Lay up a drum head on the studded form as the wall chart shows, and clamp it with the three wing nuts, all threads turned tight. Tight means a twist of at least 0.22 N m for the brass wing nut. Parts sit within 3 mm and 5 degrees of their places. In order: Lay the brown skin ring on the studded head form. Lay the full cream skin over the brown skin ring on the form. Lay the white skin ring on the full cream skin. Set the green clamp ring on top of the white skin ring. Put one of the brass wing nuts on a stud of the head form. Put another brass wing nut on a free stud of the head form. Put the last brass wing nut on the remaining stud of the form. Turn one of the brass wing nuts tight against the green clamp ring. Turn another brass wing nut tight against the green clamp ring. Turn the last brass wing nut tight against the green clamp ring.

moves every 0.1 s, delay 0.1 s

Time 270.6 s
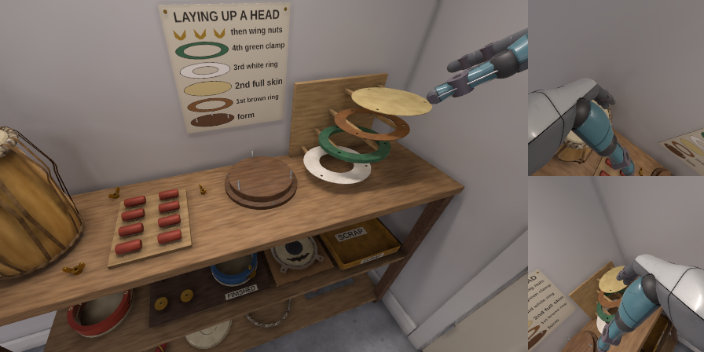C539 R571526340440559554565498576119t521486652i530630654m506630655e665570251 L390528328558557559580476445119t521513652i530370654m506370654e336572211

hold
B500501500
B499505500
B497510500
B495516500
B493521500
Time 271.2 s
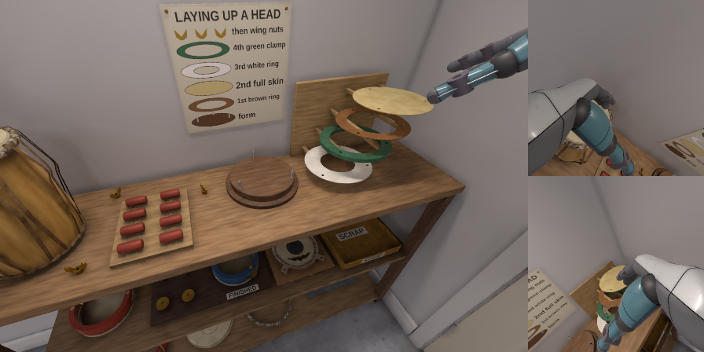C539 R571527340439559554565498576119t521486652i530630654m506630655e664570250 L390528328557557559580476445119t521513652i530370654m506370654e335572210

B492525500
B491529500
B491532500
B490535500
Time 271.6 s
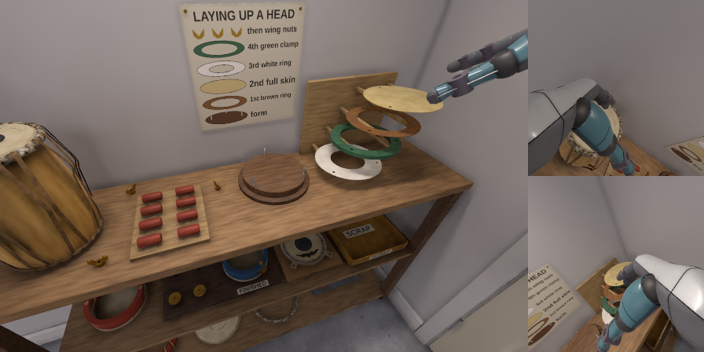C539 R571527340440559554565498576119t521486652i530630654m506630655e665570250 L390528328557557559580476445119t521513652i530370654m506370654e335572211

B489537500
B488539500
B488539499
B489539499
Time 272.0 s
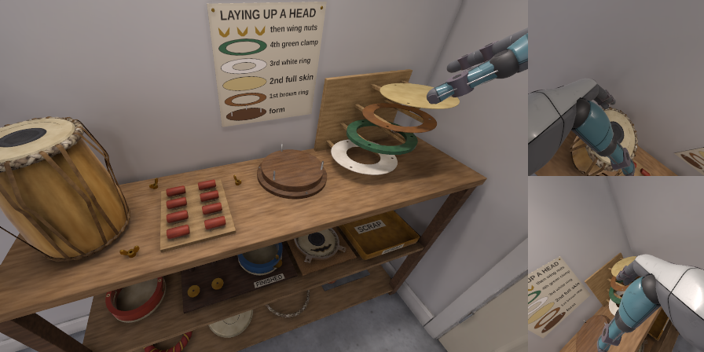C539 R571527340440559554565498576119t521486652i530630654m506630655e665570250 L390528328558557559580476445119t521513652i530370654m506370654e336572211

B489538500
B489536500
B490534500
B491531500
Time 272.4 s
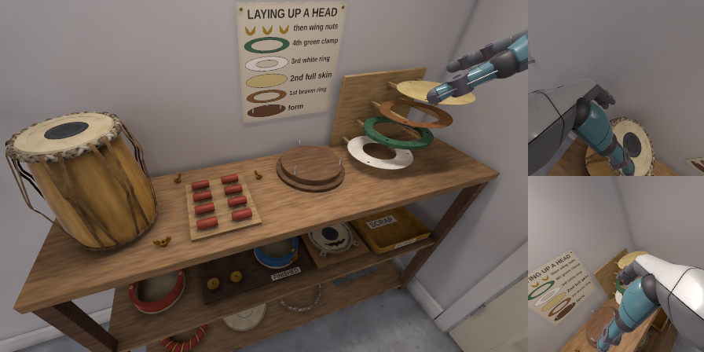C539 R571527340440559554565498576119t521486652i530630654m506630655e665570250 L390529328558557559580476445119t521513652i530370654m506370654e336572211

B492527500
B493523500
B494519500
B496514500
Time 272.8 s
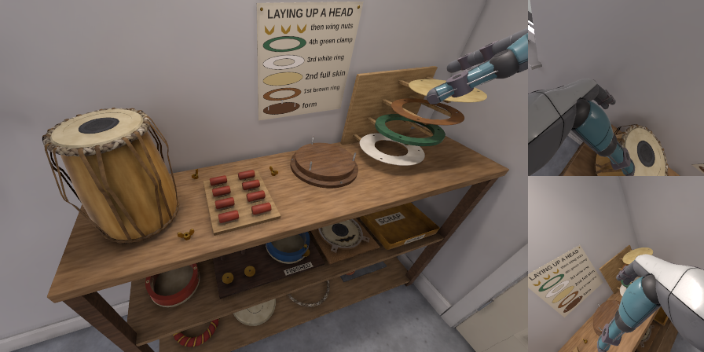C539 R571526340440559554565498576119t521486652i530630654m506630655e665570251 L390529328558557559580476445119t521513652i530370654m506370654e336572211

B498508500
hold
hold
hold
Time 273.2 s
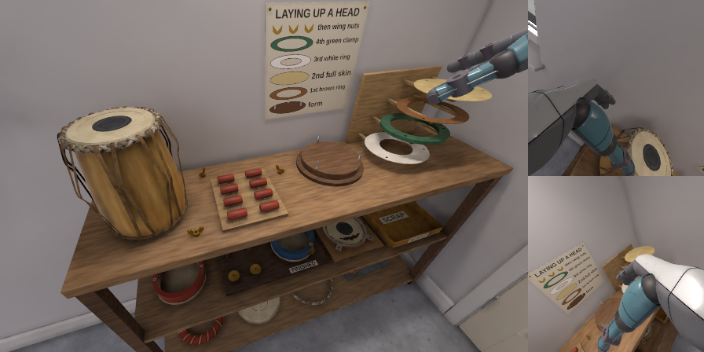C539 R571526340440559554565498576119t521486652i530630654m506630655e665570251 L390528327558557559580476445119t521513652i530370654m506370654e336572211

hold
hold
hold
hold
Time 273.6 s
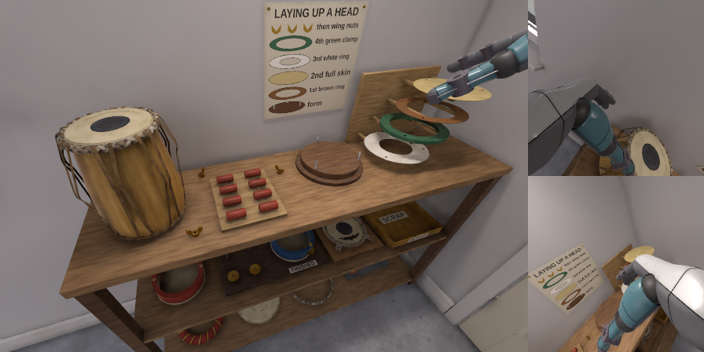C539 R571526340440559554565498576119t521486652i530630654m506630655e665570251 L390528328558557559580476445119t521513652i530370654m506370654e336572211

hold
hold
Ri501500500
Ri502500500m501500500
Ri503500500m502500500
Rm503500500
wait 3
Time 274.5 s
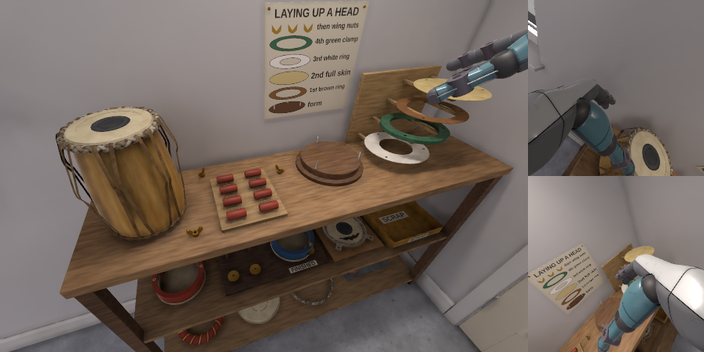C539 R571526340440559554565498576119t521486652i533629654m509630655e665570251 L390528328558557559580476445119t521513652i530370654m506370654e336572211

hold
R504500505t500502501i501495501m500498500
R507501508t500505501i501492501m500494500
R506501507t500508501i500490500m500491500
Rt500510501i500490500m500490500
Rt500511501i500490500m500490500
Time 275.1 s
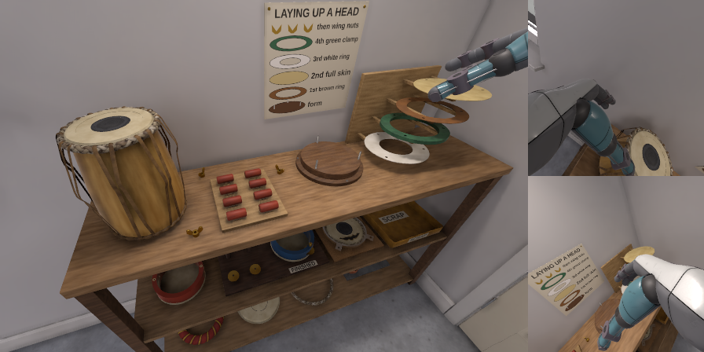C539 R573527343439559554565498576108t521492653i534619655m509623654e664571250 L390528328558557559580476445119t521513652i530370654m506370654e336572211

Ri500490500m500490500
Ri500490500m500489500
Rt500502498i500490500m500489500
Rt500505499i500489500m500489500
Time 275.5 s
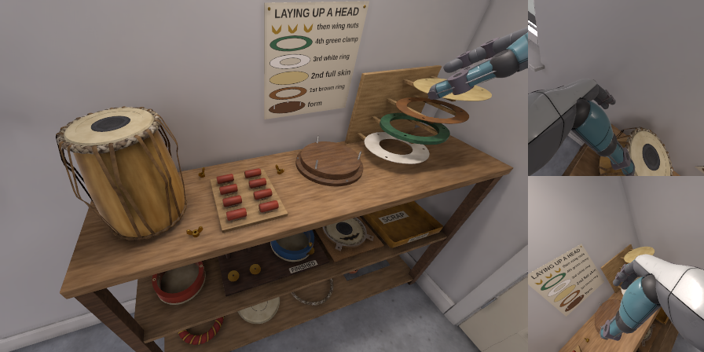C539 R573527343440559554565498576086t522502654i534607655m509611654e665571250 L390528328558557559580476445119t521513652i530370654m506370654e336572211

R500500501t500508500i500489500m500489500
R502501504499501503500t500510500i500489500m500489500
R506504509497502507500t500511500i500489500m500490500e500501497
R510508514494504511500t500510500i500489500m500490500e503500493
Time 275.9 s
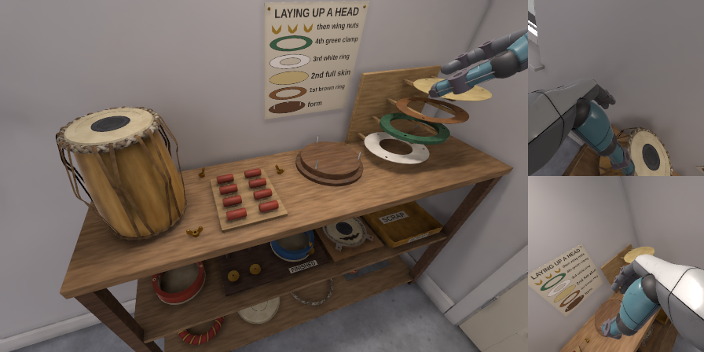C539 R573527343439558554566499575064t522510654i534593655m509597655e664571250 L390528328558557559580476445119t521513652i530370654m506370654e336572211

R515511520493506515500t500510500i500490500m500490500e503499491
R519514525491508519500t500511500i500495500m500489500e503501490
R524519529489511523500t500511500i500496500m500495500e503501489
R530523532488513525500t500511500i500498500m500496500e503501488
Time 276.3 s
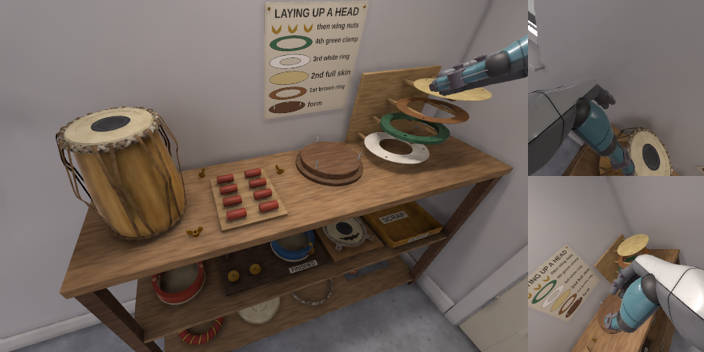C539 R578531351432550553569520569039t522523654i534581655m509583655e665571247 L390528328558557559580476445119t521513652i530370654m506370654e336572211

R536527534487515527500t500503500i500499500m500499500e504501486
R541530535487518529500t500508498i499495499m500494498e505500484
R546534534487520530500t500502500i500500499m500499500e505497483
R549537532487521530500t500504500i500501500e505497483
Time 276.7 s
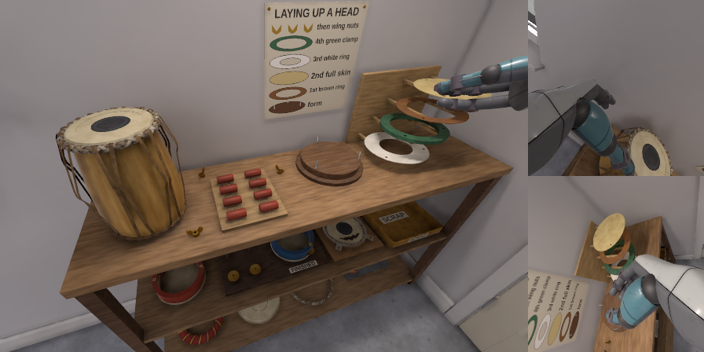C539 R594542367428530562564563544023t522534653i533577654m509577654e667572240 L390528328558557559580476445119t521513652i530370654m506370654e336572211

R552538529487522529500t500508498i500498499m500497499e504496486
R554540525487523528500t500501500i500501501m500501500e504496487
R554540521488523526500t500500501e504495488
R551538516489522523500e504494488
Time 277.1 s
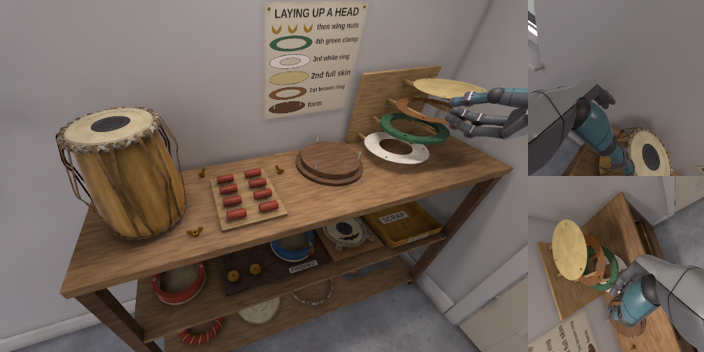C539 R616558380440515578540591512019t522538652i533578654m509577654e669571234 L390528327558557559580476445119t521513652i530370654m506370654e336572211

R547533512491521520500e503494490
R542530509493518517500e503494491
R535525506494515514500e502496494
R527519503495512510500e502496495
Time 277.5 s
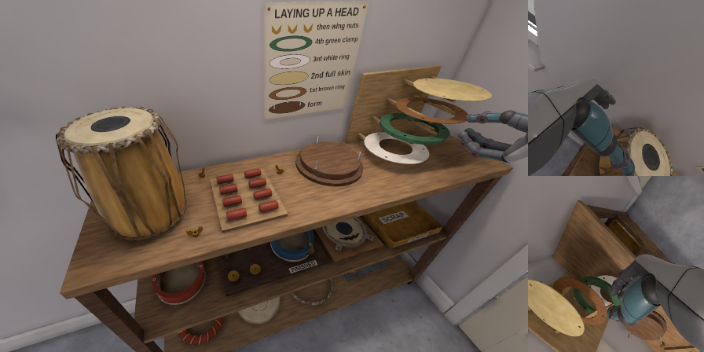C539 R634570385457511590515599495021t522537654i533579655m509579654e670569231 L390528328558557559580476445119t521513652i530370654m506370654e336572211

R517512501497508506500e501497497
R508506500
R502502500499501501500
hold
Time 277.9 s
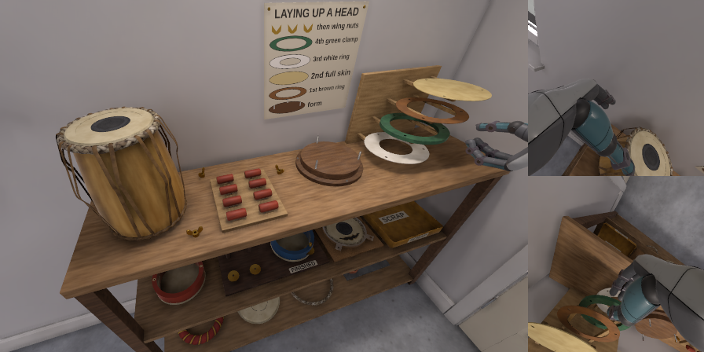C539 R642575386467512594504599489021t522537654i533579655m509579654e670569230 L390528328558557559580476445119t521513652i530370654m506370654e336572211

hold
hold
R497496509
R494494518500500499500
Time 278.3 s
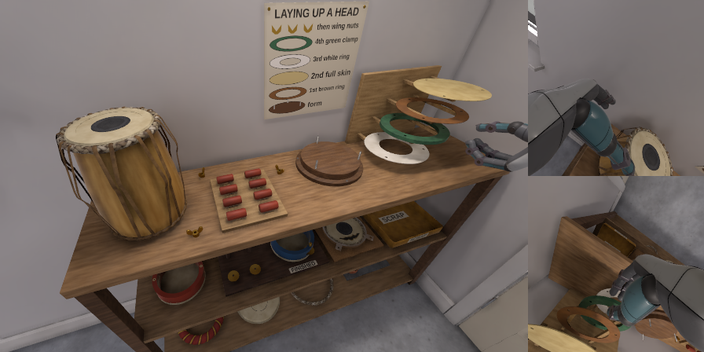C539 R642576387467512594504599488021t522537654i533579655m509579654e670568230 L390529328558557559580476445119t521513652i530370654m506370654e336572211

R494493520
R495496516500501500500e503473512
R496497514500501500500e500487513
R497498514e497500515
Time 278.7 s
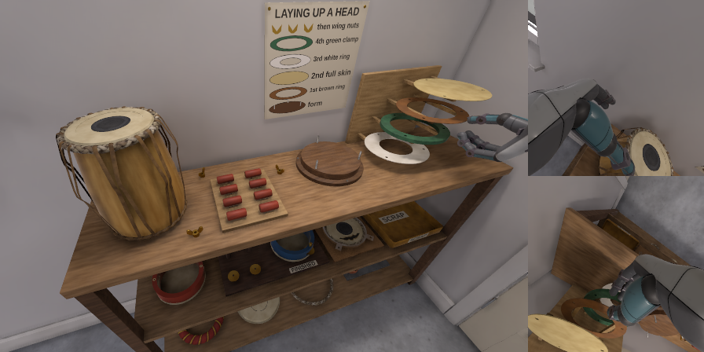C539 R640573394468512594504599488021t522537654i533579655m509579654e672556235 L390529328558557559580476445119t521513652i530370654m506370654e336572211

R496499515
R495501515
R495502514
R496501510
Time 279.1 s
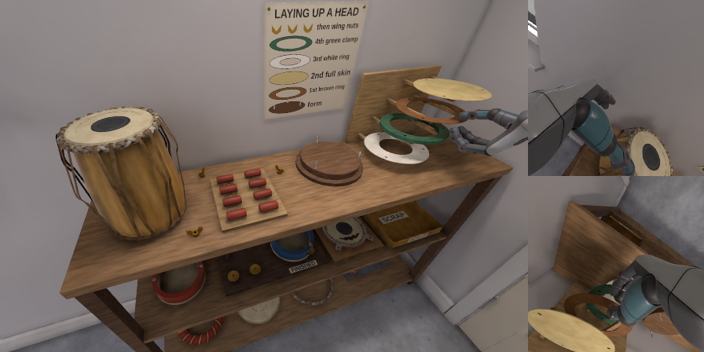C539 R638573401468513594504599488021t522537654i533579655m509579654e669562244 L390529328557557559580476445119t521513652i530370654m506370654e336572211

hold
hold
hold
hold
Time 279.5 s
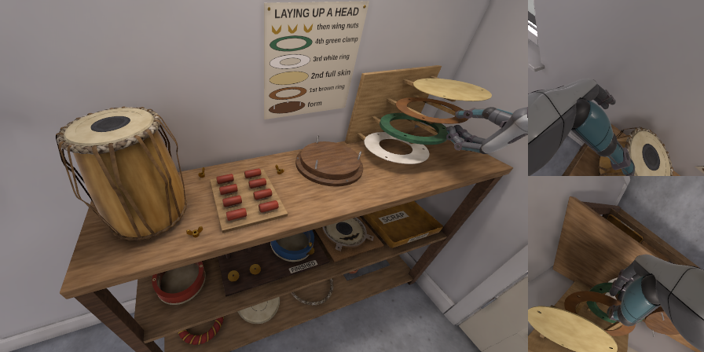C539 R637573402468513594504599488021t522537654i533579655m509579654e668563245 L390528328558557559580476445119t521513652i530370654m506370654e336572211

Rt500505500i500495500m500497501
Rt500506500i500494500m500496501
Rt500506500i500494500m500495500
Rt500506499i500493499m500494499
Rt500506499i500494499m500494499
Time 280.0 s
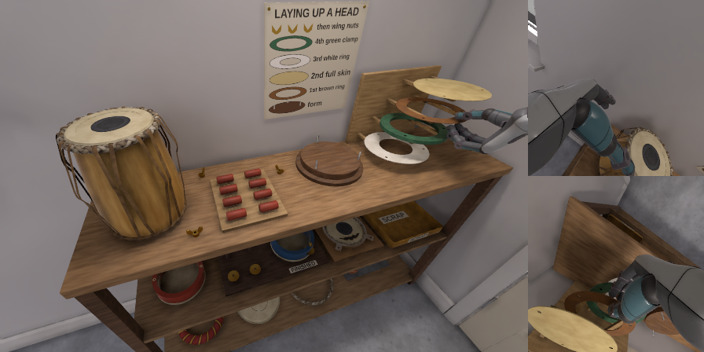C539 R637573402468513594504599488011t522542654i533574655m509575655e668563245 L390528328558557559580476445119t521513652i530370654m506370654e336572211

Ri500494500m500495500
Rt499503500i500496500m500495500
Rt499498500i500496500m500495500
Rt500502499i500498499m500499499
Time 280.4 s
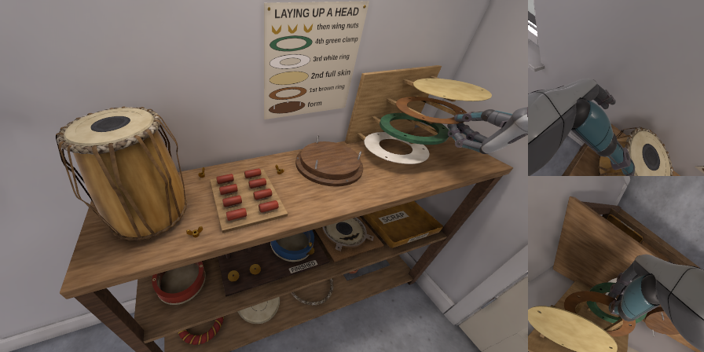C539 R637573402468513594504599488000t522547653i534567655m509568655e668563245 L390528328558557559580476445119t521513652i530370654m506370654e336572211

Rt501509497i499496498m500498498
Rt502516495i498495498m500496497
Rt502516494i498493497m500495497
Rt502514495
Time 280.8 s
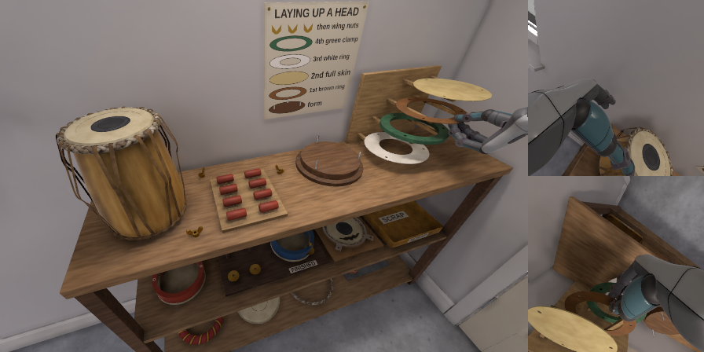C539 R637573402468513594504599488000t522548653i533566654m509566653e668563245 L390528328558557559580476445119t521513652i530370654m506370654e336572211

Ri499492497m499495498
hold
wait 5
R500497500501500500500
R500492500504500501500
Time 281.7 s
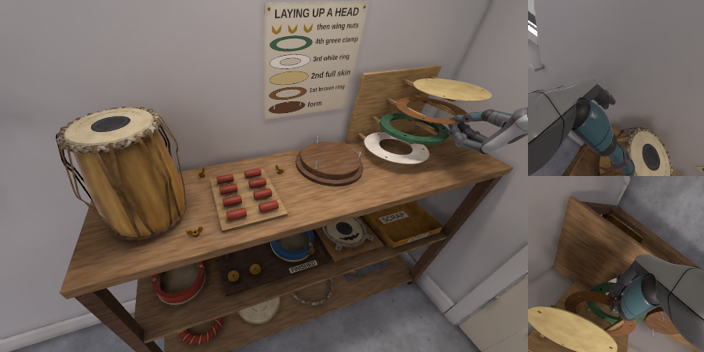C539 R637573402468513594504599488000t522549652i534566654m509566653e668563245 L390528328558557559580476445119t521513652i530370654m506370654e336572211

R496488499506500502500
R488487496507500503500
R476489493506500502500
R464494489
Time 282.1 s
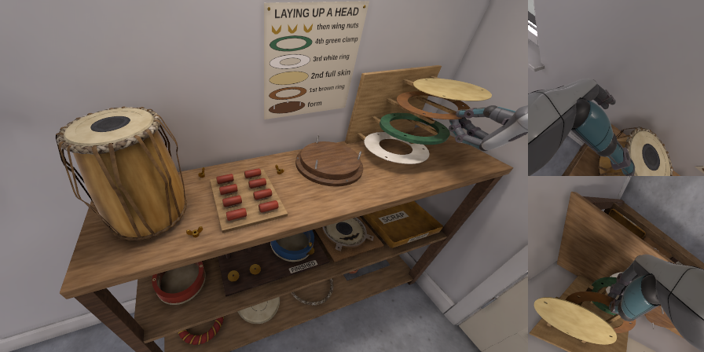C539 R635569401468505595502600495000t522549652i534565654m509567654e669561243 L390528328558557559580476445119t521513652i530370654m506370654e336572211

R455498487
R452499486
R452500486
R453501486
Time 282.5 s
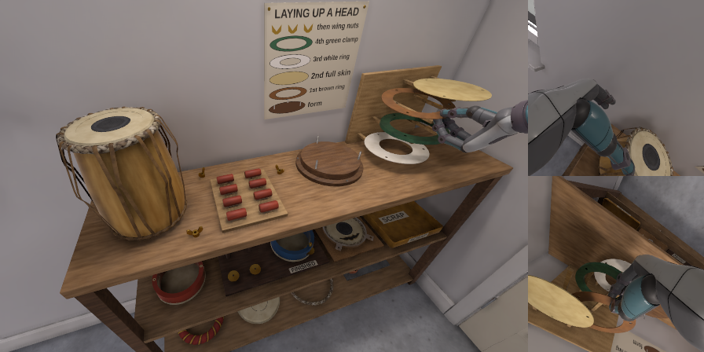C539 R619567396468502595501600498000t522549652i534565654m509567654e670560241 L390529328558557559580476445119t521513652i530370654m506370654e336572211

R453502486
R453504487
R455507488
R456513490
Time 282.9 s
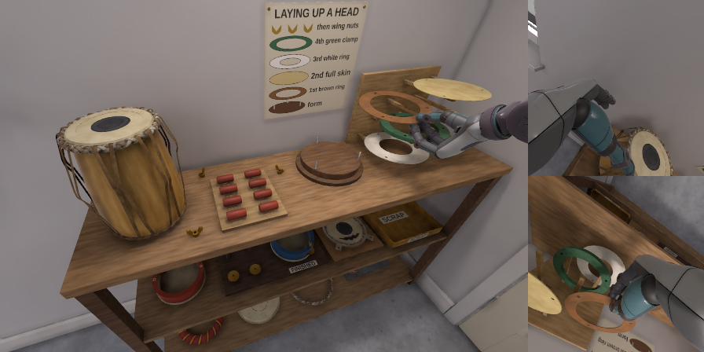C539 R597568389468502595501600498000t522549652i534565654m509567654e666569247 L390528328557557559580476445119t521513652i530370654m506370654e336572211

R459518491
R461523492
R463524493
R463525493500499500500
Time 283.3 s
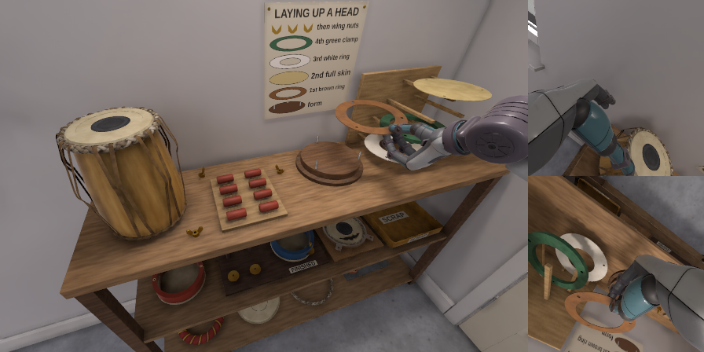C539 R582575386468502595501600498000t522549652i534565654m509567654e662578251 L390529328557557559580476445119t521513652i530370654m506370654e336572211

R464525493
R464524493
R468521494
R476515496
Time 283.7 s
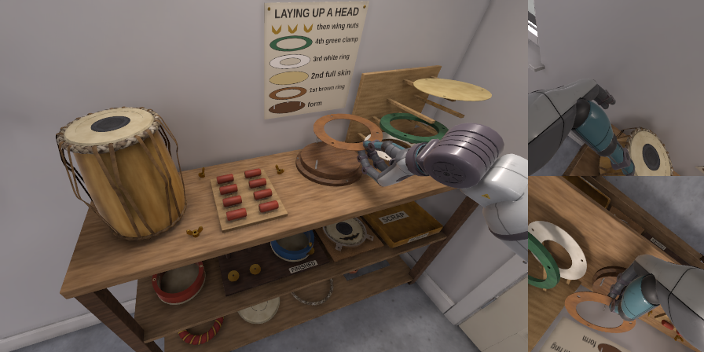C539 R567585383467502594501600498000t522549652i534565654m509567654e655590256 L390528328557557559580476445119t521513652i530370654m506370654e336572211

R486509498
R494504499
hold
hold
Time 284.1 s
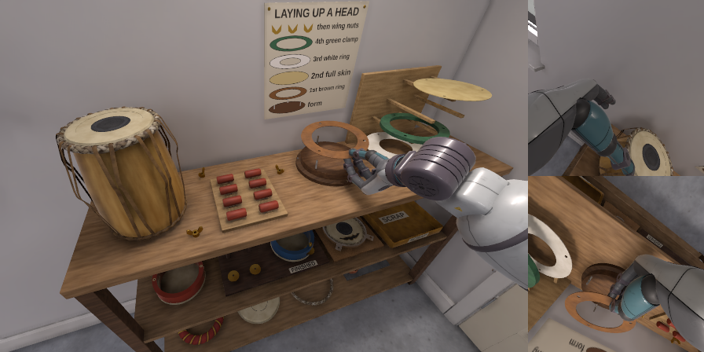C539 R560589382467502594501600498000t522549652i534565654m509567654e650596258 L390528328558557559580476445119t521513652i530370654m506370654e336572211

Rt503514495i498492497
hold
hold
Rt502514495
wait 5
R500502501495501500500
R499505501489501499500
R499506501488501499500
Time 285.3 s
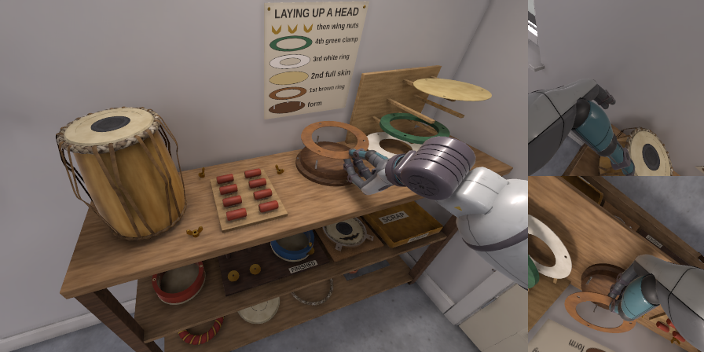C539 R560590382468506595501600494000t522549652i534565654m509567654e649595261 L390528328558557559580476445119t521513652i530370654m506370654e336572211

R499506501491500499500
R500506501495500500500
R500507500e501498501
R500508500
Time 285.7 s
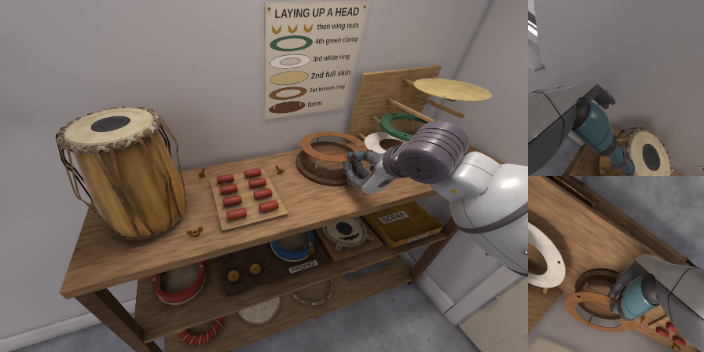C539 R560593382468517593502598483000t522549652i534565654m509567654e648595264 L390529328558557559580476445119t521513652i530370654m506370654e336572211

R500507500
R500505500
hold
hold
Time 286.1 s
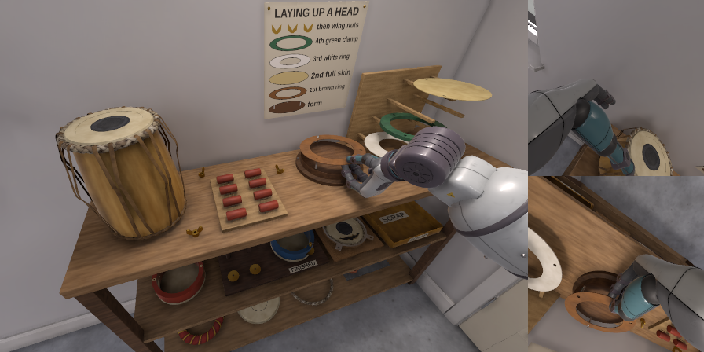C539 R560595382468517593502598483000t522549652i534565654m509567654e648595263 L390528327558557559580476445119t521513652i530370654m506370654e336572211

hold
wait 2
R500502500499500499500
R500504500498500499500
R500503500493500498500
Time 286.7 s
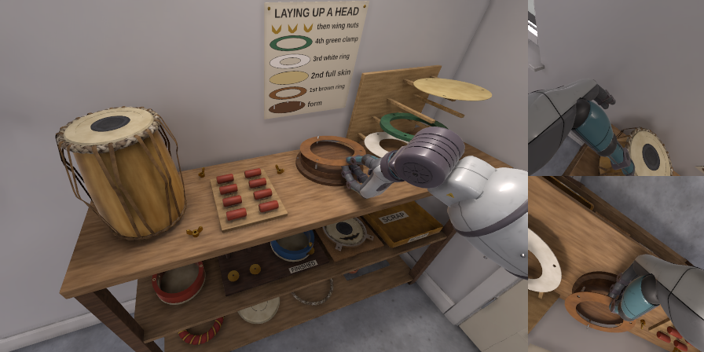C539 R560596382469519593503598481000t522549652i534565654m509567654e648595263 L390528327558557559580476445119t521513652i530370654m506370654e336572211

R500501501488500496500
R499499501486500495500
R498500501485500495500
R499500501485500496500
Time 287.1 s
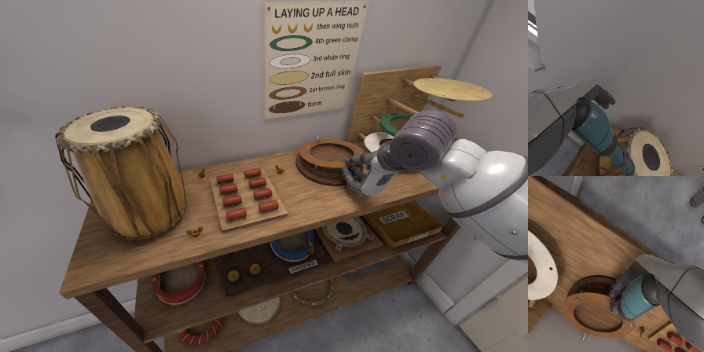C539 R560597382470534589508594467000t522549652i534565654m509567654e645593270 L390528328558557559580476445119t521513652i530370654m506370654e336572211

R499500501487500496500
R499500501492500497500
hold
hold
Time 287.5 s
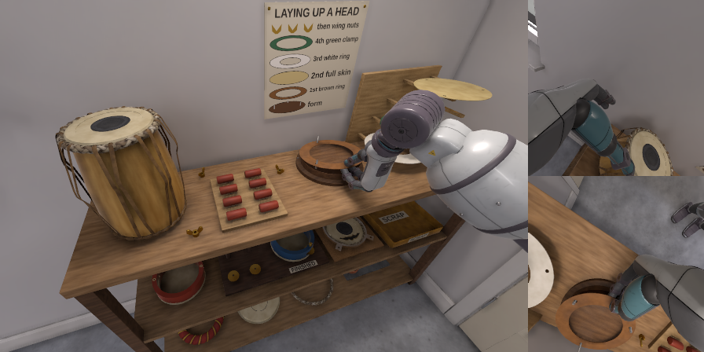C539 R560598382472548583512587453000t522549652i534565654m509567654e641591279 L390528327558557559580476445119t521513652i530370654m506370654e336572211

Rt502510497i498494498m500496498
Rt501504499i499498499m500498499
Rt500499500i500500499m499500500
Ri500501500m500501500
Rt500499500
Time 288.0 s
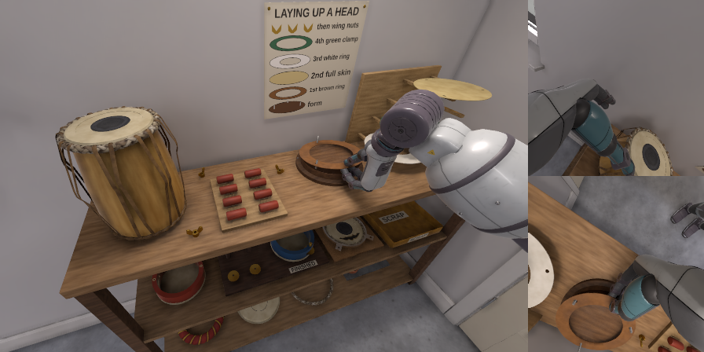C539 R560598382472548583512587453000t522548653i534567655m509568654e640591279 L390528327558557559580476445119t521513652i530370654m506370654e336572211

Rt500499500i500501500m500501500
Rt500497500i500502500m500502500
hold
Rm500502500
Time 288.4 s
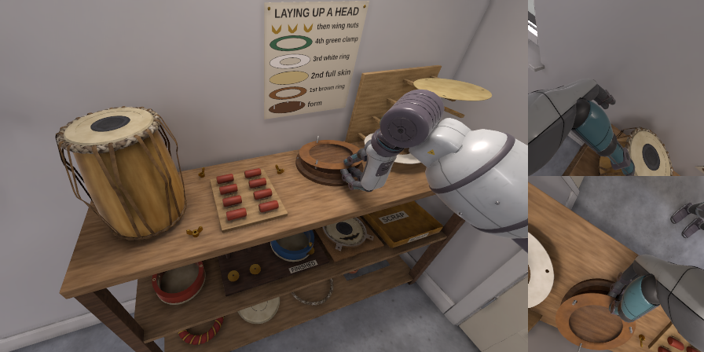C539 R560598382472548583512587453002t522546653i534568655m509570655e640591279 L390528327558557559580476445119t521513652i530370654m506370654e336572211

Ri500503500
R500500499m500501500
R501500496
R502500493t500499501
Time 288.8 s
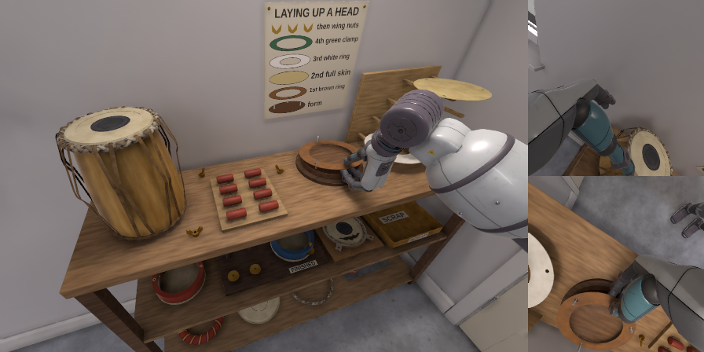C539 R560598382472548583512587453007t522545652i534572655m509572655e640591279 L390528327558557559580476445119t521513652i530370654m506370654e336572211

R503502492
R504505491
R504507490
R504505487
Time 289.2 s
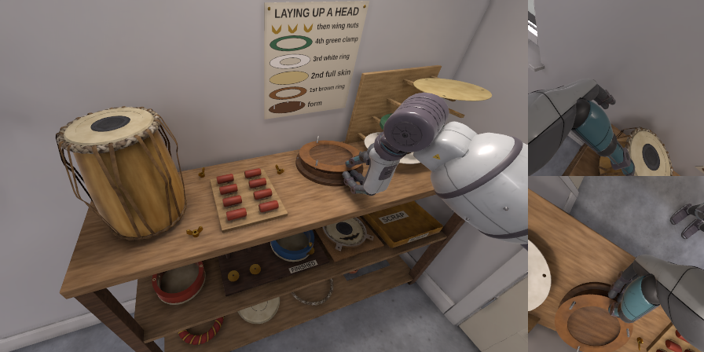C539 R561599379472548583513587453008t521543653i534572655m509572655e642591276 L390528327558557559580476445119t521513652i530370654m506370654e336572211

R506499482
R509492480
R517481484501500500500
R526473492502500501500
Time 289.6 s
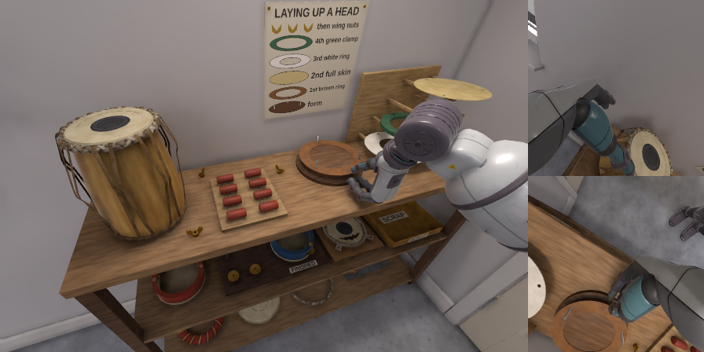C539 R564598371472548583512588453008t521544653i534572655m509572655e649588269 L390528327558557559580476445119t521513652i530370654m506370654e336572211

R535466501503500501500
R540464508504500501500
R542463511505500501500
R542463511506499501500
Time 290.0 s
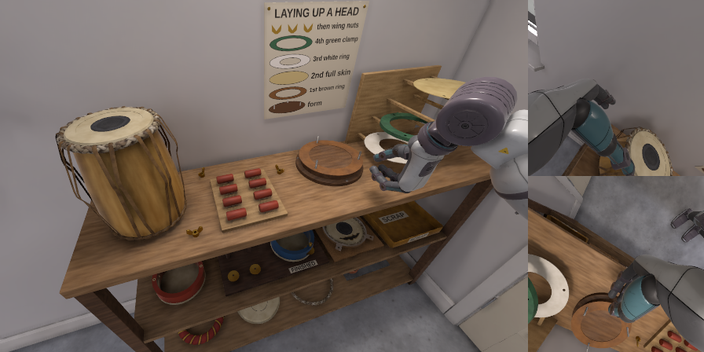C539 R579584372472544585511590458008t521544653i534572655m509572655e658577262 L390528327558557559580476445119t521513652i530370654m506370654e336572211

R541463510506499501500
R541463510505500501500
R542463510505500501500
R543465511506500501500
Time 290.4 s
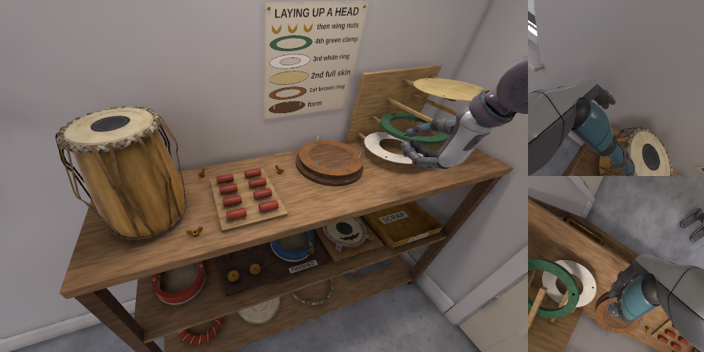C539 R593570376470537588510593464008t521544653i534572655m509572655e663569257 L390528327558557559580476445119t521513652i530370654m506370654e336572211

R546472513506500501500
R549480514506500502500
R552490516507500502500e510485477
R554498517508500501500e508491477
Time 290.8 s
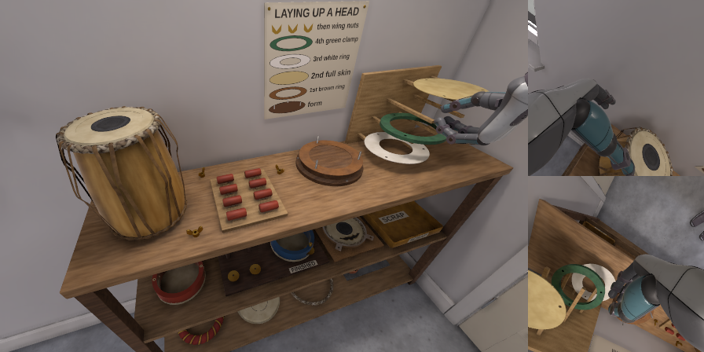C539 R612558382469530590508595471008t521544653i534572655m509572655e668560249 L390528327558557559580476445119t521513652i530370654m506370654e336572211

R555503518507500501500e505499482
R554503518507500501500e501507490
R552504517507501501500
R548504516506501501500
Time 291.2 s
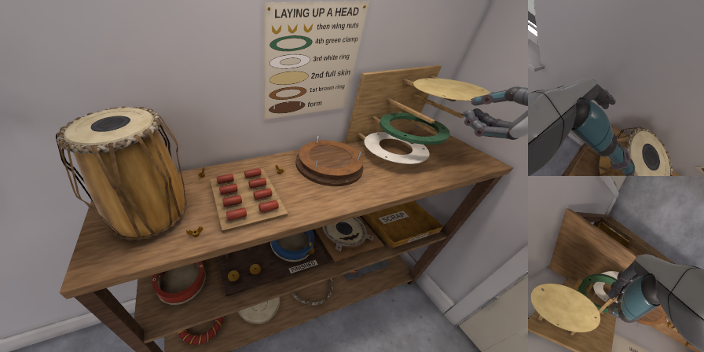C539 R634557389468520592506598481008t521544653i534572655m509572655e670559242 L390528328558557559580476445119t521513652i530370654m506370654e336572211

R537503512505501501500
R525501508504501501500
R512501504
hold
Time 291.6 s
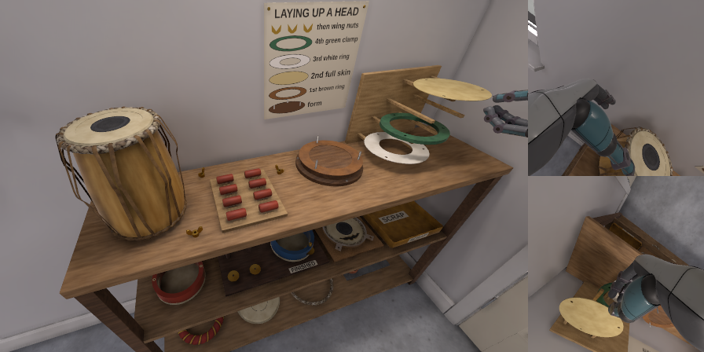C539 R650558395467513594504599488008t521544653i534572655m509572655e669563242 L390528328558557559580476445119t521513652i530370654m506370654e336572211

hold
R499501500
hold
hold
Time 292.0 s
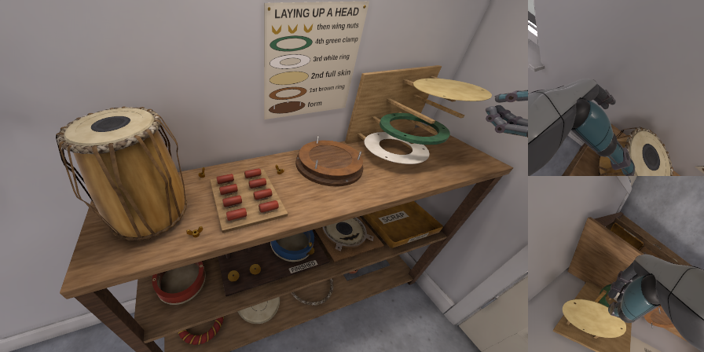C539 R651558395468512594504599489008t521544653i534572655m509572655e669564242 L390528328558557559580476445119t521513652i530370654m506370654e336572211

R498500504t500497500i500503500m500503500
R497500507t500494500i500506500m500507500
R496500510t500494500i500506500
R496501512
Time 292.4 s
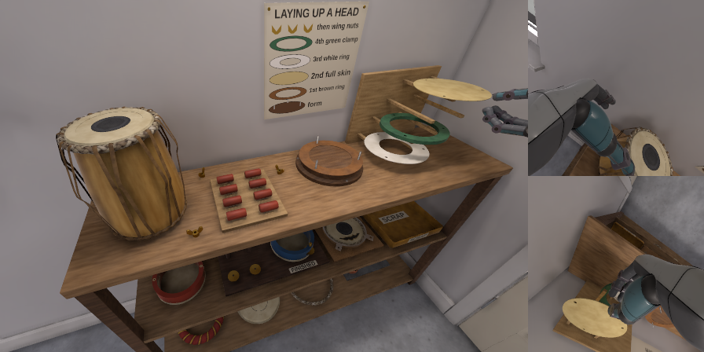C539 R650558397468512594504599489016t521540653i534576655m509577655e669563243 L390528328558557559580476445119t521513652i530370654m506370654e336572211

R495501513
R495501514
R495501514
R496501513
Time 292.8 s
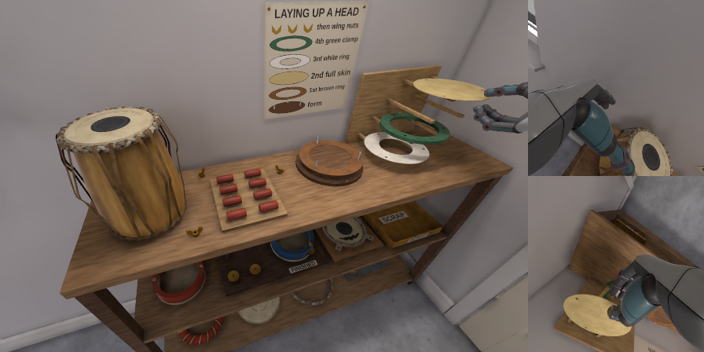C539 R648558402468512594504599489021t521537653i534579655m509579655e667565249 L390528328557557559580476445119t521513652i530370654m506370654e336572211

R497501508
R499500503
hold
hold
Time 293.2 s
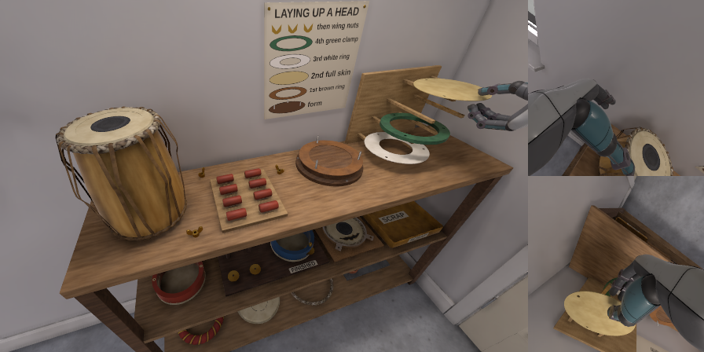C539 R647558405468512594504599489021t521537653i534579655m509579655e665567253 L390528328558557559580476445119t521513652i530370654m506370654e336572211

Rt500503500i500498500m500498500
Rt500506500i500494500m500495500
Rt500506500m500495500
Rt500506500i499494500m500494500
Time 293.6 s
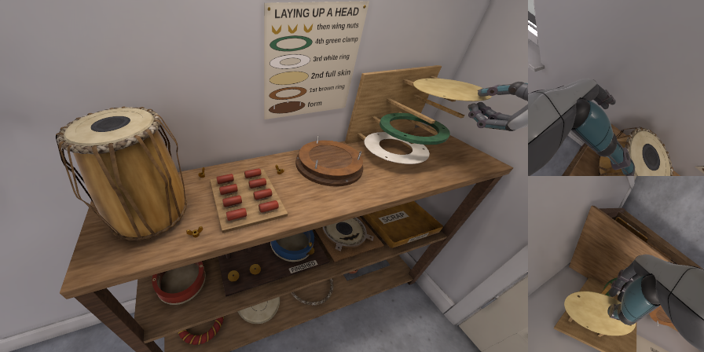C539 R647558405468512594504599489014t521541653i534575655m509576655e665567253 L390528328558557559580476445119t521513652i530370654m506370654e336572211

Rt500505500i499494500m500494500
Rt500505500i500494500m500494500
Rt500505500i500494500m500494500
Rt500501499i500498499m500499499
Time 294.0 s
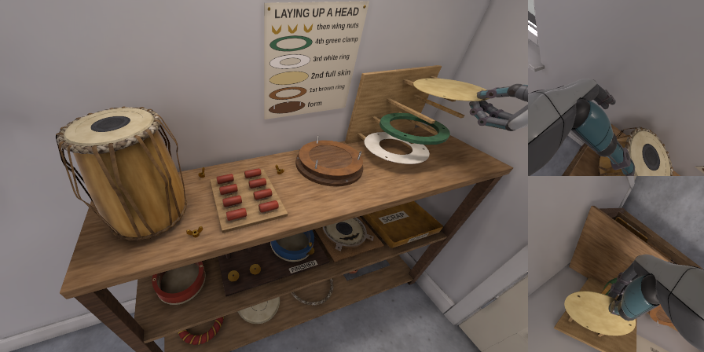C539 R647558405468512594504599489001t521547654i534568655m509568655e665567253 L390528328558557559580476445119t521513652i530370654m506370654e336572211

Rt500505498i499498499m500499499
Rt501511495i499496497m500496497
Rt502516494i499493497m499494496
Rm499494497
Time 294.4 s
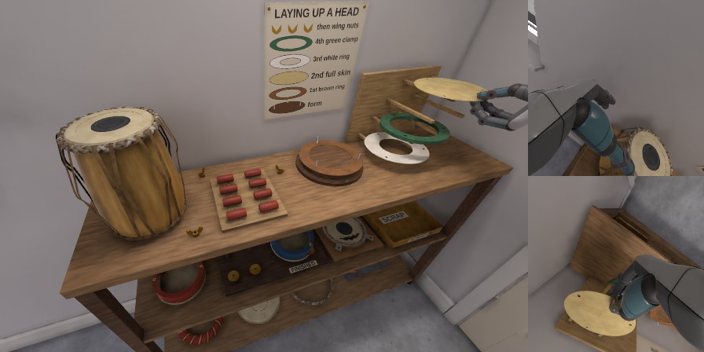C539 R647558405468512594504599489000t521549652i533567654m509567654e665567253 L390528328558557559580476445119t521513652i530370654m506370654e336572211

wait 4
R500499500
R500495500503500501500
R498490500506500502500
R489487497507500502500
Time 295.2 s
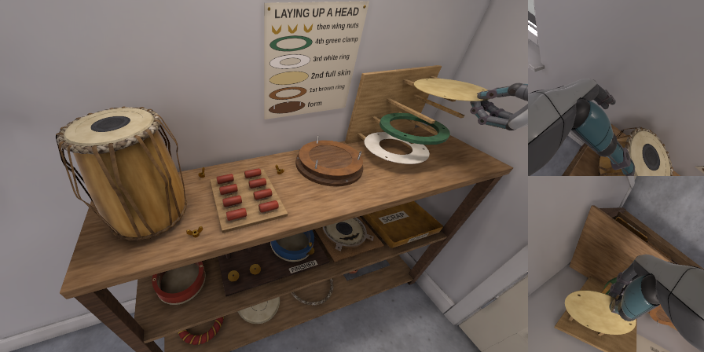C539 R647557405468509594503600491000t522549652i534566654m509567653e665567252 L390529328558557559580476445119t521513652i530370654m506370654e336572211

R478487493506499502500
R465491489504500501500
R455497486e502503492
R449499485
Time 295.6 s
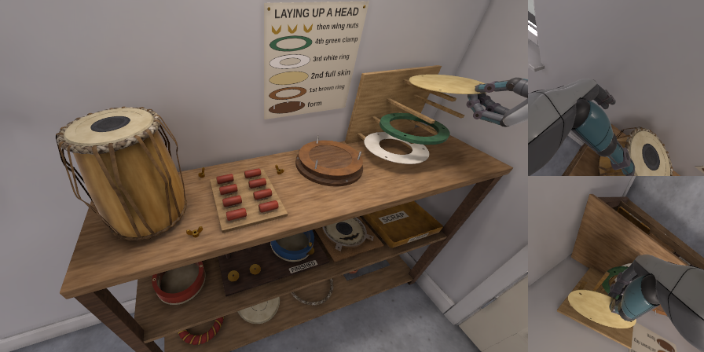C539 R639553403468502595501600498000t522549652i534566654m509567653e666567249 L390528328558557559580476445119t521513652i530370654m506370654e336572211

R449501485
R449500485
R449502485
R451505486
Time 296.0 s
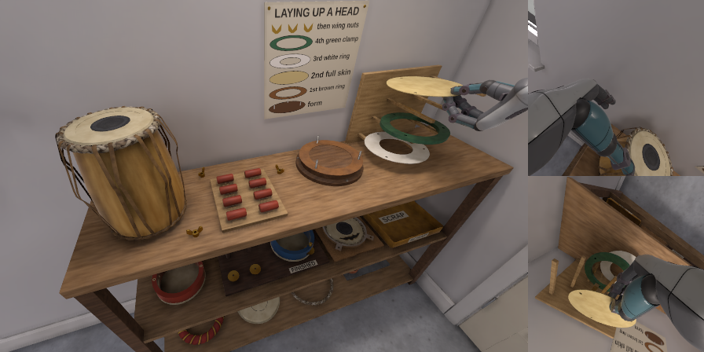C539 R618553396469502595501600498000t522549652i534566654m509567653e666567248 L390528327558557559580476445119t521513652i530370654m506370654e336572211

R453511487
R456519489
R460526491
R463530492
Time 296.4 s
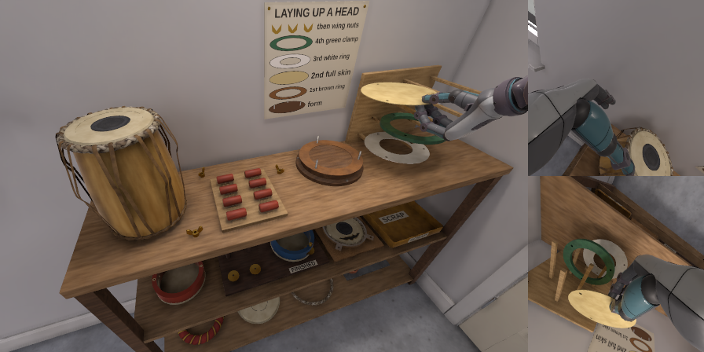C539 R599557390468502595501600498000t522549652i534566654m509567653e664572251 L390528327558557559580476445119t521513652i530370654m506370654e336572211

R464531492
R464531492500499501500
R464530492t501513496m500494497
R464531492
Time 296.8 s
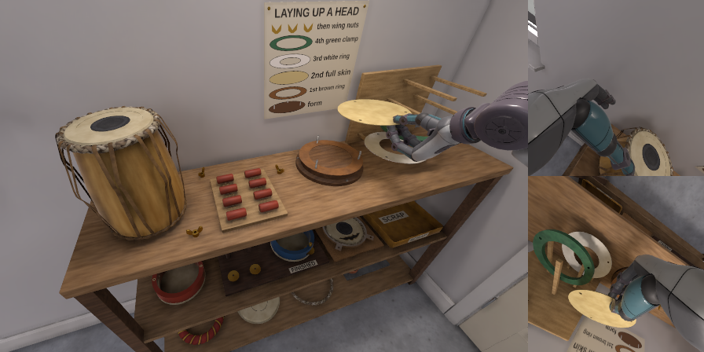C539 R584569387468502595501600498000t522549652i534566654m509567653e660581253 L390528327558557559580476445119t521513652i530370654m506370654e335572211

R464531492
R465531492
R466530492
R472524494
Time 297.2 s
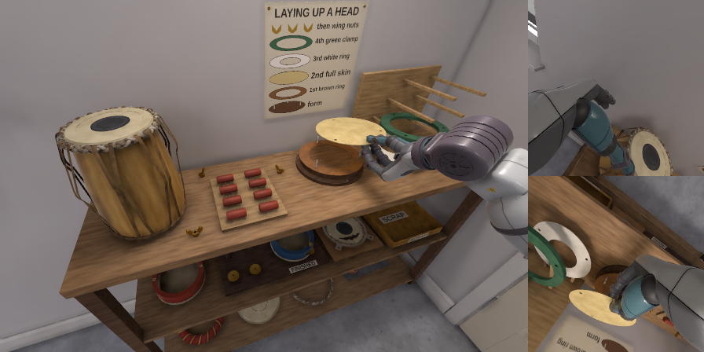C539 R567583383468502595501600498000t521549653i534566654m509567653e651595256 L390528327558557559580476445119t521513652i530370654m506370654e336572211

R480516496
R491508498
R497503499
hold
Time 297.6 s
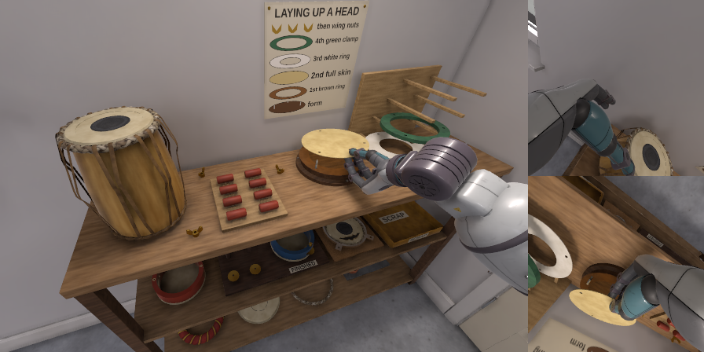C539 R560589381468502595501600499000t521549653i534566654m509567653e648600257 L390528327558557559580476445119t521513652i530370654m506370654e336572211

hold
R500500500t502513496i498494498
hold
hold
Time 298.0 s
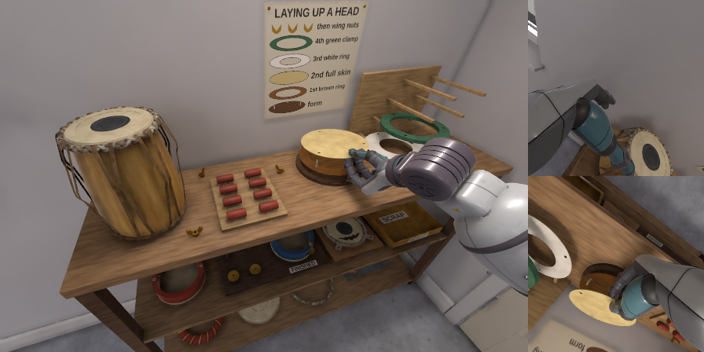C539 R560589381467502595501600498000t522549653i534566654m509567653e648600257 L390528327558557559580476445119t521513652i530370654m506370654e336572211

Rt503513495
hold
hold
hold
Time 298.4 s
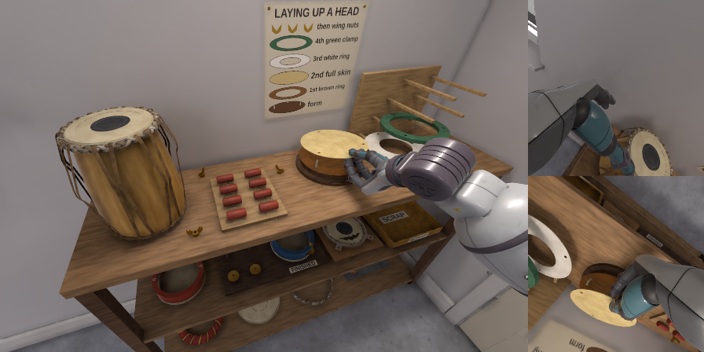C539 R560589381467502595501600498000t522549653i533567654m509566653e648600257 L390528327558557559580476445119t521513652i530370654m506370654e336572211

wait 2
R499505501501501499500
R499510502
R499511502501501499500
R500507502
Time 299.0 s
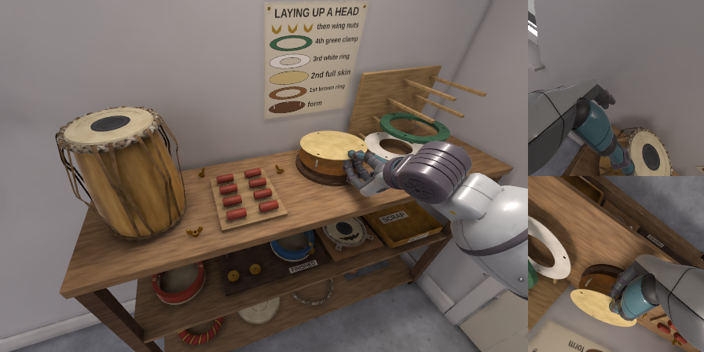C539 R560591382468501595501600499000t522549653i533567654m509566653e647601257 L390528327558557559580476445119t521513652i530370654m506370654e336572211

R500505500499501500500
R500504500497500499500
R500502500495500498500
R500500501494500498500
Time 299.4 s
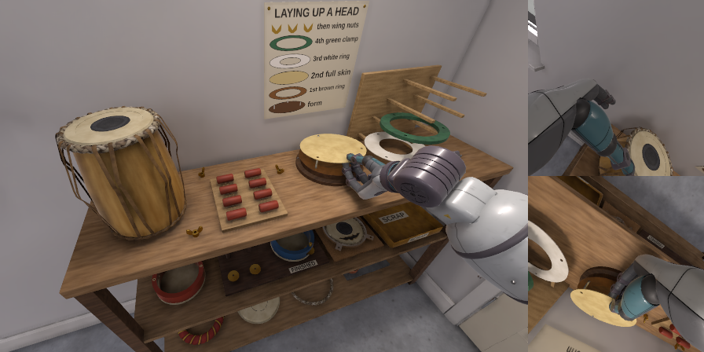C539 R560594382469503595502600498000t522549653i533567654m509566653e647602257 L390528327558557559580476445119t521513652i530370654m506370654e336572211

R499498501493500498500
R499498501493500498500
R500498501493500498500
R500498501492500498500
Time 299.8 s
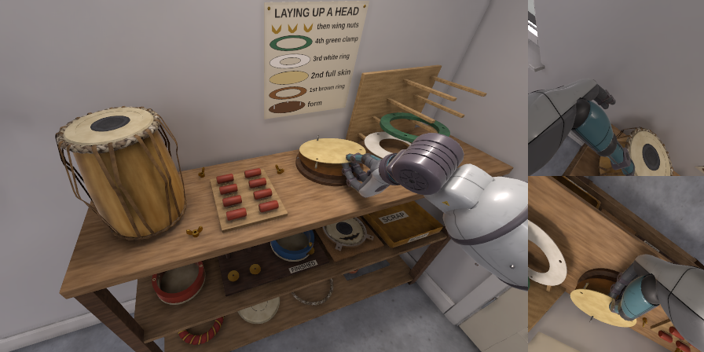C539 R560594382469512594505599489000t522549652i533567654m509566653e646600262 L390528327558557559580476445119t521513652i530370654m506370654e336572211

R500498501493500498500
R499498500494500498500
hold
hold
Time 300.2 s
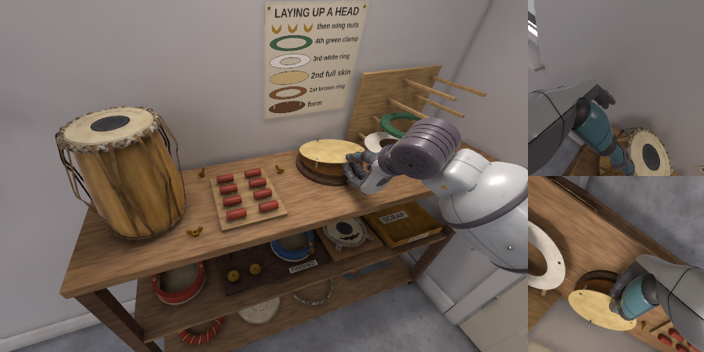C539 R560594383470523592509597478000t522549652i533567654m509566653e644598268 L390528327558557559580476445119t521513652i530370654m506370654e336572211

hold
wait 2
R501500499
R501502499
R500504499499500499500
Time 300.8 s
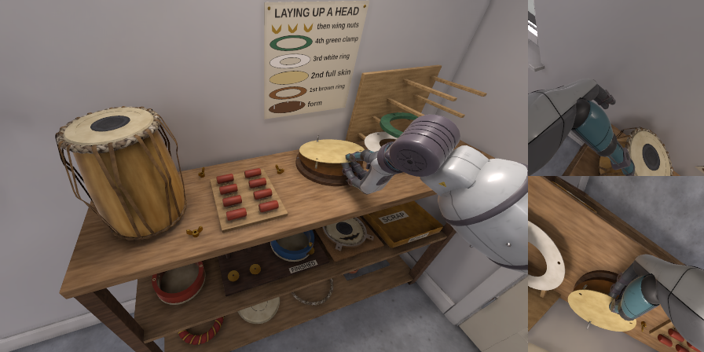C539 R560594383470523592509597478000t522549652i533567654m509566653e644598268 L390528327558557559580476445119t521513652i530370654m506370654e336572211

R500504500495500498500
R500503500491500497500
R499502501488500497500
R499502501487500496500
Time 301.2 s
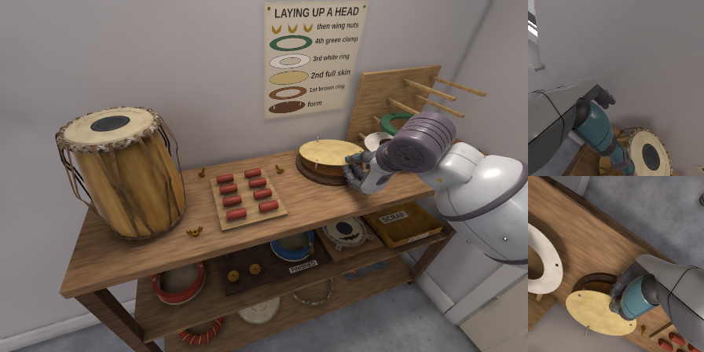C539 R560596382470530591511595472000t522549652i533567654m509566653e642597270 L390528327558557559580476445119t521513652i530370654m506370654e336572211

R499502501488500496500
R499501501489500497500
R499501501493500498500
hold
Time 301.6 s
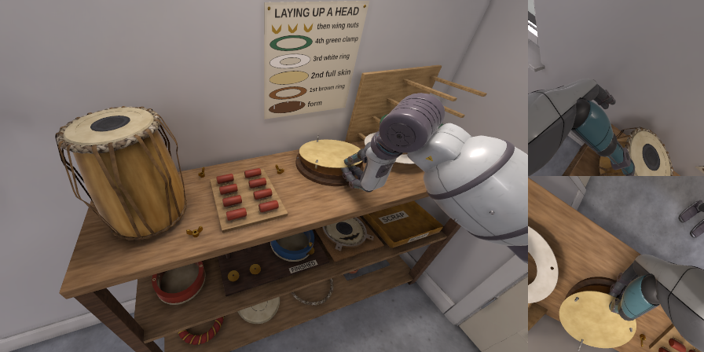C539 R560597382472547584516588455000t522550652i533567655m509567654e637595280 L390528327558557559580476445119t521513652i530370654m506370654e336572211

R500500500
hold
Rt502509497i499495498m499495498
Rt501503499i500498499m500498499
Rt500499500i500501500m500501500
hold
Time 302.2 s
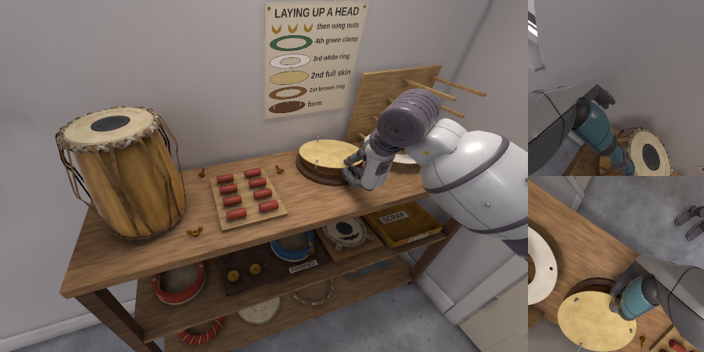C539 R560597383473548583516588455000t522549652i534568655m509568654e637595280 L390528327558557559580476445119t521513652i530370654m506370654e336572211

Rt500499500
Rt500499500i500501500m500501500
Rt500498500i500502500m500503500
Rt500498500i500502500
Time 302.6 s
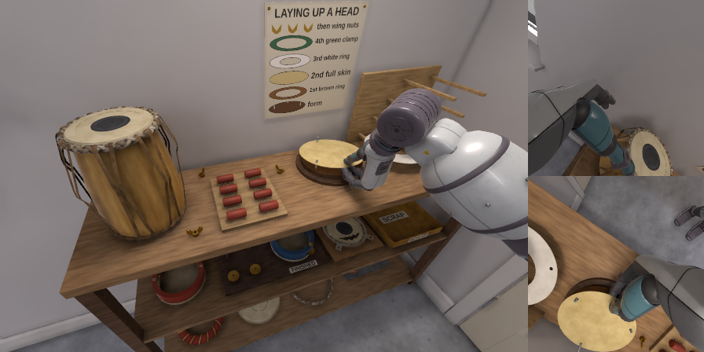C539 R560597383473548583516588455001t522547652i534570655m509569654e637595280 L390528327558557559580476445119t521513652i530370654m506370654e336572211

Rm500503500
Rt501500500
Rt500501500
R501500497
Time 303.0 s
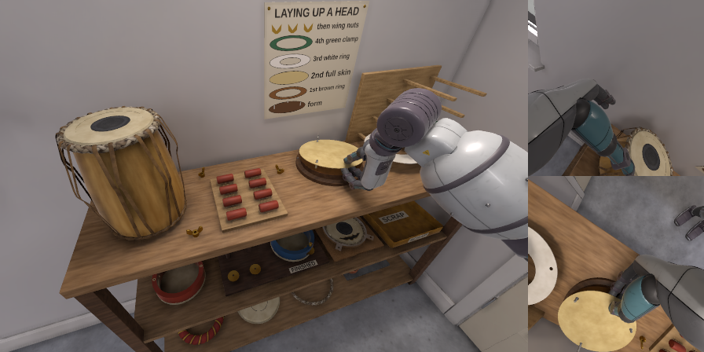C539 R560597383473548583516588455004t522546652i534571655m509571653e637595280 L390528327558557559580476445119t521513652i530370654m506370654e336572211

R502501494
R503503492
R503505491m500499500
R503505489
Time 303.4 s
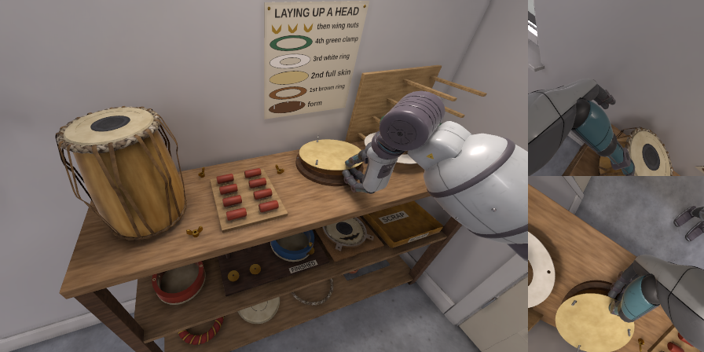C539 R560598380473548583516588455004t522547653i534571655m509572654e639595278 L390528327558557559580476445119t521513652i530370654m506370654e336572211

R504505487
R505500484t500499500i500501500
R508495481t500498500m500501500
R519490484499501500500
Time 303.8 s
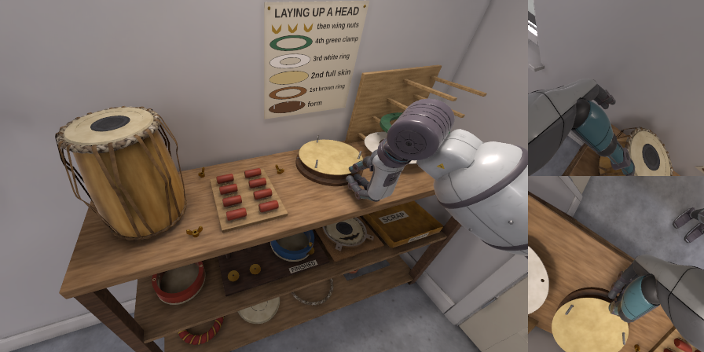C539 R562599374473548583516588455005t522546653i534572655m509571654e642594274 L390528327558557559580476445119t521513652i530370654m506370654e336572211

R532488490498502500500t499498501m500501501
R544490500497502499500
R551494507497503499500
R554497512497503500500
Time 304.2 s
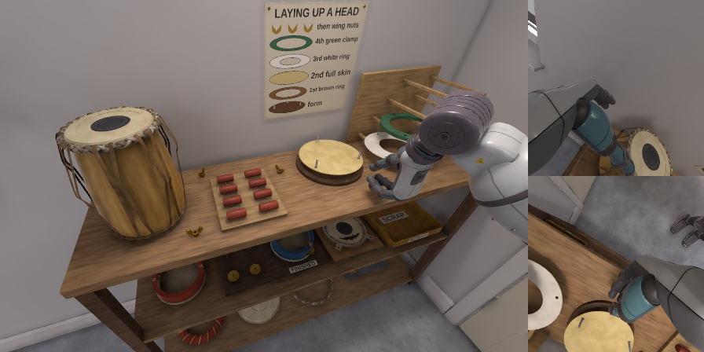C539 R576595372475551583516586452008t521544653i534572655m509572655e650588267 L390528327558557559580476445119t521513652i530370654m506370654e336572211

R554500513497503500500
R553503514497503499500
R551507515497504499500
R549510516497504499500
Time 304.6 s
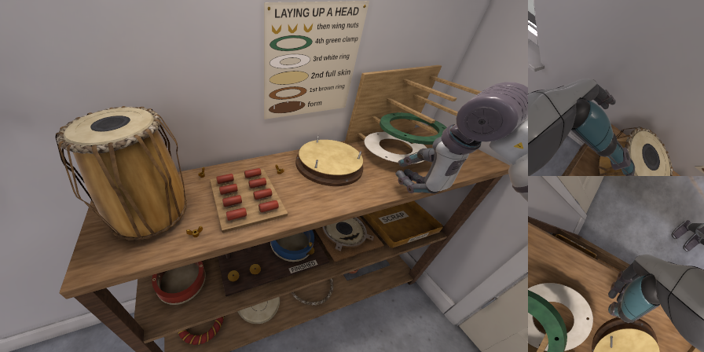C539 R601596378479555581514584447008t521544654i534572655m509572655e659579259 L390528327558557559580476445119t521513652i530370654m506370654e336572211

R545510516498503499500
R535508512499502499500
R523506507499502500500
R511503503
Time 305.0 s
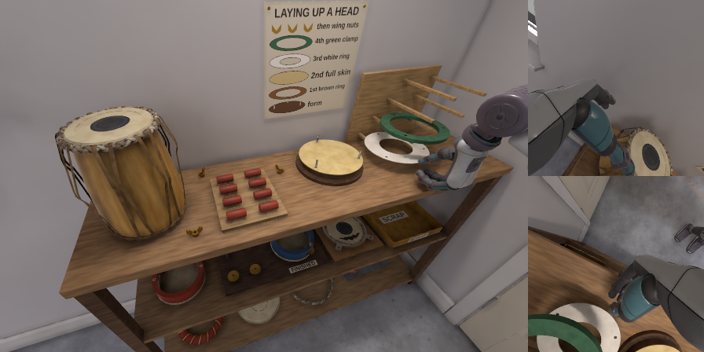C539 R615599383482557580513582445008t521544654i534572655m509572655e660577257 L390528327558557559580476445119t521513652i530370654m506370654e335572211

hold
hold
hold
R499501505t500497500i500503500m500503500
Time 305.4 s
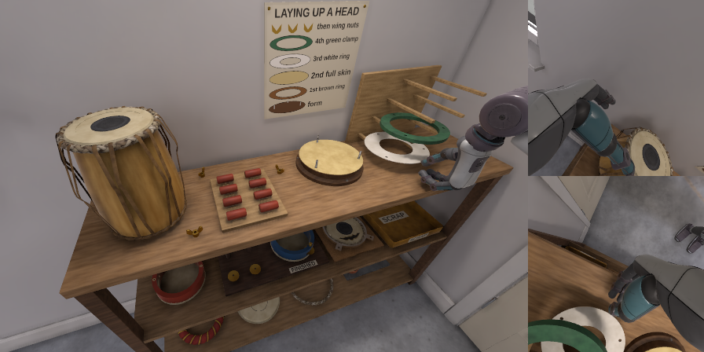C539 R617600383483557580512582444008t521544653i534572655m509572655e660576257 L390528327558557559580476445119t521513652i530370654m506370654e336572211

R498503509t500494500i500506500m500506500
R497503512
R497503513
R497502514
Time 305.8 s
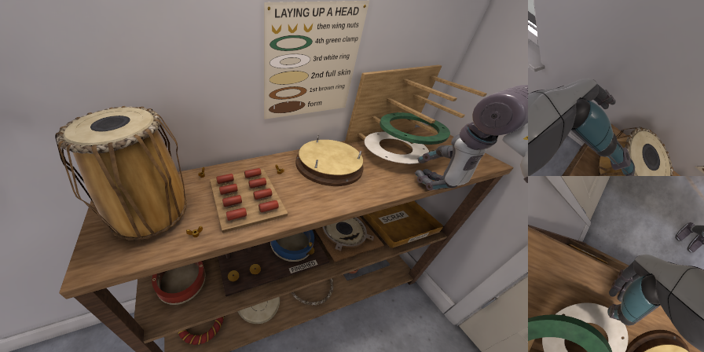C539 R616601387483557580512582444019t521538653i534578655m509578655e658578259 L390528327558557559580476445119t521513652i530370654m506370654e336572211

R496502514
R497502514
R497501513
R498501508
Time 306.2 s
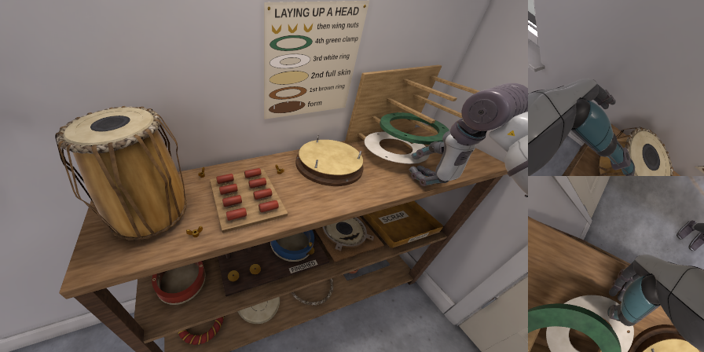C539 R615602394483557580512582444020t521538653i534578655m509578655e654581266 L390528327558557559580476445119t521513652i530370654m506370654e336572211

hold
hold
hold
Rt500503500i500497500m500497500
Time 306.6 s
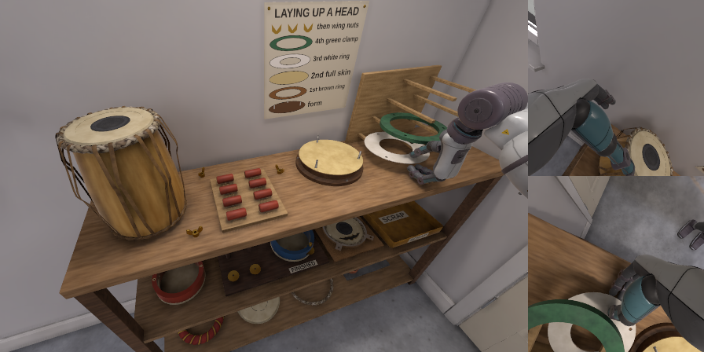C539 R615602394483557580512582444020t521538653i534578655m509578655e653581267 L390528327558557559580476445119t521513652i530370654m506370654e336572211

Rt500506500i500494500m500494500
Rt500506500i500494500
Rt500506500i500494500m500494500
Rt500505500i500494500m500494500
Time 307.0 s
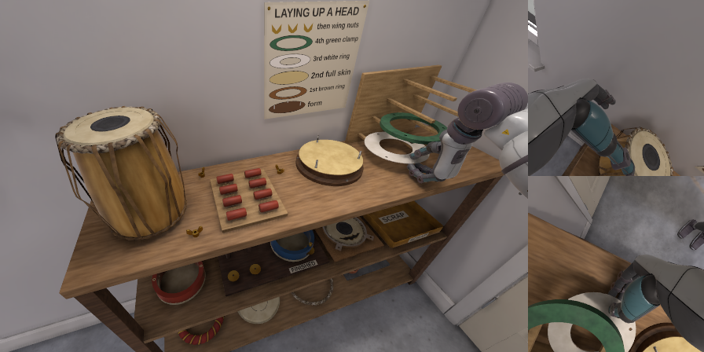C539 R615602394483557580512582444007t521544654i534571655m509572655e653581267 L390528327558557559580476445119t521513652i530370654m506370654e336572211

Rt500505500i500494500m500494500
Rt500501499i500498499m500499499
Rt501508497i499497498m499497498
Rt502514495i498495497m499495497
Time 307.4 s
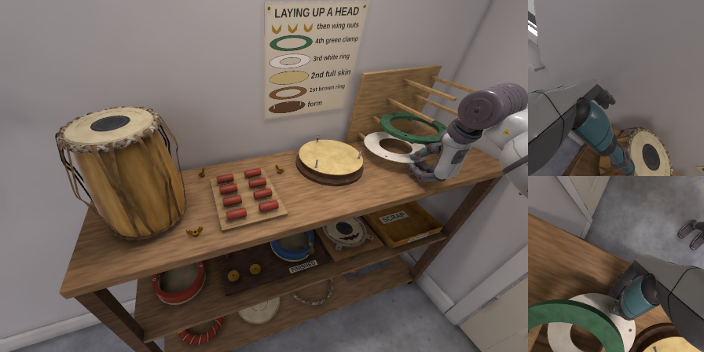C539 R615602394483557580512582444002t521546654i534568655m509569655e653581267 L390528327558557559580476445119t521513652i530370654m506370654e336572211

Rt502517494i498492497m499493496
hold
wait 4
R500500500502500500500
R500499500504500500500
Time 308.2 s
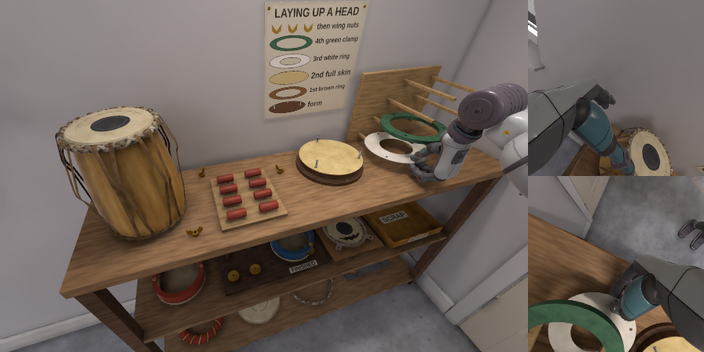C539 R615602394483556581512583445000t521548653i534568654m509568654e654581266 L390528327558557559580476445119t521513652i530370654m506370654e336572211

R501499499505500501500
R501498499506500501500
R501499499506500501500e504503488
R500499499506500501500
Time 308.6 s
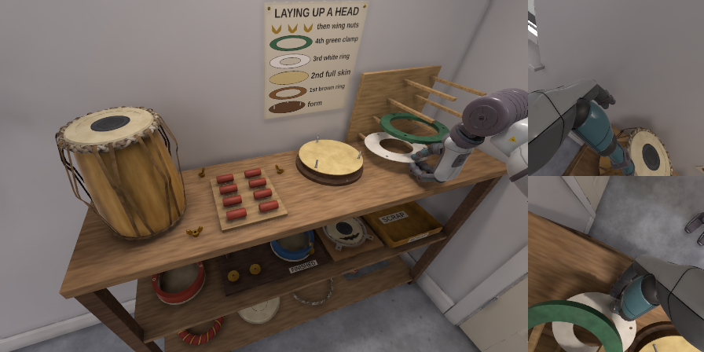C539 R615601394482549585511587452000t521549652i533567654m509568653e656582262 L390528328558557559580476445119t521513652i530370654m506370654e336572211

R500499500505500502500
R500499500506500502500
R500499499506500501500
R500499499506500501500
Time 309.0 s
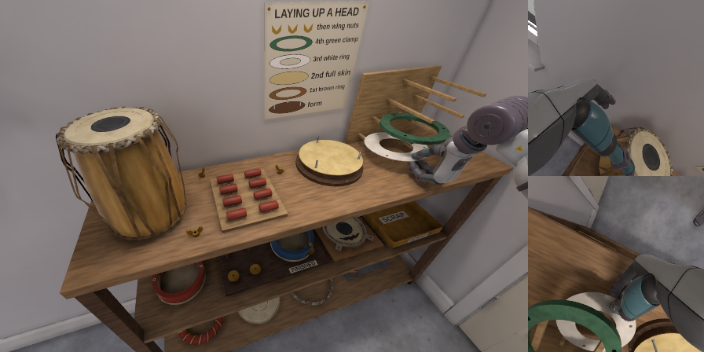C539 R615600394481542589509591459000t521549652i533567654m509567653e657583258 L390529328558557559580476445119t521513652i530370654m506370654e336572211

R501498499506500501500
R500499499506500501500
R500498500506500501500
R500499500506499501500
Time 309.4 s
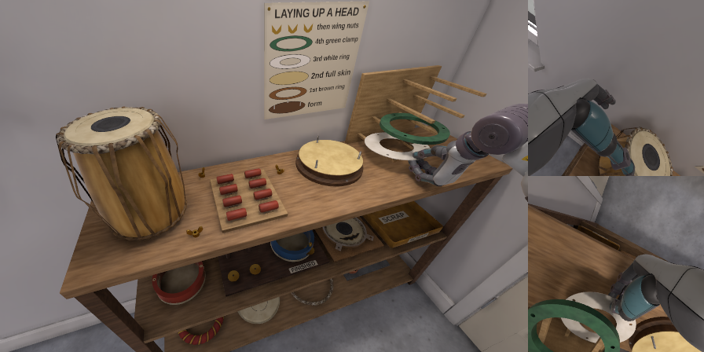C539 R615599394481534592507594467000t521549652i533566654m509567653e659582254 L390528328558557559580476445119t521513652i530370654m506370654e336572211

R500498500506499501500
R500499499506500501500
R500499499506500502500
R501499499506500502500
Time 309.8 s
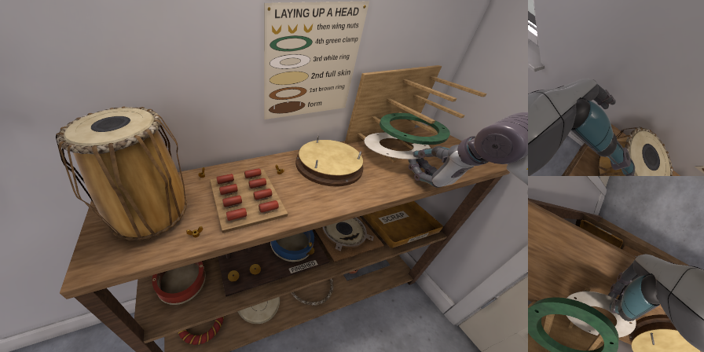C539 R615598394480526595506597475000t521549652i533566654m509567653e661583250 L390528328558557559580476445119t521513652i530370654m506370654e336572211

R500499499506500501500t501514495m500496499
R499498499506500501500
R495498498506500503500
R492496498507500504500
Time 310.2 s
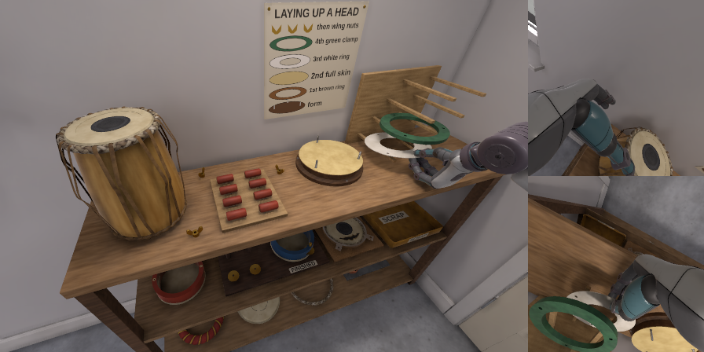C539 R614597394479517596504599483000t521549652i533566654m509567653e662583245 L390528328558557559580476445119t521513652i530370654m506370654e336572211

R487496496507500505500
R484494494506500506500
R478494492506501506500
R472494492505501505500
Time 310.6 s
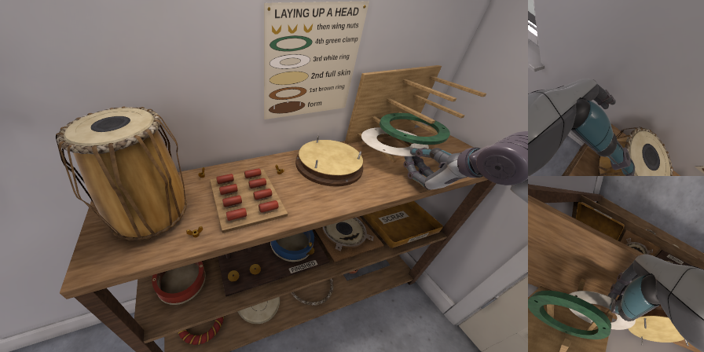C539 R609595392479507597496600492000t521549652i533565654m509567653e661587241 L390528328558557559580476445119t521513652i530370654m506370654e336572211

R466496491503500503500
R463495491
R461496490
R460496490
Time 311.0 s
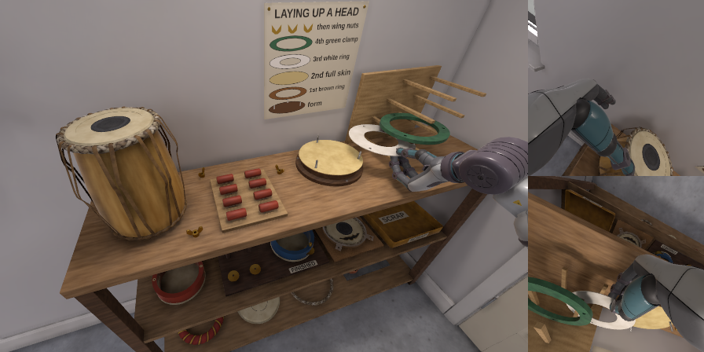C539 R595593388479503598492600496000t521549652i533565654m509567653e658593242 L390528328558557559580476445119t521513652i530370654m506370654e336572211

R460496491501500499500
R460496492501500498500
R459497493501500497500
R459497494501499497500
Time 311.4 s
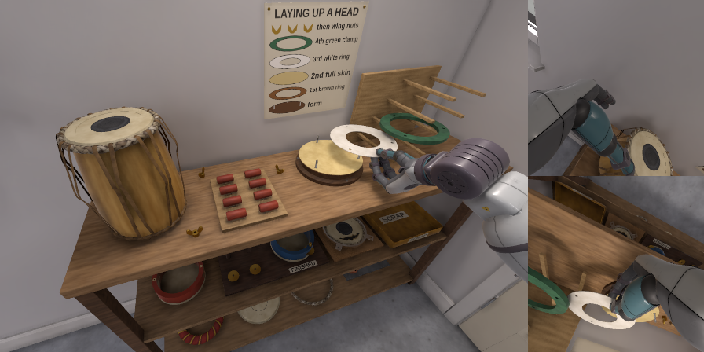C539 R578591384479502598494600496000t521549652i533565654m509567653e652600248 L390528328557557559580476445119t521513652i530370654m506370654e336572211

R460496494501499497500
R461496494501500497500
R467497495501500497500
R475498496501500498500
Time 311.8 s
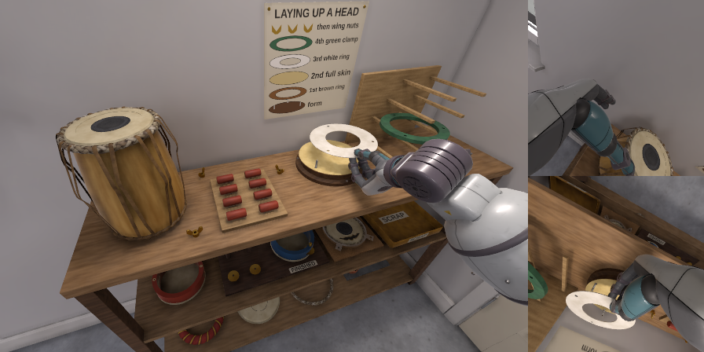C539 R562589381479502598499600498000t521549652i533565654m509567653e643607258 L390528328557557559580476445119t521513652i530370654m506370654e336572211

R487499498
hold
hold
Rt503515495i499495498
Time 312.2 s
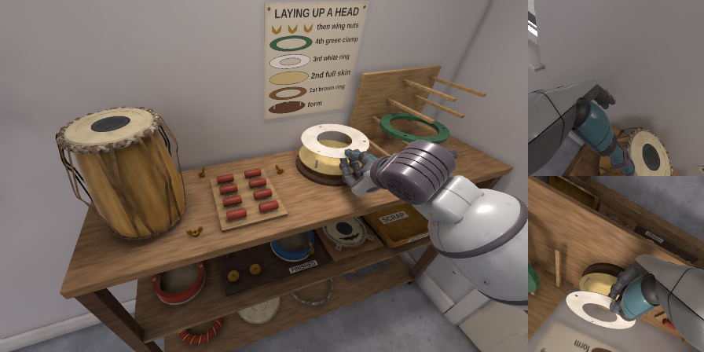C539 R557589381479501598500600499000t521549652i533565654m509567653e638610262 L390528328558557559580476445119t521513652i530370654m506370654e336572211

Rt504515495
hold
Rt504514495
hold
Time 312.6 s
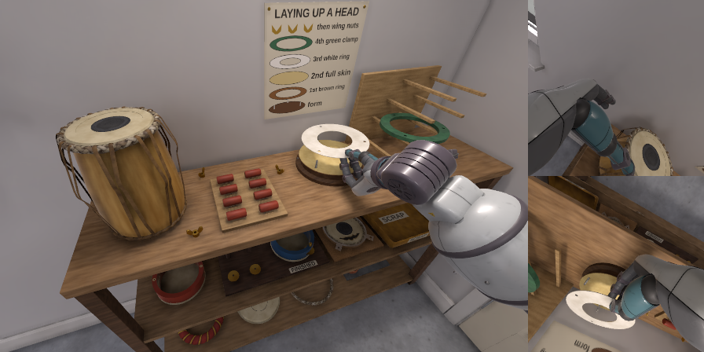C539 R557589381479501598500600499000t522549653i533566654m509567653e639610261 L390528328558557559580476445119t521513652i530370654m506370654e336572211

hold
hold
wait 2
R500505501495499500500
R499509502491499501500
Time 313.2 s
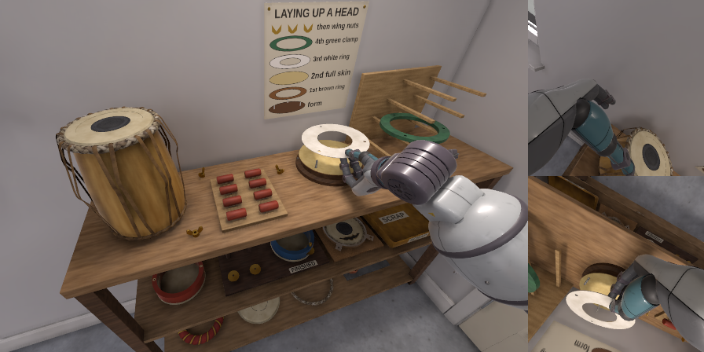C539 R557590381479504598500600496000t522549653i533566654m509567653e639609262 L390528328558557559580476445119t521513652i530370654m506370654e336572211

R499509502493499501500
R499508501
R500506500498500499500
R501504500497500499500
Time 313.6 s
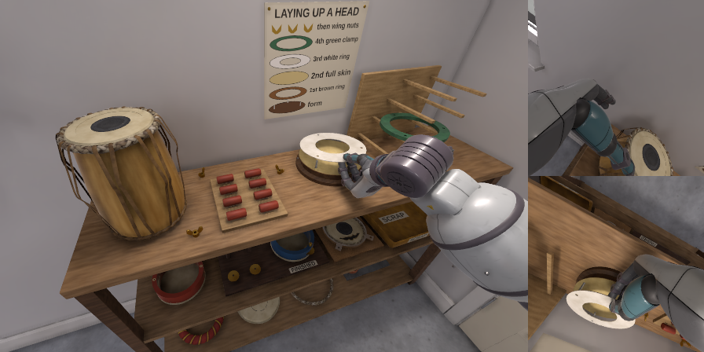C539 R557593381478510597500599490000t522549653i533566654m509567653e638609263 L390529328558557559580476445119t521513652i530370654m506370654e336572211

R500502500495500499500
R500500501493500499500
R499498501492500498500
R499498501492500498500
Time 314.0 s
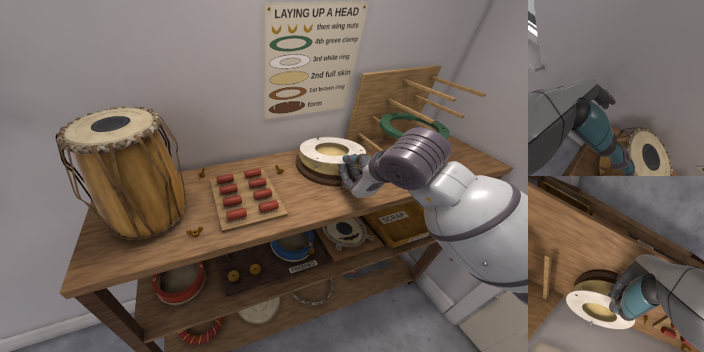C539 R557594381478518596501598482000t522549653i533566654m509567653e637608266 L390528328558557559580476445119t521513652i530370654m506370654e336572211

R500498501493500499500
R500498501494500499500
R500499500496500499500
hold
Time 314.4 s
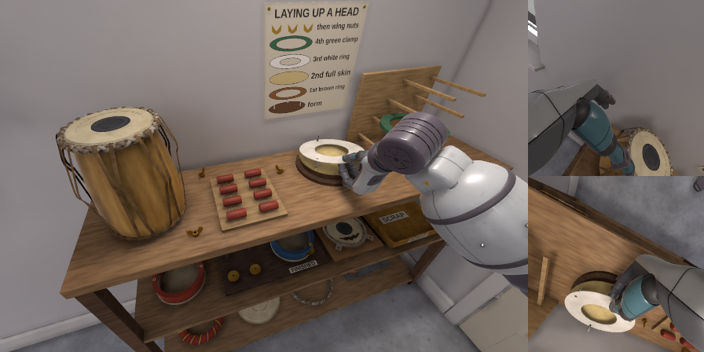C539 R557594382478527594503596473000t522549653i533566654m509567653e635606272 L390528328558557559580476445119t521513652i530370654m506370654e336572211

hold
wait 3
R500502500
R500504500
R500505500498500500500
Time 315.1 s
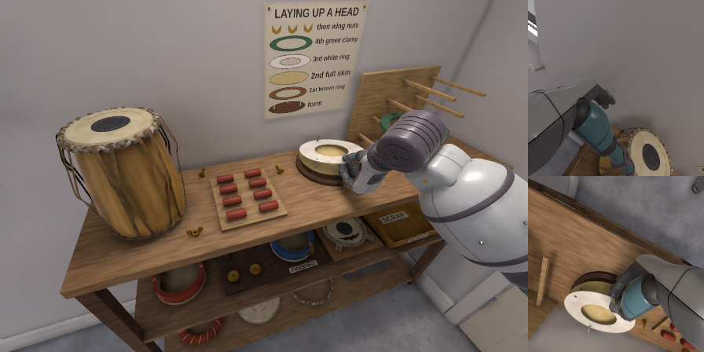C539 R557595382479528594504596472000t522549653i533566654m509567653e635605272 L390528328558557559580476445119t521513652i530370654m506370654e336572211

R500505500495500499500
R500503501491500498500
R499502501488500497500
R499500501488500497500e492488522
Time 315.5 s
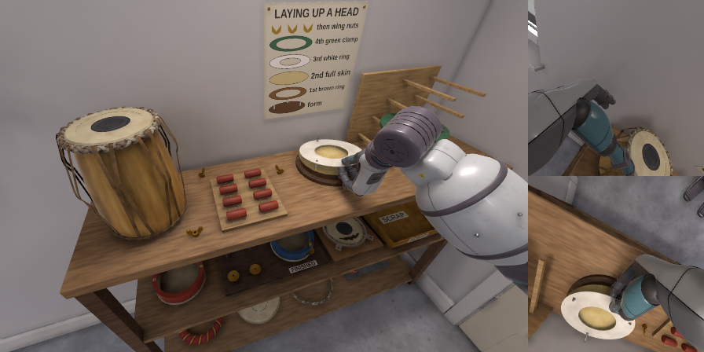C539 R557597381479538590506592462000t522549652i533566654m509567654e633604277 L390528328558557559580476445119t521513652i530370654m506370654e336572211

R499500501489500498500e497484520
R500500501493500499500
hold
R500500500499500500500
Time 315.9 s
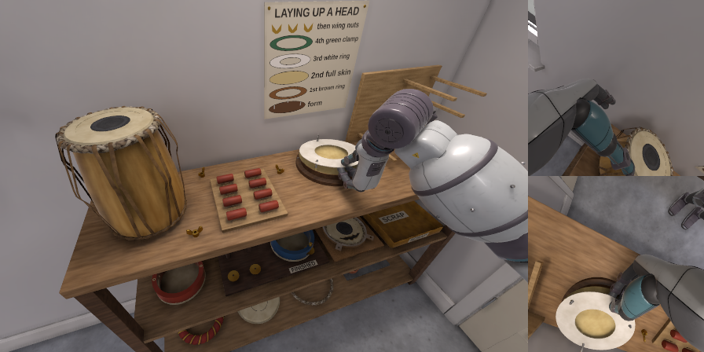C539 R557597381480548586508588453000t522549652i534567654m509567654e632599282 L390528327558557559580476445119t521513652i530370654m506370654e336572211

hold
R500500500t502510496i499495498m500496498
Rt501504499i500498500m500499500
Rt500499500i500501500m500501500
hold
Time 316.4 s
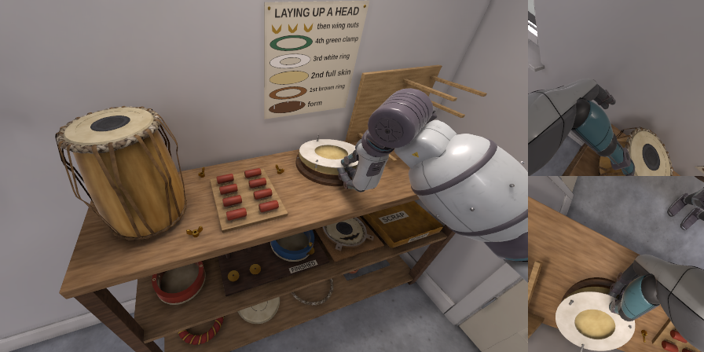C539 R557597381480548585508588453000t522548653i534567655m510568654e632599282 L390528327558557559580476445119t521513652i530370654m506370654e336572211

Rt500499500m500501500
Ri500501500
Rt500498500i500502500m500502500
Ri500502500m500503500
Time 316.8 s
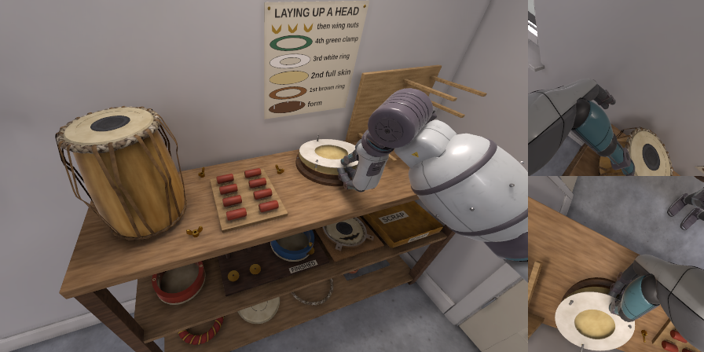C539 R557597381480548585508588452002t522547653i534569654m510569654e632599282 L390528327558557559580476445119t521513652i530370654m506370654e336572211

hold
Rm500502500
hold
R500500497t500501500
R501501494
R502503492
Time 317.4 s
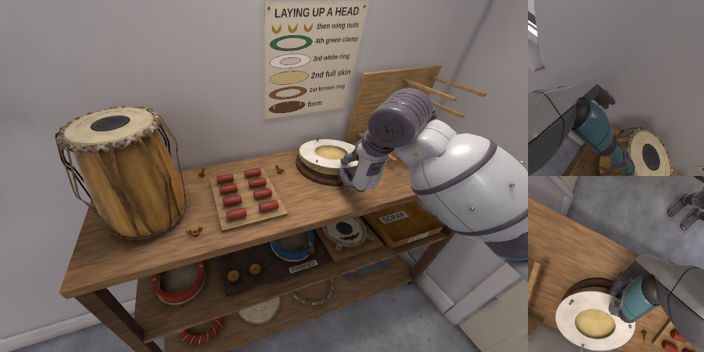C539 R557597381480548585508588452005t522545653i534571654m509572654e632599282 L390528327558557559580476445119t521513652i530370654m506370654e336572211

R502504491m500499500
R502505490
R503505488
R504501484t500499500i500501500m500501500
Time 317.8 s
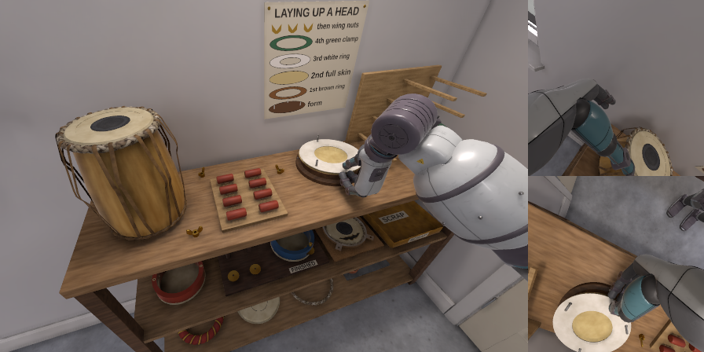C539 R558598377480548585508588453004t522546653i534571654m509571654e634600279 L390528327558557559580476445119t521513652i530370654m506370654e336572211

R506497481t500498500
R515490483501499500500i500501500
R525485488503499500500i500501500
R537483497505498501500
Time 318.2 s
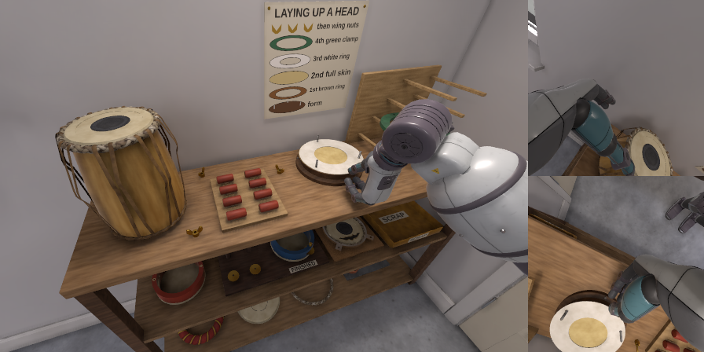C539 R561597371480547586508588453007t522545653i534572654m509572654e640598274 L390528327558557559580476445119t521513652i530370654m506370654e336572211

R547484506506498502500
R552486510507498502500t500499500
R552487511508498501500
R552487511508498501500
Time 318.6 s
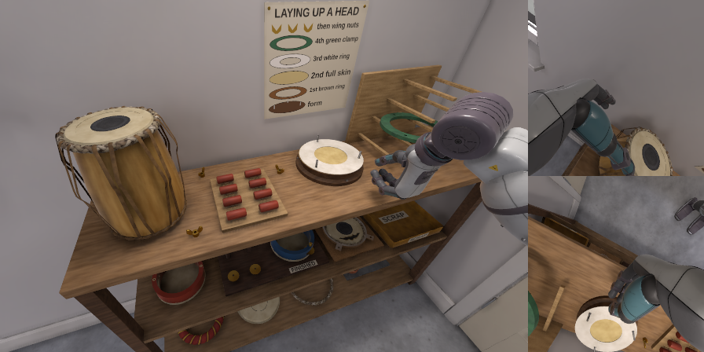C539 R578590372477540589507592461008t522544653i534572654m509572654e652590261 L390528327558557559580476445119t521513652i530370654m506370654e336572211

R552489512508498501500
R552493513508497502500e517486465
R553498515508497501500e512493468
R553501516508498501500e507500473
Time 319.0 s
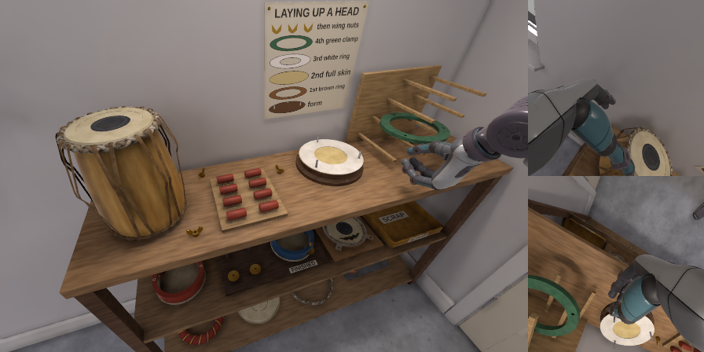C539 R602586378472528592506596473008t521543653i534572654m509572654e663581243 L390528327558557559580476445119t521513652i530370654m506370654e336572211

R552503517509499501500e502508478
R549504516508499502500e498513483
R546504515507499501500e497513488
R535502511506499501500
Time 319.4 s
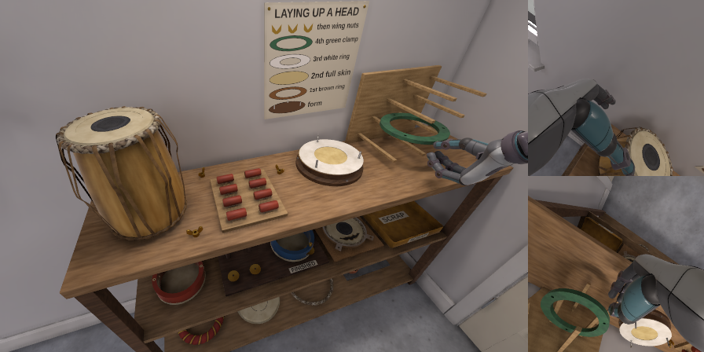C539 R620586384469518593505598483008t521543653i534572654m509572654e664584237 L390528328558557559580476445119t521513652i530370654m506370654e336572211

R523502507504499500500
R511501504502500500500
hold
hold
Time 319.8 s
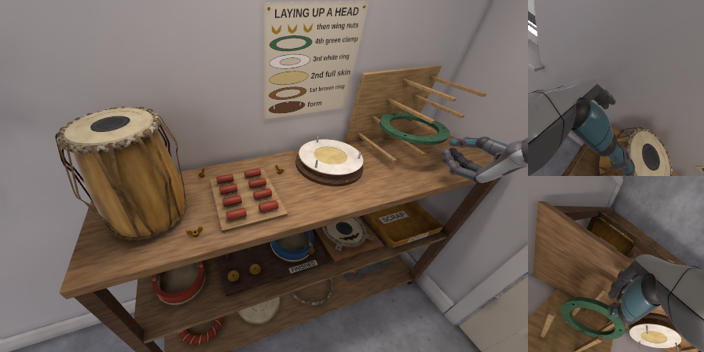C539 R631586388467512594504599489008t521543653i534572654m509572654e663586235 L390528328558557559580476445119t521513652i530370654m506370654e336572211

hold
R499500502t500497500i500503500m500503500
R498500504t500494500i500507500m500507500
R498500506t500491500i500509500m500509500
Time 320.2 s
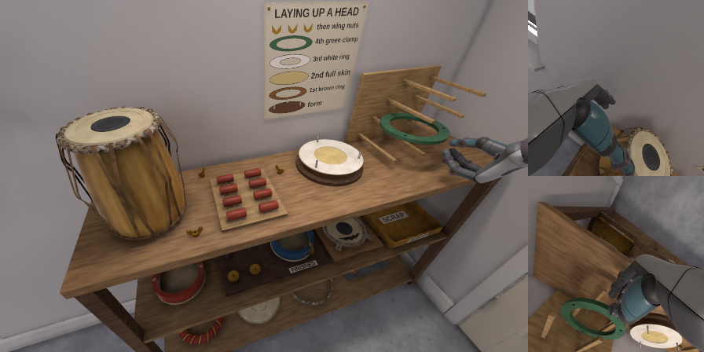C539 R631586388468512594504599489010t521543653i534573654m509573654e663586235 L390528328558557559580476445119t521513652i530370654m506370654e336572211

R497501508t500491500i500509500m500509500
R497501509
R496500510
R496500512
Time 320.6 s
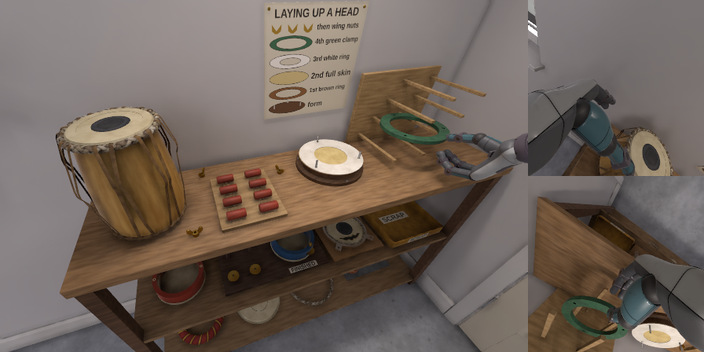C539 R630587391468512594504599489030t521533653i534583654m509584654e663586238 L390528328558557559580476445119t521513652i530370654m506370654e336572211

R495501513
R495501513
R496501512
R498500508
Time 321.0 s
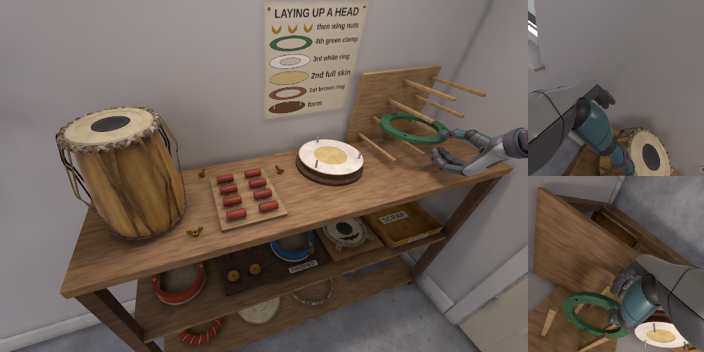C539 R628587397468512594504599489032t521532653i534584654m510584654e661586244 L390528328557557559580476445119t521513652i530370654m506370654e336572211

hold
hold
hold
Rt500503500i500498500m500497500
Rt500504500i500496500m500496500
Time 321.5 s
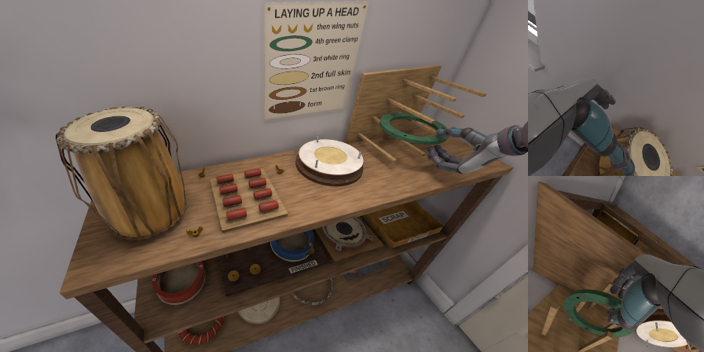C539 R628587399468512594504599489032t521532653i534584654m510584654e661586245 L390528328558557559580476445119t521513652i530370654m506370654e336572211

Rm500496500
Rt500503500i500496500m500496500
Ri500496500m500496500
Rt500502500i500496500m500496500
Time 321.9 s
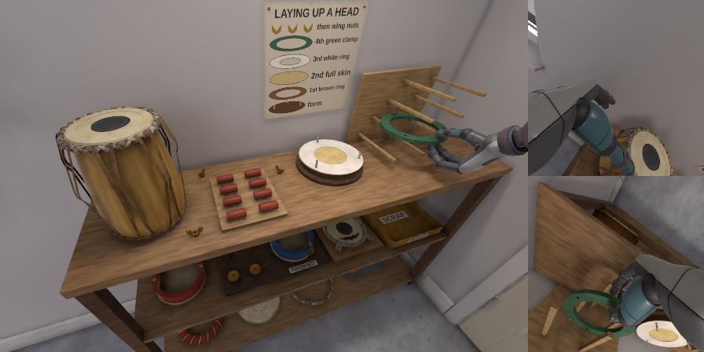C539 R628587398468512594504599489023t521536653i534580654m509580654e661586245 L390528328558557559580476445119t521513652i530370654m506370654e336572211

Rt500503500i500496500m500496500
Ri500496500m500496500
Rt500503500i500496500m500496500
Rt500503500i500496500m500496500
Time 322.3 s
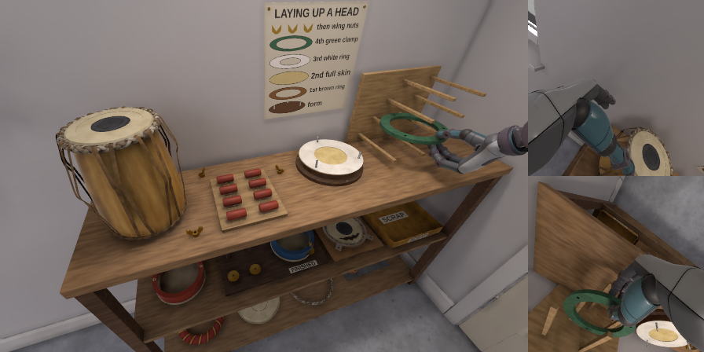C539 R628587398468512594504599489014t522539653i534574654m509574654e661586245 L390528328558557559580476445119t521513652i530370654m506370654e336572211

Ri500496500m500495500
Rt500503500i500495500m499500500
Rt500499500i500495500
Rt500505499i499498499m499497499
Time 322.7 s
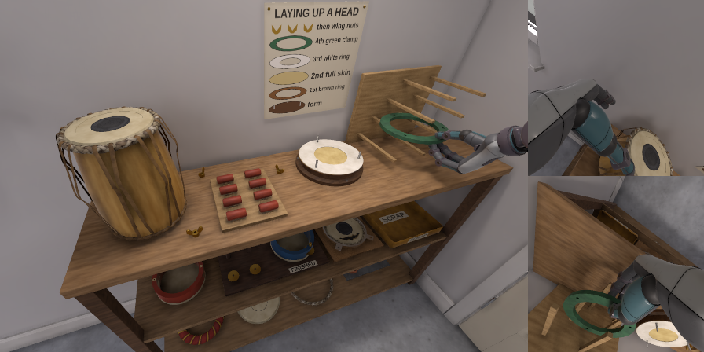C539 R628587398468512594504599489009t522541653i534570655m509571654e661586245 L390528328558557559580476445119t521513652i530370654m506370654e336572211

Rt501518494i498492496m500490496
Rt503530489i497487494m499485493
Rt504531487i497485494m499485493
hold
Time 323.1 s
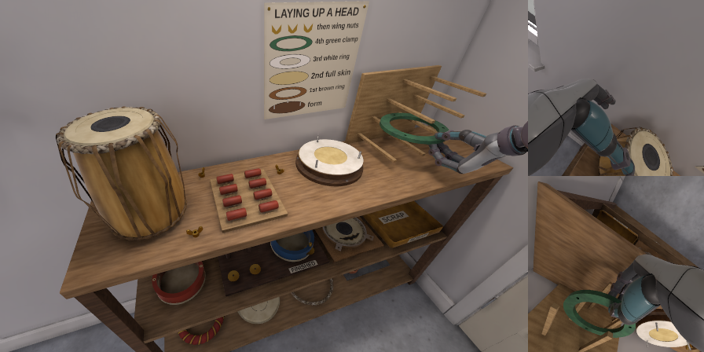C539 R628587398468512594504599489005t522544652i534569654m509569654e661586245 L390528328558557559580476445119t521513652i530370654m506370654e336572211

Ri496485494m498485493
hold
hold
hold
hold
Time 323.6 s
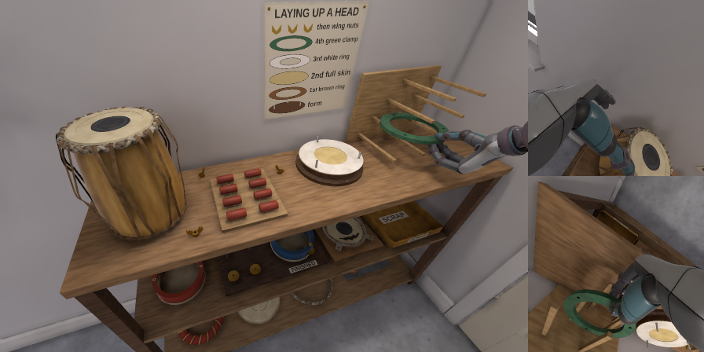C539 R628587398468512594504599489005t521544652i532569654m507569654e661586245 L390528328558557559580476445119t521513652i530370654m506370654e336572211

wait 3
R499497500502500501500
R500492500504500502500
R495489498506500502500
R487487495507500502500
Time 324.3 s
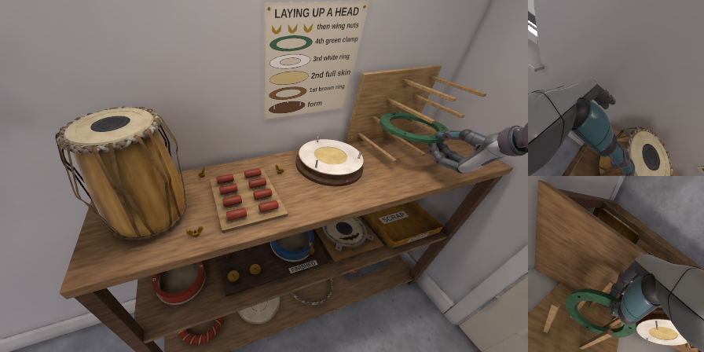C539 R627585398468508594503600492005t521544652i532570654m507568654e661587243 L390528328558557559580476445119t521513652i530370654m506370654e336572211

R473490491506500502500
R461493488
R453498486
R451499486e493512504
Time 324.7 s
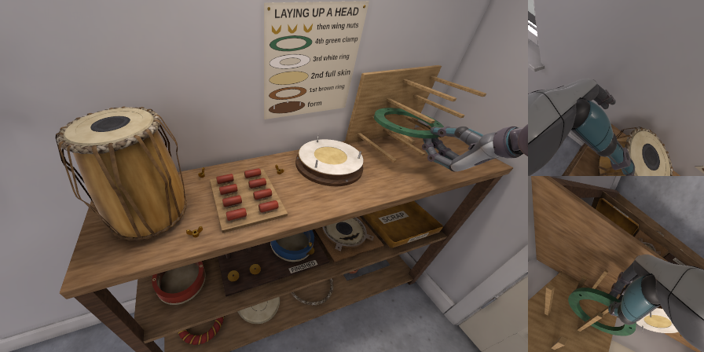C539 R618581395468502595501600498005t522544652i532570654m507568654e660589242 L390528328558557559580476445119t521513652i530370654m506370654e336572211

R451500486e491514506
R450500486t503530487i498484493e490514508
R451501486
R451502487
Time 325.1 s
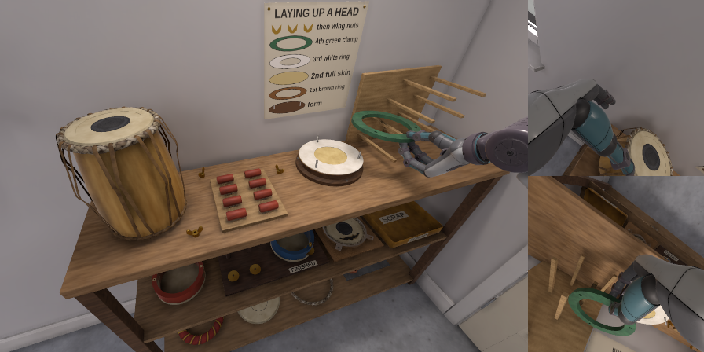C539 R595581388468502595501600498004t521543652i532569654m507568654e655596246 L390529328558557559580476445119t521513652i530370654m506370654e336572211

R452506489
R453508491
R454511493
R456512494
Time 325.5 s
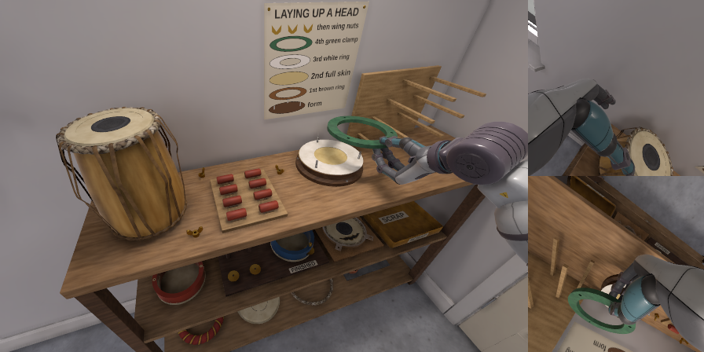C539 R575584384468502595501600498005t521543652i533569654m507568653e648603252 L390529328557557559580476445119t521513652i530370654m506370654e336572211

R462511495
R471508496501499501500
R483505498
R493502499
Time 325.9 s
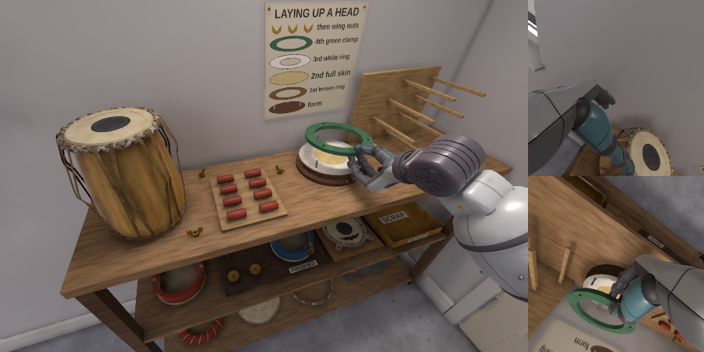C539 R561588382467501594501600499004t521543652i533569654m507568653e641610256 L390529328558557559580476445119t521513652i530370654m506370654e336572211

Rt502531487i498485494
hold
hold
R500500500500500500500t505530487
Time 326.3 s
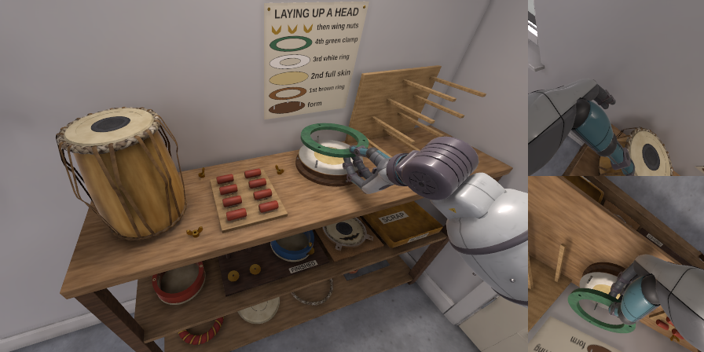C539 R560588382467501594500600499005t521543652i533569654m507568653e641610257 L390529328558557559580476445119t521513652i530370654m506370654e336572211

Rt505530488
hold
hold
hold
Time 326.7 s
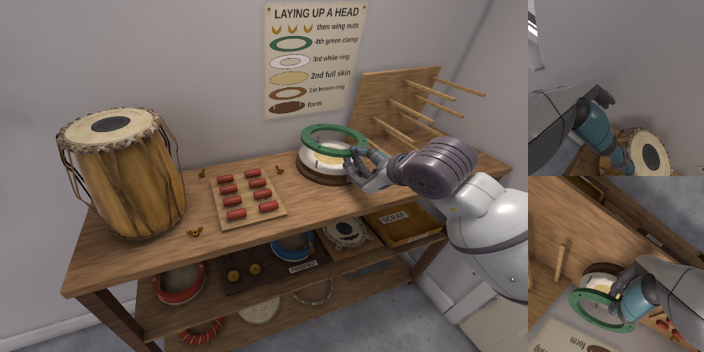C539 R560588382467502594500600498005t522543653i534569654m507568653e641610257 L390529328558557559580476445119t521513652i530370654m506370654e336572211

hold
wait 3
R500505501499500497500
R500509502498501494500
R500510502498501494500
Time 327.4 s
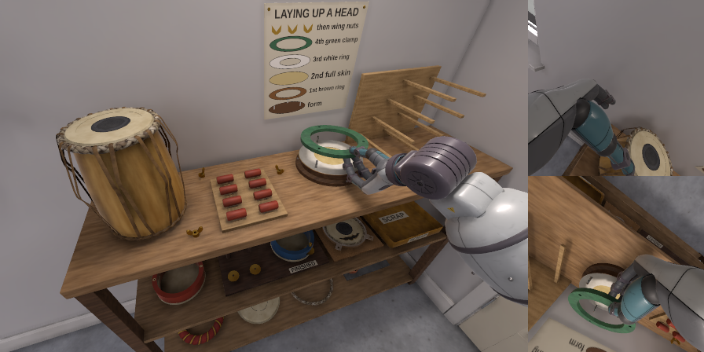C539 R560590382467504594503600497005t522543653i534569654m507567653e641610257 L390529328558557559580476445119t521513652i530370654m506370654e336572211

R500507501
R500506500498500499500
R500505499497500500500
R500502500496500499500
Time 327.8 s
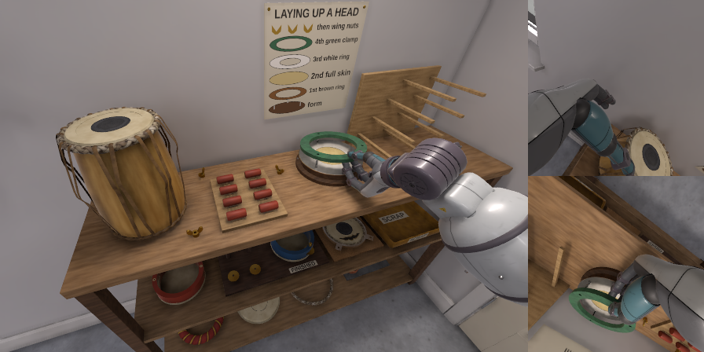C539 R560593382468508594507600494005t522543653i534568654m507567653e640609259 L390529328558557559580476445119t521513652i530370654m506370654e336572211

R500499501494500498500
R500497501493500497500
R499498500492500497500
R499498500493500498500
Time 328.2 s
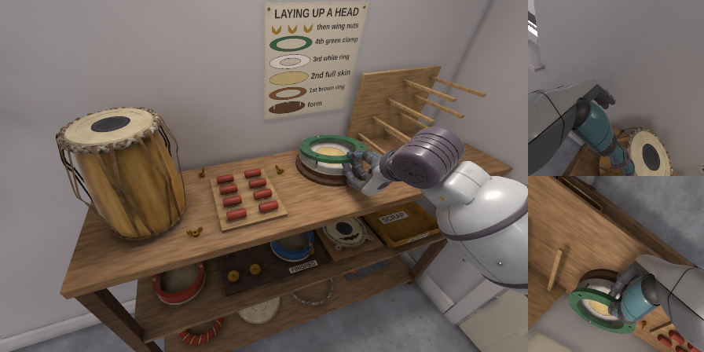C539 R560594382469518593511598484005t522543653i534569654m507567653e639607264 L390529328558557559580476445119t521513652i530370654m506370654e336572211

R500497500494500498500
R500498500496500499500
hold
hold
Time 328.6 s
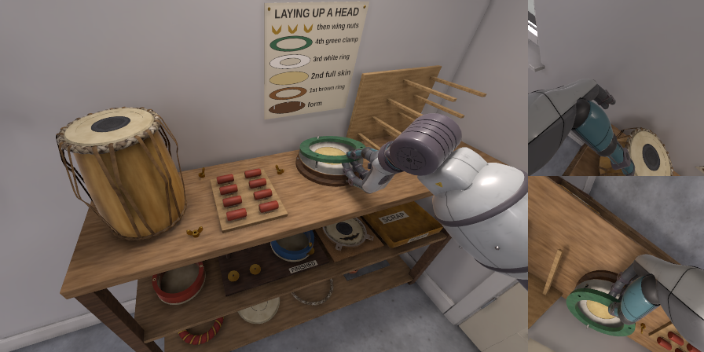C539 R560593382469524592513597479005t522543653i534569654m507568654e638605268 L390529328558557559580476445119t521513652i530370654m506370654e336572211

R501500499
hold
R500502499
R500504499499500500500
R500504499496500499500
R500502500492500497500
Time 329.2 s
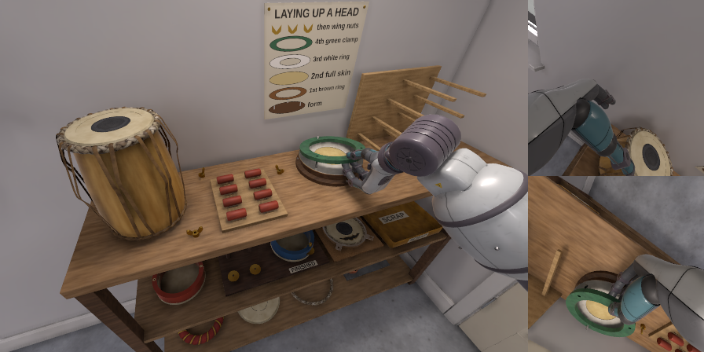C539 R560594382469525592513597478005t522543653i534569654m507568654e638605268 L390529328558557559580476445119t521513652i530370654m506370654e336572211

R500500500489500496500
R499500500487500496500
R499500501487500496500
R499499501488500496500e495485523
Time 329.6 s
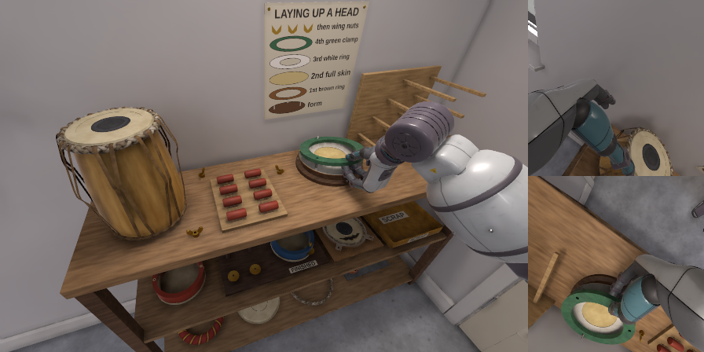C539 R560595382470538588517592466005t522544652i534570655m507569654e636602274 L390529328558557559580476445119t521513652i530370654m506370654e336572211

R499500501492500497500
hold
R500501500
hold
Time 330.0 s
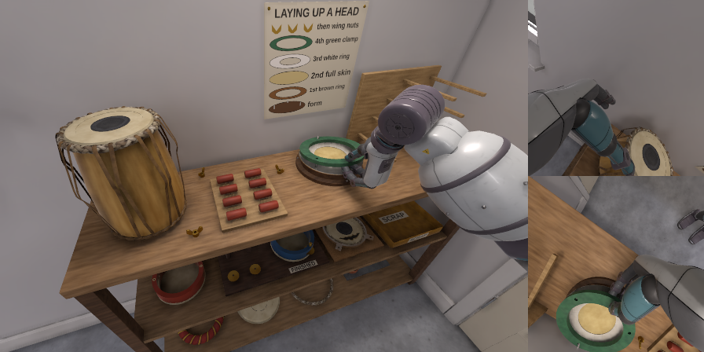C539 R560595382472548583520588456005t522545652i534571655m507570655e634598280 L390528327558557559580476445119t521513652i530370654m506370654e336572211

Rt504521492i497487495m500488494
Rt501507498i499496499m500496498
Rt500499500i500501500m499500500
Rm500500499
Rt500499500i500500499m500500499
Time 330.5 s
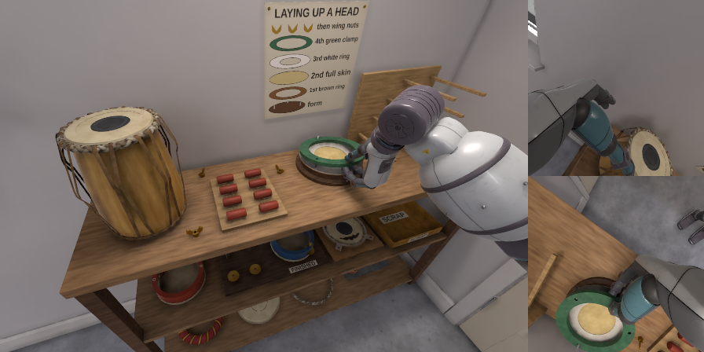C539 R560595382472548583521587456007t522544652i534573656m507571656e634598280 L390528327558557559580476445119t521513652i530370654m506370654e336572211

Rt500499500i500500499m500500499
Rt500497500i500502500m500502500
Rt500496500i500504500m500504500
hold
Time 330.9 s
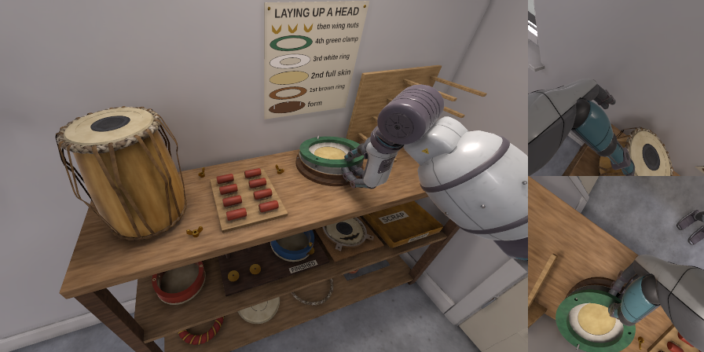C539 R560595382472549583521587456011t522542652i534574655m507573655e634598281 L390528327558557559580476445119t521513652i530370654m506370654e336572211

Rt500499500m500501500
Rt500502500
R501500497
R502500494i500499500
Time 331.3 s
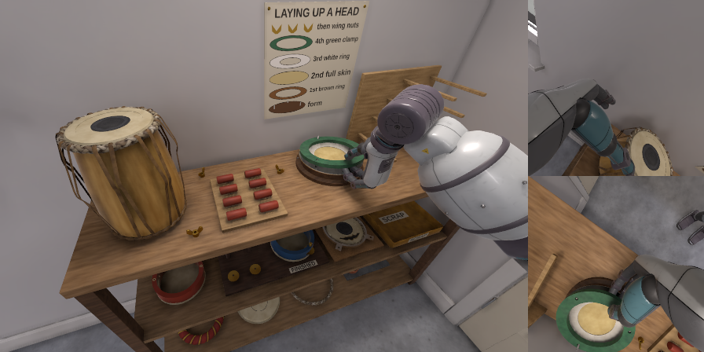C539 R560595382472549583521587456016t522540652i534578655m507576656e634598281 L390528327558557559580476445119t521513652i530370654m506370654e336572211

R503502492
R503504492m500499499
R503506491
R503505489i500501500m500500499
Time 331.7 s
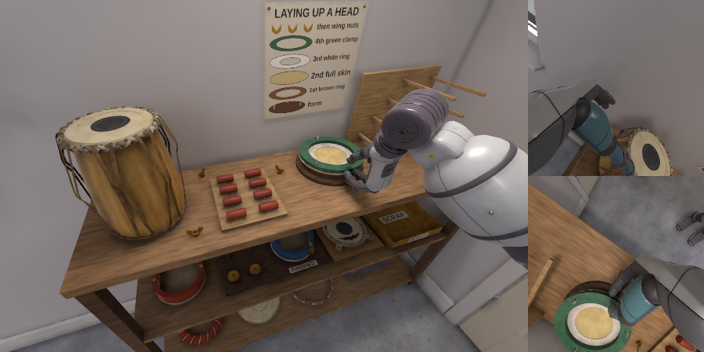C539 R561596379472549583521587456015t522541652i534577655m507575655e636598278 L390528327558557559580476445119t521513652i530370654m506370654e336572211

R505502485t500499501m501502500
R506497482t500498501i499500500
R506490481499500503500m502501500
R505485482499501507500
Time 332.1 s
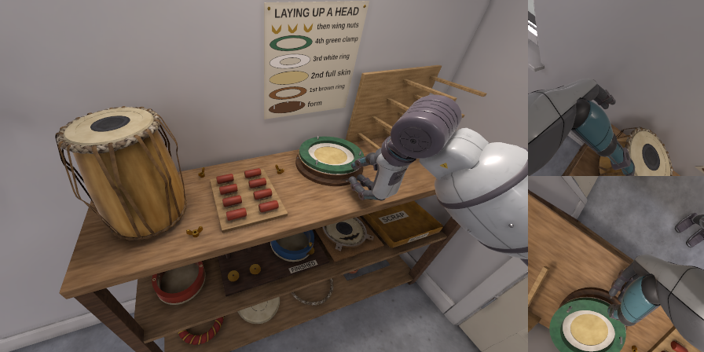C539 R563596372472548583520587456017t522540653i534578655m508577655e640598274 L390528327558557559580476445119t521513652i530370654m506370654e336572211

R502484489498502512500
R498486495496503515500
R496487500496503518500
R495488500496503518500
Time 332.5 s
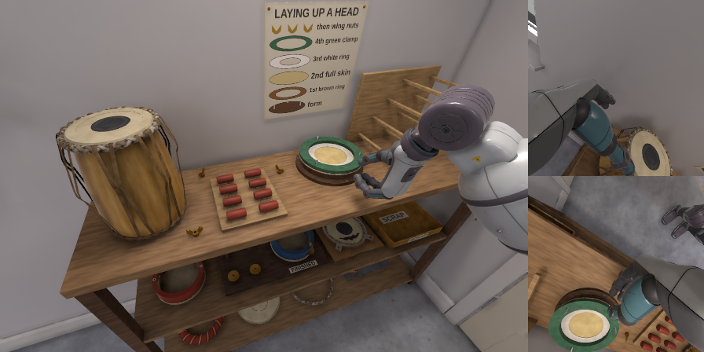C539 R563590368467546582503588452017t522539653i533577655m509577655e643598270 L390528327558557559580476445119t521513652i530370654m506370654e336572211

R496488499496503518500
R497487500496503518500
R497488500497503517500
R497490500497503516500
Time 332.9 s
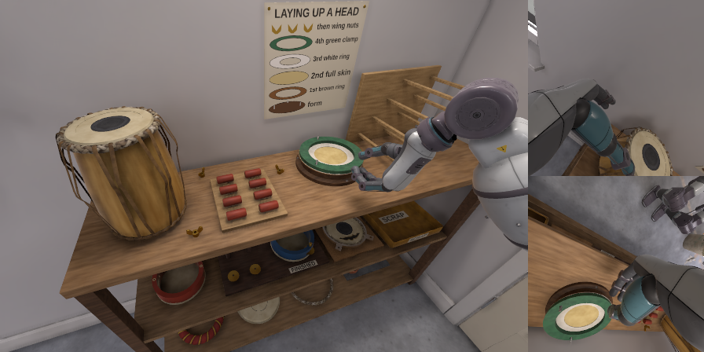C539 R561584368458541581476581447017t522539653i533577655m509577655e640603268 L390528327558557559580476445119t521513652i530370654m506370654e336572211

R497492500498502512500
R498495500499501508500
R499497500500500504500
hold
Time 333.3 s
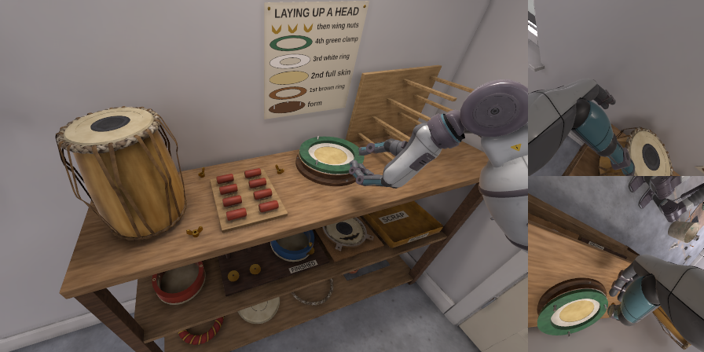C539 R560581368455537581465576446017t522539653i533577655m509577655e639606266 L390528327558557559580476445119t521513652i530370654m506370654e336572211

R500500500500500500500
hold
Rt499499500
Rt499494502i500508502m499497497
Rt499478503i497525503m498483482
Rt500466502i492541500m498478461
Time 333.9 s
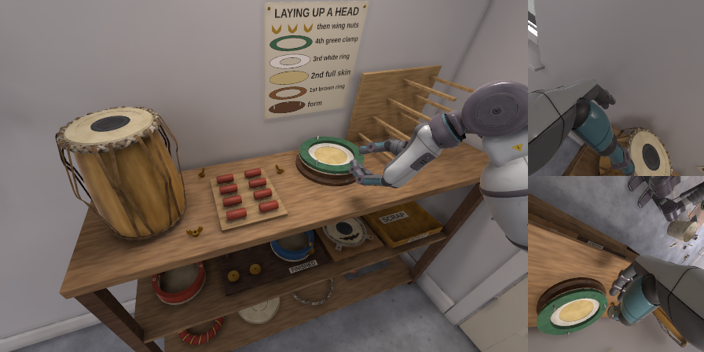C539 R560581368455537581465576446027t521531655i533588657m508570648e638606266 L390528327558557559580476445119t521513652i530370654m506370654e336572211

Rt501457498i493539497m500486452
Rt501469496i493526495m501494464
Rt500482496i494512496
Ri496504498m501499493
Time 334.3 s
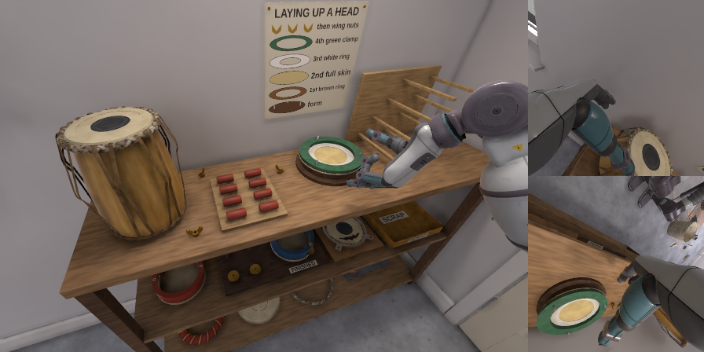C539 R560581368455537581465576446080t522491653i524627654m508554599e638606266 L390528327558557559580476445119t521513652i530370654m506370654e336572211

Rm500501495
Rm500501496
hold
hold
hold
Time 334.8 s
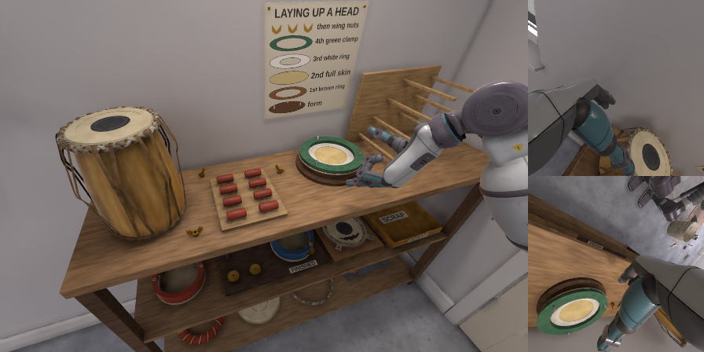C539 R560581368455537581465576446083t521486652i522626654m508554593e639606266 L390528327558557559580476445119t521513652i530370654m506370654e336572211

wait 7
R495500502498504502500t500507502i500498501
R490500504496508505500t500510502i500494501
R484500507493513509500t500512501i500491500e482512511
R480500509492517511500t500511500i500490500e476515514
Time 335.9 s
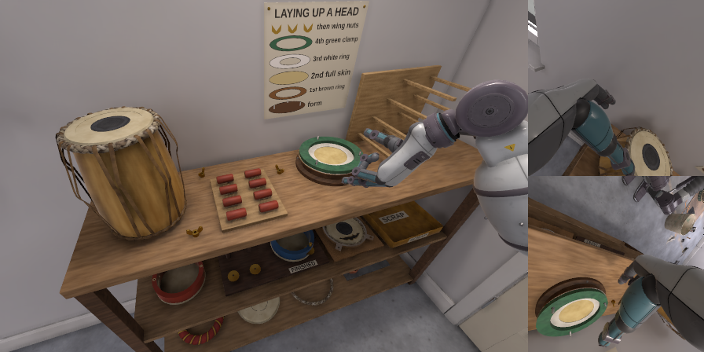C539 R557581370461539583454570446069t521496654i522619655m508554593e635608269 L390528328558557559580476445119t521513652i530370654m506370654e336572211

R477502510491520513500t500509499i500491499
R476503510490521514500t500509500i500491500
R475505511490521514500t500509500i500490497
R475507512490521513500t500509495i500489491
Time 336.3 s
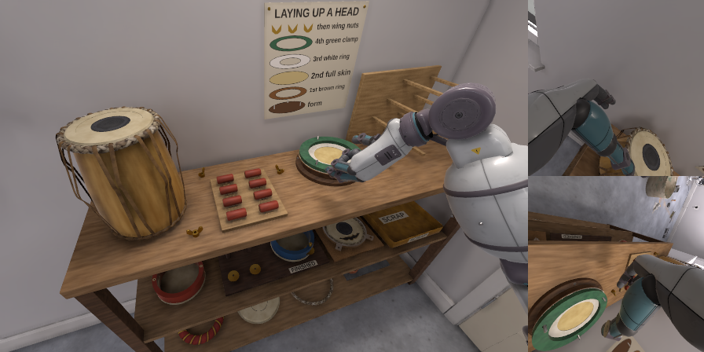C539 R548583374478545586428552455051t521508653i522606654m508554593e623615275 L390528328557557559580476445119t521513652i530370654m506370654e336572211

R475508512490521514500t501510488i501490486
R476508512490521514500t502509485i503491484
R476508512490521514500t502507487i503492490
R476508512490521514500t501507491i501491496e462517510
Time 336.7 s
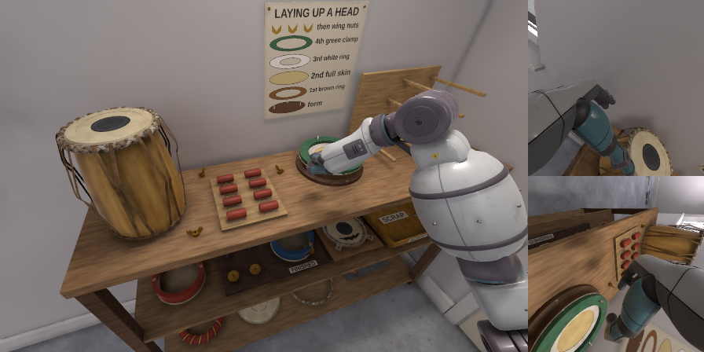C539 R540586378493554584410533471033t523520640i524592637m508554593e614620278 L390528328557557559580476445119t521513652i530370654m506370654e336572211

R476509512490521514500t500508495i500497499e460517509
R476509512490521513500t500509498i500496500e460515508
R476508512490521513500t500499502i500498499
R477508512490521513500t500503500i501492497m500500497
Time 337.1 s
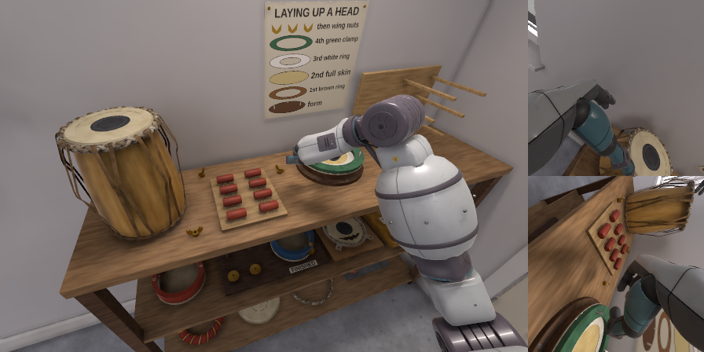C539 R530590383505566575401512496020t524530634i525586635m508554593e598626282 L390528327557557559580476445119t521513652i530370654m506370654e336572211

R479509512491520513500t500501499i500498500m501500500
R480509511492518511500t501503498i500501501m500500501
R483510510493516510500t501507497i501495499m500500499
R486510509494514508500t500501500i500501501m500500501
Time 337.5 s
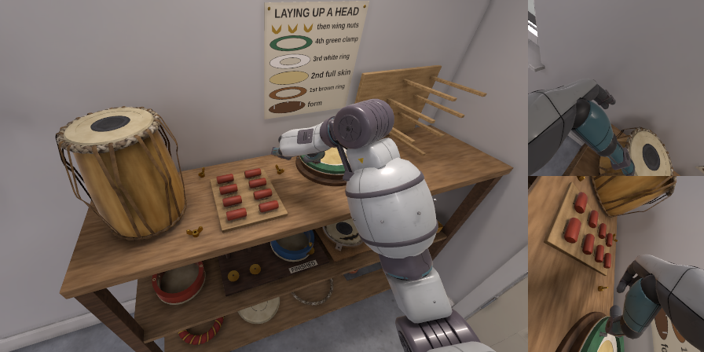C539 R522594387511577562403496523017t524531633i526583635m509554592e582631284 L390528328557557559580476445119t521513652i530370654m506370654e336572211

R488510507495512507500t500501500i500499500m500500501
R489508506495510507500t499498501i499503501e491501500
R489508506496510506500e502498502
R491508506496509506500e500499502
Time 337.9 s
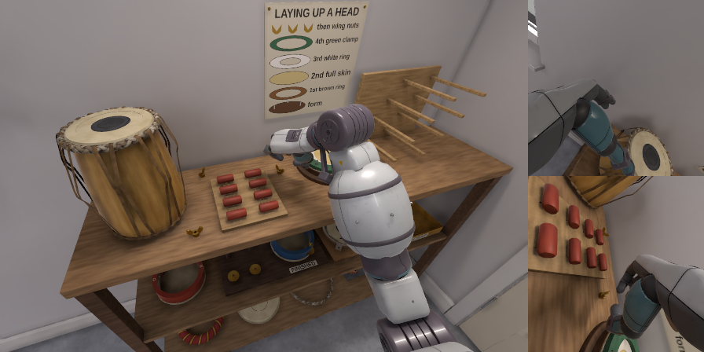C539 R517598390512584553409488540015t524533633i526582635m509554593e574633284 L390529328558557559580476445119t521513652i530370654m506370654e336572211

R492509505496508505500i500501500
R493506505497507505500
R495503503
hold
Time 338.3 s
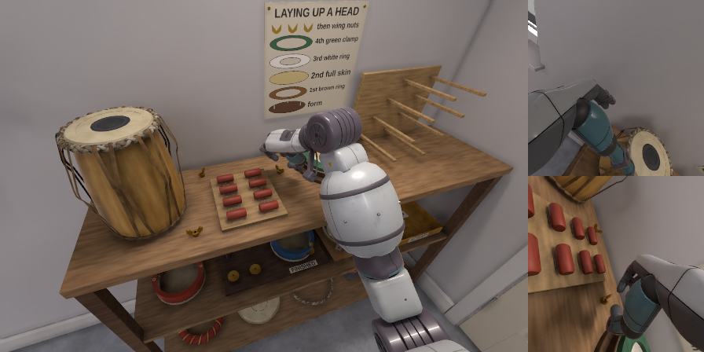C539 R513601392512587548415484550016t524533633i526584635m509554593e571633285 L390528327558557559580476445119t521513652i530370654m506370654e336572211

R501500500500500500500
R501500500
R500501500
R499508501
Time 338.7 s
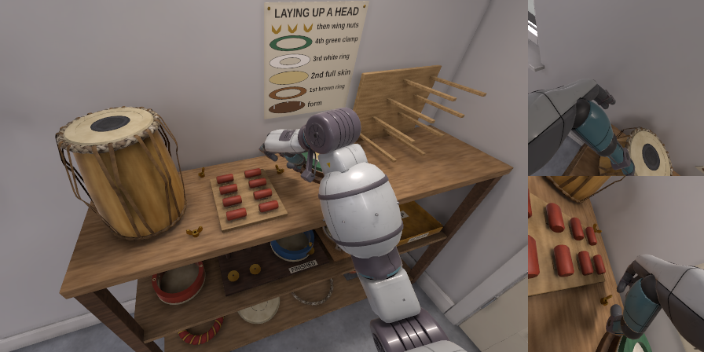C539 R513601392512587548415484551016t524533633i526584635m509554593e570633285 L390528327558557559580476445119t521513652i530370654m506370654e336572211

R499515502
R499517502
R500516501501500500500
R500514500
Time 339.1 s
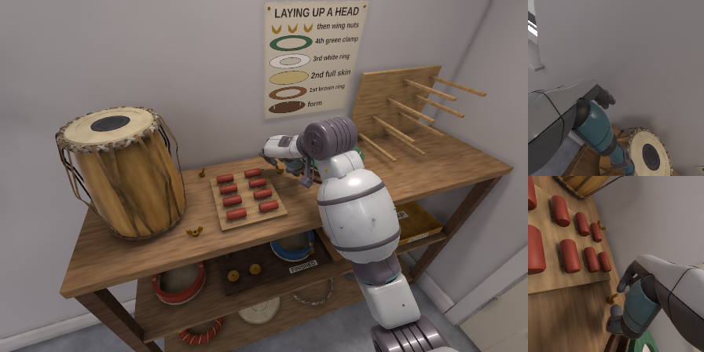C539 R513607393512587548415484551016t524533633i526584635m509554593e570635282 L390528327558557559580476445119t521513652i530370654m506370654e336572211

R500511500
R500506503
R501503506
R503501508
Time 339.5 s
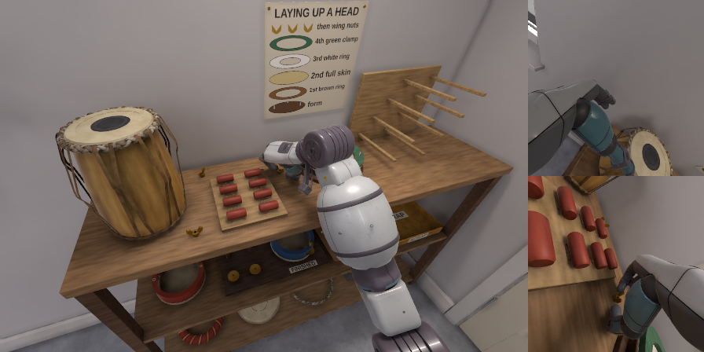C539 R513610394512587548415484551016t524533633i526584635m508554593e571636280 L390528327558557559580476445119t521513652i530370654m506370654e336572211

R504500507
R505500506
R505500506
R501500507e507494506
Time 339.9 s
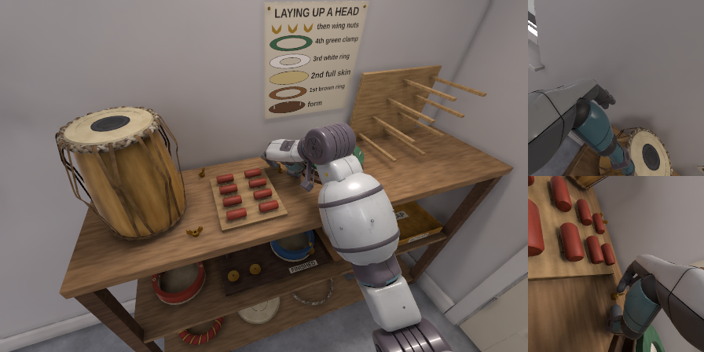C539 R515611396512587548415484550016t524533633i526584635m509554593e571636281 L390528327558557559580476445119t521513652i530370654m506370654e336572211

R496499508e508492508
R495499506e505494506
hold
hold
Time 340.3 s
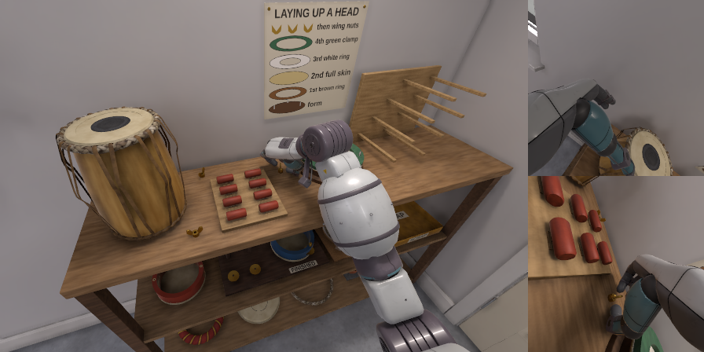C539 R513611399512587548415484551016t524533633i526584635m508554593e573633283 L390528328558557559580476445119t521513652i530370654m506370654e336572211

hold
R502500502t500503500i500497500
R503500504t500505500i500495500
R503500504
Ri500495500
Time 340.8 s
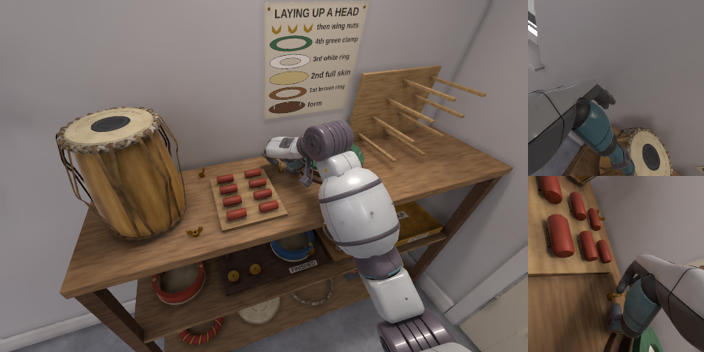C539 R514611400512587548415484551011t524536633i526580635m509554593e574633284 L390528328558557559580476445119t521513652i530370654m506370654e336572211

Ri500495500
Rt500501500i500495500
Rt500502500i500495500
Rt500503500i500495500
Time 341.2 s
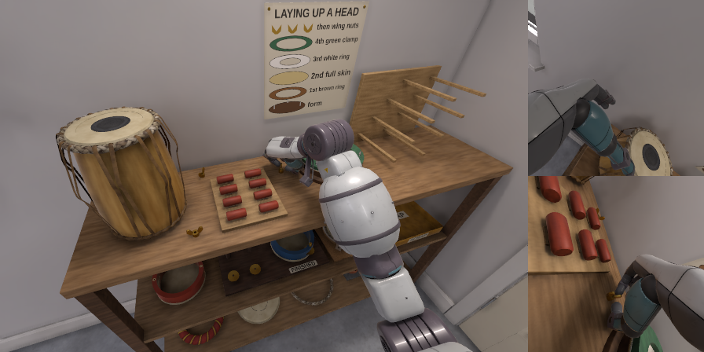C539 R514611400512587548415484550006t524538633i527575635m509554593e574633284 L390528328558557559580476445119t521513652i530370654m506370654e336572211

Rt500504500i500495500
Rt500504500i500495500
Rt500504500i500495500
Rt500504500i500496500
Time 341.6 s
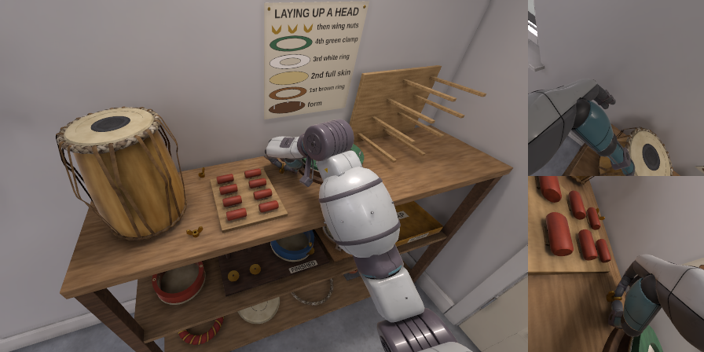C539 R514611400512587548415484550000t524542633i527569636m509554593e574633284 L390528328558557559580476445119t521513652i530370654m506370654e336572211

Rt500504500i500497500
Rt500505500i500499500
Rt501501499i501498499
Rt501504497i501494496m500500497
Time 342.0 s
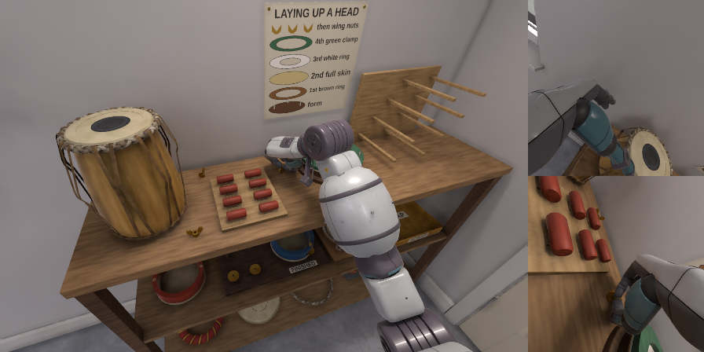C539 R514611400512587548415484550000t523546634i527567636m509554593e574633284 L390528328558557559580476445119t521513652i530370654m506370654e336572211

Rt502506496i502491495m500499496
R500498500t501507496m500500496
R500496500t501508497m500500496
R500491500t500505498i500495498m500500496
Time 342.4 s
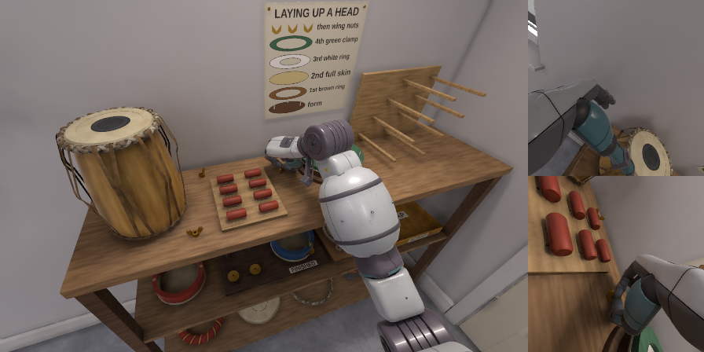C539 R514610400512587548415484550000t524546633i529565635m509554588e574633284 L390528328558557559580476445119t521513652i530370654m506370654e336572211

R500487500t501504498i500496498m500500496
R501481501500499500500m500500496
R503477503500498500500t501503499i501497498m500500496
R508468508500494500500m500500496
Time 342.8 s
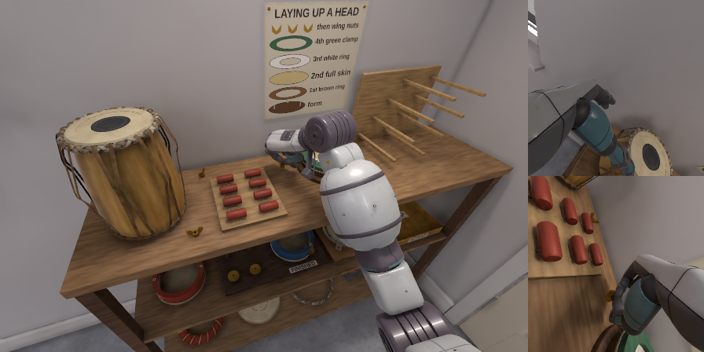C539 R515604400512587549415484550000t524545633i528565635m509554583e573631287 L390528328558557559580476445119t521513652i530370654m506370654e336572211

R513460513500489501500m500501497
R518455517499485502500t500504498i500496498
R522457521499482502500t500505498i500495498m500501499
R527469526500479502500t501506497i501494497m500501499
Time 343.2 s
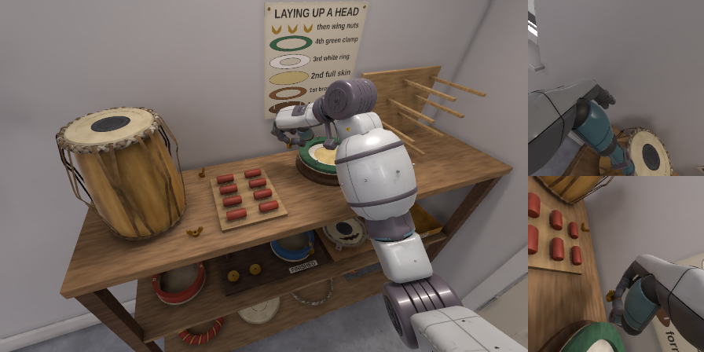C539 R521586407501587549407483532000t524545633i528565636m509555580e578617300 L390528328558557559580476445119t521513652i530370654m506370654e336572211

R530483529500476502500t501507497
R532496530500475502500i501493496
R530501529500476502500t501508496
R527509526500478502500
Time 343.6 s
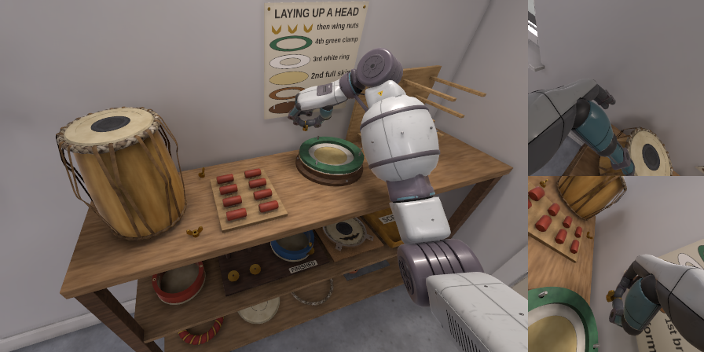C539 R531582418484587547402481502000t524546633i528565635m509556579e583606308 L390528328558557559580476445119t521513652i530370654m506370654e336572211

R523513523500481502500
R519518519500484501500
R516518516500487500500
R513517512500490500500
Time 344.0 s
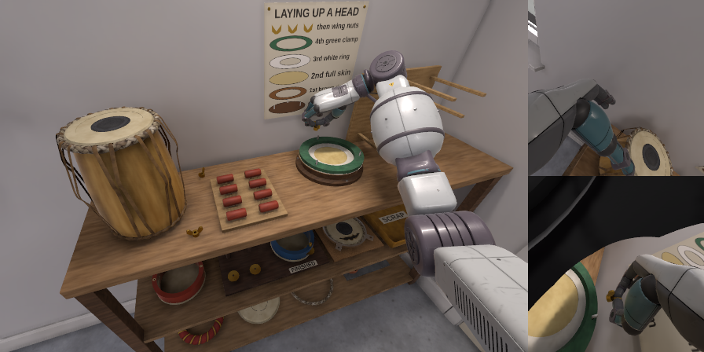C539 R540589427469586540406478474000t524546633i528565635m509556579e585591316 L390528328558557559580476445119t521513652i530370654m506370654e336572211

R509513509500493500500
R505508505t501506497
Rt501506498i501494497
Rt501503499i501497498m500500499
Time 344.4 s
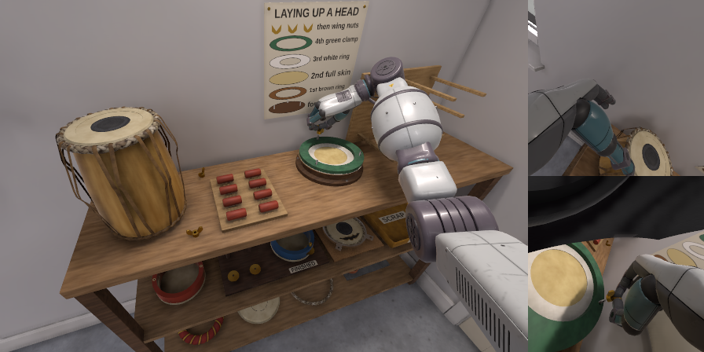C539 R543592430466586538408478468000t524546633i528565635m509556579e585587318 L390528328558557559580476445119t521513652i530370654m506370654e336572211

Rm501500500
R500501500500500499500m500500501
R499503501498500497500
R498505502497500495500
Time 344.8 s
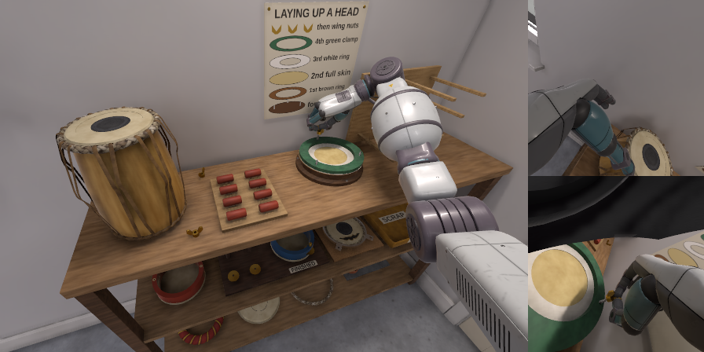C539 R543593430467586538408479468000t524546633i528565635m509556579e585587318 L390528328558557559580476445119t521513652i530370654m506370654e336572211

R498504502497500496500
R499503501
hold
hold
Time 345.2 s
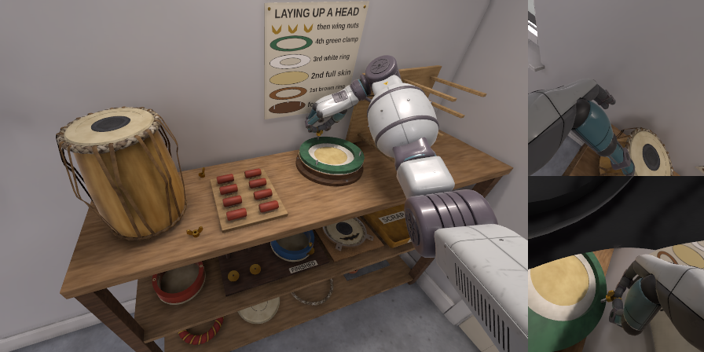C539 R542594430471589535407482469000t524546633i528565635m509556580e584585320 L390528328558557559580476445119t521513652i530370654m506370654e336572211

hold
hold
R500498500504500500500
R500497500507500499500e501511495
R500499499506500499500
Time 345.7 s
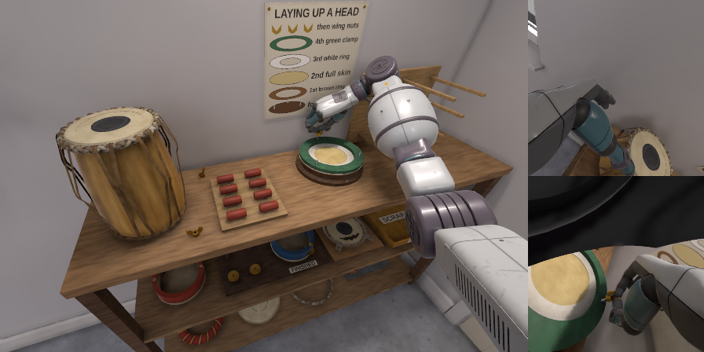C539 R542594430471588537407482469000t524546633i528565635m509556580e585586319 L390528328558557559580476445119t521513652i530370654m506370654e336572211

hold
R500502500
hold
hold
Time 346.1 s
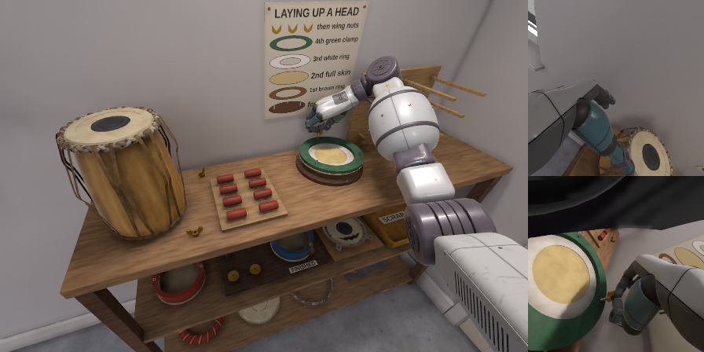C539 R542594430472586541407485468000t524546633i528565635m509556580e585588318 L390528328558557559580476445119t521513652i530370654m506370654e336572211

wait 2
R500500501
R500502501
R499503500
R500504500
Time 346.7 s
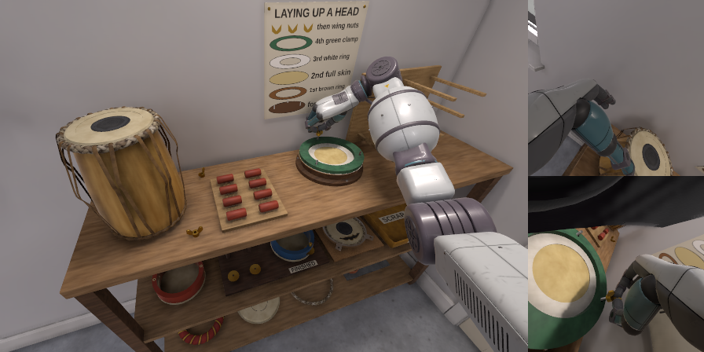C539 R542594431472586541407485468000t524546633i528565635m509556580e585588318 L390528328558557559580476445119t521513652i530370654m506370654e336572211

R500503500
hold
hold
hold
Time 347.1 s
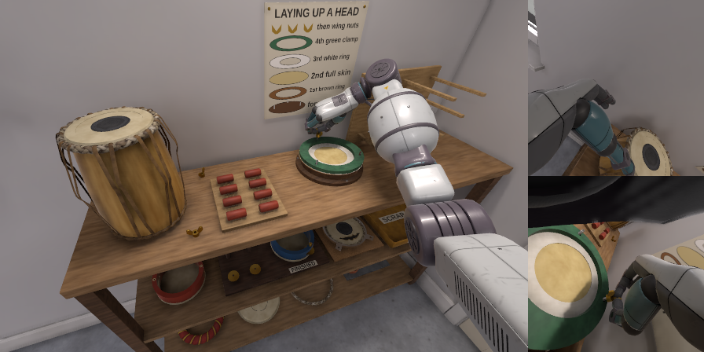C539 R542595431472586541407485468000t524545633i528565635m509556580e585589318 L390528328558557559580476445119t521513652i530370654m506370654e336572211

R500502500
R500504500501500499500
R500505500
R500504500501500499500
R500503500
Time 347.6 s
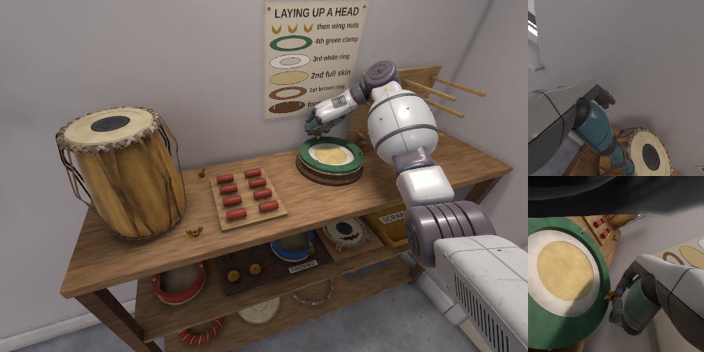C539 R542597431473586542406486468000t524546633i528565635m509556580e585590317 L390528328558557559580476445119t521513652i530370654m506370654e336572211

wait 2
Rt501502499i500498499
Rt500500501i500500501
Rt500499500i500501500
Rt500499500
Ri500501499
Rt500498500i500501500
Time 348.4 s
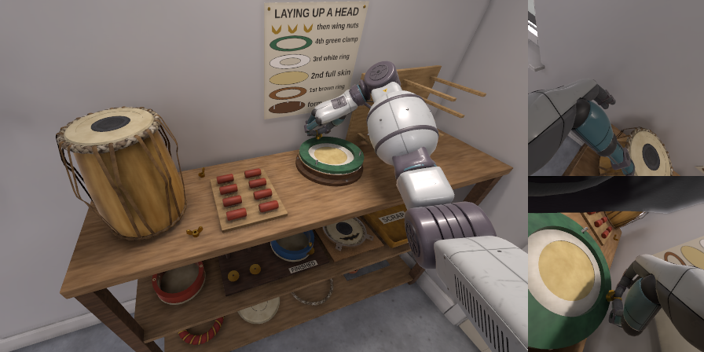C539 R542597431473586543406486468000t524544633i528566635m509556580e585590317 L390528328558557559580476445119t521513652i530370654m506370654e336572211

Rt500494500i499506500m500500501
Rt500490501i498512500m500499506
Rt500493500m500500507
Rt500498500m500500507
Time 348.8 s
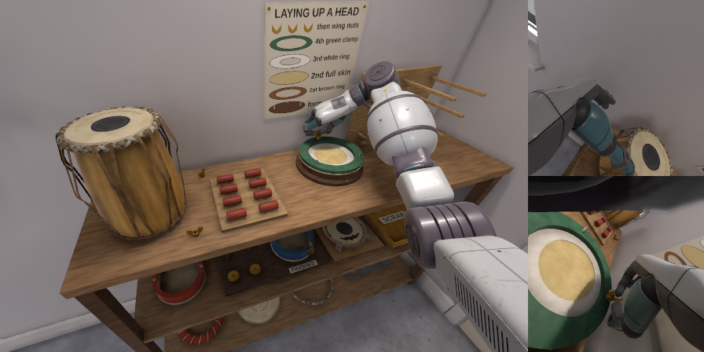C539 R542597431473586543406486468008t524537634i527575635m509555583e585590317 L390528328558557559580476445119t521513652i530370654m506370654e336572211

Rm500499506
Rt500502500m500499505
Rm500499504
hold
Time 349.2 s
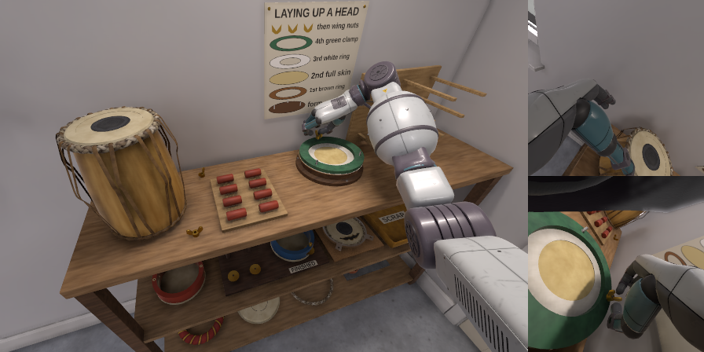C539 R542597431473586543406486468009t524537633i526579635m509554592e585590317 L390528328558557559580476445119t521513652i530370654m506370654e336572211

R500498500
R500496500
R500491500
R500487499
R495485498
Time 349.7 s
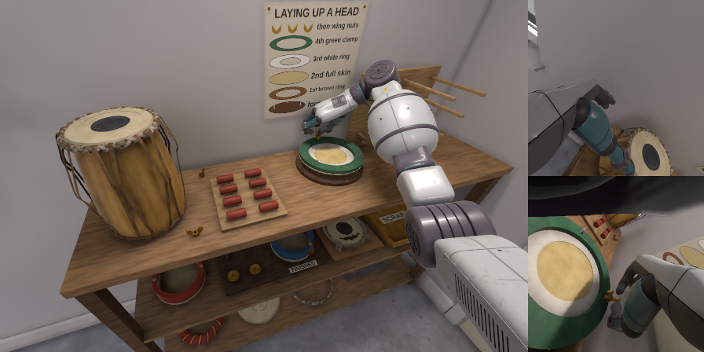C539 R542595431473586543406486468008t524537633i526579635m509554593e585589318 L390528328558557559580476445119t521513652i530370654m506370654e336572211

R487487495500501500500
R474489491500503500500
R462489486499504500500e484517495
R453490482499505501500
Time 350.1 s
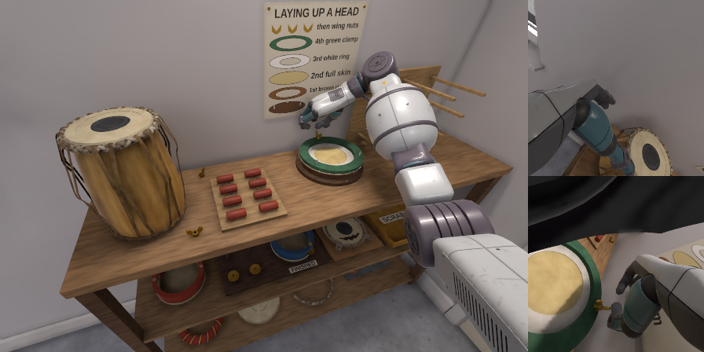C539 R537590428474586543406486470008t524537633i526579635m509554593e584590317 L390528328558557559580476445119t521513652i530370654m506370654e336572211

R448495480499505501500
R446499479500506501500
R445500479500506501500e476522492
R445500479500506501500e474520492
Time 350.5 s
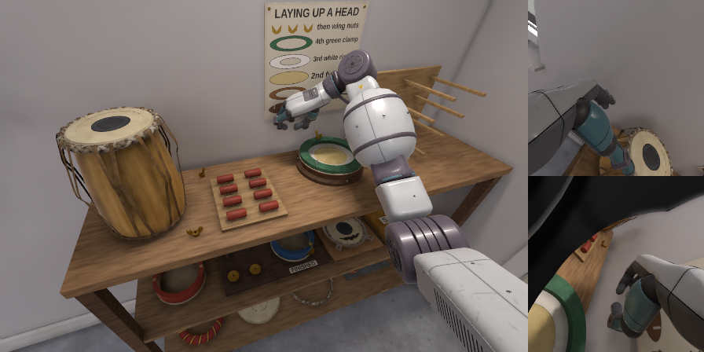C539 R517588420477587544404486477008t524537633i526579635m509554593e576599314 L390528328558557559580476445119t521513652i530370654m506370654e336572211

R445499480499505501500e476515494
R446500479499505501500e489509496
R446500480500505500500e493506497
R446500479500506501500e497502499
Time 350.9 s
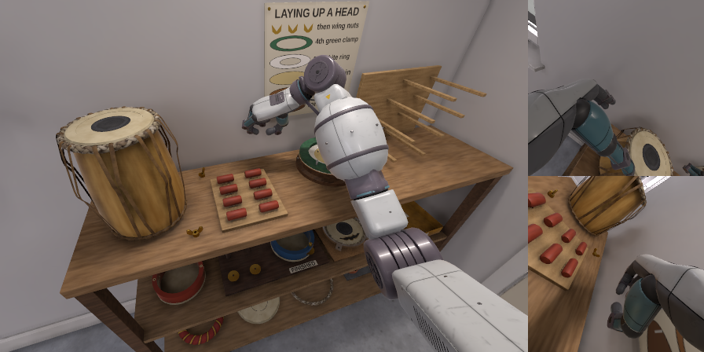C539 R492587411480587545402485487008t524537633i526579635m509554593e568605312 L390528328558557559580476445119t521513652i530370654m506370654e336572211

R445500479500506501500e499497502
R447502480499505501500e497496503
R450505481499504501500e495495504
R456510483500504501500e496498502
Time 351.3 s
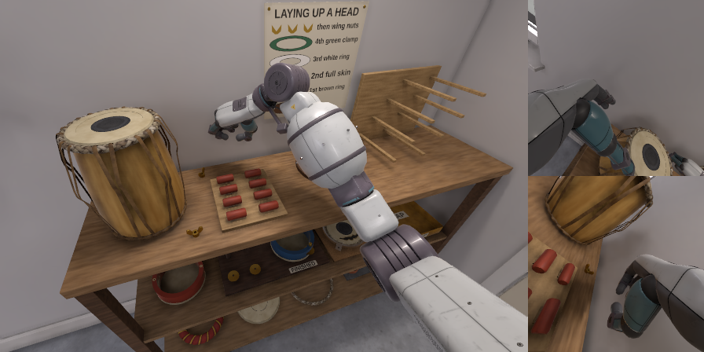C539 R472588403484587546401485494008t524537633i526579635m509554593e566605312 L390528328558557559580476445119t521513652i530370654m506370654e336572211

R465516487500504501500e497502499
R473521490e502502499
R480523492500502501500e504502498
R486521494
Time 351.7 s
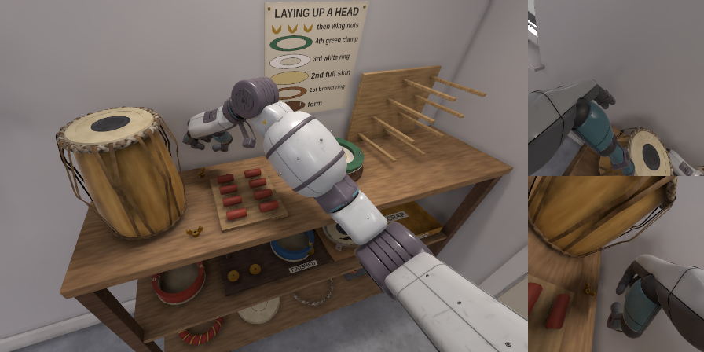C539 R455595396486587547401484500008t524537633i526579635m509554593e565604313 L390528327558557559580476445119t521513652i530370654m506370654e336572211

R489518496500501501500
R492513497
R496506499
hold
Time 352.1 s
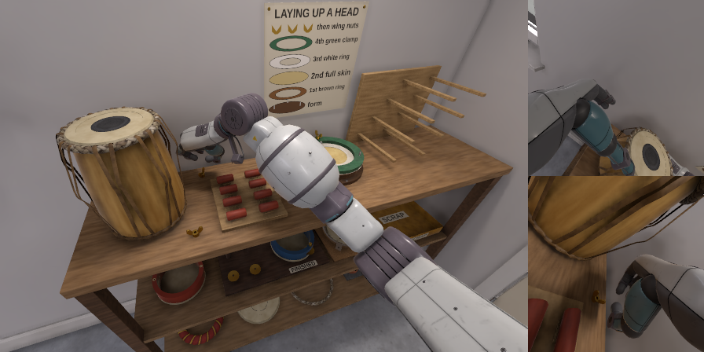C539 R451601395486587547401484501008t524537633i526579635m509554593e564607311 L390528328558557559580476445119t521513652i530370654m506370654e336572211

hold
hold
R499508500
R498516500
R498519500
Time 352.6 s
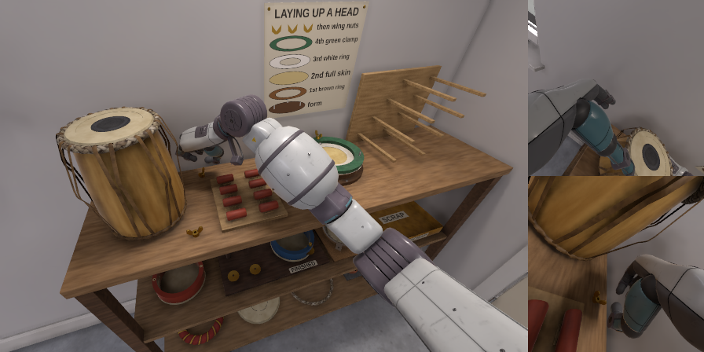C539 R451602395486587547401483501008t524537633i526579635m509554593e564607311 L390528328558557559580476445119t521513652i530370654m506370654e336572211

R499516500
R500514499
R501512499
R501507500
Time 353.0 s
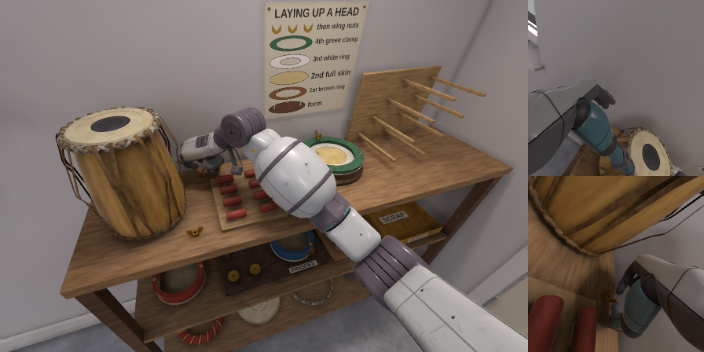C539 R450610395486587547401483501008t524537633i526579635m509554593e564611308 L390528328558557559580476445119t521513652i530370654m506370654e336572211

hold
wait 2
Rt500503500i500497500
Rt500504500i500495500
Rt500504500
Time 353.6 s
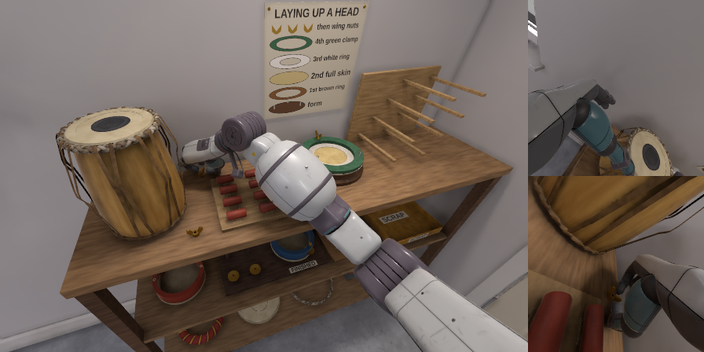C539 R451611395486587547401483501008t524538633i526578635m509554593e564611308 L390528328558557559580476445119t521513652i530370654m506370654e336572211

Rt500503500i500495500
Rt500503500i500495500
Rt500503500i500495500
Rt500504500i500495500
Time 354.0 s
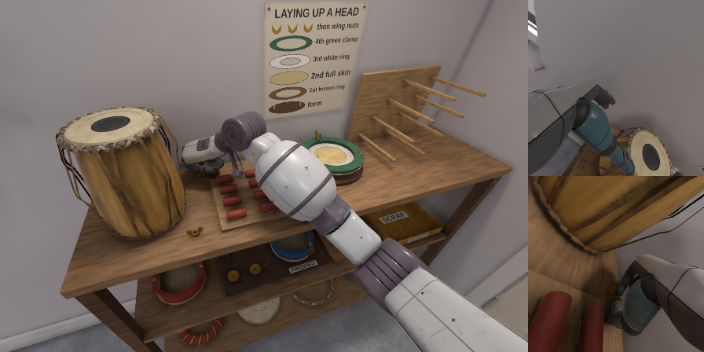C539 R451611395486587547401483501000t524542634i527572635m509554593e564611308 L390528328558557559580476445119t521513652i530370654m506370654e336572211

Rt500504500i500495500
Rt500504500i500496500
Rt500501499i500499499
Rt501504497i501496497m500500497
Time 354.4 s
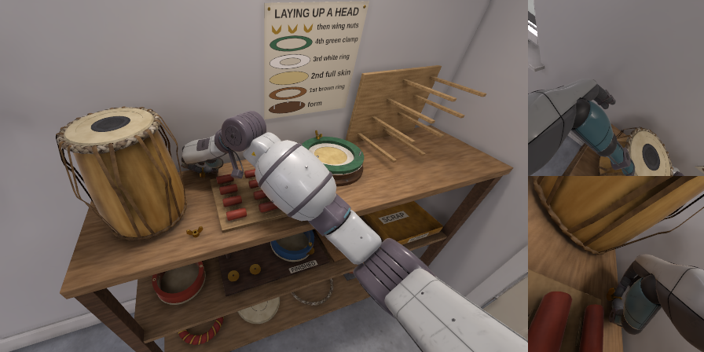C539 R451611395486587547401483501000t524546634i527567636m509554593e564611308 L390528328558557559580476445119t521513652i530370654m506370654e336572211

Rt501507495i501493495m500499496
Rm500500496
Rt501507497i501493497m500500496
Rm500500496
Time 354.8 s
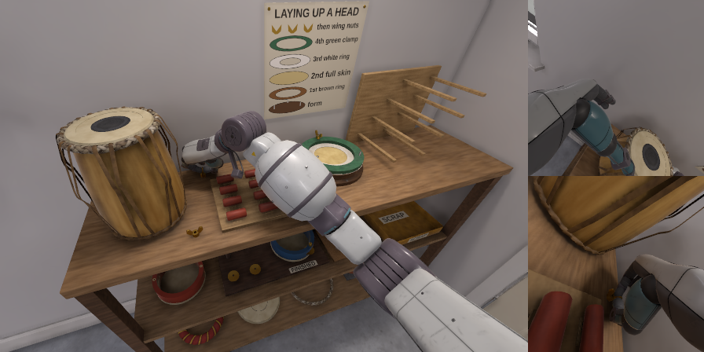C539 R451611395486587547401483501000t524547632i528566634m509554589e564611308 L390528328558557559580476445119t521513652i530370654m506370654e336572211

Rm500500496
Rt502507497m500500496
hold
Rm500500496
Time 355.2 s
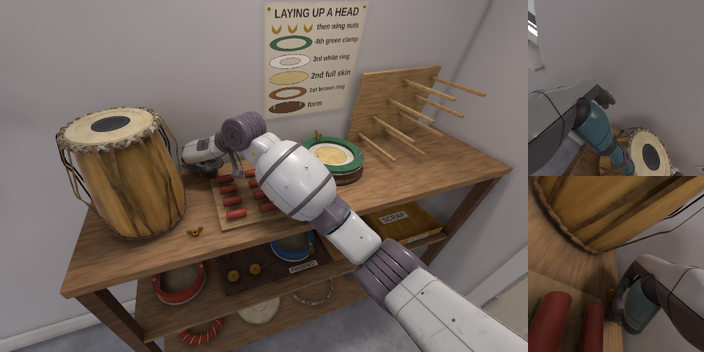C539 R451611395486587547401483501000t524547633i528566635m509554583e564611308 L390528328558557559580476445119t521513652i530370654m506370654e336572211

hold
hold
R499498500m500502498
R499496500
R500491500
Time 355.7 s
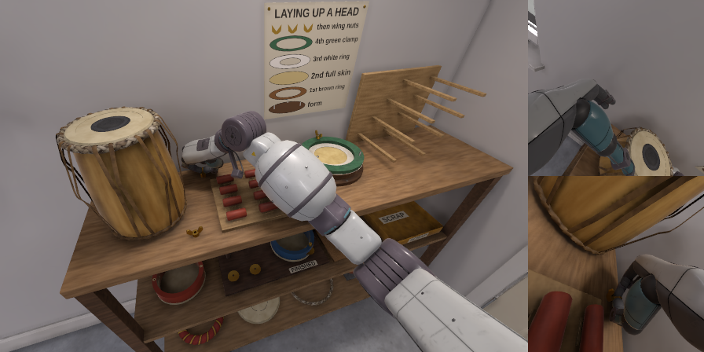C539 R450611395486587547401483501000t524547633i528566635m509555579e564611308 L390528328558557559580476445119t521513652i530370654m506370654e336572211

R501487500
R504481500
R510477500500499500500
R523471500500497500500
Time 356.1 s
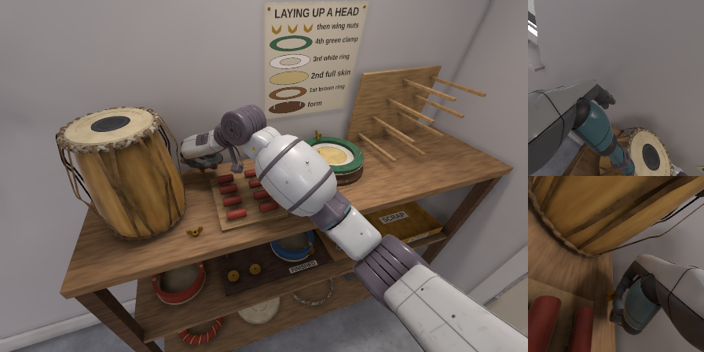C539 R451606395486587547401483501000t524547633i528566635m509556578e564609309 L390528328558557559580476445119t521513652i530370654m506370654e336572211

R537470500500495499500
R550478500500494499500e538488502
R557487500499493499500
R561495500499493500500
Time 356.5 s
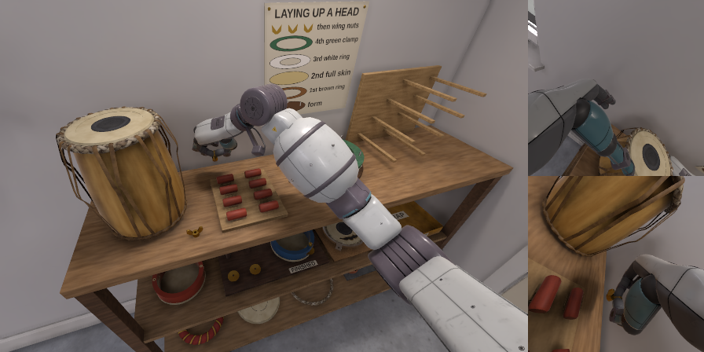C539 R464595395484587547401484495000t524547633i528566635m509556578e574605311 L390528328558557559580476445119t521513652i530370654m506370654e336572211

R562498500499493500500
R562500499500493499500
R562499499500492499500
R562499499499492499500
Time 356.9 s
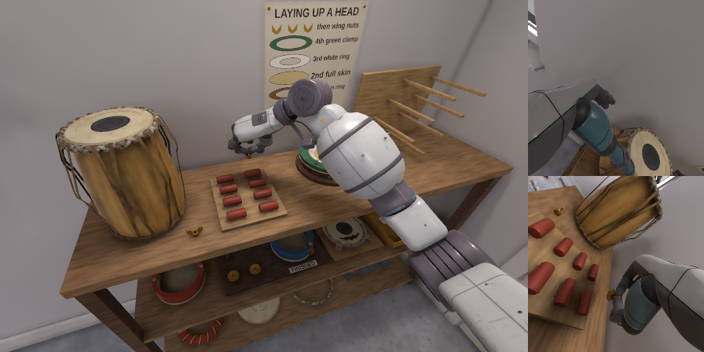C539 R489593394480587545402485486000t524547633i528566635m509556578e592603307 L390528327558557559580476445119t521513652i530370654m506370654e336572211

R562499500499493499500
R560500500499493499500
R558500500499493499500
R552500500500494499500
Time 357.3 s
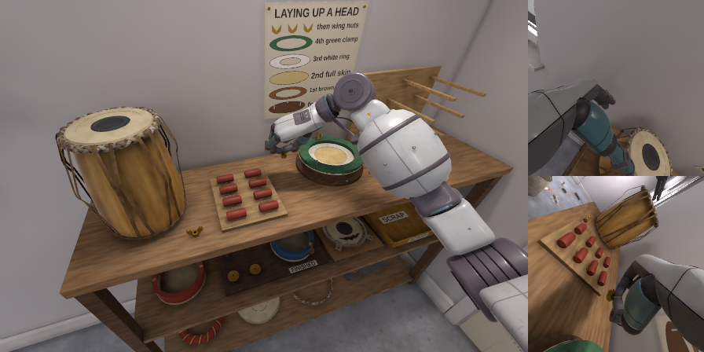C539 R514593394476587543404485475000t524547633i528566635m509556578e607601301 L390528328558557559580476445119t521513652i530370654m506370654e336572211

R544500500500495499500
R533501499499496499500
R524500500499497500500
R513501500
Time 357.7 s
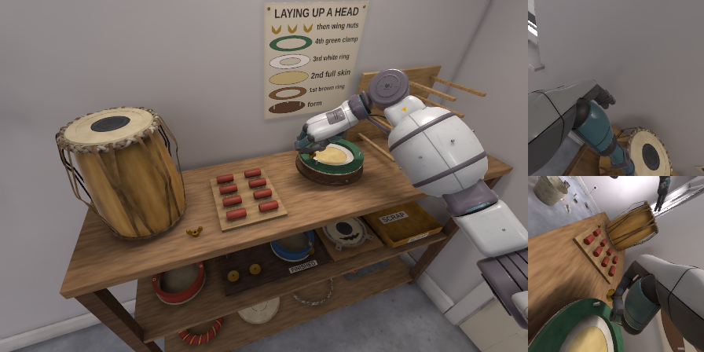C539 R532592394473587541406486468000t524547633i528566635m509556578e616598298 L390528328558557559580476445119t521513652i530370654m506370654e336572211

hold
R500501500500500499500
hold
hold
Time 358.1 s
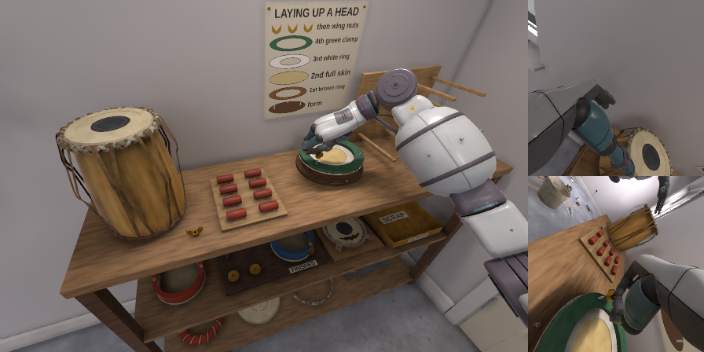C539 R535593394472587540407486467000t524547633i528566635m509556578e618597297 L390528328558557559580476445119t521513652i530370654m506370654e336572211

R500503499500500501500
R499505497500500502500
R499505498
R500503499500500501500
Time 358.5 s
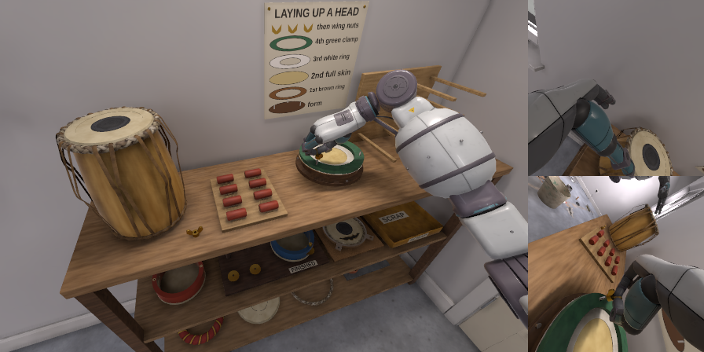C539 R535594393472587540407485467000t524547633i528566635m509556578e618598296 L390528328558557559580476445119t521513652i530370654m506370654e336572211

R500501500
hold
hold
hold
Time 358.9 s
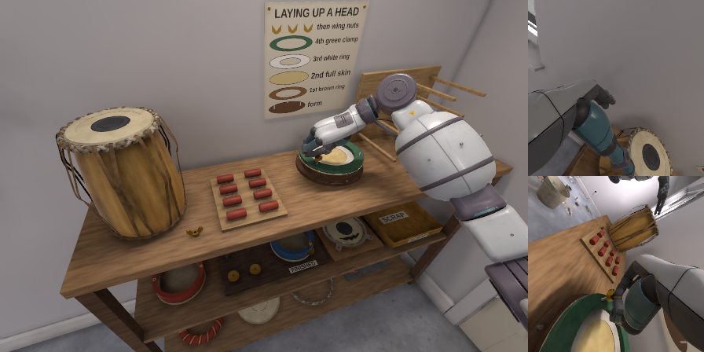C539 R535594393471587540407484467000t524547633i528566635m509556578e618599295 L390528328558557559580476445119t521513652i530370654m506370654e336572211

hold
R500501500
R500502500
R500503500
R500503500e497504499
hold
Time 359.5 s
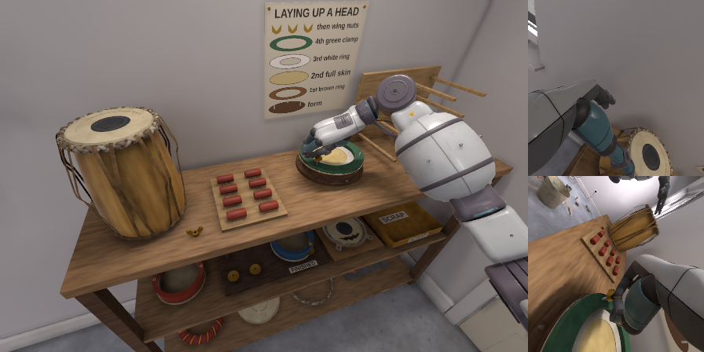C539 R535595393471587540407484467000t524547633i528566635m509556578e618599295 L390528328558557559580476445119t521513652i530370654m506370654e336572211

hold
hold
R500503500
R500505500
R500506500499500500500
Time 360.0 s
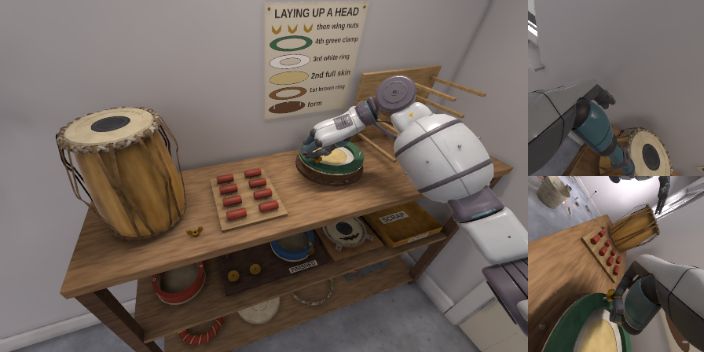C539 R535596393471587540407484467000t524547633i528566635m509556578e617600295 L390528328558557559580476445119t521513652i530370654m506370654e336572211

R500505500
hold
hold
Rt502506497i501495497
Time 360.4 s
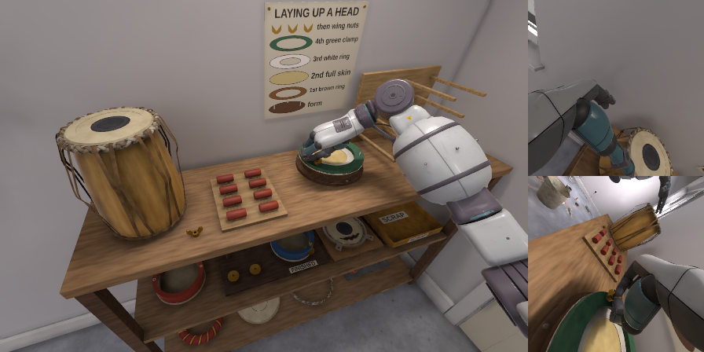C539 R535598393471587539407484467000t524547633i528566635m509556578e617601295 L390528328558557559580476445119t521513652i530370654m506370654e336572211

Rt500502499i500498499
Rt500499500i500501500
hold
R500501500t501499500i500501500
Ri500501500
Rt501497500i500503500
Rt501492501i499509500m500499504
Rt500488500i498512500m500498508
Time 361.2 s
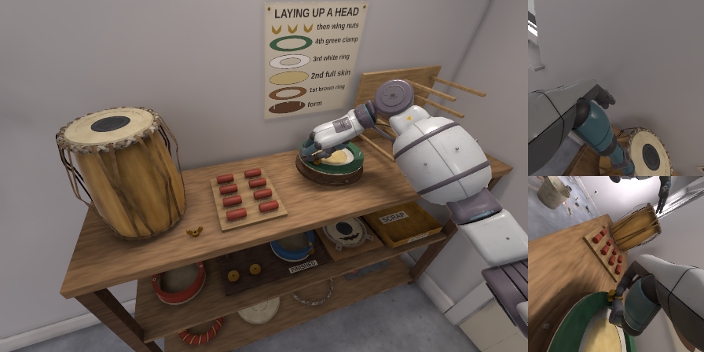C539 R535598393471587539407484467000t524543633i528569635m509556579e617601295 L390528328558557559580476445119t521513652i530370654m506370654e336572211

Rt500489501i498511500m500498509
Rt500496500i499506500m500500509
Rt500501500
Rm500501504
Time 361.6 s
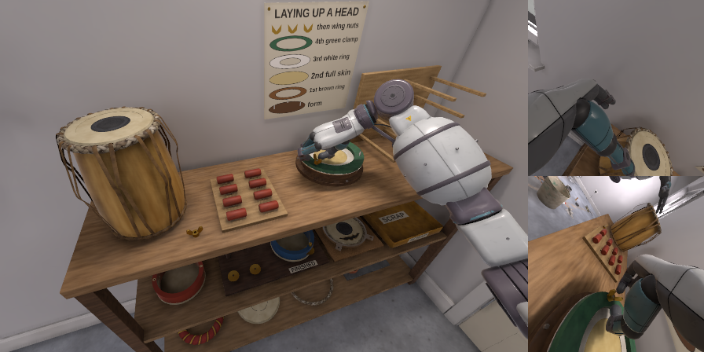C539 R535598393471587540407484467014t524533634i526581635m509554590e617601295 L390528328558557559580476445119t521513652i530370654m506370654e336572211

hold
R500499500
R500497500
R500494500
R500489500
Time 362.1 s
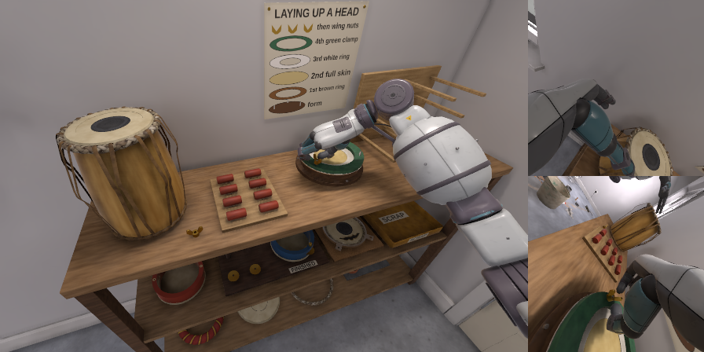C539 R535598393471587540407484467013t524534633i526582635m509555592e617601295 L390528328558557559580476445119t521513652i530370654m506370654e336572211

R499485499
R494482496500497500500
R487480491500494500500
R477475484500490500500
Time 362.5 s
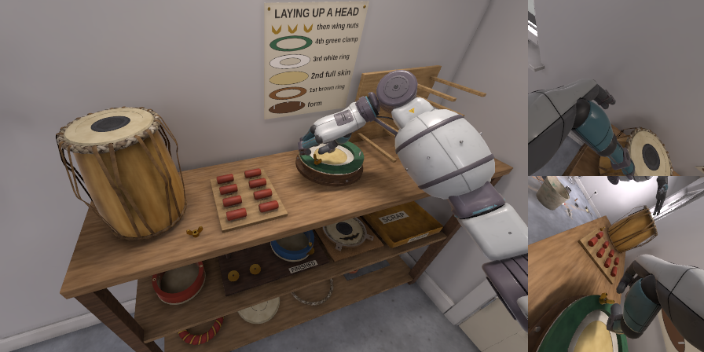C539 R534592393470587539408484465013t524534633i526582635m509555592e617598297 L390528328558557559580476445119t521513652i530370654m506370654e336572211

R468474477500486500500
R459480471500483500500
R454490468500481500500e473502516
R452497467500479500500
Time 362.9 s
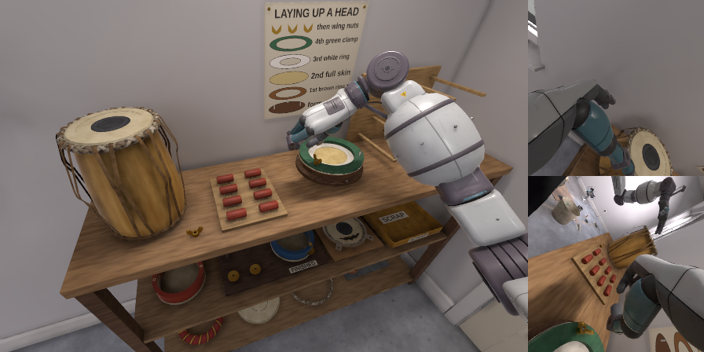C539 R522582384464587534415484449013t524534633i526582635m509555592e611595303 L390528328558557559580476445119t521513652i530370654m506370654e336572211

R452500466499478500500
R452500467499479500500
R452500466500479501500
R451500466500479501500
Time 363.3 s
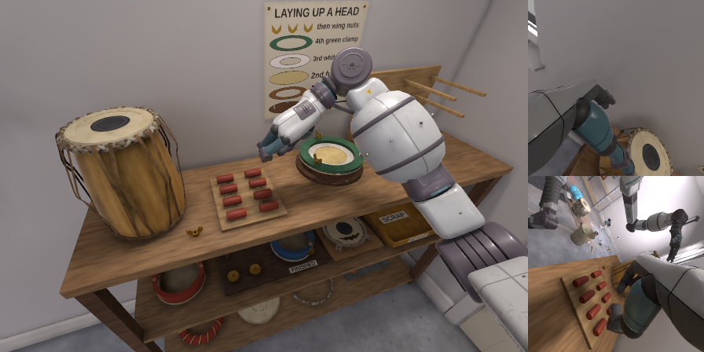C539 R502581369456587522434485427013t524535633i526582635m509555592e599596308 L390528328557557559580476445119t521513652i530370654m506370654e336572211

R451500467500479500500e471492516
R451500467500479500500e471487517
R452500467500479500500e475481518
R452502467499480501500e469485516
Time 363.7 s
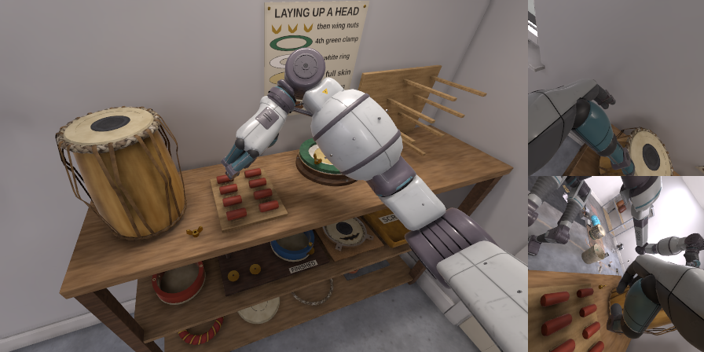C539 R482581354451587508459485410013t524535633i526582635m509555592e586594315 L390528328557557559580476445119t521513652i530370654m506370654e336572211

R455504469500481500500e469485515
R461512474500483500500e475489511
R470519480500487500500e480496506
R480525486499491501500
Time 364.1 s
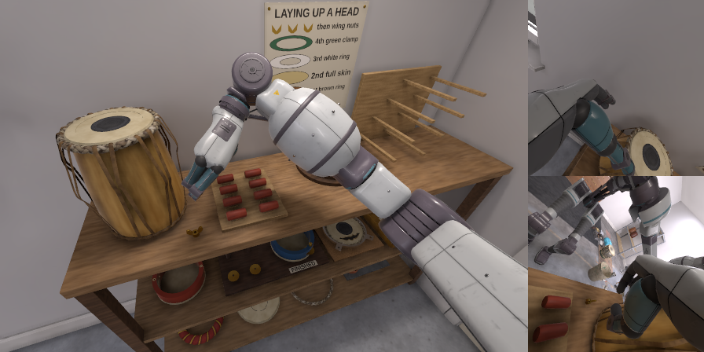C539 R462585340451587494487486402013t524535633i526582635m509555592e573588321 L390528328558557559580476445119t521513652i530370654m506370654e336572211

R486525490500494501500
R490526493500496500500
R490525493500496500500
R491522494500496500500
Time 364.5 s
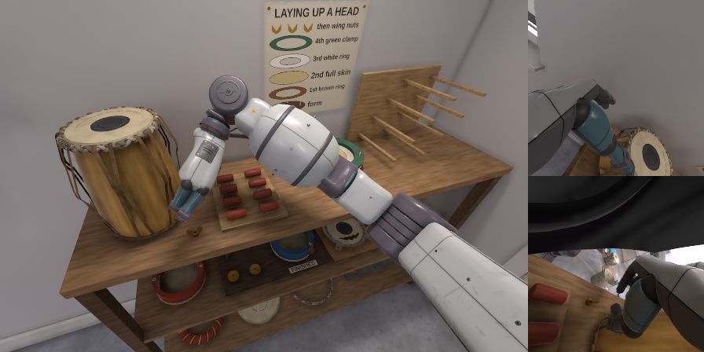C539 R456595335451587489495485401013t524535633i526582635m509555592e568592319 L390528327558557559580476445119t521513652i530370654m506370654e335572211

R493517495500497500500
R496510497
hold
hold
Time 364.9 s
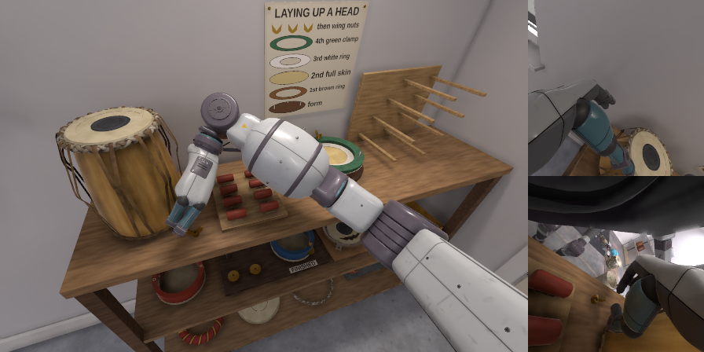C539 R453601333452587487499485401013t524535633i526582635m509555592e566594319 L390528327558557559580476445119t521513652i530370654m506370654e336572211

hold
R500508501
R501516501
R501519500
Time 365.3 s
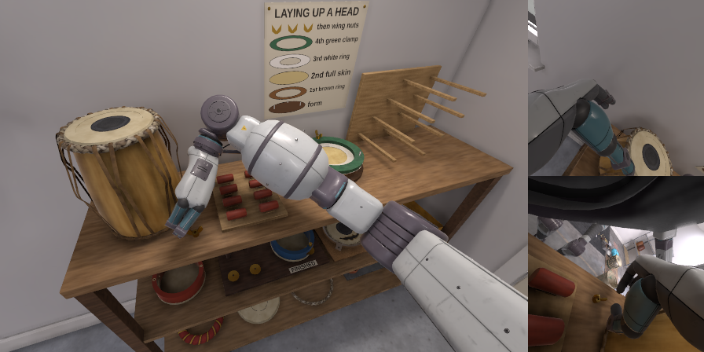C539 R453605333452587487499485401013t524535633i526582635m509555592e567595318 L390528327558557559580476445119t521513652i530370654m506370654e336572211

R501516500
R500514500
R500511500
R500506500
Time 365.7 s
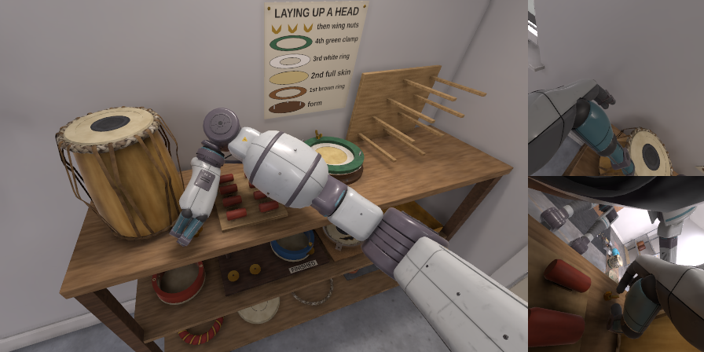C539 R454610333452587487499485401013t524535633i526582635m509555592e567597317 L390528327558557559580476445119t521513652i530370654m506370654e336572211

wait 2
R500500500
Rt500501500i500498500
Rt500504500i500495500
hold
Rt500504500i500495500
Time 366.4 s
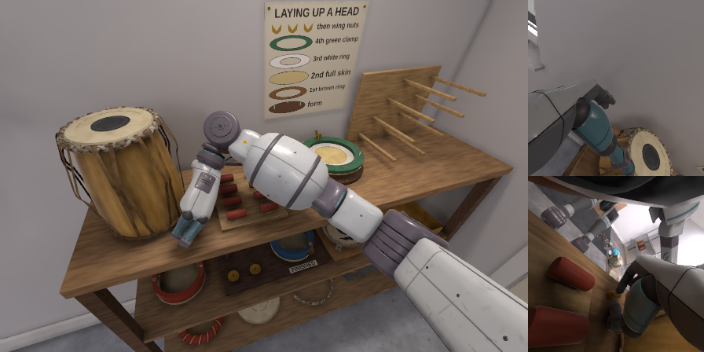C539 R454611333452587487499485401009t524537634i526579635m509555592e568598316 L390528327558557559580476445119t521513652i530370654m506370654e336572211

Ri500495500
Ri500495500
Rt500503500i501495500
Rt500504500i501495500
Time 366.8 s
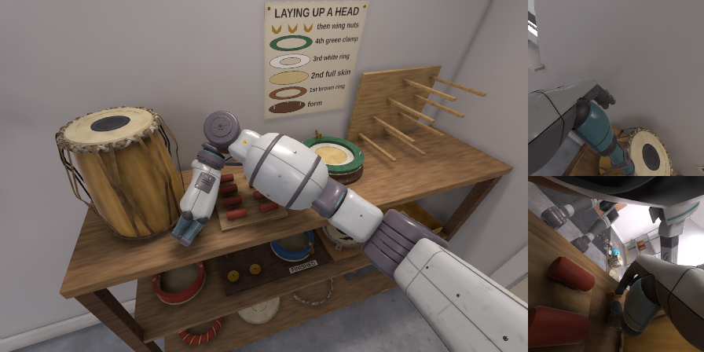C539 R454611333452587487499485401003t524540634i527573636m509555592e568598316 L390528327558557559580476445119t521513652i530370654m506370654e336572211

Rt500504500i501495500
Rt500504500i500495500
Rt500504500
Rt500505500i500498500
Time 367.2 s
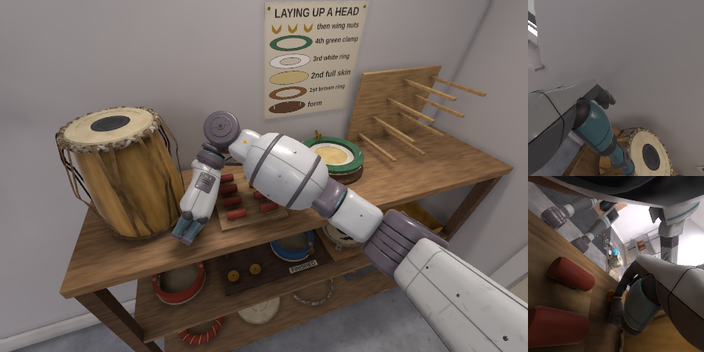C539 R454611333452587487499485401000t524544634i527567636m509555592e568598316 L390528327558557559580476445119t521513652i530370654m506370654e336572211

Rt500501498i500498498
Rt501504497i501495497m500500497
Rt502506495i502492495m500499496
Rt501507496m500500496
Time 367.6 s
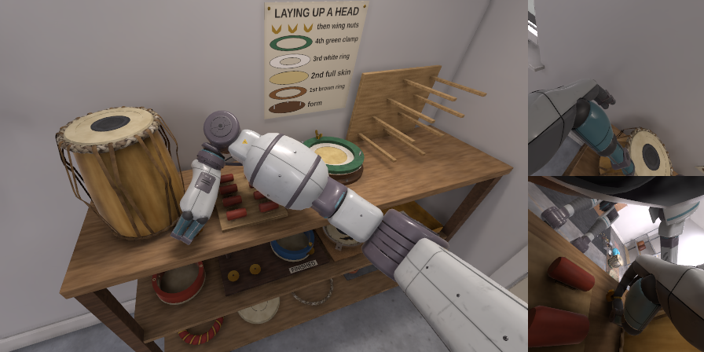C539 R454611333452587487499485401000t524546633i528566635m509555592e568598316 L390528327558557559580476445119t521513652i530370654m506370654e336572211

Rt501508497m500500496
Ri501493497m500500496
Rm500500496
Rt501507497m500500496
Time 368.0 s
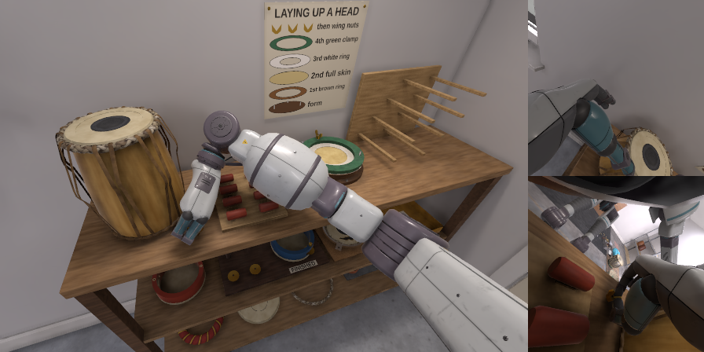C539 R454611333452587487499485401000t524547633i529565635m509554585e568598316 L390528327558557559580476445119t521513652i530370654m506370654e336572211

hold
Rm500500496
hold
hold
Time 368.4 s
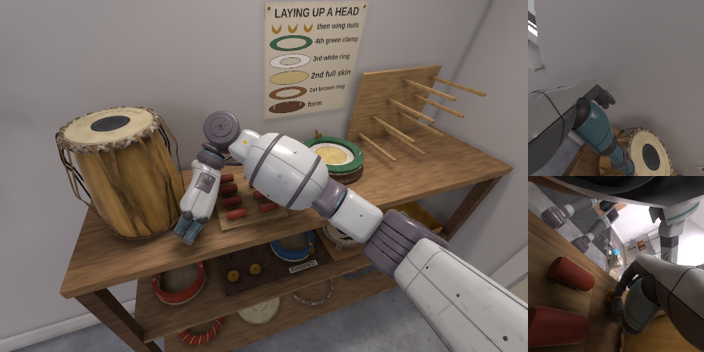C539 R454611333452587487499485401000t524547633i529565635m509555581e568598316 L390528327558557559580476445119t521513652i530370654m506370654e336572211

Rm500501498
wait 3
R500499500
R500496500
R500491500
R500486500
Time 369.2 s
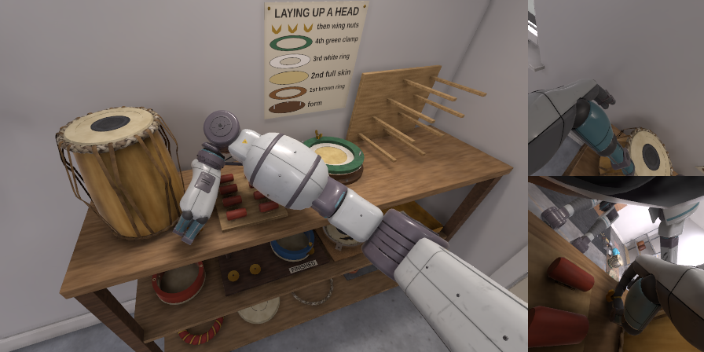C539 R454610333452587487499485401000t524547633i529565635m509556578e567597317 L390528327558557559580476445119t521513652i530370654m506370654e336572211

R502481501
R506476503500501500500
R514468508500504500500
R522462514499507501500
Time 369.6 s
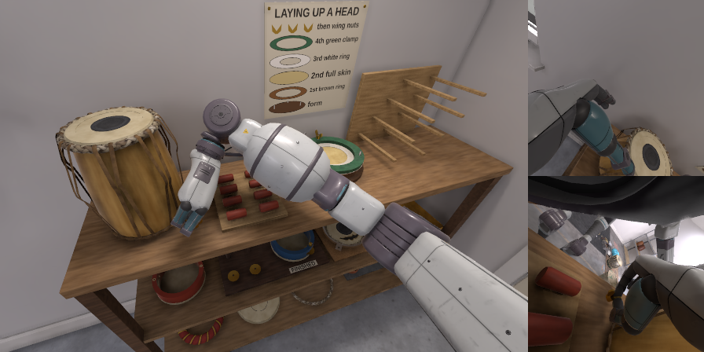C539 R455603334451587488498485401000t524547633i529565635m509556578e568595318 L390528327558557559580476445119t521513652i530370654m506370654e336572211

R533464519499510501500e527489501
R541473524498512501500
R547485528498514501500
R550495529498514501500
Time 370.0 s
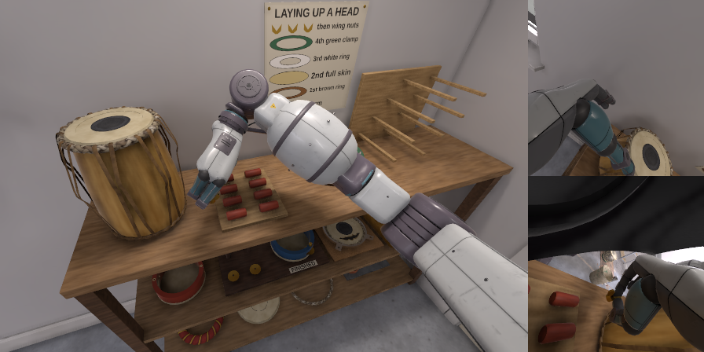C539 R467589342450586493485484402000t524547633i529565635m509556578e579590319 L390528327558557559580476445119t521513652i530370654m506370654e336572211

R551501529499515501500
R550501529499515501500
R550500530498515501500
R550500530498515501500
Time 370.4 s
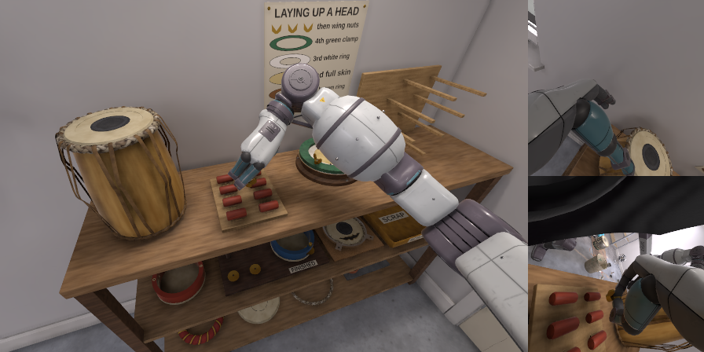C539 R487588354448585503465481408000t524547633i529565635m509556578e597589313 L390528327558557559580476445119t521513652i530370654m506370654e336572211

R550501529499515501500t503507497i501493496
R550500529499515501500
R550499529499515501500e528497484
R550500529499515501500
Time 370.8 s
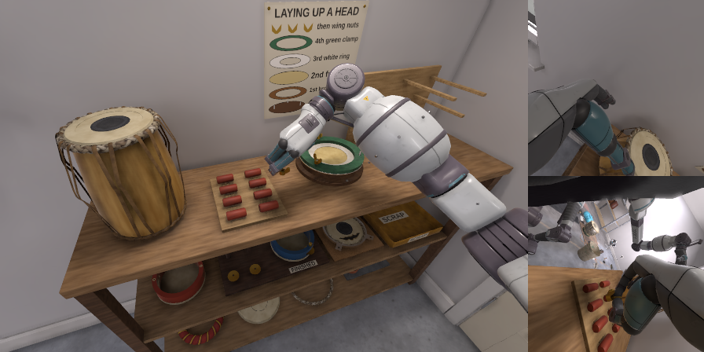C539 R508588367448584512447478418000t525546633i529565635m509556578e611588307 L390528327558557559580476445119t521513652i530370654m506370654e336572211

R549501529499515501500
R550500530499515500500
R550499530499515500500
R549500529499515501500
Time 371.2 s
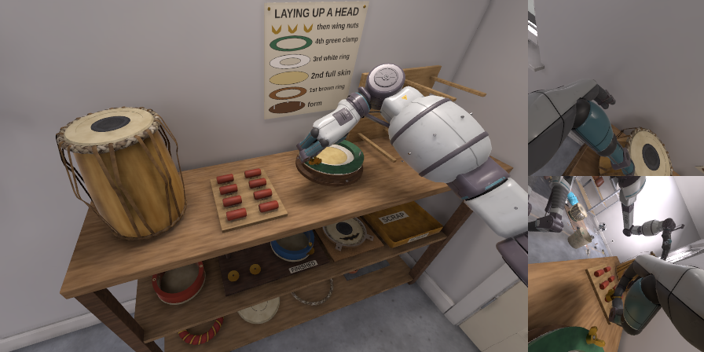C539 R531588382451584522429476433000t525546633i529565635m509556578e624585300 L390528328558557559580476445119t521513652i530370654m506370654e336572211

R550500529499515501500
R549501529499515501500
R547502528499515500500
R544504526499514500500
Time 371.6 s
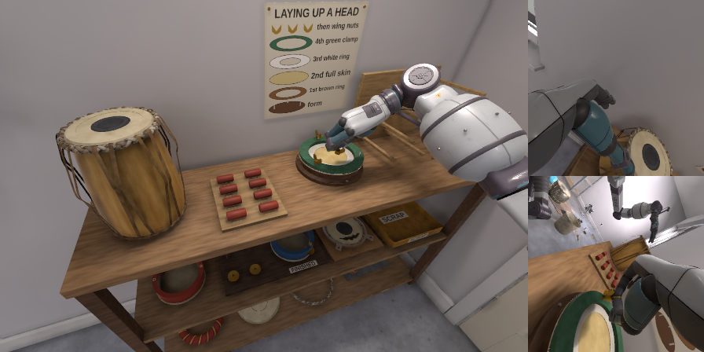C539 R549588393454584529419473448000t525546633i529565635m509556578e629583297 L390528328558557559580476445119t521513652i530370654m506370654e336572211

R538506523499512500500
R532509519499510500500
R523510515500508500500
R516509510500506500500
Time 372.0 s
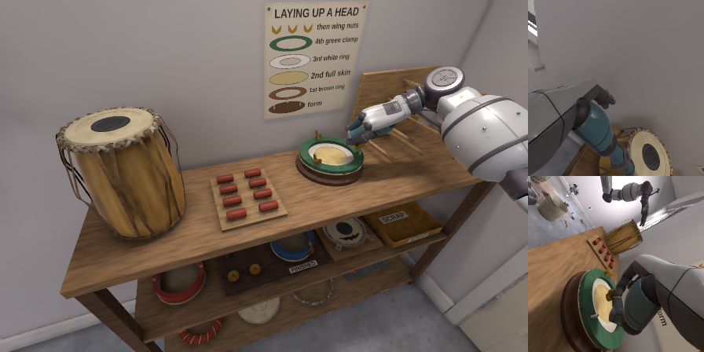C539 R566590403459584535411472463000t525546633i529565635m509556578e633581294 L390528328558557559580476445119t521513652i530370654m506370654e336572211

R508505505
R503501502
hold
hold
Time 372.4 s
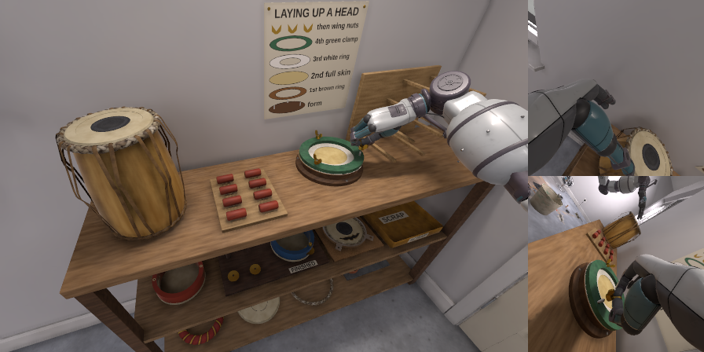C539 R570593406460584537410471468000t525546633i529565635m509556578e633581294 L390528328558557559580476445119t521513652i530370654m506370654e336572211

R499501500501500497500
R500502500502500495500
R499502499502500494500
R500503499501500495500
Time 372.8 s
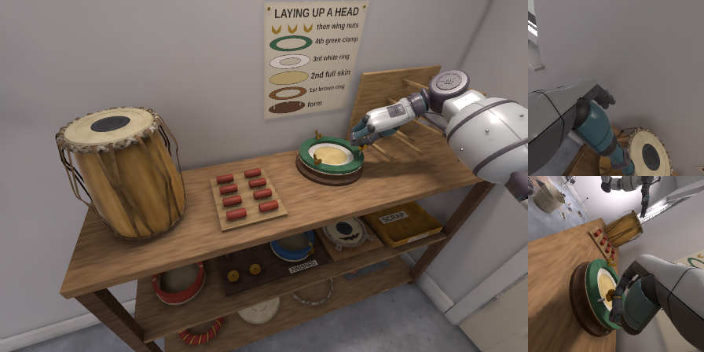C539 R570593406463585538409475468000t525546633i529565635m509556578e634580294 L390528328558557559580476445119t521513652i530370654m506370654e336572211

R500503500
R500502500
hold
hold
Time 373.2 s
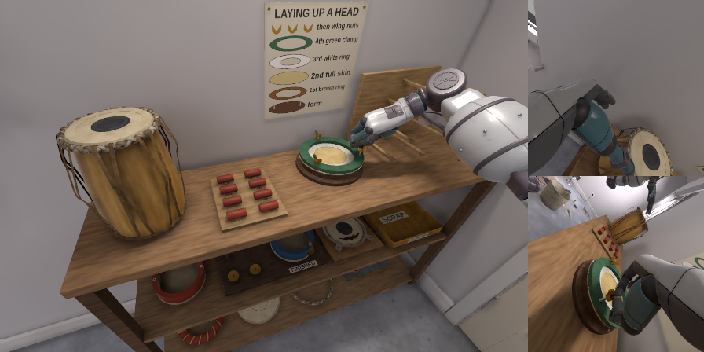C539 R570594406467586539408480468000t525546633i529565635m509556578e634580293 L390528328558557559580476445119t521513652i530370654m506370654e336572211

R500500500
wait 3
R501501500
R501502500
R500503500
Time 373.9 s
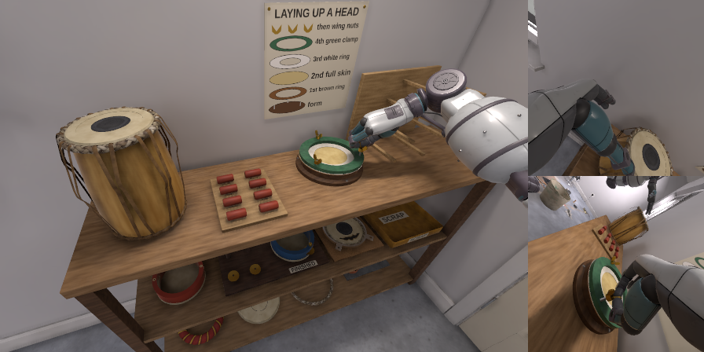C539 R570595406467586539408479468000t525546633i529565635m509556578e634580293 L390528328558557559580476445119t521513652i530370654m506370654e336572211

R500503501
R500503500
R500502500
hold
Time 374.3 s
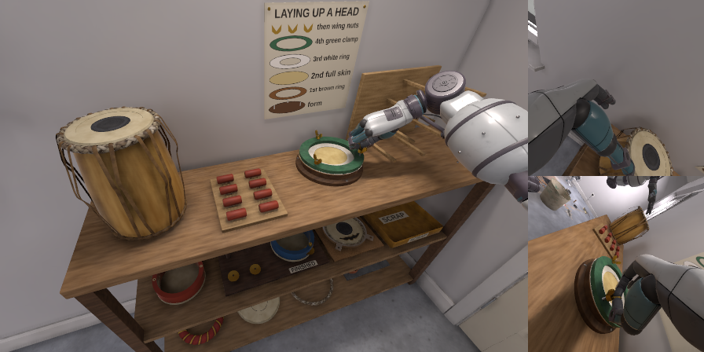C539 R570596406467586539408479468000t525546633i529565635m509556578e634580293 L390528328558557559580476445119t521513652i530370654m506370654e336572211

hold
R500502500
R500504500501500501500
R500505500501500502500
R500504500501500502500
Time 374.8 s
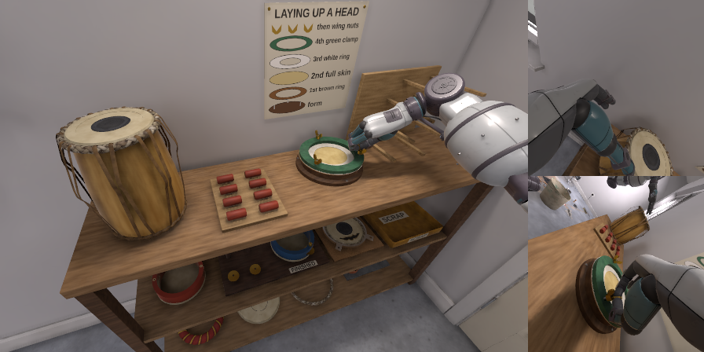C539 R570597406466586539408479467000t525546633i529565635m509556578e634581293 L390528328558557559580476445119t521513652i530370654m506370654e336572211

R500502500501500501500
hold
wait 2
Rt501505498i500494497
Rt500502499i500498499
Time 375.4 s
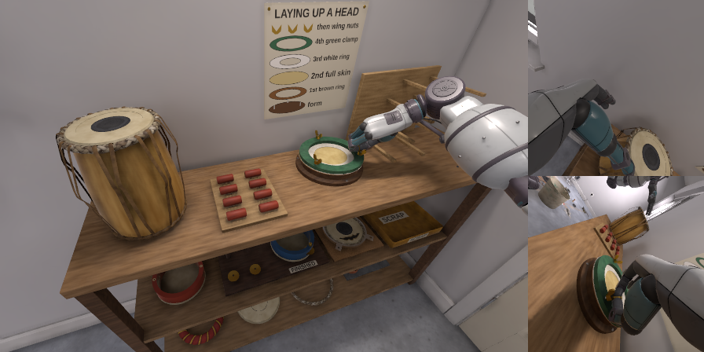C539 R570598406465585540408478467000t525546633i529565635m509556578e634582292 L390528328558557559580476445119t521513652i530370654m506370654e336572211

Rt500499500i501500500
Ri500501500
Ri500501500
Rt501499500i500501500
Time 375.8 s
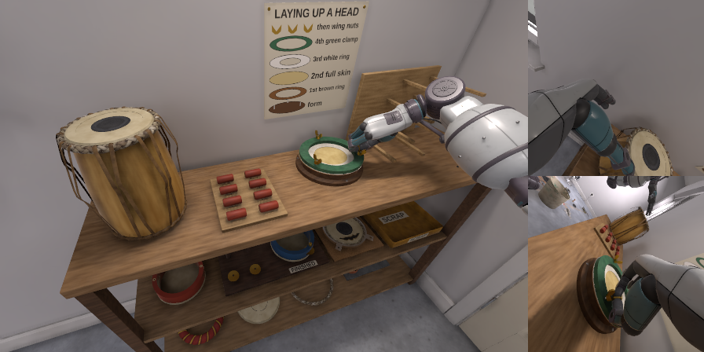C539 R570598406465585540408478467000t524545633i528567635m509556578e634582292 L390528328558557559580476445119t521513652i530370654m506370654e336572211

Rt500497500i500503500
Rt500492500i499510500m500499504
Rt500492500i498510500m500499507
Rt500496500m500500507
Rt500501500i499502500m500500508
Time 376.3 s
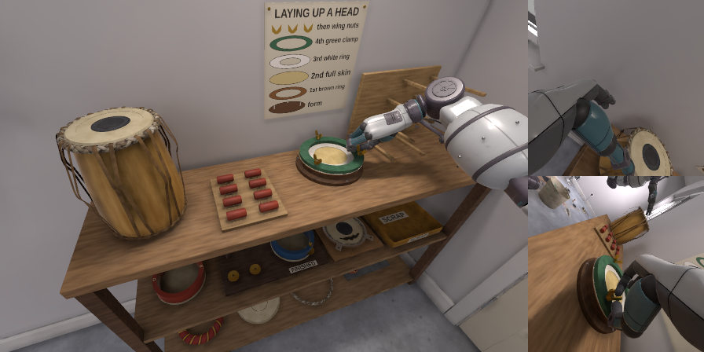C539 R570598406465585540408478467006t524538633i527575635m509555582e634582292 L390528328558557559580476445119t521513652i530370654m506370654e336572211

Rm500500507
R500499500t500502500m500500506
R500497500
R500494500
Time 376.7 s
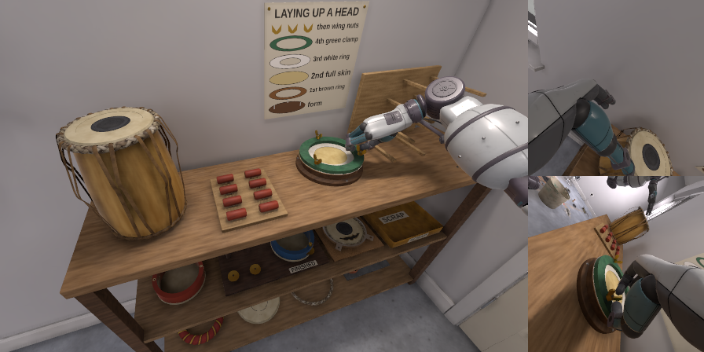C539 R570598406465585540408478467006t524539633i526577635m509554591e634582292 L390528328558557559580476445119t521513652i530370654m506370654e336572211

R500489500
R501485500500501500500
R508483500498504499500
R518484500497508498500
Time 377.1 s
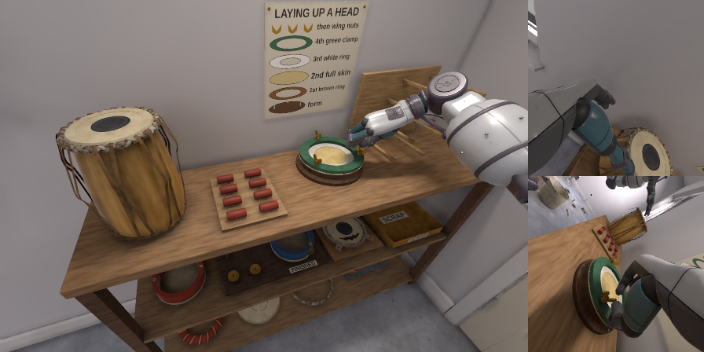C539 R570594406466585540408478467006t524539633i526577635m509555593e635580293 L390528328558557559580476445119t521513652i530370654m506370654e336572211

R532485500494514496500e515488491
R543486500492518494500
R547489500491520493500
R543493500492519494500
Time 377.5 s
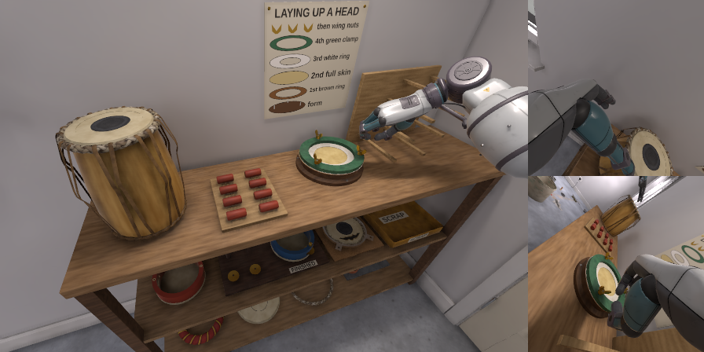C539 R583588406477589539403482486006t524539633i526577635m509555593e640575289 L390528327558557559580476445119t521513652i530370654m506370654e336572211

R532497500494515495500
R522499500496510496500
R511500500497505498500
hold
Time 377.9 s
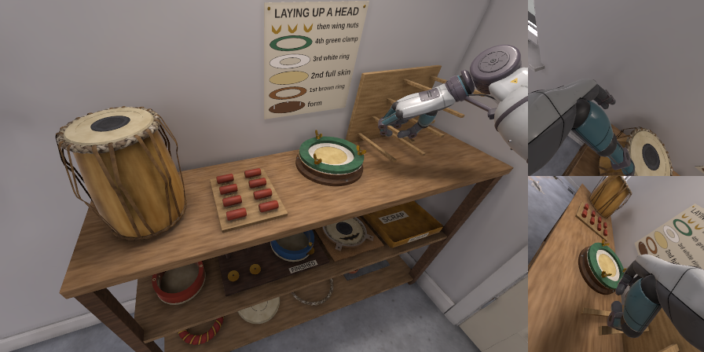C539 R597586406492594533401488509006t524539633i526577635m509555593e646569286 L390528327558557559580476445119t521513652i530370654m506370654e336572211

R500500500
hold
hold
Rt515507503i499511505m499500507
Rt542526499i499544512m498513539
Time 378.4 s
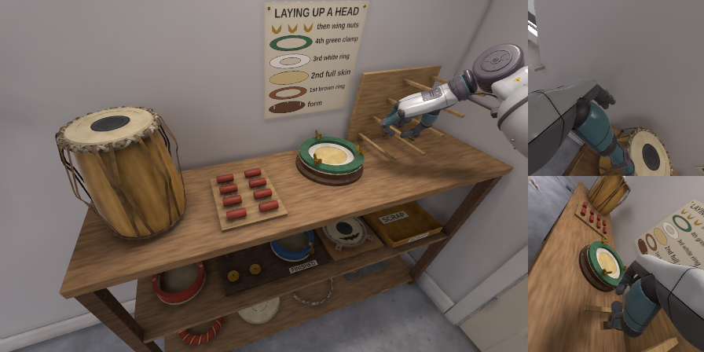C539 R598586406493594532401489511006t525540633i526578636m509555593e646569285 L390528327558557559580476445119t521513652i530370654m506370654e336572211

Rt555547486i502580497m496566561
Rt543561468i510579480m498620532
Rt510562459i511552473m500616489
Rt489544468i509521483
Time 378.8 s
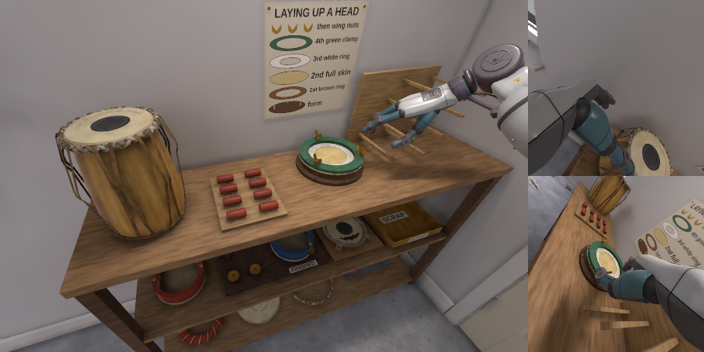C539 R598586406493594532401489511043t588605607i533671626m505667645e646569285 L390528327558557559580476445119t521513652i530370654m506370654e336572211

Rt488521485i504505495m501513490
Rt493504500i502495505m500489509
Rt495492511i502483516m500439527
Rt489482519i503475520m501384498
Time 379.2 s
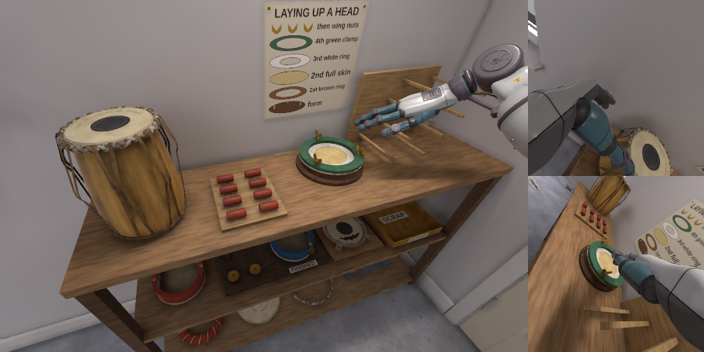C539 R598586406493594532401489511028t575625594i538672625m506675639e646569285 L390528327558557559580476445119t521513652i530370654m506370654e336572211

Rt478476520i503473519m501388446
Rt474480514m500435430
Rt483488505i500490505
Rt491496500i499492504
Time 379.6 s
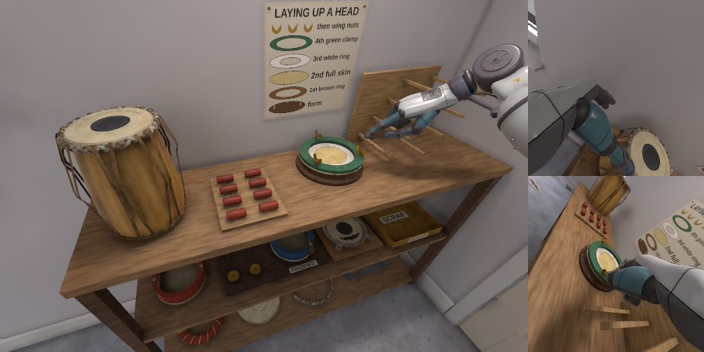C539 R598586406493594532401489511000t549600617i541643646m507550592e646569285 L390528327558557559580476445119t521513652i530370654m506370654e336572211

Rt498497501m500500492
R500502500
R499509499t500498501
R499517498i500499500
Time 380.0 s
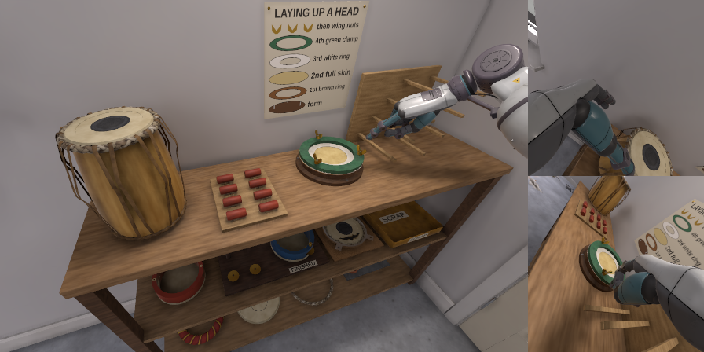C539 R598586406493594532401489511000t544597617i540637650m507550581e646569285 L390528327558557559580476445119t521513652i530370654m506370654e336572211

R499519498
R500515499
R500510499
R501508498
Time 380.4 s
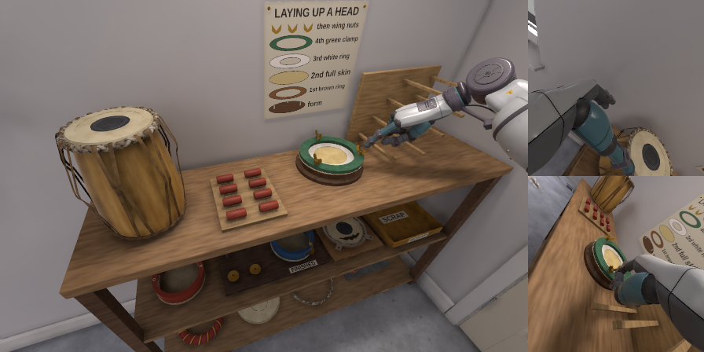C539 R598593405493594532401489511000t544596617i540636650m507550581e647572283 L390528327558557559580476445119t521513652i530370654m506370654e336572211

R501505495
R502502492
R500500487
R496500484500499500500
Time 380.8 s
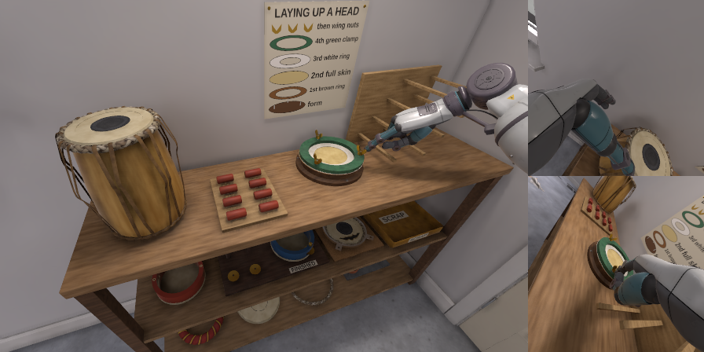C539 R599595403493594532401489511000t544596617i540636650m507550581e648572281 L390528327558557559580476445119t521513652i530370654m506370654e336572211

R489501485
R484500489
R480500496i501502499
R480500504i501503499
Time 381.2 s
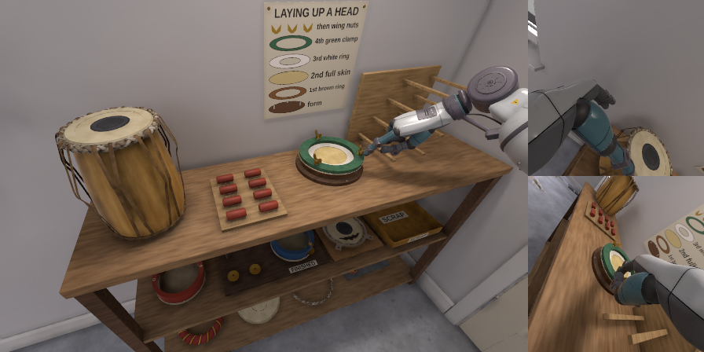C539 R594595397493594532401489510000t544596617i539633651m507550581e651572277 L390528327558557559580476445119t521513652i530370654m506370654e335572211

R483500511
R489501517i501504499
R497501519i500504499
R504500519
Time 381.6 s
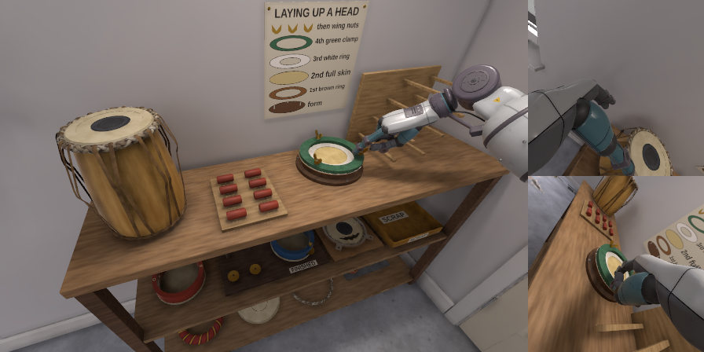C539 R588595402493594532401489509000t544596617i542636650m507550581e647573282 L390528327558557559580476445119t521513652i530370654m506370654e336572211

R511500516
R516500511i498501499
R519500504
R520500497i497497501
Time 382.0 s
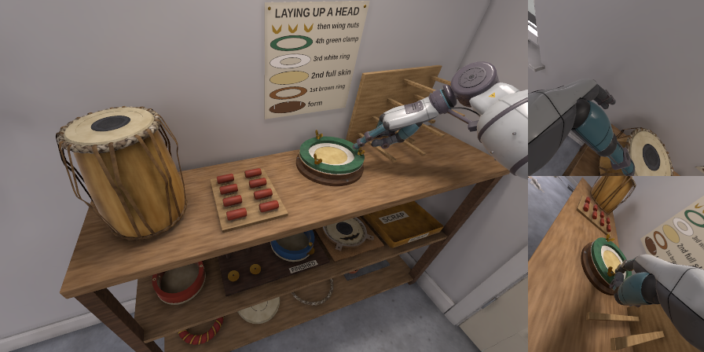C539 R593595408492594532401489509000t544596617i542642647m507550581e644573287 L390528327558557559580476445119t521513652i530370654m506370654e336572211

R518500489
R513501484
R505501480i501493503
R497501480i502493503
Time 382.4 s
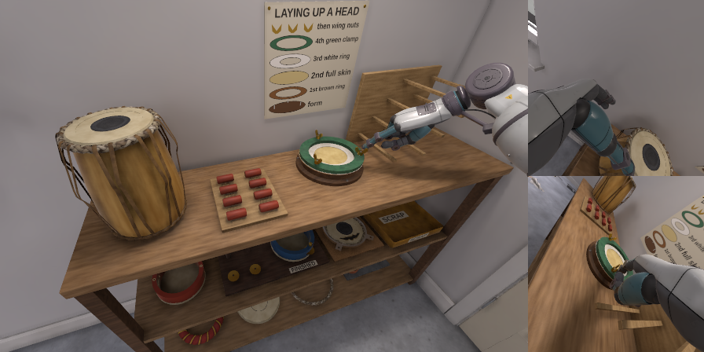C539 R598595402493594532401489511000t544596617i537639648m507550581e649572280 L390528327558557559580476445119t521513652i530370654m506370654e336572211

R489501483i503494502
R484500488i503497501
R480500496i503500500
R480500503
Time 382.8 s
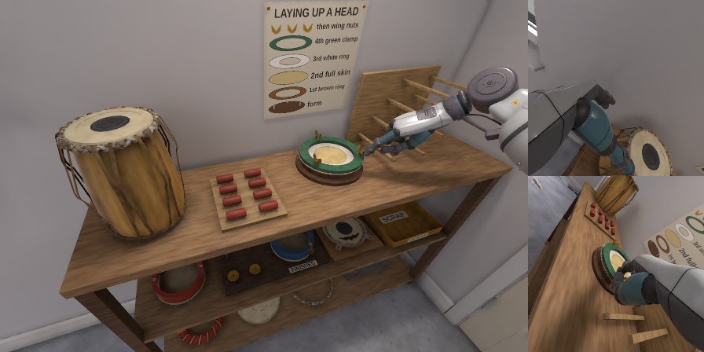C539 R594595397493594532401489510000t544596617i539631651m507550581e651572277 L390528327558557559580476445119t521513652i530370654m506370654e336572211

R483501511i502503499
R489501516i501505498
R496500519i500506498
R503500520i499506498
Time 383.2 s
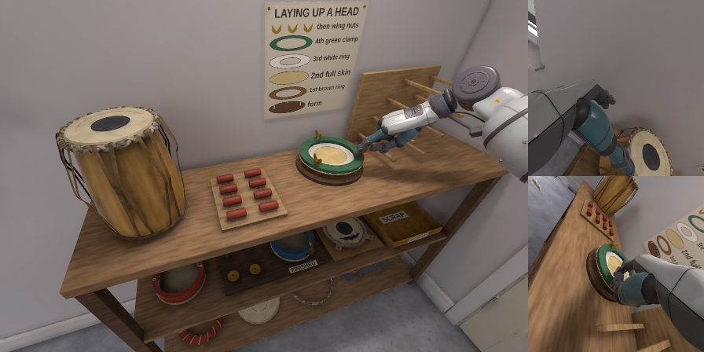C539 R588595402493594532401489509000t544596617i542632651m507550581e647574282 L390528327558557559580476445119t521513652i530370654m506370654e336572211

R511500517i498505499
R517500512i497502499
R520500504
R520500497i497498501
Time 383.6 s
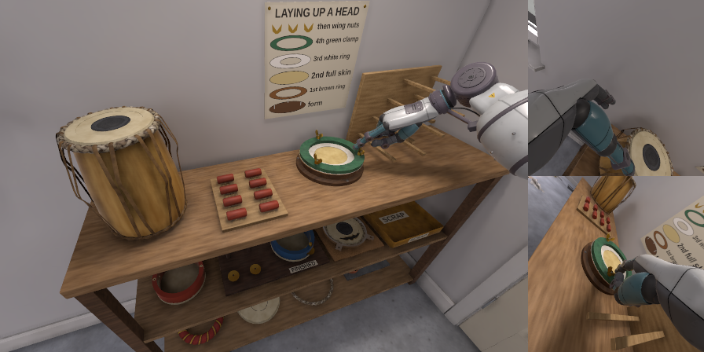C539 R593595408492594532401489509000t544596617i542641647m507550581e644573287 L390528327558557559580476445119t521513652i530370654m506370654e336572211

R517500489i498497502
R513500483i499495502
R506501480i500493503
R498501480i501492503
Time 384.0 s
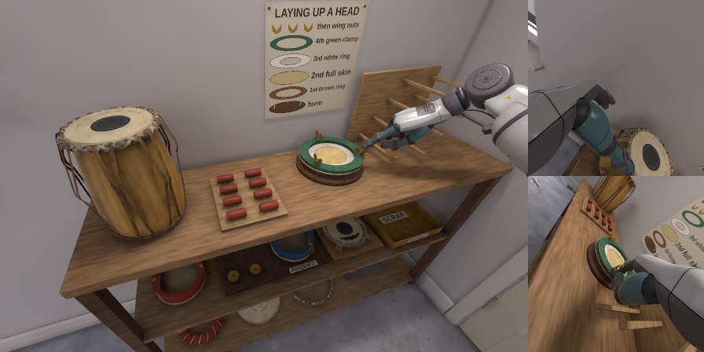C539 R598595402493594532401489511000t544596617i537639648m507550581e649572280 L390528327558557559580476445119t521513652i530370654m506370654e336572211

R489501483i502494502
R483500488i503497501
R480500496i504501500
R480501503
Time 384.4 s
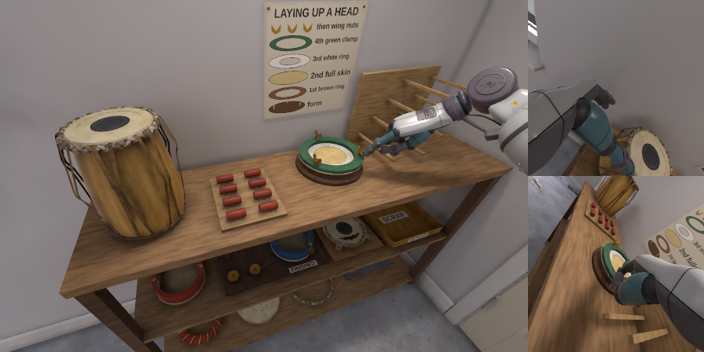C539 R594595397493594532401489510000t544596617i538631651m507550581e651572277 L390528327558557559580476445119t521513652i530370654m506370654e336572211

R484500511
R489500517i501503499
R496500520i500504498
R503500520i499505498
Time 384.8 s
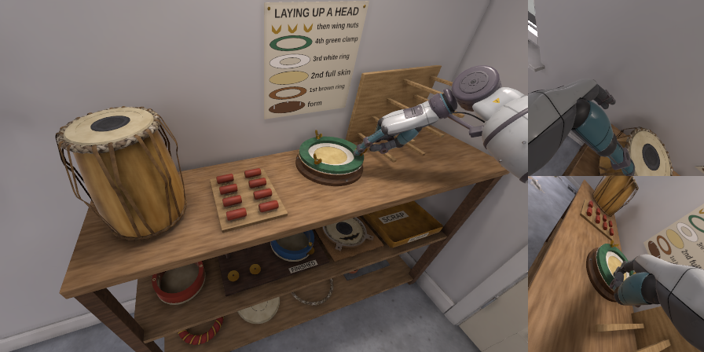C539 R588596402493595532401489509000t544596617i542632651m507550581e647574282 L390528327558557559580476445119t521513652i530370654m506370654e336572211

R511500516i498505498
R517500511i497503499
R520500504
R520500497i497498501
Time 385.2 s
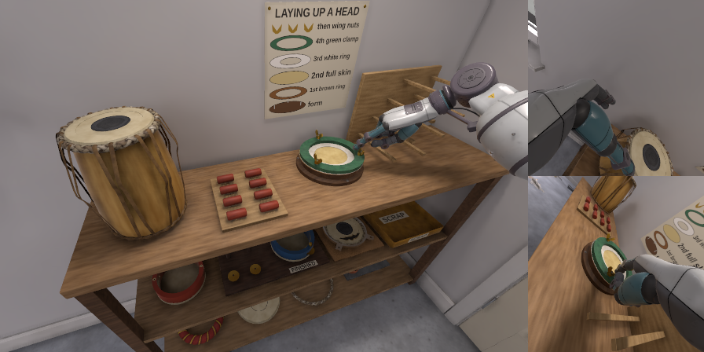C539 R593596408492594532401489509000t544596617i542641647m507550581e644573287 L390528327558557559580476445119t521513652i530370654m506370654e336572211

R516500489
R512501485
R507501488i501494502
Ri502494503
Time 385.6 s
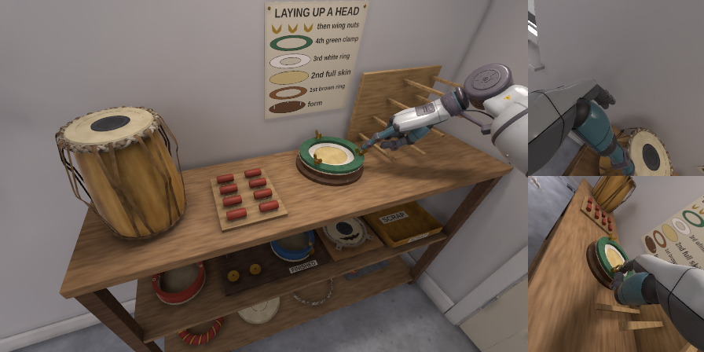C539 R598595404493594532401489510000t544596617i538640648m507550581e647572283 L390528327558557559580476445119t521513652i530370654m506370654e336572211

Ri502495502
Ri502497501
Ri502498501
Ri502500500
R499500496
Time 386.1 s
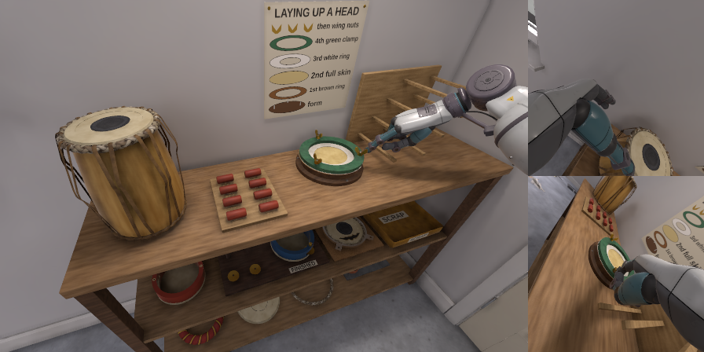C539 R598596403493594532401489510000t544596617i539633651m507550581e648572281 L390528327558557559580476445119t521513652i530370654m506370654e336572211

R497500489i502501499
R493500484i502502499
R488500485i502503499
R483500492i502504499
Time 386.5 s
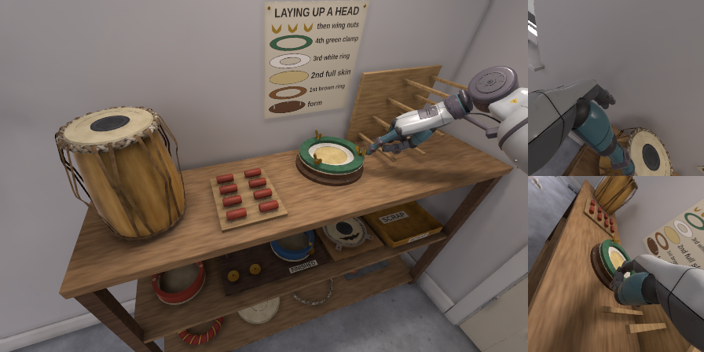C539 R597596400493594532401489510000t544596617i540632651m507550581e650572278 L390528327558557559580476445119t521513652i530370654m506370654e336572211

R480500500i502505498
R481500507
R486500514i500505498
R493501518
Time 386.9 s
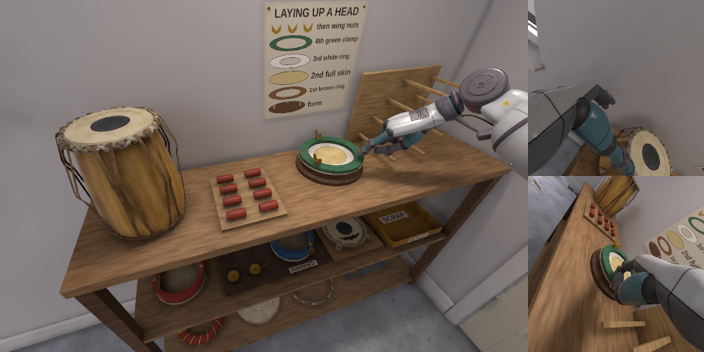C539 R590596399493594532401489510000t544596617i543635650m507550581e649573279 L390528327558557559580476445119t521513652i530370654m506370654e336572211

R500500520i498502499
R508500518i497500500
R514500514i496499501
R518500507
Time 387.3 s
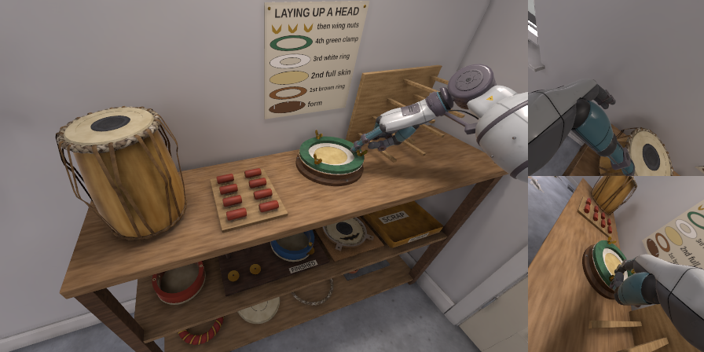C539 R589596406492594532401489509000t544596617i543639648m507550581e644574286 L390528327558557559580476445119t521513652i530370654m506370654e336572211

R520500500i496497502
R518500493
R515501487
R508501482499503500500i501495502
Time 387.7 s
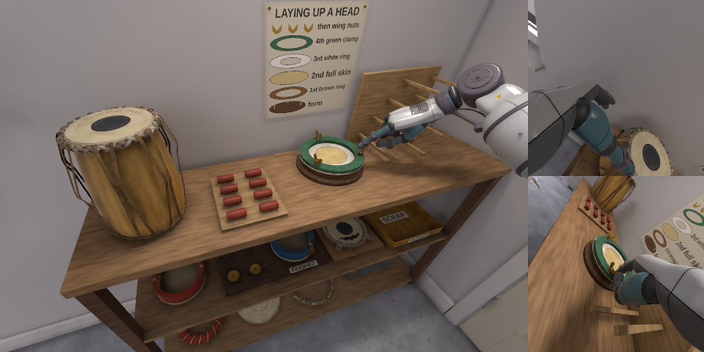C539 R596596407492594532401489509000t544596617i538642648m507550581e645573285 L390528327558557559580476445119t521513652i530370654m506370654e336572211

R499501480497506500500i502495502
R493500481496508500500i502495501
R492500484496509500500i503496501
R493501487496508501500i504497501
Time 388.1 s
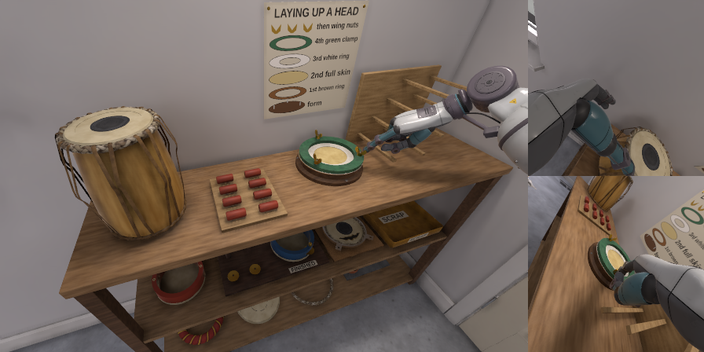C539 R597596400495595530402489518000t544596617i536636650m507550581e651572278 L390528327558557559580476445119t521513652i530370654m506370654e335572211

R493502489496507501500i504498500
R493501491496507501500i505500499
R492501492496508501500i504503499
R492500494496508502500i504505499
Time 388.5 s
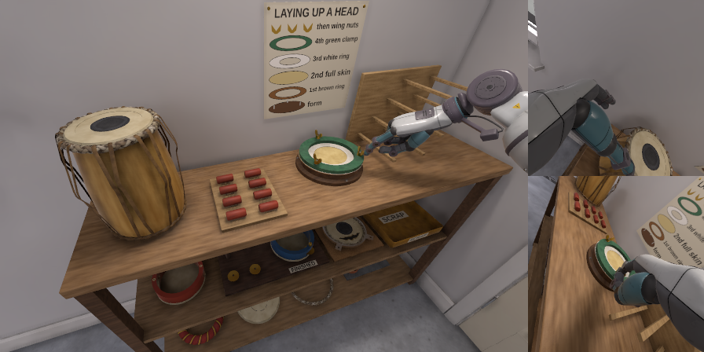C539 R594596395497597524406489532000t544596617i540630651m507550581e654570273 L390528327558557559580476445119t521513652i530370654m506370654e335572211

R493500495497507502500
R494501496497506501500i502506498
R493501496497506501500
R492501497498506501500
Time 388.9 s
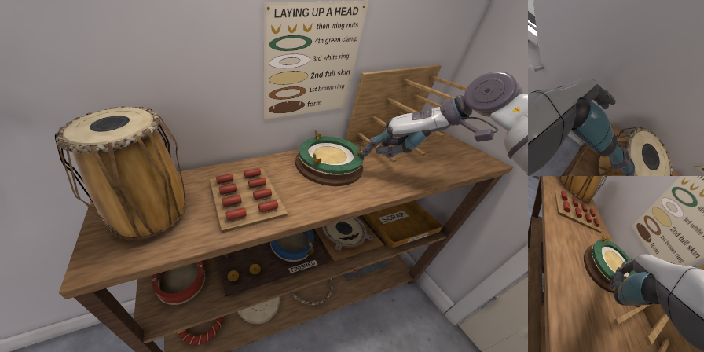C539 R592596393498598520410489542000t544596617i540629652m507550581e655570272 L390528327558557559580476445119t521513652i530370654m506370654e335572211

R492501498498505501500i502509497
R493501499498504501500
R494502500498503501500
R494502501499502500500i503512496
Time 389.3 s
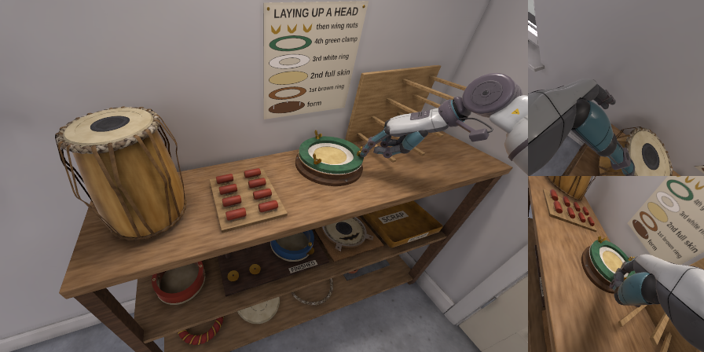C539 R591596392497598518414489549000t544596617i539626653m507550581e656569271 L390528327558557559580476445119t521513652i530370654m506370654e335572211

R495502501i503514495
Ri503516494
Ri503517493
Ri503518493
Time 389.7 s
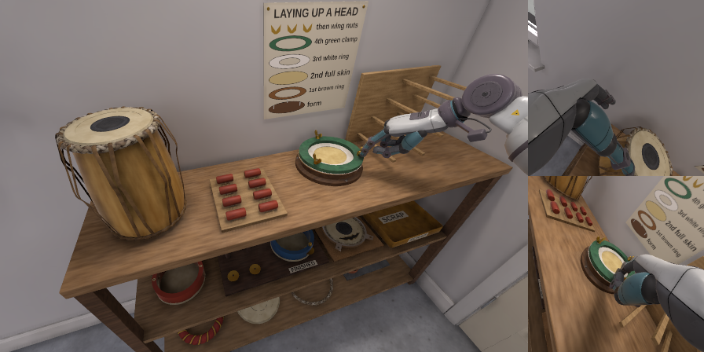C539 R590596392497598517415488551000t544596617i539626653m507550581e656569270 L390528327558557559580476445119t521513652i530370654m506370654e335572211

Ri503522492
Ri503524491
R494501502499501500500i503523490
R492500502498503501500i503524488
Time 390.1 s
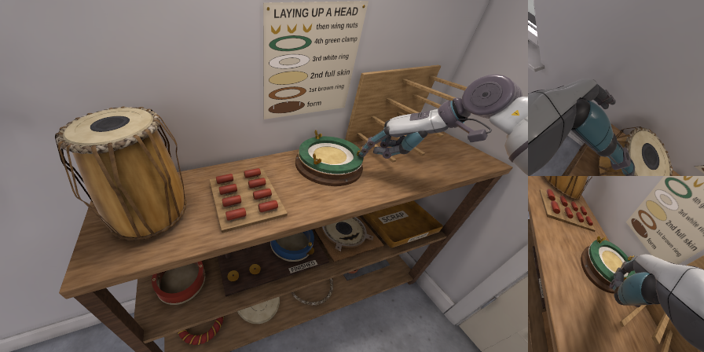C539 R591597391497599517415489551000t544596617i540629652m507550581e656569270 L390528327558557559580476445119t521513652i530370654m506370654e335572211

R491500502498505501500i503525488
R491500502498505501500i503524489
R491500502499505501500i502525488
R491500503499504501500i502527487
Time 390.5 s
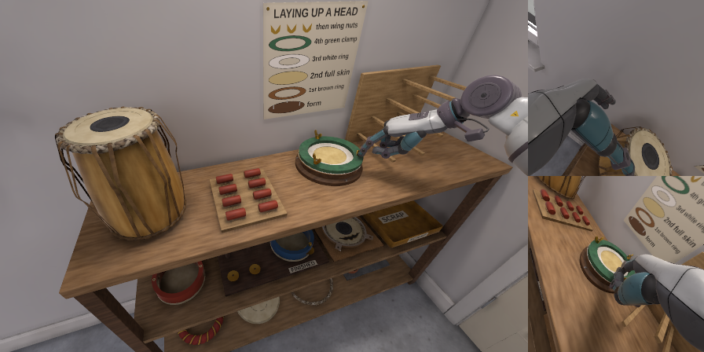C539 R590597391497599515418489556000t544596617i540629652m507550581e656569270 L390528328557557559580477445119t521513652i530370654m506370654e335572211

R491500503499504500500
R492501504499504500500i502528487
R492501505i501529486
Ri501530486
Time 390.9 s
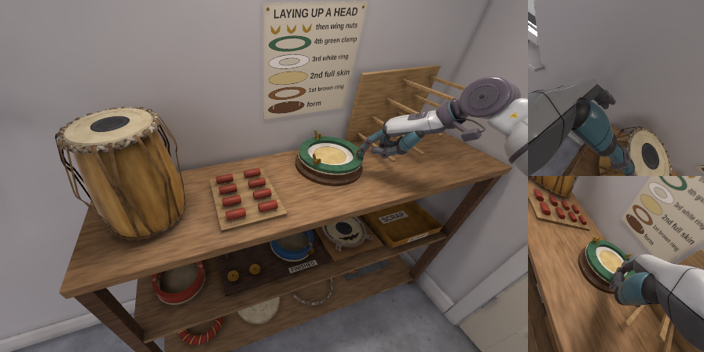C539 R589597390496599513420489559000t544596617i540629651m507550581e656569270 L390528328557557559580477445119t521513652i530370654m506370654e335572211

R492501505499501500500i501531485
Ri501532484
Ri501533484
R493500504i501533483
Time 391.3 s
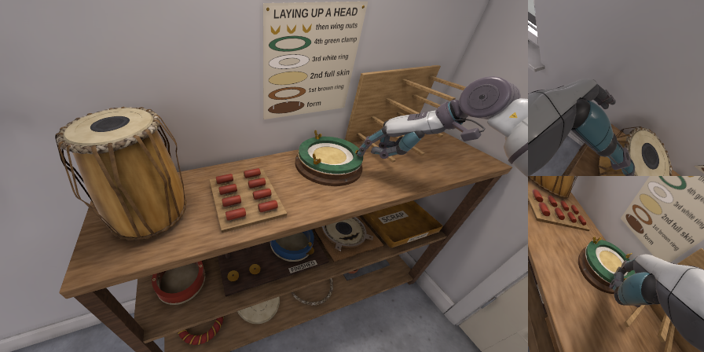C539 R589597390496599513420489559000t544596617i540629651m507550581e656569270 L390528328557557559580477445119t521513652i530370654m506370654e335572211

R494500502i501534482
R496500500i502535481
R497499498i502534481
R497498497i503533481
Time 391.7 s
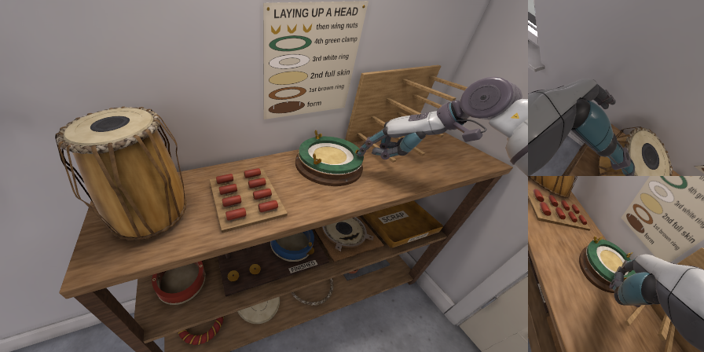C539 R590597389497599512420490560000t544596617i539634650m507550581e657568269 L390528327558557559580477445119t521513652i530370654m506370654e335572211

R497496497501501501500
R497493499i503528482
R496487501i502523484
R495482503501500501500i500513491
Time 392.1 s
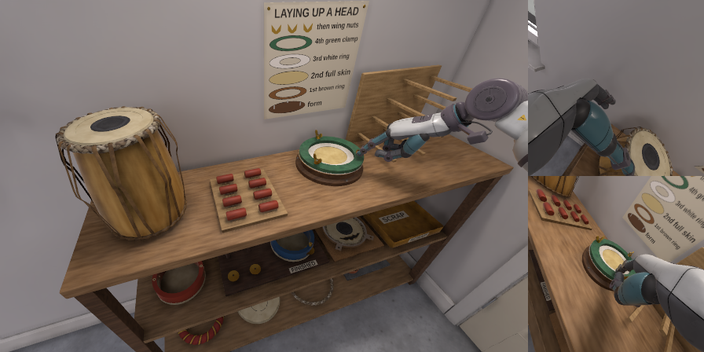C539 R591597387497599512421490560000t544596617i542649644m507550581e659567266 L390528327558557559580476445119t521513652i530370654m506370654e335572211

R496481502501498500500i499483510
R491484504502493500500i498478513
R481490507505485499500i498480510
R472497510507479498500i499491503
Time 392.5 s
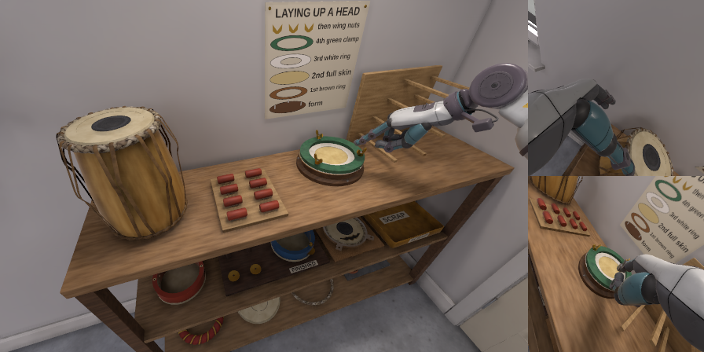C539 R588589388496599514418489557000t544596617i541645647m507550581e657567269 L390528327558557559580476445119t521513652i530370654m506370654e336572211

R467499512507476498500i500494501
R467499512507475498500i501503497
R468499512507475498500i501505497
R470499511507476498500
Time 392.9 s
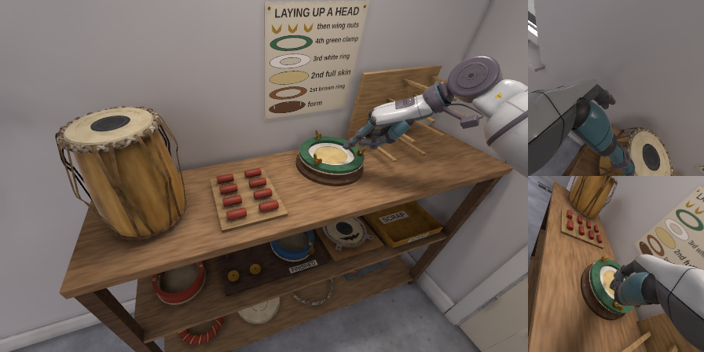C539 R576588393493597522404487526000t544596618i539631653m507550581e649572280 L390528327557557559580476445119t521513652i530370654m506370654e336572211

R471500511507478498500i500502498
R476501509506482498500i500501499
R484503506504488498500
R492503503502493499500
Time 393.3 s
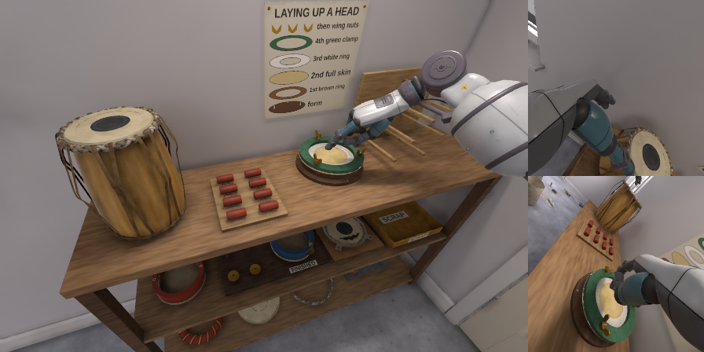C539 R564588397487595529401488494000t544596618i540636650m507550581e639575291 L390528327557557559580476445119t521513652i530370654m506370654e336572211

R497502501
hold
hold
hold
R501504498
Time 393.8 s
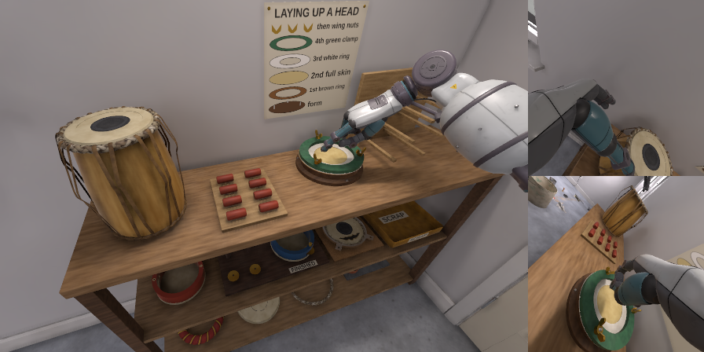C539 R561589398486594530401489487000t544596618i540636649m507550581e636575294 L390528327558557559580476445119t521513652i530370654m506370654e336572211

R501507497
R501510497
R500511499
R500511499
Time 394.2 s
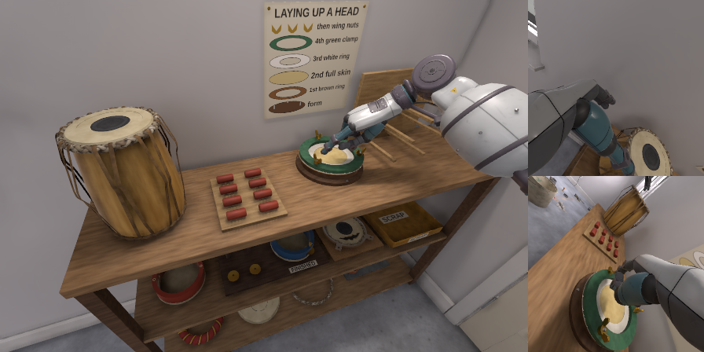C539 R562591397486594530401489487000t544596618i540636649m507550581e637576292 L390528327558557559580476445119t521513652i530370654m506370654e336572211

R500509498
R501505495
R501502492
R499500487
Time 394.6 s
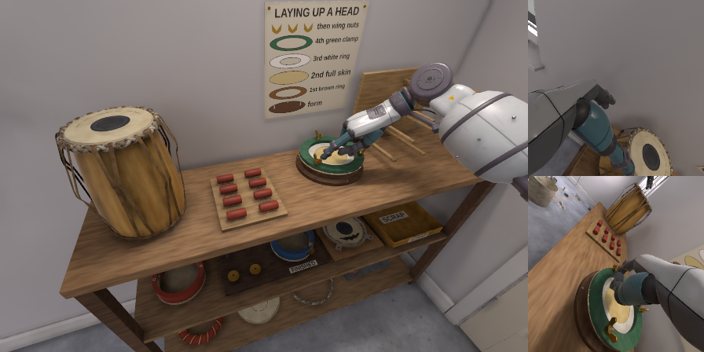C539 R562595396486594530401489488000t544596618i540636649m507550581e638578291 L390528327558557559580476445119t521513652i530370654m506370654e336572211

R494500484
R489500486
R484500490
R481500497
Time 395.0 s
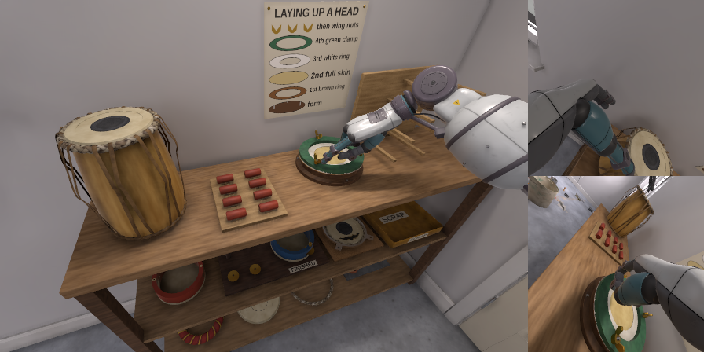C539 R559595390486594530401490488000t544596618i539634650m507550581e641578287 L390528327558557559580476445119t521513652i530370654m506370654e335572211

R480501505i502504499
R484500512
R489500517i500504499
R498500519i499503499
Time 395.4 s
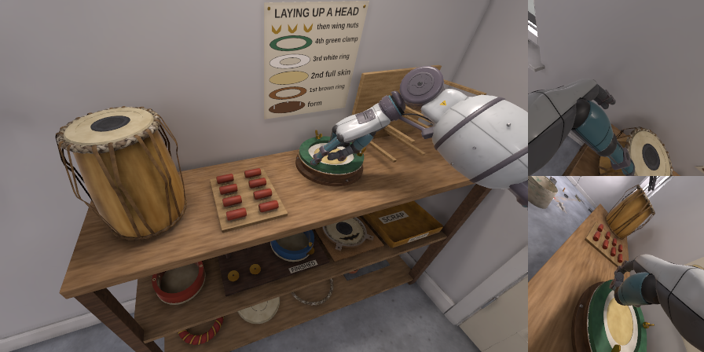C539 R553595392486595530401490487000t544596618i541635650m507550581e637579291 L390528327558557559580476445119t521513652i530370654m506370654e336572211

R505501519
R512500515i498502499
R517500510i497500500
R520500503
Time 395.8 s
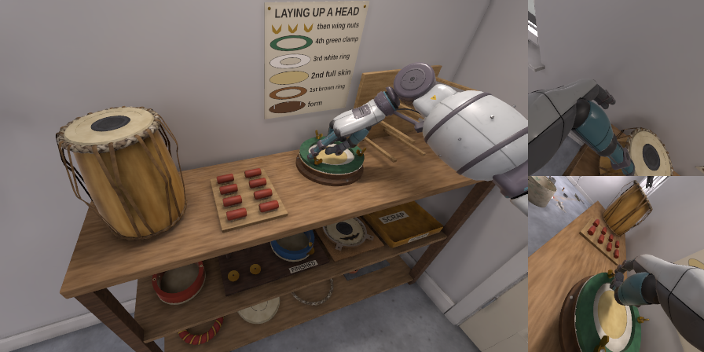C539 R554595399486595529401489487000t544596618i542641648m507550581e633579295 L390528327558557559580476445119t521513652i530370654m506370654e336572211

R520500496i498495502
R517501489i499494502
R512502483i500493503
R504502480i502492503
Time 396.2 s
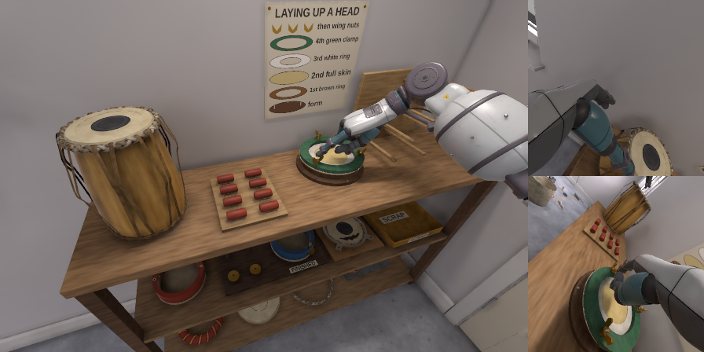C539 R561595397486594530401489488000t544596618i537640648m507550581e638578291 L390528327558557559580476445119t521513652i530370654m506370654e336572211

R496501480i502494502
R488500484i503497500
R483499489i503501499
R480500497i502502499
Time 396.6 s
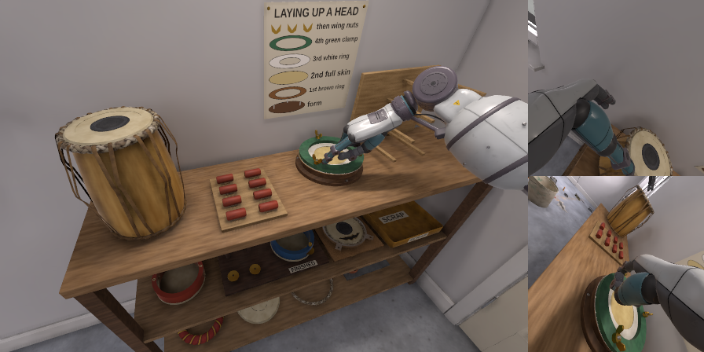C539 R560595391486594530401489488000t544596618i538630651m507550581e641578287 L390528327558557559580476445119t521513652i530370654m506370654e335572211

R480501504
R484501512i501504499
R490500517i500504499
R497500520i500505499
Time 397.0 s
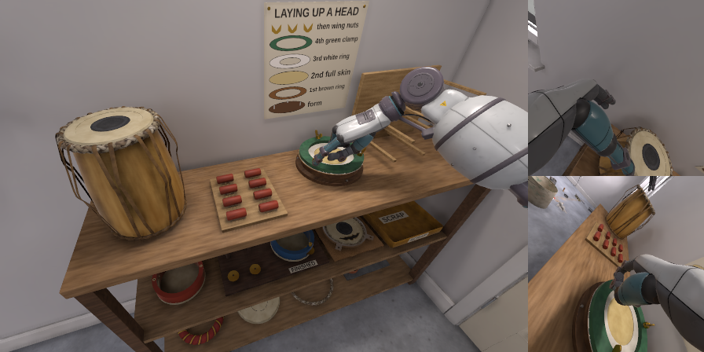C539 R553595392486595530401490487000t544596618i541630651m507550581e637579291 L390528327558557559580476445119t521513652i530370654m506370654e336572211

R504500519i499506498
R512500516i498505499
R518500511i497503499
R520500503
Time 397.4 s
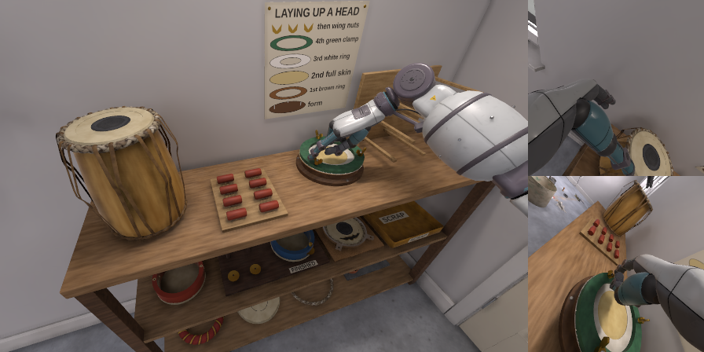C539 R554595399486595529401489487000t544596618i543639648m507550581e633579295 L390528327558557559580476445119t521513652i530370654m506370654e336572211

R520500496i497497501
R518501489
R513501484
R504501480i502495502
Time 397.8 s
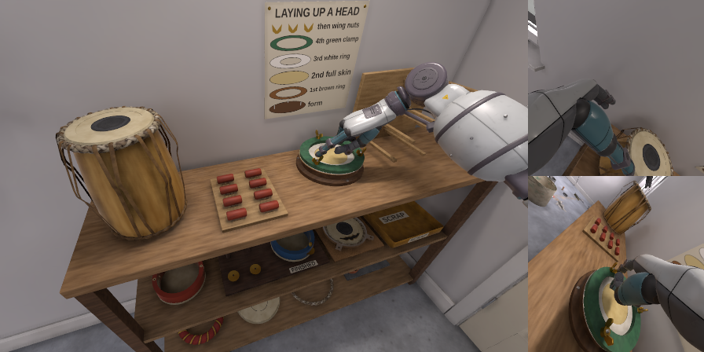C539 R561595398486594530401489488000t544596618i537642647m507550581e637578292 L390528327558557559580476445119t521513652i530370654m506370654e336572211

R496501480i502495502
R489501483i503495503
R484500488i504497502
R480501497i504500500
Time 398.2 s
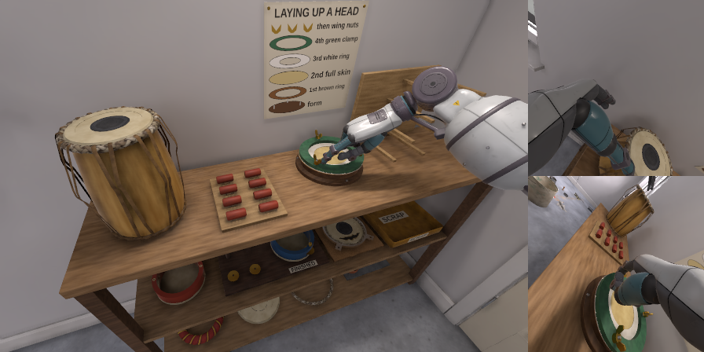C539 R559595390486594530401489488000t544596618i538633651m507550581e641578287 L390528327558557559580476445119t521513652i530370654m506370654e335572211

R480501504i504500500
R483501512i502505498
R489500517i500503499
R497500519i499503499
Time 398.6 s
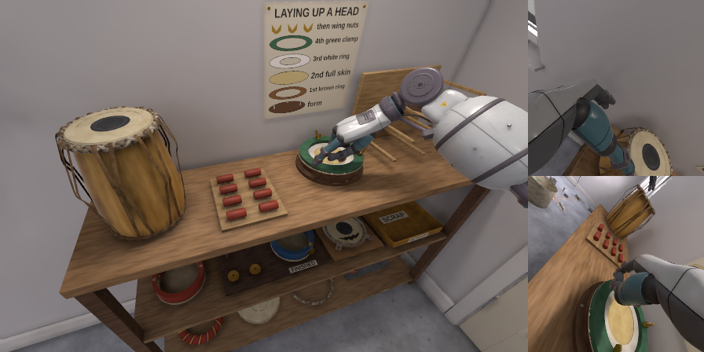C539 R553596392486595530401489487000t544596618i542631652m507550581e637579291 L390528327558557559580476445119t521513652i530370654m506370654e336572211

R504500519i498504498
R512500516i498504498
R517500511i497502499
R520500503i496499501
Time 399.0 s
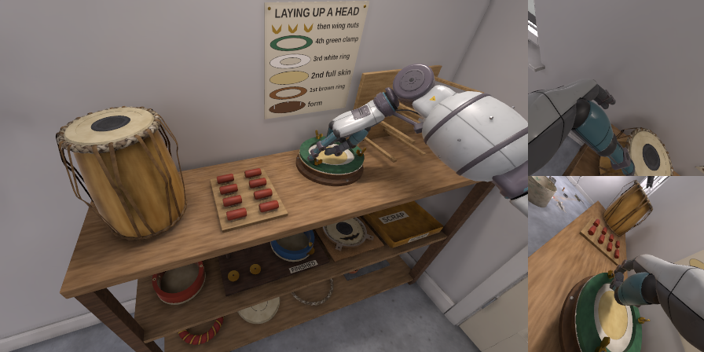C539 R553596399486595529401489487000t544596618i543639648m507550581e633579295 L390528327558557559580476445119t521513652i530370654m506370654e336572211

R520500496
R517501489
R512501485i500494503
R506501488i501494502
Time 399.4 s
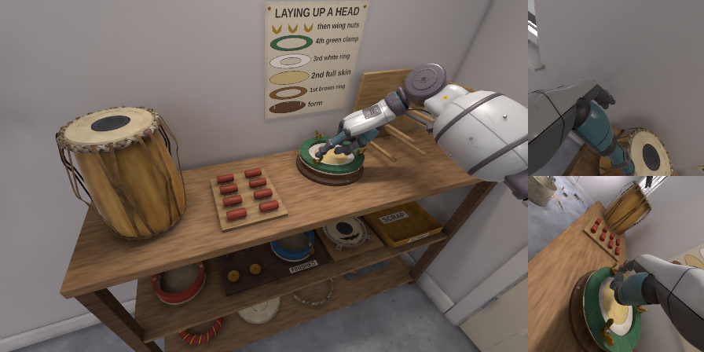C539 R561595397486594530401489488000t544596618i537641648m507550581e638578291 L390528327558557559580476445119t521513652i530370654m506370654e336572211

Ri502495502
Ri503497501
hold
R500501498i504500499
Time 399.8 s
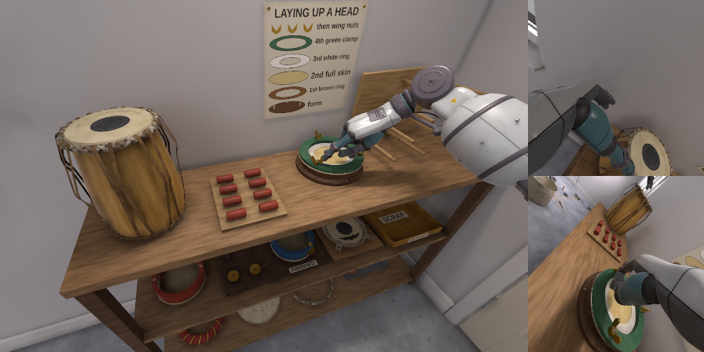C539 R562596395486594530401489488000t544596618i537634651m507550581e639578290 L390528327558557559580476445119t521513652i530370654m506370654e336572211

R498500491
R495500485i504502499
R490500485i503502499
R485500490
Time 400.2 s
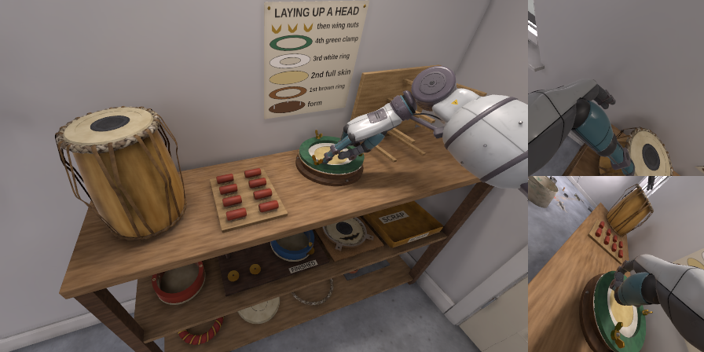C539 R561596391486594530401489488000t544596618i541632651m507550581e641578287 L390528327558557559580476445119t521513652i530370654m506370654e335572211

R480500497i501503499
R480500504
R484500511i500505498
R490500517
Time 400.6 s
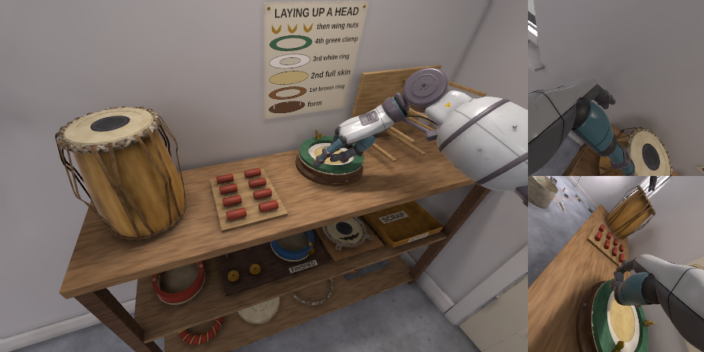C539 R554596390486594530401489487000t544596618i542633650m507550581e639579289 L390528327558557559580476445119t521513652i530370654m506370654e335572211

R497500520i498504499
R504500519i497502500
R512500515i497501500
R517500510i497499501
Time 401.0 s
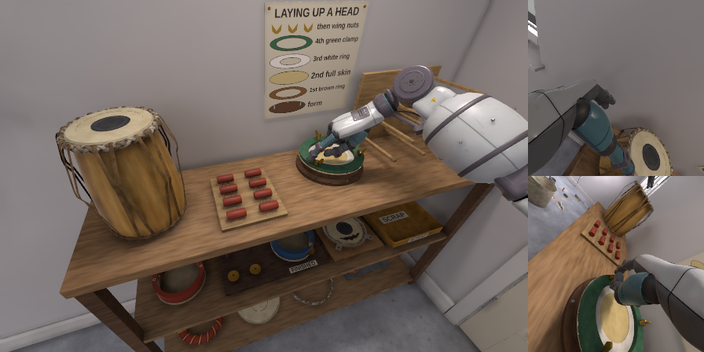C539 R552596397486595529401489487000t544596618i542639648m507550581e633579295 L390528327558557559580476445119t521513652i530370654m506370654e336572211

R520501503
R520501496i498496502
R517501489
R511501484i500493503
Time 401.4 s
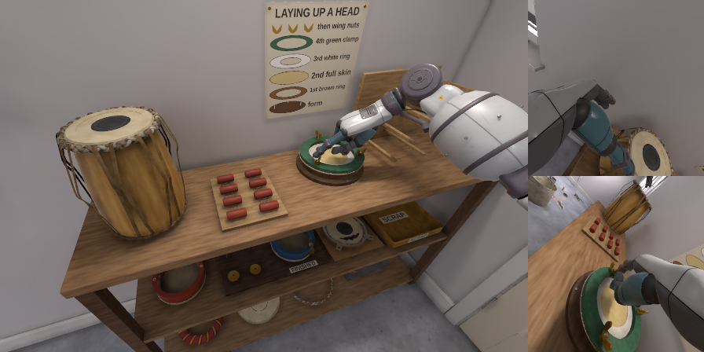C539 R559596399486594530401489487000t544596618i539642647m507550581e635578293 L390528327558557559580476445119t521513652i530370654m506370654e336572211

R503501480498504500500i502493503
R496500480496507500500i502495502
R493500483496509499500i503497501
R494500487496509499500i504499500
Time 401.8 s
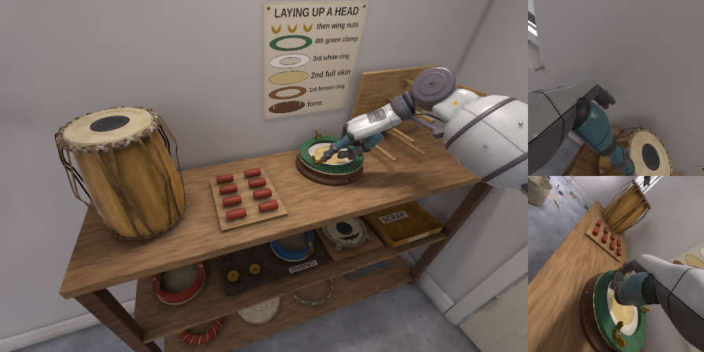C539 R561596392487595528401489494000t544596618i537633651m507550581e641578287 L390528327558557559580476445119t521513652i530370654m506370654e335572211

R494501489496509500500i504500500
R494502490496508501500
R494502491496508501500i503502499
R494501493496508501500i502504498
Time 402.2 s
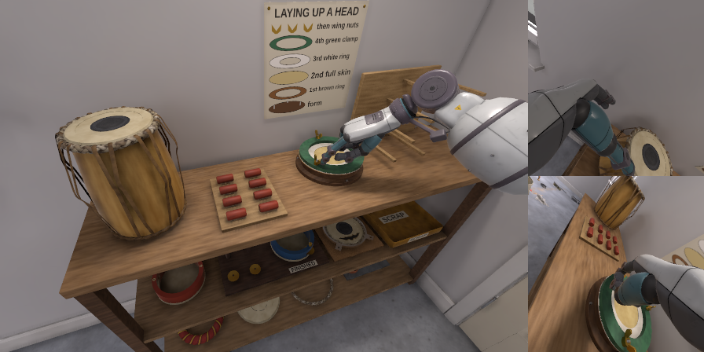C539 R559596388491597524401489508000t544596618i539628653m507550581e644577284 L390528327558557559580476445119t521513652i530370654m506370654e335572211

R493501494496507500500i502505498
R493501494497507500500i502508497
R493501495497507500500i502509497
R493501496497507501500
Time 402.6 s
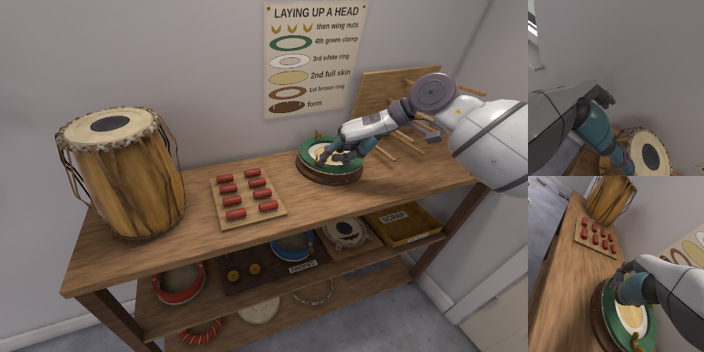C539 R557596385493598520403489520000t544596618i540626653m507550581e645577283 L390528327558557559580476445119t521513652i530370654m506370654e335572211

R493501497497506501500i502512496
R493501498498505500500i502513495
R493501499498504500500i501515495
R493502499498504500500i501517494
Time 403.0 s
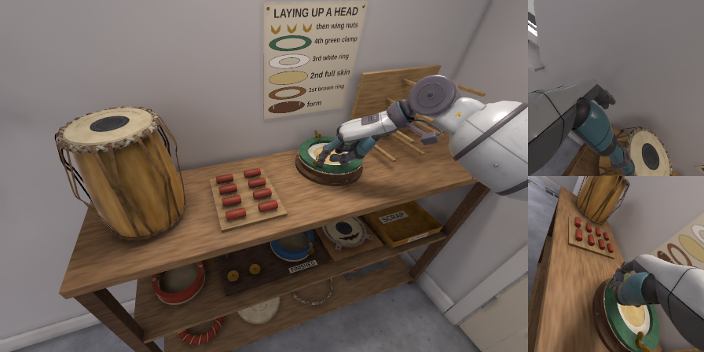C539 R556596384494598517405489529000t544596618i540624653m507550581e646576282 L390528327558557559580476445119t521513652i530370654m506370654e335572211

Ri501519494
Ri501520493
Ri501521492
Ri501522491
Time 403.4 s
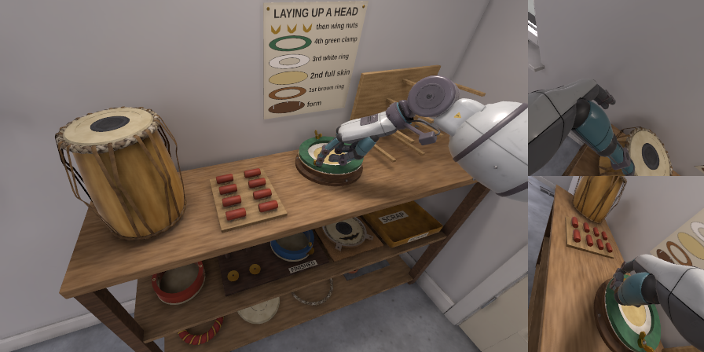C539 R556596384494599516406489531000t544596618i540626653m507550581e646576282 L390528327558557559580476445119t521513652i530370654m506370654e335572211

Ri501524491
Ri501525490
Ri501526489
R493500501500502500500i501527488
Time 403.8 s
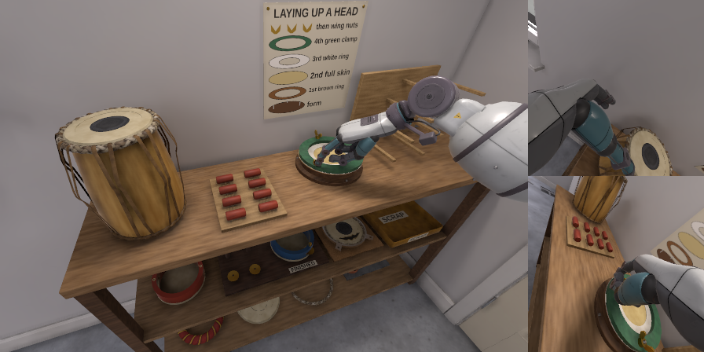C539 R556597383494599516406489531000t544596618i540629652m507550581e646576282 L390528327557557559580476445119t521513652i530370654m506370654e335572211

R491500501499504501500i501528487
R490500501498506501500
R490500502498506501500i501531484
R490501502498506501500i500532483
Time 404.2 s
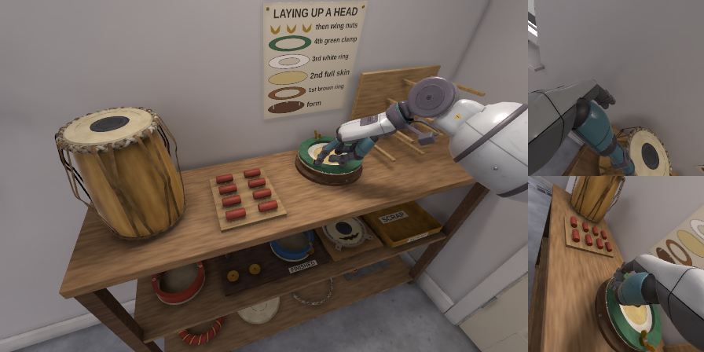C539 R556597383494599514407489535000t544596618i540629653m507550581e646576282 L390528328557557559580477445119t521513652i530370654m506370654e335572211

R490501502499506501500i500533483
R490501503499505501500i499534482
R490501503499505501500i499533483
Ri498534482
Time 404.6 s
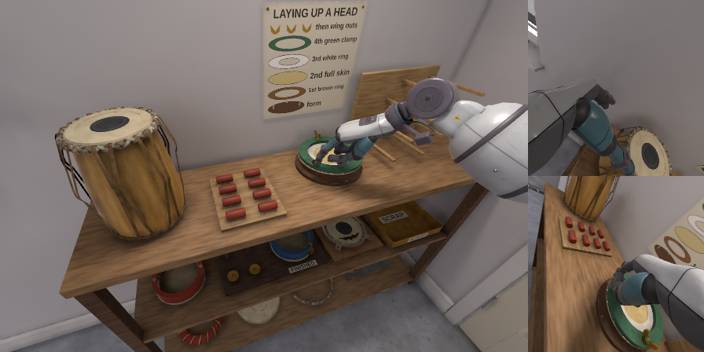C539 R555597383494599512409490540000t544596618i541629652m507550581e646576282 L390528328557557559580477445119t521513652i530370654m506370654e335572211

Ri498535482
Ri498536481
hold
Ri498537480
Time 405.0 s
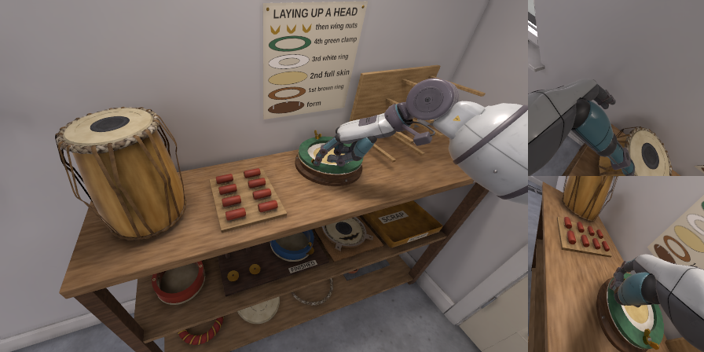C539 R555597382494599512409489540000t544596618i540629652m507550581e646576281 L390528328557557559580477445119t521513652i530370654m506370654e335572211

R492500503i497538479
R493500501i497539478
R494500499
R495499497i498539477
R495498496i500538477
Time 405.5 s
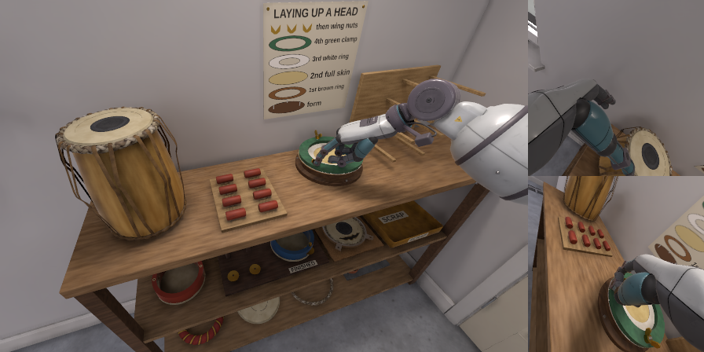C539 R556597381494599512409490541000t544596618i538632651m507550581e647576280 L390528327557557559580477445119t521513652i530370654m506370654e335572211

R495496496i501535478
R495492498i501532479
R494487501i501528481
R498485504i501493505
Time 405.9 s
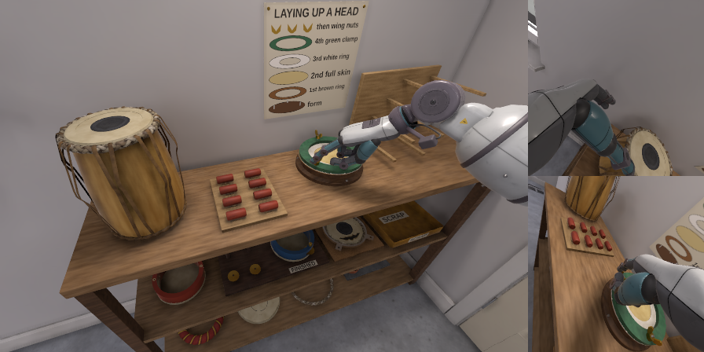C539 R556596379494599512409490541000t544596618i539662635m507550581e649575279 L390528327558557559580476445119t521513652i530370654m506370654e335572211

R502481507501500501500i501473518
R507483519502497500500i501472517
R511491536505494499500i500482509
R514498549506492498500
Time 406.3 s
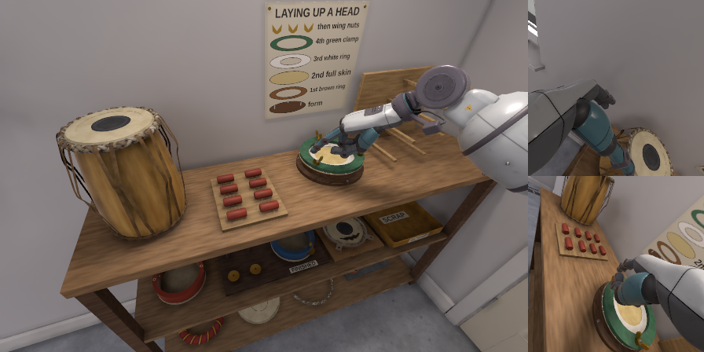C539 R557589383494599513409489540000t544596618i540644646m507550581e647574282 L390528328558557559580476445119t521513652i530370654m506370654e335572211

R515500554507491497500
R516499555508491497500
R516499555508491497500i500499500
R516499554508491497500
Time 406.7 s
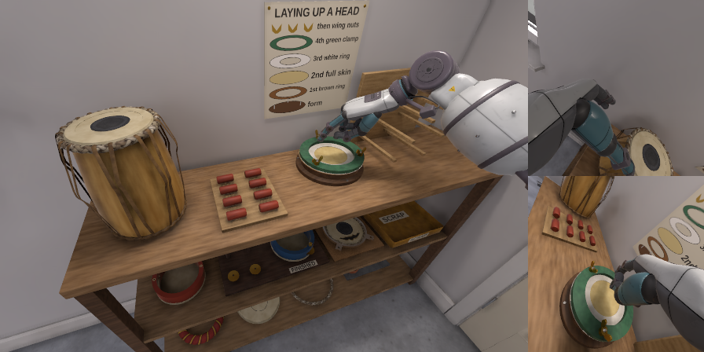C539 R563588404494597522405488528000t544596618i540637649m507550581e637574293 L390528327557557559580476445119t521513652i530370654m506370654e336572211

R515499552507491497500
R512501544506493498500
R508503531505495498500
R505504516
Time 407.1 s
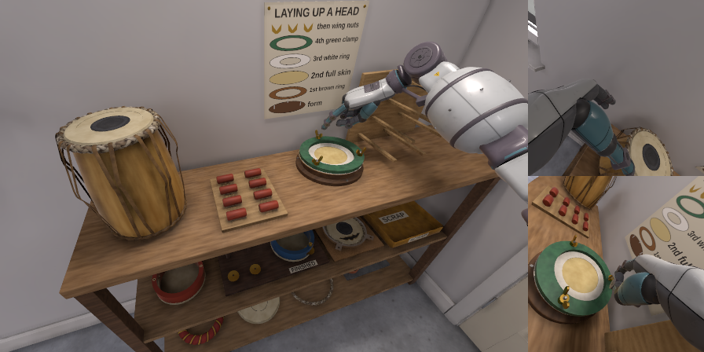C539 R568588426493595529402488514000t544596618i540636649m507550581e623570307 L390528327557557559580476445119t521513652i530370654m506370654e336572211

R503502506502499499500
hold
hold
hold
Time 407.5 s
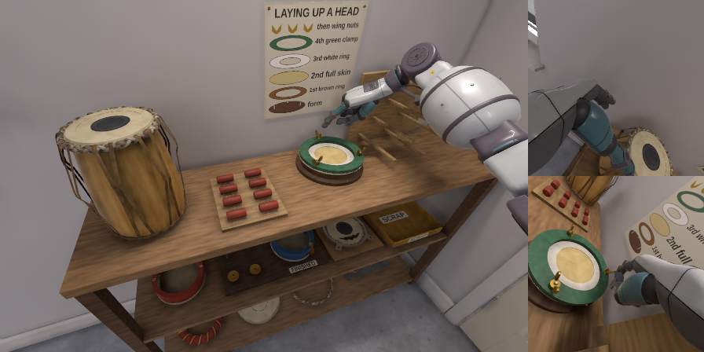C539 R570589430493594532401489511000t544596618i540636649m507550581e620569309 L390528327558557559580476445119t521513652i530370654m506370654e336572211

R500503498
R501507497
R501510498
R501511499
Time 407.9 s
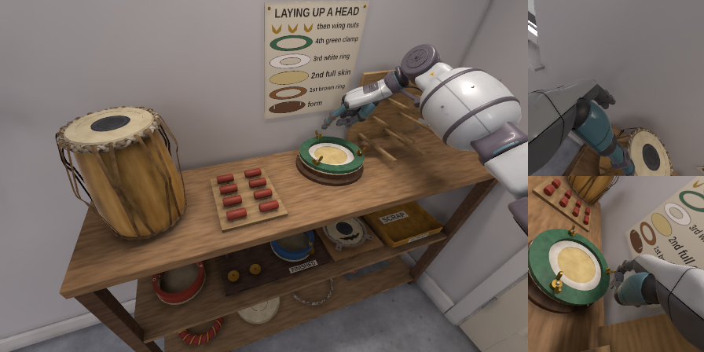C539 R570591429493594532401489512000t544596618i540636649m507550581e621571308 L390528327558557559580476445119t521513652i530370654m506370654e336572211

R500510499
R500509498
R501505495
R501502492
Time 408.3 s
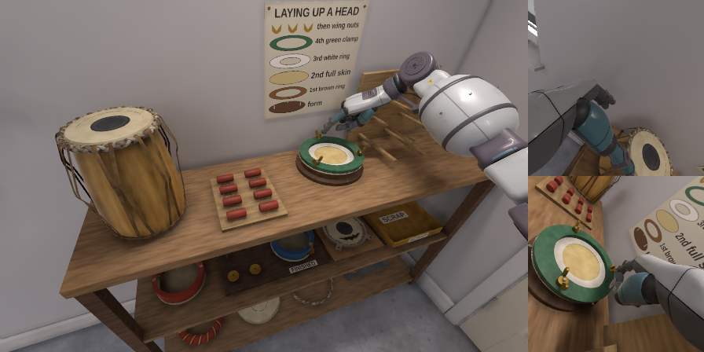C539 R570595429493594532401489512000t544596618i540636649m507550581e622573307 L390528327558557559580476445119t521513652i530370654m506370654e336572211

R499500487
R494501484
R489501486
R484500491500500500500
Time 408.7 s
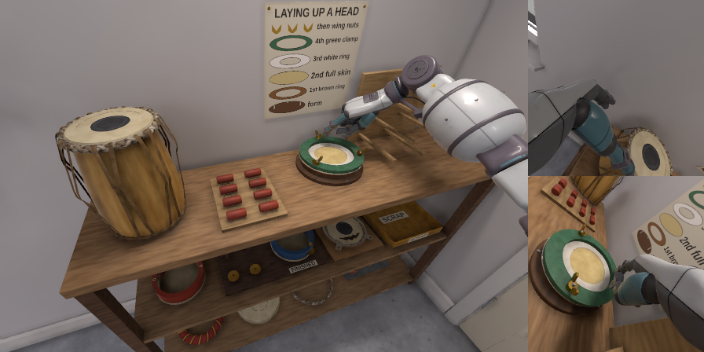C539 R569595424493594532401489512000t544596618i540635650m507550581e625574304 L390528327558557559580476445119t521513652i530370654m506370654e336572211

R480500498
R480500504i501503499
R484500511
R490501517
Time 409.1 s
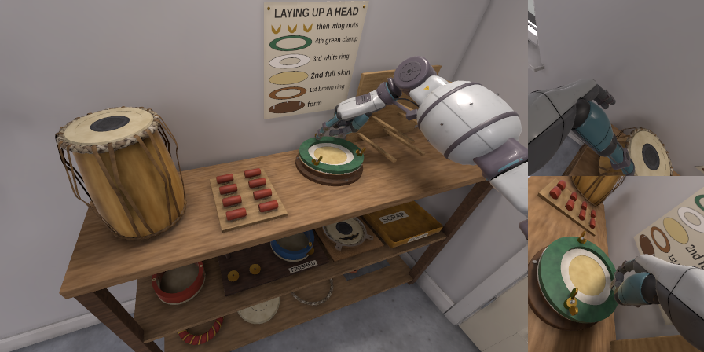C539 R561595423493594532401489512000t544596618i540634650m507550581e623575305 L390528327558557559580476445119t521513652i530370654m506370654e335572211

R497500520i500503499
R504500519i499503499
R512500515
R517500510
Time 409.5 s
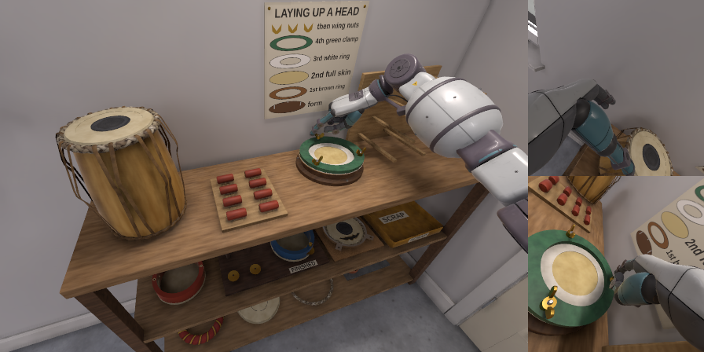C539 R560595429493595532401489511000t544596618i542637649m507550581e618573309 L390528327558557559580476445119t521513652i530370654m506370654e336572211

R520500503
R520500496i497497502
R518500488
R513501483i499494503
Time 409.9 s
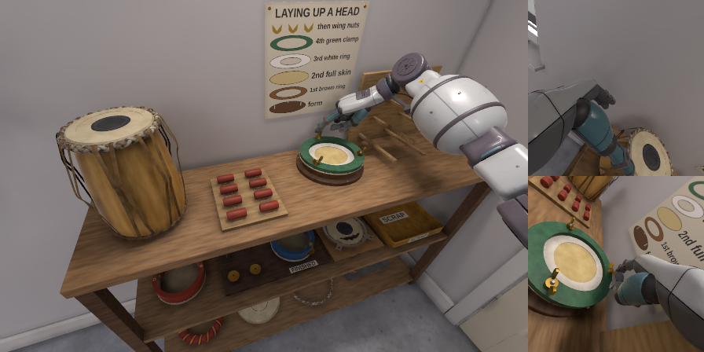C539 R567595431493594532401489511000t544596618i540642647m507550581e619572309 L390528327558557559580476445119t521513652i530370654m506370654e336572211

R504502480i501492503
R496501480
R487501484i503498501
R483500490i503500500
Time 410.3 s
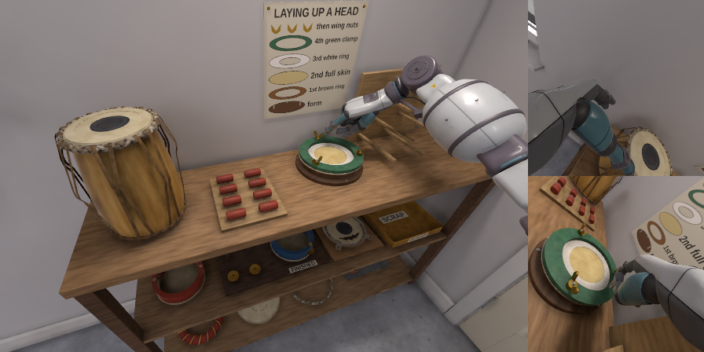C539 R569595423494594532401489512000t544596618i538633651m507550581e626574303 L390528327558557559580476445119t521513652i530370654m506370654e335572211

R480501497i503501499
R480501504i502500499
R484500512i502503499
R489500517i501505498
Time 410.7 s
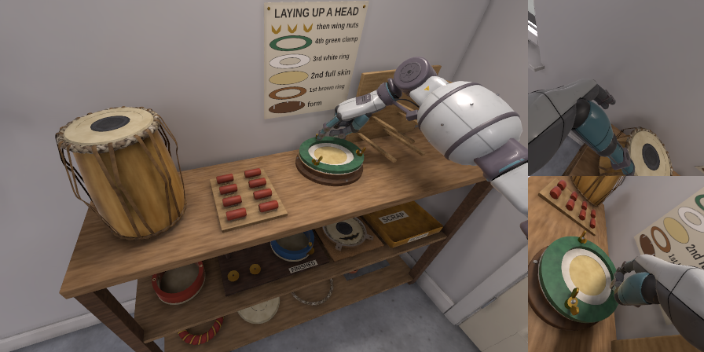C539 R562595423493594532401489512000t544596618i540629652m507550581e625575304 L390528327558557559580476445119t521513652i530370654m506370654e335572211

R497500519i500506498
R504500519i499508497
R512500516i498506498
R517500511i497503499
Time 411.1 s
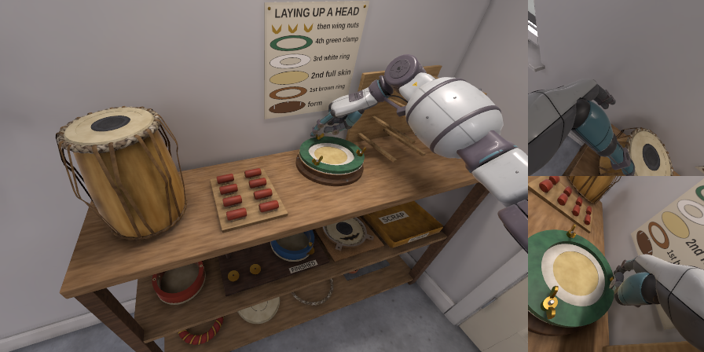C539 R560595429493595532401489511000t544596618i543636649m507550581e618573309 L390528327558557559580476445119t521513652i530370654m506370654e336572211

R520500503
R520500496i497498501
R518500488
R513501483i499496502
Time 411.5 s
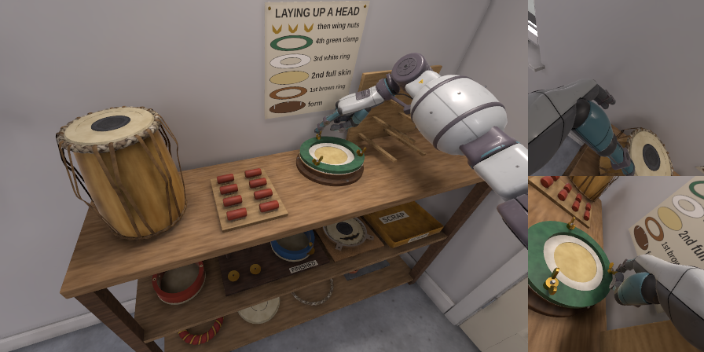C539 R567595431493594532401489511000t544596618i540643647m507550581e619572309 L390528327558557559580476445119t521513652i530370654m506370654e336572211

R504501480i501495502
R496501480i502494503
R488501483i502494503
R483500489i503496502
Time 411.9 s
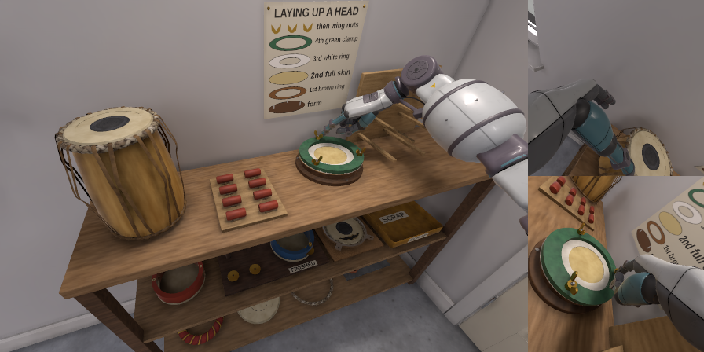C539 R569595425494594532401489513000t544596618i537637649m507550581e625574304 L390528327558557559580476445119t521513652i530370654m506370654e335572211

R480501497i503499500
R480501504i503499500
R483501511
R489500517i501503499
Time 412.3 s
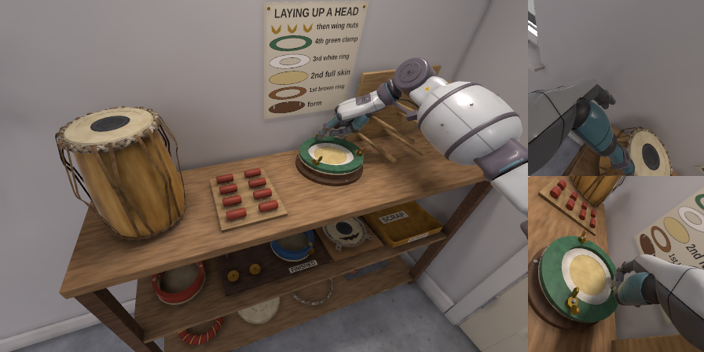C539 R562595423493594532401489512000t544596618i540629652m507550581e625575304 L390528327558557559580476445119t521513652i530370654m506370654e335572211

R497500520i500504499
R504500519i499505498
R512500516i498505498
R518500511i497504498
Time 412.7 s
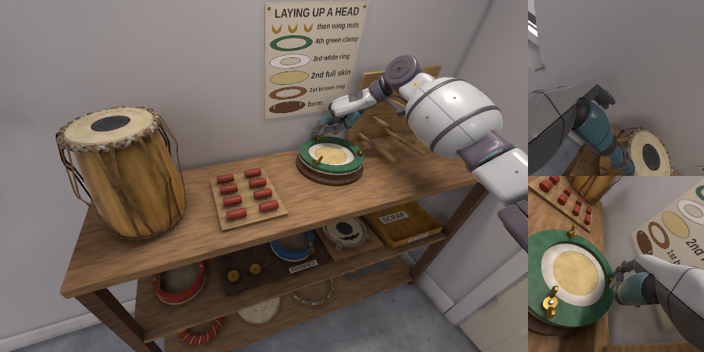C539 R560596429493595532401489511000t544596618i543634651m507550581e618573309 L390528327558557559580476445119t521513652i530370654m506370654e336572211

R520500503
R520500496i497499501
R517500489i498498501
R512501485i499496502
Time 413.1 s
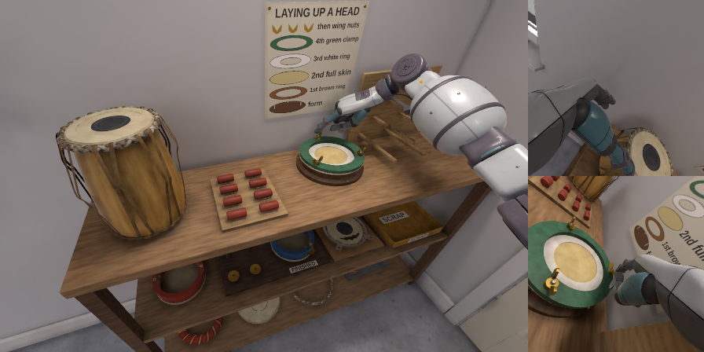C539 R567595431493594532401489511000t544596618i540642647m507550581e619572309 L390528327558557559580476445119t521513652i530370654m506370654e336572211

R506502488i500494502
R503501494i502493503
Ri502494502
Ri503496502
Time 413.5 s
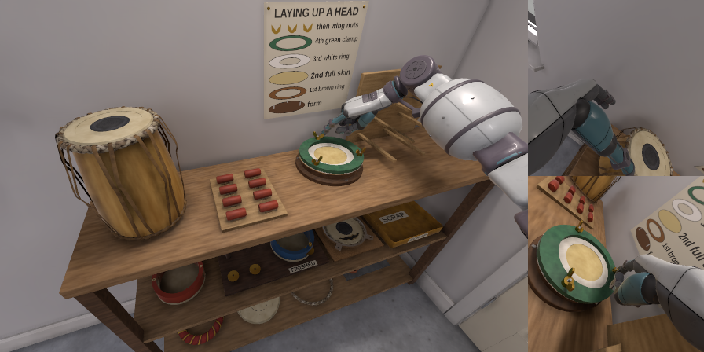C539 R570595427493594532401489512000t544596618i537636649m507550581e623573306 L390528327558557559580476445119t521513652i530370654m506370654e335572211

R500500498i503497501
R499500492i503499500
R497500487i503501499
R492500486i503502499
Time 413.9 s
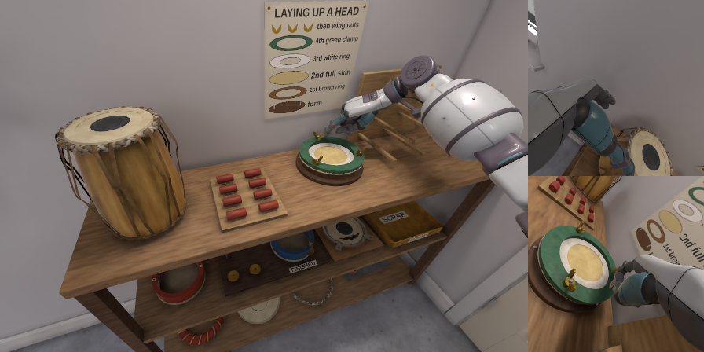C539 R570595426493594532401489512000t544596618i539632651m507550581e624573305 L390528327558557559580476445119t521513652i530370654m506370654e336572211

R487499489
R482500494
R482501500i501504499
R483501507i501505499
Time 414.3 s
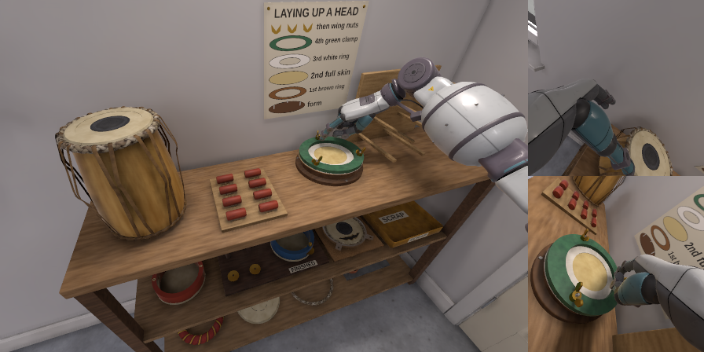C539 R564596422494594532401489512000t544596618i541631651m507550581e626575303 L390528327558557559580476445119t521513652i530370654m506370654e335572211

R486500512i500505499
R492500516i499505498
R498500517i498504498
R505500517
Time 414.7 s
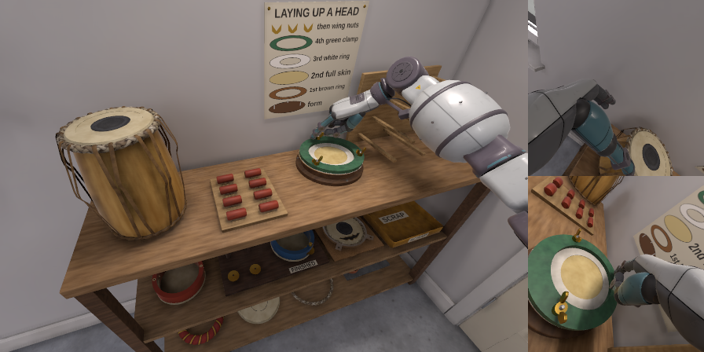C539 R560596427493594532401489511000t544596618i542637649m507550581e620574308 L390528327558557559580476445119t521513652i530370654m506370654e336572211

R510500515i497500500
R514500511
R517500506i497497501
R518500499i497496502
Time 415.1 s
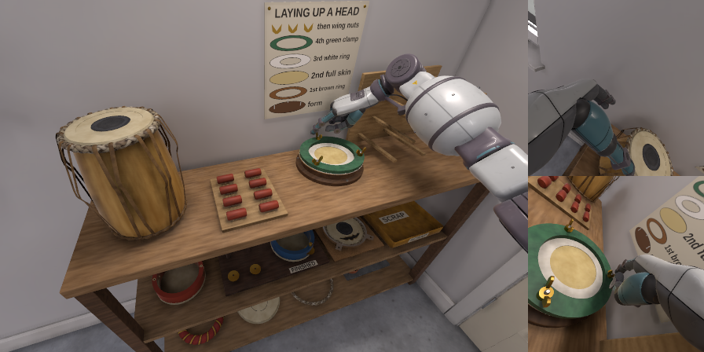C539 R563596432493594532401489511000t544596618i541640648m507550581e617572310 L390528327558557559580476445119t521513652i530370654m506370654e336572211

R518500494
R514501488i499495502
R509502484i500493503
R501501481498503500500i501494502
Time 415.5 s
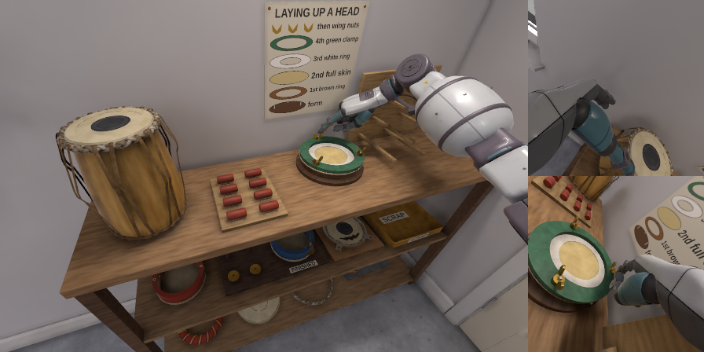C539 R569595430493594532401489512000t544596618i537640648m507550581e621572308 L390528327558557559580476445119t521513652i530370654m506370654e336572211

R494500481497507500500i502495502
R491500484496508501500i503498500
R492500488496508501500i504500500
R493500491496507501500i504502499
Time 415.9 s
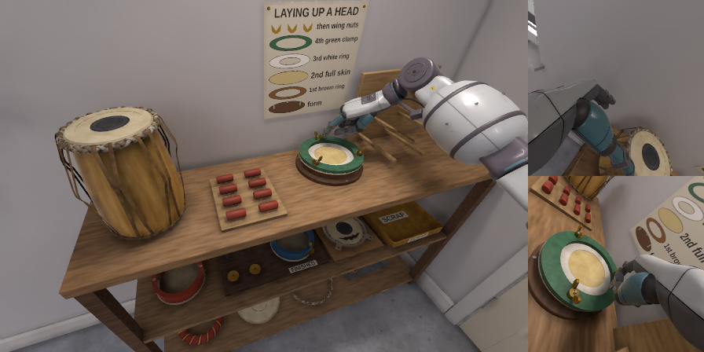C539 R568596423496595530403489521000t544596618i537631651m507550581e627574302 L390528327558557559580476445119t521513652i530370654m506370654e336572211

R493501492496507501500
R493501493496507502500i503504499
R493500495496507502500i502505498
R493500496496507501500i502506498
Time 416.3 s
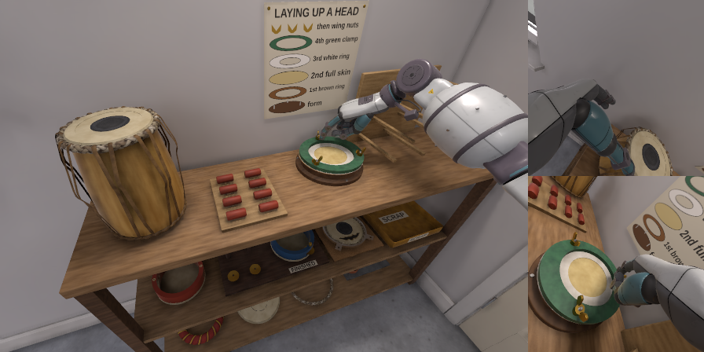C539 R566596419497597524406489534000t544596618i540631651m507550581e630575300 L390528327558557559580476445119t521513652i530370654m506370654e335572211

R492500496497506501500i502508497
R493500497498506501500
R493501498498505501500i502510497
R493501499497505501500i502511496
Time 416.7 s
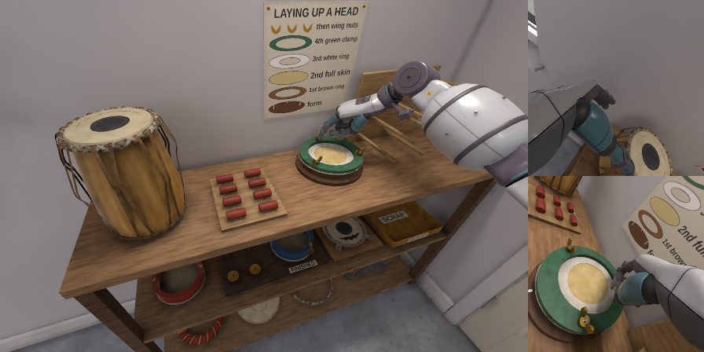C539 R564596418497598520410489542000t544596618i540629652m507550581e630575299 L390528327558557559580476445119t521513652i530370654m506370654e335572211

R492501499497504501500
R493501500498504501500
R493502501499503501500i502514495
hold
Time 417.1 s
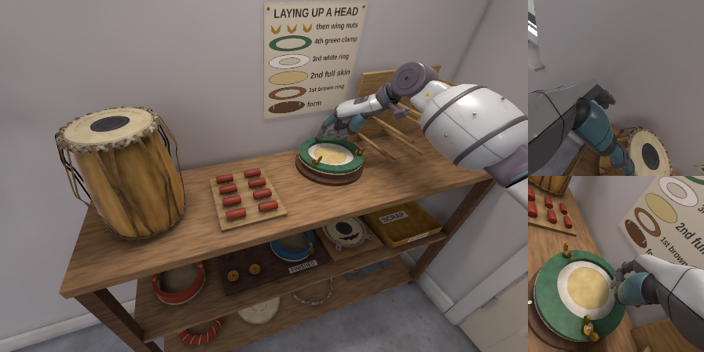C539 R562596417497598517413489548000t544596618i540627652m507550581e631575299 L390528327558557559580476445119t521513652i530370654m506370654e335572211

Ri502516494
Ri502517494
Ri502518493
Ri502519492
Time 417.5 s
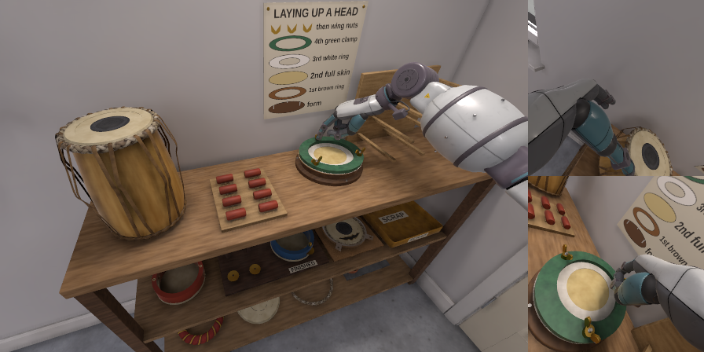C539 R562596417496598517414488549000t544596618i540628653m507550581e631575299 L390528327558557559580476445119t521513652i530370654m506370654e335572211

Ri502520492
R494501502499502500500i502521491
R492501502498504500500i502523490
R491501502498505500500
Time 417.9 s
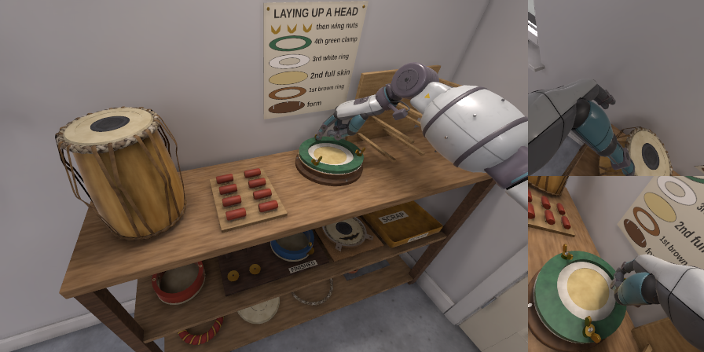C539 R562596417496599516414488550000t544596618i540629652m507550581e631575299 L390528327558557559580476445119t521513652i530370654m506370654e335572211

R491501502498505500500i501524489
R491501503498504501500i501525489
R491501504498504501500i501526488
Ri501527487
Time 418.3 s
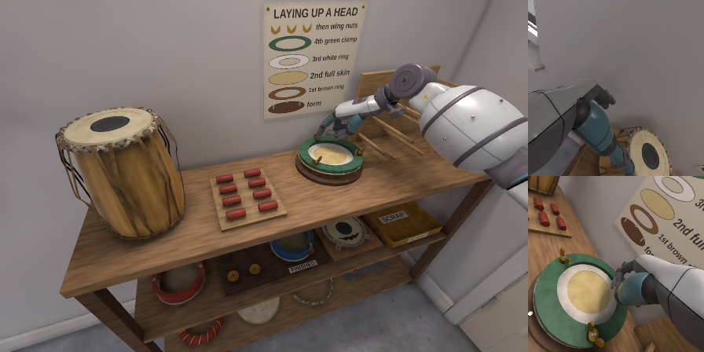C539 R561596416496599514417489555000t544596618i540628652m507550581e631576299 L390528328557557559580477445119t521513652i530370654m506370654e335572211

R492501505499503500500i501531485
Ri501529486
Ri501530485
R492501505500502500500i500531485
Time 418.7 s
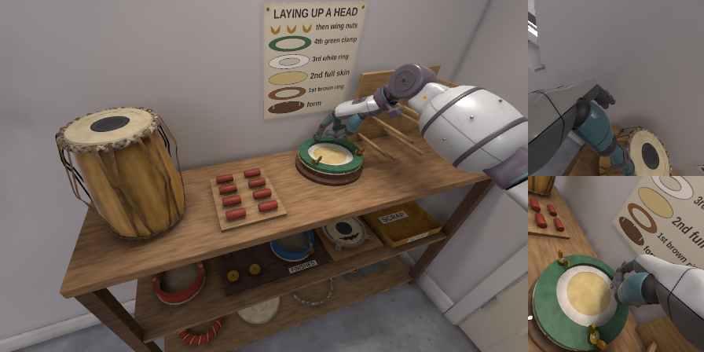C539 R561596416495599513418489556000t544596618i540629652m507550581e630576299 L390528328557557559580477445119t521513652i530370654m506370654e335572211

Ri500532484
Ri500533483
R493501505
R494501503i500534482
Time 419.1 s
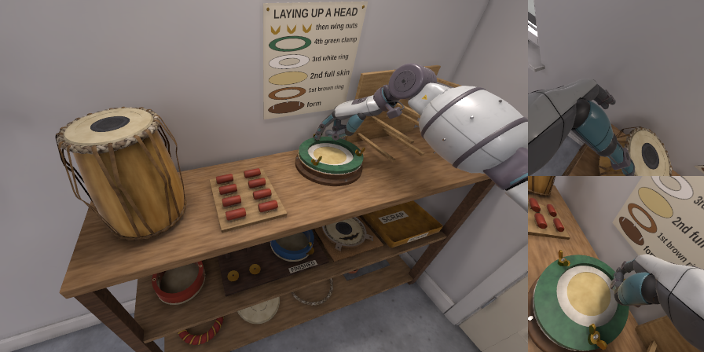C539 R561597416495599513418489557000t544596618i540630652m507550581e631576299 L390528328557557559580477445119t521513652i530370654m506370654e335572211

R495501501i500535481
R495500499i500535480
R496499497i500534480
R496497497i502533481
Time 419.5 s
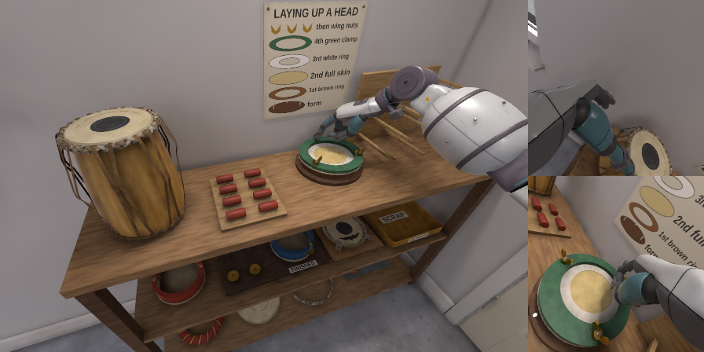C539 R562597414496599513419489557000t544596618i538636649m507550581e632576297 L390528327558557559580477445119t521513652i530370654m506370654e335572211

R496494497
R496489500i503528482
R495484502
R499481501i500494504
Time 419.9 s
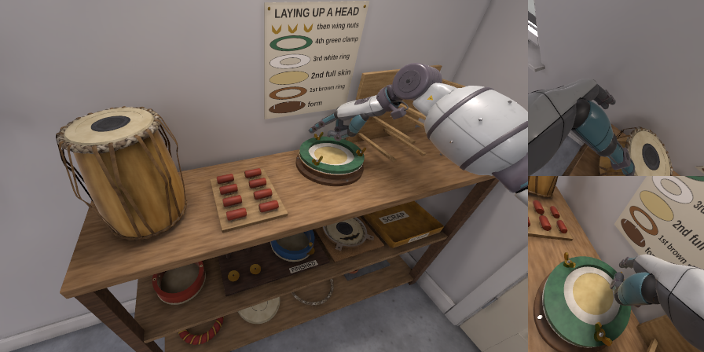C539 R561595413496599513419489557000t544596618i541665633m507550581e634575296 L390528327558557559580476445119t521513652i530370654m506370654e335572211

R503477498501500500500i499475516
R508470490504498499500i499474516
R513466482508495499500i499483509
R517465474511492498500i500492504
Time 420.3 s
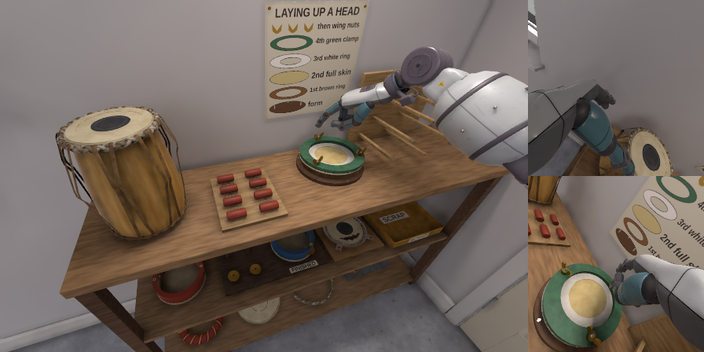C539 R563584410497599517418488556000t544596618i540642647m507550581e635572296 L390528327558557559580476445119t521513652i530370654m506370654e335572211

R521468469513490498500
R523472467514490497500
R524473467514490497500
R522474469512490498500
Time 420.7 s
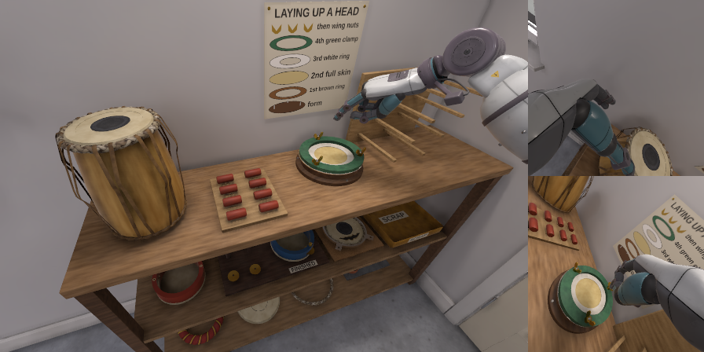C539 R572571399497594535411482541000t544596618i540637650m507550581e647568284 L390528327558557559580476445119t521513652i530370654m506370654e336572211

R520476472511491498500
R515482479508493498500
R510489486506495499500
R505496493
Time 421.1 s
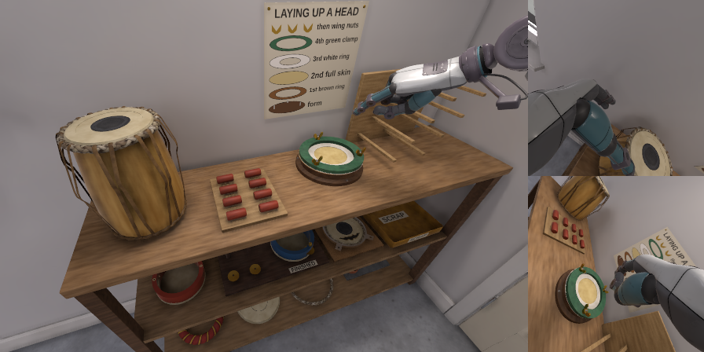C539 R579562389495588548406479528000t544596618i540637650m507550581e658564271 L390528327558557559580476445119t521513652i530370654m506370654e336572211

hold
R500500500
hold
hold
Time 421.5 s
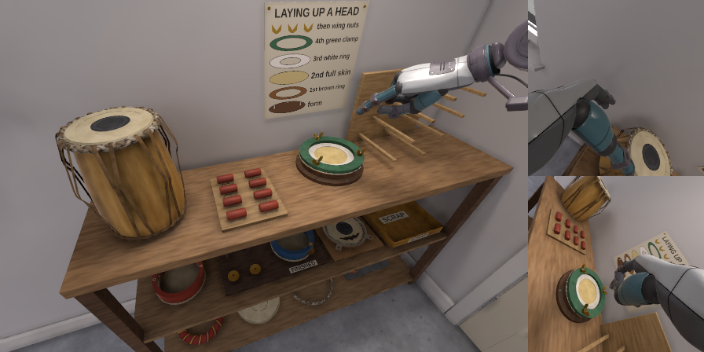C539 R580561388494587549406479527000t544596618i540637650m507550581e659563268 L390528327558557559580476445119t521513652i530370654m506370654e336572211

Rt500492509i498499501m500499505
Rt496466529i495497502m500501527
Rt489432537i492495503m499533562
Rt480407524i492494503m499572565
Rt484432508m499568540
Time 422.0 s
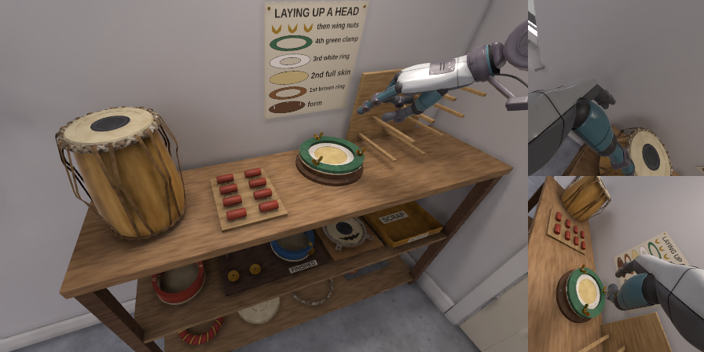C539 R580561388494587549406479527010t540562646i535634652m507552615e659563268 L390528327558557559580476445119t521513652i530370654m506370654e336572211

Rt488458496m499541510
Rt495482495m500521499
Rt497491497m500512499
hold
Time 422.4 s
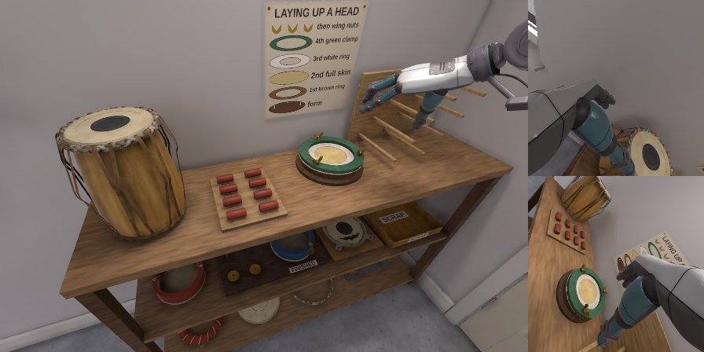C539 R580561388494587549406479527116t523490653i530630654m506623655e659563268 L390528327558557559580476445119t521513652i530370654m506370654e336572211

hold
hold
hold
hold
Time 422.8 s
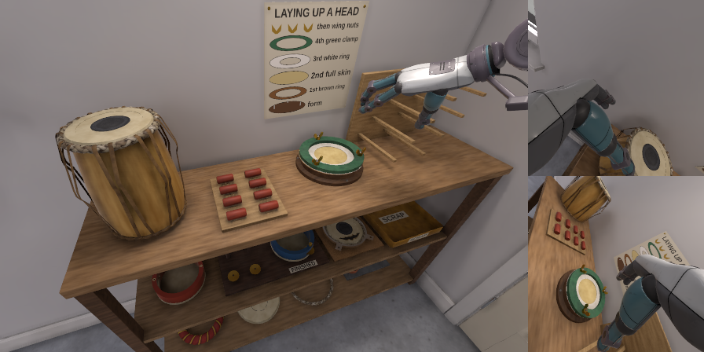C539 R580561388494587549406479527119t521486652i530630654m506630654e659563268 L390528327558557559580476445119t521513652i530370654m506370654e336572211

hold
hold
hold
hold
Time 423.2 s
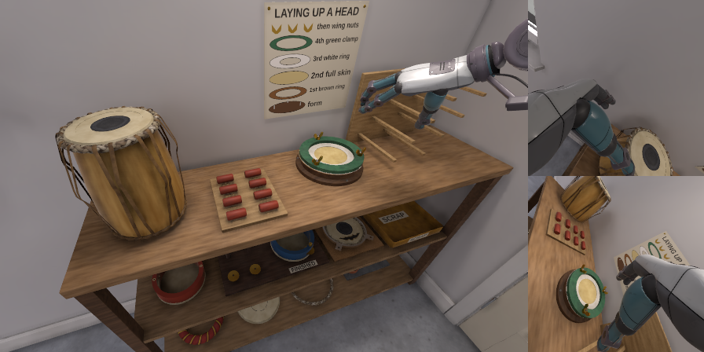C539 R580561388494587549406479527119t521486652i530630654m506630654e659563268 L390528327558557559580476445119t521513652i530370654m506370654e336572211

hold
hold
hold
hold
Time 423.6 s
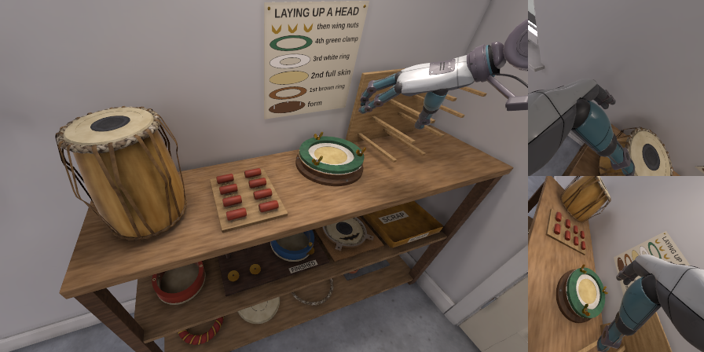C539 R580561388494587549406479527119t521486652i530630654m506630654e659563268 L390528327558557559580476445119t521513652i530370654m506370654e336572211

done
